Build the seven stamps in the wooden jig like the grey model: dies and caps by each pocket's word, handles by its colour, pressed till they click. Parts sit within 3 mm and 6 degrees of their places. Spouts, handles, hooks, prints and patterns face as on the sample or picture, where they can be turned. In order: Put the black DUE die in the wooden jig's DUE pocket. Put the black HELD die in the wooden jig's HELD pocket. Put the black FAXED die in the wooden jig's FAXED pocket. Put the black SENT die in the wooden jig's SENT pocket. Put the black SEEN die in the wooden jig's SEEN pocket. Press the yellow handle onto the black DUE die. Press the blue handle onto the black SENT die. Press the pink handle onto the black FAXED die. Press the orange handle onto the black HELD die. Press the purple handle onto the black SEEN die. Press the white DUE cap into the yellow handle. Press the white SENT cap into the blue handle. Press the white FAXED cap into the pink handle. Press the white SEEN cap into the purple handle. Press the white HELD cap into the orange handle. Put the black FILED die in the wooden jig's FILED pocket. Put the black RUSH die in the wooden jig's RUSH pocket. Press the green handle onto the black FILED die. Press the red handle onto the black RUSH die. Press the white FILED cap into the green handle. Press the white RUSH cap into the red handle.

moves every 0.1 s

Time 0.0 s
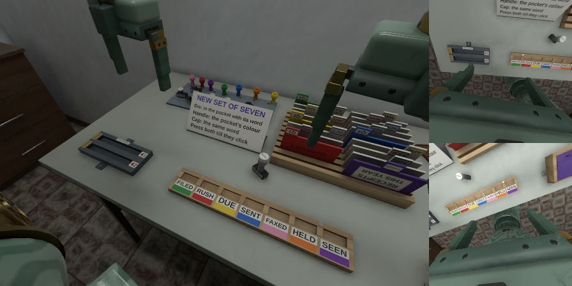C545 R542545287500600500582501443110e594498237 L466547340500600500582500442110e404490303 E534544

hold
B500503497
B502510489
R499500500 L499500500 B504521479
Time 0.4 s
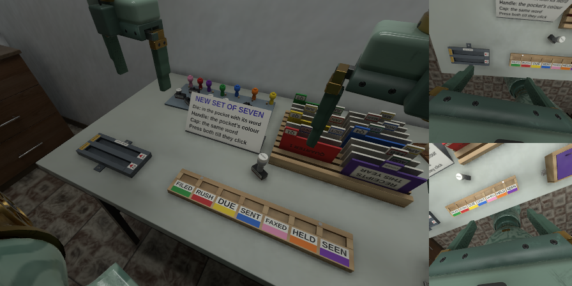C544 R542545287500600501582501443110e595498237 L466547340500600500582500442110e404490302 E534544

R499500501 B507532468
B508541459
B510548450
B512554444
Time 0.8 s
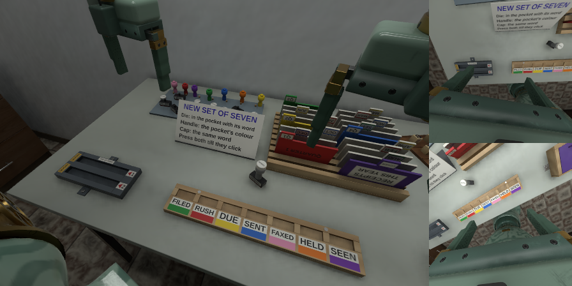C544 R542545287500600501582501443110e596498237 L466547340500600500582500442110e404490299 E534544

B514559439
B514561438
B514562436
B514559439
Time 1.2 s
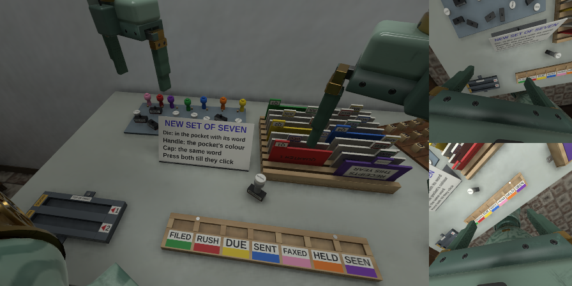C545 R543545287500600500582500443110e596498237 L466547340500600499582500442110e404490298 E534544

B513556442
B511551447
B510546453
B508537463
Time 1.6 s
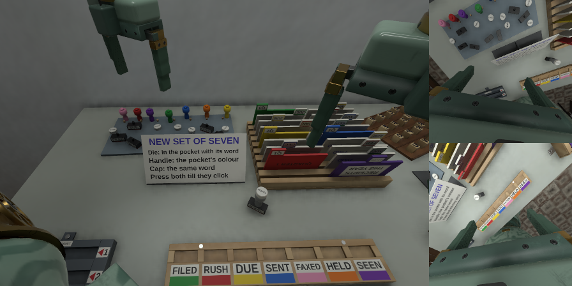C545 R542545287500600500582500443110e596498237 L466547340500600499582500442110e404490300 E534544

B505528472
B503516483
hold
hold
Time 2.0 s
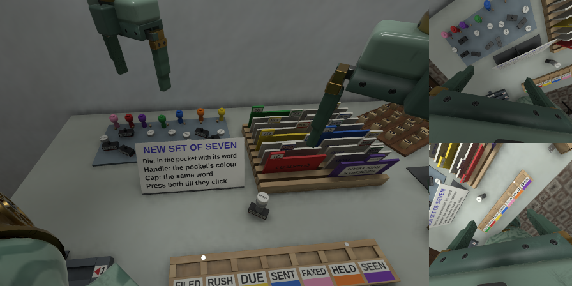C545 R542545287500600500582500443110e594498236 L466547340500600499582500442110e404490303 E534544

hold
hold
hold
hold
hold
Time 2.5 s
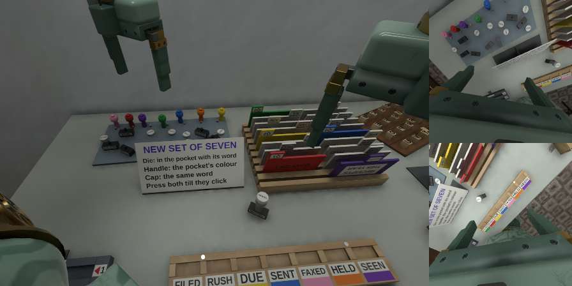C545 R542546287500600500582500443110e594498236 L466547340500600500582500442110e404490303 E534544

R507500499500502500500 L499504503500499500500
R515500498500505500500 L497511509500497500500
R527500496500508500500 L495520516500495500500
R537499494500511500500 L494527521500494500500
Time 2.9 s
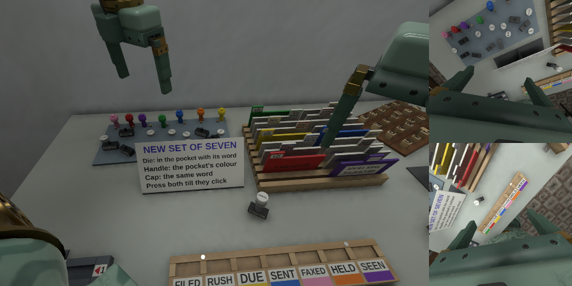C545 R549546286500600500578501438110e598499233 L465552344500600499584500446110e404492305 E534544

R545499491500515500500 L492534526500493500500
R551499487500517500500 L490540529501491500500
R553500483500517499500 L490542529501491500500
R552500479500517499500 L491540527501492500500e501522519
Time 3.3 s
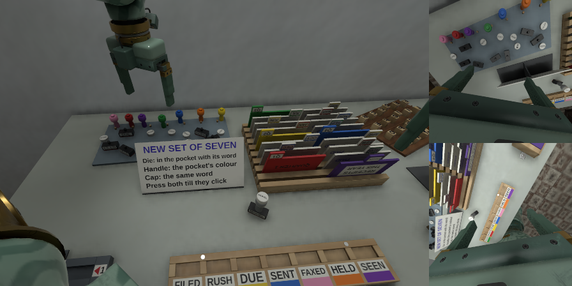C545 R569546281500600501562501422110e607501220 L461568355500600499590500456110e405500313 E534544

R551499476499518500500 L493534522501493500500
R549499473499518500500 L495527516501495500500
R547499469500518499500 L497517508
R546499465500518499500 L499509503
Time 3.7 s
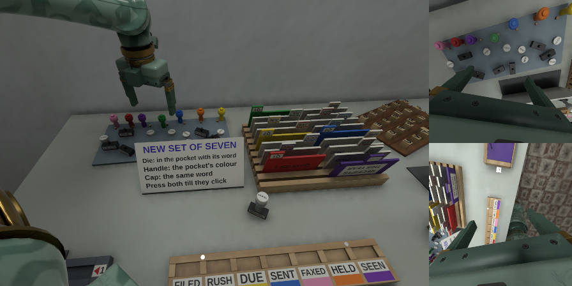C545 R590545270499600501540501408110e614505202 L459580362500600499593500462110e406506318 E534544

R543499462499519499500 L500503500
R540500461499519499500 L500501499
R537500458499519499500
R534499455500518500500
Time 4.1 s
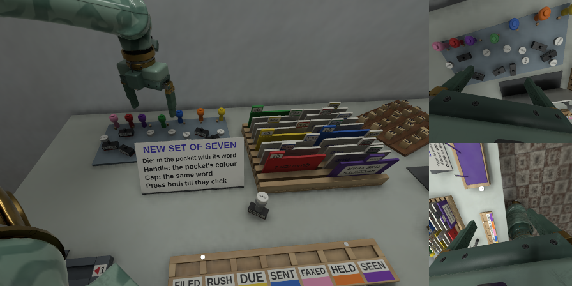C545 R607546253500600501513501401110e617511184 L459581363500600500593500462110e406506318 E534544

R531499453500518500500
R527499452499518499500e500525463
R522499455499517499500e499526468
R517499460499515500500
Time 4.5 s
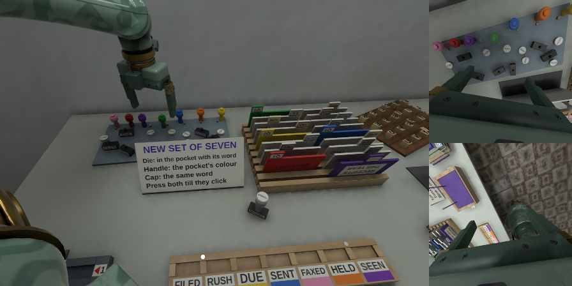C545 R619546234500600501487501401110e617521167 L459581363500600500593500462110e406506319 E534544

R511499470499511500500
R506499480499508500500
R503500490
hold
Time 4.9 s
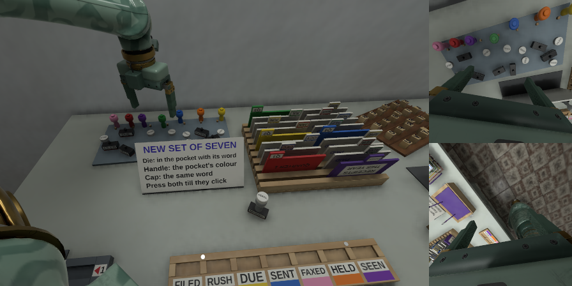C545 R622546225499600501475501403110e615525161 L459581363500600500593500462110e406506319 E534544

hold
hold
hold
hold
R500498499
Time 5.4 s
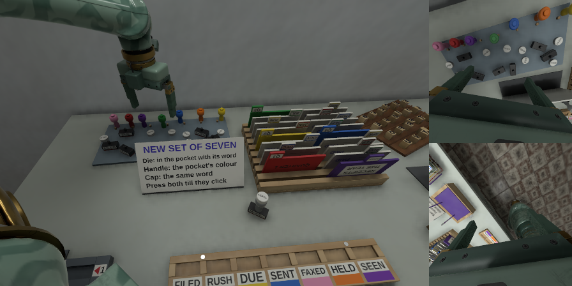C545 R622546224499600500475500403110e615525161 L459581363500600500593500462110e406506319 E534544

hold
hold
hold
L497500500501502500460
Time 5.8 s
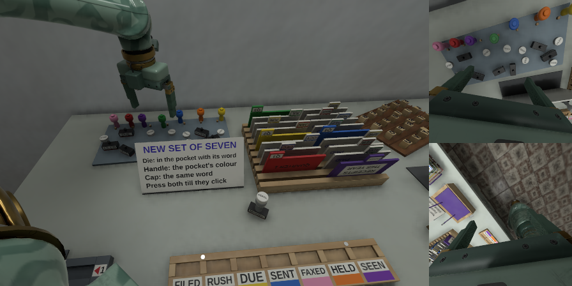C545 R622545224500600500475500403110e615525161 L459581363500600500592500462110e406506319 E534544

L494501501501505499460
L490502502502509499460
L486505503503512499462
L483506504503515498500
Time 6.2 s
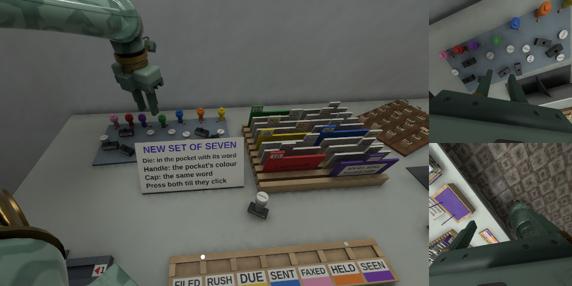C545 R622545224499600500475500403110e615525161 L455582364502600503586500449034e400510317 E534544

L481507505503518498500
L480508505504519498500
L480508504504519497500
L480508503503518497500
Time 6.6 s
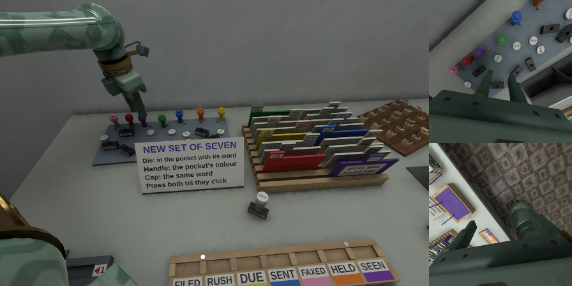C545 R622545224499600500475500403110e615525161 L447585366508599507568499427034e390524314 E534544

L481509504503518497500e485529490
L483509504503519497500e490506489
L481508504503519497500
L480508503502519497500
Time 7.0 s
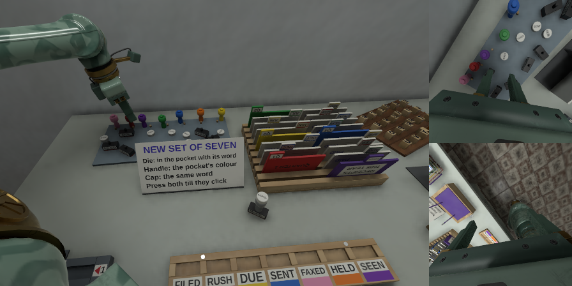C545 R622546224499600500475500403110e615525161 L439589369516598508546500411034e385530309 E534544

L480509503502519497500
L481510504502519496500
L482510503501518496500
L485510502501515497500
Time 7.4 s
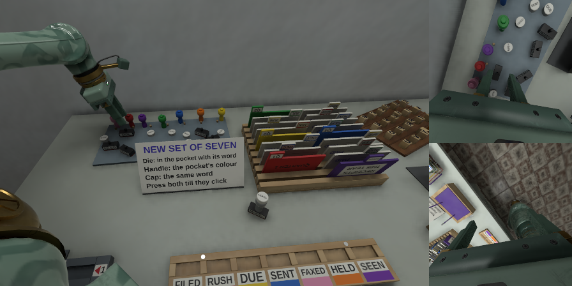C545 R622546224499600500475500403110e615525161 L431594370523597505521500402034e383528306 E534544

L488510501501512498500
L492508500500508499500
L496506500500504499500
L499504500
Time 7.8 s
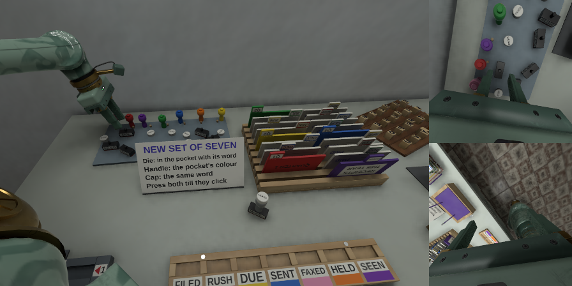C545 R622546224499600500475500403110e615525161 L429597370526597503511500401034e383529306 E534544

hold
hold
hold
L501504500
L501510501
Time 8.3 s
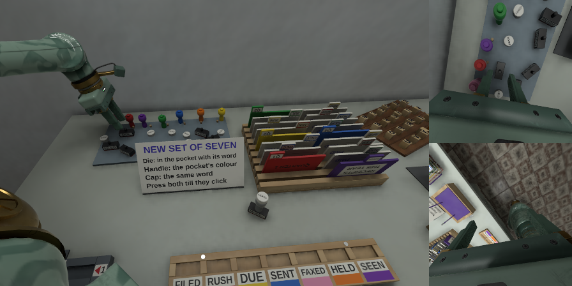C545 R622546224500600500475500403110e615525161 L429599371526597503512500401034e383530306 E534544

L501517501500499500500
L501520500
L500517500
L499512500
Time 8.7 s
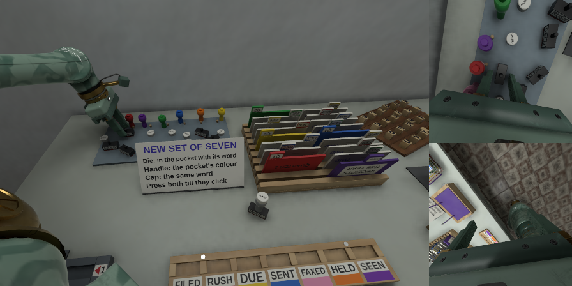C545 R622546224500600500475500403110e615525161 L429606371526597503512500401034e383533308 E534544

L500507499
L500502499
hold
L500499500500500500466
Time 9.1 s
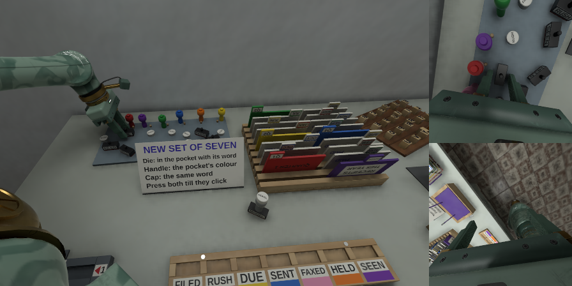C545 R622546224500600500475500403110e615525161 L429607371526597503512500401034e383533308 E534544

hold
hold
hold
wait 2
L500492500
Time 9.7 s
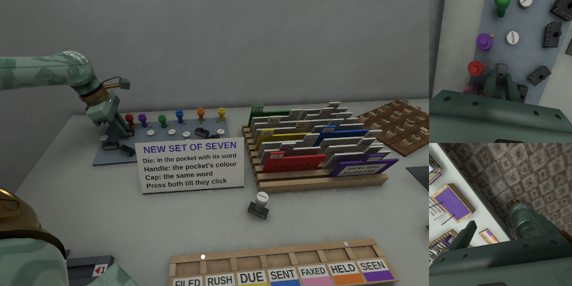C545 R622546224500600500475500403110e615525161 L429607371526597503512500401019e384533308 E534544

L500483500
L501471498500501500500
L503462496500504500500
L509457490500509500500
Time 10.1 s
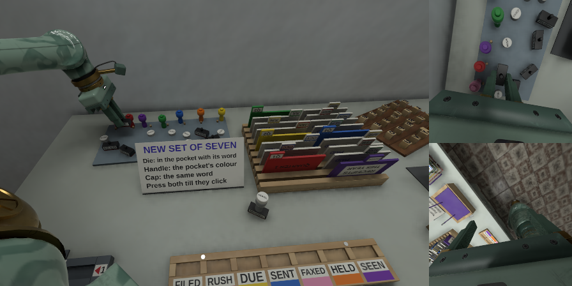C545 R622546224500600500475500403110e615525161 L430594370526597502508500400019e383529306 E534544

L515457485500515500500
L518466481500518500500
L520474479499520500500
L520482479499520499500
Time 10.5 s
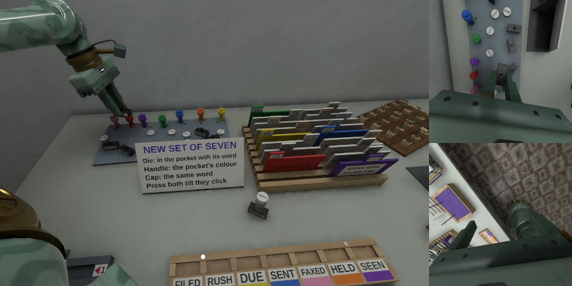C545 R622546224500600500475500403110e615525161 L438581362525597496482500402019e383526305 E534544

L520487479499520499500e501507504
L520490479500520499500e501508504
L519492479500519500500e502510506
L519493479499519500500e503512508
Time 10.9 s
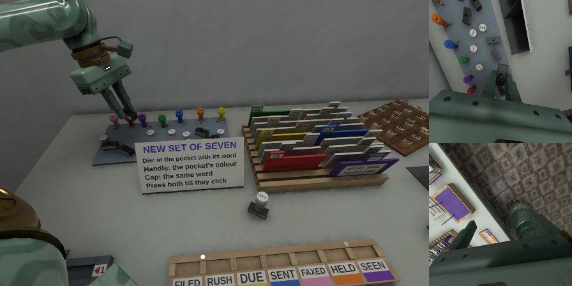C545 R622545224500600500475500403110e615525161 L446576353523597489455500411019e383529306 E534544

L519495480499519500500
L520497479499520500500
L519497478499520499500
L519498479499519499500e513539518
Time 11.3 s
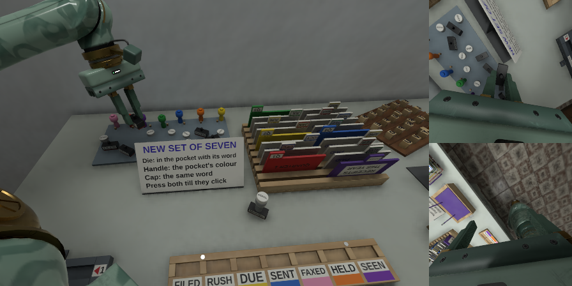C545 R622545224500600500475500403110e615525161 L454575343519597482431500428019e386538312 E534544

L519499480500519500500e518539520
L519499480500520500500
L519499479500520500500e516514515
L519498479500520500500e513500513
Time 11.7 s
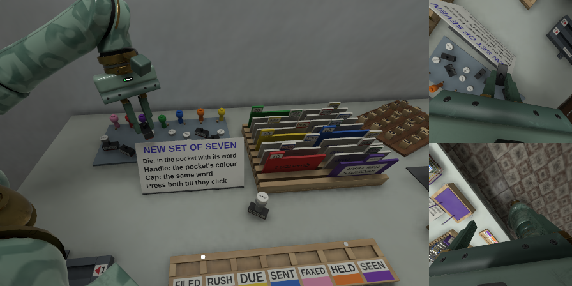C545 R622546224500600500475500403110e615525161 L461575335512597478413500450019e393550319 E534544

L519498479500520500500e511491512
L519498480500520500500e511489512
L519498480500519499500e514487512
L519498480500519499500e515487512
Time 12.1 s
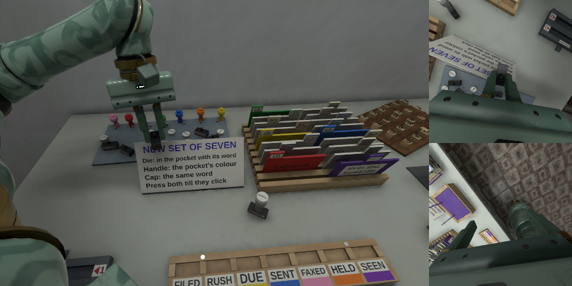C545 R622545224500600500475500403110e615525161 L469574326506597475403500478019e399546324 E534544

L518498480500520500500e517488513
L518499480500520500500e520490514
L519499480499519500500e521490514
L519499480499519499500e523490513
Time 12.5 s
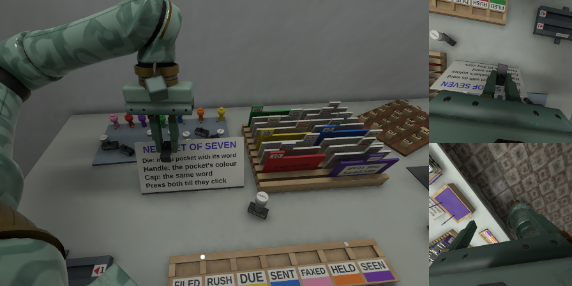C545 R622545224500600500475500403110e615525161 L477574318498597474400499506019e407541330 E534544

L518498480500520499500e524489512
L518498480500520500500e527491513
L519499480500519500500e529493513
L519499481500519500500e530494512
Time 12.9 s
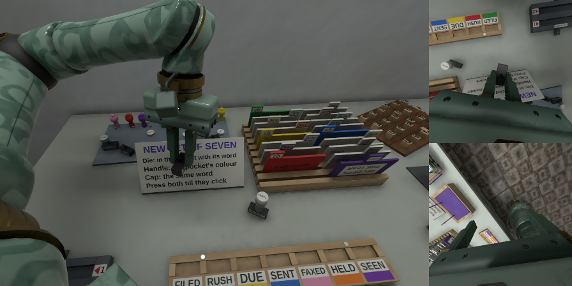C545 R622545224500600500475500403110e615525161 L484574309490597476406499535019e419537336 E534544

L518498481500519499500e531491509
L518498480499519499500
L519499480499520499500
L519500480500520500500
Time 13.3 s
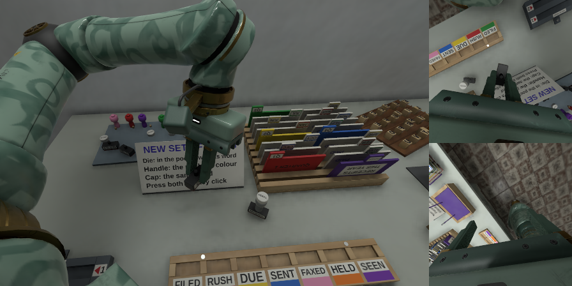C545 R622545224500600500475500403110e615525161 L492574302484597479420500560019e433534339 E534544

L519501481500519500500
L519501480500519500500e535494503
L518502480499519499500e535495500
L518504481500520499500
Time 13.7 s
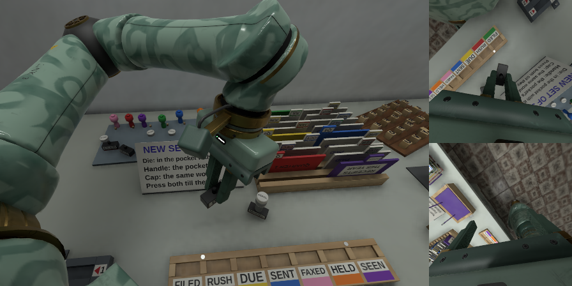C545 R622545224500600500475500403110e615525161 L500575293479597485441500580019e450532340 E534544

L519506481500520499500
L519508481500519500500
L519510481500519500500
L518514481500519499500
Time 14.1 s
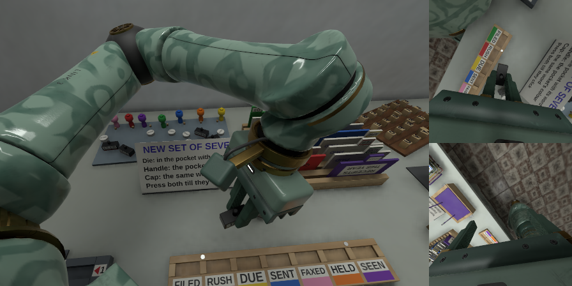C545 R622545224500600500475500403110e615525161 L508579286475596491466500594019e466534338 E534544

L518519481500519499500
L517529482500518499500
L516537484500516500500
L510538489500511500500e517540490
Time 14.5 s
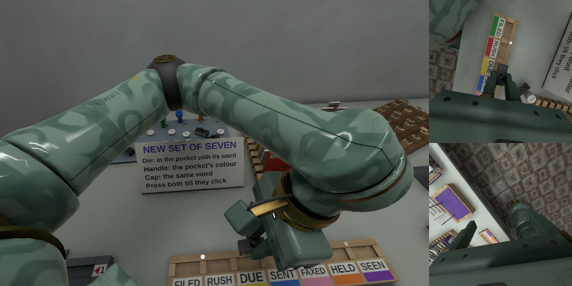C545 R622545224500600500475500403110e615525161 L515592279473596498491500600019e480545333 E534544

L504533495500505499500e505536494
L501523499
L500513500
L500505500
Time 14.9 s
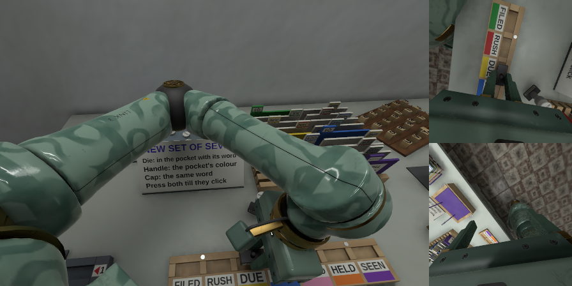C545 R622545224500600500475500403110e615525161 L516600278474597498493500600019e481556331 E534544

hold
L499500500
hold
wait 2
L500505500
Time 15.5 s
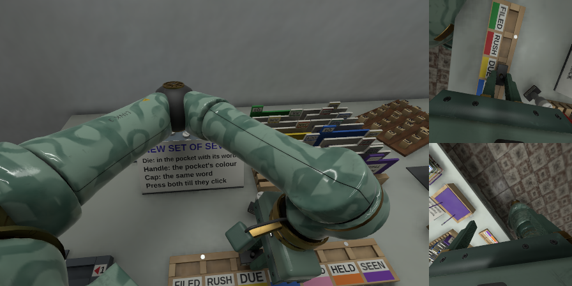C545 R622545224499600500475500403110e615525161 L516601278474597498493500600019e481556331 E534544

L500510500
L499511499
L500508500
L500507500
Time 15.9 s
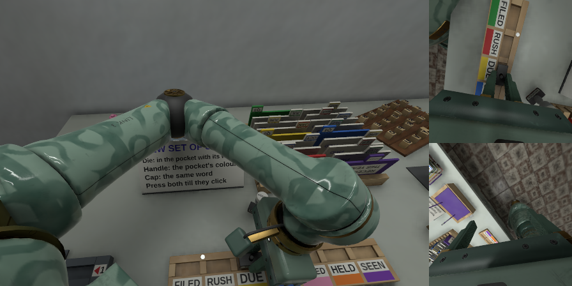C545 R622545224499600500475500403110e615525161 L516605278474597498493500600019e481560331 E534544

L500507500
hold
hold
L500500500
hold
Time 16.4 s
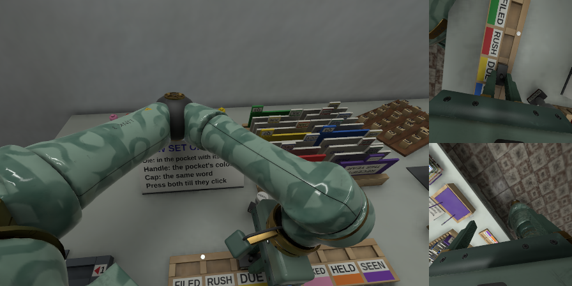C545 R622545224500600500475500403110e615525161 L516606278474597498493500600019e480561331 E534544

L500500500500500500511
hold
hold
hold
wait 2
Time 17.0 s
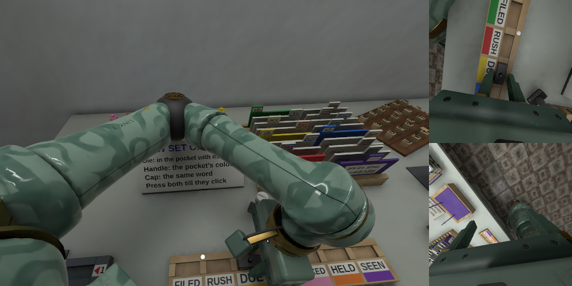C545 R622545224500600500475500403110e615525161 L516606278474597498493500600030e480562330 E534544

L500493499
L499484500
L498473502500499500500
L497464505500496499504
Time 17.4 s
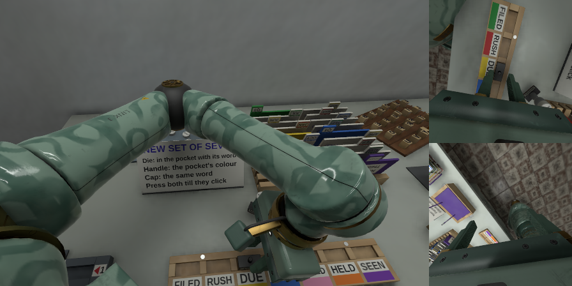C545 R622545224499600500475500403110e615525161 L515598279474597498492500600030e481556332 E534544

L493458511500491499500e487465510
L489457518500486499500
L486465522500483499500
L484474524500482499500
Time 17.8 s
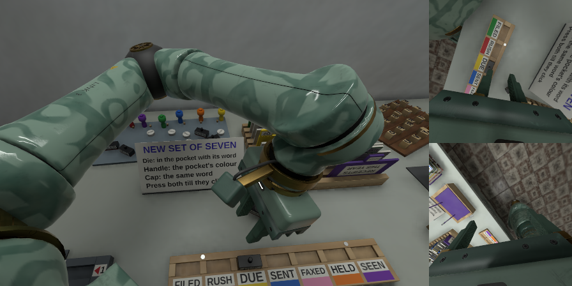C545 R622545224499600500475500403110e615525161 L511583286478597493472500596034e472541337 E534544

L483482524501481499500
L483486524501481499500
L483490522501481499500
L482492522501481499500
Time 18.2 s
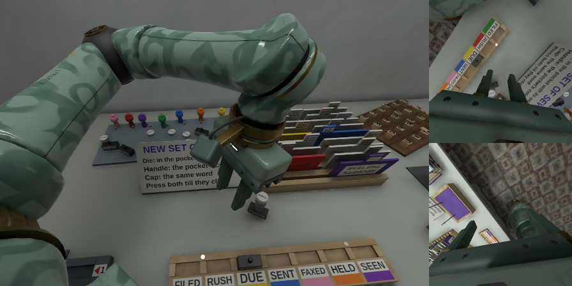C545 R622545224499600500475500403110e615525161 L504577296483598488446500584034e455536340 E534544

L482494522502481499500
L482495521502482499500
L481497520501482499500
L481498520501481499500
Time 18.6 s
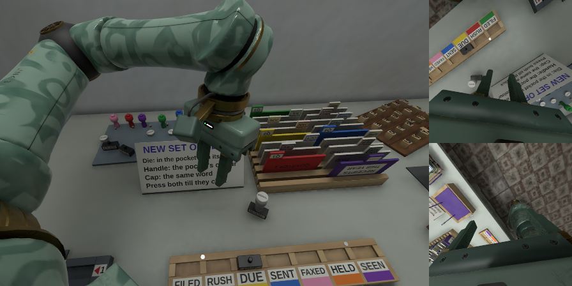C545 R622545224499600500475500403110e615525161 L496576305488598486425501566034e439534340 E534544

L480499520502481499500
L480499519502481499500
L479499518502481500500
L479500518502481500500
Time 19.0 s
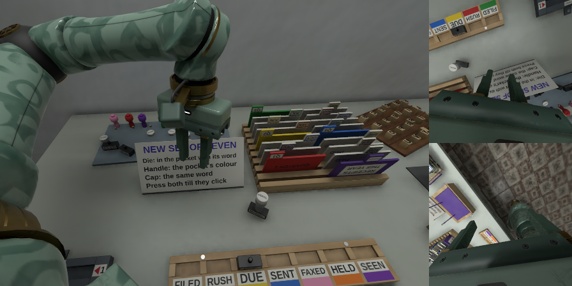C545 R622545224499600500475500403110e615525161 L488575313494599486409500542034e424534337 E534544

L479500517502482500500
L478500517502482500500
L477499517503481500500
L477499516503481500500
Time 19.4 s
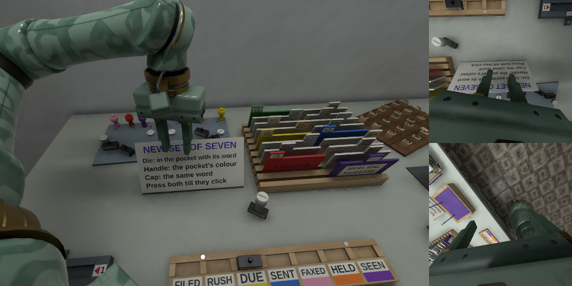C545 R622545224499600500475500403110e615525161 L479575321498599488401500516034e411535332 E534544

L477500515502481500500
L476500514502481500500
L475500514502481501500
L475500513502482501500
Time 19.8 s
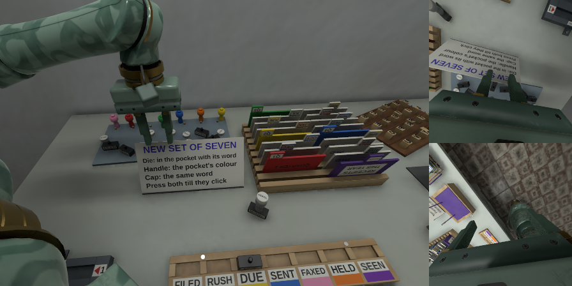C545 R622545224499600500475500403110e615525161 L469576327501599490401500488034e400537325 E534544

L475500513502482501500
L474500513502481501500
L474501512502481501500
L473502511502481501500
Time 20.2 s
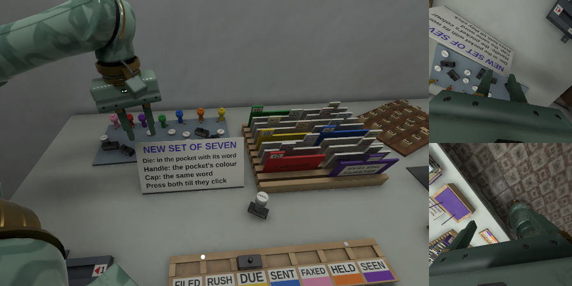C545 R622545224499600500475500403110e615525161 L459576332503600493408500461034e391539318 E534544

L473502511502481501500
L472503510502481502500
L472505509502481502500
L471507509502481502500
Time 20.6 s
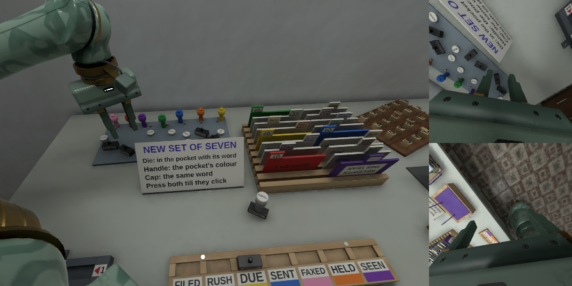C545 R622545224499600500475500403110e615525161 L447578337502600497423500437034e384541309 E534544

L471508508502482502500
L471511507502482502500
L471517506502482502500
L472522506501483502500
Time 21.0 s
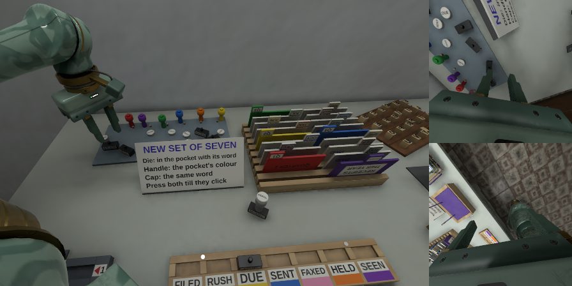C545 R622545224499600500475500403110e615525161 L435584340501600499442500418034e378543300 E534544

L479526504501488501500
L488526502501493501500e494507489
L495519500e498506495
L499511500500499500500e499505499
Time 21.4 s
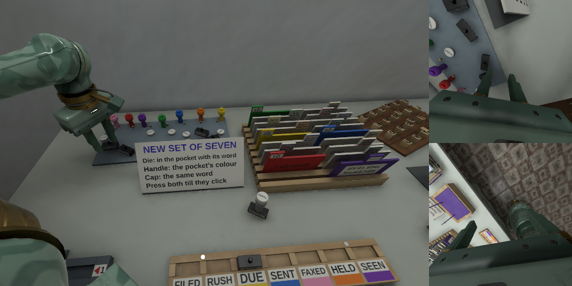C545 R622545224499600500475500403110e615525161 L431593341500600500450500413034e376545295 E534544

Le500500499
L500501500
hold
hold
hold
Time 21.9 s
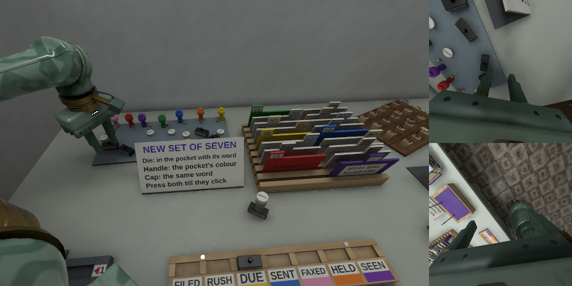C545 R622545224500600500475500403110e615525161 L431594341500600500451500413034e376545295 E534544

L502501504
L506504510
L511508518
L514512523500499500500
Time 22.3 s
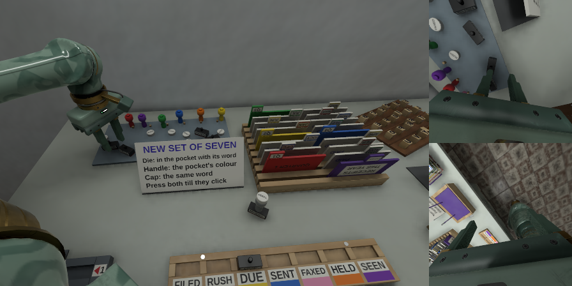C545 R622545224500600500475500403110e615525161 L434597347500600499451499413034e378544300 E534544

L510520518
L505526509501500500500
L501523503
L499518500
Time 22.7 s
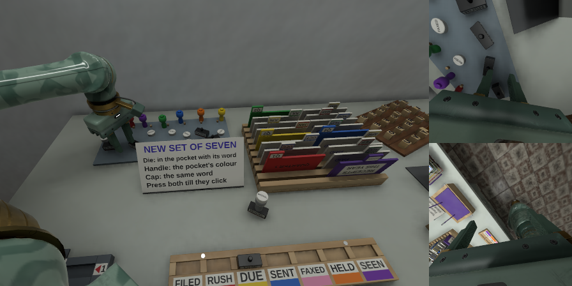C544 R622545225500600501475501403110e615525162 L436603352501600502451502413033e381544306 E534544

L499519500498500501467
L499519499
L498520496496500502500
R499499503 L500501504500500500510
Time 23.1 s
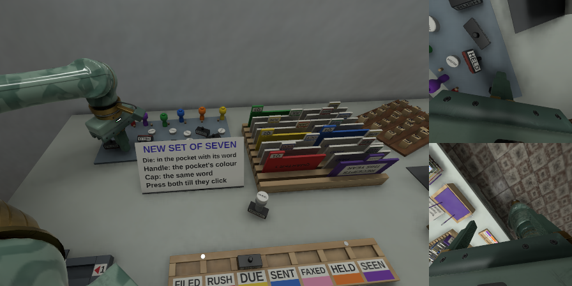C545 R622545224500600500475500403110e615525161 L436606351501600501451501413000e381544304 E534544

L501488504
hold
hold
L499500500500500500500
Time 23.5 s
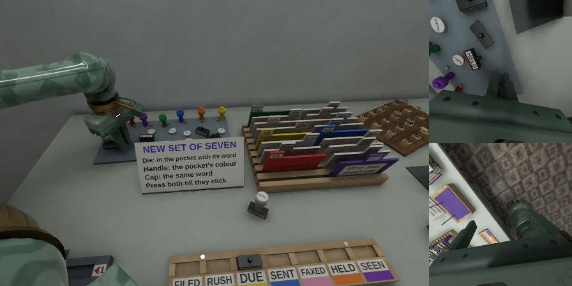C545 R622545224500600500475500403110e615525161 L436603352501600502451503413010e381544304 E534544

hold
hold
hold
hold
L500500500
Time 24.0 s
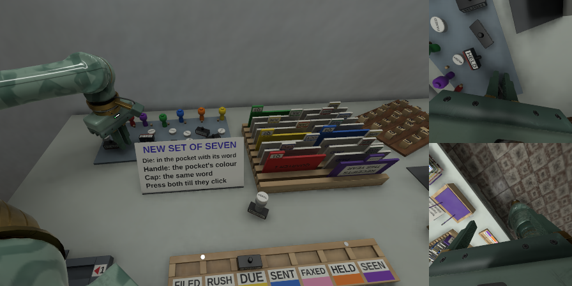C545 R622545224500600500475500403110e615525161 L436603351501600502451503413010e380544304 E534544

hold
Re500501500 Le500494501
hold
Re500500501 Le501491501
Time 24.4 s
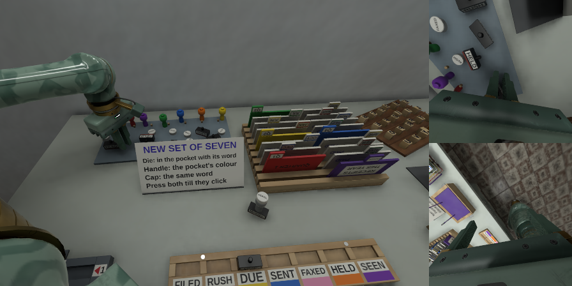C545 R622546224499600500475500403110e615525161 L436603352501600502451503413010e381542304 E534544

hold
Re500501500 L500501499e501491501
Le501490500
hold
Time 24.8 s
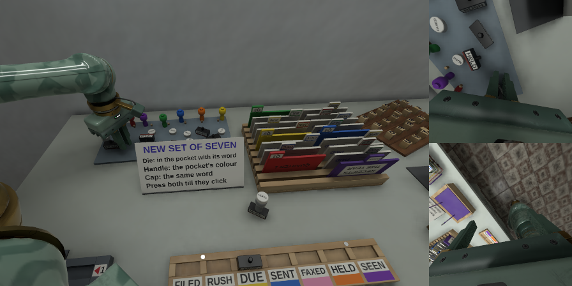C545 R622545224500600500475500403110e615526161 L436603352501600503451503413010e381538305 E534544

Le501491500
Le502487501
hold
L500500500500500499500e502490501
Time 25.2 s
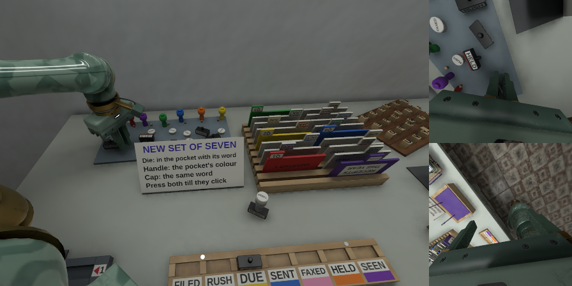C545 R622545224500600500475500403110e615526161 L436603351501600503451503413010e381534305 E534544

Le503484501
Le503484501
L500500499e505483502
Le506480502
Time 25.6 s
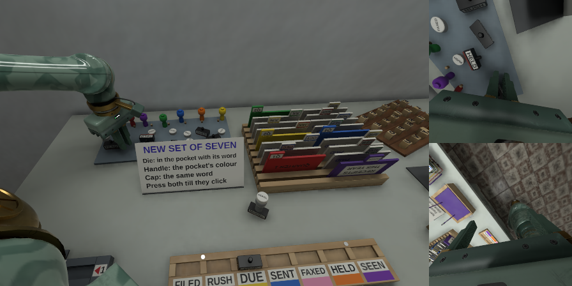C545 R622546224500600500475500403110e615526161 L436603352501600503451503413010e383528306 E534544

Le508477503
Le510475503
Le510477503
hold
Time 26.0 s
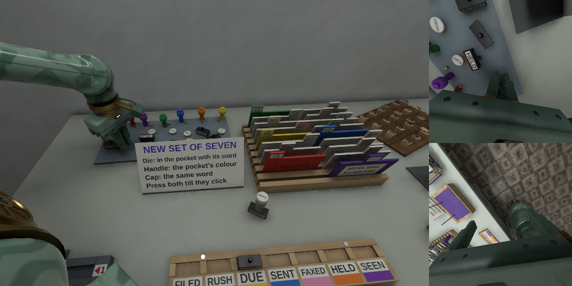C545 R622546224500600500475500403110e615526161 L436604352501600502451503413010e387519307 E534544

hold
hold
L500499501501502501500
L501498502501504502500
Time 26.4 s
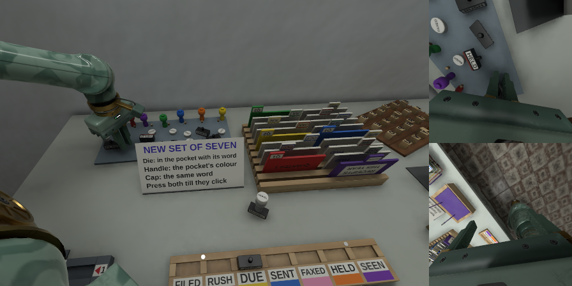C545 R622546225500600500475500403110e615526161 L437603352500600503450503414010e387518307 E534544

L502497503502508503500
L503496504503511505540
L504496505503514506540
L505496506504515506540
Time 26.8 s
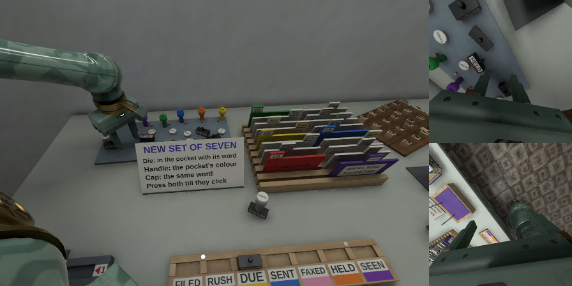C545 R622546225500600500475500403110e615526161 L438602354494600508435502424052e388520309 E534544

L506496506505516506515
L506496506506517506500
L505496507506517506500
L506496507506517506500
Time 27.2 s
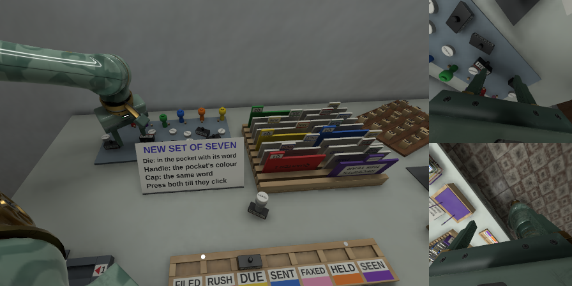C545 R623546225500600500475500403110e615526161 L441601357489598518418501442058e388523311 E534544

L506496508507516505500
L506496507507516504500
L507496507507517504500
L507496507508517504500
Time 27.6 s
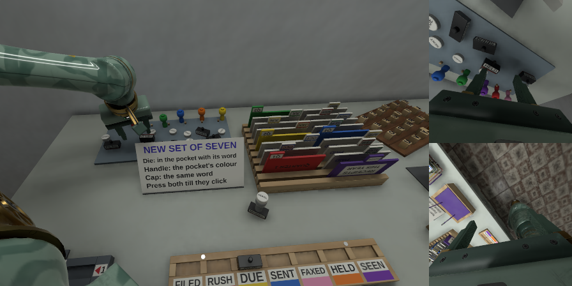C545 R623546225500600500475500403110e615526161 L444599360489594531407501464058e388525312 E534544

L507497508508517503500
L507497507508516502500
L508498507508516502500
L507499507508515502500
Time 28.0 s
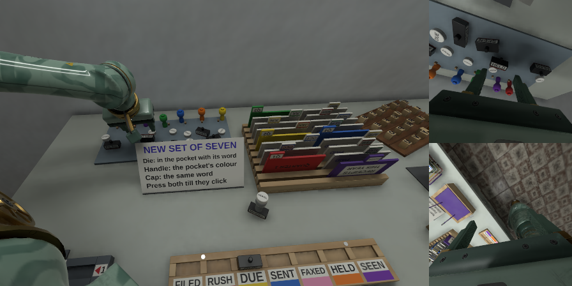C545 R623546225500600500475500403110e615526161 L447598363495590544401500488058e387526311 E534544

L506501505506513501500
L505502504505510501500
L503503502503506500500
L501504501
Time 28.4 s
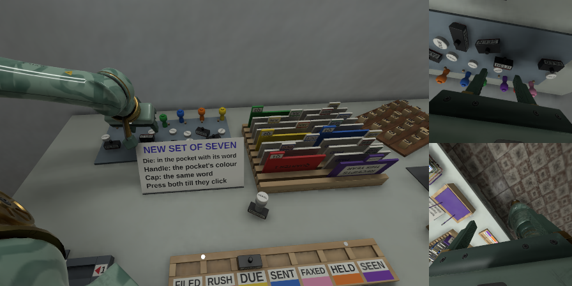C545 R623546225500600500475500403110e615526161 L449599365500587550400500500058e387527310 E534544

hold
L500502500500500500500
hold
hold
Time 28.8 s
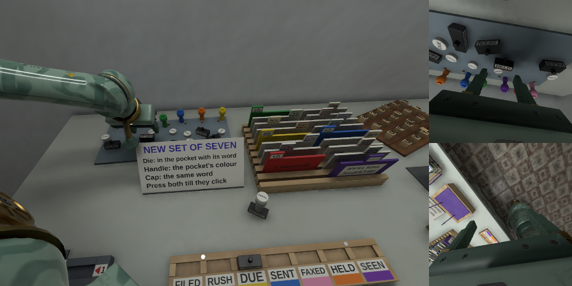C545 R623546224500600500475500403110e615526161 L449600365500587550400500500058e387527310 E534544

hold
L498503499
L497508498
L498510499
L499511499
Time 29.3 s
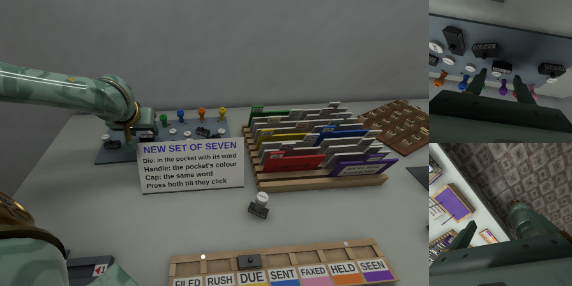C545 R623546225500600500475500403110e615526161 L448603365500587550400500500058e386528311 E534544

L499511499
L499511499
L500509500
L500507500
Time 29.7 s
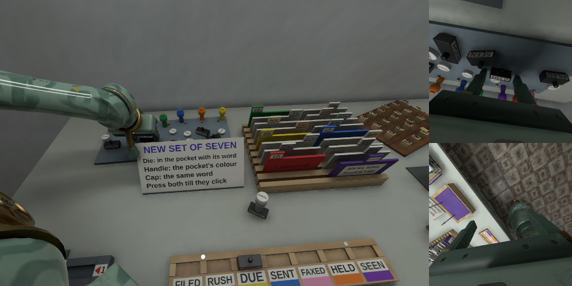C545 R623546225500600500475500403110e615526161 L448608364500587550400500500058e386532311 E534544

L500503500
hold
hold
L499500500500500500460
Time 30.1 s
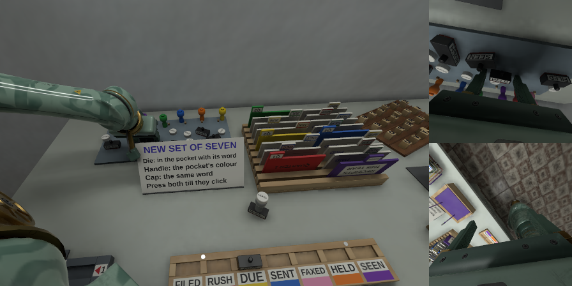C545 R623546225500600500475500403110e615526161 L448608365500587550400500500058e386533312 E534544

L499500500500500500460
L500500500500500500460
L500500500500500500490
L500500499500500500490
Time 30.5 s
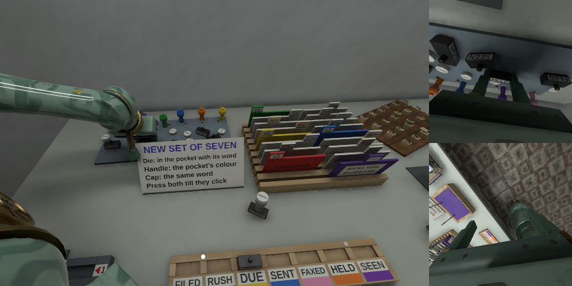C545 R623546225500600500475500403110e615526161 L448609365500587550400500500043e386533312 E534544

L500500499500500500490
hold
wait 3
L500493500
L499486500
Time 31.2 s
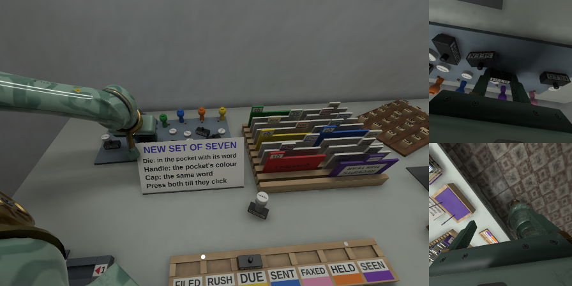C545 R623546224500600500475500403110e615526161 L448607364500587550400500500043e386532311 E534544

L498483499497496500500
L496485497493491500500
L495489495490488499500
L495493494488486498500
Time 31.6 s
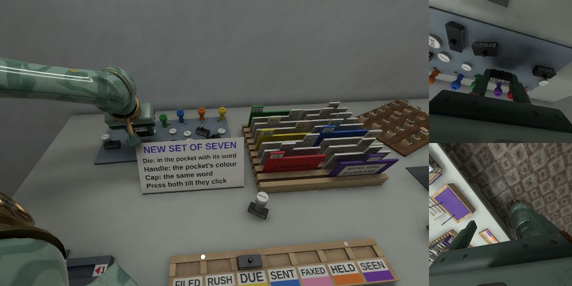C545 R623546224500600500475500403110e615526161 L446601363495592540401500487043e387529311 E534544

L495495493487485497500
L495497493488485497500
L495498494488485497500e502507504
L495499494488485496500e502504503
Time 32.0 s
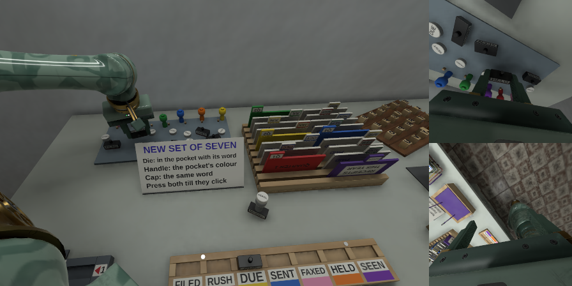C545 R622546224499600500475500403110e615526161 L444600361492598521406500466043e388531313 E534544

L496499494489485495500e501499501
L496498494490485495500
L496499494489485494500
L497499494489485493500
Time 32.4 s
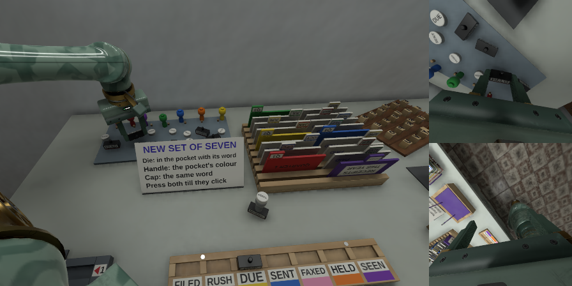C545 R622545224500600500475500403110e615526161 L443600358498600504416500446043e388530313 E534544

L497499494490486493500
L498499494491486492500
L498499495491485492500
L498500495491485492500
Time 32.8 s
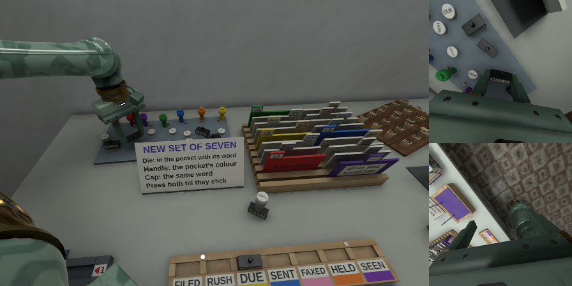C545 R622545224500600500475500403110e615526161 L442599356510599490430500429043e387528312 E534544

L498500495492486491500
L498499496493486490500
L499499496493486490500
L499500497493485490500
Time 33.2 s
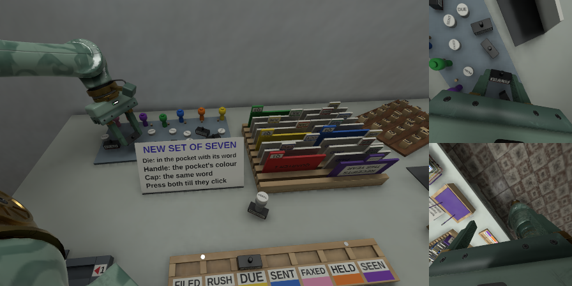C545 R622545224499600500475500403110e615526161 L442599354526595483447500415043e386525309 E534544

L499500497494485489500
L499500497495486489500
L499501497496486489500
L499502497496486488500
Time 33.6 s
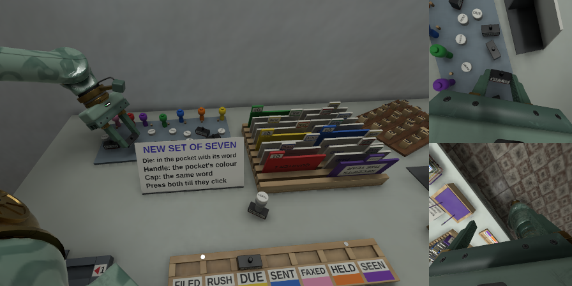C545 R622545224499600500475500403110e615526161 L441600353545588484466500406043e384523305 E534544

L498502498496486488500
L499502498497485488500e491503487
L499504498498485489500e489509486
L498506498499487489500e487516484
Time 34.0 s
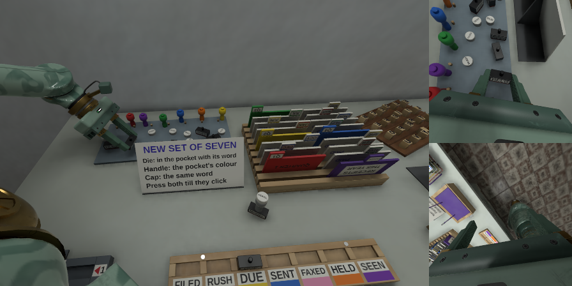C545 R622546224499600500475500403110e615526161 L441601353562578492488500401043e381524300 E534544

L499508499499489490500e488519486
L499510500499491492500e491518490
L500510499500494495500e495514495
L500510499e497510497
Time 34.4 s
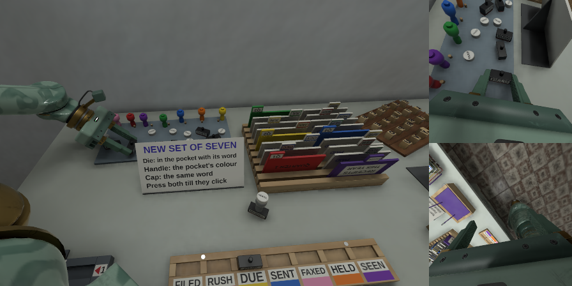C545 R622546224499600500475500403110e615526161 L441606353571571499499500400043e377531296 E534544

L500507499500499500500
L499505500
hold
L499502499
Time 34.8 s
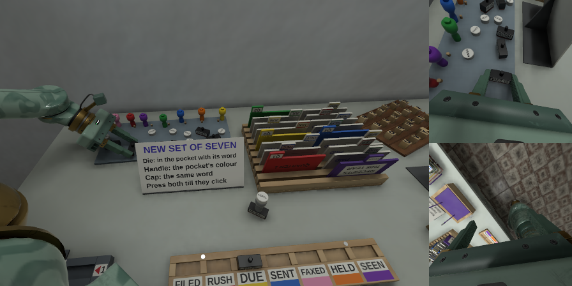C545 R622546224499600500475500403110e615526161 L441607353571571500500500400043e377533296 E534544

hold
hold
L500500500500500500500
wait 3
L499500500500500500513
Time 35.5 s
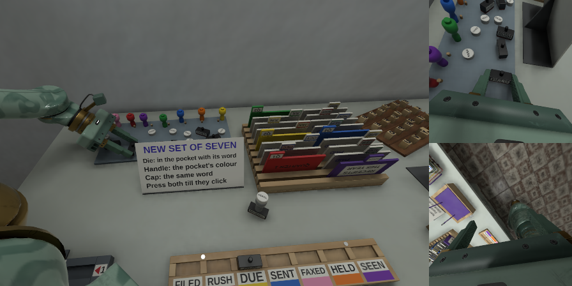C545 R622546224499600500475500403110e615526161 L441607353571570500500500400043e377533296 E534544

L499500499
hold
L500500499500500501500
hold
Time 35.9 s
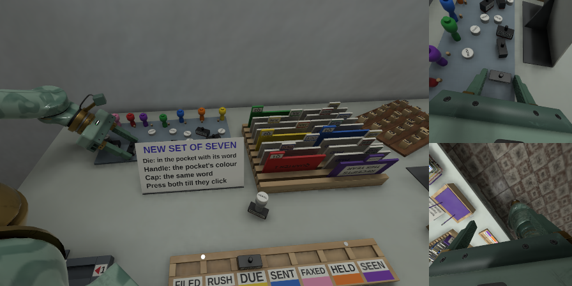C545 R622546224500600500475500403110e615526161 L440607353571571500500500400056e377532296 E534544

hold
L500494500500501500500
L499489499500503501500
L499487499500507504500
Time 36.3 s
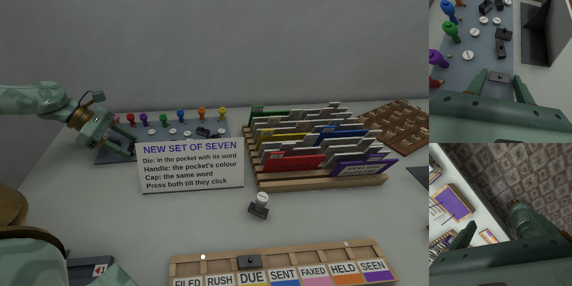C545 R622546224500600500475500403110e615526161 L440605353569572498497500400056e376532296 E534544

L500488498500511506500
L500490498500514507500
L500492498501516507500
L500494498502517508500
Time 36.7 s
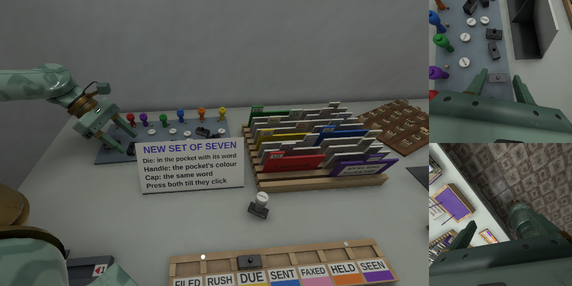C545 R622546224500600500475500403110e615526161 L440601352560579485475500403056e378532299 E534544

L499494498502517508478
L499495498502517508500
L499496498503517508500
L499497499504517508500
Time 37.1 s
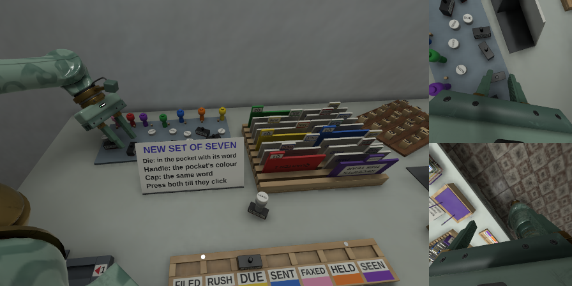C545 R622546224500600500475500403110e615526161 L440599351545586475452500412034e380535303 E534544

L499497499504517507500
L499497499505517507500
L499497499505517507500
L499497500505517506500
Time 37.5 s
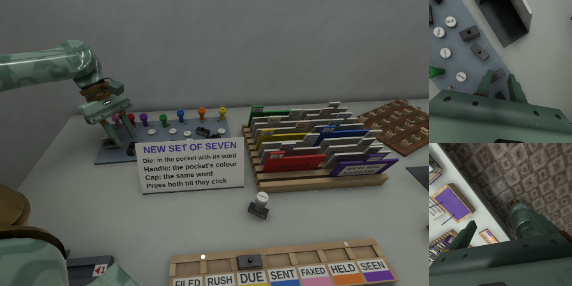C545 R622546224500600500475500403110e615526161 L439598351529592473432500427034e382537307 E534544

L499497500506517506500
L499498500507517506500
L500498500507517505500
L499498501506517505500
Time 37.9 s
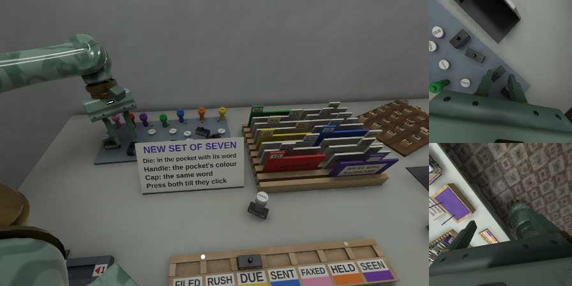C545 R622546224500600500475500403110e615526161 L439597351515596477415500447034e384539309 E534544

L499497502507516504500
L500498501507517504500
L500498501508517504500
L500498502508517503500
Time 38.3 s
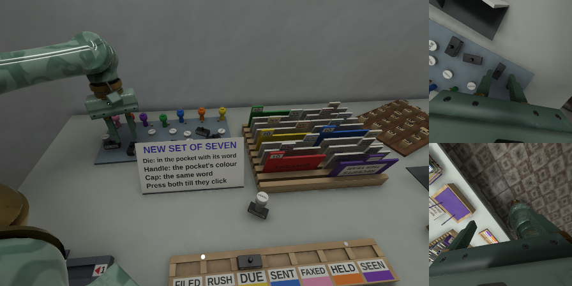C545 R622546224500600500475500403110e615526161 L439596352505599485405500469034e385540310 E534544

L500498502508517502500
L500499502508517502500
L501500502508516501500
L501502501506513501500
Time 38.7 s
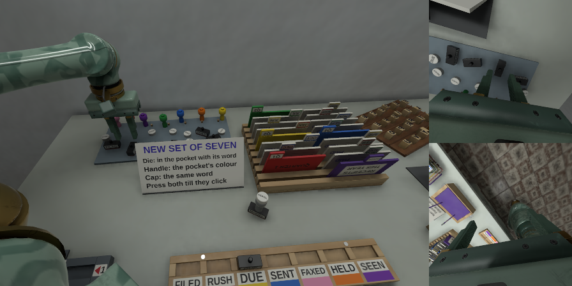C545 R622546224500600500475500403110e615526161 L439596353500600496400500493034e384539309 E534544

L500503501505510500500
L500503500503506500500
L500503500502503500500
L500503500
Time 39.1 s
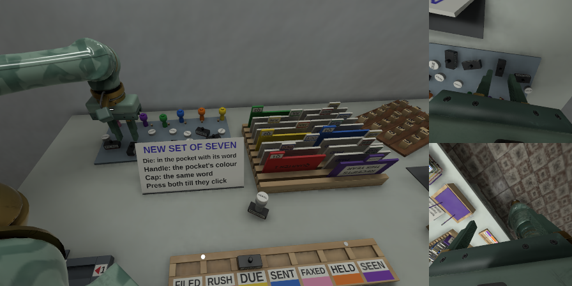C545 R622546224500600500475500403110e615526161 L439598353500600500400500501034e383538308 E534544

hold
hold
hold
L500504499
L500508498
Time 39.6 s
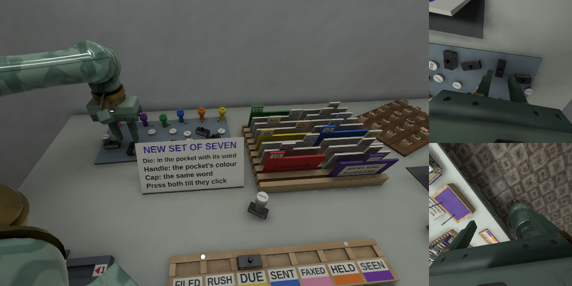C545 R622546224500600500475500403110e615526161 L439599353500600500400500501034e383538308 E534544

L500511498
L500511499
L500511500
L500511500
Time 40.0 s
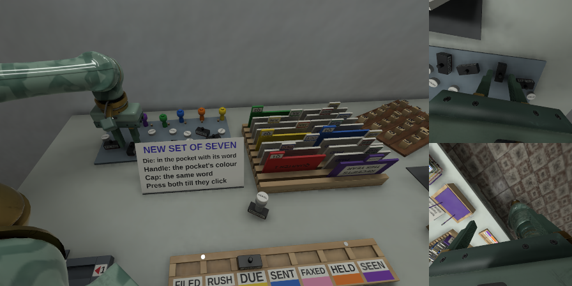C545 R622546224500600500475500403110e615526161 L439604353500600500400500500034e383539308 E534544

L500511500
L499510499
L499506499
hold
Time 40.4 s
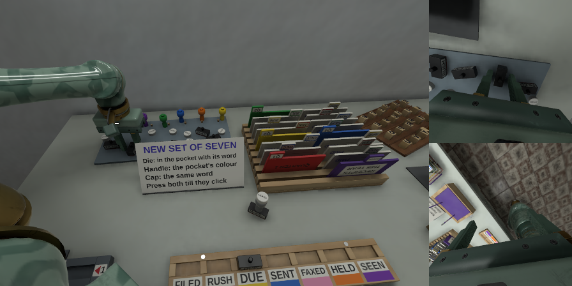C545 R622546224500600500475500403110e615526161 L439608353500600500400500500034e384539309 E534544

hold
L500499500500500500466
hold
hold
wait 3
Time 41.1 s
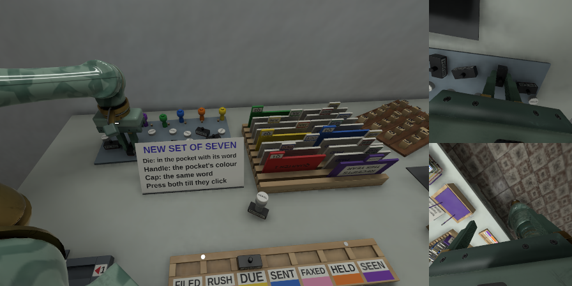C545 R622546224500600500475500403110e615526161 L439608353500600500400500500019e384539309 E534544

L500493500
L500484500
L501473499
L502464498500499500500
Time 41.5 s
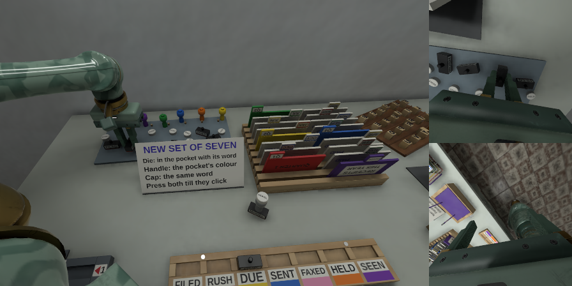C545 R622546224500600500475500403110e615526161 L439602353500600500400500501019e383538308 E534544

L506455496500497500500
L512451493499495500500
L522453488499492500500
L530458483499489500500
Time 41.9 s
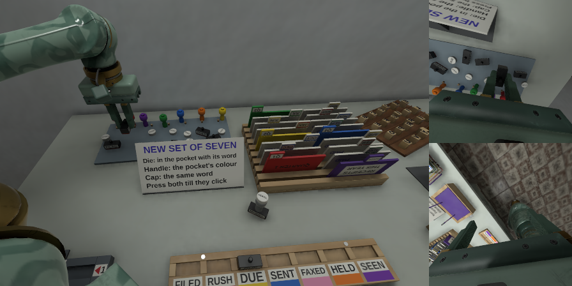C545 R622546224500600500475500403110e615526161 L444582350500600500400500493019e385539311 E534544

L538470478500486500500
L544480474500483499500e530515531
L548490473499482499500e532505530
L549496472499482500500e534498529
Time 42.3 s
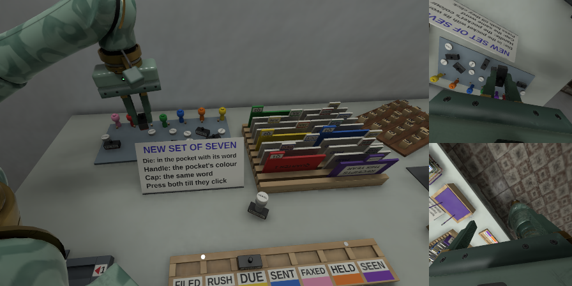C545 R622546225500600500475500403110e615526161 L461573340500600500404500470019e396544322 E534544

L549502471500481500500e536494527
L549506471500481499500e541498526
L548507471499481499500e544498524
L549508471499481499500e548497522
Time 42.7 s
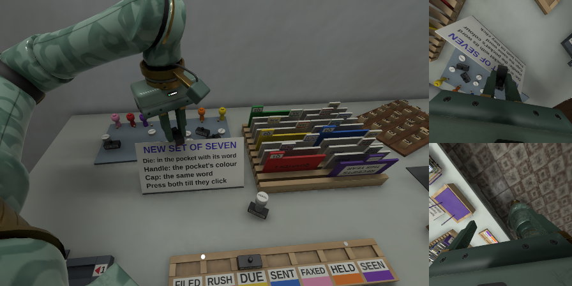C545 R622546224500600500475500403110e615526161 L481575327499600500416500446019e413543333 E534544

L549508471500481499500e552496519
L548508471500482499500e554498516
L548508471499482499500
L549508471499481499500
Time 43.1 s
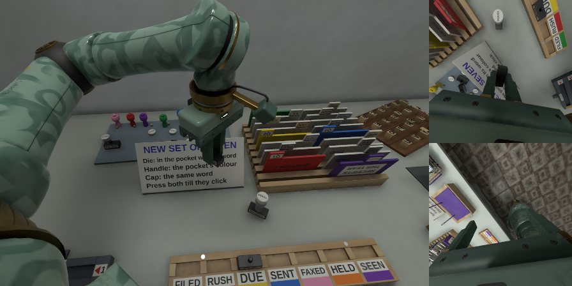C545 R622546224500600500475500403110e615526161 L501578316499600501434500425019e436541340 E534544

L549508470499481499500
L548508470500481499500
L548508471500481498500e556498494
L548508471499482498500e553502491
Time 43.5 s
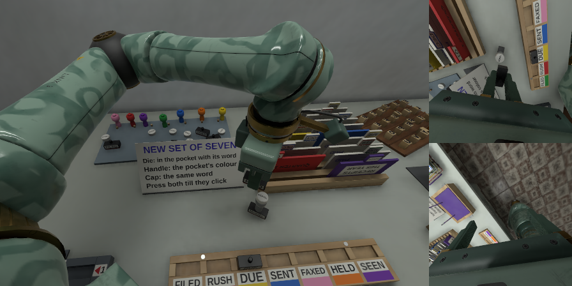C545 R622546225500600500475500403110e615526161 L521581304499600501457500410019e460538339 E534544

L548509471499482499500e553501487
L548511471499481499500
L548512471500481499500
L546515472500482499500
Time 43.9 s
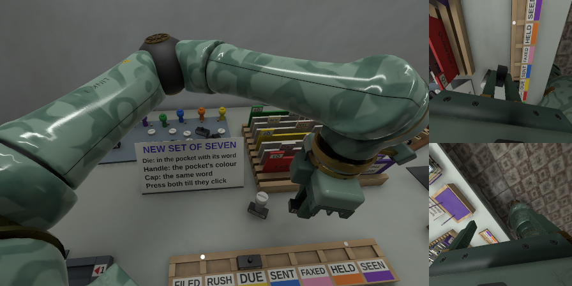C545 R622546224500600500475500403110e615526161 L540586292499600500483500402019e482537332 E534544

L543519473500484498500e541511476
L539524476499485498500
L529526482499489499500
L517525489499493499500
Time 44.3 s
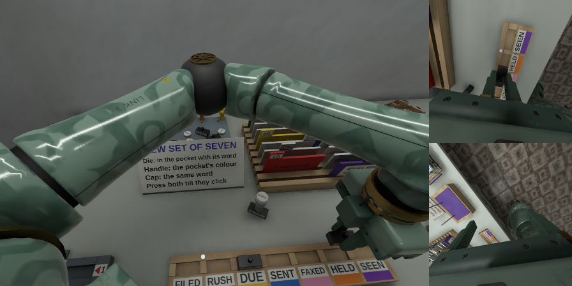C545 R622546225500600500475500403110e615526161 L556595282499600500503500400019e497542322 E534544

L508518495
L502510498500499499500
L500505499
hold
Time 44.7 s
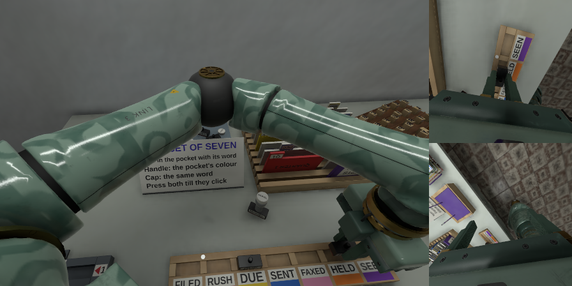C545 R622546225500600500475500403110e615526161 L558600281500600500506500400019e499545321 E534544

L500501500
hold
hold
hold
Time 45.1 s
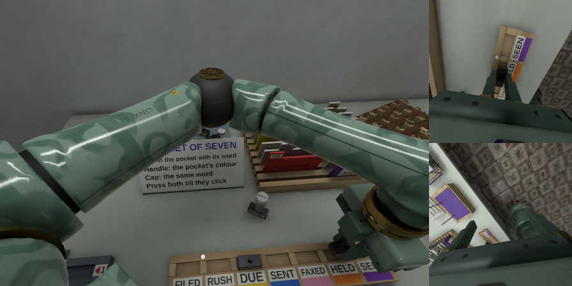C545 R622546225499600500475500403110e615526161 L558601281500600500506500400019e499546321 E534544

L500505499
L500511498
L500513499
L500511500
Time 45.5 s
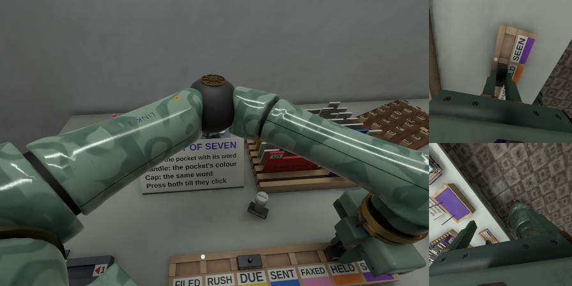C545 R622546225499600500475500403110e615526161 L558605281500600500506500400019e499548321 E534544

L500509500
L500507499
L499504499
hold
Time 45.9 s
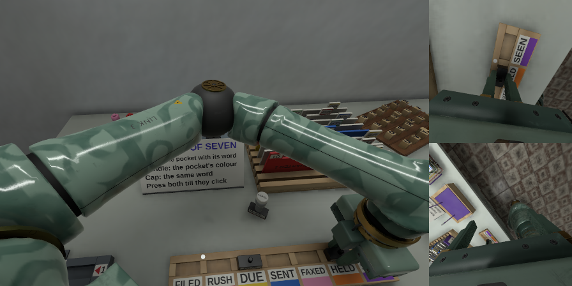C545 R622546225500600500475500403110e615526161 L558608281500600500506500400019e499550320 E534544

hold
L500501500500500500511
hold
L500500500
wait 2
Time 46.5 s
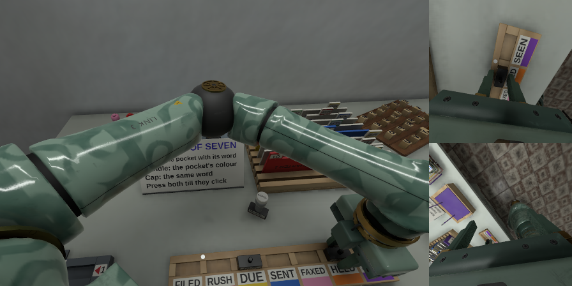C545 R622546225499600500475500403110e615526161 L559608281500600500506500400030e499550320 E534544

hold
L500493500
L499484500
L498473500
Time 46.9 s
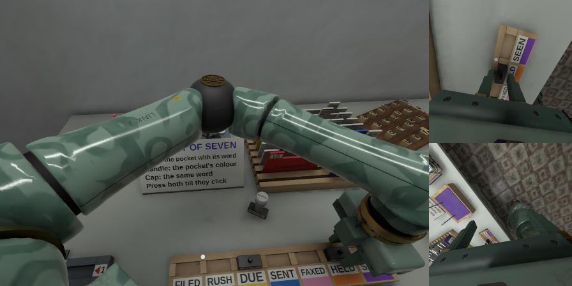C545 R622546225499600500475500403110e615526161 L558604281500600500506500400030e499548321 E534544

L497464503500501500504e497478504
L494457509500502500500e492474507
L488454515500502500500e486470510
L482456523500504500500
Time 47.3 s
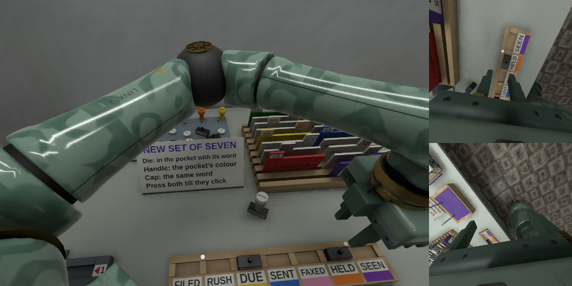C545 R622546224499600500475500403110e615526161 L555585286500600500503500400034e495537324 E534544

L476463530500505500500
L472472537500506501500
L469480541500506501500
L467487543500507501500e458501520
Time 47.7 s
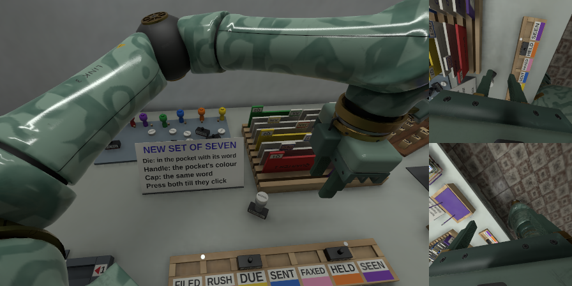C545 R622546224499600500475500403110e615526161 L543574301500600500495500400034e481529332 E534544

L466493544500507500500e458507518
L465498545500507501500e458509515
L465500545501507501500e458509512
L465501544501507501500e460510509
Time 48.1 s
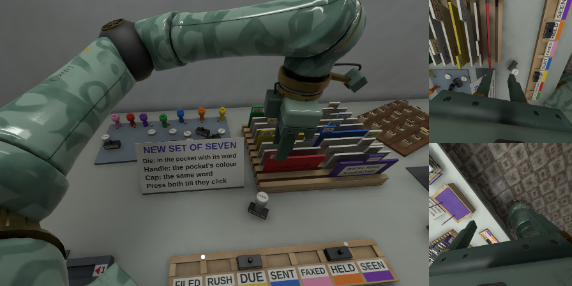C545 R623546225499600500475500403110e615526161 L529573320501600500484500401034e464533338 E534544

L465501545500507501500e461510507
L465501545500507501500e463510504
L466501544500507501500e466510502
L465501543501507501500e467510500
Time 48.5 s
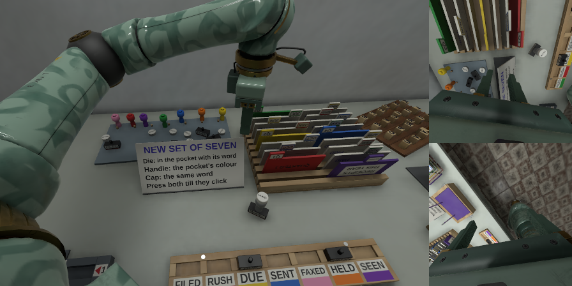C545 R623546225499600500475500403110e615526161 L516573339500600499474499403034e448537341 E534544

L465503544501507500500
L466506543500507500500
L466510542500506501500
L468516541501506501500
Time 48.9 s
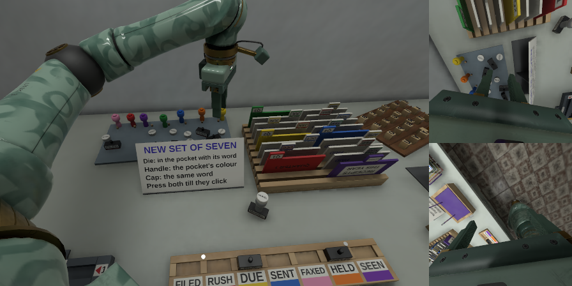C545 R623546225499600500475500403110e615526161 L502577357500600499464499407034e436542340 E534544

L470523537501506501500
L475533531500505500500
L481539523500504500500e492530496
L489538513e495529496
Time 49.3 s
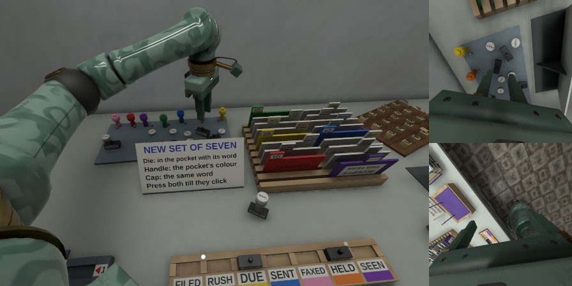C545 R623546224499600500475500403110e615526161 L492590369500600499458499409034e431552338 E534544

L496531505
L499519501
L500510499
L500504499
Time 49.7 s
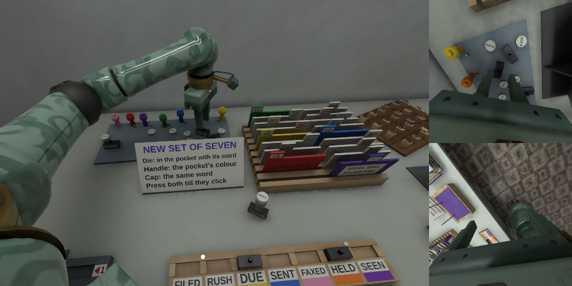C545 R622545224500600500475500403110e615526161 L492597370500600500458500409034e430558337 E534544

hold
L500500499
hold
hold
hold
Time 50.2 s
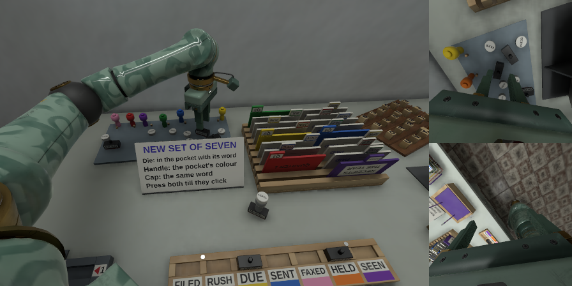C545 R622545224500600500475500403110e615526161 L492598370500600500458500409034e430558337 E534544

L499504502
L498509503
L498516503
L499519502
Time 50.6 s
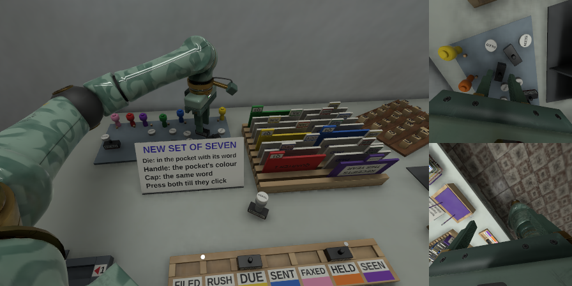C545 R622545224500600500475500403110e615526161 L491603371500600500458500409034e430561337 E534544

L500517500
L500512499
L500506499
hold
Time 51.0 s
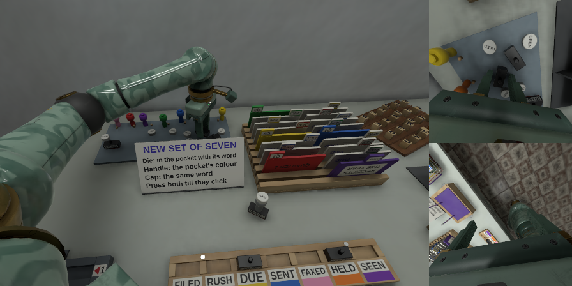C545 R622545224500600500475500403110e615526161 L492607371500600500458500409034e430564336 E534544

L499500500
L499500500500500500466
hold
hold
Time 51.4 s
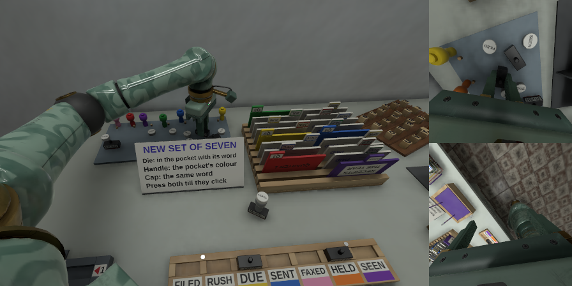C545 R622545224500600500475500403110e615526161 L491607371500600500458500409019e429564336 E534544

hold
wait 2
L500492500
L500484500
L501473499
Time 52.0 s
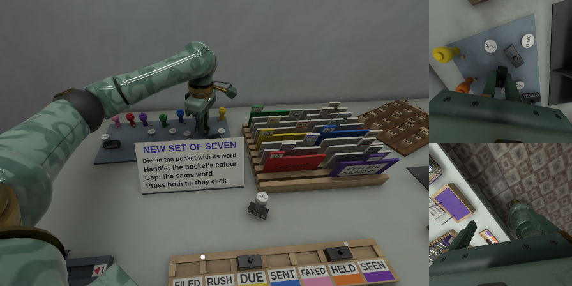C545 R622545224499600500475500403110e615526161 L492603371500600500458500409019e429562336 E534544

L502464497
L505456492500498500500
L509453485500497500500
L515455476500496500500
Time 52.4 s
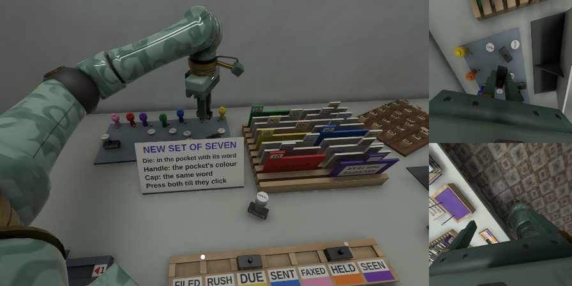C545 R622545224500600500475500403110e615526161 L494585367500600500461500408019e430552338 E534544

L519462468500495500500
L523470461500494500500
L526478457499494500500
L528485455499494500500
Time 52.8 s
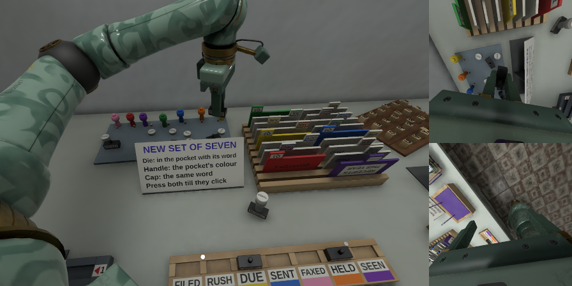C545 R622545224500600500475500403110e615526161 L504574350500600500469500405019e435541340 E534544

L528491453499493500500e522488502
L528495452499492499500e524492502
L529496452500493499500
L529498452500493499500
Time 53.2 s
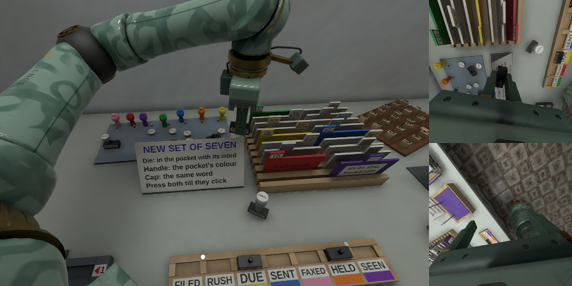C545 R622545224500600500475500403110e615526161 L515572330500600501479501402019e445536340 E534544

L529497451499493500500
L528498451499493500500
L528498452499493499500e537490494
L529501451499492499500e540493492
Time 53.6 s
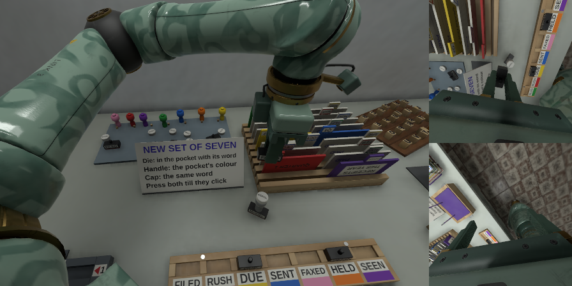C545 R622546224500600500475500403110e615526161 L527571310500600500490500401019e460530339 E534544

L529503451499493499500e542493489
L528509453500493499500e542496487
L526514455500493499500e541502485
L524524458499494499500
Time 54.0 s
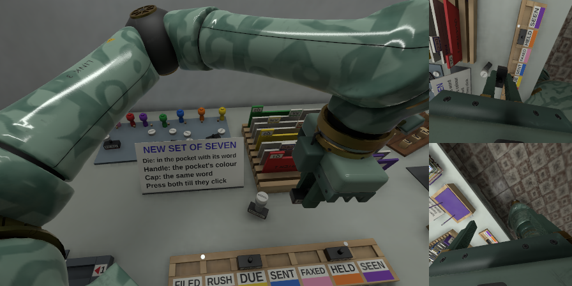C545 R622546225500600500475500403110e615526161 L537576291499600501500501400019e478528333 E534544

L522532463499495499500
L516541472499496499500
L511544482499497499500
L506540490
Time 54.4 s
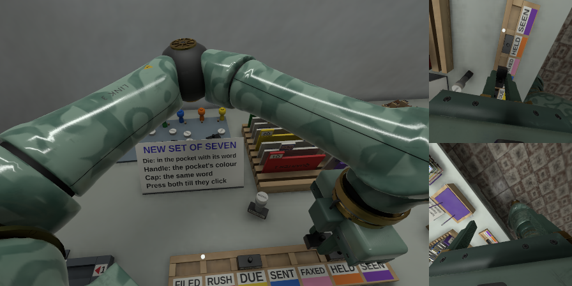C545 R622546225500600500475500403110e615526161 L543593280499600500506500400019e489537328 E534544

L502531496e503527499
L500519499e500519500
L499511500e500511500
L500504500
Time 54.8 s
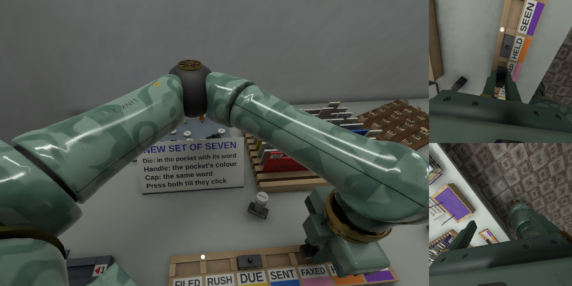C545 R622546224499600500475500403110e615526161 L544601280500600500506500400019e490545328 E534544

L500502500
hold
hold
hold
L499505499
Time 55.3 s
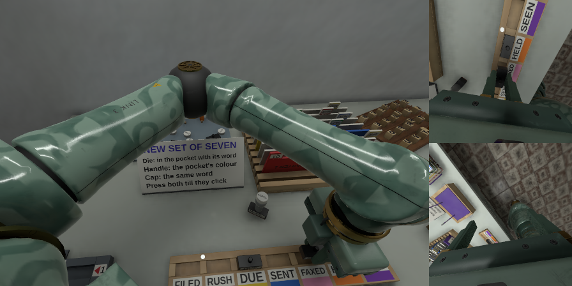C545 R622546224499600500475500403110e615526161 L544601280500600500506500400019e490546328 E534544

L499510499501499500500
L499511499
L499509499500500500500
L499509500
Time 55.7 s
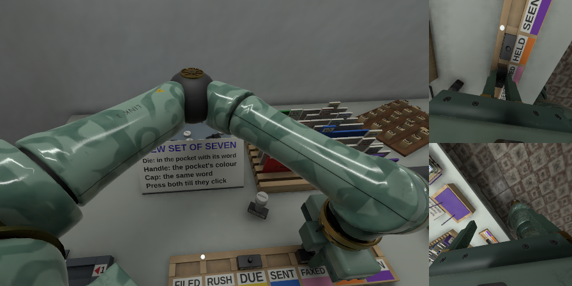C545 R622546224499600500475500403110e615526161 L544606280500600500506500400019e490548327 E534544

L500508500
hold
hold
hold
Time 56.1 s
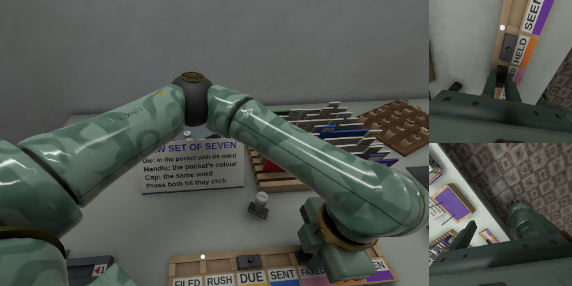C545 R622546224499600500475500403110e615526161 L544607280500600500506500400019e490550327 E534544

L499500500500500500511
hold
hold
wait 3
L500492500
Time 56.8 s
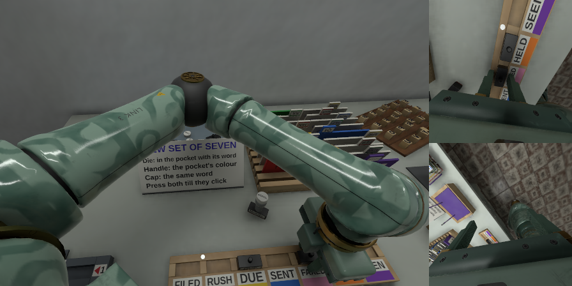C545 R622546224499600500475500403110e615526161 L544608280500600500506500400030e490550327 E534544

L500483500
L499472501
L497463504500499500497e496474503
L494455511500498500500e489469506
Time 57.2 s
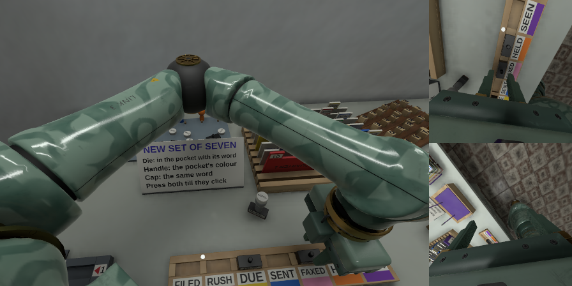C545 R622546224499600500475500403110e615526161 L543597281500600500507500400027e489542328 E534544

L489453518500498500500e482466508
L484456527500497500500e473468511
L479463535500495501500e466476513
L475473542500494501500
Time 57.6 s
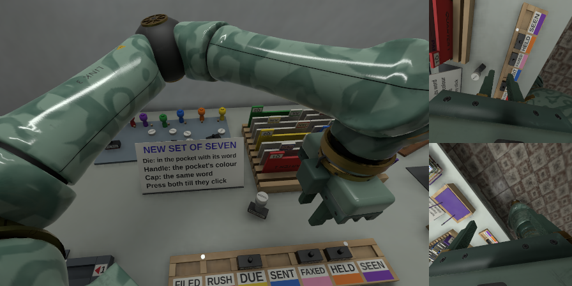C545 R622546224499600500475500403110e615526161 L537579292500600500512500401027e478529333 E534544

L473481545500494500500
L471488548500493500500
L470494550500493501500
L471498550501493501500
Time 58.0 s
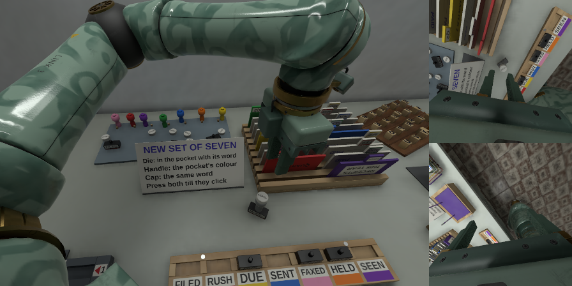C545 R622546224499600500475500403110e615526161 L526573311501600499521499402027e459527338 E534544

L471500549501494501500e462509505
L470501550501494501500
L470502549500493501500
L471505549500493501500
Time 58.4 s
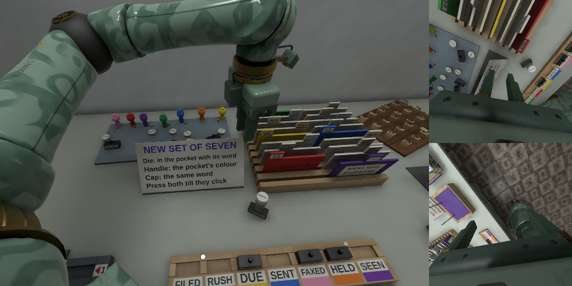C545 R623546225499600500475500403110e615526161 L514573332500600500530499405027e444531340 E534544

L472509548501493501500
L472515546501493500500
L473522544501494500500
L477532537500495501500
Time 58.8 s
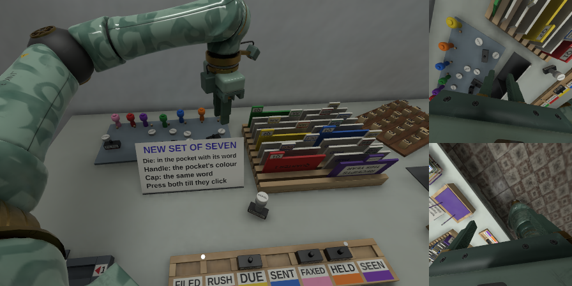C545 R623546225499600500475500403110e615526161 L503579352500600499539499408027e433537339 E534544

L483539528501496501500
L490538516501498500500
L495533507
L499521501
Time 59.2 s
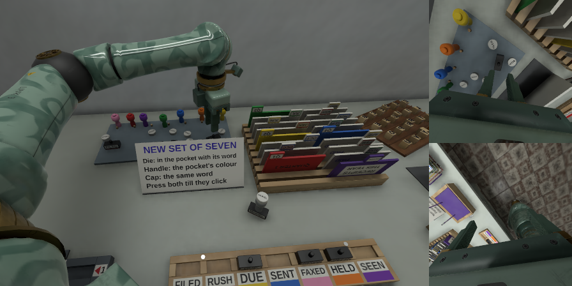C545 R623546225499600500475500403110e615526161 L498594360500600500542500409027e430545339 E534544

L500511500
L500505499
L500502499
hold
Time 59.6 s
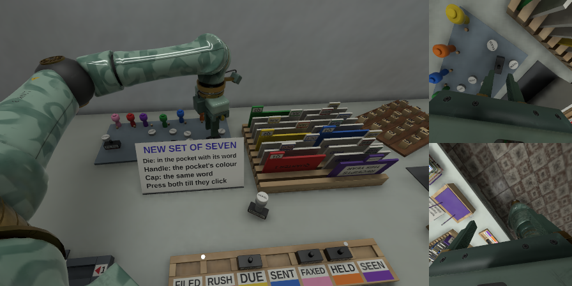C545 R623546225500600500475500403110e615526161 L498598360500600500542500409027e430547339 E534544

hold
L499504501500499500500
L498508502
L498511503
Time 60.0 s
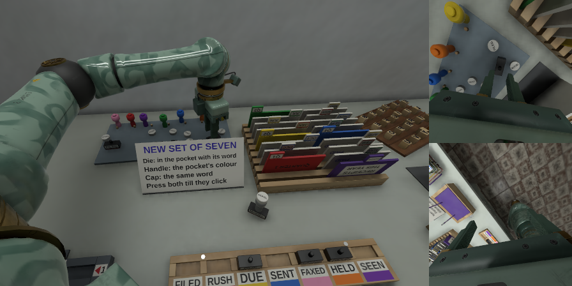C545 R623546225500600500475500403110e615526161 L498600361500600500543500410027e430548339 E534544

L498512502
L499512500
L499512500
L500512500
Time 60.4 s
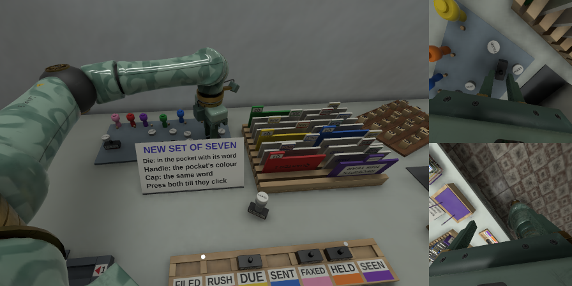C545 R623546225500600500475500403110e615526161 L498606361500600500543500410027e429551338 E534544

L500511500
hold
L500501499
hold
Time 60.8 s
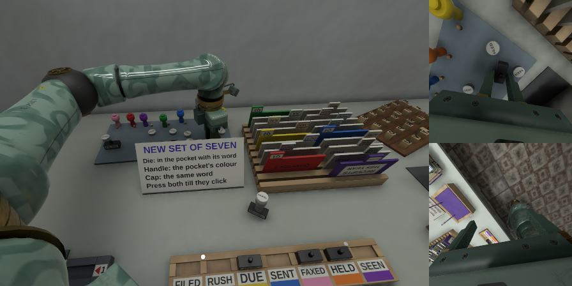C545 R623546225500600500475500403110e615526161 L498608361500600500543500410027e430552338 E534544

L499500500500500500473
hold
hold
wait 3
L500493499
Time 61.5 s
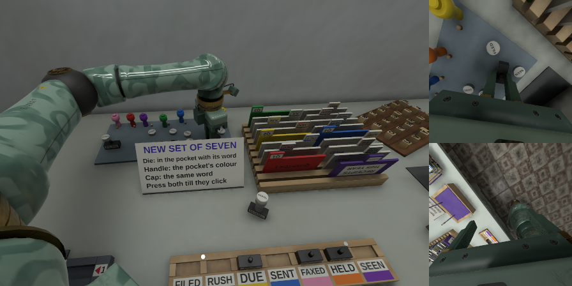C545 R623546225499600500475500403110e615526161 L498608361500600500543500410019e429552338 E534544

L500485499
L500474499
L500465498
L502455494
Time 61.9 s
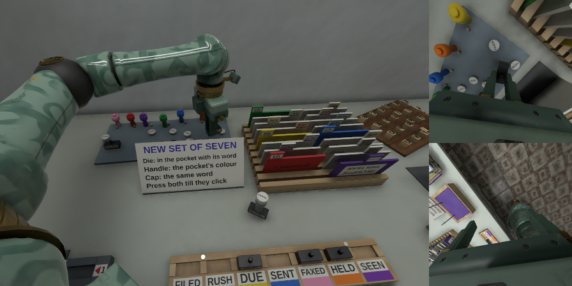C545 R623546225500600500475500403110e615526161 L498596361500600500543500410019e429548339 E534544

L505451488500502500500
L509453479500503500500
L512460469500504500500
L515471460499505500500
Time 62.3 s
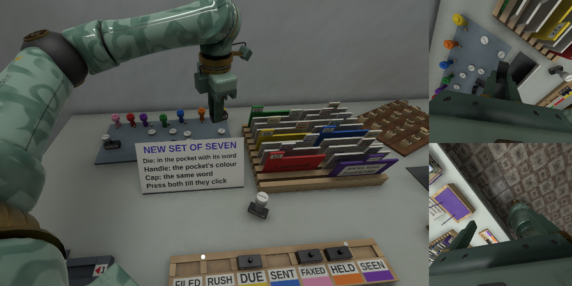C545 R623546225500600500475500403110e615526161 L502578351500600501539501408019e431537339 E534544

L517482454499506500500e514489502
L519493450499507500500
L520502449499507500500
L520507448499507500500
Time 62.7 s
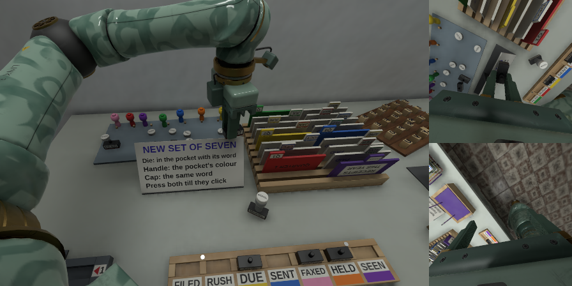C545 R622545224499600500475500403110e615526161 L509575330500600500530500405019e437532340 E534544

L519510448499507500500
L519512449499507499500
L519513450499507499500
L519514449500507500500
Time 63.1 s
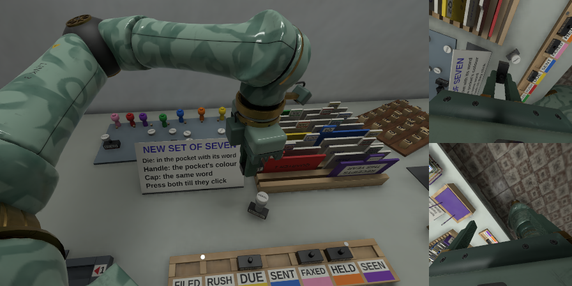C545 R622545224500600500475500403110e615526161 L516580309500600500520500402019e450532340 E534544

L519514450500507500500e543506496
L519516450499507499500
L518519451499506499500
L516524456499506499500
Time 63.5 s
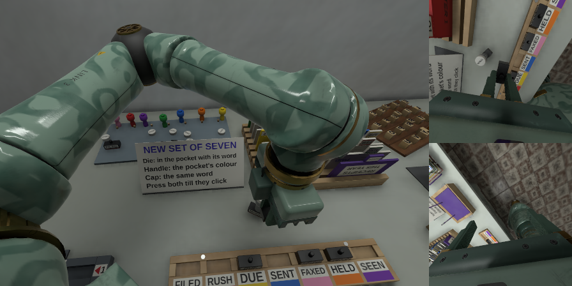C545 R622546224500600500475500403110e615526161 L523588289499600501511501401019e468535337 E534544

L514527461499505499500
L510527472499504499500
L506524483e515523494
L502517493
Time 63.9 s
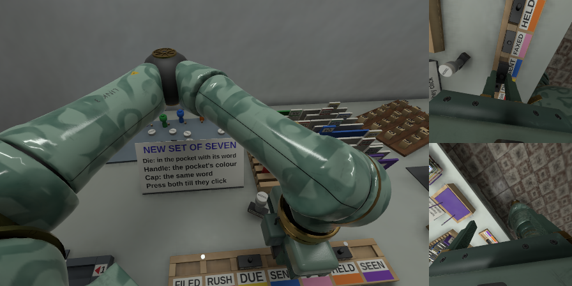C545 R622546225500600500475500403110e615526161 L527599279500600500506500400019e480542333 E534544

L500510498500500500500
hold
L500501500
L500500500
hold
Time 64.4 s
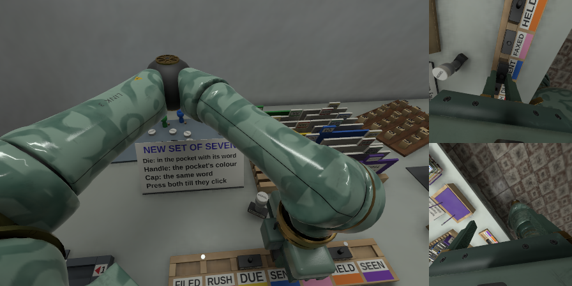C545 R622546225499600500475500403110e615526161 L527601279500600500506500400019e480545333 E534544

hold
L498506499
L498511499
L498512499
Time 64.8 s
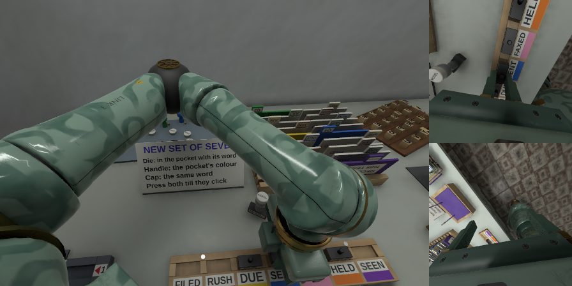C545 R623546225499600500475500403110e615526161 L527604279500600500506500400019e480547333 E534544

L499510499
L499509499
L500508500
hold
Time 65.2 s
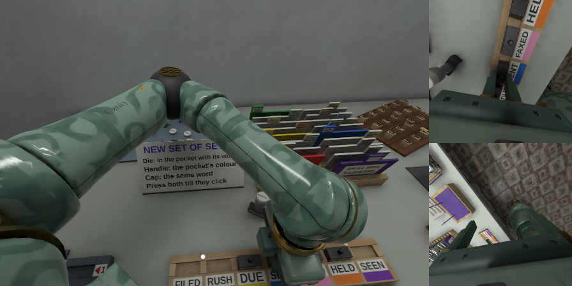C545 R622546225499600500475500403110e615526161 L527608279500600500506500400019e480550333 E534544

hold
hold
L499500500500500500511
hold
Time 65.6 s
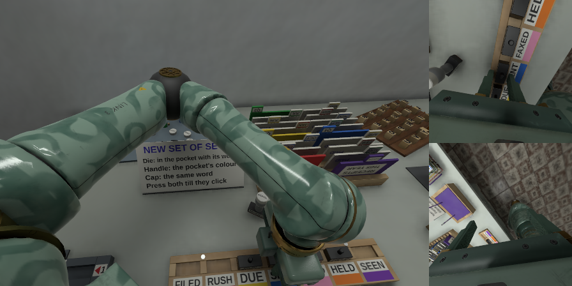C545 R622546225499600500475500403110e615526161 L526608279500600500506500400030e480550333 E534544

hold
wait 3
L500492500
L500484500
L498473502e498480502
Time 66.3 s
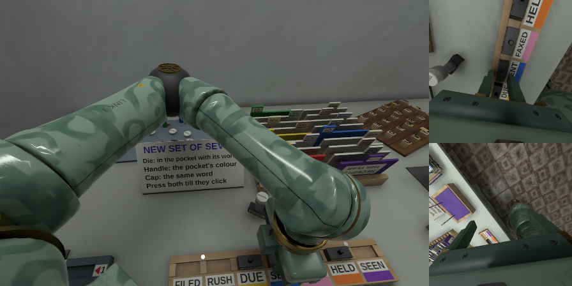C545 R622546225499600500475500403110e615526161 L527605279500600500506500400030e480548333 E534544

L494464506500500500504e491474505
L487458515500499500500e480469508
L481457524500498500500
L474463532500497500500
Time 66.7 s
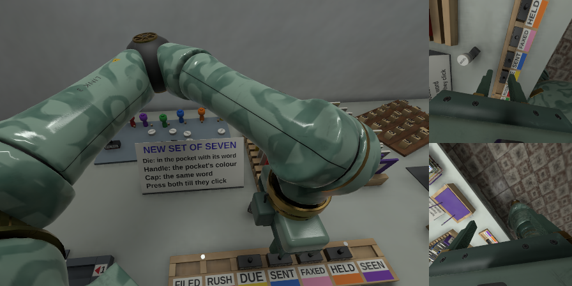C545 R622546224499600500475500403110e615526161 L522588285500600500507500400034e471535336 E534544

L470470537500496500500
L466476540500496501500
L465481541500496501500e444495503
L463486542501496501500e443502500
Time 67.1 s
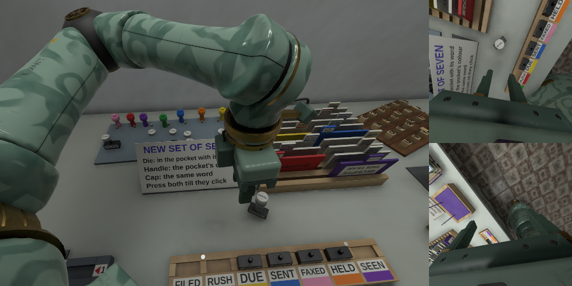C545 R622546224499600500475500403110e615526161 L509578301501600499513499401034e448530340 E534544

L462489542501496501500
L461490542501496501500
L461490542500496501500
L460491542500496501500
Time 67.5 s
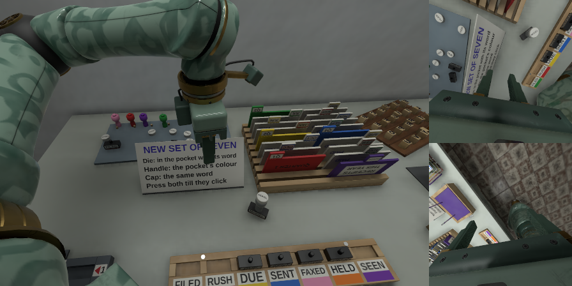C545 R622546224499600500475500403110e615526161 L494573318501600500519499402034e425531337 E534544

L459491542501495501500
L458493541501495501500
L458495540500496501500
L458501540500496501500
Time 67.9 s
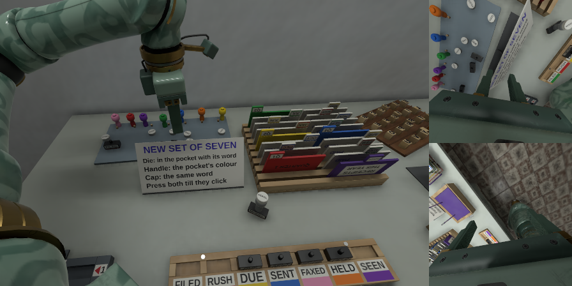C545 R622546224499600500475500403110e615526161 L477570335501600499525499403034e407534330 E534544

L458509539501496501500
L460521535501496502500
L464531530501496501500
L473542522500497501500
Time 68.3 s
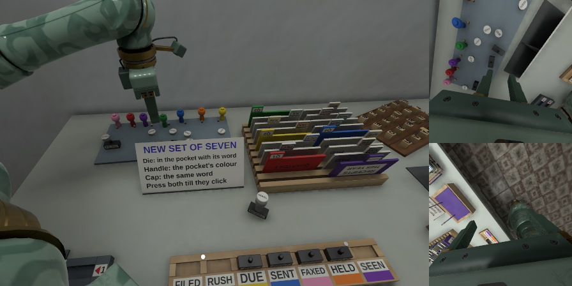C545 R622546224499600500475500403110e615526161 L462577350501600500530499405034e397539323 E534544

L481547515
L490544508
L495535504
L498523501
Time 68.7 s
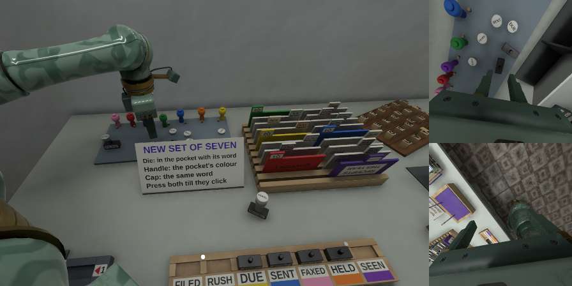C545 R622546224499600500475500403110e615526161 L457594354500600499531499405034e394543320 E534544

L499512500
L500505499
hold
L499501500
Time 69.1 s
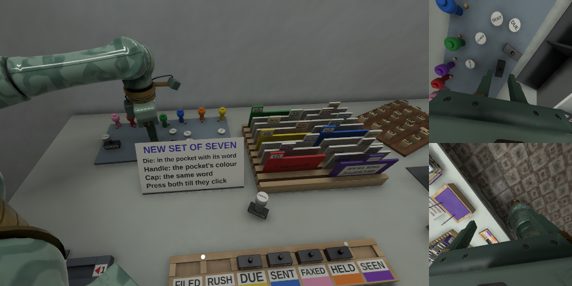C545 R622546224500600500475500403110e615526161 L457598354500600500531500405034e394543320 E534544

hold
hold
hold
L500504499
L500509500
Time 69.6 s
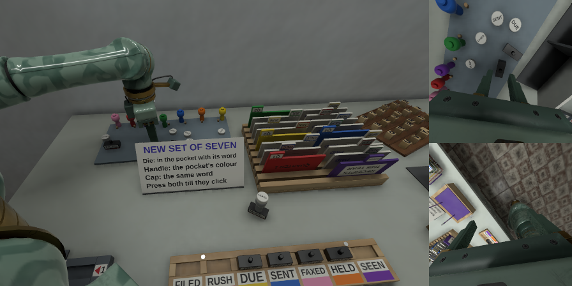C545 R622546224500600500475500403110e615526161 L457599354500600500531500405034e394544320 E534544

L500511500
L499511500501499500500
L499512500
L500512500
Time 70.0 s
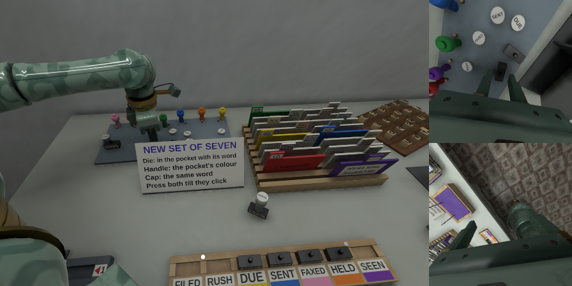C545 R622546224500600500475500403110e615526161 L457604355500600500532500405034e394545320 E534544

L500511500
L500510499
L499506499
hold
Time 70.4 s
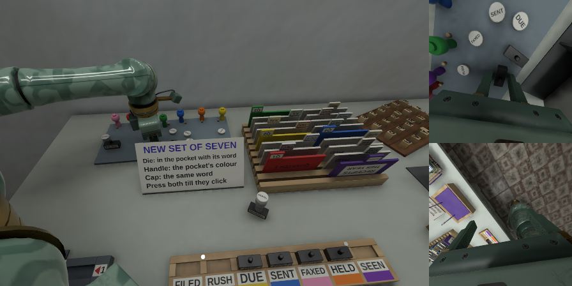C545 R622546224500600500475500403110e615526161 L457608354500600500532500405034e394545320 E534544

hold
L500499500500500500466
hold
hold
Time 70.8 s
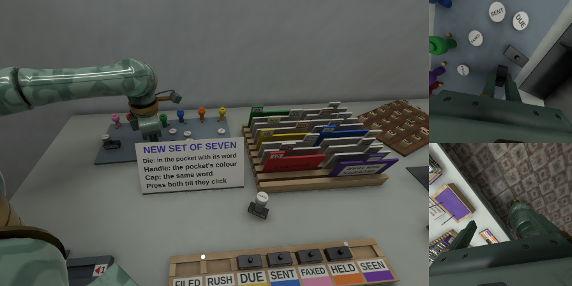C545 R622546224500600500475500403110e615526161 L457608355500600500532500405019e394545320 E534544

hold
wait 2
L500493500
L500485500
L501473499
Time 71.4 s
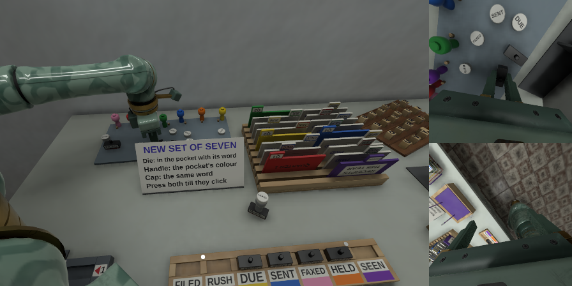C545 R622546224500600500475500403110e615526161 L457605355500600500532500405019e394545320 E534544

L502464498
L507456495
L513451492499501500500
L522453487499502500500
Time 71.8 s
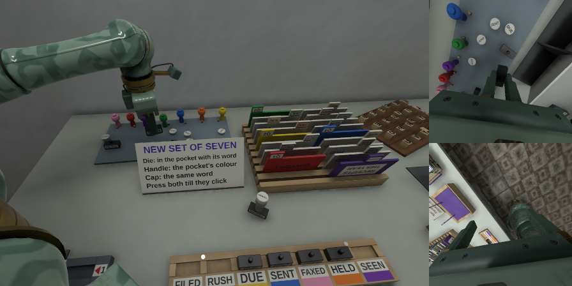C545 R622546224500600500475500403110e615526161 L460588353500600500532500405019e395542321 E534544

L530458482500502500500
L538467477500502500500e528484520
L542474474500503500500
L545482473499503500500
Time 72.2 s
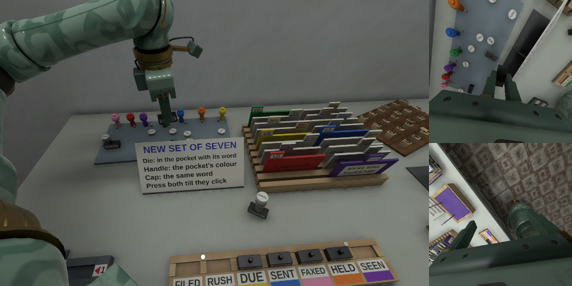C545 R622546224500600500475500403110e615526161 L474573344500600501528501404019e406536329 E534544

L547488472499503499500
L547494471500503499500
L547497470500503499500
L547498470499503499500
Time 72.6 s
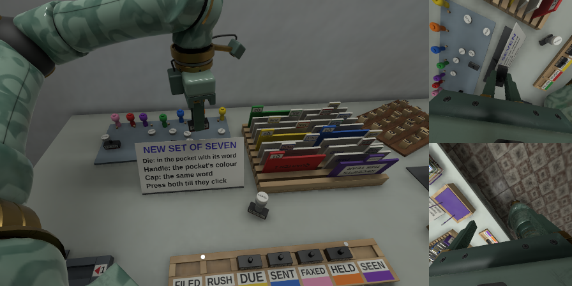C545 R622546224500600500475500403110e615526161 L493570332499600501524501403019e423530336 E534544

L548498470499504499500
L548498470500504499500
L548498470500503499500e553495504
L547499471500503499500
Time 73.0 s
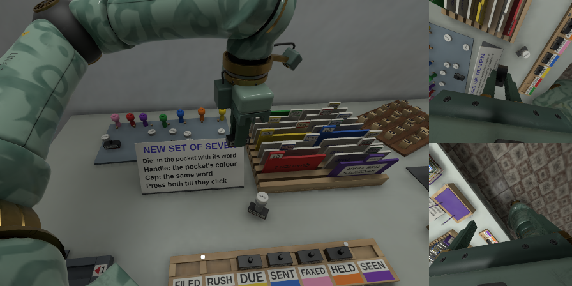C545 R622546224500600500475500403110e615526161 L513569319499600501519501402019e445526339 E534544

L548499470499503499500
L548498470499503499500
L547498471500503499500
L547499471500503499500e551499485
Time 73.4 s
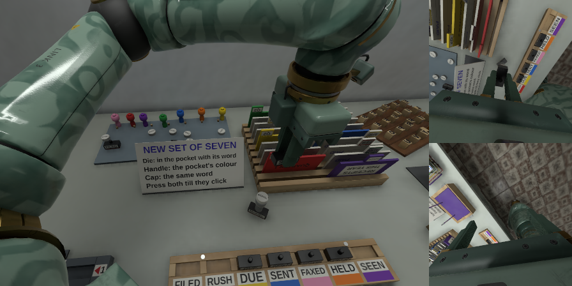C545 R622546224500600500475500403110e615526161 L532568307499600500515500401019e468523335 E534544

L548500470500503499500e550503482
L547503470499503499500
L546506471500503498500
L545513472500503498500
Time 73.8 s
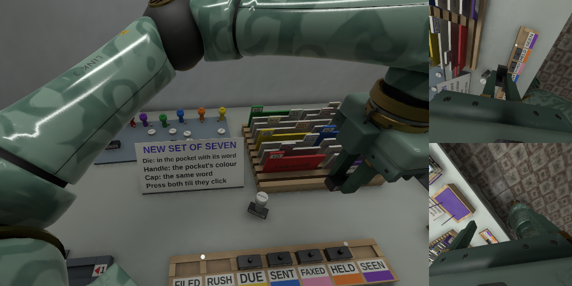C545 R622546224500600500475500403110e615526161 L552569294499600500511500401019e489524326 E534544

L544520473500503499500
L539530477500503499500
L533538481500502499500
L523544486e520537485
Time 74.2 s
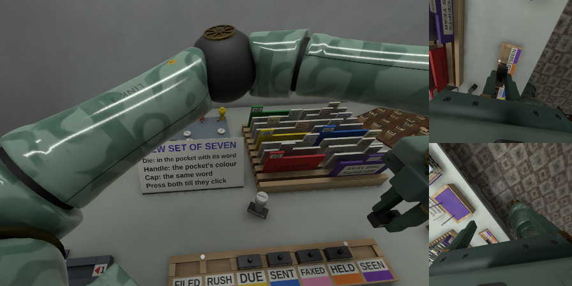C545 R622546224500600500475500403110e615526161 L568581284499600500507500400019e504531315 E534544

L515547491500501499500
L508542495
L503533499
L500521500
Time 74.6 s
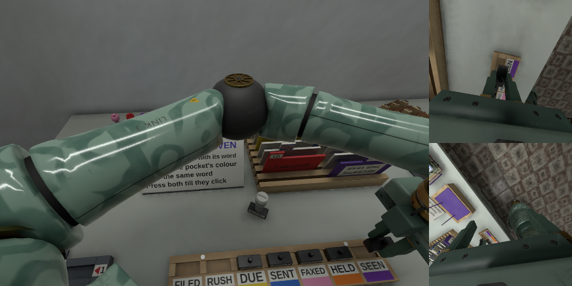C545 R622546224500600500475500403110e615526161 L573598281499600500506500400019e508544311 E534544

L499511501
L500504500
L500502500
hold
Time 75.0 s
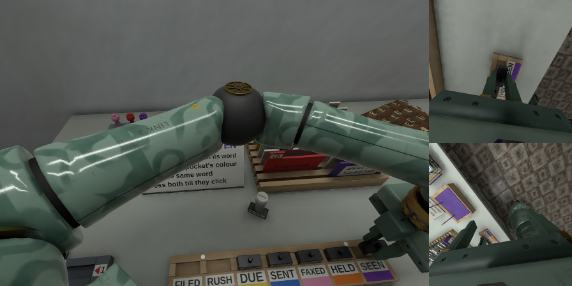C545 R622546224499600500475500403110e615526161 L573601281500600500506500400019e508547311 E534544

hold
hold
L500505501
L500510501
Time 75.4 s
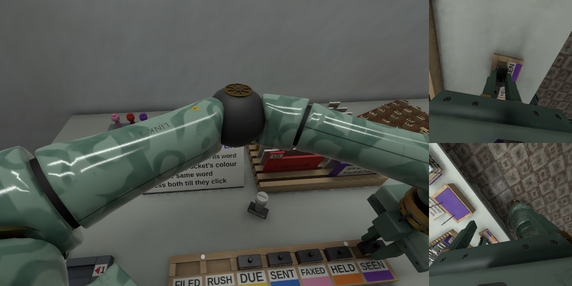C545 R622546224499600500475500403110e615526161 L573602282500600500506500400019e508547311 E534544

L500511501
L500509500
L500508500
L500507500
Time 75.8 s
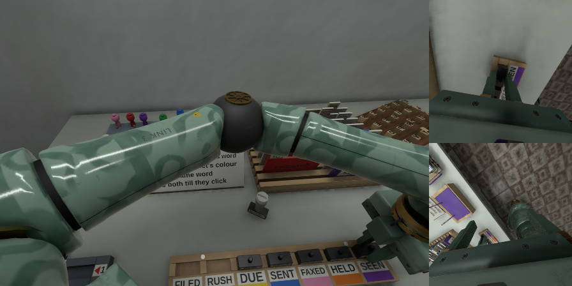C545 R622546224499600500475500403110e615526161 L573607282500600500506500400019e507550311 E534544

L499504500
hold
hold
hold
L500500499500500500511
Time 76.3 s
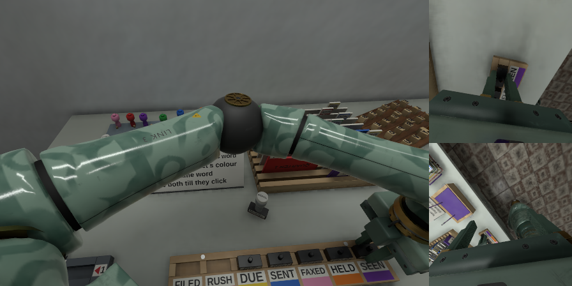C545 R622546224499600500475500403110e615526161 L573607282500600500506500400019e507551311 E534544

hold
hold
hold
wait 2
L499492500
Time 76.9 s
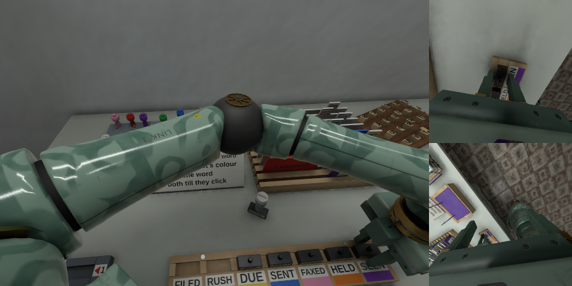C545 R622546224499600500475500403110e615526161 L573607282500600500506500400030e507551311 E534544

L499484501
L499473502
L498464503500501500509
L494456509
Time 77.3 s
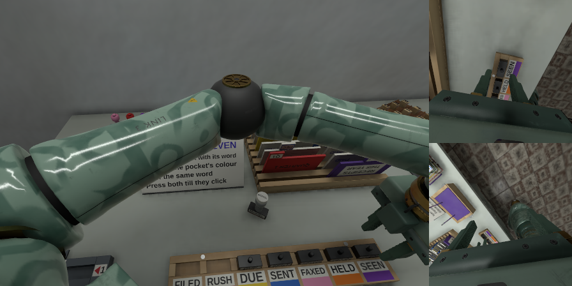C545 R622546224499600500475500403110e615526161 L572595283500600500505500400039e507544312 E534544

L490452516500500500500
L484455526
L479462533
L476471540
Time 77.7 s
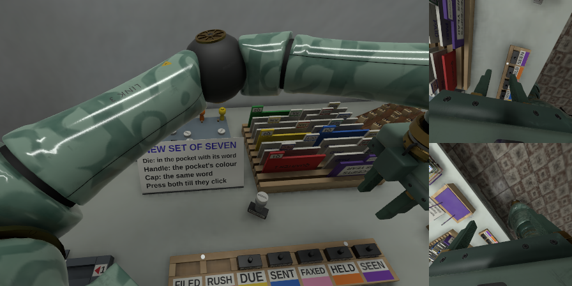C545 R622546224499600500475500403110e615526161 L565577294500600500506500400039e500532319 E534544

L474478544
L472486546e468498523
L471491547e466504522
L470496547
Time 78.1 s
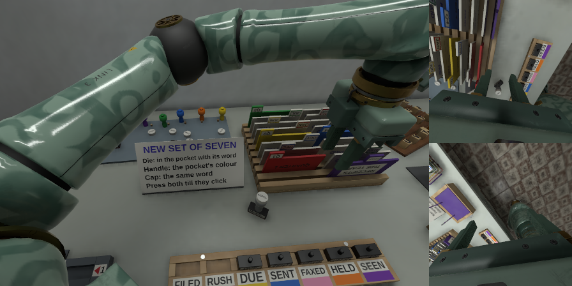C545 R622546224499600500475500403110e615526161 L554572314500600500506500400039e487530329 E534544

L470497548
L470498548
L471499547
L470499547
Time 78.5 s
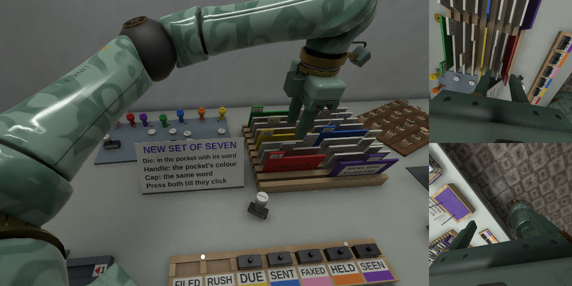C545 R622546224499600500475500403110e615526161 L542571334500600500505500400039e473532335 E534544

L470498547
L471498547
L471498547e481507505
L471499547e484508504
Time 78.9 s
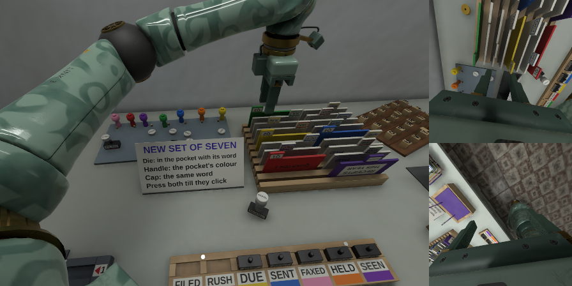C545 R623546225499600500475500403110e615526161 L530570355500600500505500400039e463534339 E534544

L470500547e486507503
L470502547
L470505546500500501500
L471512545
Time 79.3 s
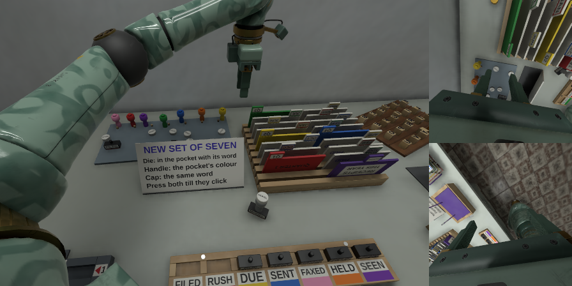C545 R623546225500600500475500403110e615526161 L518572375500600499505499400039e459537340 E534544

L474517542
L479523534
L483526526
L489527517
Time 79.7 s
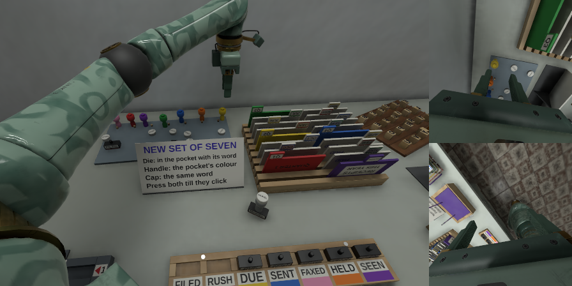C545 R623546225499600500475500403110e615526161 L510582389500600499505499400039e459542340 E534544

L494526511
L497525505
L499523502
L499516500
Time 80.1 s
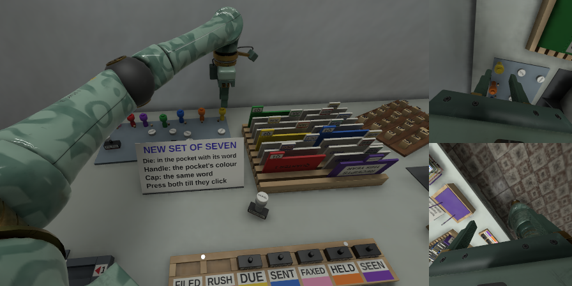C545 R623546225499600500475500403110e615526161 L509592391500600500505500400039e459548339 E534544

L500509500
hold
L501501499
hold
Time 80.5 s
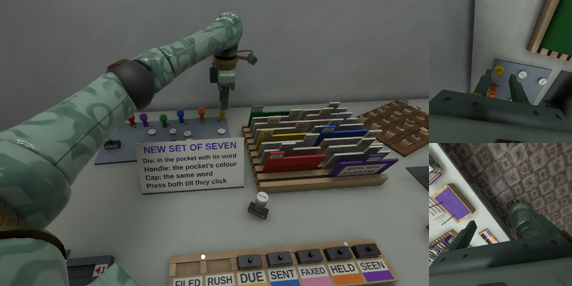C545 R623546225500600500475500403110e615526161 L509594391500600500505500400039e459549339 E534544

hold
hold
L499504501
L500509502
L500515502500499500500
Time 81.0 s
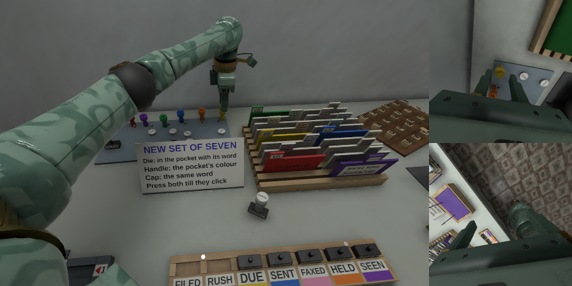C545 R623546225500600500475500403110e615526161 L509597392500600500506500400039e460550339 E534544

L500519501
L499517500
L500512499
L500506499
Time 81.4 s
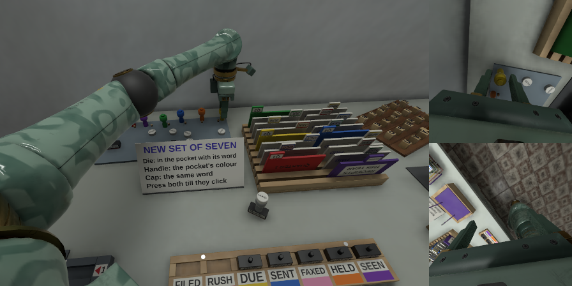C545 R623546225499600500475500403110e615526161 L509603392500600500506500400039e460553339 E534544

hold
L499499500
L499499500500500500461
hold
hold
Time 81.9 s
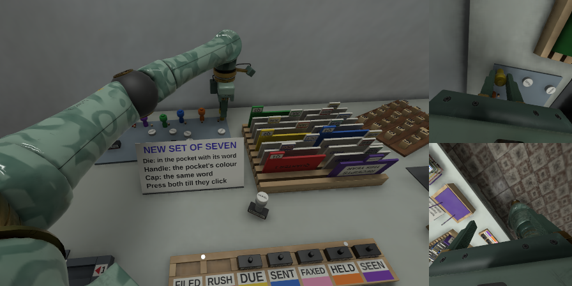C545 R623546225500600500475500403110e615526161 L509603392500600500506500400024e460554339 E534544

hold
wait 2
L500493500
L500486500
L500480499
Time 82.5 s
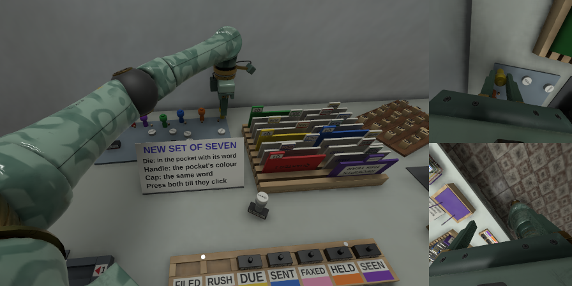C545 R623546225499600500475500403110e615526161 L509601392500600500506500400024e460552339 E534544

L500478499
L500476498
L500475496
L500473494
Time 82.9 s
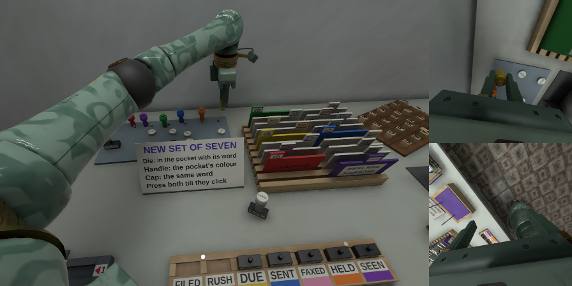C545 R623546225499600500475500403110e615526161 L509591391500600500506500400024e460548339 E534544

L500472490
L501470484
L502469476
L503469465
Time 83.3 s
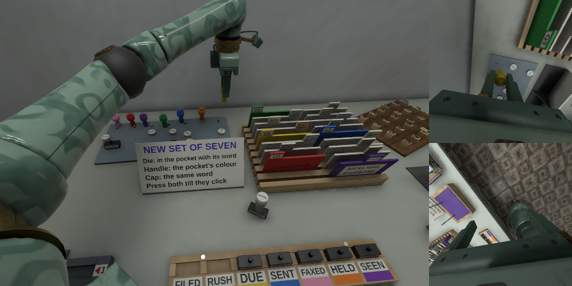C545 R623546225499600500475500403110e615526161 L509579385500600501506501400024e455542340 E534544

L504472455
L504479447
L504487444499500499500
L504493441
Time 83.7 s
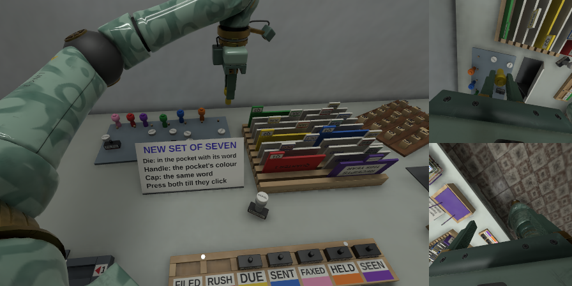C545 R623546225499600500475500403110e615526161 L511570364500600501506501400024e445537341 E534544

L504496441
L505499441
L505500441
L505499441499501500500
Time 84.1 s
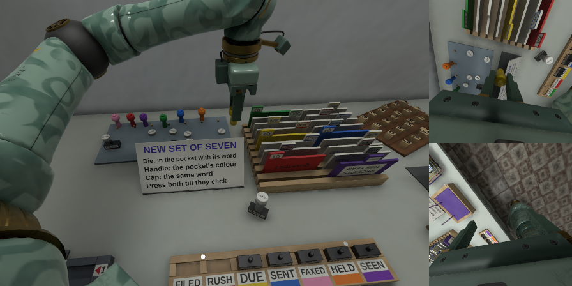C545 R623546225499600500475500403110e615526161 L512570340500600501506501400024e442533340 E534544

L505499440
L505500440
L506501441e520492499
L506502441
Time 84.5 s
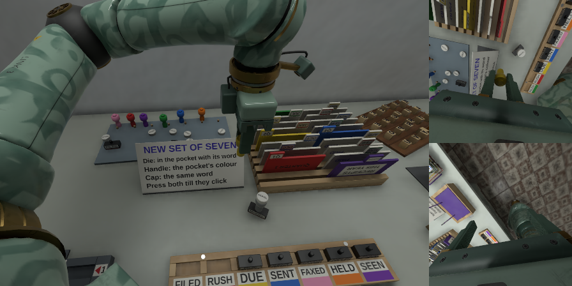C545 R623546225499600500475500403110e615526161 L513570315500600501506501400024e447528340 E534544

L505505440
L505509440499500499500
L505515443
L504525449e539510495
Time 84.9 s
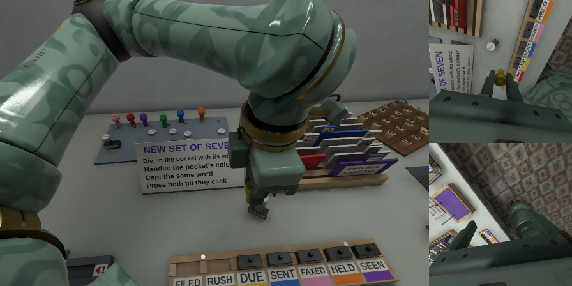C545 R623546225500600500475500403110e615526161 L514574291500600501506501400024e460524337 E534544

L504533457e537519496
L503536471
L501532485
L500523493
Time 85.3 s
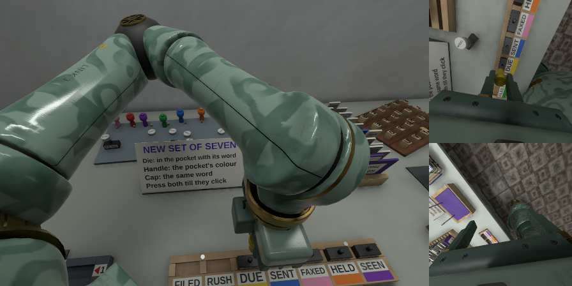C545 R622546224499600500475500403110e615526161 L515588279499600501506501400024e472532336 E534544

L500513498
L500506500
hold
hold
hold
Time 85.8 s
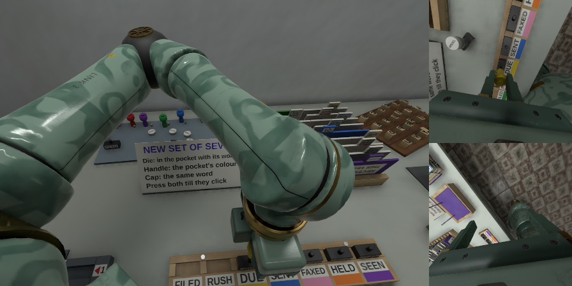C545 R622546224499600500475500403110e615526161 L515592278500600500506500400024e472535336 E534544

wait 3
L499503498
L498507497
L498508498
L498508499
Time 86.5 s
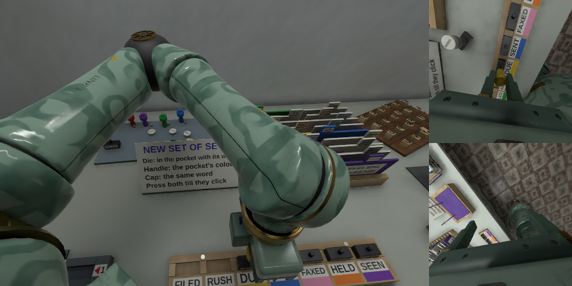C545 R622546224499600500475500403110e615526161 L515594278500600500506500400024e473537336 E534544

L499507499
L500506499
hold
hold
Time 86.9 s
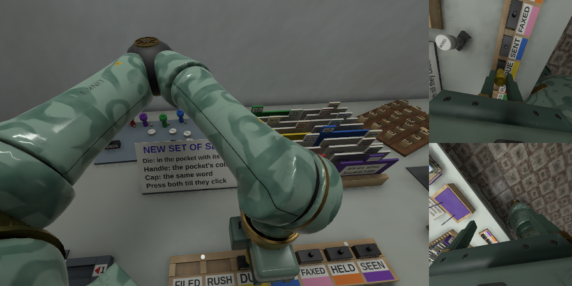C545 R622546224499600500475500403110e615526161 L515597278500600500506500400024e473539336 E534544

hold
L499506500e500510500
L499512500
L499513500
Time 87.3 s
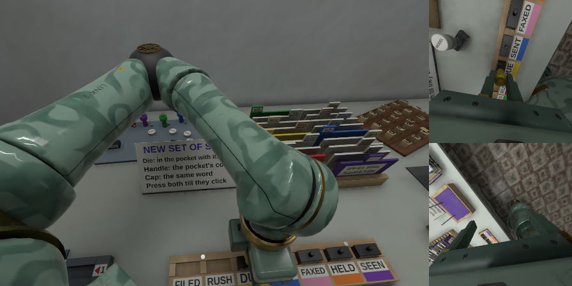C545 R622546224499600500475500403110e615526161 L515599278500600500506500400024e473542336 E534544

L499509500
hold
hold
L499504500
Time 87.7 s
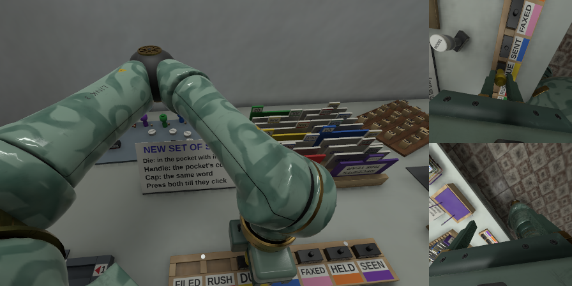C544 R622546224499600500475500403110e615526162 L515599278500600500506500400024e473542336 E534544

L499501500500500500512
L499500500
hold
hold
hold
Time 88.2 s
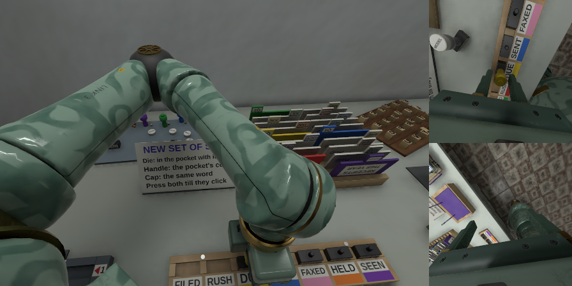C545 R622546224500600500475500403110e615526161 L515599278500600500506500400036e473542336 E534544

hold
L499492500
L499484500
L499473502
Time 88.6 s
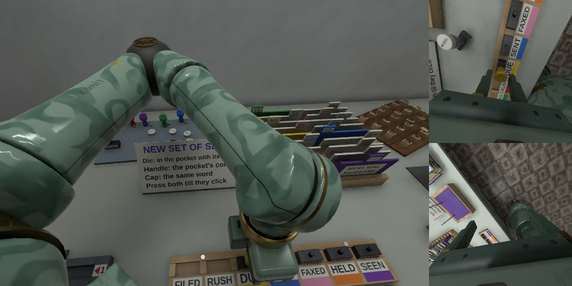C545 R622546224500600500475500403110e615526161 L514595278500600500506500400036e473539336 E534544

L499465505500500500504
L497458514e481470502
L494457524e470474504
L490463536e461483505
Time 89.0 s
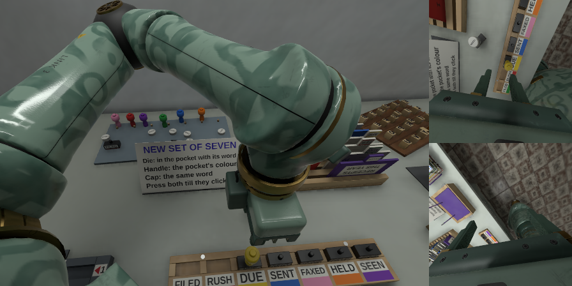C545 R622546224499600500475500403110e615526161 L513578285501600500506500400040e465527337 E534544

L488473545
L486483550500500501500
L484491552
L483498553
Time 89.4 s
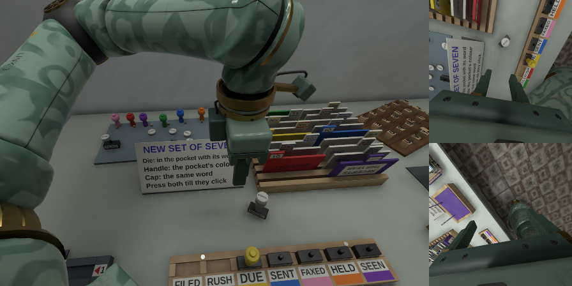C545 R622546224499600500475500403110e615526161 L507571306500600499506499400040e446526339 E534544

L482503553
L481506553
L480507554
L479508553501500501500e475518497
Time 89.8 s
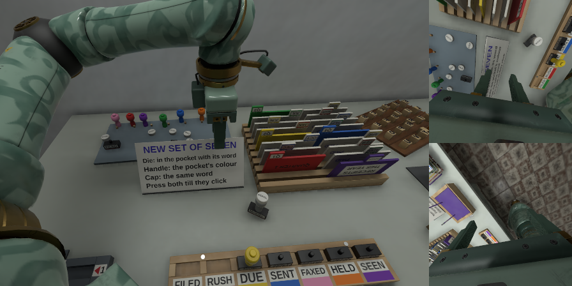C545 R622546224499600500475500403110e615526161 L500573328501600499506499400040e432532339 E534544

L478508552
L477508552
L477507551
L476508551
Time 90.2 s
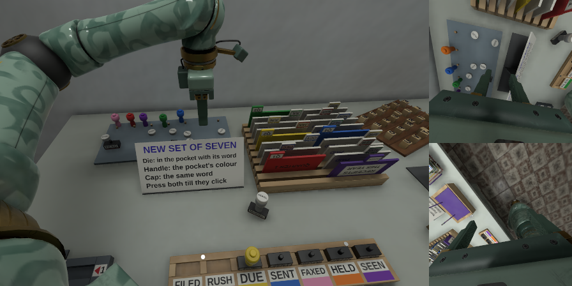C545 R622546224499600500475500403110e615526161 L492575349501600499505499400040e424538337 E534544

L475508551
L474509549
L473511549
L472515548
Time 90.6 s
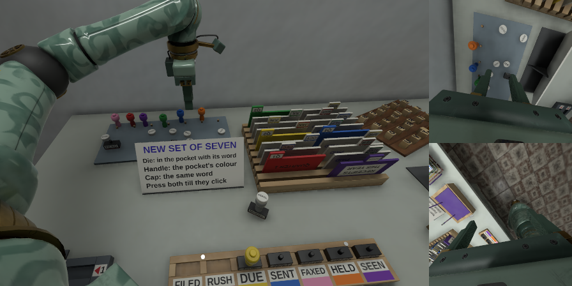C545 R622546224500600500475500403110e615526161 L482579370501600499505499400040e421542336 E534544

L473517545
L476520539501500501500
L480522532
L486523522
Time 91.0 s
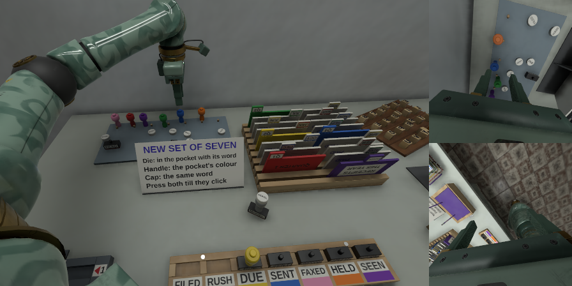C545 R622546224500600500475500403110e615526161 L473587386501600499505499400040e422546337 E534544

L491523513
L496518505
L499510501
L500504500
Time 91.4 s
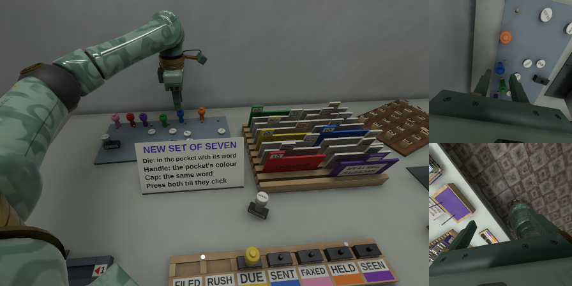C545 R622546224500600500475500403110e615526161 L472593388501600500505500400040e422549337 E534544

L499502500
hold
hold
hold
L501504500500499501500
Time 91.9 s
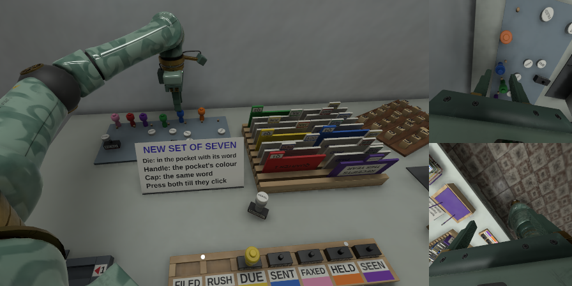C545 R622546224500600500475500403110e615526161 L472593388500600500505500400040e422550337 E534544

L501510500
L501516500
L500519500
L500517500
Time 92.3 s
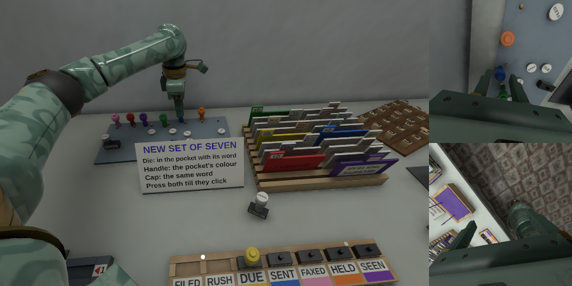C545 R622546224500600500475500403110e615526161 L472601389500600500506500400040e423552336 E534544

L500513500
hold
hold
L499500500
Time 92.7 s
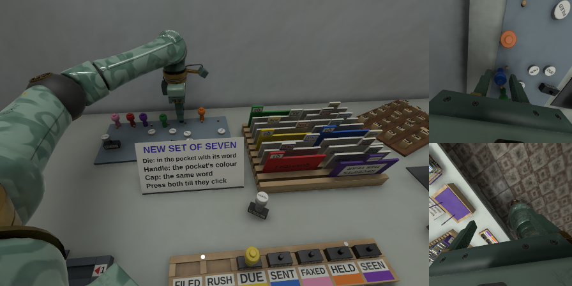C545 R622546224500600500475500403110e615526161 L472603389500600500506500400040e423554336 E534544

L499500500500500500461
hold
L500499499
hold
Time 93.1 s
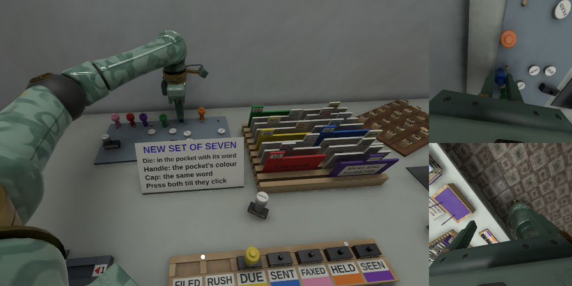C545 R622546224500600500475500403110e615526161 L472603389500600500506500400024e423554336 E534544

hold
hold
L500493500
L500485500
L500479500
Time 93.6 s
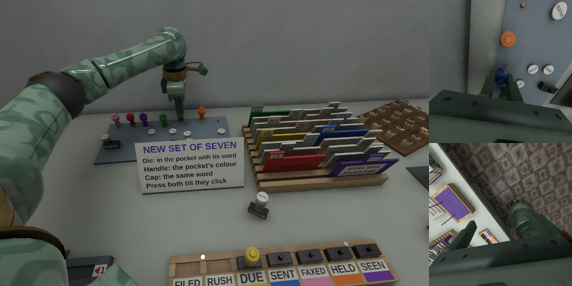C545 R622546224500600500475500403110e615526161 L472600389500600500506500400024e423553336 E534544

L500476499
L501474498
L502473496
L504472493
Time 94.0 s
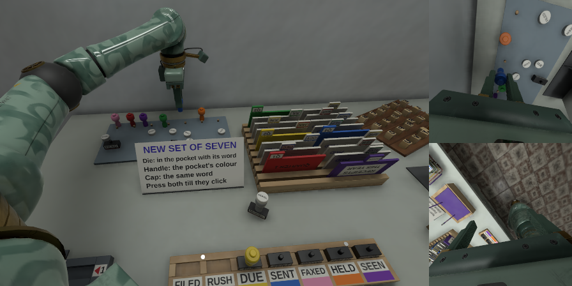C545 R622546224500600500475500403110e615526161 L473590388500600500506500400024e423548337 E534544

L506471489
L509469482
L513468475
L519471465
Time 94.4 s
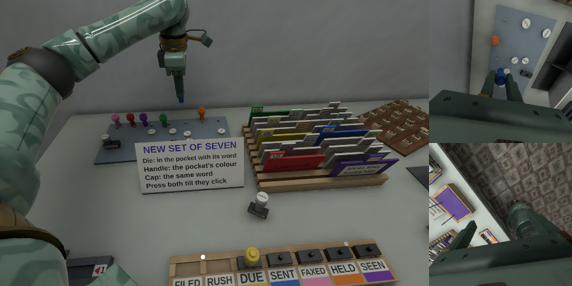C545 R622546224500600500475500403110e615526161 L476577381500600501506501400024e422542337 E534544

L524476458
L526483453499500499500
L527489451
L527495450
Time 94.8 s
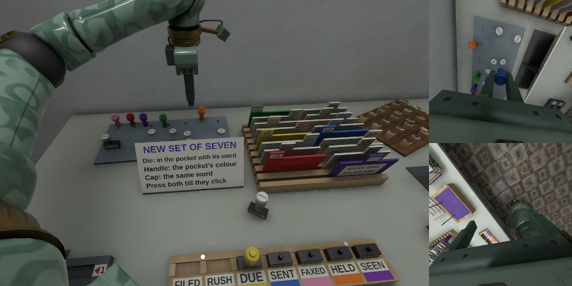C545 R622546224500600500475500403110e615526161 L486570362500600500506500400024e422536337 E534544

L527498449
L528500449
L528500449e519496505
L528500449500501499500
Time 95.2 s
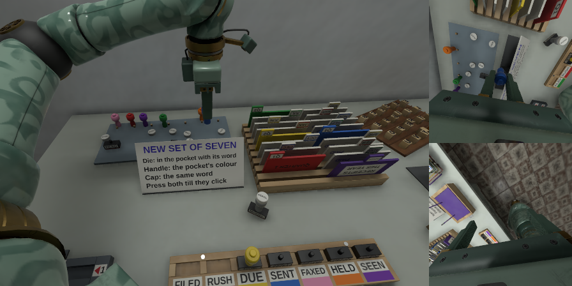C545 R622546224500600500475500403110e615526161 L497569341499600500507500400024e428533338 E534544

L528500448
L528500448
L528500448
L528501448
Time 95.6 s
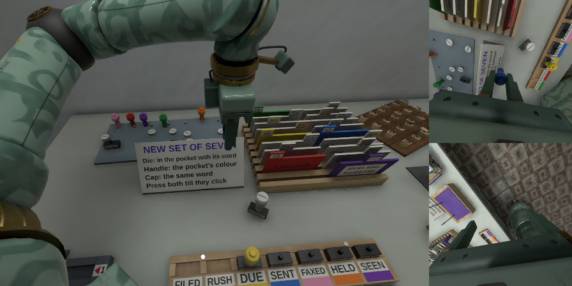C545 R622546224500600500475500403110e615526161 L508570320500600501506501400024e440528339 E534544

L528502448e543493500
L528504448498500499500
L528506448
L527511449
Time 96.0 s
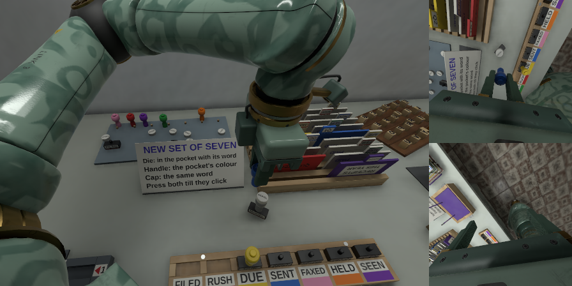C545 R622546225500600500475500403110e615526161 L519572299499600501506501400024e459525338 E534544

L526517451
L523527457
L518534466e537523491
L511535478e525529495
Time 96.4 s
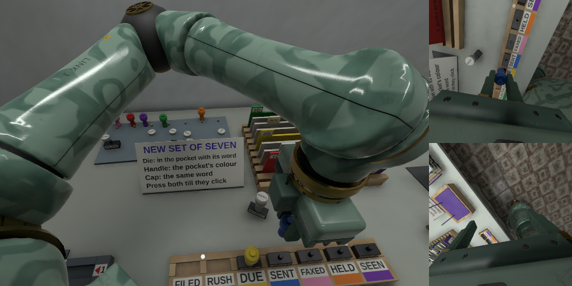C545 R622546225500600500475500403110e615526162 L528582282499600501506501400024e478528333 E534544

L506531488e513527498
L502521495
L500511498
L500505499
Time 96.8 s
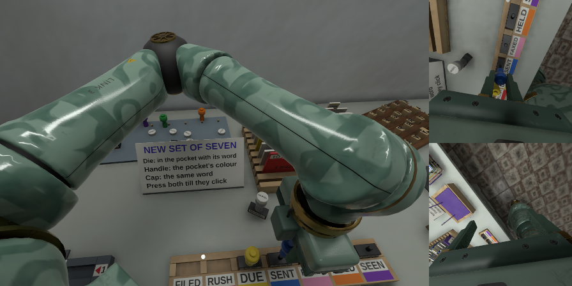C545 R623546225500600500475500403110e615526161 L529592279500600500506500400024e481536332 E534544

L500502500
hold
hold
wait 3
L499505500
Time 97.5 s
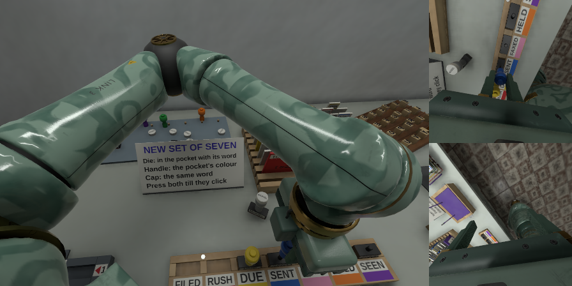C545 R623546225499600500475500403110e615526161 L529592279500600500506500400024e481537333 E534544

L499510500
L499511500
L499509500
hold
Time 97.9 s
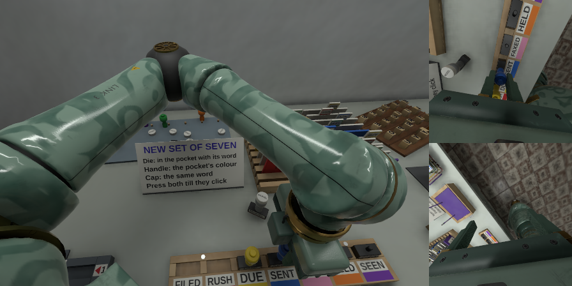C545 R623546225499600500475500403110e615526161 L529597279500600500506500400024e481540333 E534544

hold
hold
L500506499
L500512499
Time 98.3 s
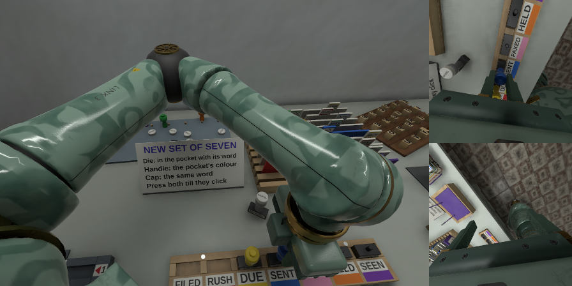C545 R623546225500600500475500403110e615526161 L529598279500600500506500400024e481541333 E534544

L499512500
L499510500
L499510500
hold
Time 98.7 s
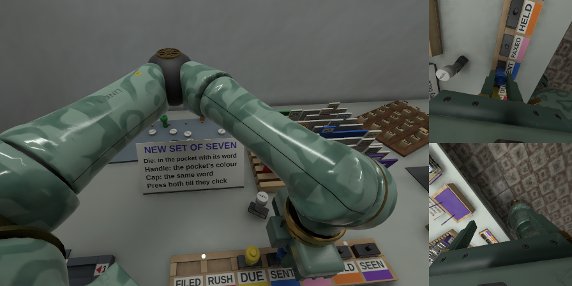C544 R623546225500600500475500403110e616526162 L529599279500600500506500400024e482542333 E534544

hold
L499505500
L499500500500500501512
R500499500
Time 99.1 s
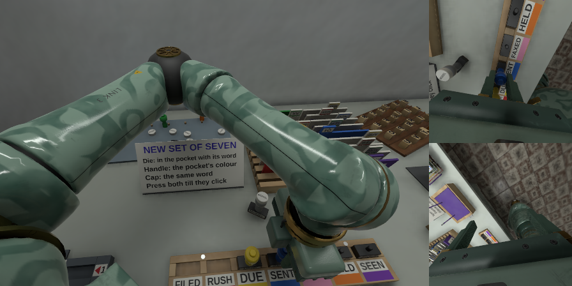C545 R623546225499600500475500403110e615526161 L529599279500600500506500400035e481542333 E534544

hold
L499499499
Le499503501
hold
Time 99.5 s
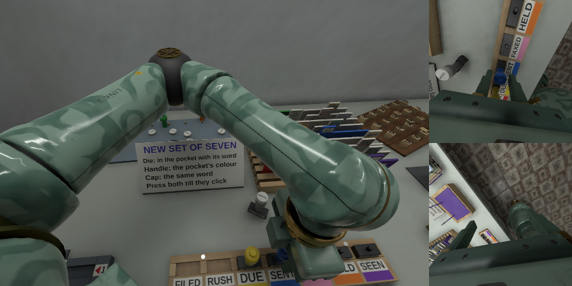C545 R623546224499600500475500403110e615526161 L529599279500600500506500400036e482542333 E534544

hold
hold
L500492500
L499484501
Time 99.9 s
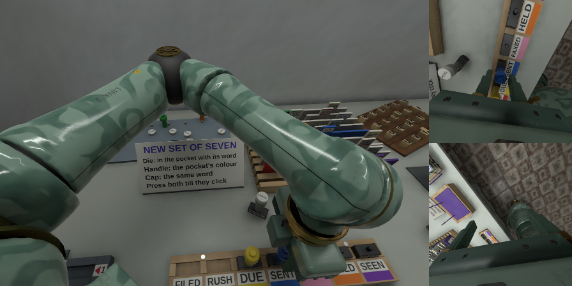C545 R623546224499600500475500403110e615526161 L529597279500600500506500400036e482541333 E534544

L497473503
L493464508500500499504
L485460518e473473508
L476462527e462478510
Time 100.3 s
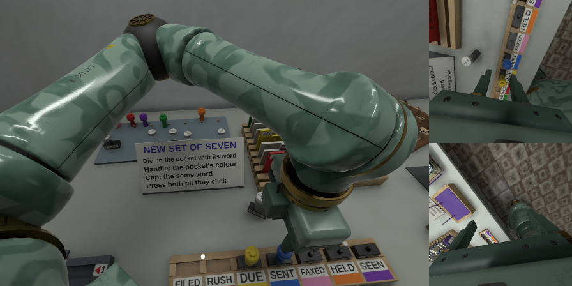C545 R623546224499600500475500403110e615526161 L524582284501600500506500400040e475531335 E534544

L469472535500500501500e452487512
L465480539
L462488542
L461494543
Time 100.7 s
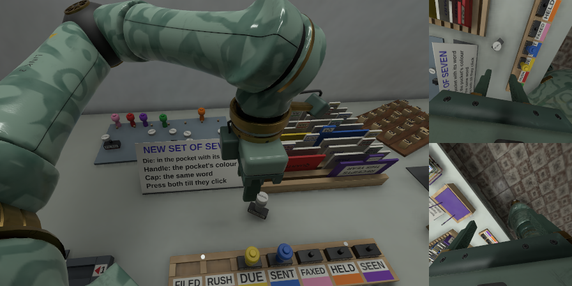C545 R623546224499600500475500403110e615526161 L510575300501600500506500400040e453527339 E534544

L460499543
L459501542
L459502541e446516492
L458502541
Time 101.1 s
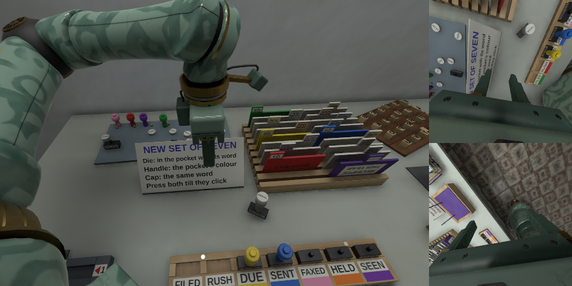C545 R623546224499600500475500403110e615526161 L494575318501600499506499400040e428532338 E534544

L458502541
L457502541501500502500
L457502540
L456503539
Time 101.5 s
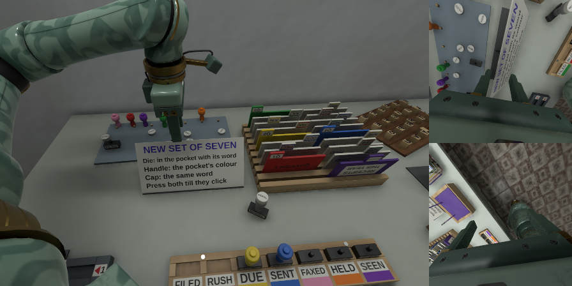C545 R622546224499600500475500403110e615526161 L477575335500600500506500400040e409537331 E534544

L456503538
L456502538
L455502538
L454503538
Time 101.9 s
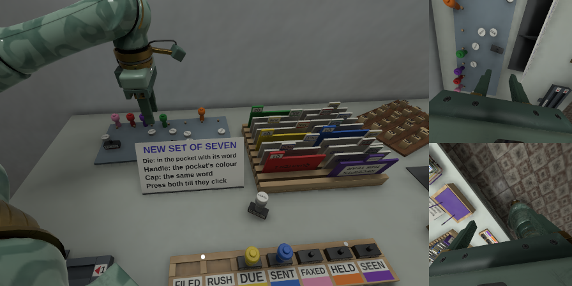C545 R622546224499600500475500403110e615526161 L459576351501600499505499400040e397539323 E534544

L454503536
L454503536
L454504535
L453506535
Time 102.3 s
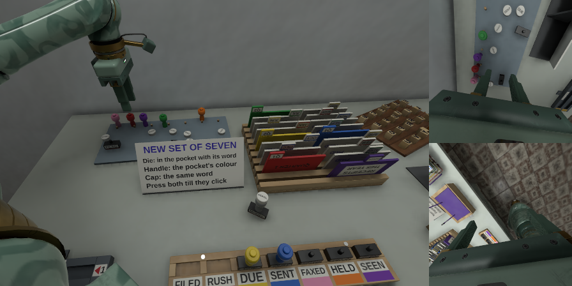C545 R622546224499600500475500403110e615526161 L441577366501600500505500400040e391540318 E534544

L454509534
L455513532500500501500
L459519528
L466523523
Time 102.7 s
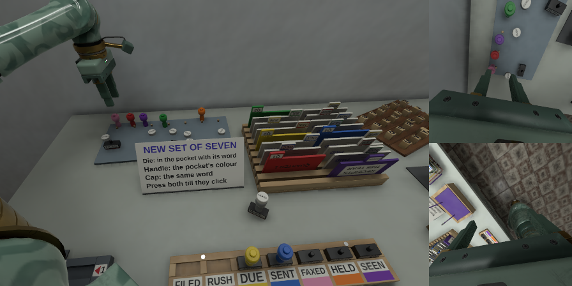C545 R622546224499600500475500403110e615526161 L424583379501600499505499400040e390541317 E534544

L476526516
L486526509
L493520504
L497511501
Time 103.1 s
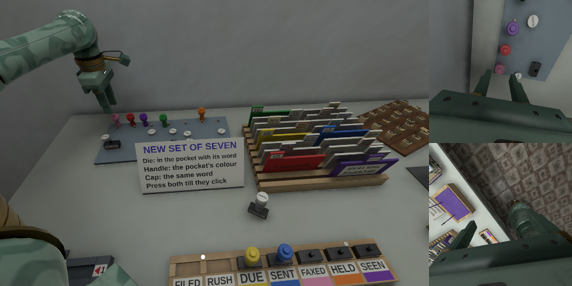C545 R622546224499600500475500403110e615526161 L419592383501600500506500400040e391543317 E534544

L499505500
hold
L500501500
hold
hold
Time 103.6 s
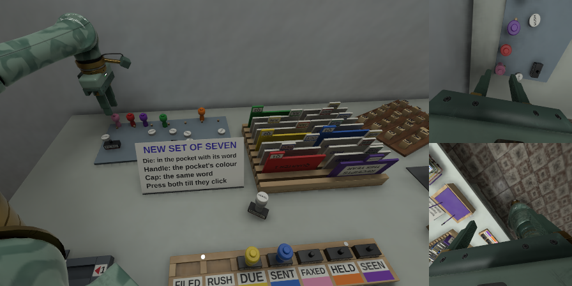C545 R622546224500600500475500403110e615526161 L419593383500600500506500400040e390543317 E534544

hold
L500504500
L501508500
L500511500
L500511500
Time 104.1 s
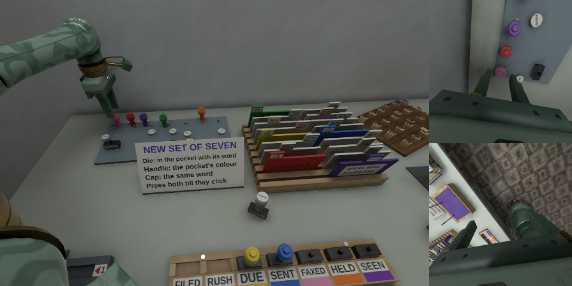C545 R622546224500600500475500403110e615526161 L419596383501600500506500400040e391543317 E534544

L499512499500500501500
L500511499
L500511500
L500510500
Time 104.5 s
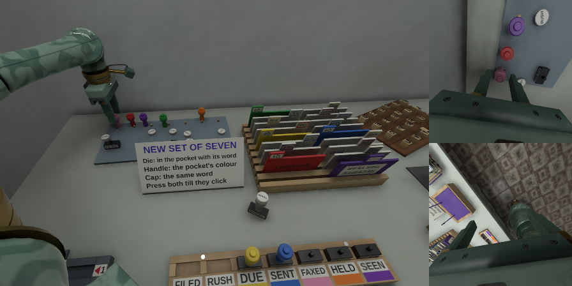C545 R622546224500600500475500403110e615526161 L419601383500600500506500400040e391544317 E534544

hold
hold
hold
L500500500500500500461
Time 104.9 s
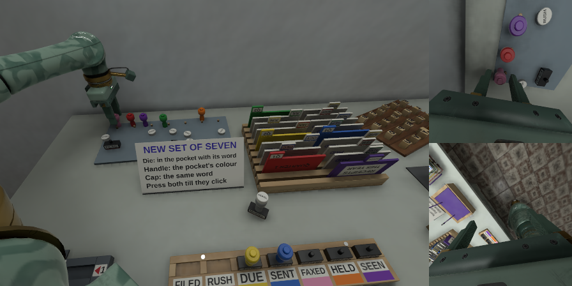C545 R622546224500600500475500403110e615526161 L419603383500600500506500400040e391544317 E534544

hold
hold
hold
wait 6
L500494500
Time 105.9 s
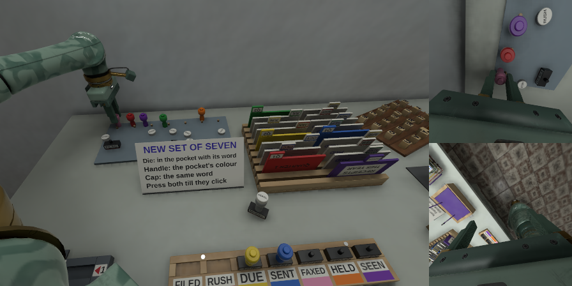C545 R622546224500600500475500403110e615526161 L419603383500600500506500400024e391544317 E534544

L500486500
L500477499
L501471498
L503468497
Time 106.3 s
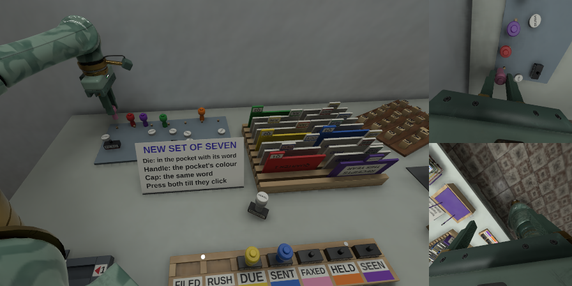C545 R622546224500600500475500403110e615526161 L419593383500600500505500400024e391543317 E534544

L506468496500499500500
L510467492
L515467487
L524467481
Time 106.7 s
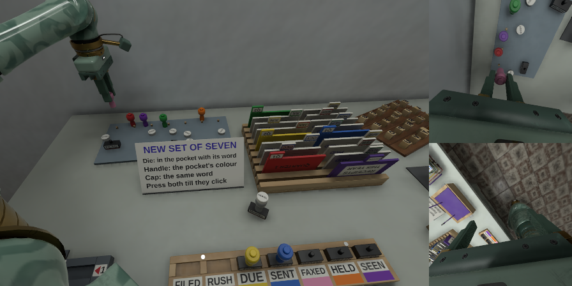C545 R622546224500600500475500403110e615526161 L424579379499600501506501400024e391541317 E534544

L532471475
L537477471
L541484467499500499500
L543491466
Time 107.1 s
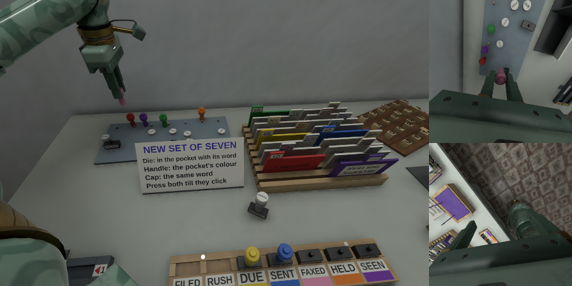C545 R622546224500600500475500403110e615526161 L440570366499600501506501400024e392540318 E534544

L544495465e505495507
L544498465
L545499464500500499500
L544501464
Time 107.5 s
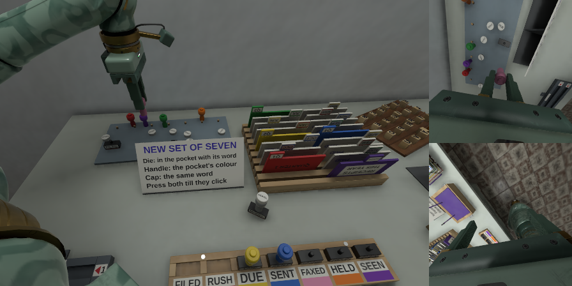C545 R623546224500600500475500403110e615526161 L458569351500600501506501400024e396538322 E534544

L544501464
L545500464
L545500464499501499500
L545501463
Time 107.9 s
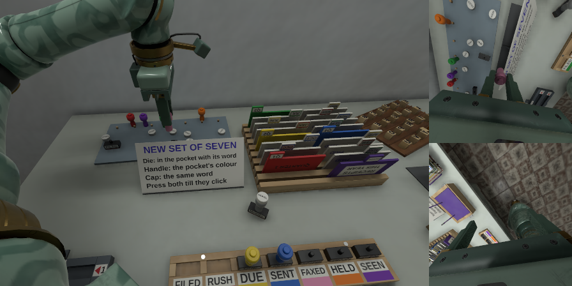C545 R623546224500600500475500403110e615526161 L476570336499600501506501400024e406536329 E534544

L544501464
L544500464
L545500464
L544500464499500499500
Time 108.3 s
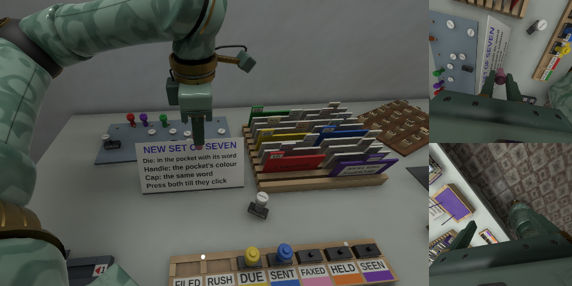C545 R623546224500600500475500403110e615526161 L494570321499600501506501400024e423532336 E534544

L545501463
L545501463
L544500463
L543501463
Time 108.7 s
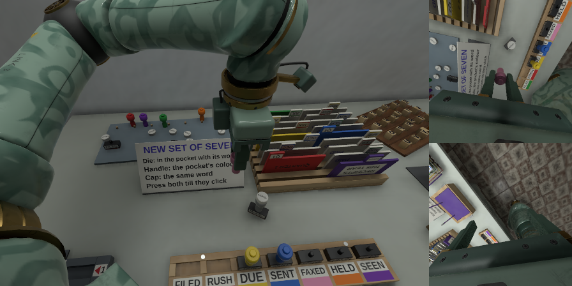C545 R623546224500600500475500403110e615526161 L511570306499600501506501400024e446527339 E534544

L544502463e557495495
L545504464e557501492
L544507464e554502488
L542513464
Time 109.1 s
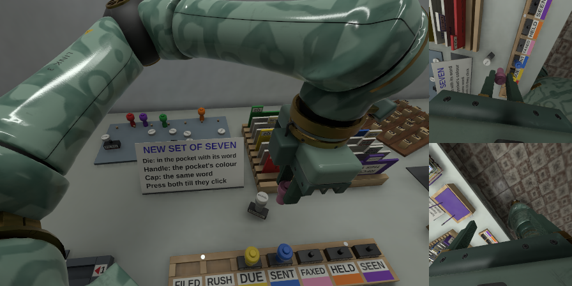C545 R623546224500600500475500403110e615526161 L530572292499600501506501400024e470525335 E534544

L540519466
L535528471
L528534477
L517535485e520531493
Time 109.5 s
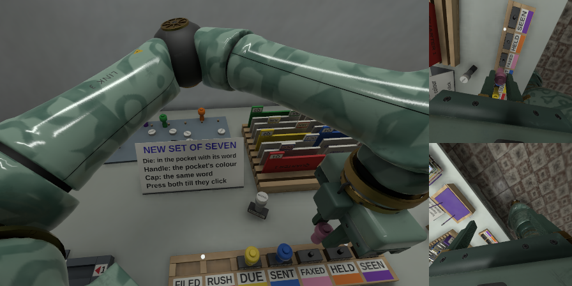C545 R623546224500600500475500403110e615526161 L543584281499600501506501400024e488531328 E534544

L508530493
L502521497
L500511499
L500505499
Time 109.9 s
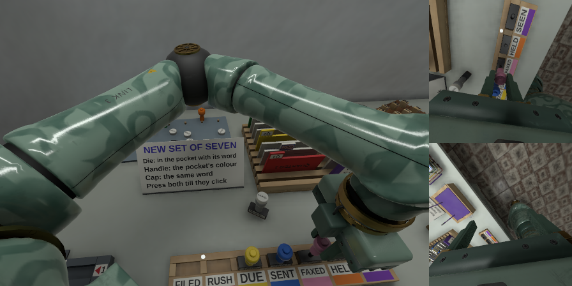C545 R623546224500600500475500403110e615526161 L544592280500600500506500400024e490539327 E534544

hold
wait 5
L499500500
L499501500
L500505500
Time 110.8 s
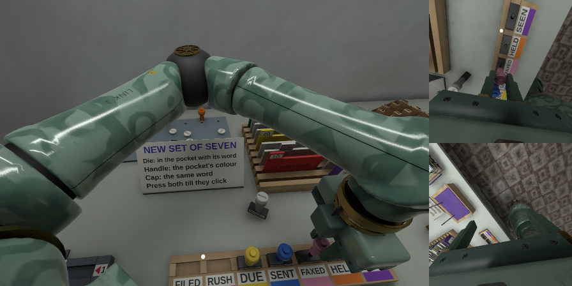C545 R623546224499600500475500403110e615526161 L544593280500600500506500400024e490539327 E534544

L501509500
L500510500
L500508500
hold
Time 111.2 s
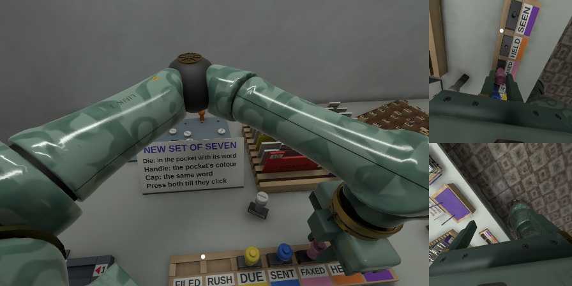C545 R623546224499600500475500403110e615526161 L544597280500600500506500400024e491542327 E534544

L500501500
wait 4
L499499500
L499498500
hold
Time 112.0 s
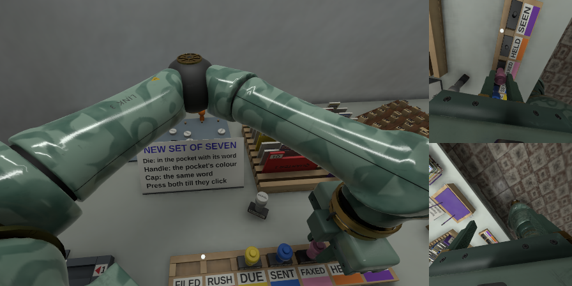C545 R623546224499600500475500403110e615526161 L544597280500600500506500400024e490542327 E534544

hold
hold
L500507500
L500513500
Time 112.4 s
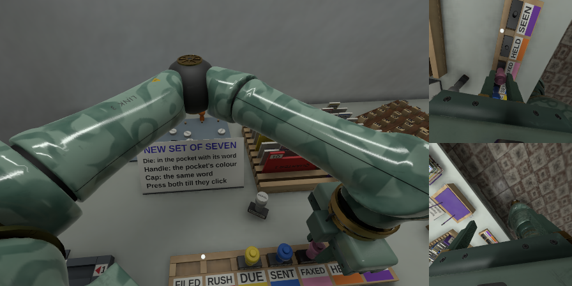C545 R623546224500600500475500403110e615526161 L544598280500600500506500400024e490543327 E534544

L499512499
L499512500
hold
hold
L499506500
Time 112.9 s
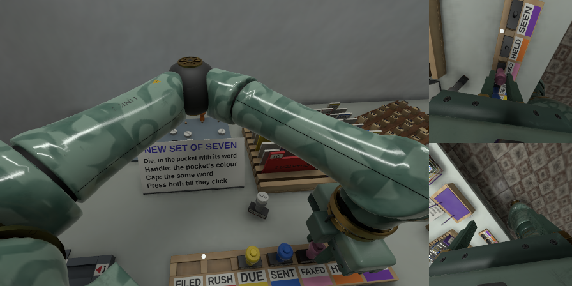C544 R623546225500600500475500403110e616526162 L545598280500600500506500400024e491544328 E534544

L499502500499500500512
L499500499
L499499499500500500500
hold
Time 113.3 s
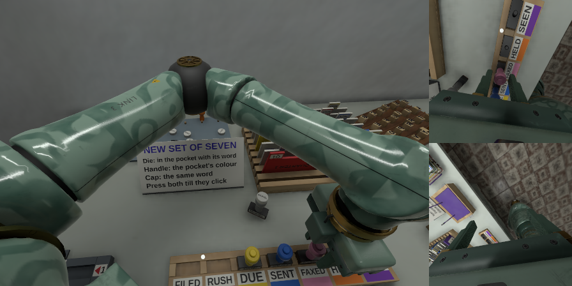C545 R623546224500600500475500403110e615526161 L544598280500600500506500400036e490544328 E534544

hold
hold
L499493500
L499484500e500491500
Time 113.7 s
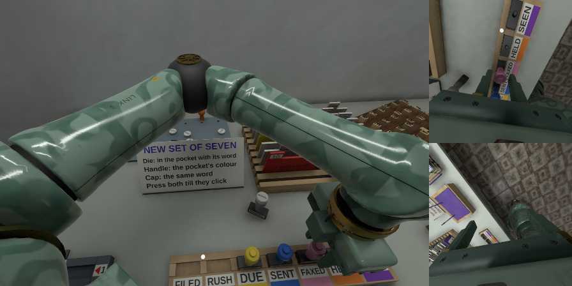C545 R623546224499600500475500403110e615526161 L544596280500600500506500400036e490543328 E534544

L499473503e498483501
L497465506500500500504e495476502
L492459516
L486459525
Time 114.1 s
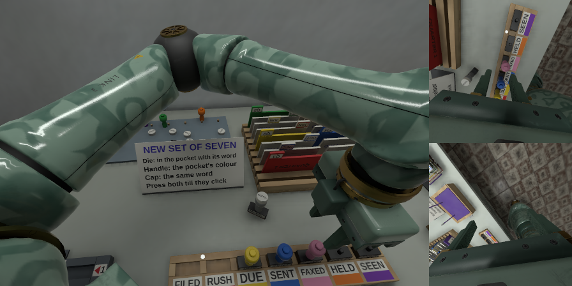C545 R622546224499600500475500403110e615526161 L542581285500600500506500400040e487533329 E534544

L481466536
L478475543
L477485547e462497514
L475491549e461503513
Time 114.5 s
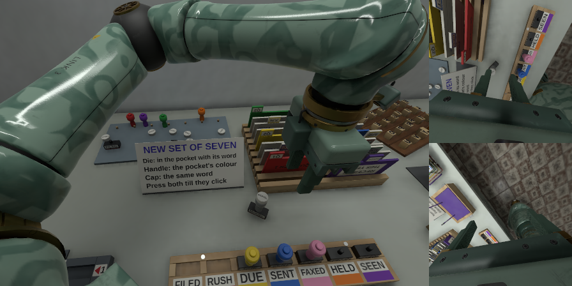C545 R623546224499600500475500403110e615526161 L533572303501600500506500400040e472527335 E534544

L474496549e463508511
L474500550e463510509
L474502551e465511507
L474503550501500501500e468511505
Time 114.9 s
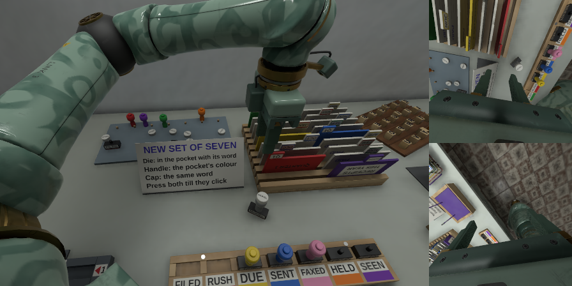C545 R622546224499600500475500403110e615526161 L523571324501600499506499400040e456531339 E534544

L474503550e471511503
L475502549
L474502550
L474503549
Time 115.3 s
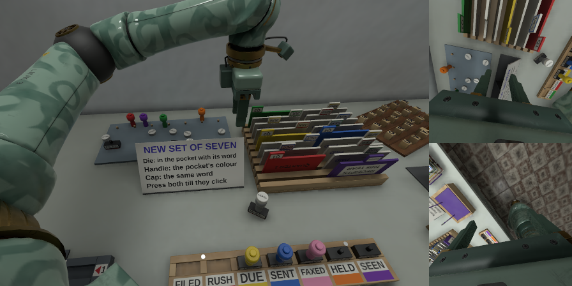C545 R623546224500600500475500403110e615526161 L513573345501600500506500400040e444535340 E534544

L475503549
L475503549500500501500
L474505548
L475507548
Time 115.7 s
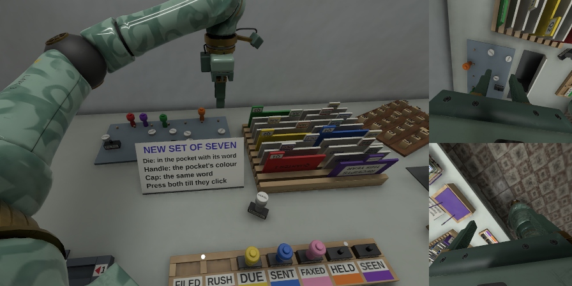C545 R623546224499600500475500403110e615526161 L502574366500600499505499400040e438538340 E534544

L475510548e501514501
L476514547
L479519540
L483521533
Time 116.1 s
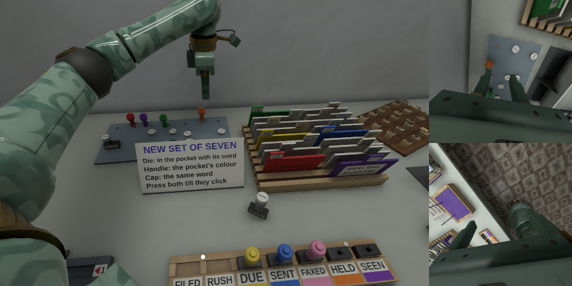C545 R623546224500600500475500403110e615526161 L493580384500600499505499400040e439544340 E534544

L488523523
L492523515
L496522509
L498520504
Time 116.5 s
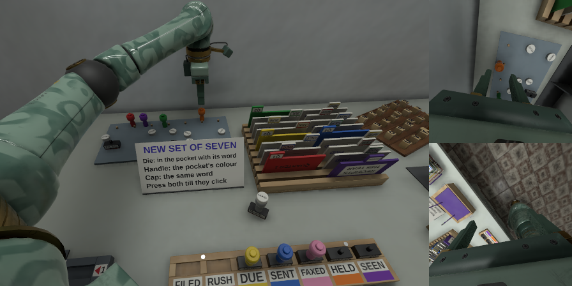C545 R623546224500600500475500403110e615526161 L490590391500600500505500400040e441549340 E534544

L500515501
L500509500
hold
L500501499
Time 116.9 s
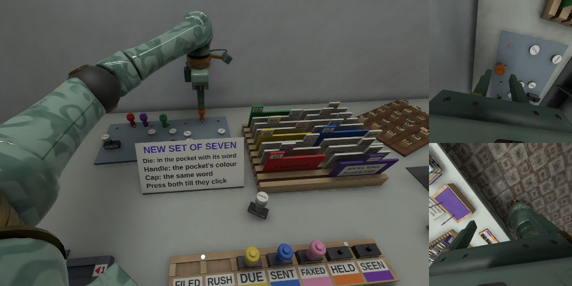C545 R623546224500600500475500403110e615526161 L490593391500600500505500400040e441552340 E534544

hold
hold
L500500500
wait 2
L500504500
L500509501
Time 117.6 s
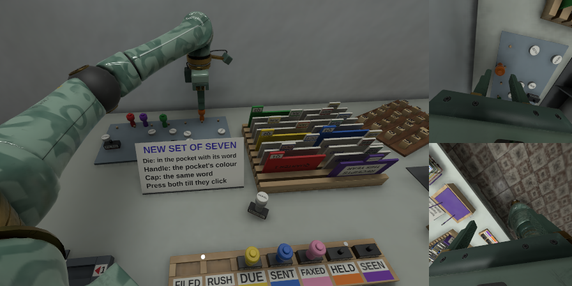C545 R623546224500600500475500403110e615526161 L490594391500600500506500400040e441552340 E534544

L500516501
L500519500
L500517499
L500513499
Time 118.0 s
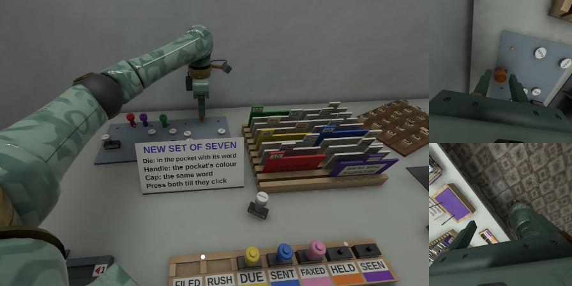C545 R623546224499600500475500403110e615526161 L490601391500600500505500400040e441556339 E534544

L500507500500499500500
hold
hold
L499498500500500500461
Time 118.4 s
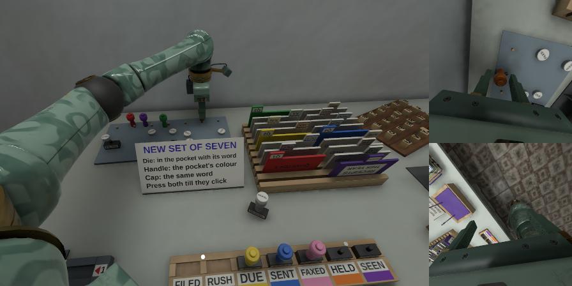C545 R623546224500600500475500403110e615526161 L491603392500600500506500400040e441557339 E534544

hold
hold
L500500499
hold
hold
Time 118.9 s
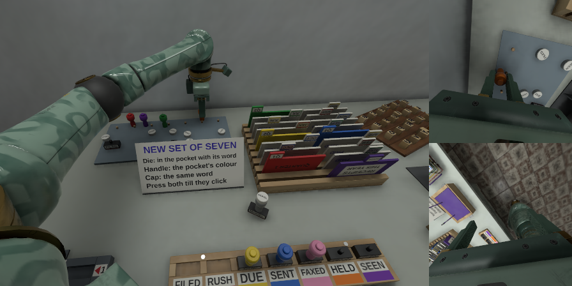C545 R623546224500600500475500403110e615526161 L491603392500600500506500400024e441557339 E534544

hold
L500494500
L500487500
L500481500
L499480499
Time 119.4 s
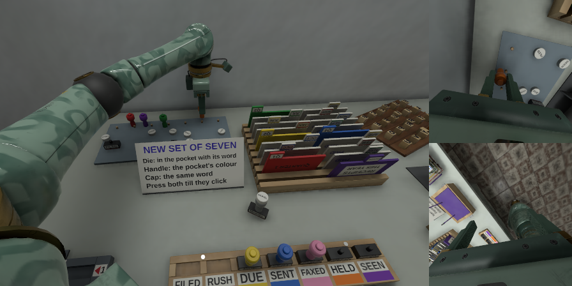C545 R623546224499600500475500403110e615526161 L491599392500600500506500400024e441554340 E534544

L500479499
L501479498
L502477497
L503476496
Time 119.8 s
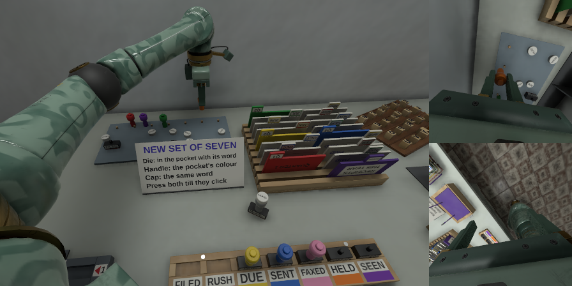C545 R623546224500600500475500403110e615526161 L491590391500600500506500400024e441550340 E534544

L504475494
L505474491
L508472486
L512470481
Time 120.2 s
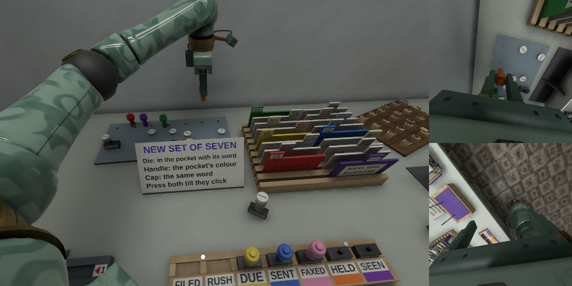C545 R623546224500600500475500403110e615526161 L493579387500600500506500400024e441544340 E534544

L518470473
L523472465
L527478458500500500500
L529484455
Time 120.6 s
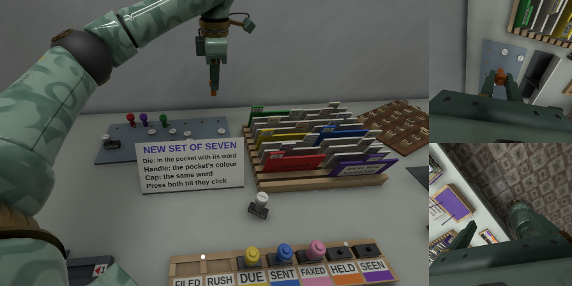C545 R623546224500600500475500403110e615526161 L502568373500600501506501400024e442536340 E534544

L530491453
L531495451
L531497451499501499500
L531498451e519494499
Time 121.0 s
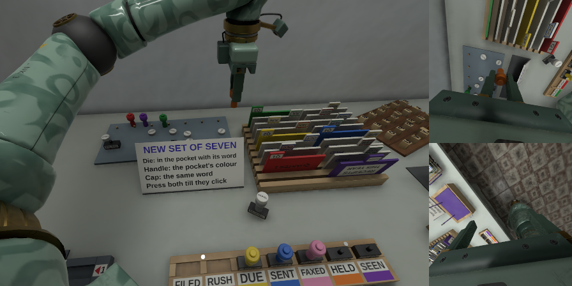C545 R623546224499600500475500403110e615526161 L514565353499600500506501400024e447531340 E534544

L531499451e524496499
L531499452
L531499451
L531498451
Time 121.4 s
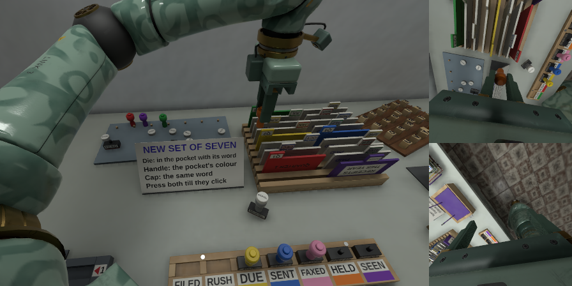C545 R622546224499600500475500403110e615526161 L527565332499600500506500400024e457528338 E534544

L531498450
L531498451e535493490
L531500451e537496488
L531502451e539497485
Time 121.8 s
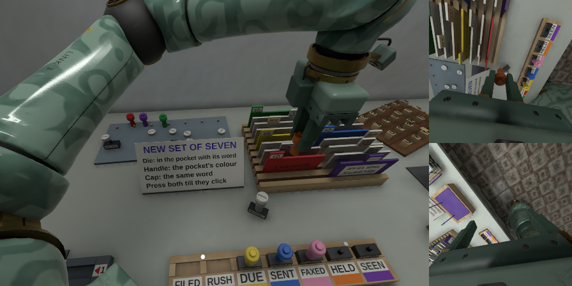C545 R622546224500600500475500403110e615526161 L539565312499600500506500400024e473524334 E534544

L530505452
L529509453
L527517455
L526526458
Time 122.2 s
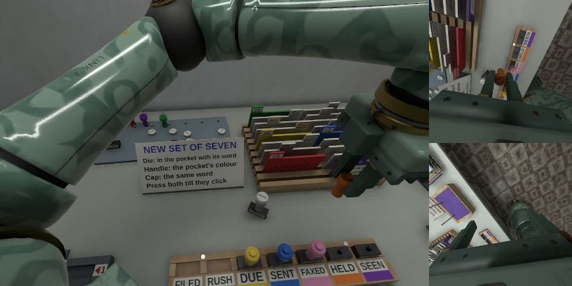C545 R623546224500600500475500403110e615526161 L551569292499600500506500400024e489524326 E534544

L521535467e528526486
L515541476
L508540487
L503533494
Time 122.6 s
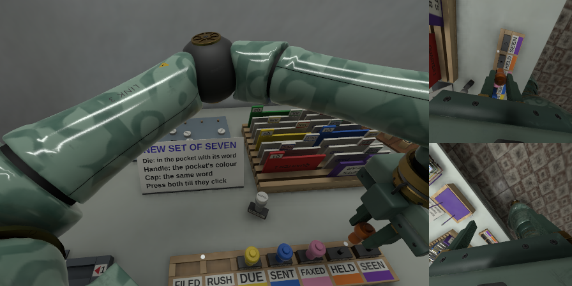C545 R622546224500600500475500403110e615526161 L558585281499600500506500400024e498534321 E534544

L500522498
L500512500
hold
L499502500
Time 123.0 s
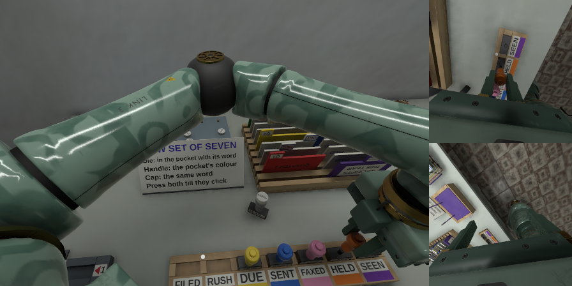C545 R622546224500600500475500403110e615526161 L558592281500600500506500400024e499539321 E534544

hold
hold
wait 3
L500504500
L500509500
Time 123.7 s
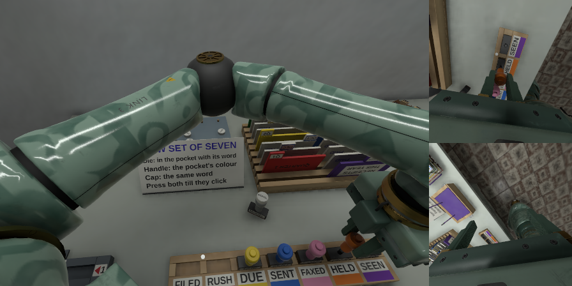C545 R623546224499600500475500403110e615526161 L558593281500600500506500400024e499540321 E534544

L500511500
L500509500
hold
hold
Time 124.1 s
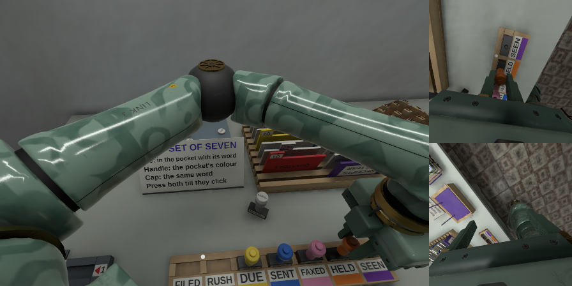C545 R623546224499600500475500403110e615526161 L559596281500600500506500400024e499542321 E534544

hold
hold
L500506500
L500512500
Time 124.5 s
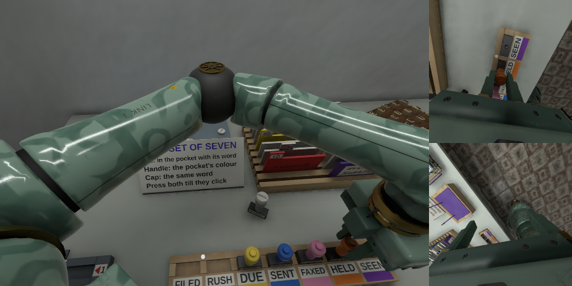C545 R623546224500600500475500403110e615526161 L559598281500600500506500400024e499543321 E534544

L500512500
L499511500
L499511500500500500500
hold
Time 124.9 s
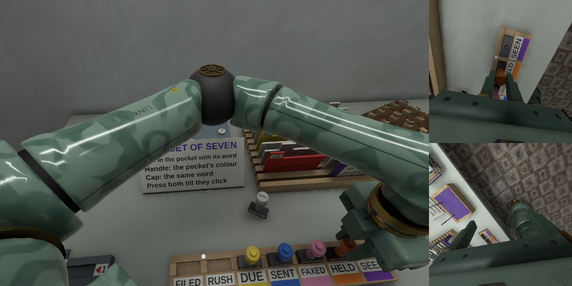C544 R623546224500600500475500403110e616526162 L559599281500600500506500400024e499544321 E534544

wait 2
L499505500
L499500500500500500511
L499499500e500503500
hold
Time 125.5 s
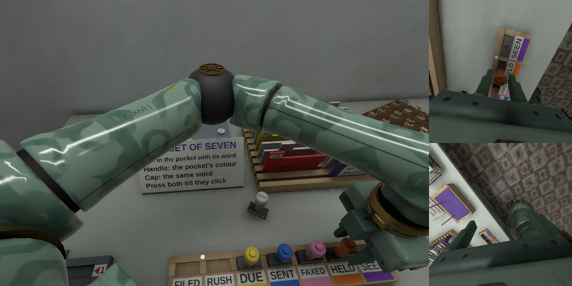C545 R622546224499600500475500403110e615526161 L558599281500600500506500400035e499544321 E534544

hold
hold
hold
L500492500
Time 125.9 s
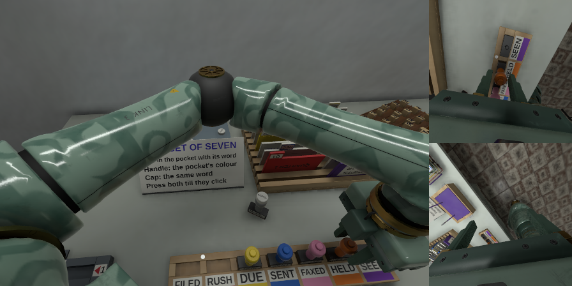C545 R622546224500600500475500403110e615526161 L558598281500600500506500400035e499545321 E534544

L499483500
L497472502
L493463505500500500505
L484457513
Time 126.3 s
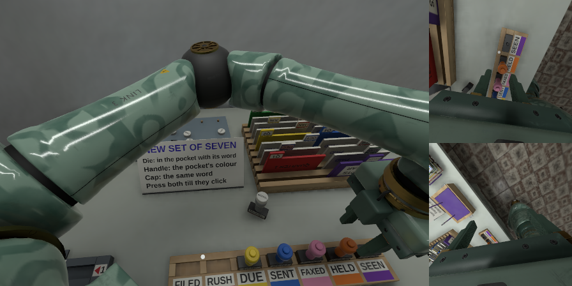C545 R622546224499600500475500403110e615526161 L556585283500600500506500400040e497536322 E534544

L475459521
L466467529e463479521
L461477534e457489523
L458486537e454495522
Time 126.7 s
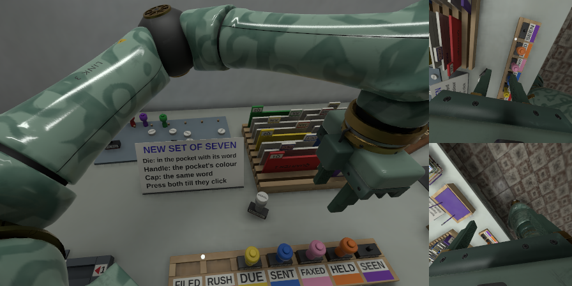C545 R622546224499600500475500403110e615526161 L542573295501600500506500400040e483527330 E534544

L456492538e451499520
L455498538e448505518
L454502539
L454503539
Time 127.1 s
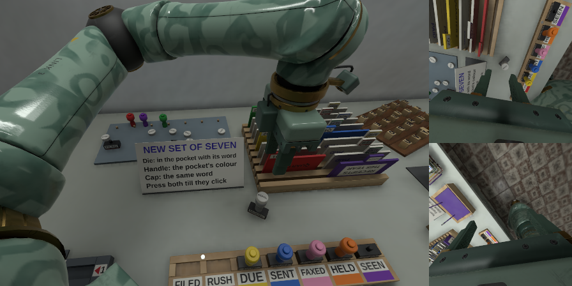C545 R622546224499600500475500403110e615526161 L524572311501600500506500400040e461529338 E534544

L454503538
L454503538
L455504538e450513499
L454504539
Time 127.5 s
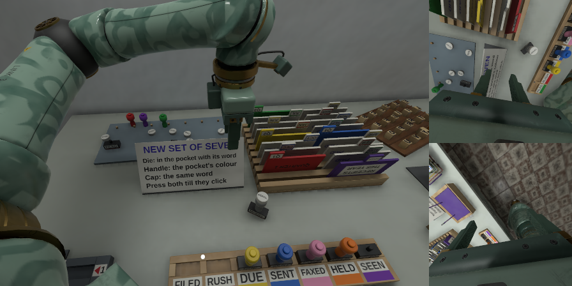C545 R622545224499600500475500403110e615526161 L506573327501600499506499400040e438533340 E534544

L454504538501500502500
L454503538
L454503538
L455503538
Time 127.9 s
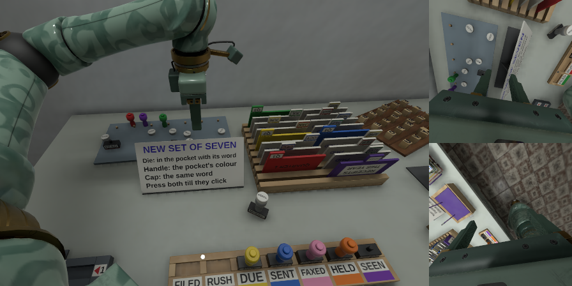C545 R622545224499600500475500403110e615526161 L487574343501600500506500400040e420536336 E534544

L455504538
L454504537
L454503537
L454504537
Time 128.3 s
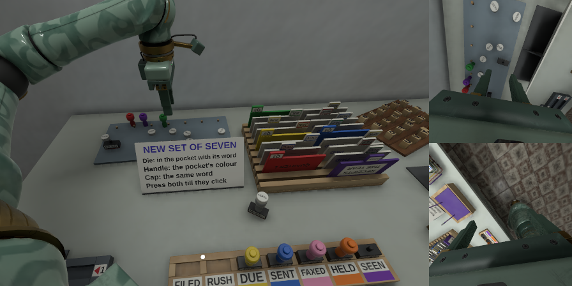C545 R622545224499600500475500403110e615526161 L469575359501600500506500400040e407539330 E534544

L455506537500500501500
L455509537
L457512536
L459518533
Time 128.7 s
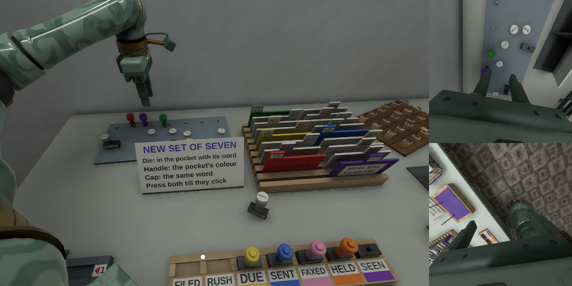C545 R622545224499600500475500403110e615526161 L451579375500600499505499400040e401542326 E534544

L463524530
L474528521
L485528512
L493521505
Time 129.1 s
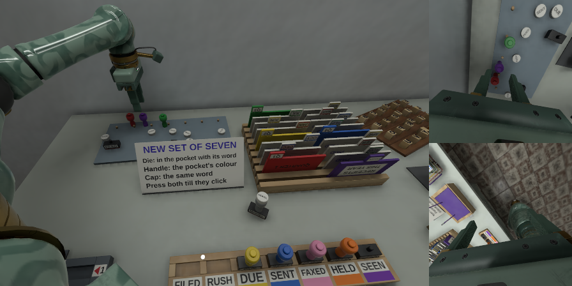C545 R622545224499600500475500403110e615526161 L441591383500600500506500400040e400545325 E534544

L498512502
L500505500
hold
L500501499
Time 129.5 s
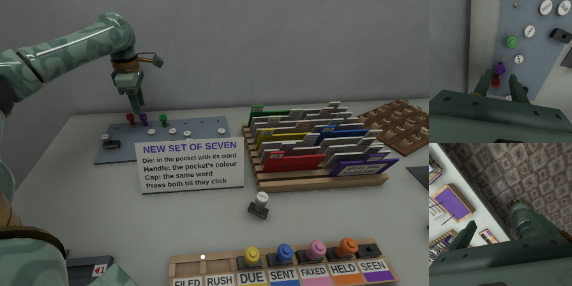C545 R622545224500600500475500403110e615526161 L441593383500600500506500400040e400546325 E534544

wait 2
L500499500
L500500500
L501504500
L501508500
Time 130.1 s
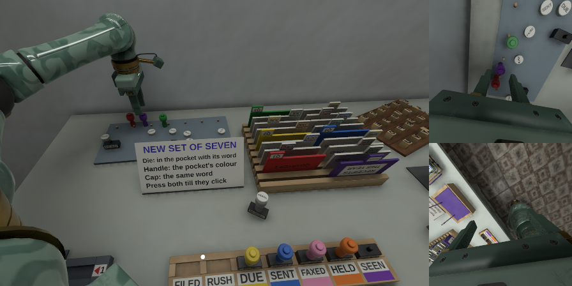C545 R622545224500600500475500403110e615526161 L442594383500600500506500400040e400546325 E534544

L500511500
L500512500
L500511499
L500511499
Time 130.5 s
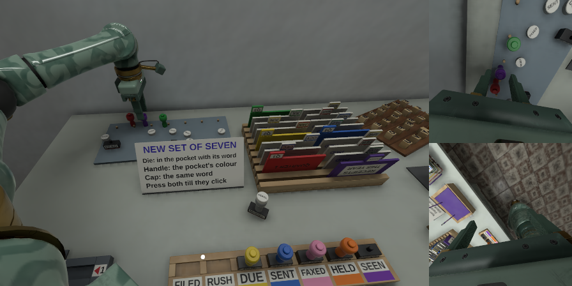C545 R622545224500600500475500403110e615526161 L442599383500600500506500400040e400547325 E534544

L500511500
L500510500
L500506500
hold
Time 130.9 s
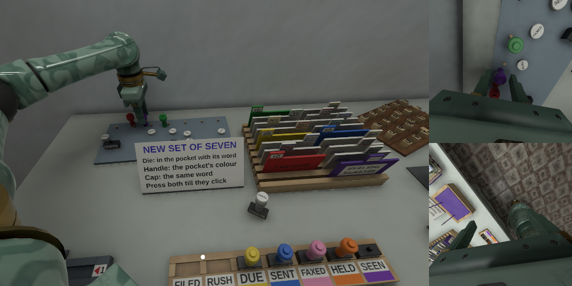C545 R622545224500600500475500403110e615526161 L442603383500600500506500400040e400548325 E534544

hold
L500499499500500500460
hold
hold
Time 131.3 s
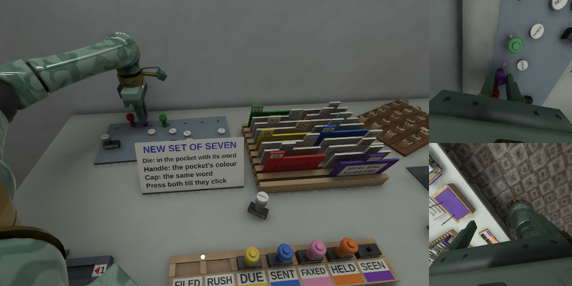C545 R622545224500600500475500403110e615526161 L442603383500600500506500400024e400548325 E534544

hold
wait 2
L499493500
L500485500
L501474499
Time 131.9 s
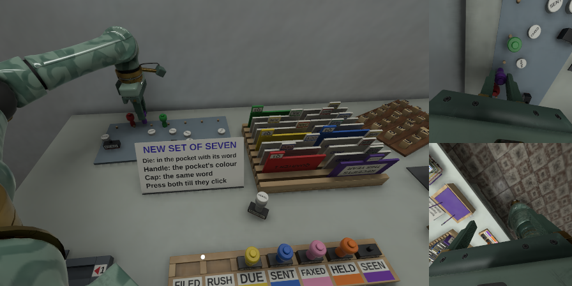C545 R622545224500600500475500403110e615526161 L442599383500600500506500400024e400547325 E534544

L502468498
L506464495
L511463491
L519463486
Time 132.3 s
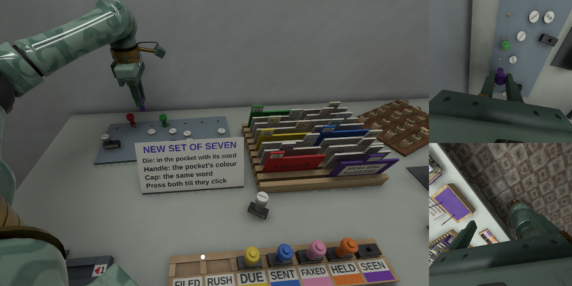C545 R622545224500600500475500403110e615526161 L445584381500600500506500400024e400544326 E534544

L528464480
L535470474
L539476471
L543483468
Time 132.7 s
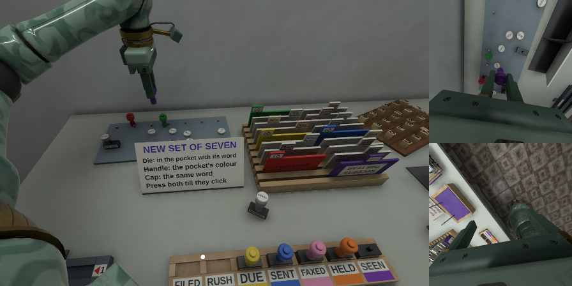C545 R622545224500600500475500403110e615526161 L460572370499600501506501400024e404540328 E534544

L545488467
L546492466
L546494466500500499500
L545496465
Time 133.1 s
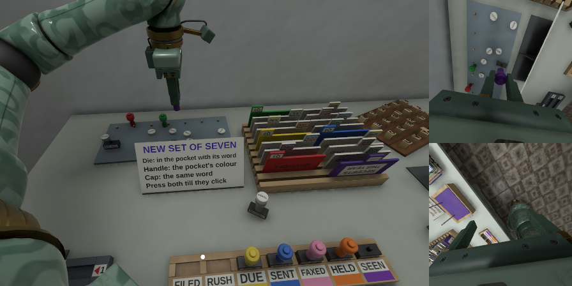C545 R622545224500600500475500403110e615526161 L478569355499600501506501400024e412537333 E534544

L545496465
L546496465
L546496465499500499500
L545497466
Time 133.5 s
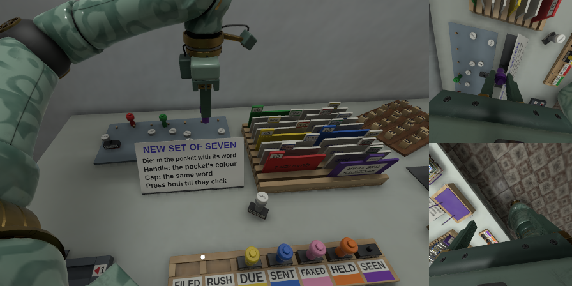C545 R622545224500600500475500403110e615526161 L497567340499600500506500400024e426532337 E534544

L545496466
L546496465
L546496465e547493503
L545496466
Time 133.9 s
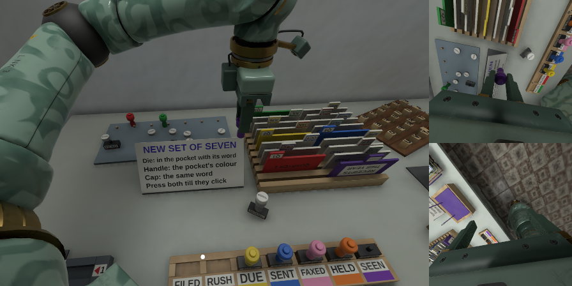C545 R622546224500600500475500403110e615526161 L516566326499600500506500400024e445528339 E534544

L545496465
L544496466
L545496465
L545496466
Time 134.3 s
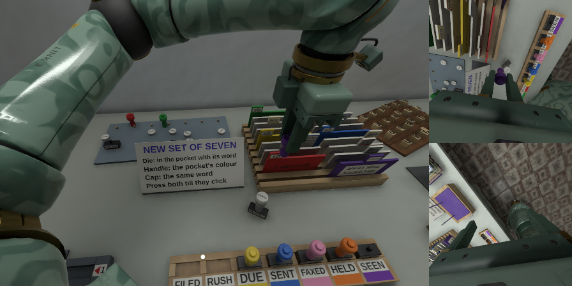C545 R622546224500600500475500403110e615526161 L534564311499600500506500400024e466523336 E534544

L544496466e547496483
L545498466e547500480
L545500465
L545505466
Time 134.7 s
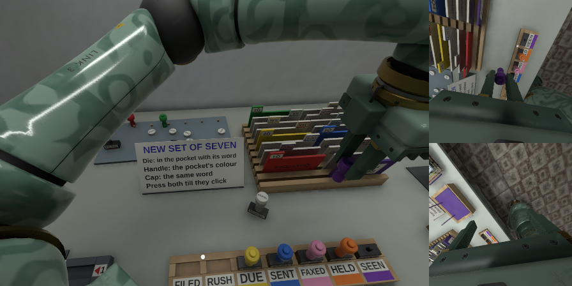C545 R622546224500600500475500403110e615526161 L553564297499600500506500400024e486521326 E534544

L543511467
L540521470
L536530472
L528539479e526532482
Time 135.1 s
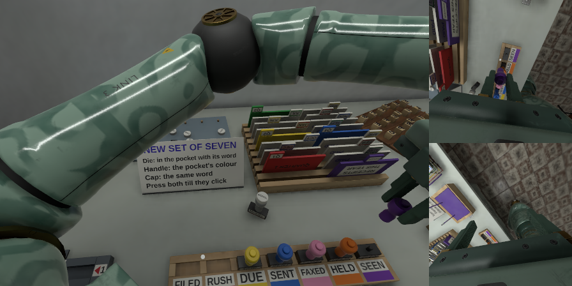C545 R622546224500600500475500403110e615526161 L569574284499600501506501400024e503525314 E534544

L519543486
L510541493
L504533497
L501522500
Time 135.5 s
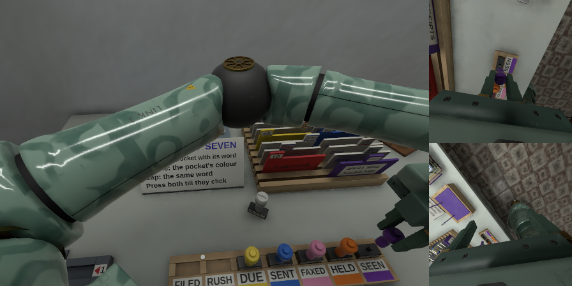C545 R622546224500600500475500403110e615526161 L573590281500600500506500400024e508538311 E534544

L500512500
L499505500
L499502500
hold
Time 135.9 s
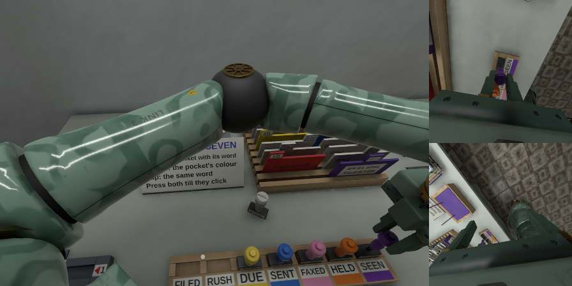C545 R622546224500600500475500403110e615526161 L573592282500600500506500400024e508540311 E534544

hold
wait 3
L499504500
L499509500
L500511500
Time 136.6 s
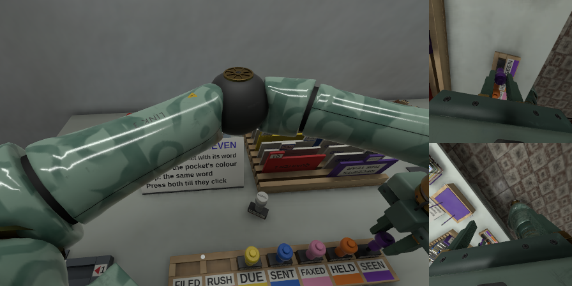C545 R622546224499600500475500403110e615526161 L573594282500600500506500400024e508541311 E534544

L500508500
L499504500
L499501500
hold
hold
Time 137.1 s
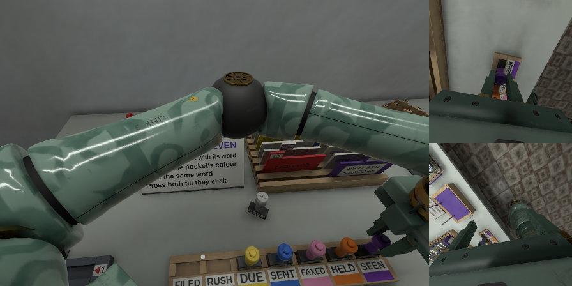C545 R622546224499600500475500403110e615526161 L573596282500600500506500400024e508543312 E534544

L500506500
L500512500
L499512500
L499511500
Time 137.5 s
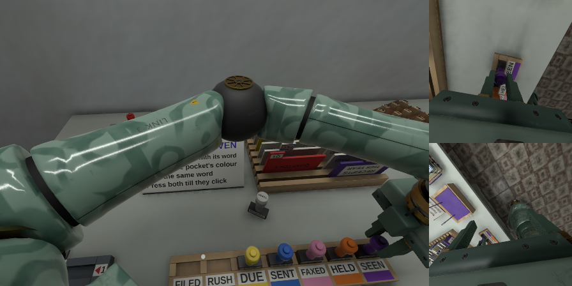C544 R623546224500600500475500403110e616526162 L573598282500600500506500400024e508544312 E534544

hold
hold
L499505500
L499501500500500501512
L499500500
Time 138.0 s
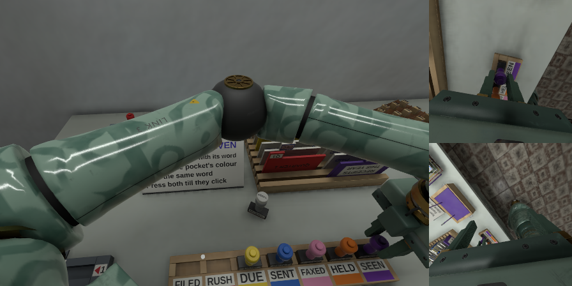C545 R622546224499600500475500403110e615526161 L573598282500600500506500400036e508544311 E534544

L499498499
hold
hold
hold
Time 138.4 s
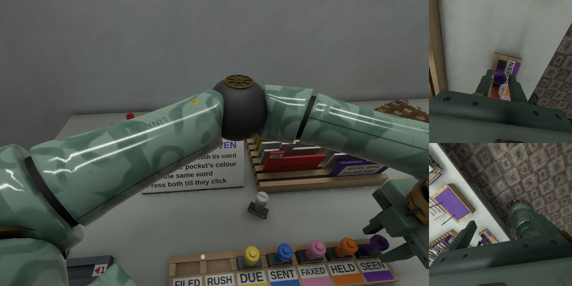C545 R622546224499600500475500403110e615526161 L573598282500600500506500400036e508544311 E534544

L500492500
L499483500
L496472503500502500500
L492464507499505500503
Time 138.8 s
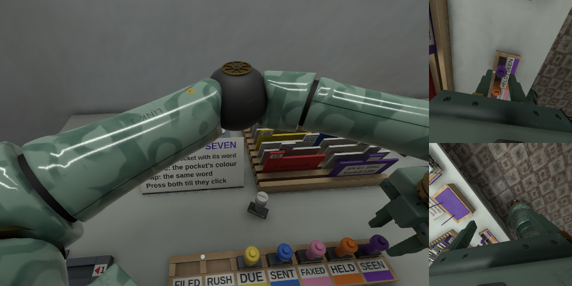C545 R622546224499600500475500403110e615526161 L572590283500600500504500400036e507540312 E534544

L482461515500509501500
L472462522500513501500
L465469528500517502500
L462478531500520502500e468494526
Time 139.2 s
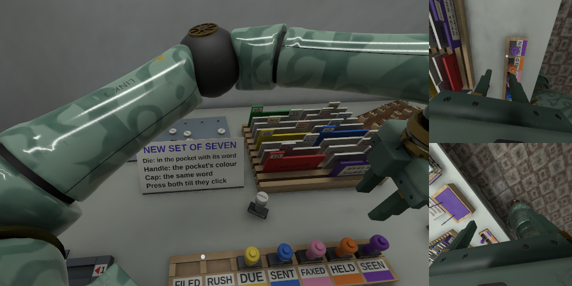C545 R622546224499600500475500403110e615526161 L560575293498600501483500401039e498531320 E534544

L462487532500520503500e467501525
L461492532501520503500e466503523
L461496532501519503500
L461499532501519503500
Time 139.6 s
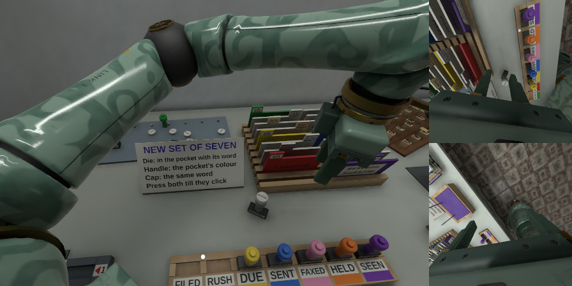C545 R623546224499600500475500403110e615526161 L544572306496600502456500410039e483532331 E534544

L461500532501520503500
L461500532502520502500
L461500532502520502500
L461500532501520503500e458503511
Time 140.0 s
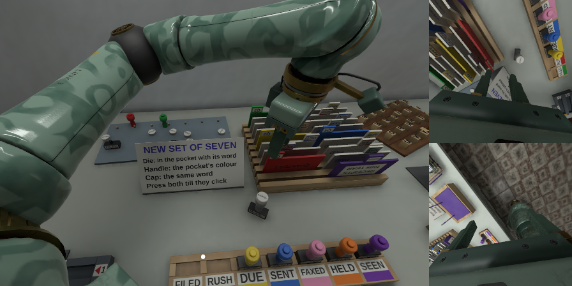C545 R623546224499600500475500403110e615526161 L528572320495600506432501427039e467534338 E534544

L461500533502520503500e458498508
L461500533502519502500e457496505
L461499533502519502500e456500503
L461500532502519502500e458502500
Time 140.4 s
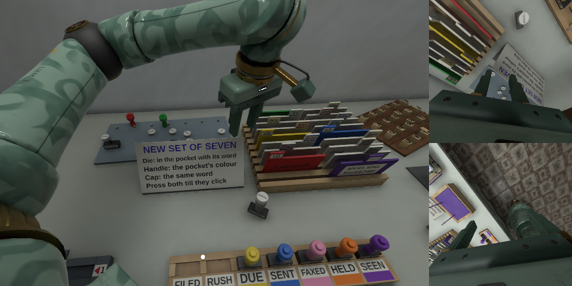C545 R622546224499600500475500403110e615526161 L513572334495599510414500449039e449534340 E534544

L462501531502519502500e459504498
L461502532502520501500e460510496
L462506531502520501500e462519495
L461511532503520501500e463524493
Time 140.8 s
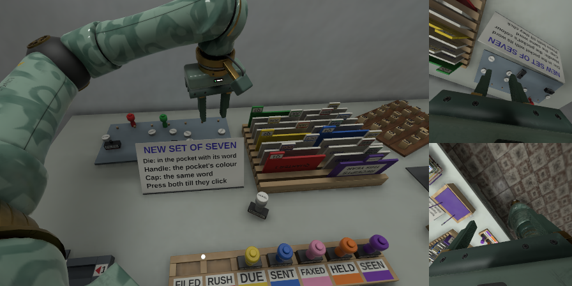C545 R623546224499600500475500403110e615526161 L497574347497599513403501476039e431539339 E534544

L462518532503519501500e466528491
L464525530502518501500
L469535525502515501500
L476542518502512501500
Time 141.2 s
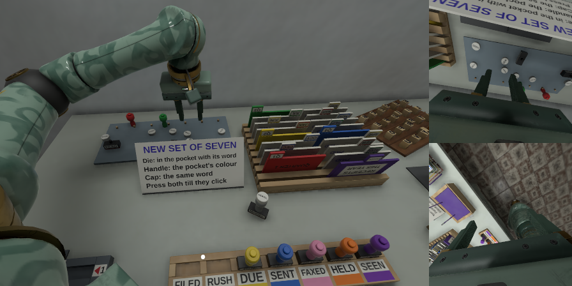C545 R622545224499600500475500403110e615526161 L483586359500599517400500500039e417551334 E534544

L486541510501507500500
L494534504501503500500
L499522501
L500512499
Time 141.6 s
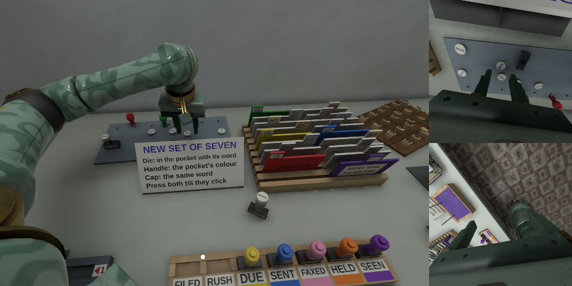C545 R622545224499600500475500403110e615526161 L481598361501598518400500504039e413559331 E534544

L500505499500500500500
hold
hold
hold
L500506499
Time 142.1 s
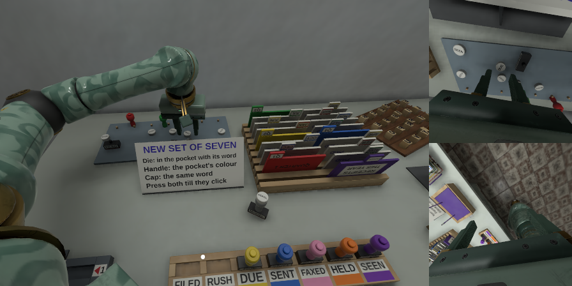C545 R622546224500600500475500403110e615526161 L481599361501598517400500505039e413559331 E534544

L500513499
L500520500
L500522500
L500518499
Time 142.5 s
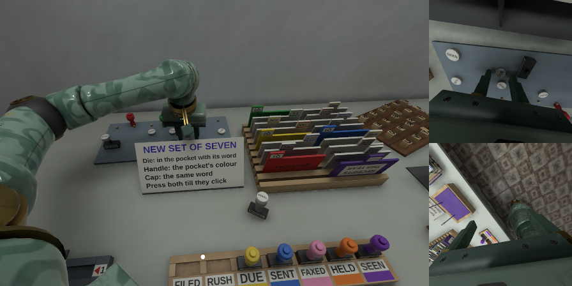C545 R622546224499600500475500403110e615526161 L481607361501599517400500505039e412563330 E534544

L499511499
L499505500
hold
hold
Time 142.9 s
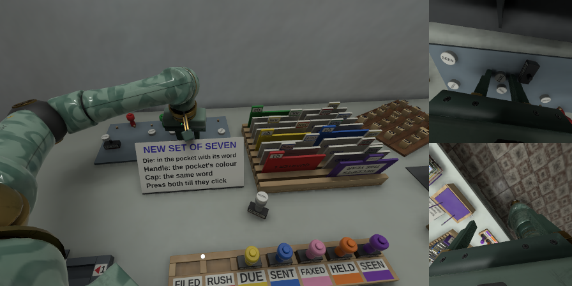C544 R622546224500600500475500403110e615526162 L481609361501598518400500505038e412564330 E534544

hold
L499500500
L499498500500500500462
hold
L500498500
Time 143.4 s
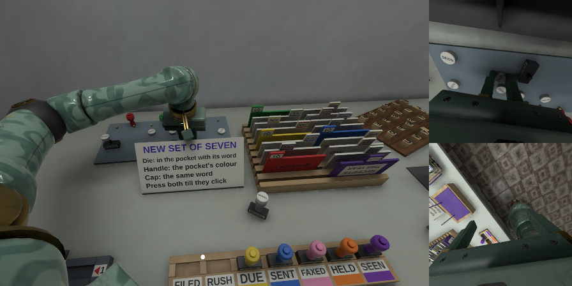C545 R622545224499600500475500403110e615526161 L481609361501598517400500505023e412564329 E534544

hold
hold
hold
L500492500
L500483500
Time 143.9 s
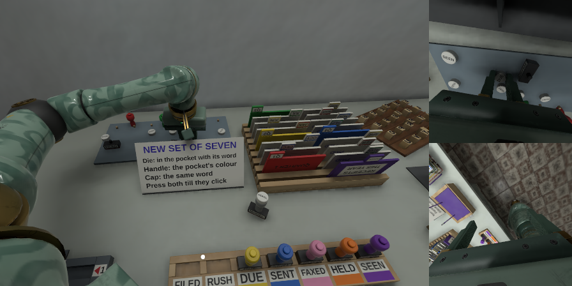C545 R622545224500600500475500403110e615526161 L481608361501598517400500505023e412563330 E534544

L500471499
L501461497500499500500
L504452492500495500500
L506449486500490500500
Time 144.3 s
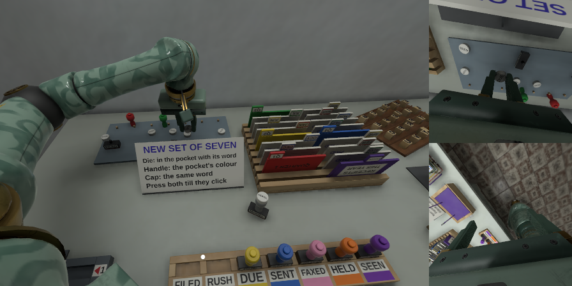C545 R622545224500600500475500403110e615526161 L482592360501598518400501502023e414556332 E534544

L509455479499486500500
L512463473499482500500
L513475471500480500500
L513484470500480500500
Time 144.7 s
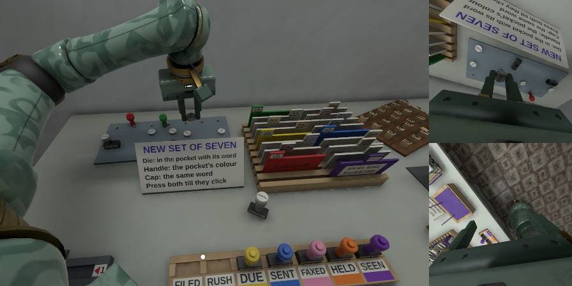C545 R622546224500600500475500403110e615526161 L486577349497598518403501477023e419544336 E534544

L513490470499480500500
L513493470499480500500
L513497470499480500500
L512500470499480500500
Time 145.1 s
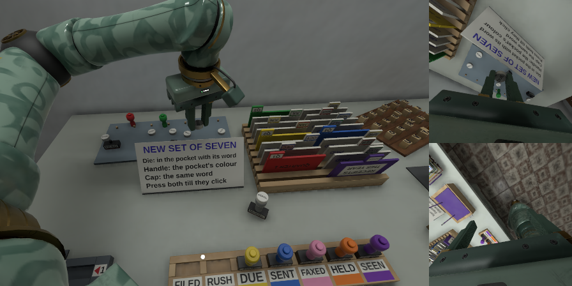C545 R622546224500600500475500403110e615526161 L491574337491598515413500450023e426535338 E534544

L512502470500480500500
L513503470500481500500
L513504470500481499500
L512505470499480499500
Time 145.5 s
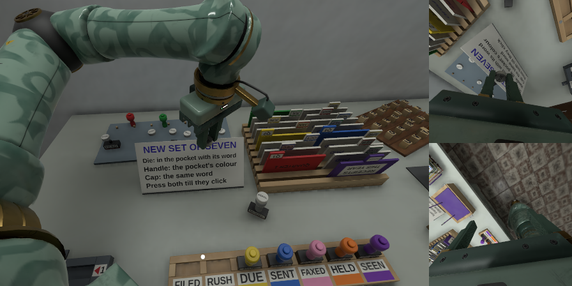C545 R622546224500600500475500403110e615526161 L496576324487598513431500428023e434529339 E534544

L512505470499480499500e523491501
L513505471499481500500e525493501
L513505470499481500500
L513505470500480499500
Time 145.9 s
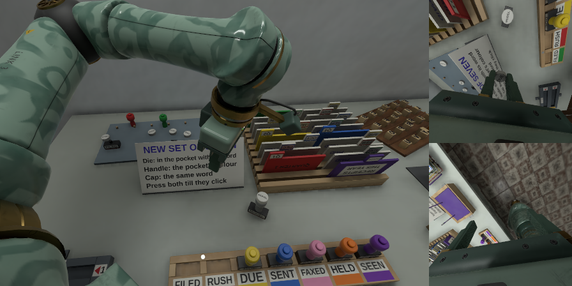C545 R622546224500600500475500403110e615526161 L501578312484598508455500411023e445525339 E534544

L512505470500480499500
L513505470499481499500
L513506470499481500500
L513506469499480500500
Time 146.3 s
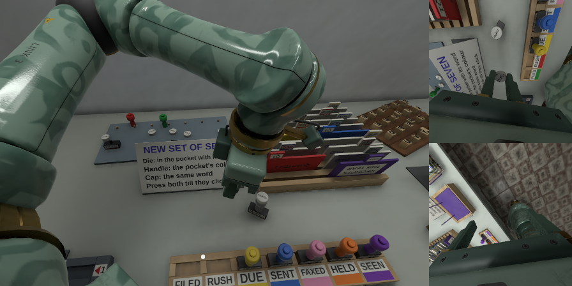C545 R622546224500600500475500403110e615526161 L506581300483598503482500402023e456521337 E534544

L513506470500480499500
L513506470500481499500e526497494
L512507471499481499500
L512508472499482500500
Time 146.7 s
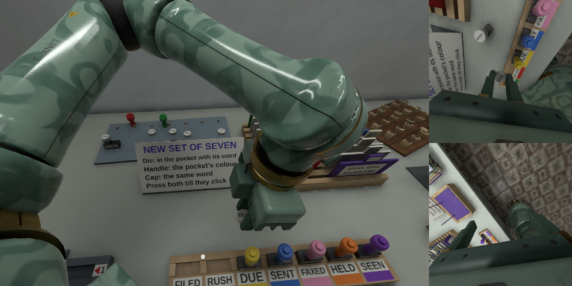C545 R622546224500600500475500403110e615526161 L511584287483598499511501401023e467519334 E534544

L510508476499484500500
L508508480500487499500
L505507488500492499500
L502505494
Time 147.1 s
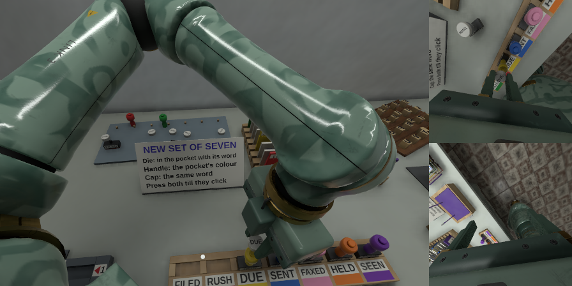C545 R622546224500600500475500403110e615526161 L515587279483598495530501404023e475518331 E534544

L500503498499499500500
hold
hold
L500500500
hold
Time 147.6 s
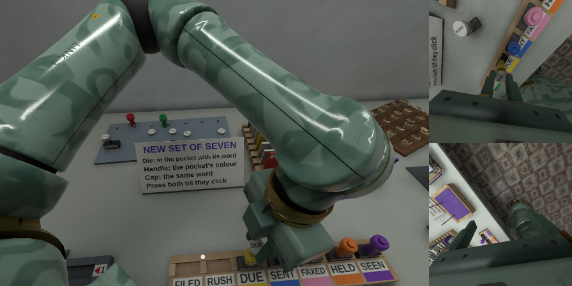C545 R622546224500600500475500403110e615526161 L515588278483598494530500405023e475519332 E534544

hold
hold
L498504498
L497508496
L497508497
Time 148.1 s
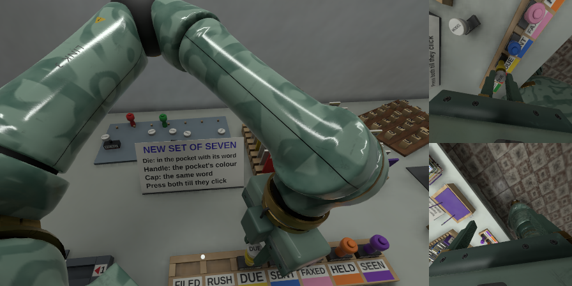C545 R622546224499600500475500403110e615526161 L514590278483598494530500405023e476520332 E534544

L499506499
L500505500
L500505500
hold
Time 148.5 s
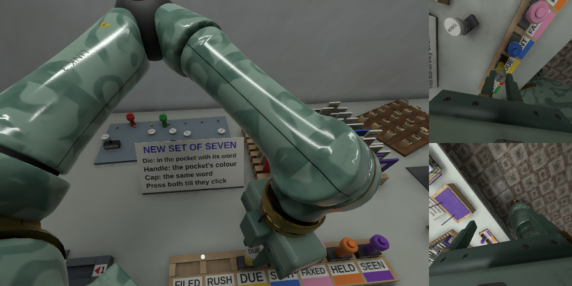C545 R622546224499600500475500403110e615526161 L514593278483598494530500405023e476522332 E534544

hold
hold
L499504499
L499508499
L499508500
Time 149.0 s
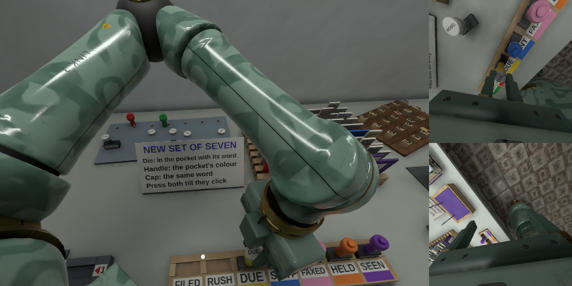C545 R623546224500600500475500403110e615526161 L514593278483598495530500405023e477522332 E534544

L499510500
L499511500
hold
hold
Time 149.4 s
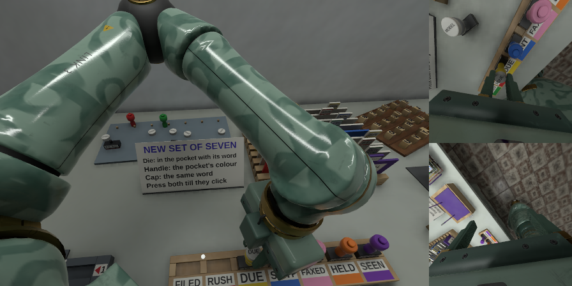C544 R623546224500600500475500403110e616526162 L515594278483598495530500405023e477523332 E534544

hold
L499504499
L499500500500500500511
hold
hold
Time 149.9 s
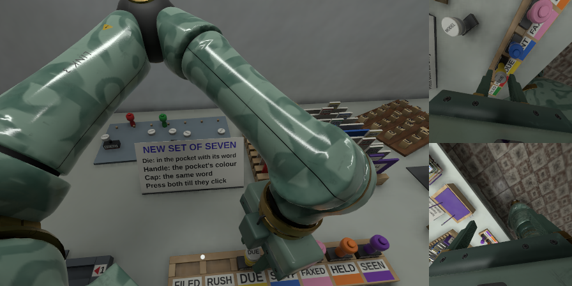C545 R622546224499600500475500403110e615526161 L514594278483598495530500405034e476522332 E534544

L500499499
hold
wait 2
L499493500
L499486502e494494501
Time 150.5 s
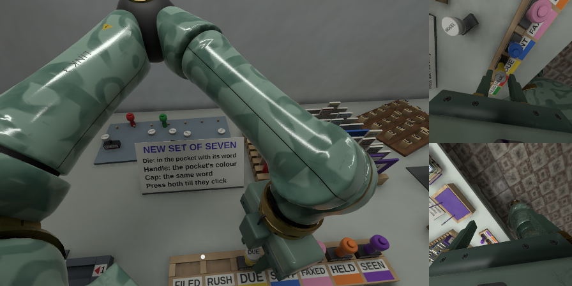C545 R622546224500600500475500403110e615526161 L514593278483598494530500405034e476522332 E534544

L496478510500501500500
L491475520500503500504
L486475533501505500500
L482479543501506500500
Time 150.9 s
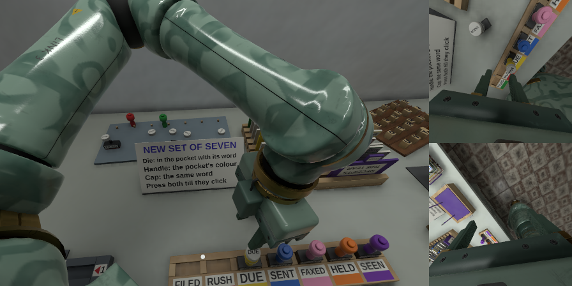C545 R622546224499600500475500403110e615526161 L511583286484599495527500404038e466517334 E534544

L480484548500506500500
L479488550500506501500
L478491550501506501500
L479493550501506501500
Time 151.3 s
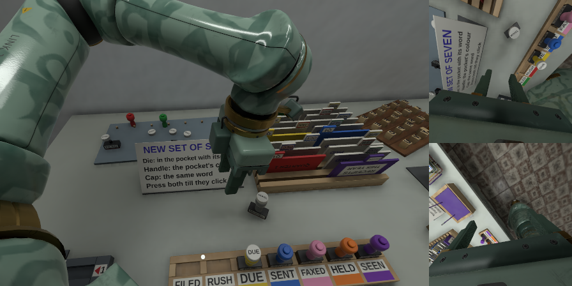C545 R622546224499600500475500403110e615526161 L503578306484599496518499402038e447518337 E534544

L478494551501507501500
L478495551501507501500e468513500
L478496552501507501500
L478496552501507501500
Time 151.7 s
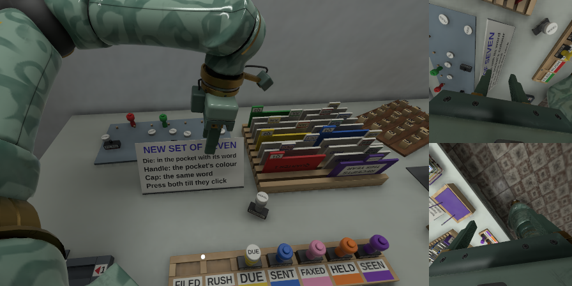C545 R623546224499600500475500403110e615526161 L495575327483599498508499400038e433523337 E534544

L478497551501506501500
L478499551501506501500
L479503551501507501500
L479509550501507500500
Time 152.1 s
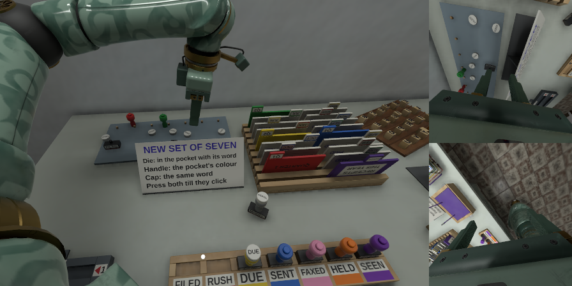C545 R623546224499600500475500403110e615526161 L487575349483599499499499400038e426527336 E534544

L480517547501506500500
L481526542501505501500
L486536533501504501500
L490542524501503500500
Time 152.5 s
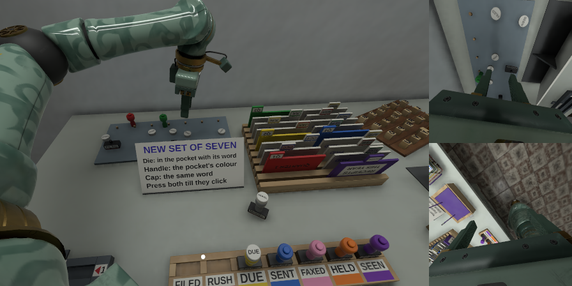C545 R623546224500600500475500403110e615526161 L480585366483598501491499400038e424536337 E534544

L494538512501502500500
L497530505
L500519501
L500511500
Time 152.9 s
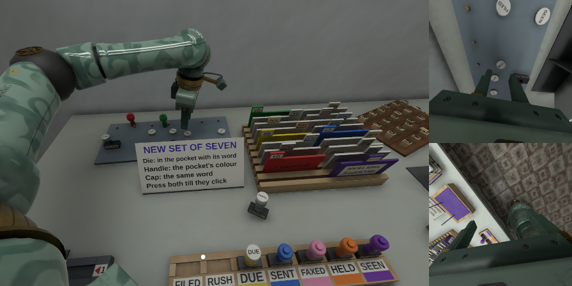C545 R623546224500600500475500403110e615526161 L478598370483598501489500401038e423543337 E534544

L500505499
hold
hold
hold
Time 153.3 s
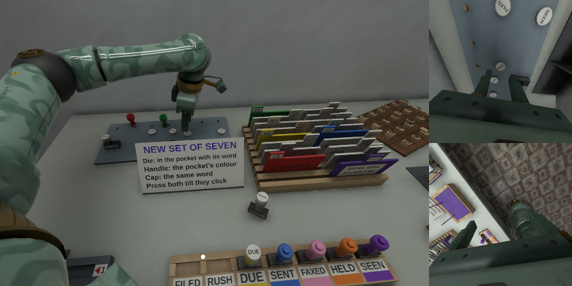C545 R623546224500600500475500403110e615526161 L478599370483598502489500401038e423544337 E534544

L500506500
L500513500
L500519500500501500500
L500522499
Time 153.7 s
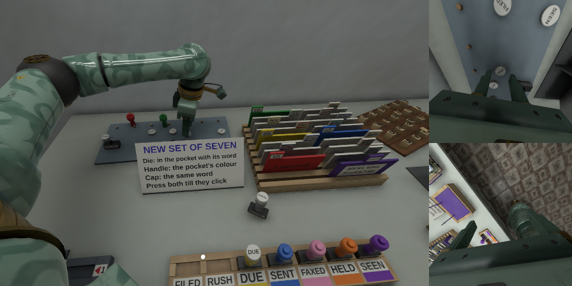C545 R623546224500600500475500403110e615526161 L478605370483598502489500401038e423546337 E534544

L500518499
L500511500
L499505500
hold
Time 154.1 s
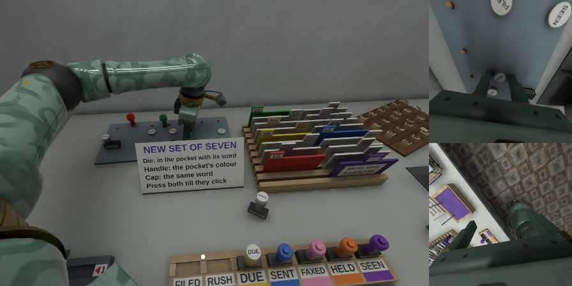C545 R623546224500600500475500403110e615526161 L478610370483599502489500401038e424549337 E534544

hold
L500499499
L500498499500500500462
hold
L499498500
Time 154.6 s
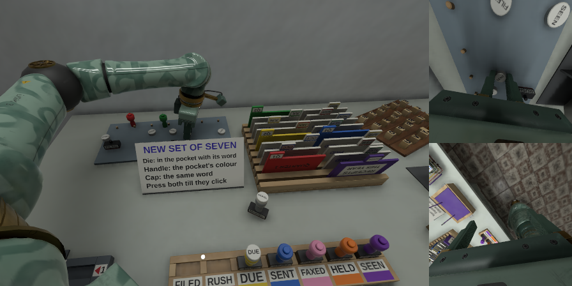C545 R623546224499600500475500403110e615526161 L479609370483598502488500401023e424549337 E534544

hold
hold
hold
L500492500
L500483500
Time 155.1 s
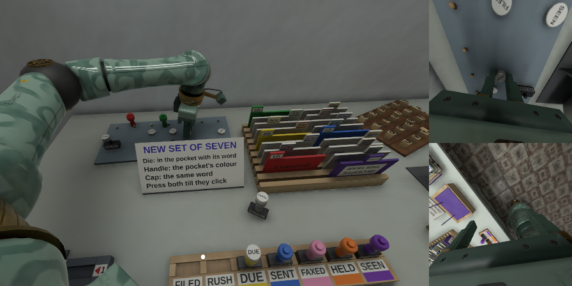C545 R623546224499600500475500403110e615526161 L478607370483599502488500401023e423548337 E534544

L500471499
L502461496500499500500
L506453490500497500500
L510449484500496500500
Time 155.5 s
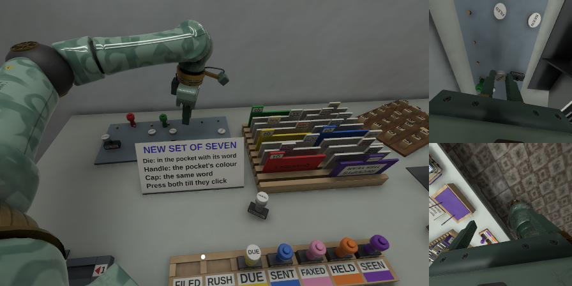C545 R623546224500600500475500403110e615526161 L480590367483599502491501400023e423541337 E534544

L515454474500494500500
L520462465499491500500
L525473457499489500500
L528482452499488500500
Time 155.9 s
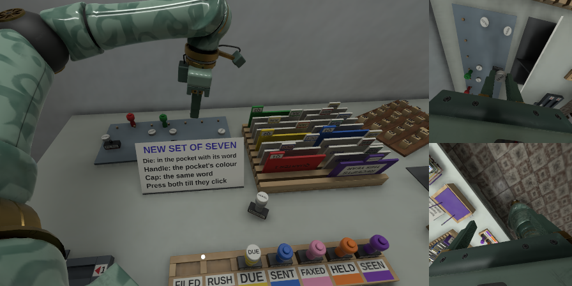C545 R623546224500600500475500403110e615526161 L488576352483599500504501400023e427529337 E534544

L529491450499488500500
L530497448499488500500
L530501448499488500500
L530503448499487500500
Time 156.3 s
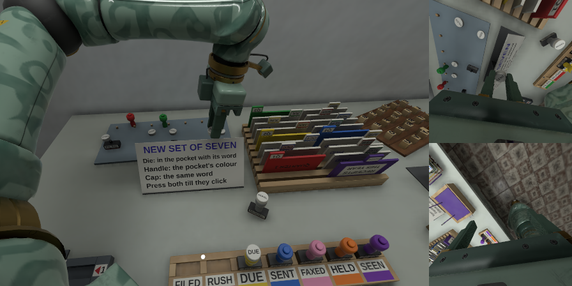C545 R623546224500600500475500403110e615526161 L500575331483598497522501402023e437522337 E534544

L530504448499487499500
L530504448499487499500e535492499
L530504447499488499500e539492497
L530505447499488499500e541492495
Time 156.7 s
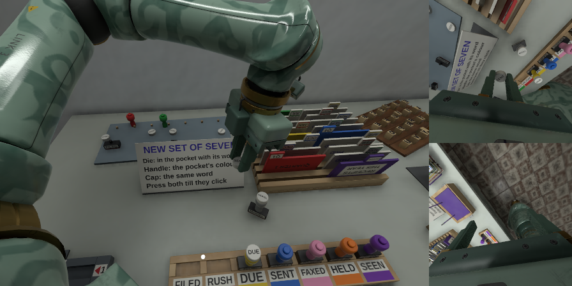C545 R622546224500600500475500403110e615526161 L512576309483598494539501408023e451517336 E534544

L529506448499488499500e542493492
L529508448499487499500e544495489
L529511449499488499500
L527514452499489499500
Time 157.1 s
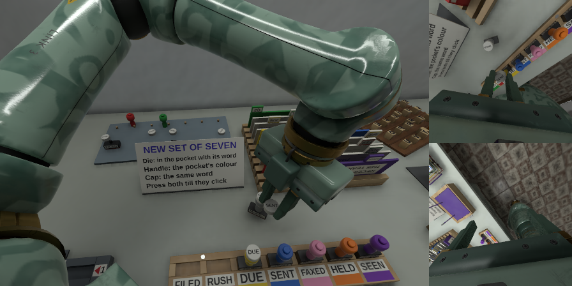C545 R622546224500600500475500403110e615526161 L524580288485598491555501416023e470514332 E534544

L522518462499491499500
L515520473499493499500
L508517485
L503511494
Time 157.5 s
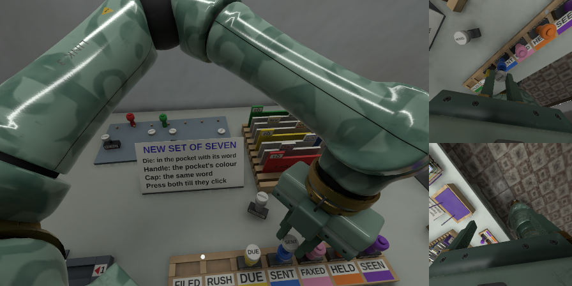C545 R622546224500600500475500403110e615526161 L529587279486598489561500421023e481516328 E534544

hold
L500502499
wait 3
L499500500
hold
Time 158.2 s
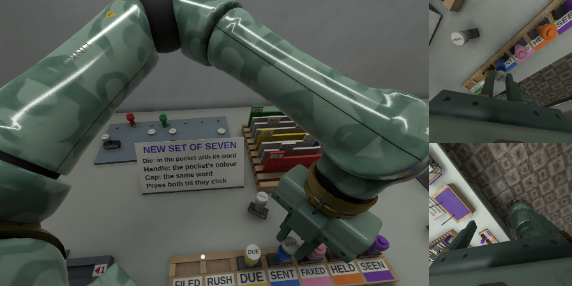C545 R622546224499600500475500403110e615526161 L529588279486598489561500421023e482517328 E534544

hold
hold
L499504499
L499508499
L499508499
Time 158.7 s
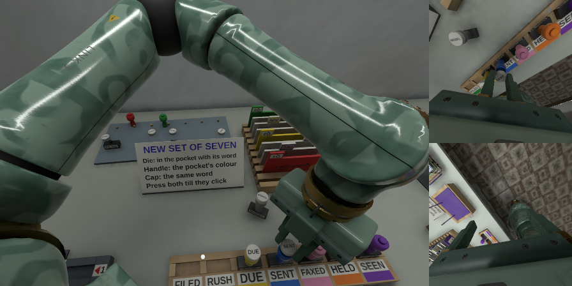C545 R622546224499600500475500403110e615526161 L529590279486598489561500421023e482518328 E534544

L500506500
L500505500
L500504500
hold
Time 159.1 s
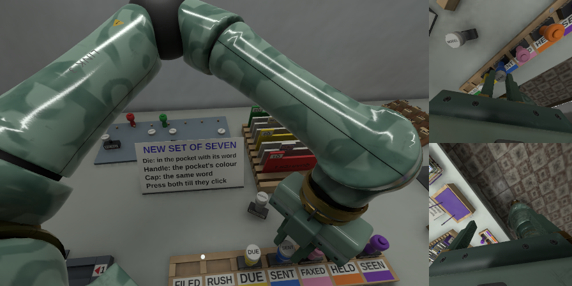C545 R622546224499600500475500403110e615526161 L529593279486598489561500421023e483520328 E534544

L499501499
hold
hold
L500503500
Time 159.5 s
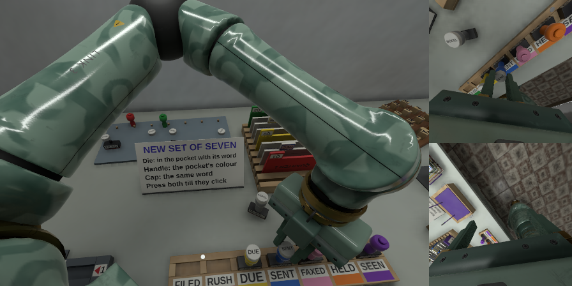C545 R622546224499600500475500403110e615526161 L529593279486598489561500421023e483520328 E534544

L500507500
L499508499
L499510499
L499511500
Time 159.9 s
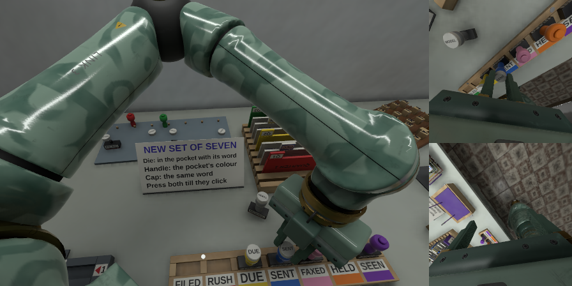C544 R623546224500600500475500403110e616526161 L529594279486598489561500421024e483521329 E534544

hold
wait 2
L499504500
L499500500500500500511
L499499500
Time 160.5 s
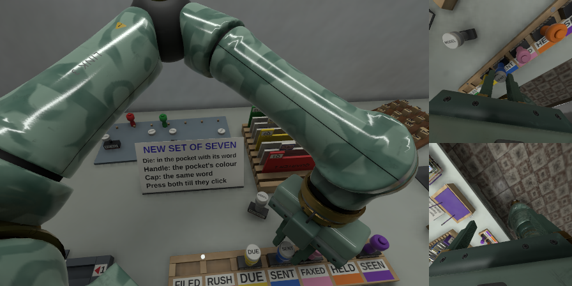C545 R622546224499600500475500403110e615526161 L529594279486598489561500421035e483521329 E534544

hold
hold
hold
hold
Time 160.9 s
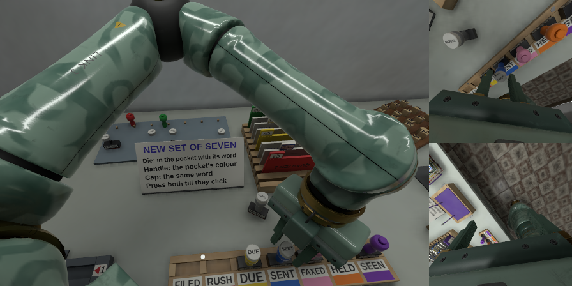C545 R622546224500600500475500403110e615526161 L529594279486598489561500421035e483521329 E534544

L500493500
L499485501
L494476507500501500500
L488472515500502500504
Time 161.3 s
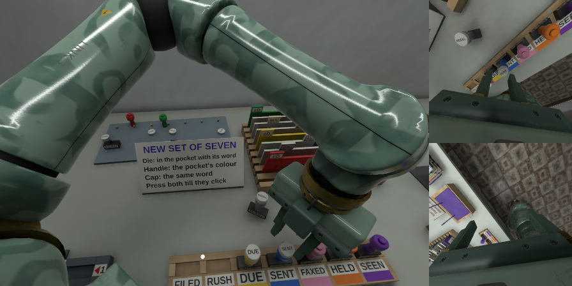C545 R622546224499600500475500403110e615526161 L527586281486598489561500420036e480517329 E534544

L481473528501503500500e467489510
L475477537501504500500
L470484543500505501500
L468489545500506501500
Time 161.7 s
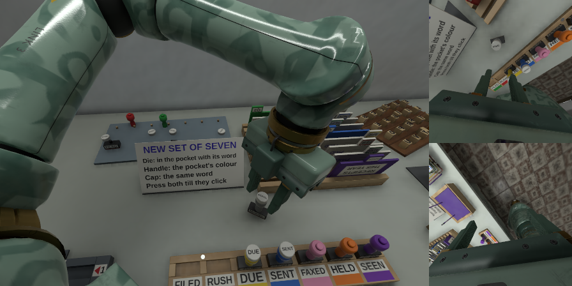C545 R622546224499600500475500403110e615526161 L517578296486599490555499417039e464514333 E534544

L468493546500506501500
L468496547501506501500
L467498547501506501500
L467499546501506501500
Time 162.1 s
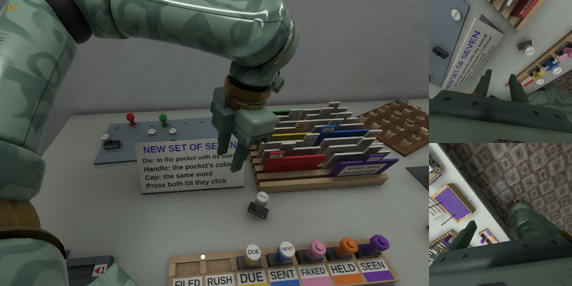C545 R622546224499600500475500403110e615526161 L504576316485599491548499412039e444517336 E534544

L467499546501506501500
L468499546501506501500
L468499547500506501500
L467499547500506501500
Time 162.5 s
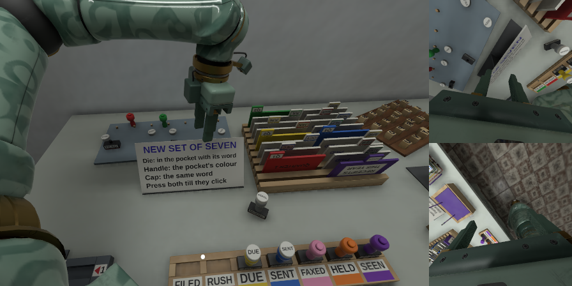C545 R622546224499600500475500403110e615526161 L491575335485599492540499408039e429521336 E534544

L467500546501506501500
L467502545501506501500
L467505546501506501500
L468509545501506501500
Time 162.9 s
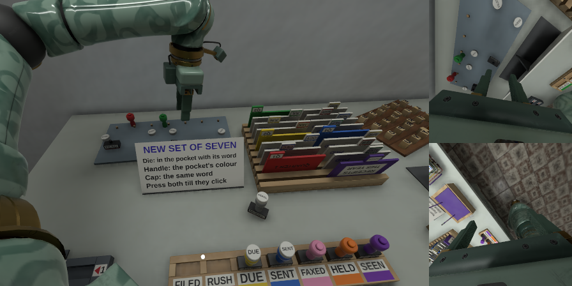C545 R622546224499600500475500403110e615526161 L478577354484599494532499405039e420526334 E534544

L469515543501505501500
L471522541500505501500
L476532534500504501500
L482539525501503501500
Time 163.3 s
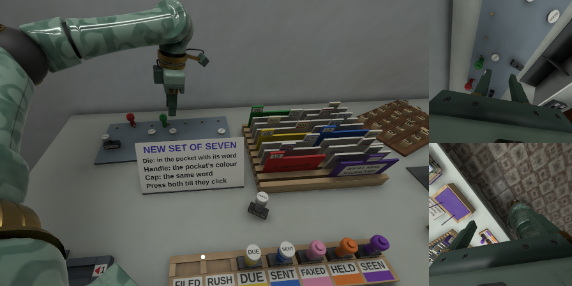C545 R622546224500600500475500403110e615526161 L468587370483598494526499403039e417534334 E534544

L489538514
L494531506501502500500
L498520502501501500500
L500512500
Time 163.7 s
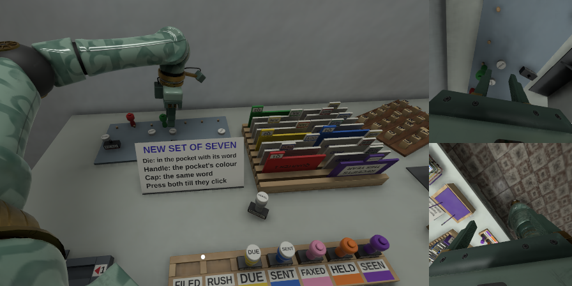C545 R622546224500600500475500403110e615526161 L466598373483598496524500403039e416540335 E534544

L500505500
L500502500
hold
hold
hold
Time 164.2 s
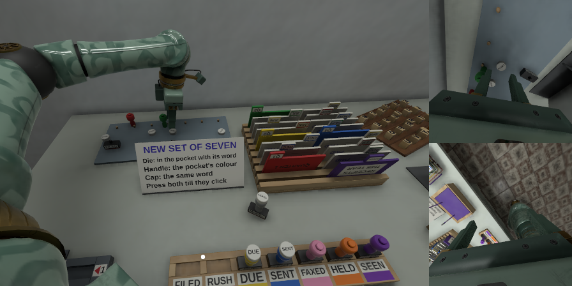C545 R622546224500600500475500403110e615526161 L466599373483598496524500403039e416540335 E534544

L500506499
L500513500
L500520500
L500522500
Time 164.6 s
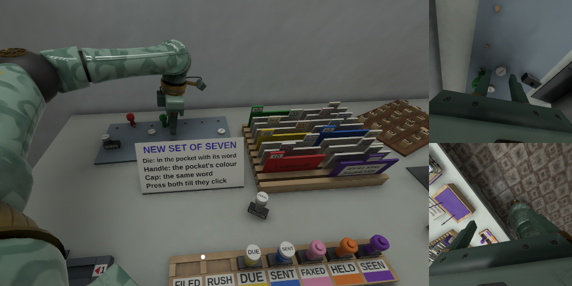C545 R622546224500600500475500403110e615526161 L466606373483598496524500403039e417543335 E534544

L500518499
L500511499
L500505500
hold
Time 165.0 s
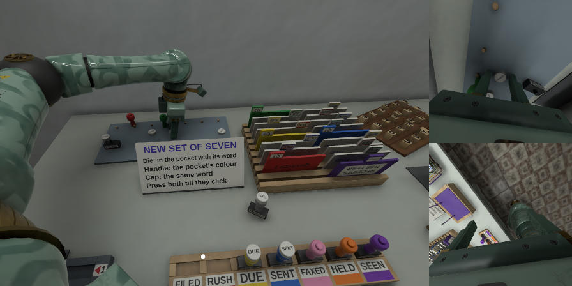C544 R622546224500600500475500403110e615526162 L466610373483598496524500403039e417545335 E534544

hold
L500500500
L500498500500500500462
hold
hold
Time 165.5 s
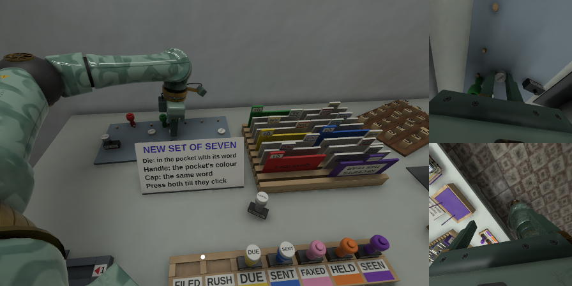C545 R622546224499600500475500403110e615526161 L466609373483598496524500403024e417545335 E534544

hold
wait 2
L500492499
L500484499
L500473499
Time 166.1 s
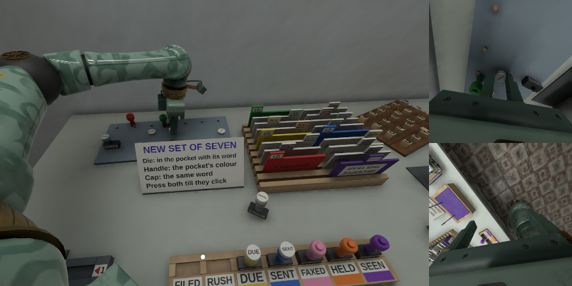C545 R622546224500600500475500403110e615526161 L466606373483598496524500403024e417543335 E534544

L502464497500499500500
L507456492
L512453486500498500500
L520456477500497500500
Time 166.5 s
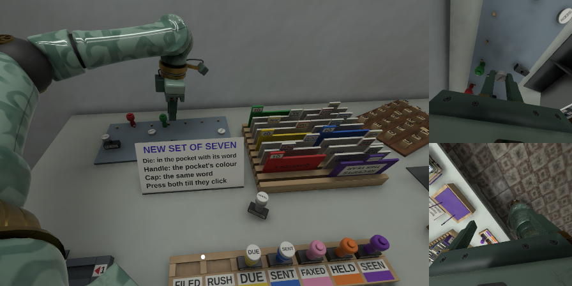C545 R622546224500600500475500403110e615526161 L469589370483599496525500403024e417536335 E534544

L526463469500496500500
L531473463499496500500
L534482460499495500500
L537488458499494500500
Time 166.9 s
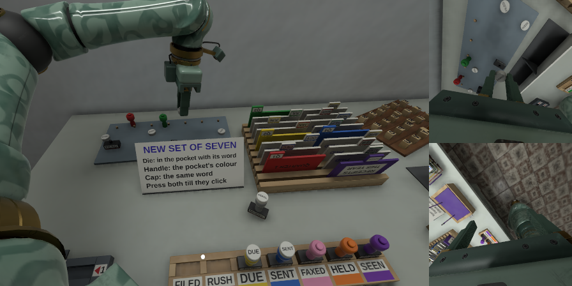C545 R622546224500600500475500403110e615526161 L481577355484599495531501405024e422528335 E534544

L537493457499495500500
L537497456499495499500
L537500456500495499500
L537501457500494499500
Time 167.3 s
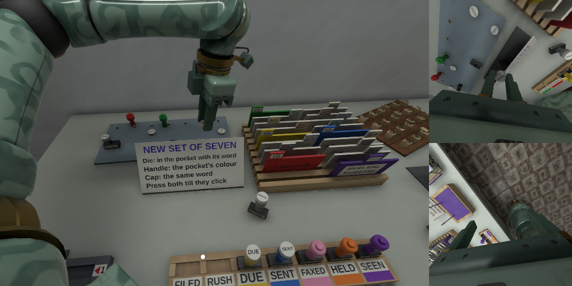C545 R622546224500600500475500403110e615526161 L496575337484598494538501408024e433522337 E534544

L537501456499494499500
L537500455499495499500
L538500455499495499500
L538501456499495499500e544494496
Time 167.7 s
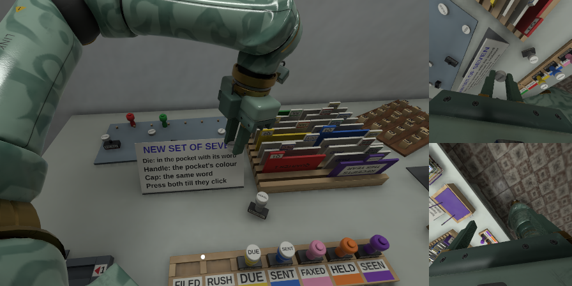C545 R622546224500600500475500403110e615526161 L511575319484598493546501411024e449517336 E534544

L537501456499495499500e544495494
L536502455499494499500e544495491
L537502455499494499500
L537505455499495499500
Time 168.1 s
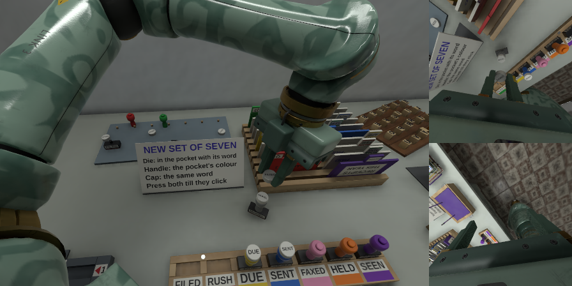C545 R623546224500600500475500403110e615526161 L526576301485598491553501415024e468514332 E534544

L536507456499495499500
L534512458499495499500
L532517462500495499500
L523522472500496499500
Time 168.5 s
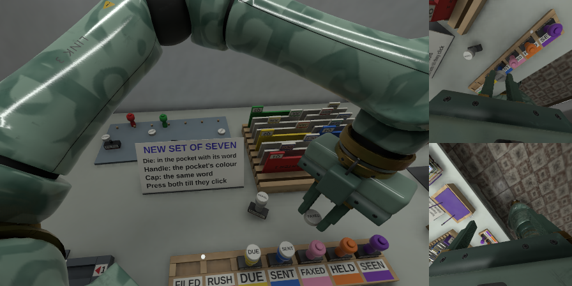C545 R623546224500600500475500403110e615526161 L539581285485598491558501419024e486514324 E534544

L514523482
L507518491
L502510497
L500504499
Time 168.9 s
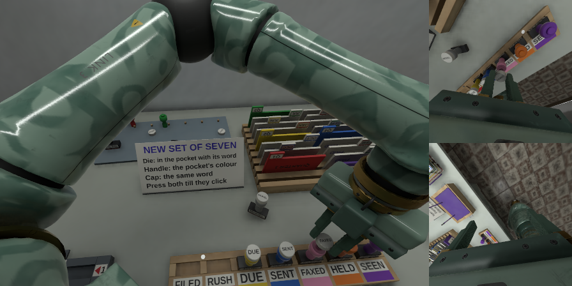C545 R623546224500600500475500403110e615526161 L543588280486598490560500420024e491519322 E534544

L500502500
hold
hold
hold
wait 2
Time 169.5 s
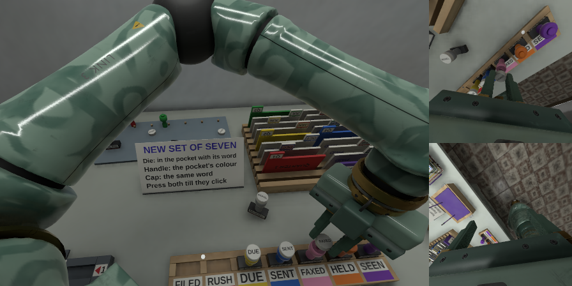C545 R623546224499600500475500403110e615526161 L543589280486599490560500420024e491519322 E534544

L500504500
L500508500
L500508500
L500506500
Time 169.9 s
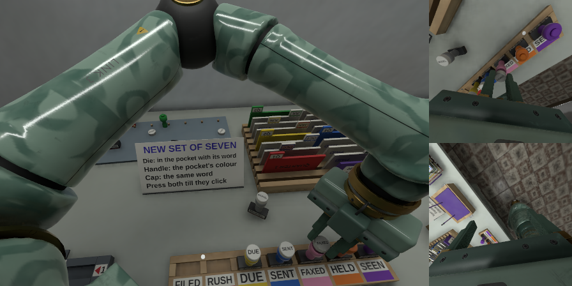C545 R623546224499600500475500403110e615526161 L544592280486598490560500420024e492521323 E534544

L500504499
L499504499
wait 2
L499499500
L499498500
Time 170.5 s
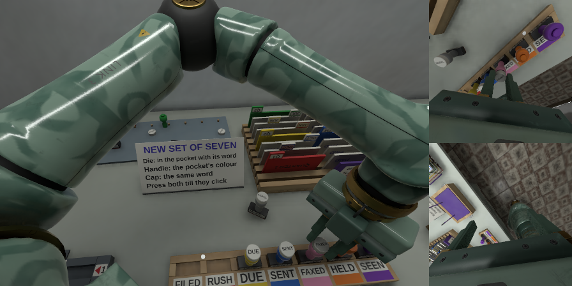C545 R623546224499600500475500403110e615526161 L544593280486599490560500420024e492522323 E534544

L500498499
hold
L500501499
L499503500
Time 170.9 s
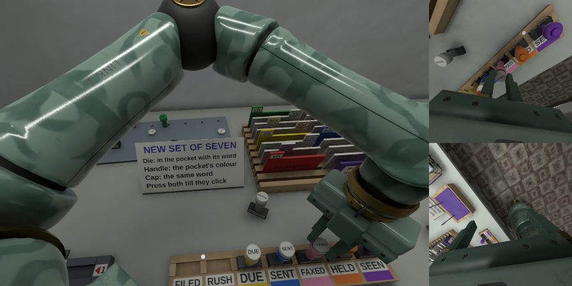C545 R623546224499600500475500403110e615526161 L544592280486599490560500420024e492522323 E534544

L499503500
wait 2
L499500499
L499498499
L500498500
L500499501
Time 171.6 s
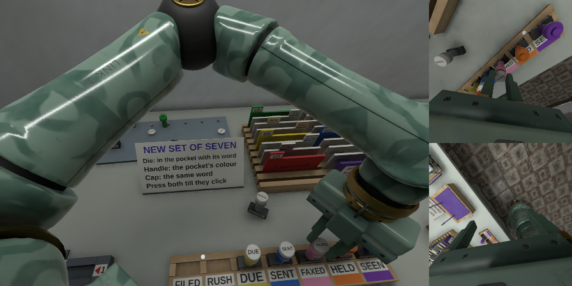C545 R623546224499600500475500403110e615526161 L544592280486599490560500420024e492521323 E534544

L499501501
L499503501
L500503500
hold
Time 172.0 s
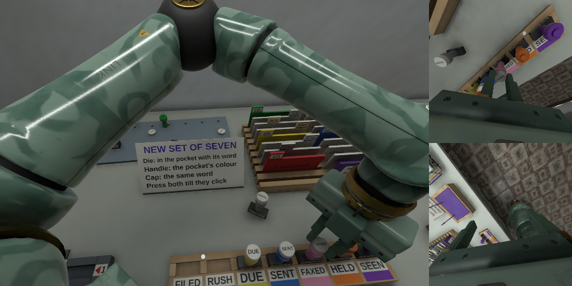C545 R623546224500600500475500403110e615526161 L544593280486598490560500420024e492522323 E534544

hold
hold
L499503499
L499507499
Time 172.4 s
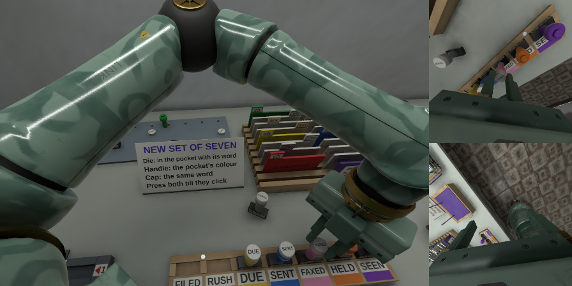C545 R623546224500600500475500403110e615526161 L544593280486599490560500420024e492522323 E534544

L499510500
L499511500
L499511500
hold
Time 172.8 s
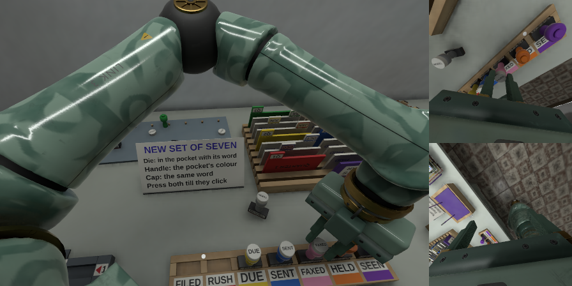C544 R623546225500600500475500403110e616526162 L544594280486599490560500420024e493523323 E534544

hold
L498509500
hold
L499504500
L499500500500500500511
L499499500
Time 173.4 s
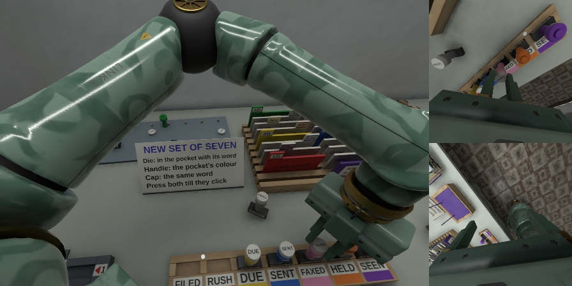C545 R623546224499600500475500403110e615526161 L543594280486599490560500420034e492523323 E534544

hold
hold
hold
hold
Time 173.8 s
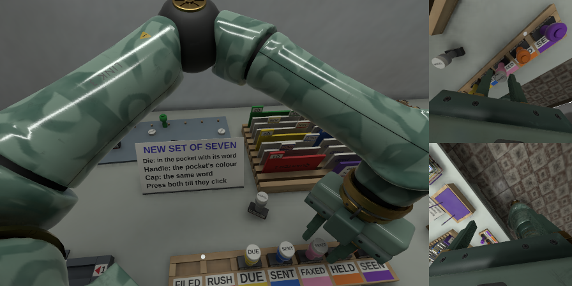C545 R623546224500600500475500403110e615526161 L543594280486599490560500420035e492522323 E534544

L500493500
L499484502500499500500
L495475508500497500500e489487503
L491469516500494500503e481482506
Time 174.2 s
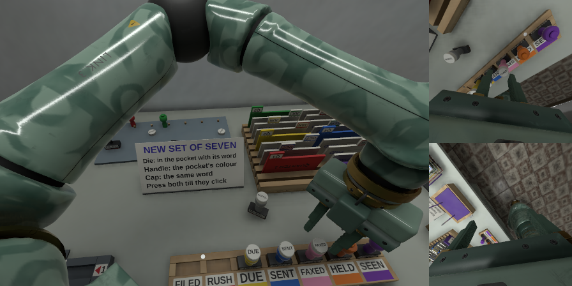C545 R623546224499600500475500403110e615526161 L542587282487599489562500422035e490519324 E534544

L484468528500489501500e471480510
L479470538500486501500
L476476544500484500500
L474481547500482500500
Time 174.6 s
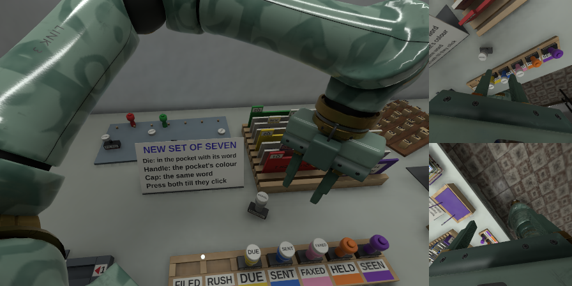C545 R623546224499600500475500403110e615526161 L534575298490599487577499437038e475511329 E534544

L474486548500482501500
L474488549500482501500
L474489549500482501500
L473490549501481501500
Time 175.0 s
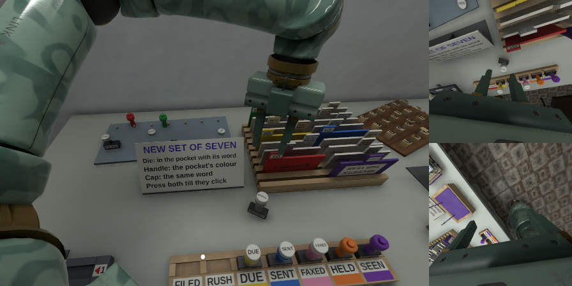C545 R622546224499600500475500403110e615526161 L523569319493598483592500460038e458510333 E534544

L472494550501481500500
L473498549501481500500
L473504549500482501500
L474512548500482501500
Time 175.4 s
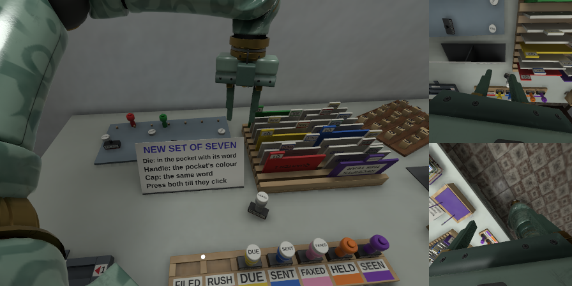C545 R623546224499600500475500403110e615526161 L513570340498598482599500486038e445512334 E534544

L477525542501484501500
L481536536501487500500
L486546525501491500500
L491549515501494500500
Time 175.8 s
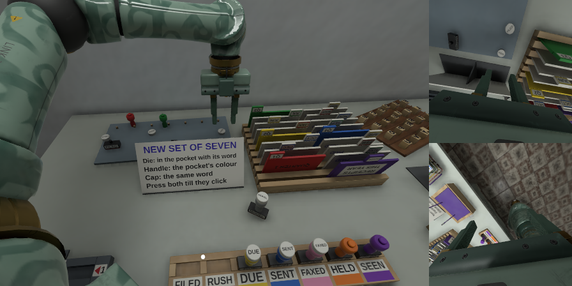C545 R622546224499600500475500403110e615526161 L506586353501598482600500504038e439521337 E534544

L496543507
L499534502
L500522500
L500512499
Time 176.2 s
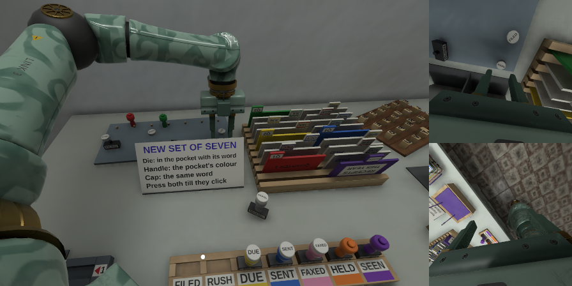C545 R622546224499600500475500403110e615526161 L505599354501598483600500505038e439528339 E534544

L500505499
hold
hold
L499506500500499500500
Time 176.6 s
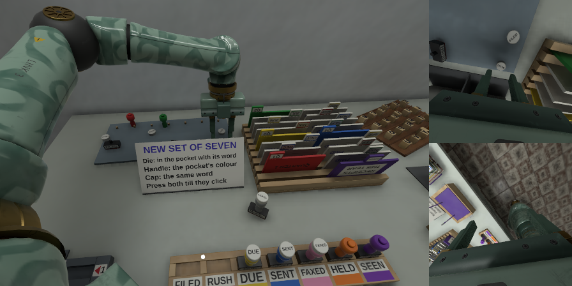C545 R622546224500600500475500403110e615526161 L505600354501599483600500505038e439529339 E534544

L499513501
L499520501
L500523500
L500519500
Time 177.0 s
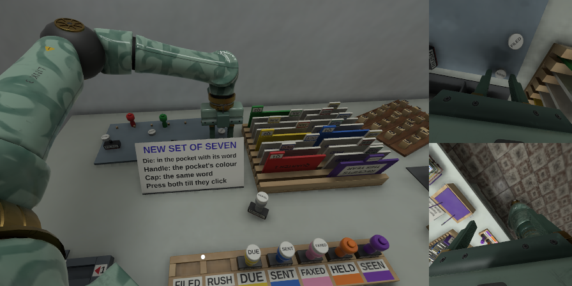C545 R622546224499600500475500403110e615526161 L505608355501598483600500506038e440533340 E534544

L500511500
L500505499
hold
hold
L499500499
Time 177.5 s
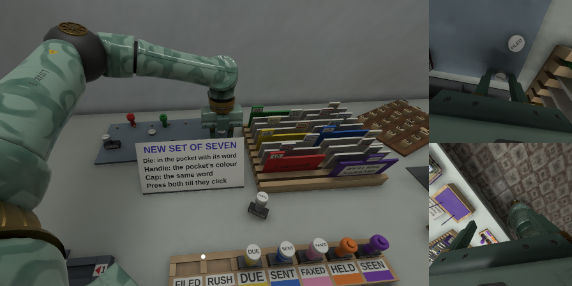C545 R623546224500600500475500403110e615526161 L505610355501599483600500506037e440535340 E534544

L499498499500500500463
hold
L500498500
hold
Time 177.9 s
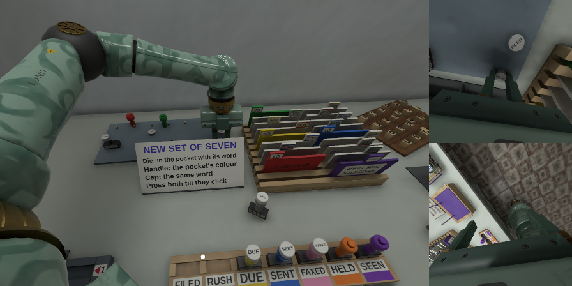C545 R622546224499600500475500403110e615526161 L505609355501599483600500506023e440534340 E534544

hold
hold
L499492500
L500484500
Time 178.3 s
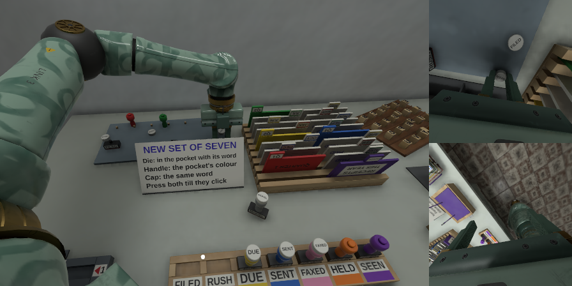C545 R622546224499600500475500403110e615526161 L505607355501599483600500506023e440534340 E534544

L500472499
L500462499
L501453498499502501500
L503448496499504501500
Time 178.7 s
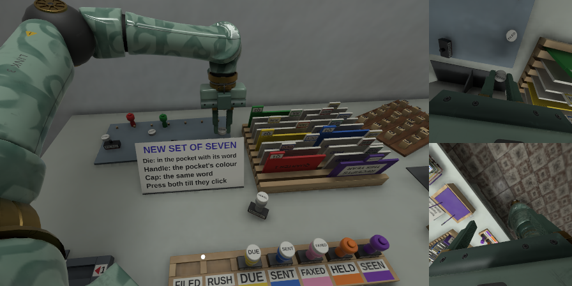C545 R623546224500600500475500403110e615526161 L506590354501598483600500504023e439527339 E534544

L507450491500509500500
L512455486500515500500
L515467483499518500500
L515478483499519501500
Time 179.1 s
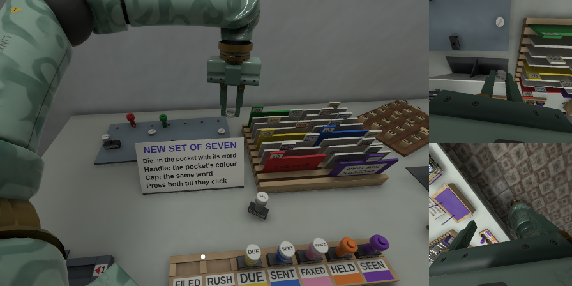C545 R622546224500600500475500403110e615526161 L511574349497598483598500482023e443518337 E534544

L515486483500519500500
L515490482500519500500
L515494482500520500500
L515496483500519500500
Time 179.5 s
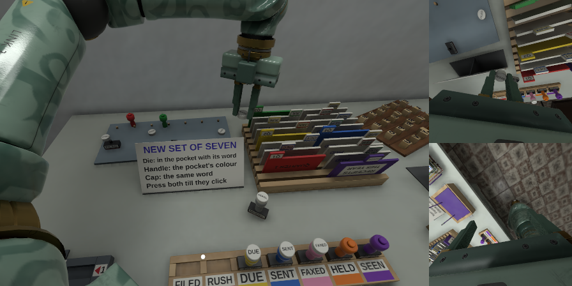C545 R622546224500600500475500403110e615526161 L517570342492599485589500455023e450515336 E534544

L515498483500519500500
L515499482500519500500
L515500482500519500500
L515500483499519500500
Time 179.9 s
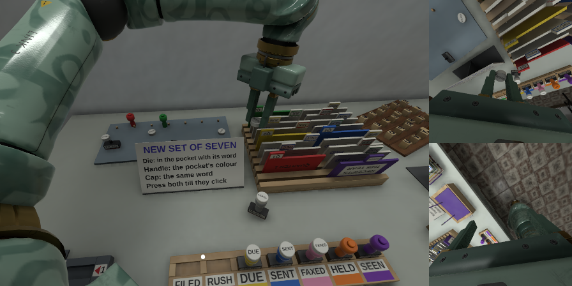C545 R622546224500600500475500403110e615526161 L523570334488598488573500432023e457515335 E534544

L515501483499519500500
L515501483500519499500
L515500483500519499500
L515500483500519500500
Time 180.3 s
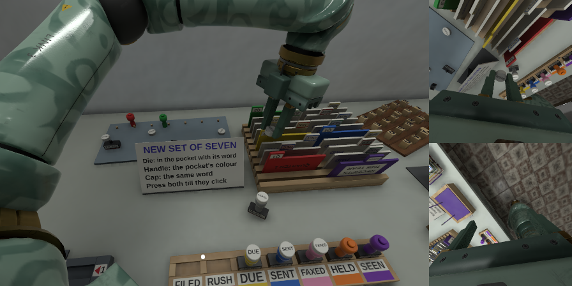C545 R622546224500600500475500403110e615526161 L529570327485598491551500414023e465516334 E534544

L515501483500519500500
L515501483500519500500
L515500483500519500500
L515500483500520500500
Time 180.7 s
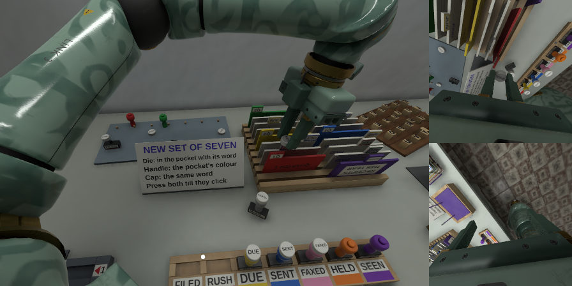C545 R622546224500600500475500403110e615526161 L536571320483598496525500403023e473518332 E534544

L515501483500519499500
L516500483500519499500
L516500483500519500500
L516500482500519500500
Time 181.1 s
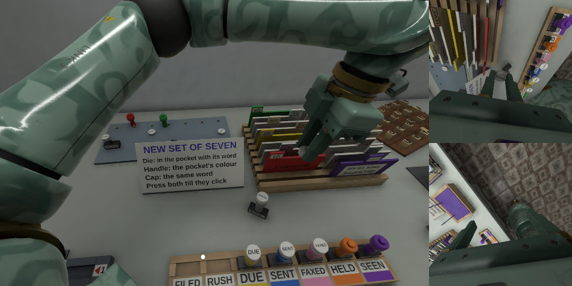C545 R622546224500600500475500403110e615526161 L543571313482598500497500400023e481519329 E534544

L515501483500519500500
L515500483500519500500
L515500484500519500500
L516501483500519499500
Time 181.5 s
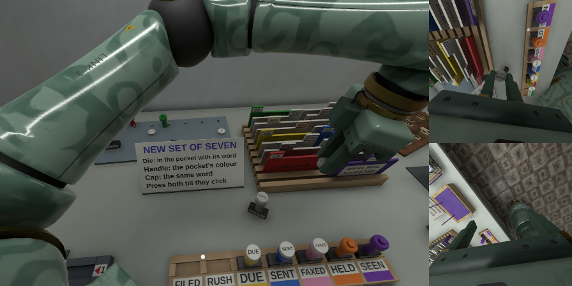C545 R622546224500600500475500403110e615526161 L549571306483598505469500405023e489521325 E534544

L516501483500519499500
L515500483500519500500
L515500483500519500500
L515501483500519499500
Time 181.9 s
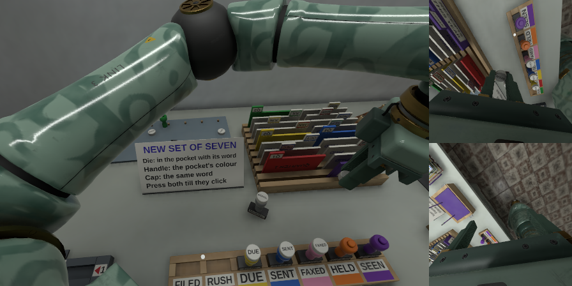C545 R622546224500600500475500403110e615526161 L556572299485598509443500418023e496524320 E534544

L516501483500519499500
L516502483500519500500e517512487
L516503483500519500500e517514487
L516505483501519500500
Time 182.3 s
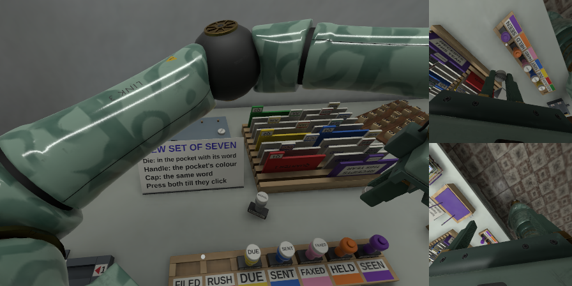C545 R622546224500600500475500403110e615526161 L563573292489598513423499437023e503528315 E534544

L515507484501519499500
L515509483500519499500
L515514483500519500500
L515520484500518500500
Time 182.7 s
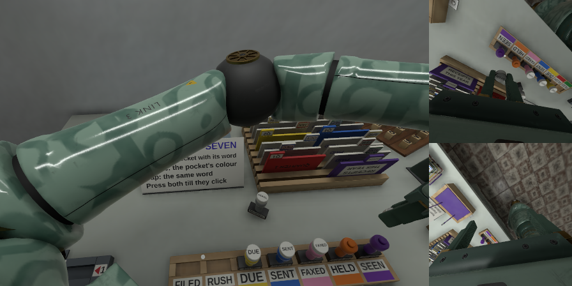C545 R622546224500600500475500403110e615526161 L570578285493598516408500461023e509535309 E534544

L511525488500513499500e509520491
L507526492500508499500
L503519496500504500500
L500511499
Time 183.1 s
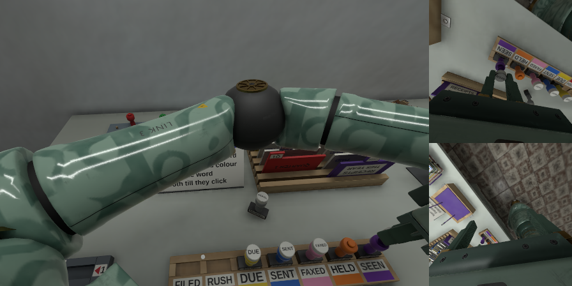C545 R622546224500600500475500403110e615526161 L573587282495598517404500471023e512543305 E534544

L499505500
hold
hold
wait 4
L501504500
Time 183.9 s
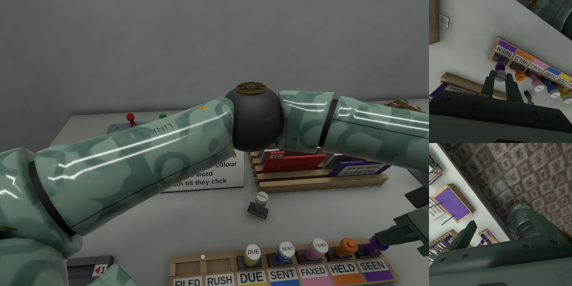C545 R622546224499600500475500403110e615526161 L572588282495598517404500471023e512544306 E534544

L501507501
L501507500
L500505500
L500505499
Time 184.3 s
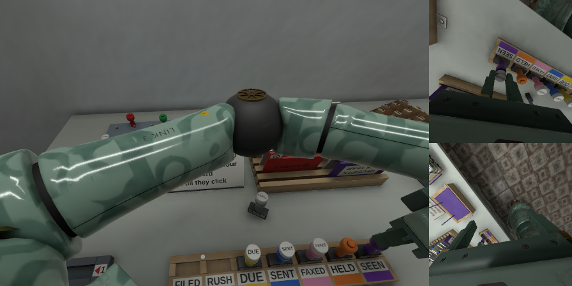C545 R622546224499600500475500403110e615526161 L573591282495598517404500471023e512546305 E534544

L499504500
L499503500
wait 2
L500499500
hold
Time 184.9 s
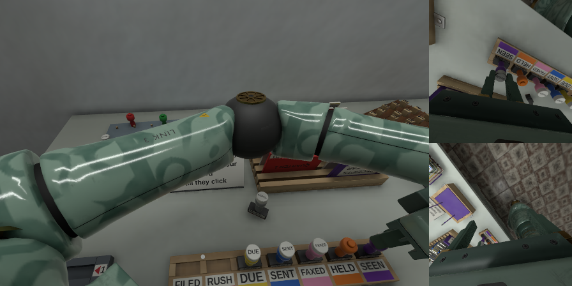C545 R622546224499600500475500403110e615526161 L573593282495598517404500471023e512547305 E534544

L500503500
L499507500
L499508500
L499510500
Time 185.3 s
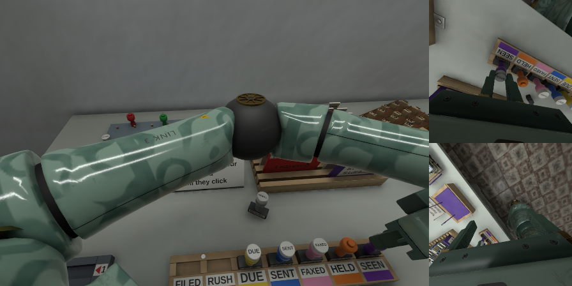C544 R623546224500600500475500403110e616526162 L573594283495598517404500471023e512548306 E534544

hold
hold
L499504500
L499500500499500500511
hold
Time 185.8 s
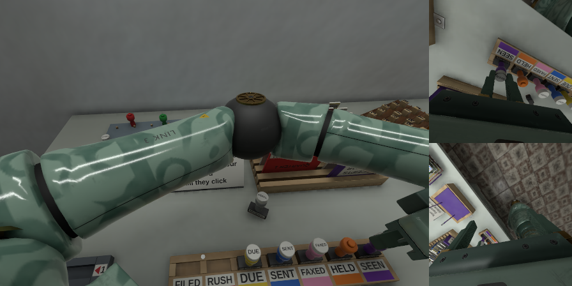C545 R622546224499600500475500403110e615526161 L573593282495598517404500471023e512547306 E534544

L499499499500500500500
hold
L500499499
hold
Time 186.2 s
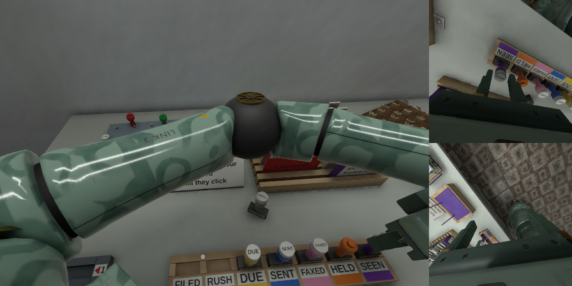C545 R622546224500600500475500403110e615526161 L573593282495598517404500471034e512547305 E534544

hold
hold
L500493500
L499485501
L495474503
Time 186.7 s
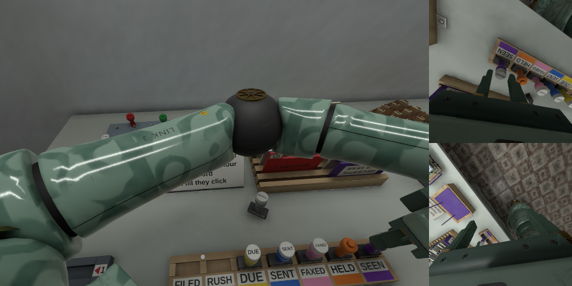C545 R622546224499600500475500403110e615526161 L573590282495598517404500471034e512545306 E534544

L489466506500501500504
L478464512500502500500
L467467519500503500500
L459475525500503500500e466483534
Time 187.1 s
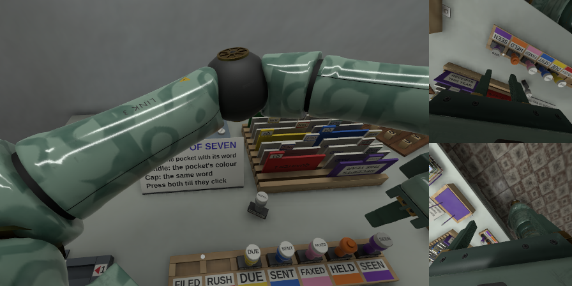C545 R622546224499600500475500403110e615526161 L564577287496598517404501474038e505534314 E534544

L455483527500503501500e462490534
L452490528500503501500
L451495528500504501500
L451498527500504501500
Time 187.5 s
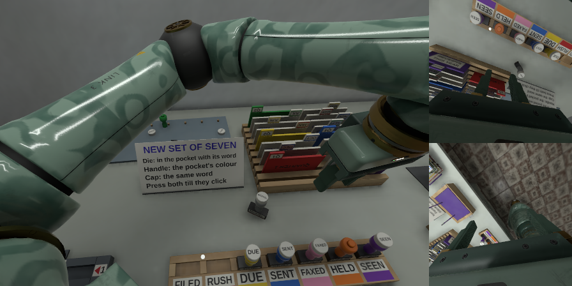C545 R623546224499600500475500403110e615526161 L545572299497598517402501478038e488531328 E534544

L451500527500504501500e449495524
L450501527500503501500e447500521
L450502527500503501500e446504517
L450502527500504501500e443507514
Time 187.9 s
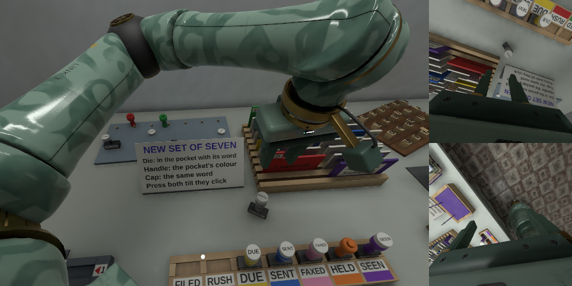C545 R623546224499600500475500403110e615526161 L525572311498598518401501484038e465531338 E534544

L450502527500504501500e441505509
L449501527500503501500e438502504
L449501527500503501500
L450501526500504501500
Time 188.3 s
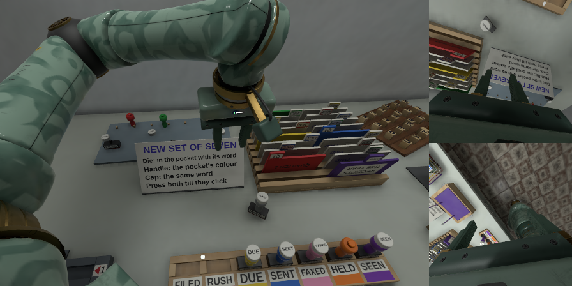C545 R622546224499600500475500403110e615526161 L504572322499598517401501489038e440533340 E534544

L450502527500504501500
L449502527500504501500
L448502526500503501500
L448501525501503501500
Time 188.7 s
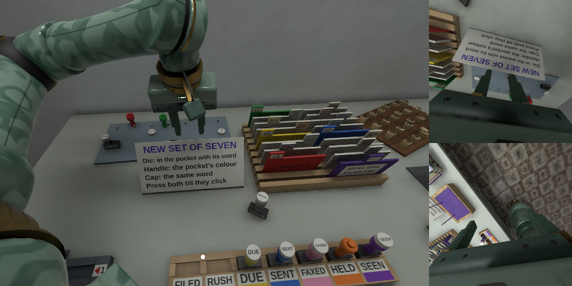C545 R622546224499600500475500403110e615526161 L484573333500599517400501495038e415538334 E534544

L449501525501503501500
L449502525500504501500
L448502525500504501500
L448501524500504501500
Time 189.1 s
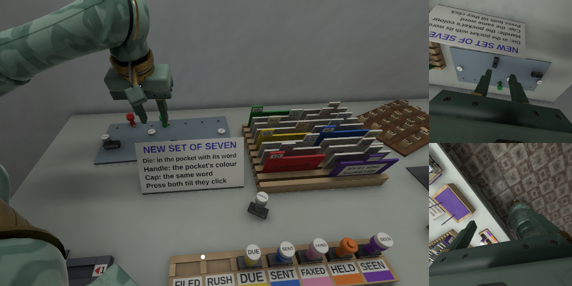C545 R622546224499600500475500403110e615526161 L463573343501599517400501500038e395541321 E534544

L448501524500503501500
L448502524501503501500
L450503523501504501500
L450506523500504501500
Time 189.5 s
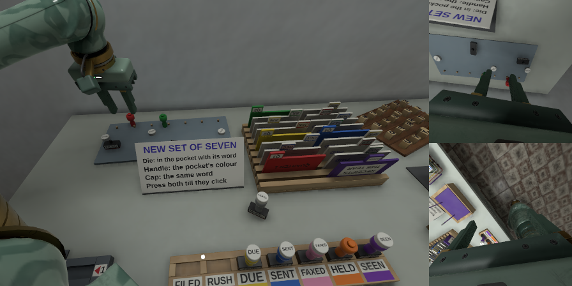C545 R622546224499600500475500403110e615526161 L442574354501599517400500505038e382539307 E534544

L450510522500504501500
L452517521501503501500
L455524519501503500500
L463532516500503500500
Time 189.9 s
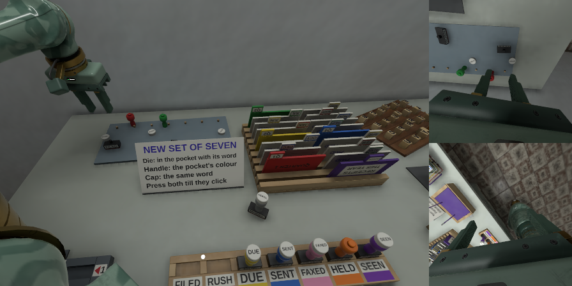C545 R622546224499600500475500403110e615526161 L422581363502599517400500510038e377538298 E534544

L471538512500503501500
L483537507
L493531503
L499521500
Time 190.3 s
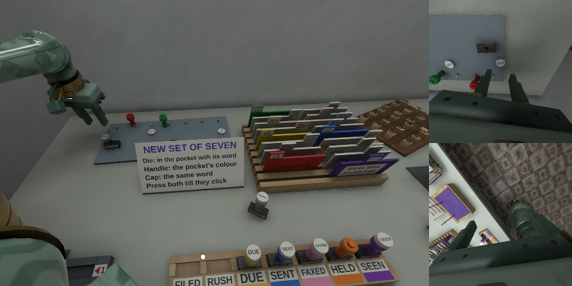C545 R622546224499600500475500403110e615526161 L414596367502599517401500512038e376538296 E534544

L501511500
L501504500
L500502499
L500501499
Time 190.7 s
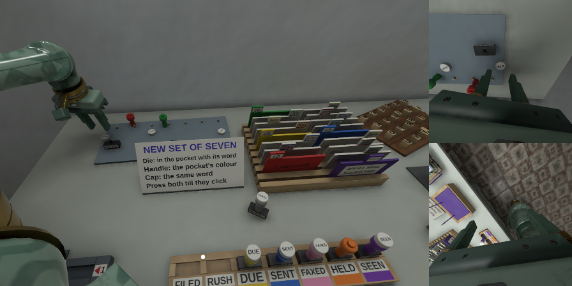C545 R622546224500600500475500403110e615526161 L414599367502599517401500512038e376538296 E534544

hold
hold
hold
L501506499
L502513499e500505501
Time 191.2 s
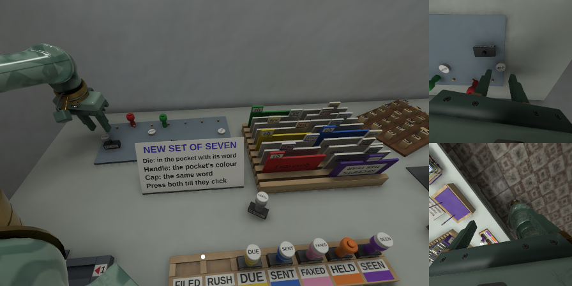C545 R622546224500600500475500403110e615526161 L414601367502599517401500512038e376538296 E534544

L501519499
L500521499
L499518499
L500511499
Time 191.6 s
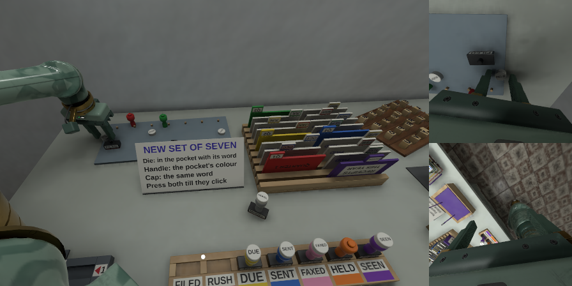C545 R623546224500600500475500403110e615526161 L414609367502599517401500512038e377540297 E534544

L500505499
hold
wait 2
L499499500
L499498500500500500462
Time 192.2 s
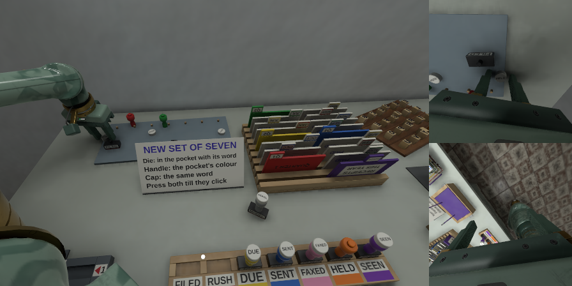C545 R623546224500600500475500403110e615526161 L414610367502599517401500512038e377540298 E534544

L500498500
hold
hold
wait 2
L500492500
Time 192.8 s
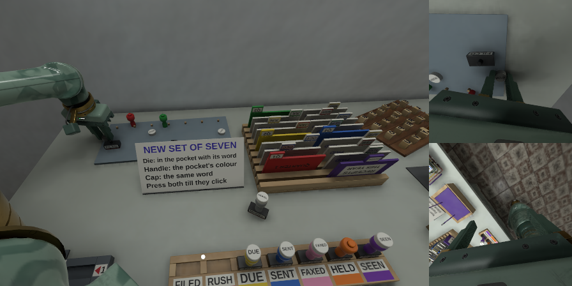C545 R623546224500600500475500403110e615526161 L414609367502599517401500512023e377540297 E534544

L500483500
L501471499500499500500
L504461497500498500500
L511453493500494500500
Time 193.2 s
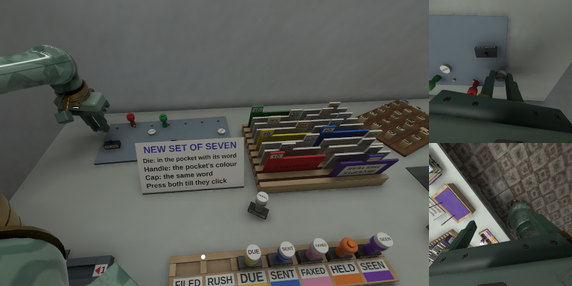C545 R623546224500600500475500403110e616526161 L415598366502598517401500511023e376539296 E534544

L519452489500489500500
L527458485500484500500
L532468483500481500500
L534478481500480499500
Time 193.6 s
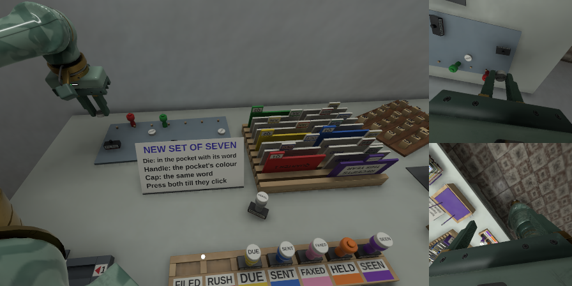C545 R623546224500600500475500403110e615526161 L425581361498598518400500490023e377537299 E534544

L535485480499480499500
L535490480499480499500
L535493481500480500500
L534496481500480500500
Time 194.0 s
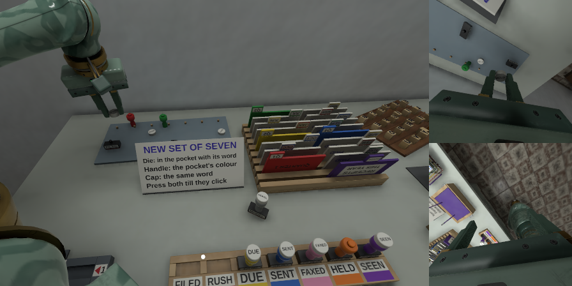C545 R623546224500600500475500403110e615526161 L439576352493598517407500462023e382538307 E534544

L535498480499480499500
L535500479499480499500
L534500480500480499500e527509529
L534500480500479500500e529504528
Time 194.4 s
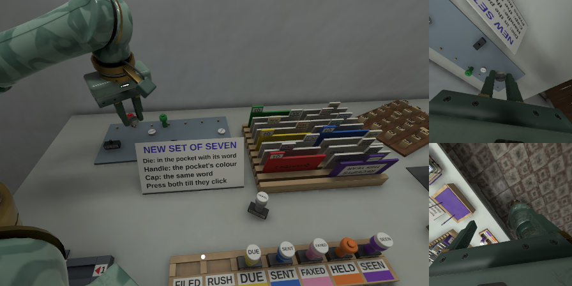C545 R622546224500600500475500403110e615526161 L453575344489598514422500438023e392542319 E534544

L535499480500479500500e530498527
L534500480500480499500e530491523
L534500479500480499500e531486521
L534499479500479499500e533482519
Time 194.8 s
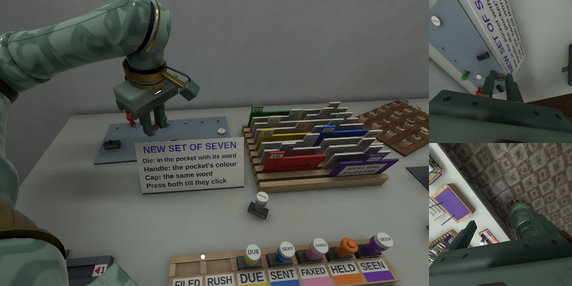C545 R622546224500600500475500403110e615526161 L467575335485598510444500417023e405539329 E534544

L534499479500479499500e534481517
L534499480499480499500
L534500479499480499500
L534500479499480499500
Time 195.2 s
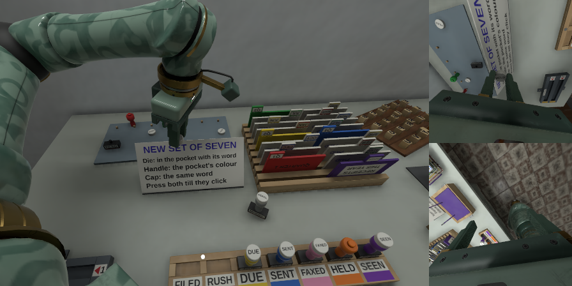C545 R622546224500600500475500403110e615526161 L481575326483598505471500404023e421532336 E534544

L535500479500480499500
L535500479500480499500
L535500479500480499500
L534500480499480499500
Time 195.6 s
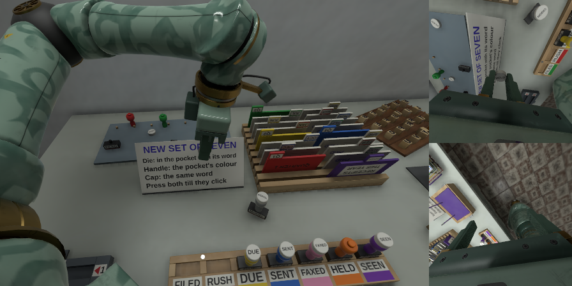C545 R622546224500600500475500403110e615526161 L495575318482598501499501400023e437526338 E534544

L535499480499480499500e536495502
L535500479500480499500
L535500479500480499500
L534500480500481499500
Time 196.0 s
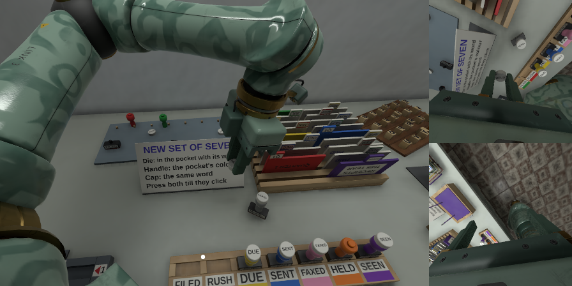C545 R622546224500600500475500403110e615526161 L510575309482598496529501404023e453523338 E534544

L534499479499481498500
L535500479499480498500
L535500480500480499500
L535500480500480499500
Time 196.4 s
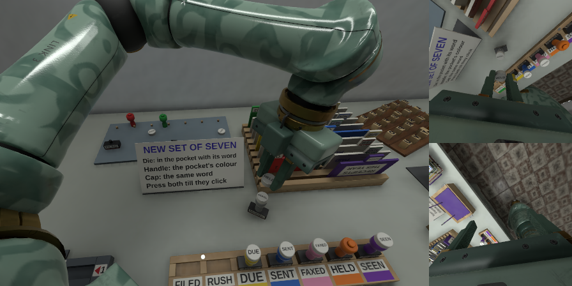C545 R622546224500600500475500403110e615526161 L524576300484598491555501416023e467519334 E534544

L535500479500480499500e531498489
L535501479499480499500
L535502479499481499500
L535504480500480498500
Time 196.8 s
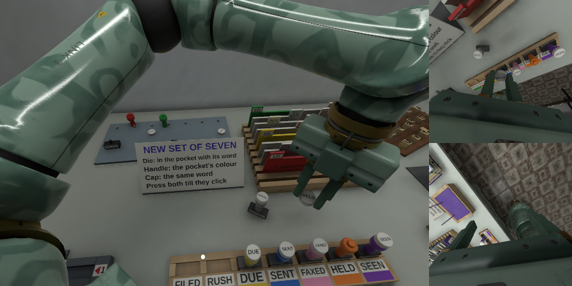C545 R622546224500600500475500403110e615526161 L539576292487598487577501436023e481518328 E534544

L534506480500480498500
L534509481499481499500
L533513482499482499500
L527518485500485499500
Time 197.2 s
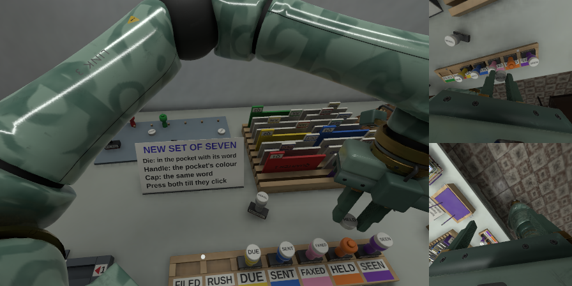C545 R622546224500600500475500403110e615526161 L553581284492598484592501460023e493518321 E534544

L519521489500489498500
L510517494500494499500
L503511498
L500505500
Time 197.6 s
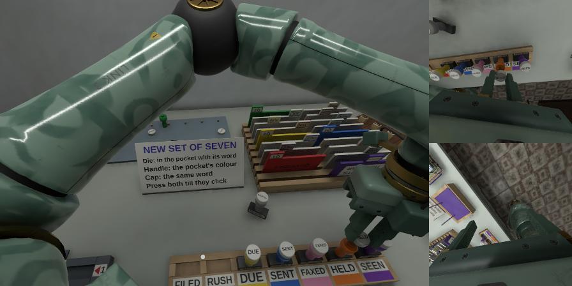C545 R622546224500600500475500403110e615526161 L559588281494599484595501469023e497522318 E534544

hold
hold
L500500499
hold
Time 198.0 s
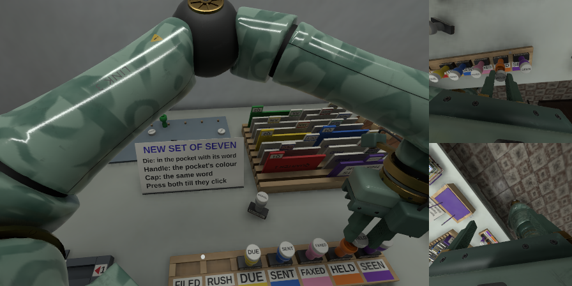C545 R622546224499600500475500403110e615526161 L559588281494599484595501469023e497522319 E534544

hold
hold
L498504500500499499500
L497508499500498499500
L498508500500498500500
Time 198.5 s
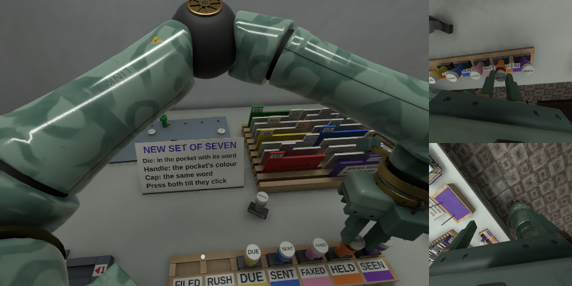C545 R623546224499600500475500403110e615526161 L558591280495599484596500471023e497523319 E534544

L500506500
L500505500
L499504500
L499503500
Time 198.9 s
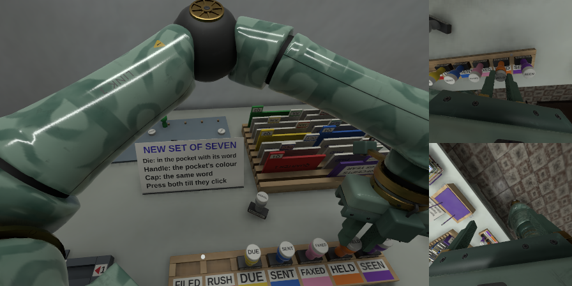C545 R623546224500600500475500403110e615526161 L558593281495599484596500471023e497524320 E534544

hold
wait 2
L500503499
L500507499
L499509499
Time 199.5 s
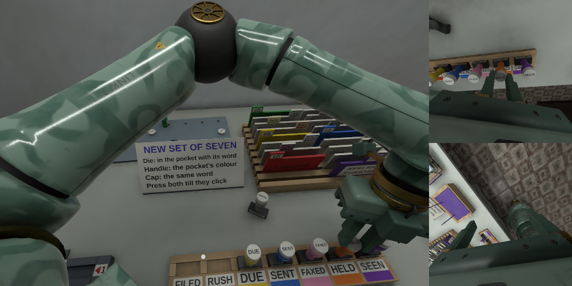C545 R623546224500600500475500403110e616526162 L558593281495599484596500471023e498525320 E534544

L499511499
L499511499
hold
hold
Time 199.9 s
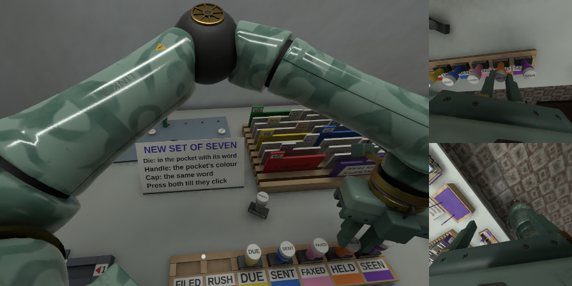C544 R623546224500600500475500403110e616526162 L558594281496599484596500472024e498525320 E534544

hold
L500504499
L500500499500500500511
hold
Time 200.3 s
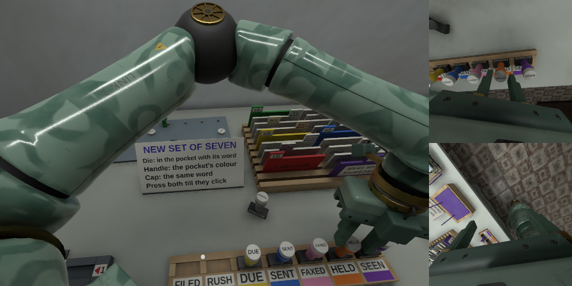C545 R622546224499600500475500403110e615526161 L558594280495599484596500472034e497525320 E534544

L499499500500500500500
hold
hold
hold
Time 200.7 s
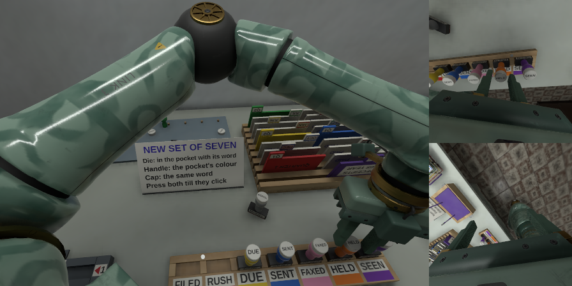C545 R622546224500600500475500403110e615526161 L558594281495599484596500472034e497525320 E534544

L500492500
L500484500
L500475500
L499469499
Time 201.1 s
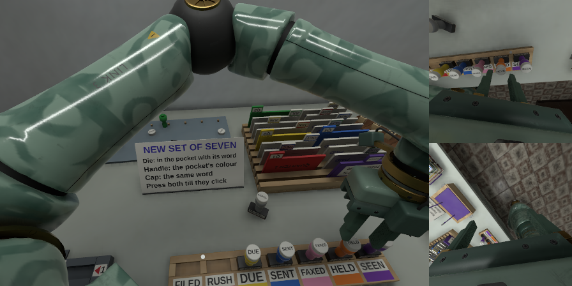C545 R622546224499600500475500403110e615526161 L558586281495599484596500472034e496521319 E534544

L499472499
L500479500
L500489500
hold
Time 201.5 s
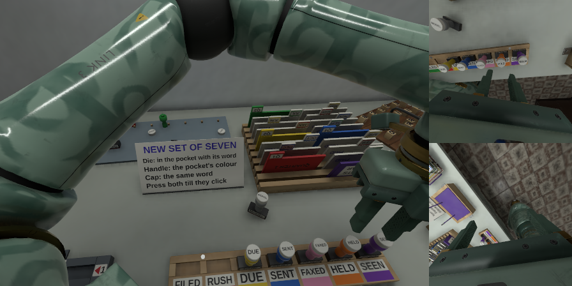C545 R622546224499600500475500403110e615526161 L558579280495599484596500472034e495516318 E534544

hold
hold
B497502499
B489510496
B477520491
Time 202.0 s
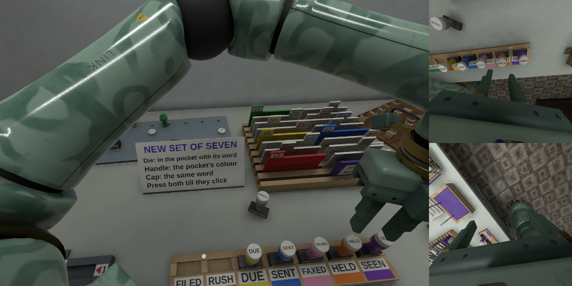C545 R622546224499600500475500403110e614526161 L558579280495598483596500472034e494516317 E534544

L496498499 B467528488
B461533486
B460535485
B463532486
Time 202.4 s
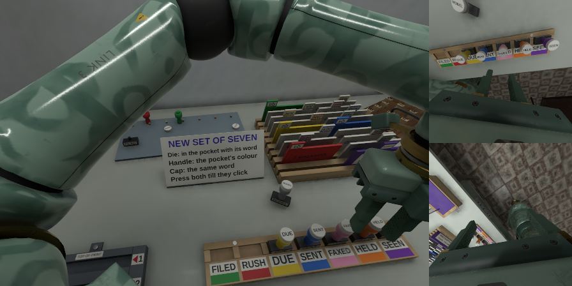C544 R623546224499600500475500403110e615526162 L558579281495599484596500472034e495516318 E534544

B471525489
B481517493
hold
hold
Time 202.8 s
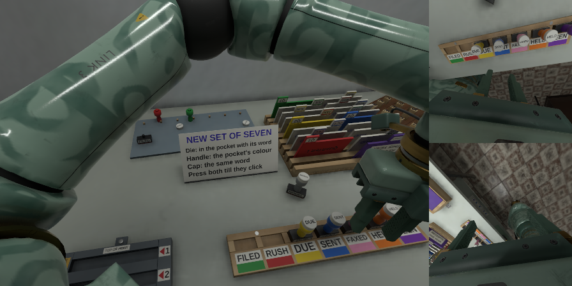C544 R623545224500600500475500403110e616526162 L558579281495599484596500472034e496516318 E534544

hold
hold
hold
hold
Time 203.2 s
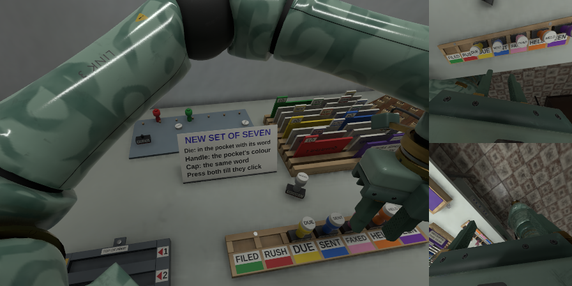C545 R623546224500600500475500403110e616526161 L558579280495599484596500472034e496516318 E534544

hold
hold
hold
E496499
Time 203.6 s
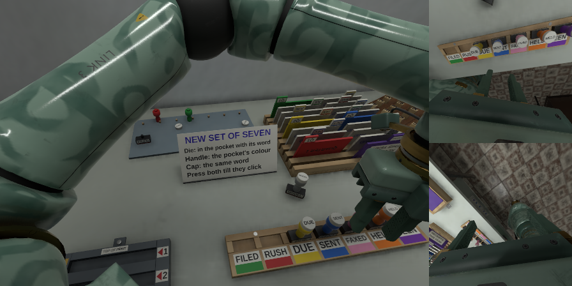C545 R622546224500600500475500403110e615526161 L558579280495599484596500472034e495516318 E534544

E479493
E456486
E442481
E450484
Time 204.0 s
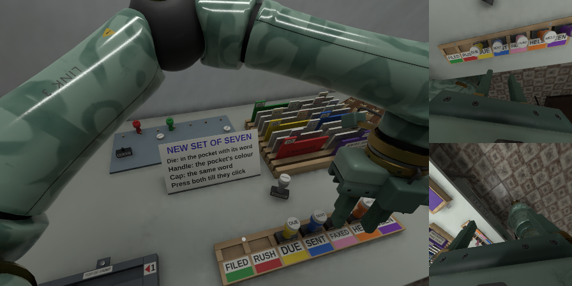C542 R622547241499600500489500401110e624527177 L551579288497599483599500485034e484517316 E526542

hold
hold
hold
hold
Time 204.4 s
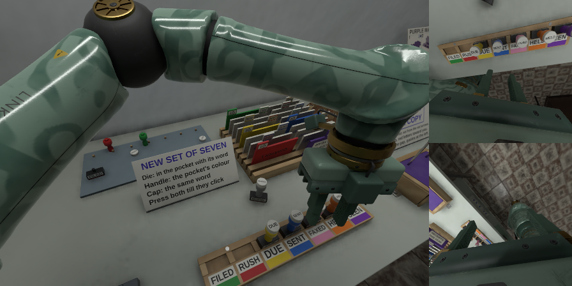C540 R621547254499600500499500400110e629528191 L545580293499599483600500495034e475517314 E520540

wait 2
L499499500
L493499502500502500500
L485498505501503500500
L474498510501506500500
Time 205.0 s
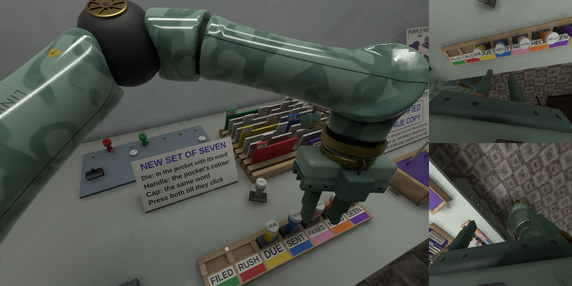C540 R621547254499600500499500400110e629528191 L542580294499599483600500493034e472517315 E520540

L464497514501509500500
L455497518502511500500
L450497520502512500500
L447497521502512500500
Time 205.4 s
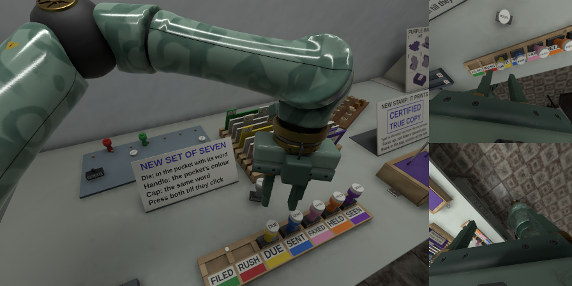C540 R621547254499600500499500400110e629528191 L524579301497599486598500478034e455517320 E520540

L446497521502512500500
L445497522502513500500
L445498522502513500500
L446498521502513501500
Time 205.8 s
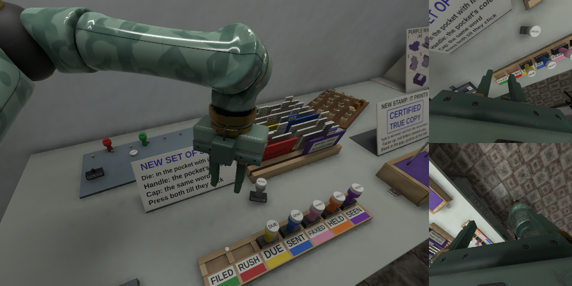C540 R621547254499600500499500400110e629528191 L502578310497599489592499461034e432519322 E520540

L446498521502513501500e449513493
L445497521502513500500
L445498521502513500500
L445497521502513500500
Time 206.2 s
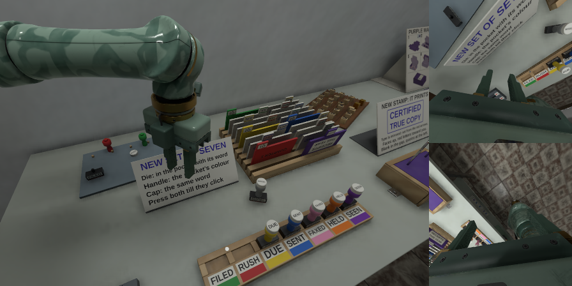C540 R621547254499600500499500400110e629528191 L480577319496600493583499444034e410524318 E520540

L445497521502513500500
L445498522502513500500
L446498521501512500500
L446498521501512500500
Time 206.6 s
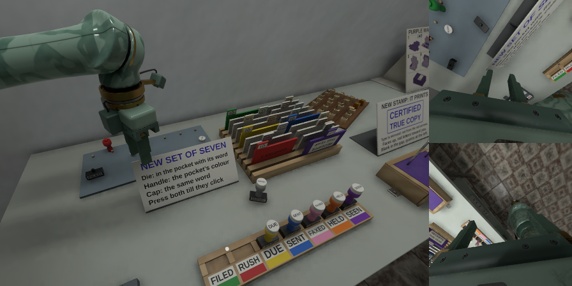C540 R621547254499600500499500400110e629528191 L457576328497600496571499430034e391531308 E520540

L446499521502513500500
L445502521502513500500
L445506521501513499500
L447512520501512499500
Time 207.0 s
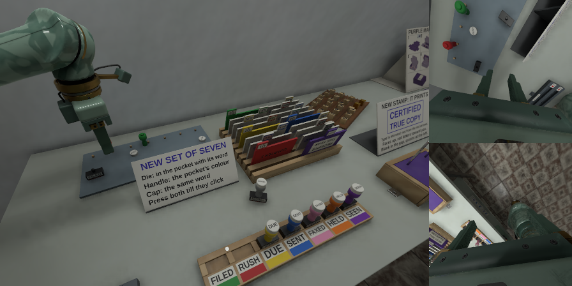C540 R621547254499600500499500400110e629528191 L435577338499600498557499418034e379537297 E520540

L450519519501512500500
L458529516501510500500
L467537512501508500500
L479537508501505500500
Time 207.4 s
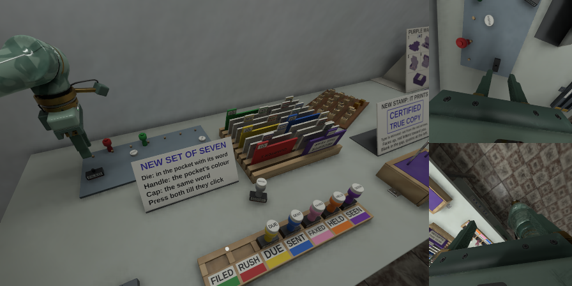C540 R621547254499600500499500400110e629528191 L418589345500600499544499410034e374542289 E520540

L490533504
L497522501
L499513500
hold
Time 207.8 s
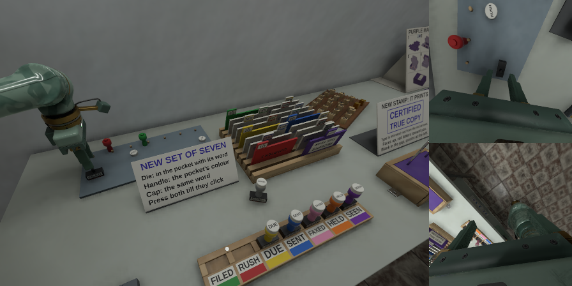C540 R621547254499600500499500400110e629527191 L415599346500600500542500409034e373544288 E520540

L500502500
hold
L500500499
hold
hold
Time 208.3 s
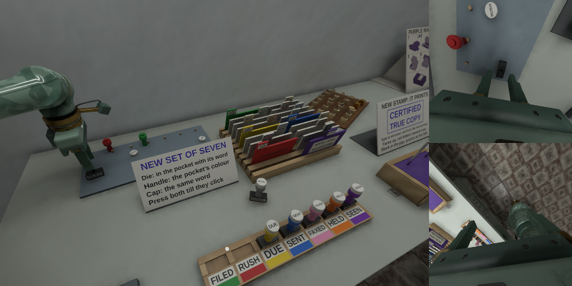C540 R621547254499600500499500400110e629527191 L415599346500600500543500410034e373544288 E520540

L500504499
L500508498
L499511498
L499511499
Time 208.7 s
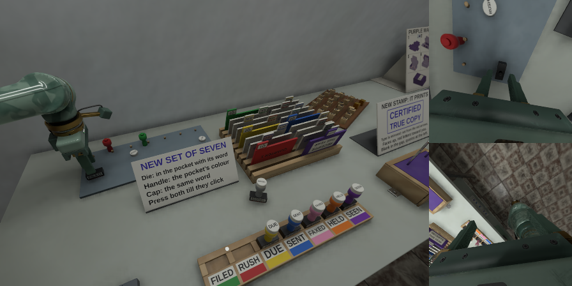C540 R621547254499600500499500400110e629527191 L415603345500600500543500410034e373544287 E520540

L500512499
L500512499
L500511499
L500509500
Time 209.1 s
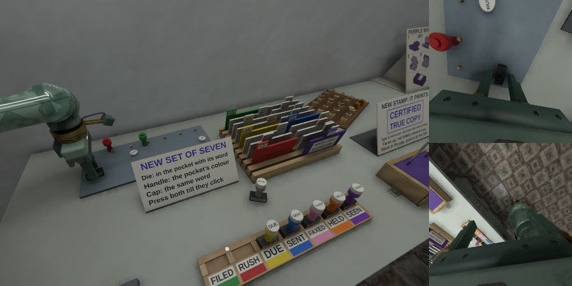C540 R621547254499600500499500400110e629527191 L415608345500600500543500410034e373545288 E520540

L500506500
hold
hold
L500499499500500500466
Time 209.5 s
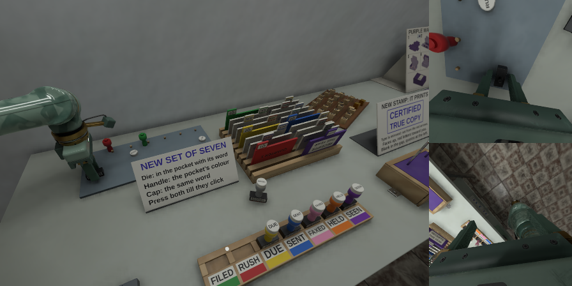C540 R621547254499600500499500400110e629527191 L415609345500600500543500410034e373545288 E520540

hold
hold
hold
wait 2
L500492500
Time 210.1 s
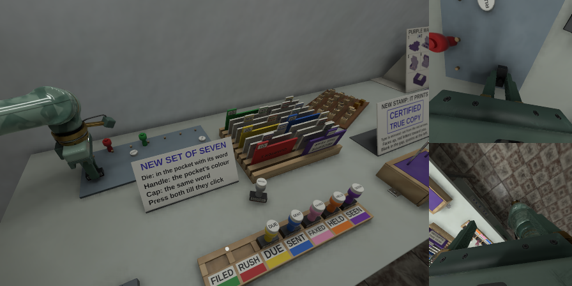C540 R621547254499600500499500400110e629527191 L415609345500600500543500410019e373545288 E520540

L500483500
L501471500
L503462499
L510454497
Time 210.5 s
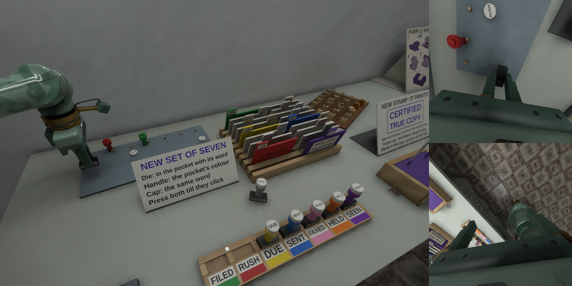C540 R621547254499600500499500400110e629527191 L416596345500600500543500410019e373544287 E520540

L519450495
L531454492
L540462489500501500500e513486520
L547472486e515484522
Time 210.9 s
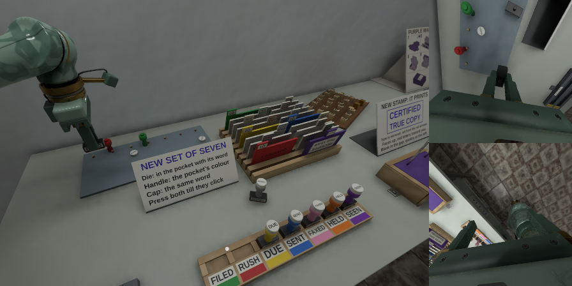C540 R621548254500600500499500400110e629528191 L430578341500600501542501409019e377540293 E520540

L551481482500501499500
L553490479499501499500
L553495477499501499500
L552499473
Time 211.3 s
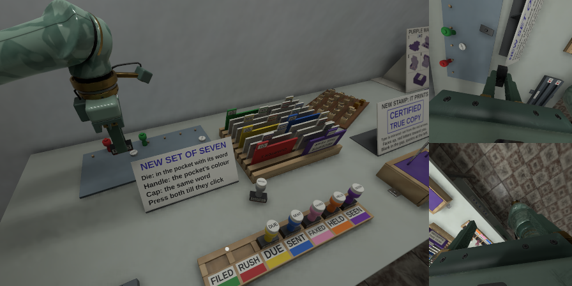C540 R621547254500600500499500400110e629527191 L451574332499600500541500409019e385534303 E520540

L551502471500501499500
L550503469500502499500
L549503467
L547504464499501499500
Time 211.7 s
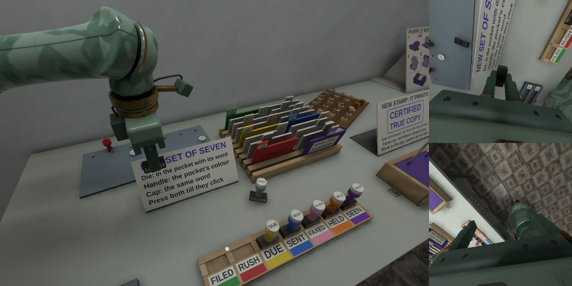C540 R621547254500600500499500400110e629527191 L471575318499600501539501408019e398529313 E520540

L546505462499501499500
L543508460499502498500
L541511459
L539517458
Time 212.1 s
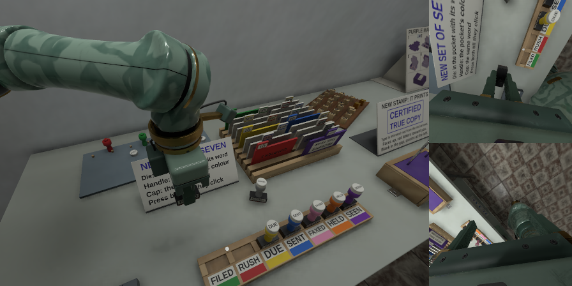C540 R621547254500600500499500400110e629527191 L488579302500600501538501407019e417524320 E520540

L535524459499501499500
L529534464
L522539472
L513539482e526529507
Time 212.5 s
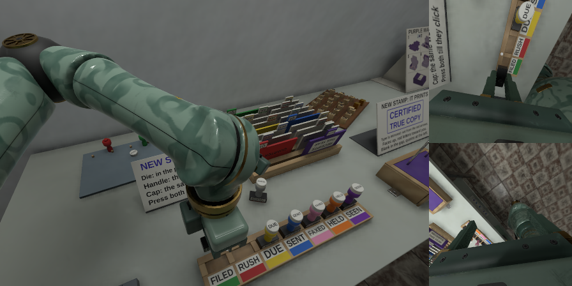C540 R621547254500600500499500400110e629527191 L499593289499600500537500407019e436528325 E520540

L506534490500501499500e514529505
L502523496
L501513498
L500506499
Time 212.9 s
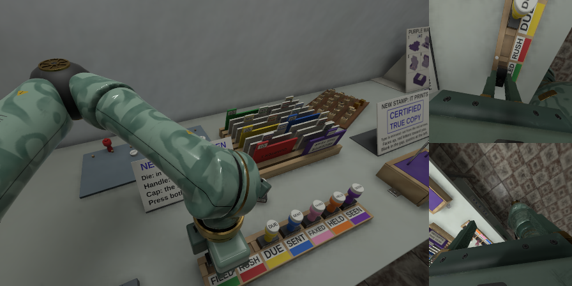C540 R621547254499600500499500400110e629527191 L500602287500600500536500407019e440537326 E520540

L500502500
hold
L500500500
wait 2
L500505498
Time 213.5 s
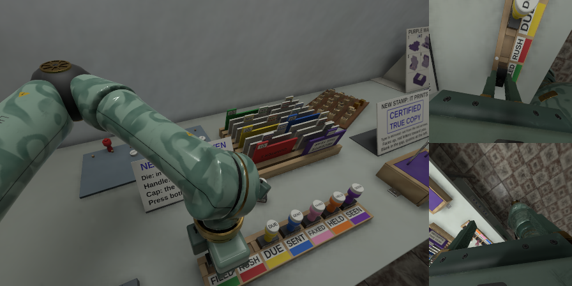C540 R621547254499600500499500400110e629528191 L500602287500600500536500407019e440538326 E520540

L500511497500499500500
L499512498
L499510500
L500509500
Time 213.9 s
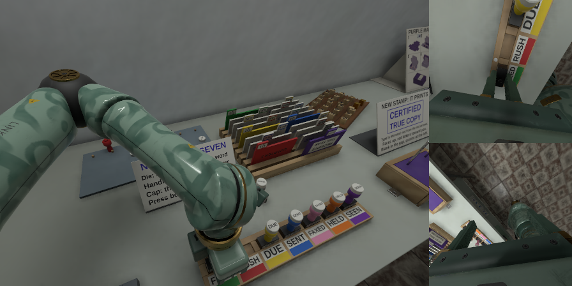C540 R621547254499600500499500400110e629527191 L500607287500600500537500407019e441541327 E520540

L500508500
hold
L500501499
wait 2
L499500499500500500511
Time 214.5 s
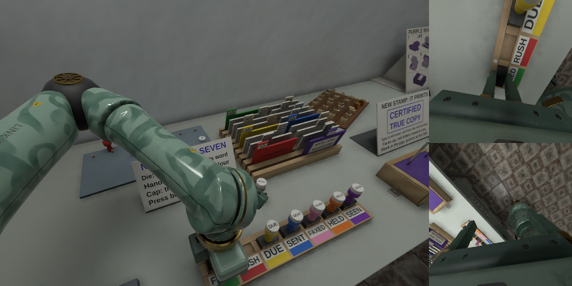C540 R621547254499600500499500400110e629527191 L500609287500600500537500407019e441542327 E520540

hold
L500500500
hold
hold
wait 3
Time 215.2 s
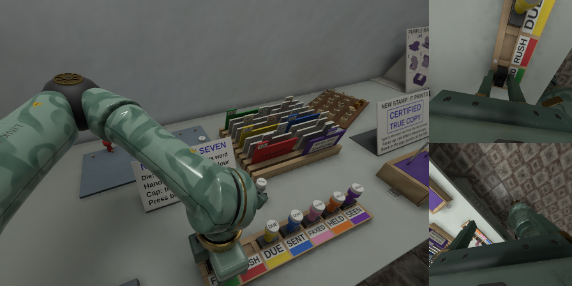C540 R621547254499600500499500400110e629527191 L500609287500600500537500407030e441543327 E520540

L499492499
L499484500
L499473502500499500500
L497464505500497500504
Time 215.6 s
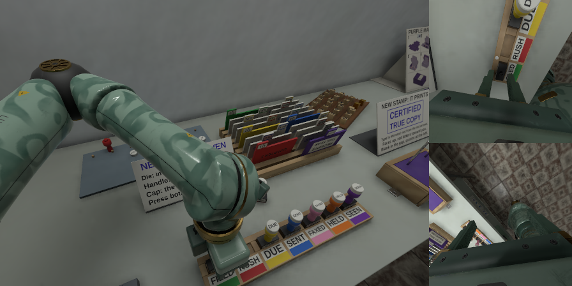C540 R621547254499600500499500400110e629527191 L500601287500600500538500407030e441537326 E520540

L492458513500492500500e480470495
L487456521500488500500
L483461527500484500500
L482468531500482500500
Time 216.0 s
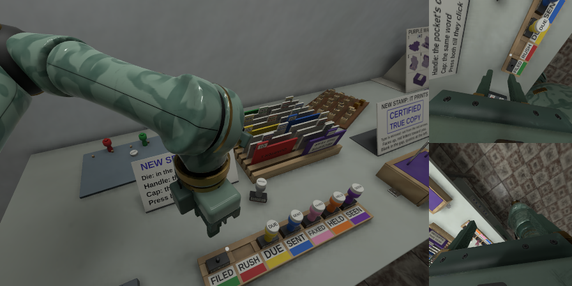C540 R621547254499600500499500400110e629528191 L494584297500600500555500416034e429525323 E520540

L481475532500481500500
L480481532500481501500
L480485532500480501500
L481488532500481500500
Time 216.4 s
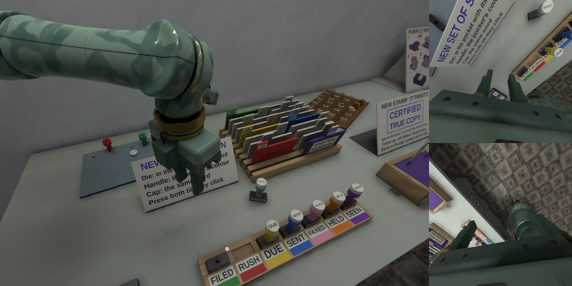C540 R621547254499600500499500400110e629528191 L487576310500600500576499435034e416520319 E520540

L481490532500481500500
L480491531501481501500
L481493531501481501500
L481493532501481500500
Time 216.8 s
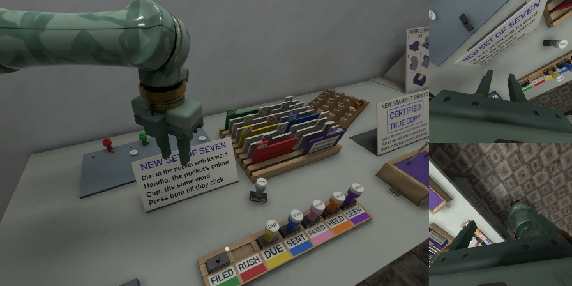C540 R621547254499600500499500400110e629528191 L479573324500600500591500459034e408519315 E520540

L481494532500481500500
L480496532500481501500
L481499531501481501500
L480501531501481500500
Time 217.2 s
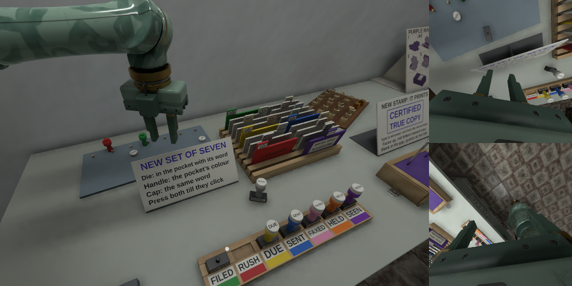C540 R621547254499600500499500400110e629528191 L471571338500600500599500486034e404520313 E520540

L480505531501481500500
L480511531500481500500
L482520531500481500500
L482529529501482500500
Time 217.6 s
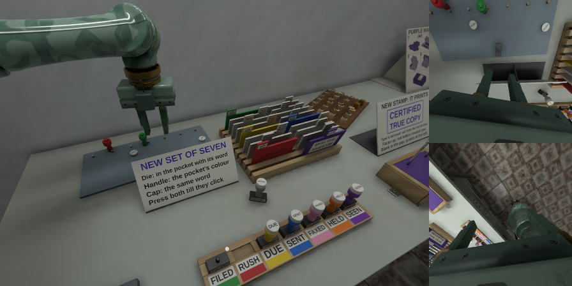C540 R621547254499600500499500400110e629528191 L464578351500600499599500514034e402523313 E520540

L486539523501486501500
L490545515501491500500
L496541508501496500500
L498533503
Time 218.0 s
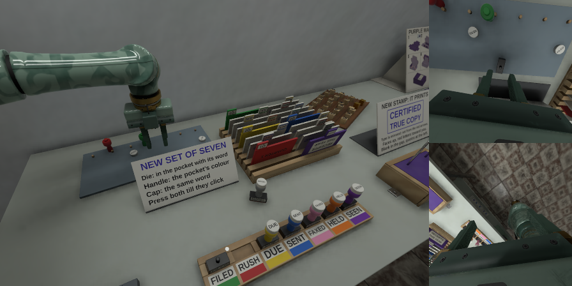C540 R621547254499600500499500400110e629528191 L460595357500600500597500525034e402531315 E520540

L500520500
L500511499500500500500
L500504499
L500502499
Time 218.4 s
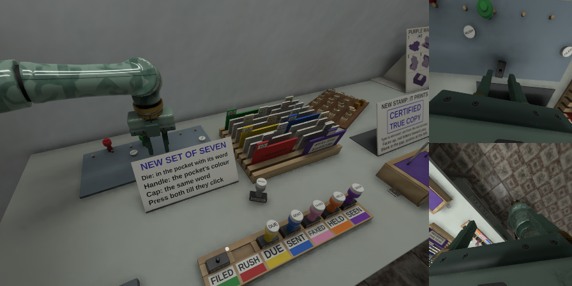C540 R621547254499600500499500400110e629528191 L460599357500600500597500525034e402534316 E520540

hold
hold
hold
L500504499
L501510498500499500500
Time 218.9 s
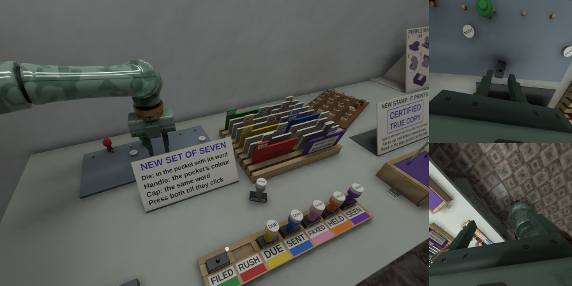C540 R621547254499600500499500400110e629528191 L460601357500600500597500525034e402534316 E520540

L500516498
L500520499
L500518499
L500513499
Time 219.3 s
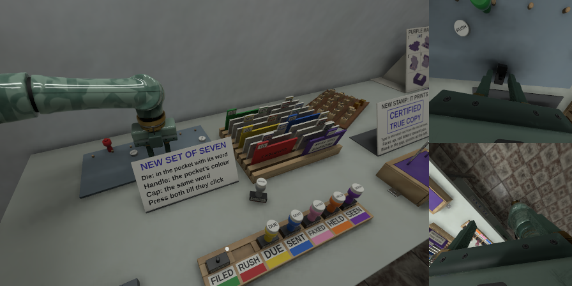C540 R621547254499600500499500400110e629527191 L460608357500600499597500526034e403538317 E520540

L500506500
hold
hold
L500499499501500500466
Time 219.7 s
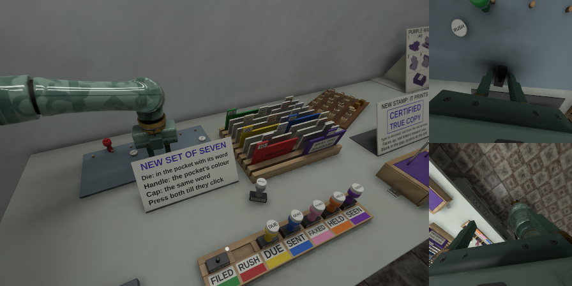C540 R621547254499600500499500400110e629528191 L460609357500600500597500526032e403539317 E520540

hold
hold
hold
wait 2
L499493500
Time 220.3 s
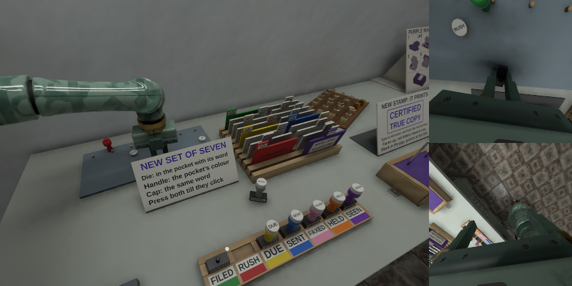C540 R621547254499600500499500400110e629528191 L460609357500600500597500526019e403538317 E520540

L500484500
L500472499
L500463499
L502453497499502500500
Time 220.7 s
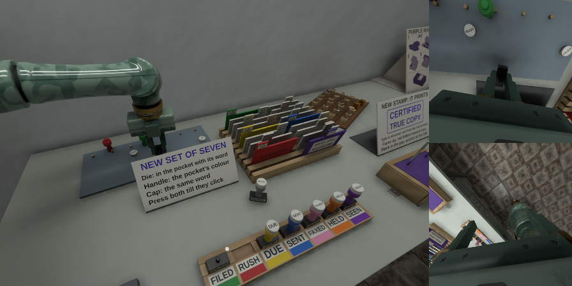C540 R621547254499600500499500400110e629528191 L460596356500600501597500526019e402534316 E520540

L505448494499504500500
L510448488500508500500
L515452482500511500500
L520463476499515500500
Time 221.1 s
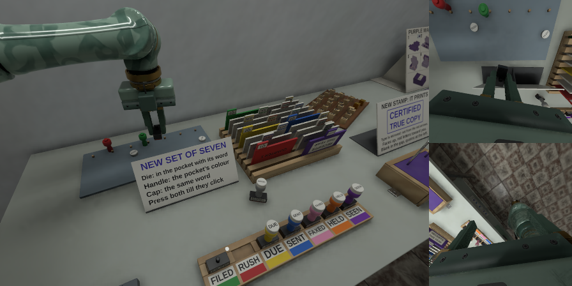C540 R621547254499600500499500400110e629528191 L465576351500600501599500513019e403525314 E520540

L524476473499518500500
L525488471500519500500
L525497470500519500500
L525504470499519500500
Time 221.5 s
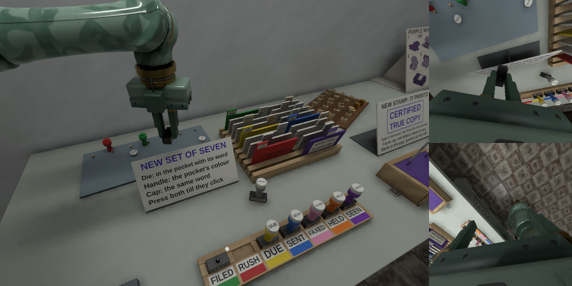C540 R621547254499600500499500400110e629527191 L475572338500600501599500485019e407520315 E520540

L525509471499519500500
L525512471500519500500
L524513471500519499500
L524514470500519499500
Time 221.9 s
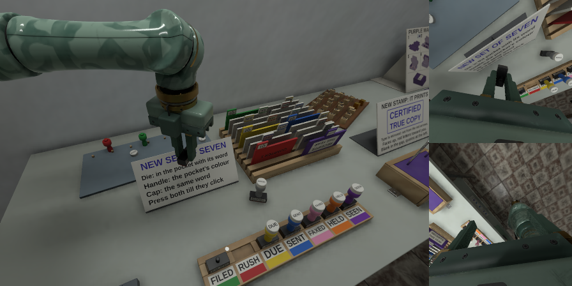C540 R621547254499600500499500400110e629527191 L485577326500600501591500458019e413521318 E520540

L525516470499519500500
L525516470499520500500
L525516470500519499500
L524516471500519499500
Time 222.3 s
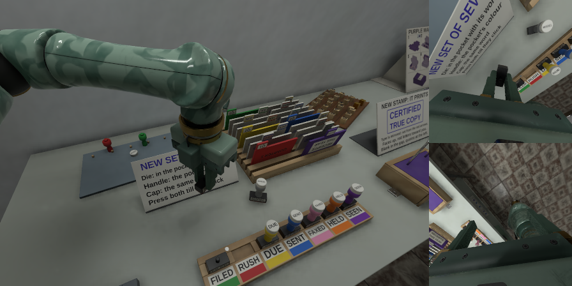C540 R621547254500600500499500400110e629527191 L496584313500600500576500435019e423524322 E520540

L525516470500519500500
L525517470500519500500
L524518470500519499500
L524520471499519499500
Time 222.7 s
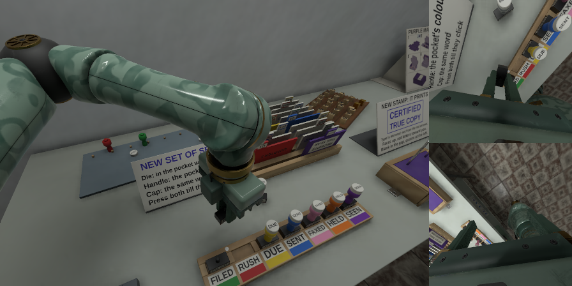C540 R621547254500600500499500400110e629527191 L506592301500600500554500416019e437529325 E520540

L522521473499517499500
L518521477500514500500
L514519483500511500500
L508514490500506499500
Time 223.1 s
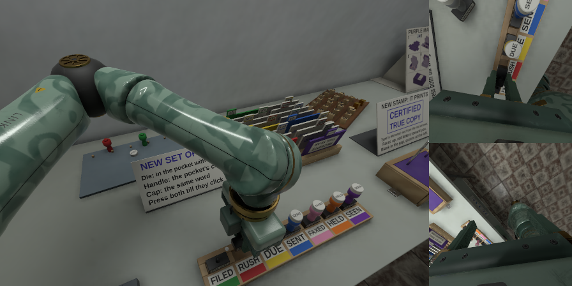C540 R621547254499600500499500400110e629527191 L513600292500600500537500407019e449535326 E520540

L503509496500502499500e503512501
L500504499
hold
L499500500
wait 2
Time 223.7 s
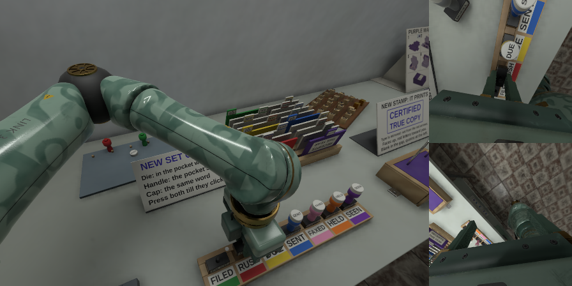C540 R621547254499600500499500400110e629527191 L513602292500600500536500407019e450539326 E520540

hold
L500505500
L500511501
L500512500
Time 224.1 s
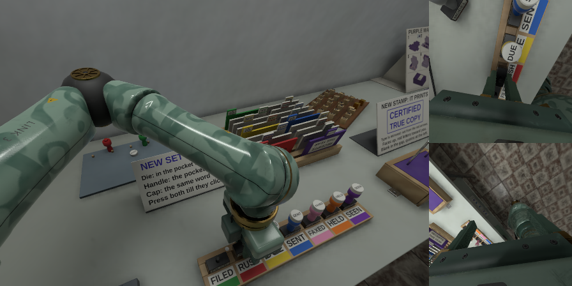C540 R621547254499600500499500400110e629527191 L513605292500600500536500407019e450540326 E520540

L500510500
L500509500
L499508500
hold
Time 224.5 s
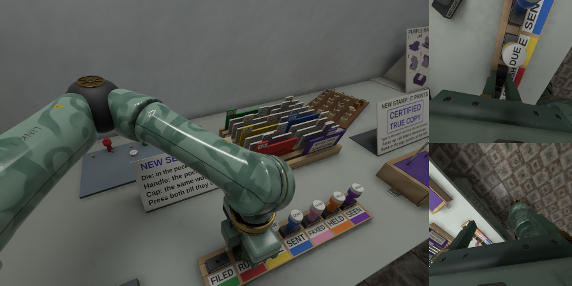C540 R621547254499600500499500400110e629527191 L513609292500600500536500407019e450543326 E520540

L500501500
hold
hold
L499500499500500500511
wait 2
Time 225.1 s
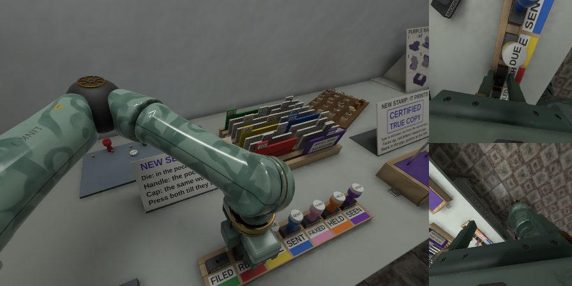C540 R621547254499600500499500400110e629527191 L513609292500600500536500407030e450543326 E520540

hold
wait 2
L500492500
L500483500
L499471501
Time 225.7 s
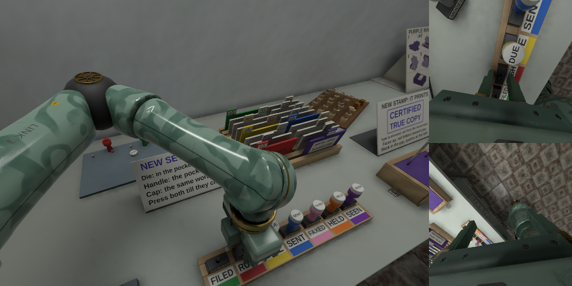C540 R621547254499600500499500400110e629527191 L513606292500600500536500407030e450541326 E520540

L496462504500500500509
L491455510e483471498
L485452517
L478457526
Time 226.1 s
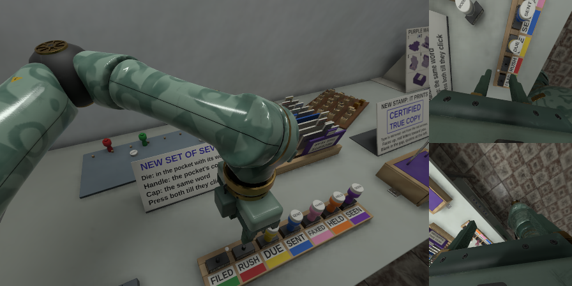C540 R621547254499600500499500400110e629528191 L510588297501600500536500407039e443529325 E520540

L472465533
L467476539
L463485542
L462493544
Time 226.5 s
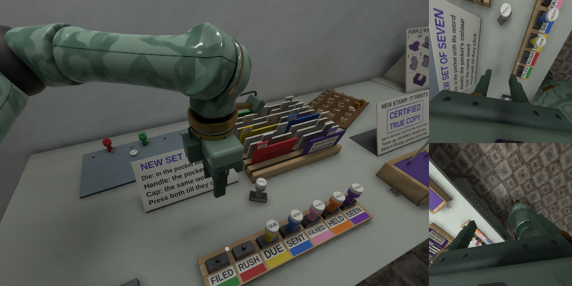C540 R621547254499600500499500400110e629528191 L497577312501600500536499407039e425525323 E520540

L462498545
L461501545501500502500
L461502545
L461503544
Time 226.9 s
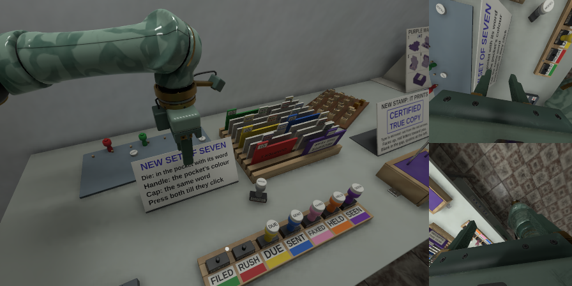C540 R621547254499600500499500400110e629528191 L482576331501600500536499407039e411529319 E520540

L461504544e480514493
L461504544e483516494
L461504545e487513495
L461504544
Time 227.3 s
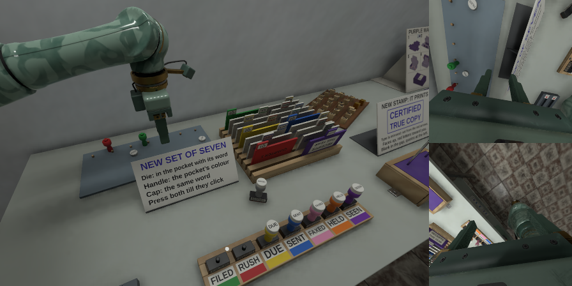C540 R621547254499600500499500400110e629528191 L466577349501600500536499407039e403535316 E520540

L461506544500500501500
L462509543
L463513543
L465519540
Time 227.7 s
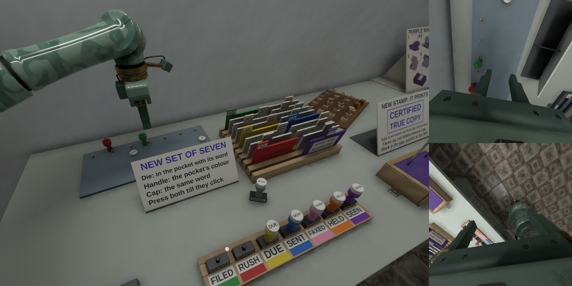C540 R621547254499600500499500400110e629527191 L451580368501600499536499407039e403538317 E520540

L469525535
L477529526
L486529515
L494522506
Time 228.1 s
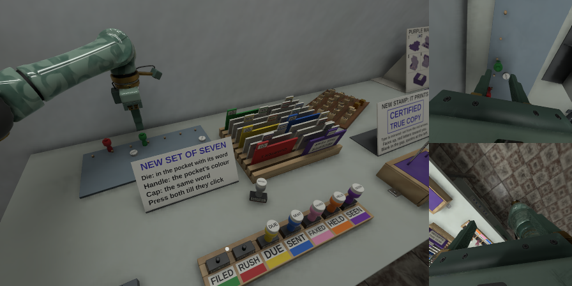C540 R621547254499600500499500400110e629527191 L442591379501600499536499407039e405544318 E520540

L498513501
L500506500
hold
L500501500
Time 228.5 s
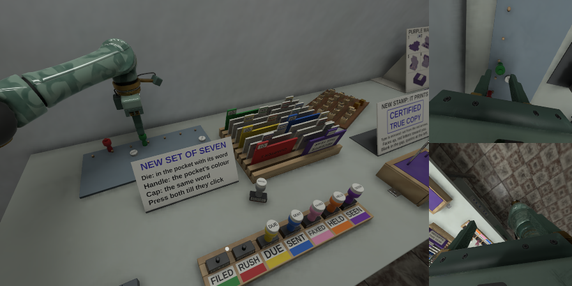C540 R621547254499600500499500400110e629527191 L441595380500600500536500407039e405546318 E520540

hold
hold
hold
L500504500
L501510500500499500500
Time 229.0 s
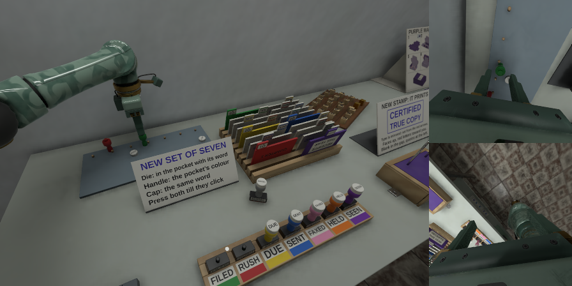C540 R621547254499600500499500400110e629527191 L441596380500600500536500407039e405546318 E520540

L501516500
L500519500
L499518500
L500513500
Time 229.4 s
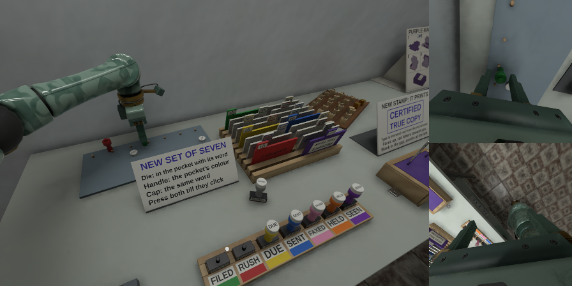C540 R621547254499600500499500400110e629527191 L441604380500600500537500407039e405550318 E520540

L500506499
hold
hold
L500500500500500500461
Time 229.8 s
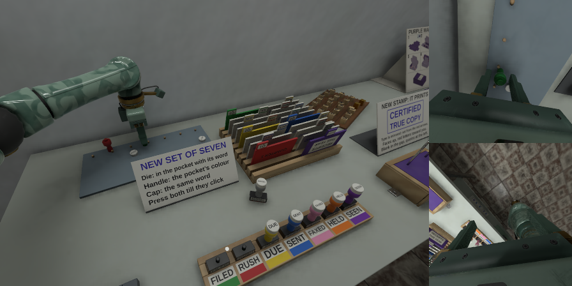C540 R621547254499600500499500400110e629527191 L442605380500600500537500407034e405550318 E520540

hold
hold
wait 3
L500493500
L500485499
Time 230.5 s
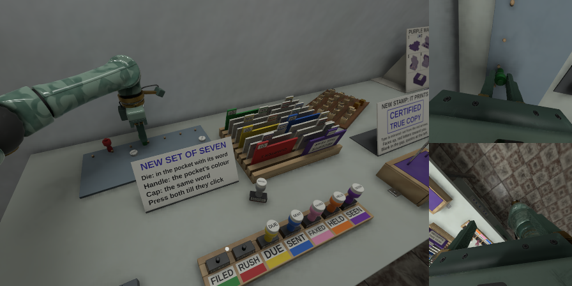C540 R621547254499600500499500400110e629527191 L442603380500600500537500407024e405550318 E520540

L500474499
L501465497
L504458493
L508455487
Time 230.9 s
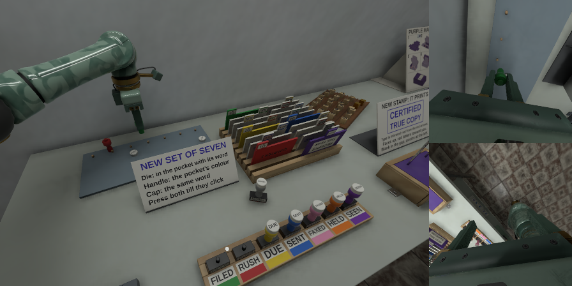C540 R621547254499600500499500400110e629527191 L443588378500600501537500407024e405544318 E520540

L515457478
L520462470
L524470463
L526479459
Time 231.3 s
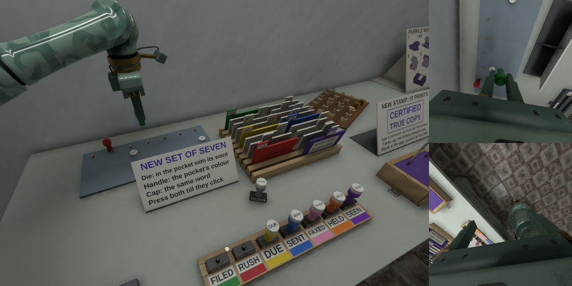C540 R621547254499600500499500400110e629527191 L451574365500600501537501407024e402536316 E520540

L529486456
L530492454
L530496454
L530499453
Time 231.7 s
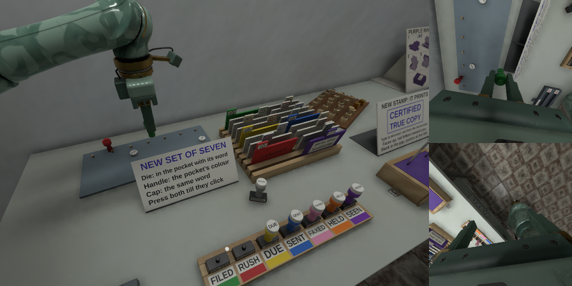C540 R621547254499600500499500400110e629527191 L463571346500600500537501407024e400532314 E520540

L531500453500500499500
L531500453
L531500453
L531500452
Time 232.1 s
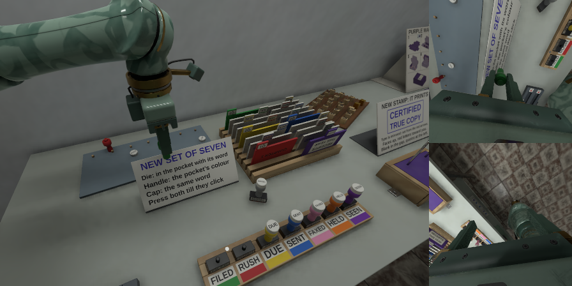C540 R621547254499600500499500400110e629527191 L475571326500600501537501407024e404528316 E520540

L531501453499501499500
L531502453
L531504453
L531507453
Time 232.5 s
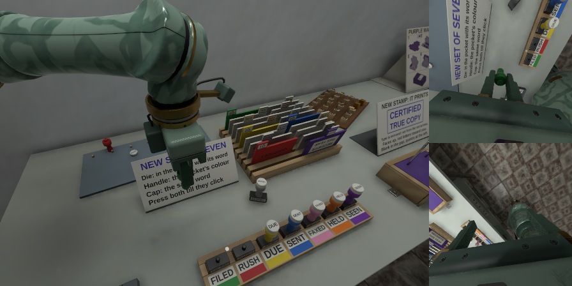C540 R621547254500600500499500400110e629527191 L487572307500600501536501407024e415522319 E520540

L530513454
L528519456
L524528462
L519535470
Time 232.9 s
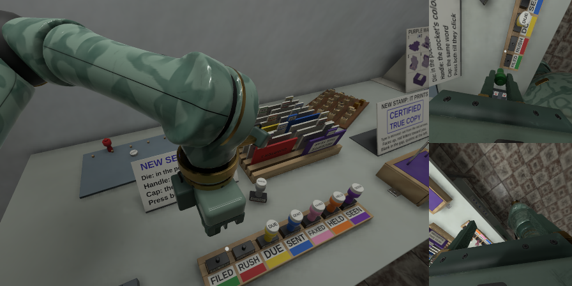C540 R621547254500600500499500400110e629527191 L497582291499600501536502407024e432521323 E520540

L512535481
L506529490
L502519496499500499500
L500510499
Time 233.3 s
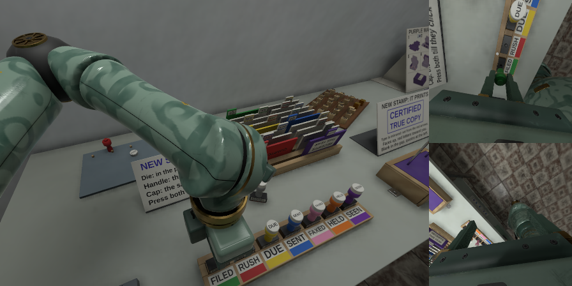C540 R621547254499600500499500400110e629527191 L500592287500600500536500407024e440528325 E520540

L500505500
L500502499
hold
hold
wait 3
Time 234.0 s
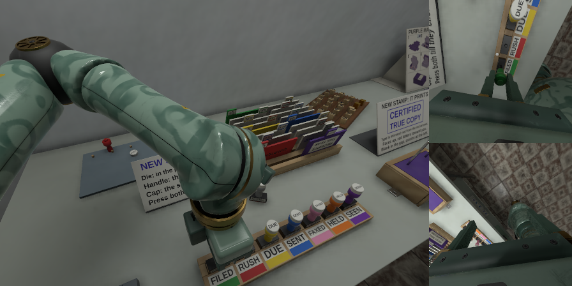C540 R621547254499600500499500400110e629527191 L500593287500600500536500407024e440529325 E520540

L500504499
L500507499
L500509499
L500508499
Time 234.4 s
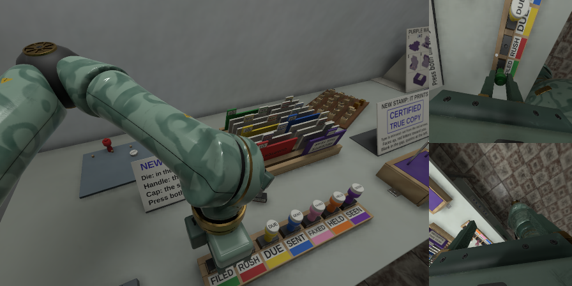C540 R621547254499600500499500400110e629527191 L500596287500600500536500407024e440531326 E520540

L500507499
L500505500
L499503500
hold
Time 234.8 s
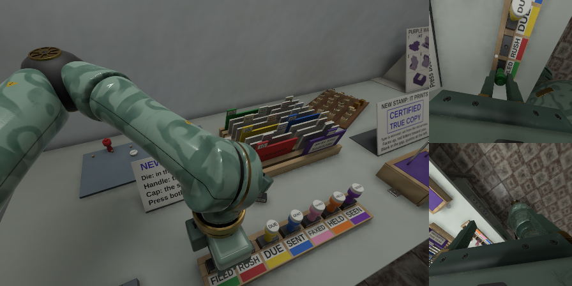C540 R621547254499600500499500400110e629527191 L500598287500600500536500407024e440533326 E520540

hold
hold
L500507499e502510501
L500514499
L499513500
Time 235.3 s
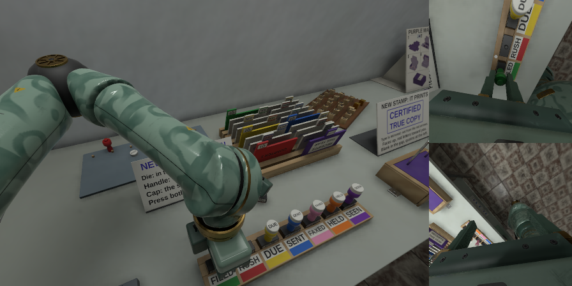C540 R621547254499600500499500400110e629528191 L500600287500600500536500407024e441536326 E520540

L499510500
L499510500
hold
hold
L499505500
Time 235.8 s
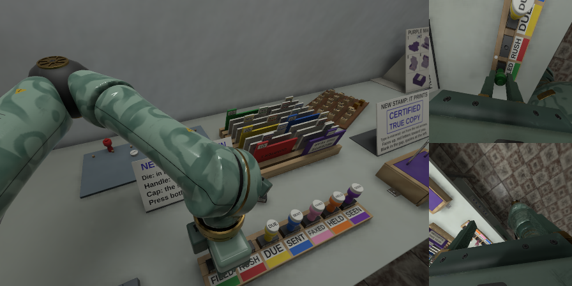C540 R621547254499600500499500400110e629528191 L500600287500600500536500407024e441536327 E520540

L499501500500500500511
L499500499
L499498499
hold
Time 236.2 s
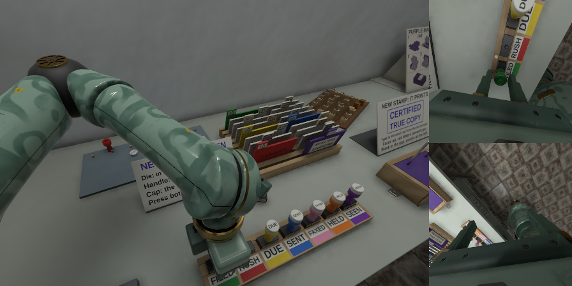C540 R621547254499600500499500400110e629527191 L500600287500600500536500407035e441536326 E520540

hold
hold
L500493500
L500484500
L499473501
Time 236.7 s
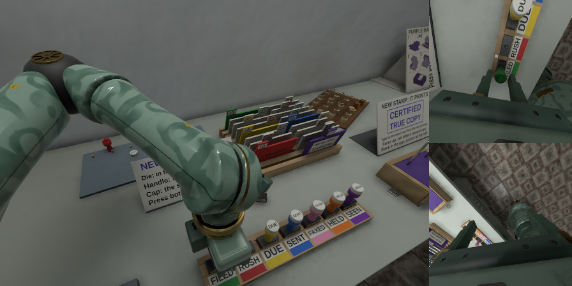C540 R621547254499600500499500400110e629527191 L500597287500600500536500407035e440533326 E520540

L496465504499500500505
L491458513
L486457522e470478491
L479463531e463486490
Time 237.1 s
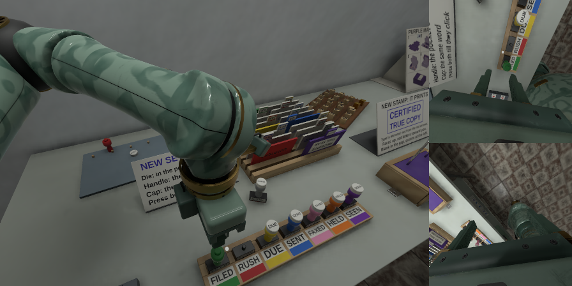C540 R621547254499600500499500400110e629528191 L497581292501600500536499407040e431522323 E520540

L474473538501500501500e459494490
L469483542e460505490
L466491544e459510489
L465499544e461515489
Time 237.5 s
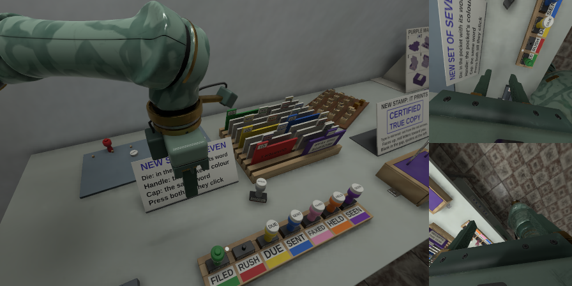C540 R621547254499600500499500400110e629528191 L485573309501600500536500407040e414523319 E520540

L464503544500500501500
L463506543
L461507542
L459508541
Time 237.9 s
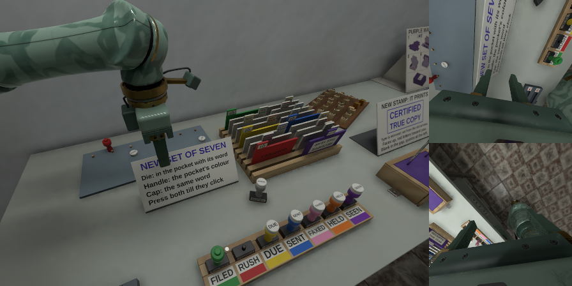C540 R621547254499600500499500400110e629528191 L471574327501600499536499407040e400530314 E520540

L459507540
L459507539
L458508538
L457508536501500502500
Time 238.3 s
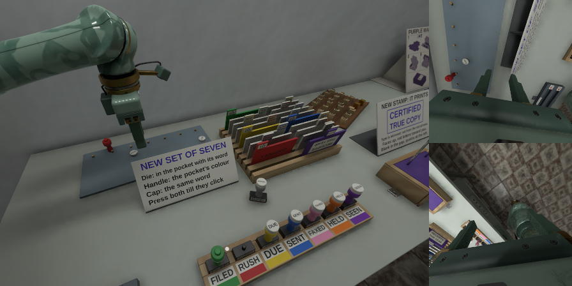C540 R621547254499600500499500400110e629528191 L454576344502600499536499407040e392535309 E520540

L456508535
L456508535
L455510533
L455512531
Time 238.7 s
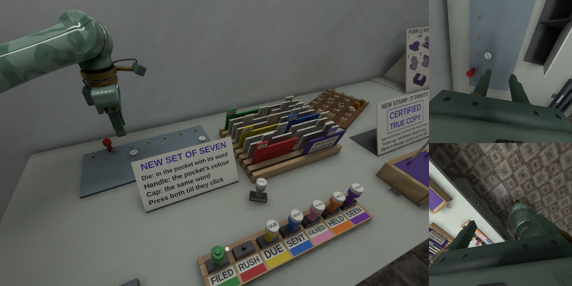C540 R621547254499600500499500400110e629528191 L437579358501600500536499407040e388538306 E520540

L455515530500499501500
L457519527
L462523523
L472525517
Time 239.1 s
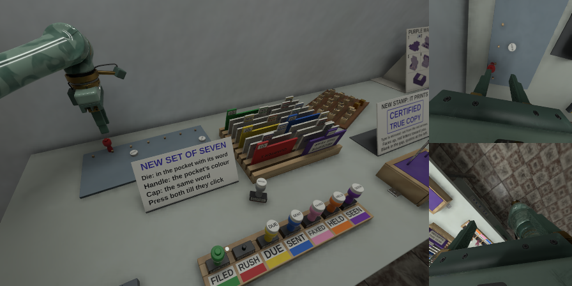C540 R621547254499600500499500400110e629528191 L419587370501600499536499407040e388542306 E520540

L483524510
L492519504
L497511501
L499505500
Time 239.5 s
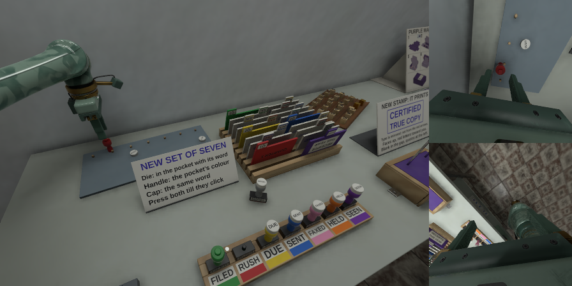C540 R621547254499600500499500400110e629528191 L415594373500600500536500407040e388545306 E520540

hold
hold
hold
L500505499
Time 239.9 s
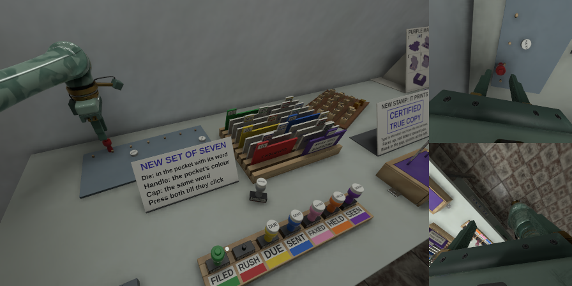C540 R621547254499600500499500400110e629528191 L415595373500600500536500407040e388545306 E520540

L500511499
L500517499
L499520499
L499518499
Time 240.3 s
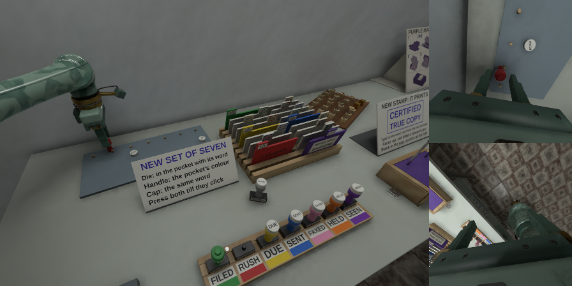C540 R621547254499600500499500400110e629528191 L415603373500600500536500407040e388547306 E520540

L500513500
L500506500
hold
hold
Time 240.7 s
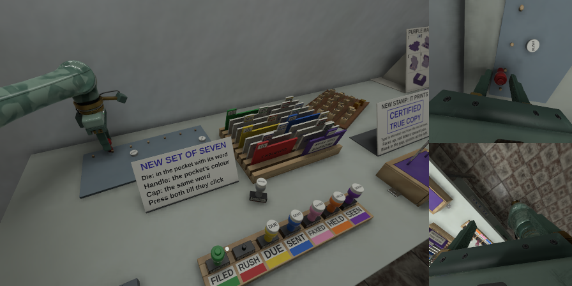C540 R621547254499600500499500400110e629528191 L415605373500600500537500407040e388549306 E520540

L500499499500500500460
hold
hold
hold
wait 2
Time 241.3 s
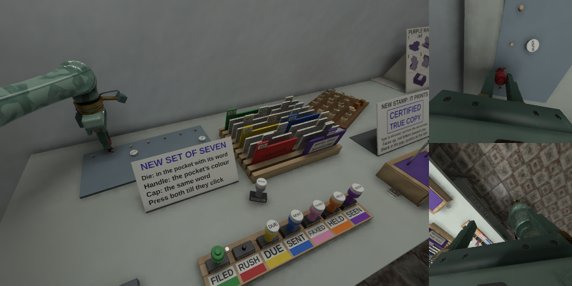C540 R621547254499600500499500400110e629528191 L415605373500600500537500407024e388548306 E520540

L500492500
L500484500
L501475499
L502468498
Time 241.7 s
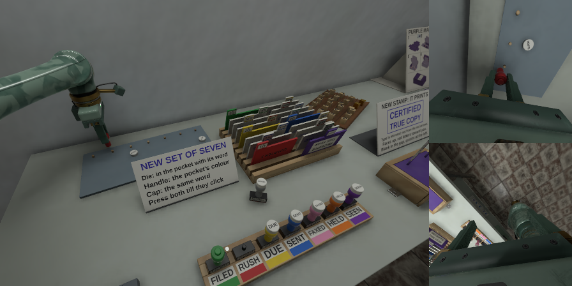C540 R621547254499600500499500400110e629528191 L415597373500600500537500407024e388547306 E520540

L504463496
L509462493
L516461487
L524462481
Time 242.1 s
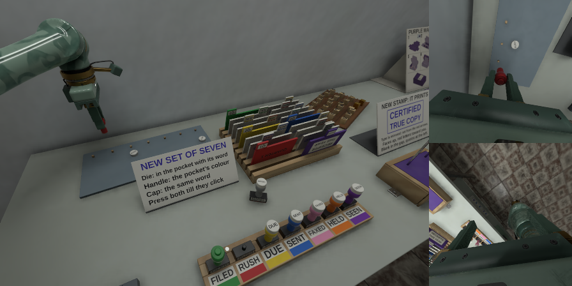C540 R621547254500600500499500400110e629527191 L420581369500600501536500407024e388542306 E520540

L533467474
L539475470e500486499
L542483467e501486499
L545489464
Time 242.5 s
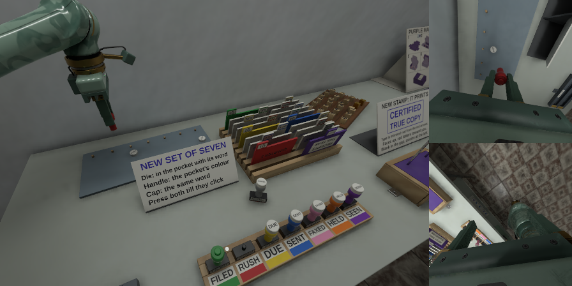C540 R621547254499600500499500400110e629528191 L436572356499600500536501407024e388536305 E520540

L546494463500500499500
L547499463
L547500464
L547500463
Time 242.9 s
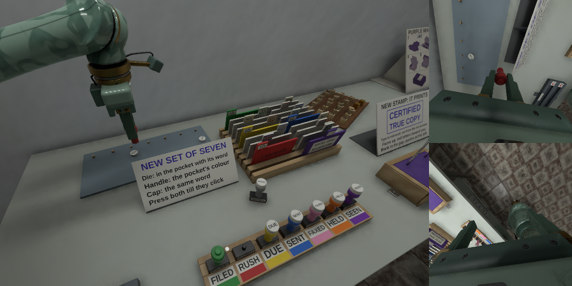C540 R621548254499600500499500400110e629528191 L455572340499600501537501407024e391533308 E520540

L547500462
L546500463499501499500
L547501463
L547501463
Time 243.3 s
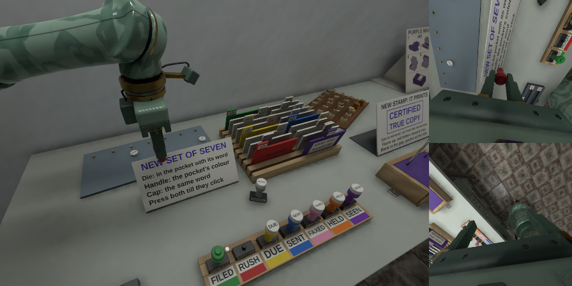C540 R621548254500600500499500400110e629528191 L473572325499600501536501407024e402528314 E520540

L547501463
L547501462
L547502462499500498500
L547505462
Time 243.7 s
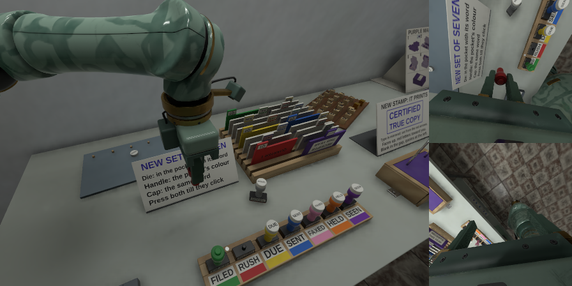C540 R621548254500600500499500400110e629528191 L492573309499600500536501407024e419522321 E520540

L545511463
L544517464
L540526468e550510507
L533533473e544520506
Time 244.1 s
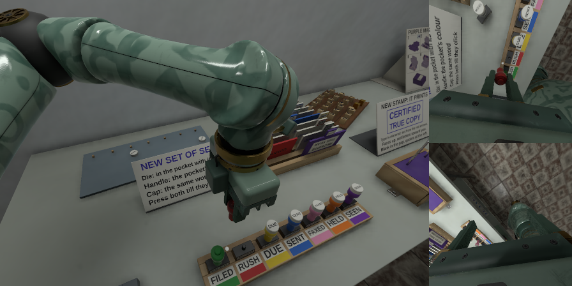C540 R621547254500600500499500400110e629527191 L509581296499600500536501407024e441521323 E520540

L522536482e529526506
L511532490
L504523495
L501514498
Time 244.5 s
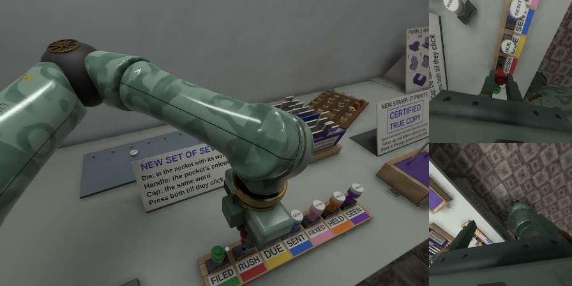C540 R621547254500600500499500400110e629528191 L513592292500600500536500407024e450530325 E520540

hold
L500502500
hold
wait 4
L499504500
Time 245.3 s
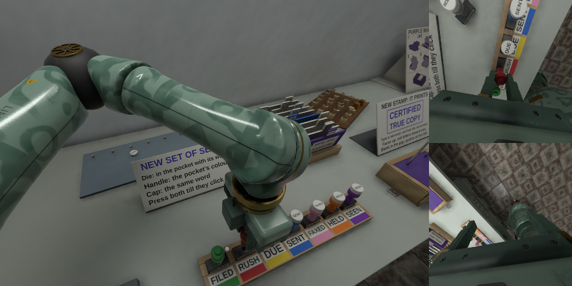C540 R621547254499600500499500400110e629528191 L513594292500600500536500407024e450531325 E520540

L499507500
L499508500
L500508499
L500507499
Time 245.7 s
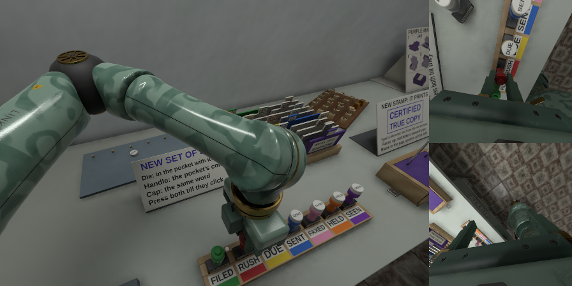C540 R621547254499600500499500400110e629528191 L513597292500600500536500407024e450534326 E520540

L500505500
L499503500
hold
hold
L499500500
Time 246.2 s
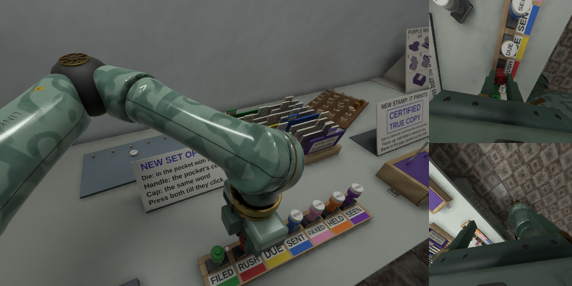C540 R621547254499600500499500400110e629528191 L513598292500600500536499407024e450535326 E520540

L499498500
L500498500
L501499499
L501502499
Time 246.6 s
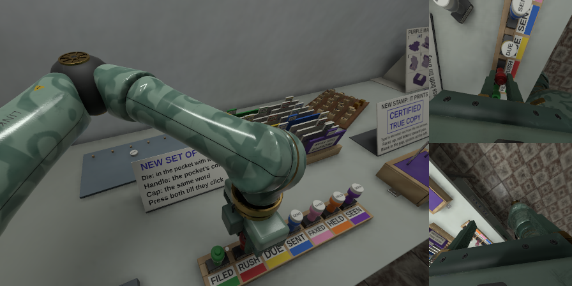C540 R621547254499600500499500400110e629528191 L513598292500600500536500407024e450534326 E520540

L500504500
L500503500
hold
hold
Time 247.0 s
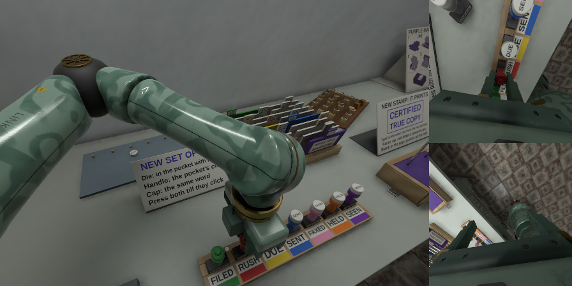C540 R621547254499600500499500400110e629528191 L513599292500600500536500407024e450535326 E520540

L499500499
hold
L500501500
L500506500
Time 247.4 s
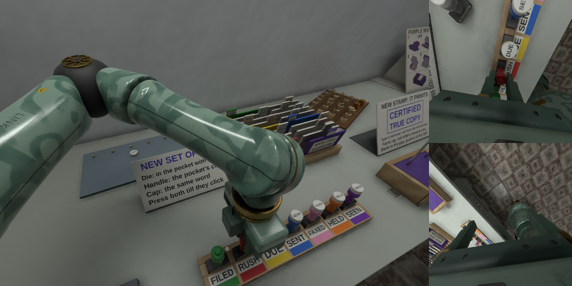C540 R621547254499600500499500400110e629528191 L513599292500600500536500407024e450535326 E520540

L500511500
L499511499
L499512500
L499513499
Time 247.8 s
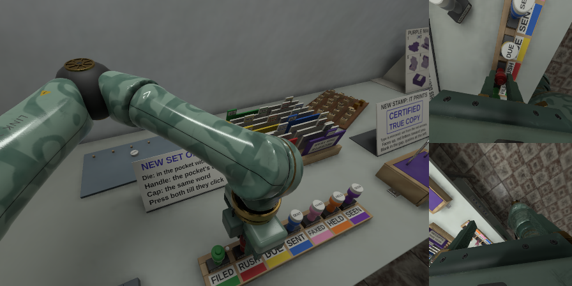C540 R621547254500600500499500400110e629528191 L514601293501600500536500407024e450537326 E520540

hold
L499512499
hold
L499510499
L499506499
L499501499500500501512
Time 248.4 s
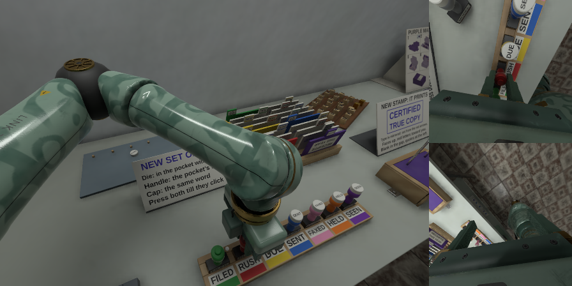C540 R621547254499600500499500400110e629528191 L513601292501600500536500407024e450537326 E520540

L499500499
hold
hold
hold
hold
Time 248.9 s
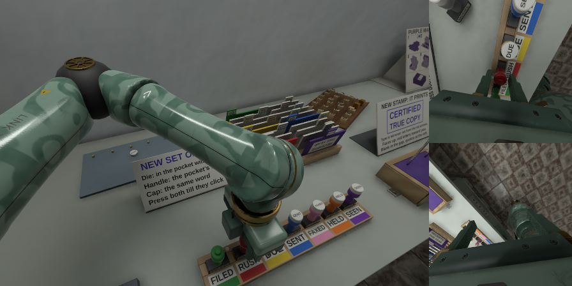C540 R621547254499600500499500400110e629528191 L513601292500600500536500407036e451536326 E520540

L500492500
L500483500e497492500
L499471502
L498463506499500500503
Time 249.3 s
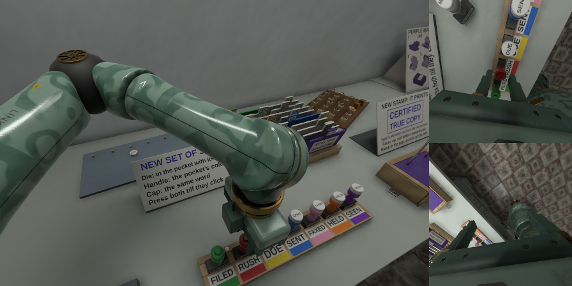C540 R621547254499600500499500400110e629528191 L513594293500600500536500407036e450532325 E520540

L496457516
L493456526500500500500
L489462538
L487472546
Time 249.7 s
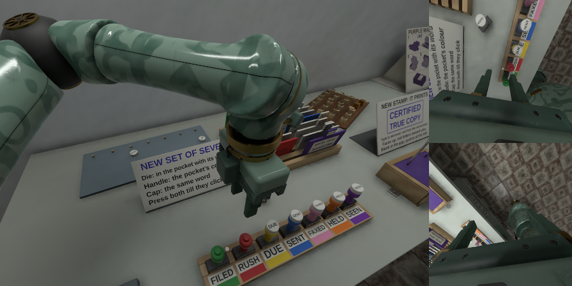C540 R621547254499600500499500400110e629528191 L511577303500600500536500407039e441522324 E520540

L486483552
L485492554e483508501
L485499556e488515503
L485502556501500501500
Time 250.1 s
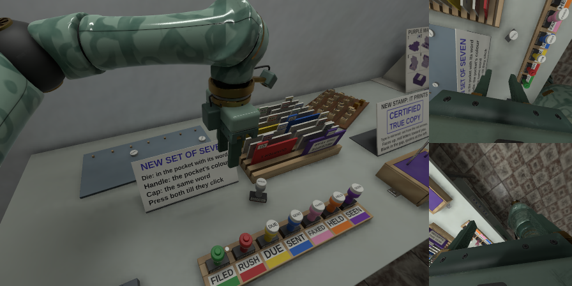C540 R621547254499600500499500400110e629528191 L505572326501600499536499407039e434524324 E520540

L485505555
L485506555
L485506555
L485507555
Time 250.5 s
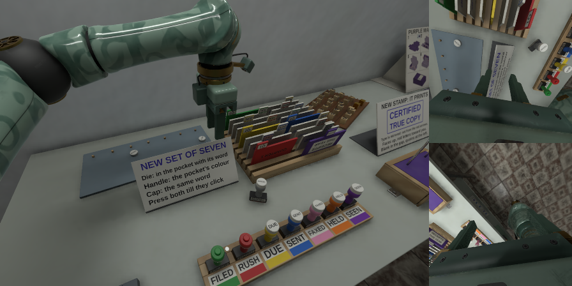C540 R621547254499600500499500400110e629528191 L500573349500600499536499407039e433530325 E520540

L486510555
L486515554
L487521551
L487527547500500501500
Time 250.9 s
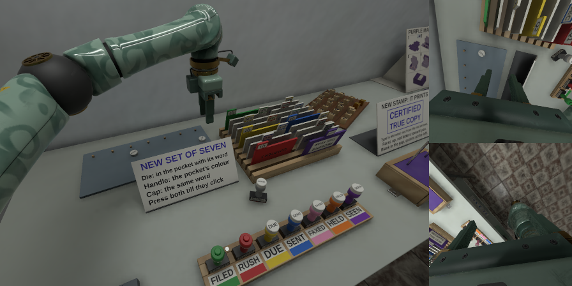C540 R621547254500600500499500400110e629528191 L494579372501600499536499407039e440536326 E520540

L489536540
L492542531
L495541519
L498535508
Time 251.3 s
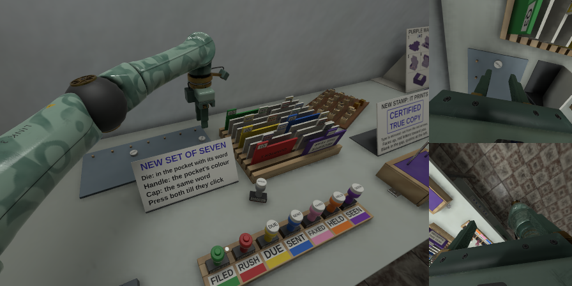C540 R621547254500600500499500400110e629528191 L491594386500600499536498407039e451544326 E520540

L500523502
L501513500
L501506500
hold
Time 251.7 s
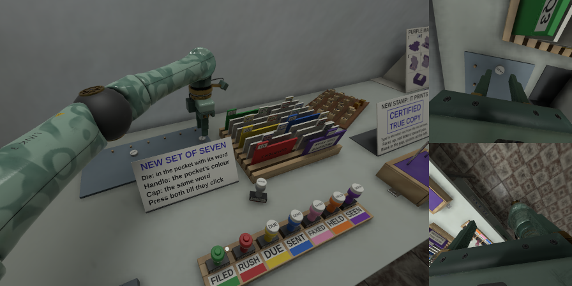C540 R621547254499600500499500400110e629528191 L491601386500600500536500407039e452548326 E520540

hold
hold
L499506500500499500500
L499513500
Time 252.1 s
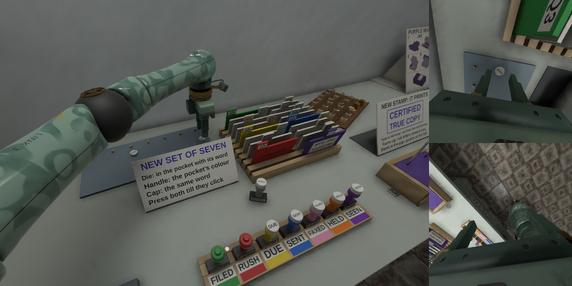C540 R621547254499600500499500400110e629528191 L491603387500600500536500407039e452548326 E520540

L499520500
L499522500
L499518499
L500511499
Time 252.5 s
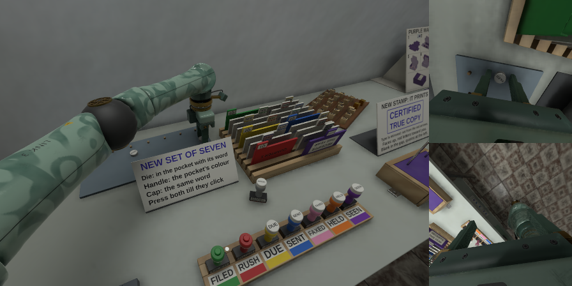C540 R621547254499600500499500400110e629528191 L491611387500600500536500407038e453553325 E520540

L499505500
hold
hold
hold
L499501500
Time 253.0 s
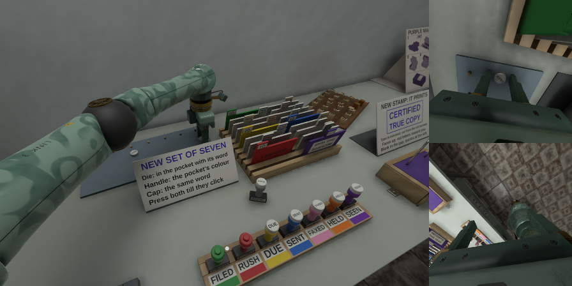C540 R621547254499600500499500400110e629528191 L491611387500600500536500407038e453553326 E520540

L499499500500499500462
hold
L500499499
hold
hold
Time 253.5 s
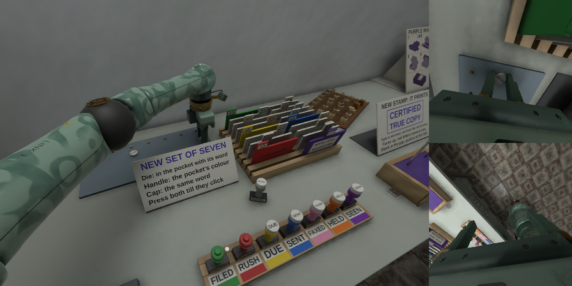C540 R621547254499600500499500400110e629528191 L491611387500600500537500407024e452553325 E520540

hold
L499492500
L500483499
L500471499
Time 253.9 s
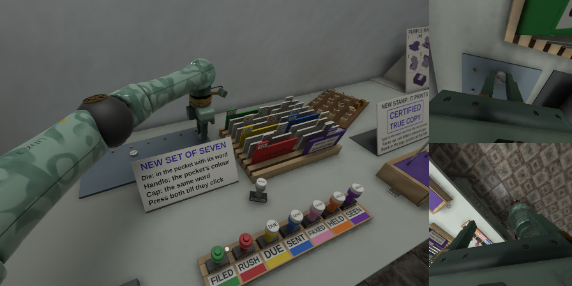C540 R621547254499600500499500400110e629528191 L491606387500600500537500407024e451551326 E520540

L500462497500501500500
L501453491500503500500
L502450483499505500500e482474501
L503454472499508500500
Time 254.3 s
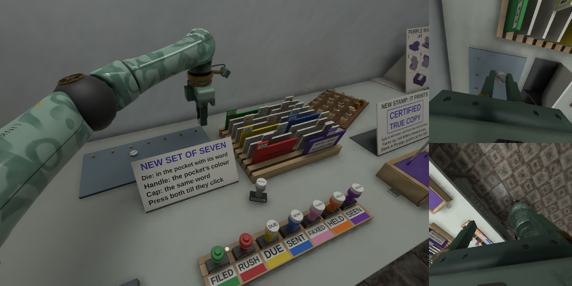C540 R621547254499600500499500400110e629528191 L491587382500600501532500405024e446543326 E520540

L504461462499511500500
L505471453500514500500
L506481448499515500500
L506490445499516500500
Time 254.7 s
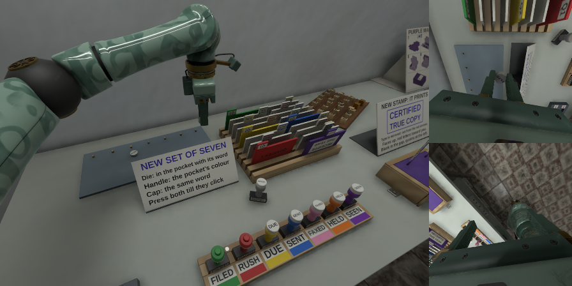C540 R621547254499600500499500400110e629528191 L493576362500600501512501401024e433536326 E520540

L506496443498516500500
L506501443498516500500
L507503443499517500500
L507503443499516500500
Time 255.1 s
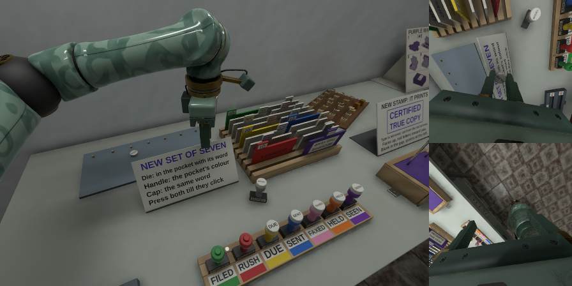C540 R621547254499600500499500400110e629528191 L495577338500600501488501401024e426535325 E520540

L507503442499516500500
L507504442499516500500
L507505441499517500500
L507506442499517500500
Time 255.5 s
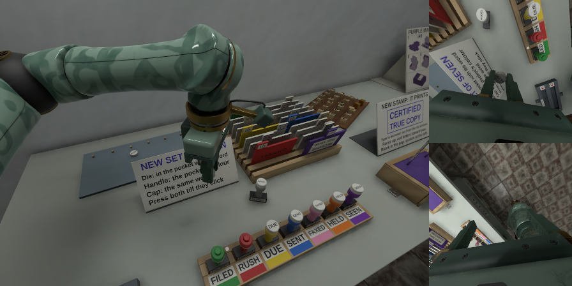C540 R621547254499600500499500400110e629528191 L497579314500600501466501406024e426534325 E520540

L507508442499517500500e517504504
L507511444498516500500
L506514448498515500500
L505518459499511499500
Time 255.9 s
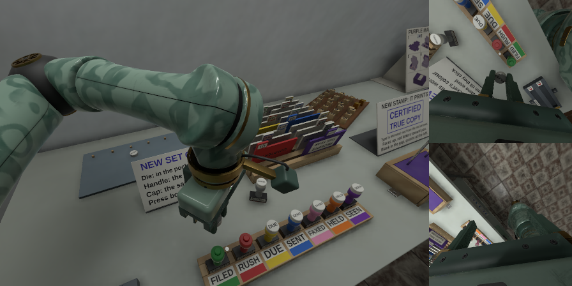C540 R621547254499600500499500400110e629527191 L499584292500600501446501416024e435535326 E520540

L503520471499508499500
L501516484
L500510494
L500505499500500500500
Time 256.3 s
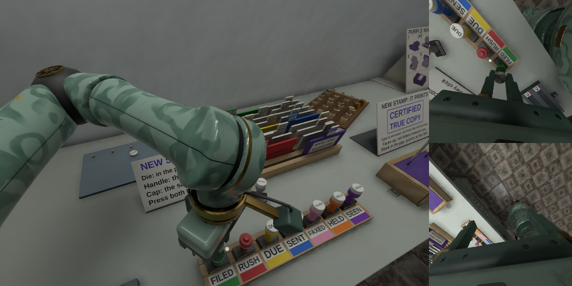C540 R621547254499600500499500400110e629528191 L500590287500600500442500419024e440539327 E520540

hold
hold
L500500499
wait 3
L500504499
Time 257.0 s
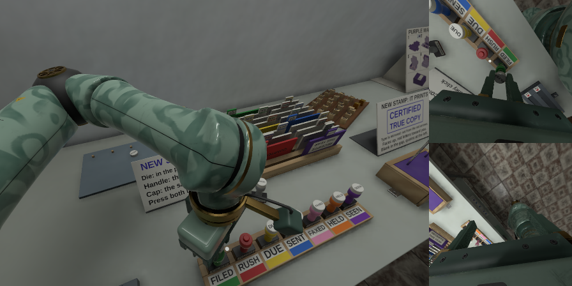C540 R621547254499600500499500400110e629528191 L500590287500600500442500419024e440540327 E520540

L501508498
L501509498
L500507499
L500505500
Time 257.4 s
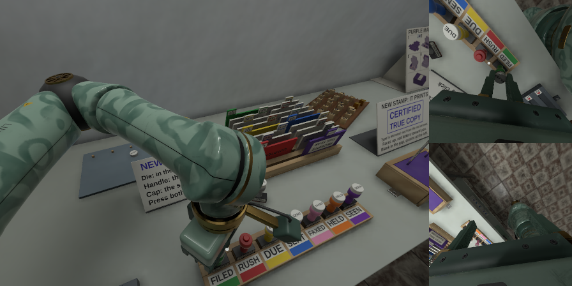C540 R621547254499600500499500400110e629528191 L500594286500600500442500419024e441542327 E520540

L500504500
hold
hold
L499500500
L499498500
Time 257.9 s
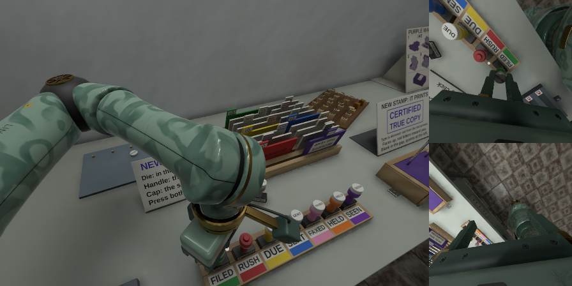C540 R621547254499600500499500400110e629528191 L500594286500600500442500419024e441543327 E520540

hold
L500498500e500503500
L500501500
L500504500
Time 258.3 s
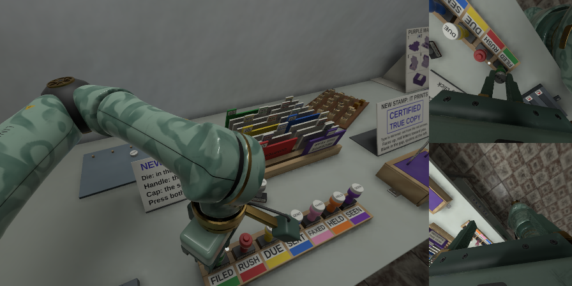C540 R621547254499600500499500400110e629528191 L500595287500600500442500419024e440544327 E520540

hold
hold
hold
L499504500
L499507500
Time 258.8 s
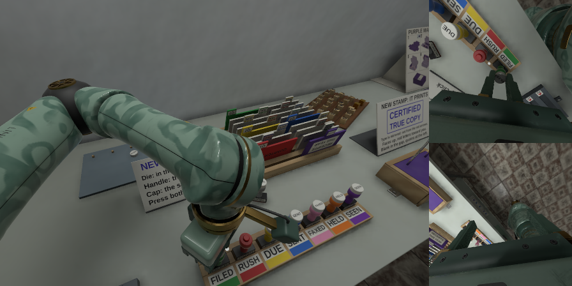C540 R621547254499600500499500400110e629528191 L500595287500600500442500419024e440545327 E520540

L499509500
L499511500
hold
L499510500
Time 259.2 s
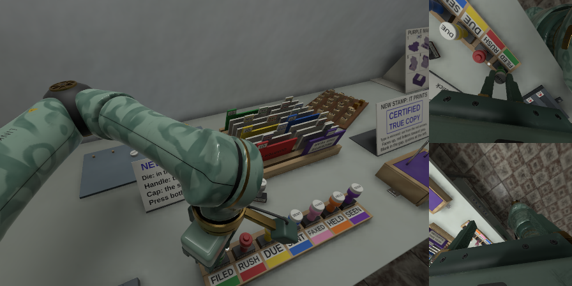C540 R621547254499600500499500400110e629528191 L500596287501600500442501419024e440546327 E520540

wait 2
L499504500
L499500500500500501511
hold
L499499499500500500500
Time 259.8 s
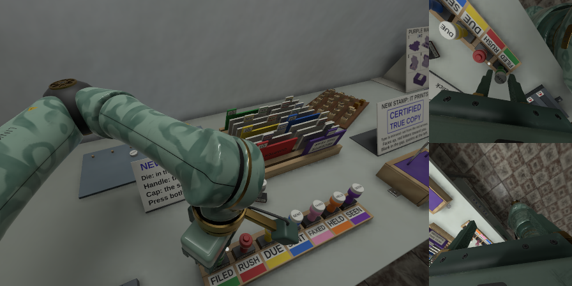C540 R621547254499600500499500400110e629528191 L500596287500600500442500419035e441545327 E520540

L500499499
hold
hold
hold
L499493500
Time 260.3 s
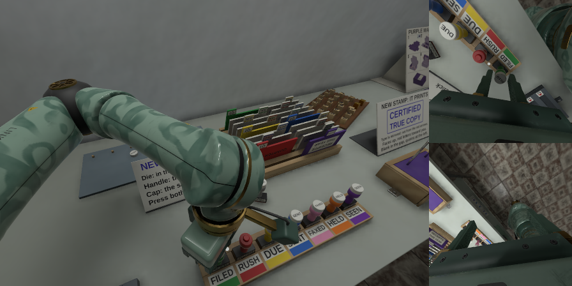C540 R621547254499600500499500400110e629528191 L500596287500600500442500419035e441545327 E520540

L498485501
L494476508
L489471516500500501504
L481472528501500502500e470483496
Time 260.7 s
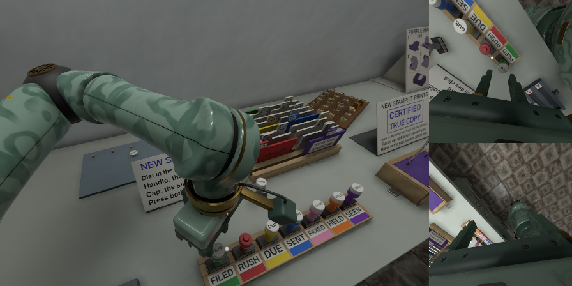C540 R621547254499600500499500400110e629528191 L498587290500600500442500418039e436537326 E520540

L474476537502500502500e461490494
L468483543502500502500
L466488545502500503500
L466492546502500503500
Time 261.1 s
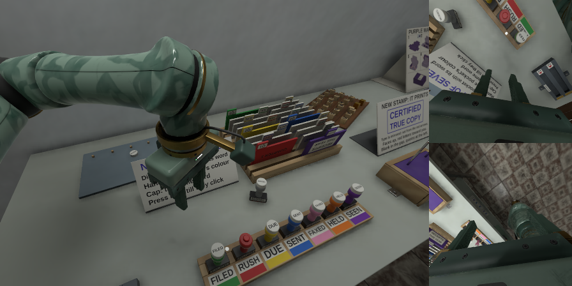C540 R621547254499600500499500400110e629528191 L486579307497600502442500419039e419535323 E520540

L465496545502500503500
L464498545502500503500
L464498545502500503500
L464498544502500503500
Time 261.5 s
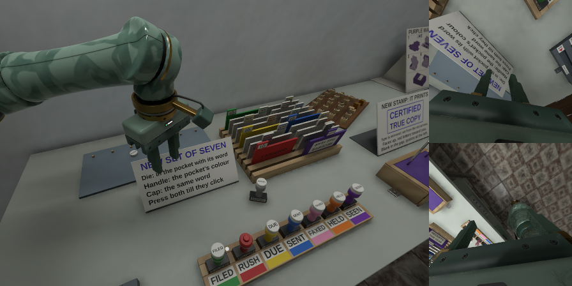C540 R621547254499600500499500400110e629528191 L472577326494600504442500419039e405537318 E520540

L463499544502500503500
L462500543502500503500
L461501543503500503500e488512493
L462503542503500503500
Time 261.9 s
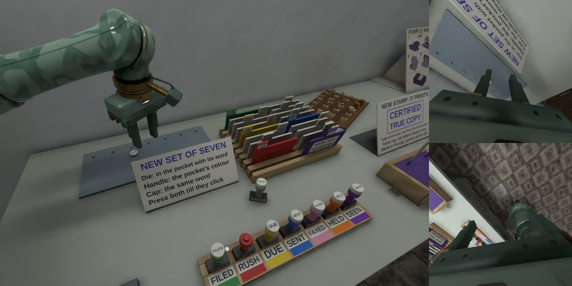C540 R621547254499600500499500400110e629528191 L457577345491599506442500419039e398540314 E520540

L461507542502500504500
L462514540502500503500
L464522537502500503500
L470532530
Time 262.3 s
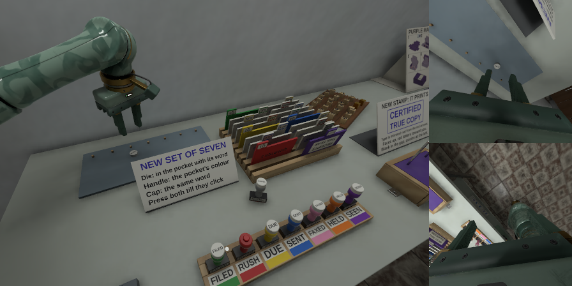C540 R621547254499600500499500400110e629527191 L442582362488599508442500419039e395546312 E520540

L477538522502500502500
L486538513
L494532506
L499522502501500501500
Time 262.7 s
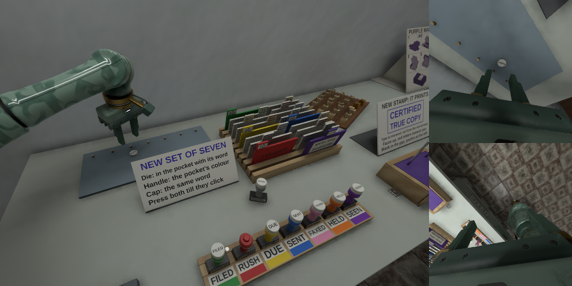C540 R621547254499600500499500400110e629527191 L436596368487599510442500419039e395554311 E520540

L500511500
L500505499
L500502499
hold
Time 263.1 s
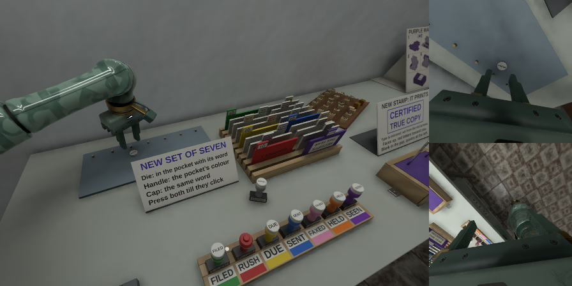C540 R621547254499600500499500400110e629527191 L436600369486598510442500419039e395555311 E520540

hold
hold
L500506498
L500513497500499500500
L499520498
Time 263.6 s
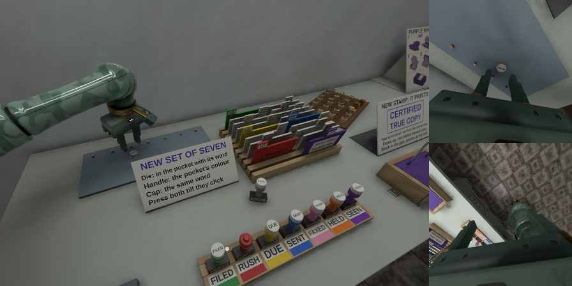C540 R621547254499600500499500400110e629527191 L436603368486598510442500418039e394556310 E520540

L499523499
L500519499
L500512499
hold
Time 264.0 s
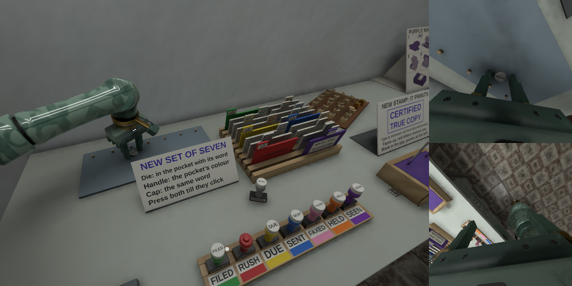C540 R621547254499600500499500400110e629527191 L436610368486598510442500418039e394559309 E520540

L500501499
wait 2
L500499500
L500498500500500500462
hold
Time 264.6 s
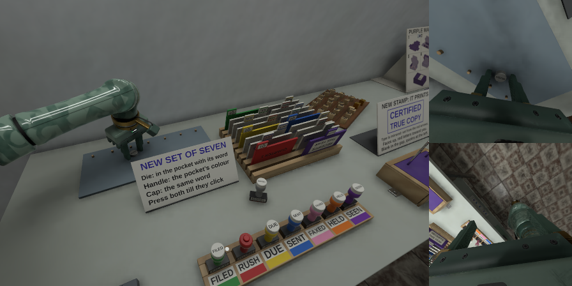C540 R621547254499600500499500400110e629527191 L436610368486598510443500418025e394559309 E520540

hold
hold
hold
L500499499
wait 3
L500493500
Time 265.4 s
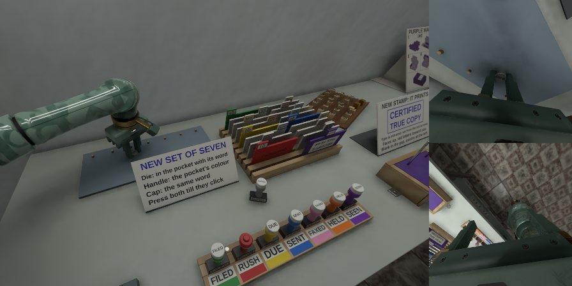C540 R621547254499600500499500400110e629527191 L436610368486598510443500418023e394559309 E520540

L500484500
L500473499
L502464497500501500500
L508456493
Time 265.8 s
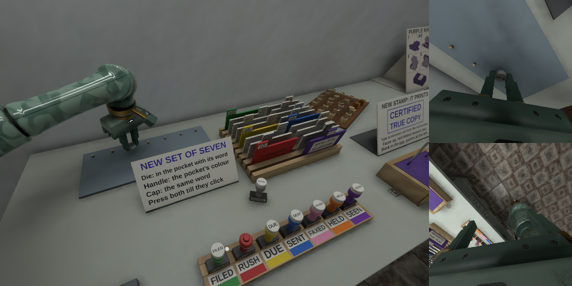C540 R621547254499600500499500400110e629527191 L436600367486598511442501419023e394555310 E520540

L514452488499502500500
L522455480499504500500
L529464473500505500500
L535473468500506500500
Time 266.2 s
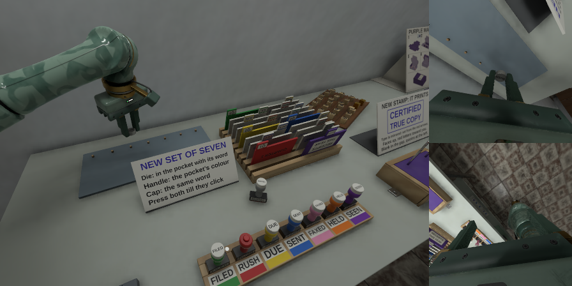C540 R621547254500600500499500400110e629527191 L444582359486598511438501421023e395546312 E520540

L538480464499507500500
L540488463499507500500
L540494462499506499500
L541497461499507499500
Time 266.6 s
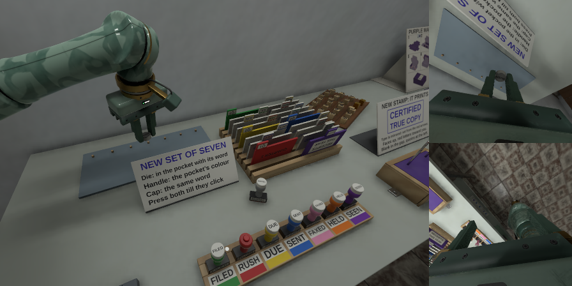C540 R621547254500600500499500400110e629527191 L460576344487598512431500428023e401540316 E520540

L542499461500507499500
L542500461500507499500
L541500461499507500500
L541500460499507500500e538493514
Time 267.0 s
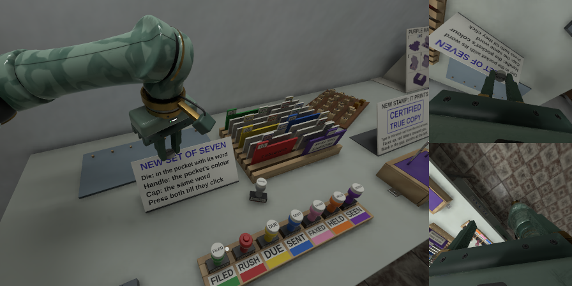C540 R621547254500600500499500400110e629527191 L477576328488598514424500435023e412535321 E520540

L542501460499507499500
L542501460499507499500
L541502460499507499500
L541504460499507499500
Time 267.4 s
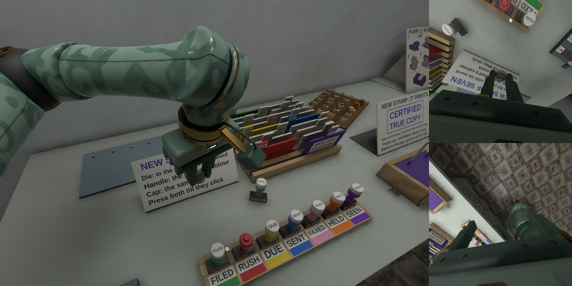C540 R621547254500600500499500400110e629527191 L493577312490598515418500443023e431532325 E520540

L541508460499507499500e553501503
L539513463500507499500e553507500
L535517466500506499500e547512498
L526521474499504499500
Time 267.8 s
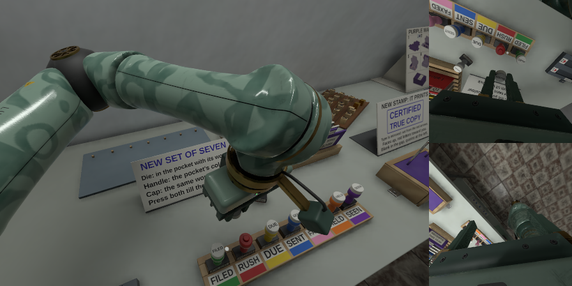C540 R621547254500600500499500400110e629527191 L509582296491598516413500452023e453533325 E520540

L515522484499503499500
L507517493
L502510498
L500505499
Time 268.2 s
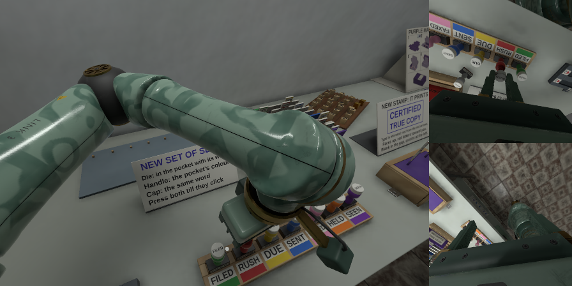C540 R621547254499600500499500400110e629528191 L513589292492598515411500454023e458539324 E520540

hold
L500500500
hold
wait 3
L500504500
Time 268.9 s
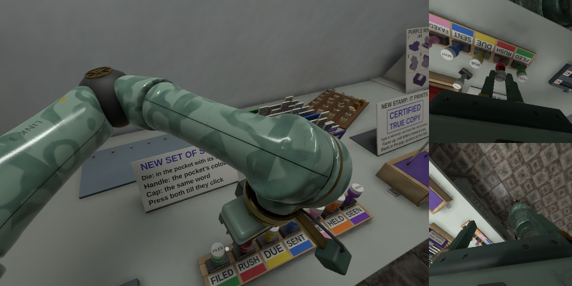C540 R621547254499600500499500400110e629528191 L513590292492599515411500454023e458539325 E520540

L500508501
L500509501
L500507500
L500505500
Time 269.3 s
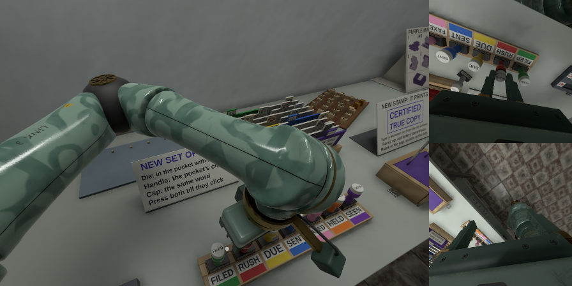C540 R621547254499600500499500400110e629528191 L513593293492599515411500454023e458542325 E520540

L500504499
L500503500
hold
hold
L499499499
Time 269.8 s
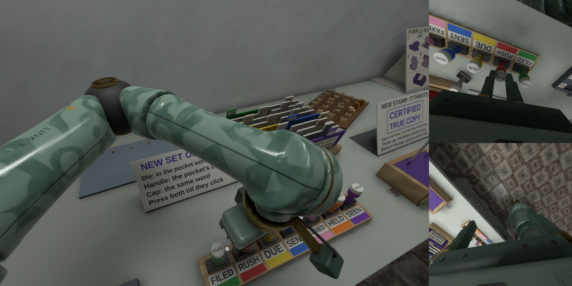C540 R621547254499600500499500400110e629528191 L513594293492599515411500454023e458544325 E520540

L499500499
L499503500
L500507500
L500509500
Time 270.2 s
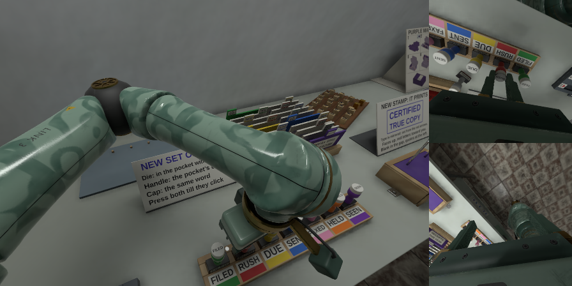C540 R621547254500600500499500400110e629528191 L513595293492598516411500454023e458544325 E520540

L499511500
hold
hold
hold
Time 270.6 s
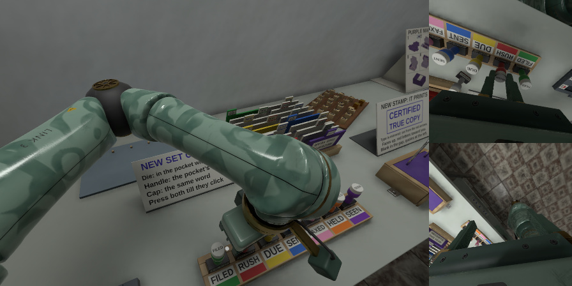C540 R621547254499600500499500400110e629528191 L513596293492598516411501454023e458544325 E520540

L499504500
L499500500499500500511e501503499
Le500503500
L500499499500500500500
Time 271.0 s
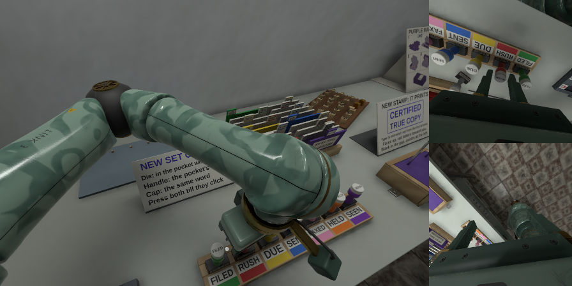C540 R621547254499600500499500400110e629527191 L513595293492599515411500454034e458545325 E520540

hold
hold
hold
L499493500
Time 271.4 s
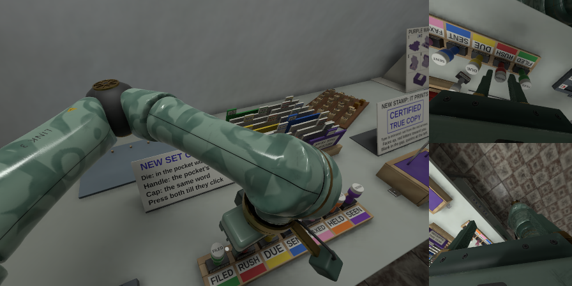C540 R621547254499600500499500400110e629527191 L513595292492599515411500454034e458544325 E520540

L500485500
L500473499498500499500
L500464498496500498500e493479500
L500457498493500496500
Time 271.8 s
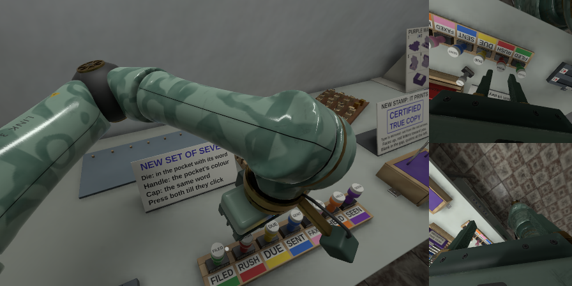C540 R621547254499600500499500400110e629528191 L513583292494599511411500454034e457537325 E520540

L501454498492500496500
L501459498493500496500
L501468498494500497500
L500480499495500498500
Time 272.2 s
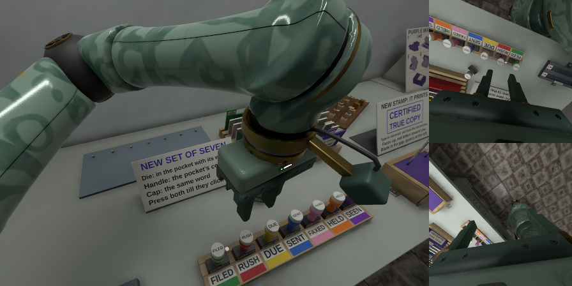C540 R621547254499600500499500400110e629528191 L514567292500600502411500454034e452528324 E520540

L500489500
hold
L500498499500500500500
hold
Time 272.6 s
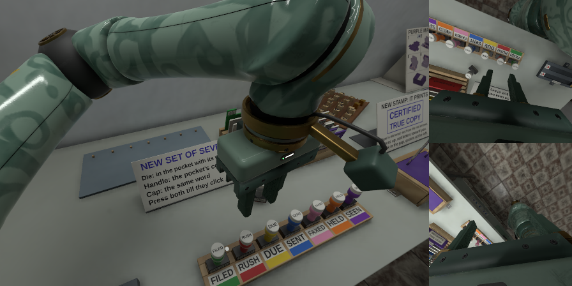C540 R621547254499600500499500400110e629528191 L514565292500600500411500454034e452526324 E520540

hold
hold
hold
hold
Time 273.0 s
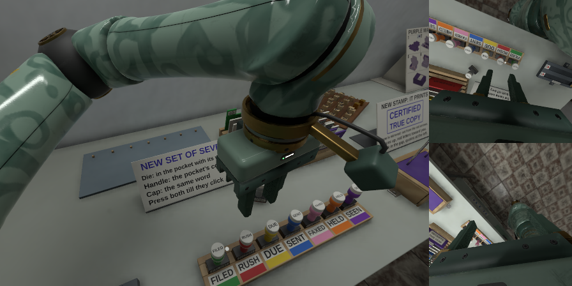C540 R621547254499600500499500400110e629528191 L514566292500600500411500454034e452526324 E520540

hold
hold
hold
hold
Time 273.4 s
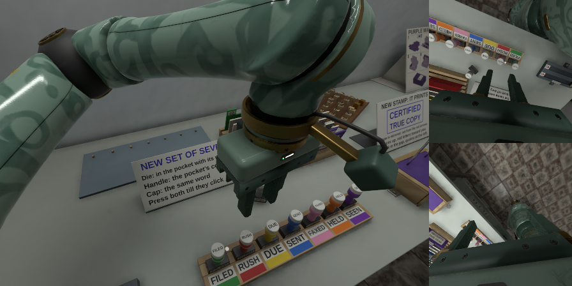C540 R621547254499600500499500400110e629528191 L514566292500600500411500454034e452526324 E520540

done
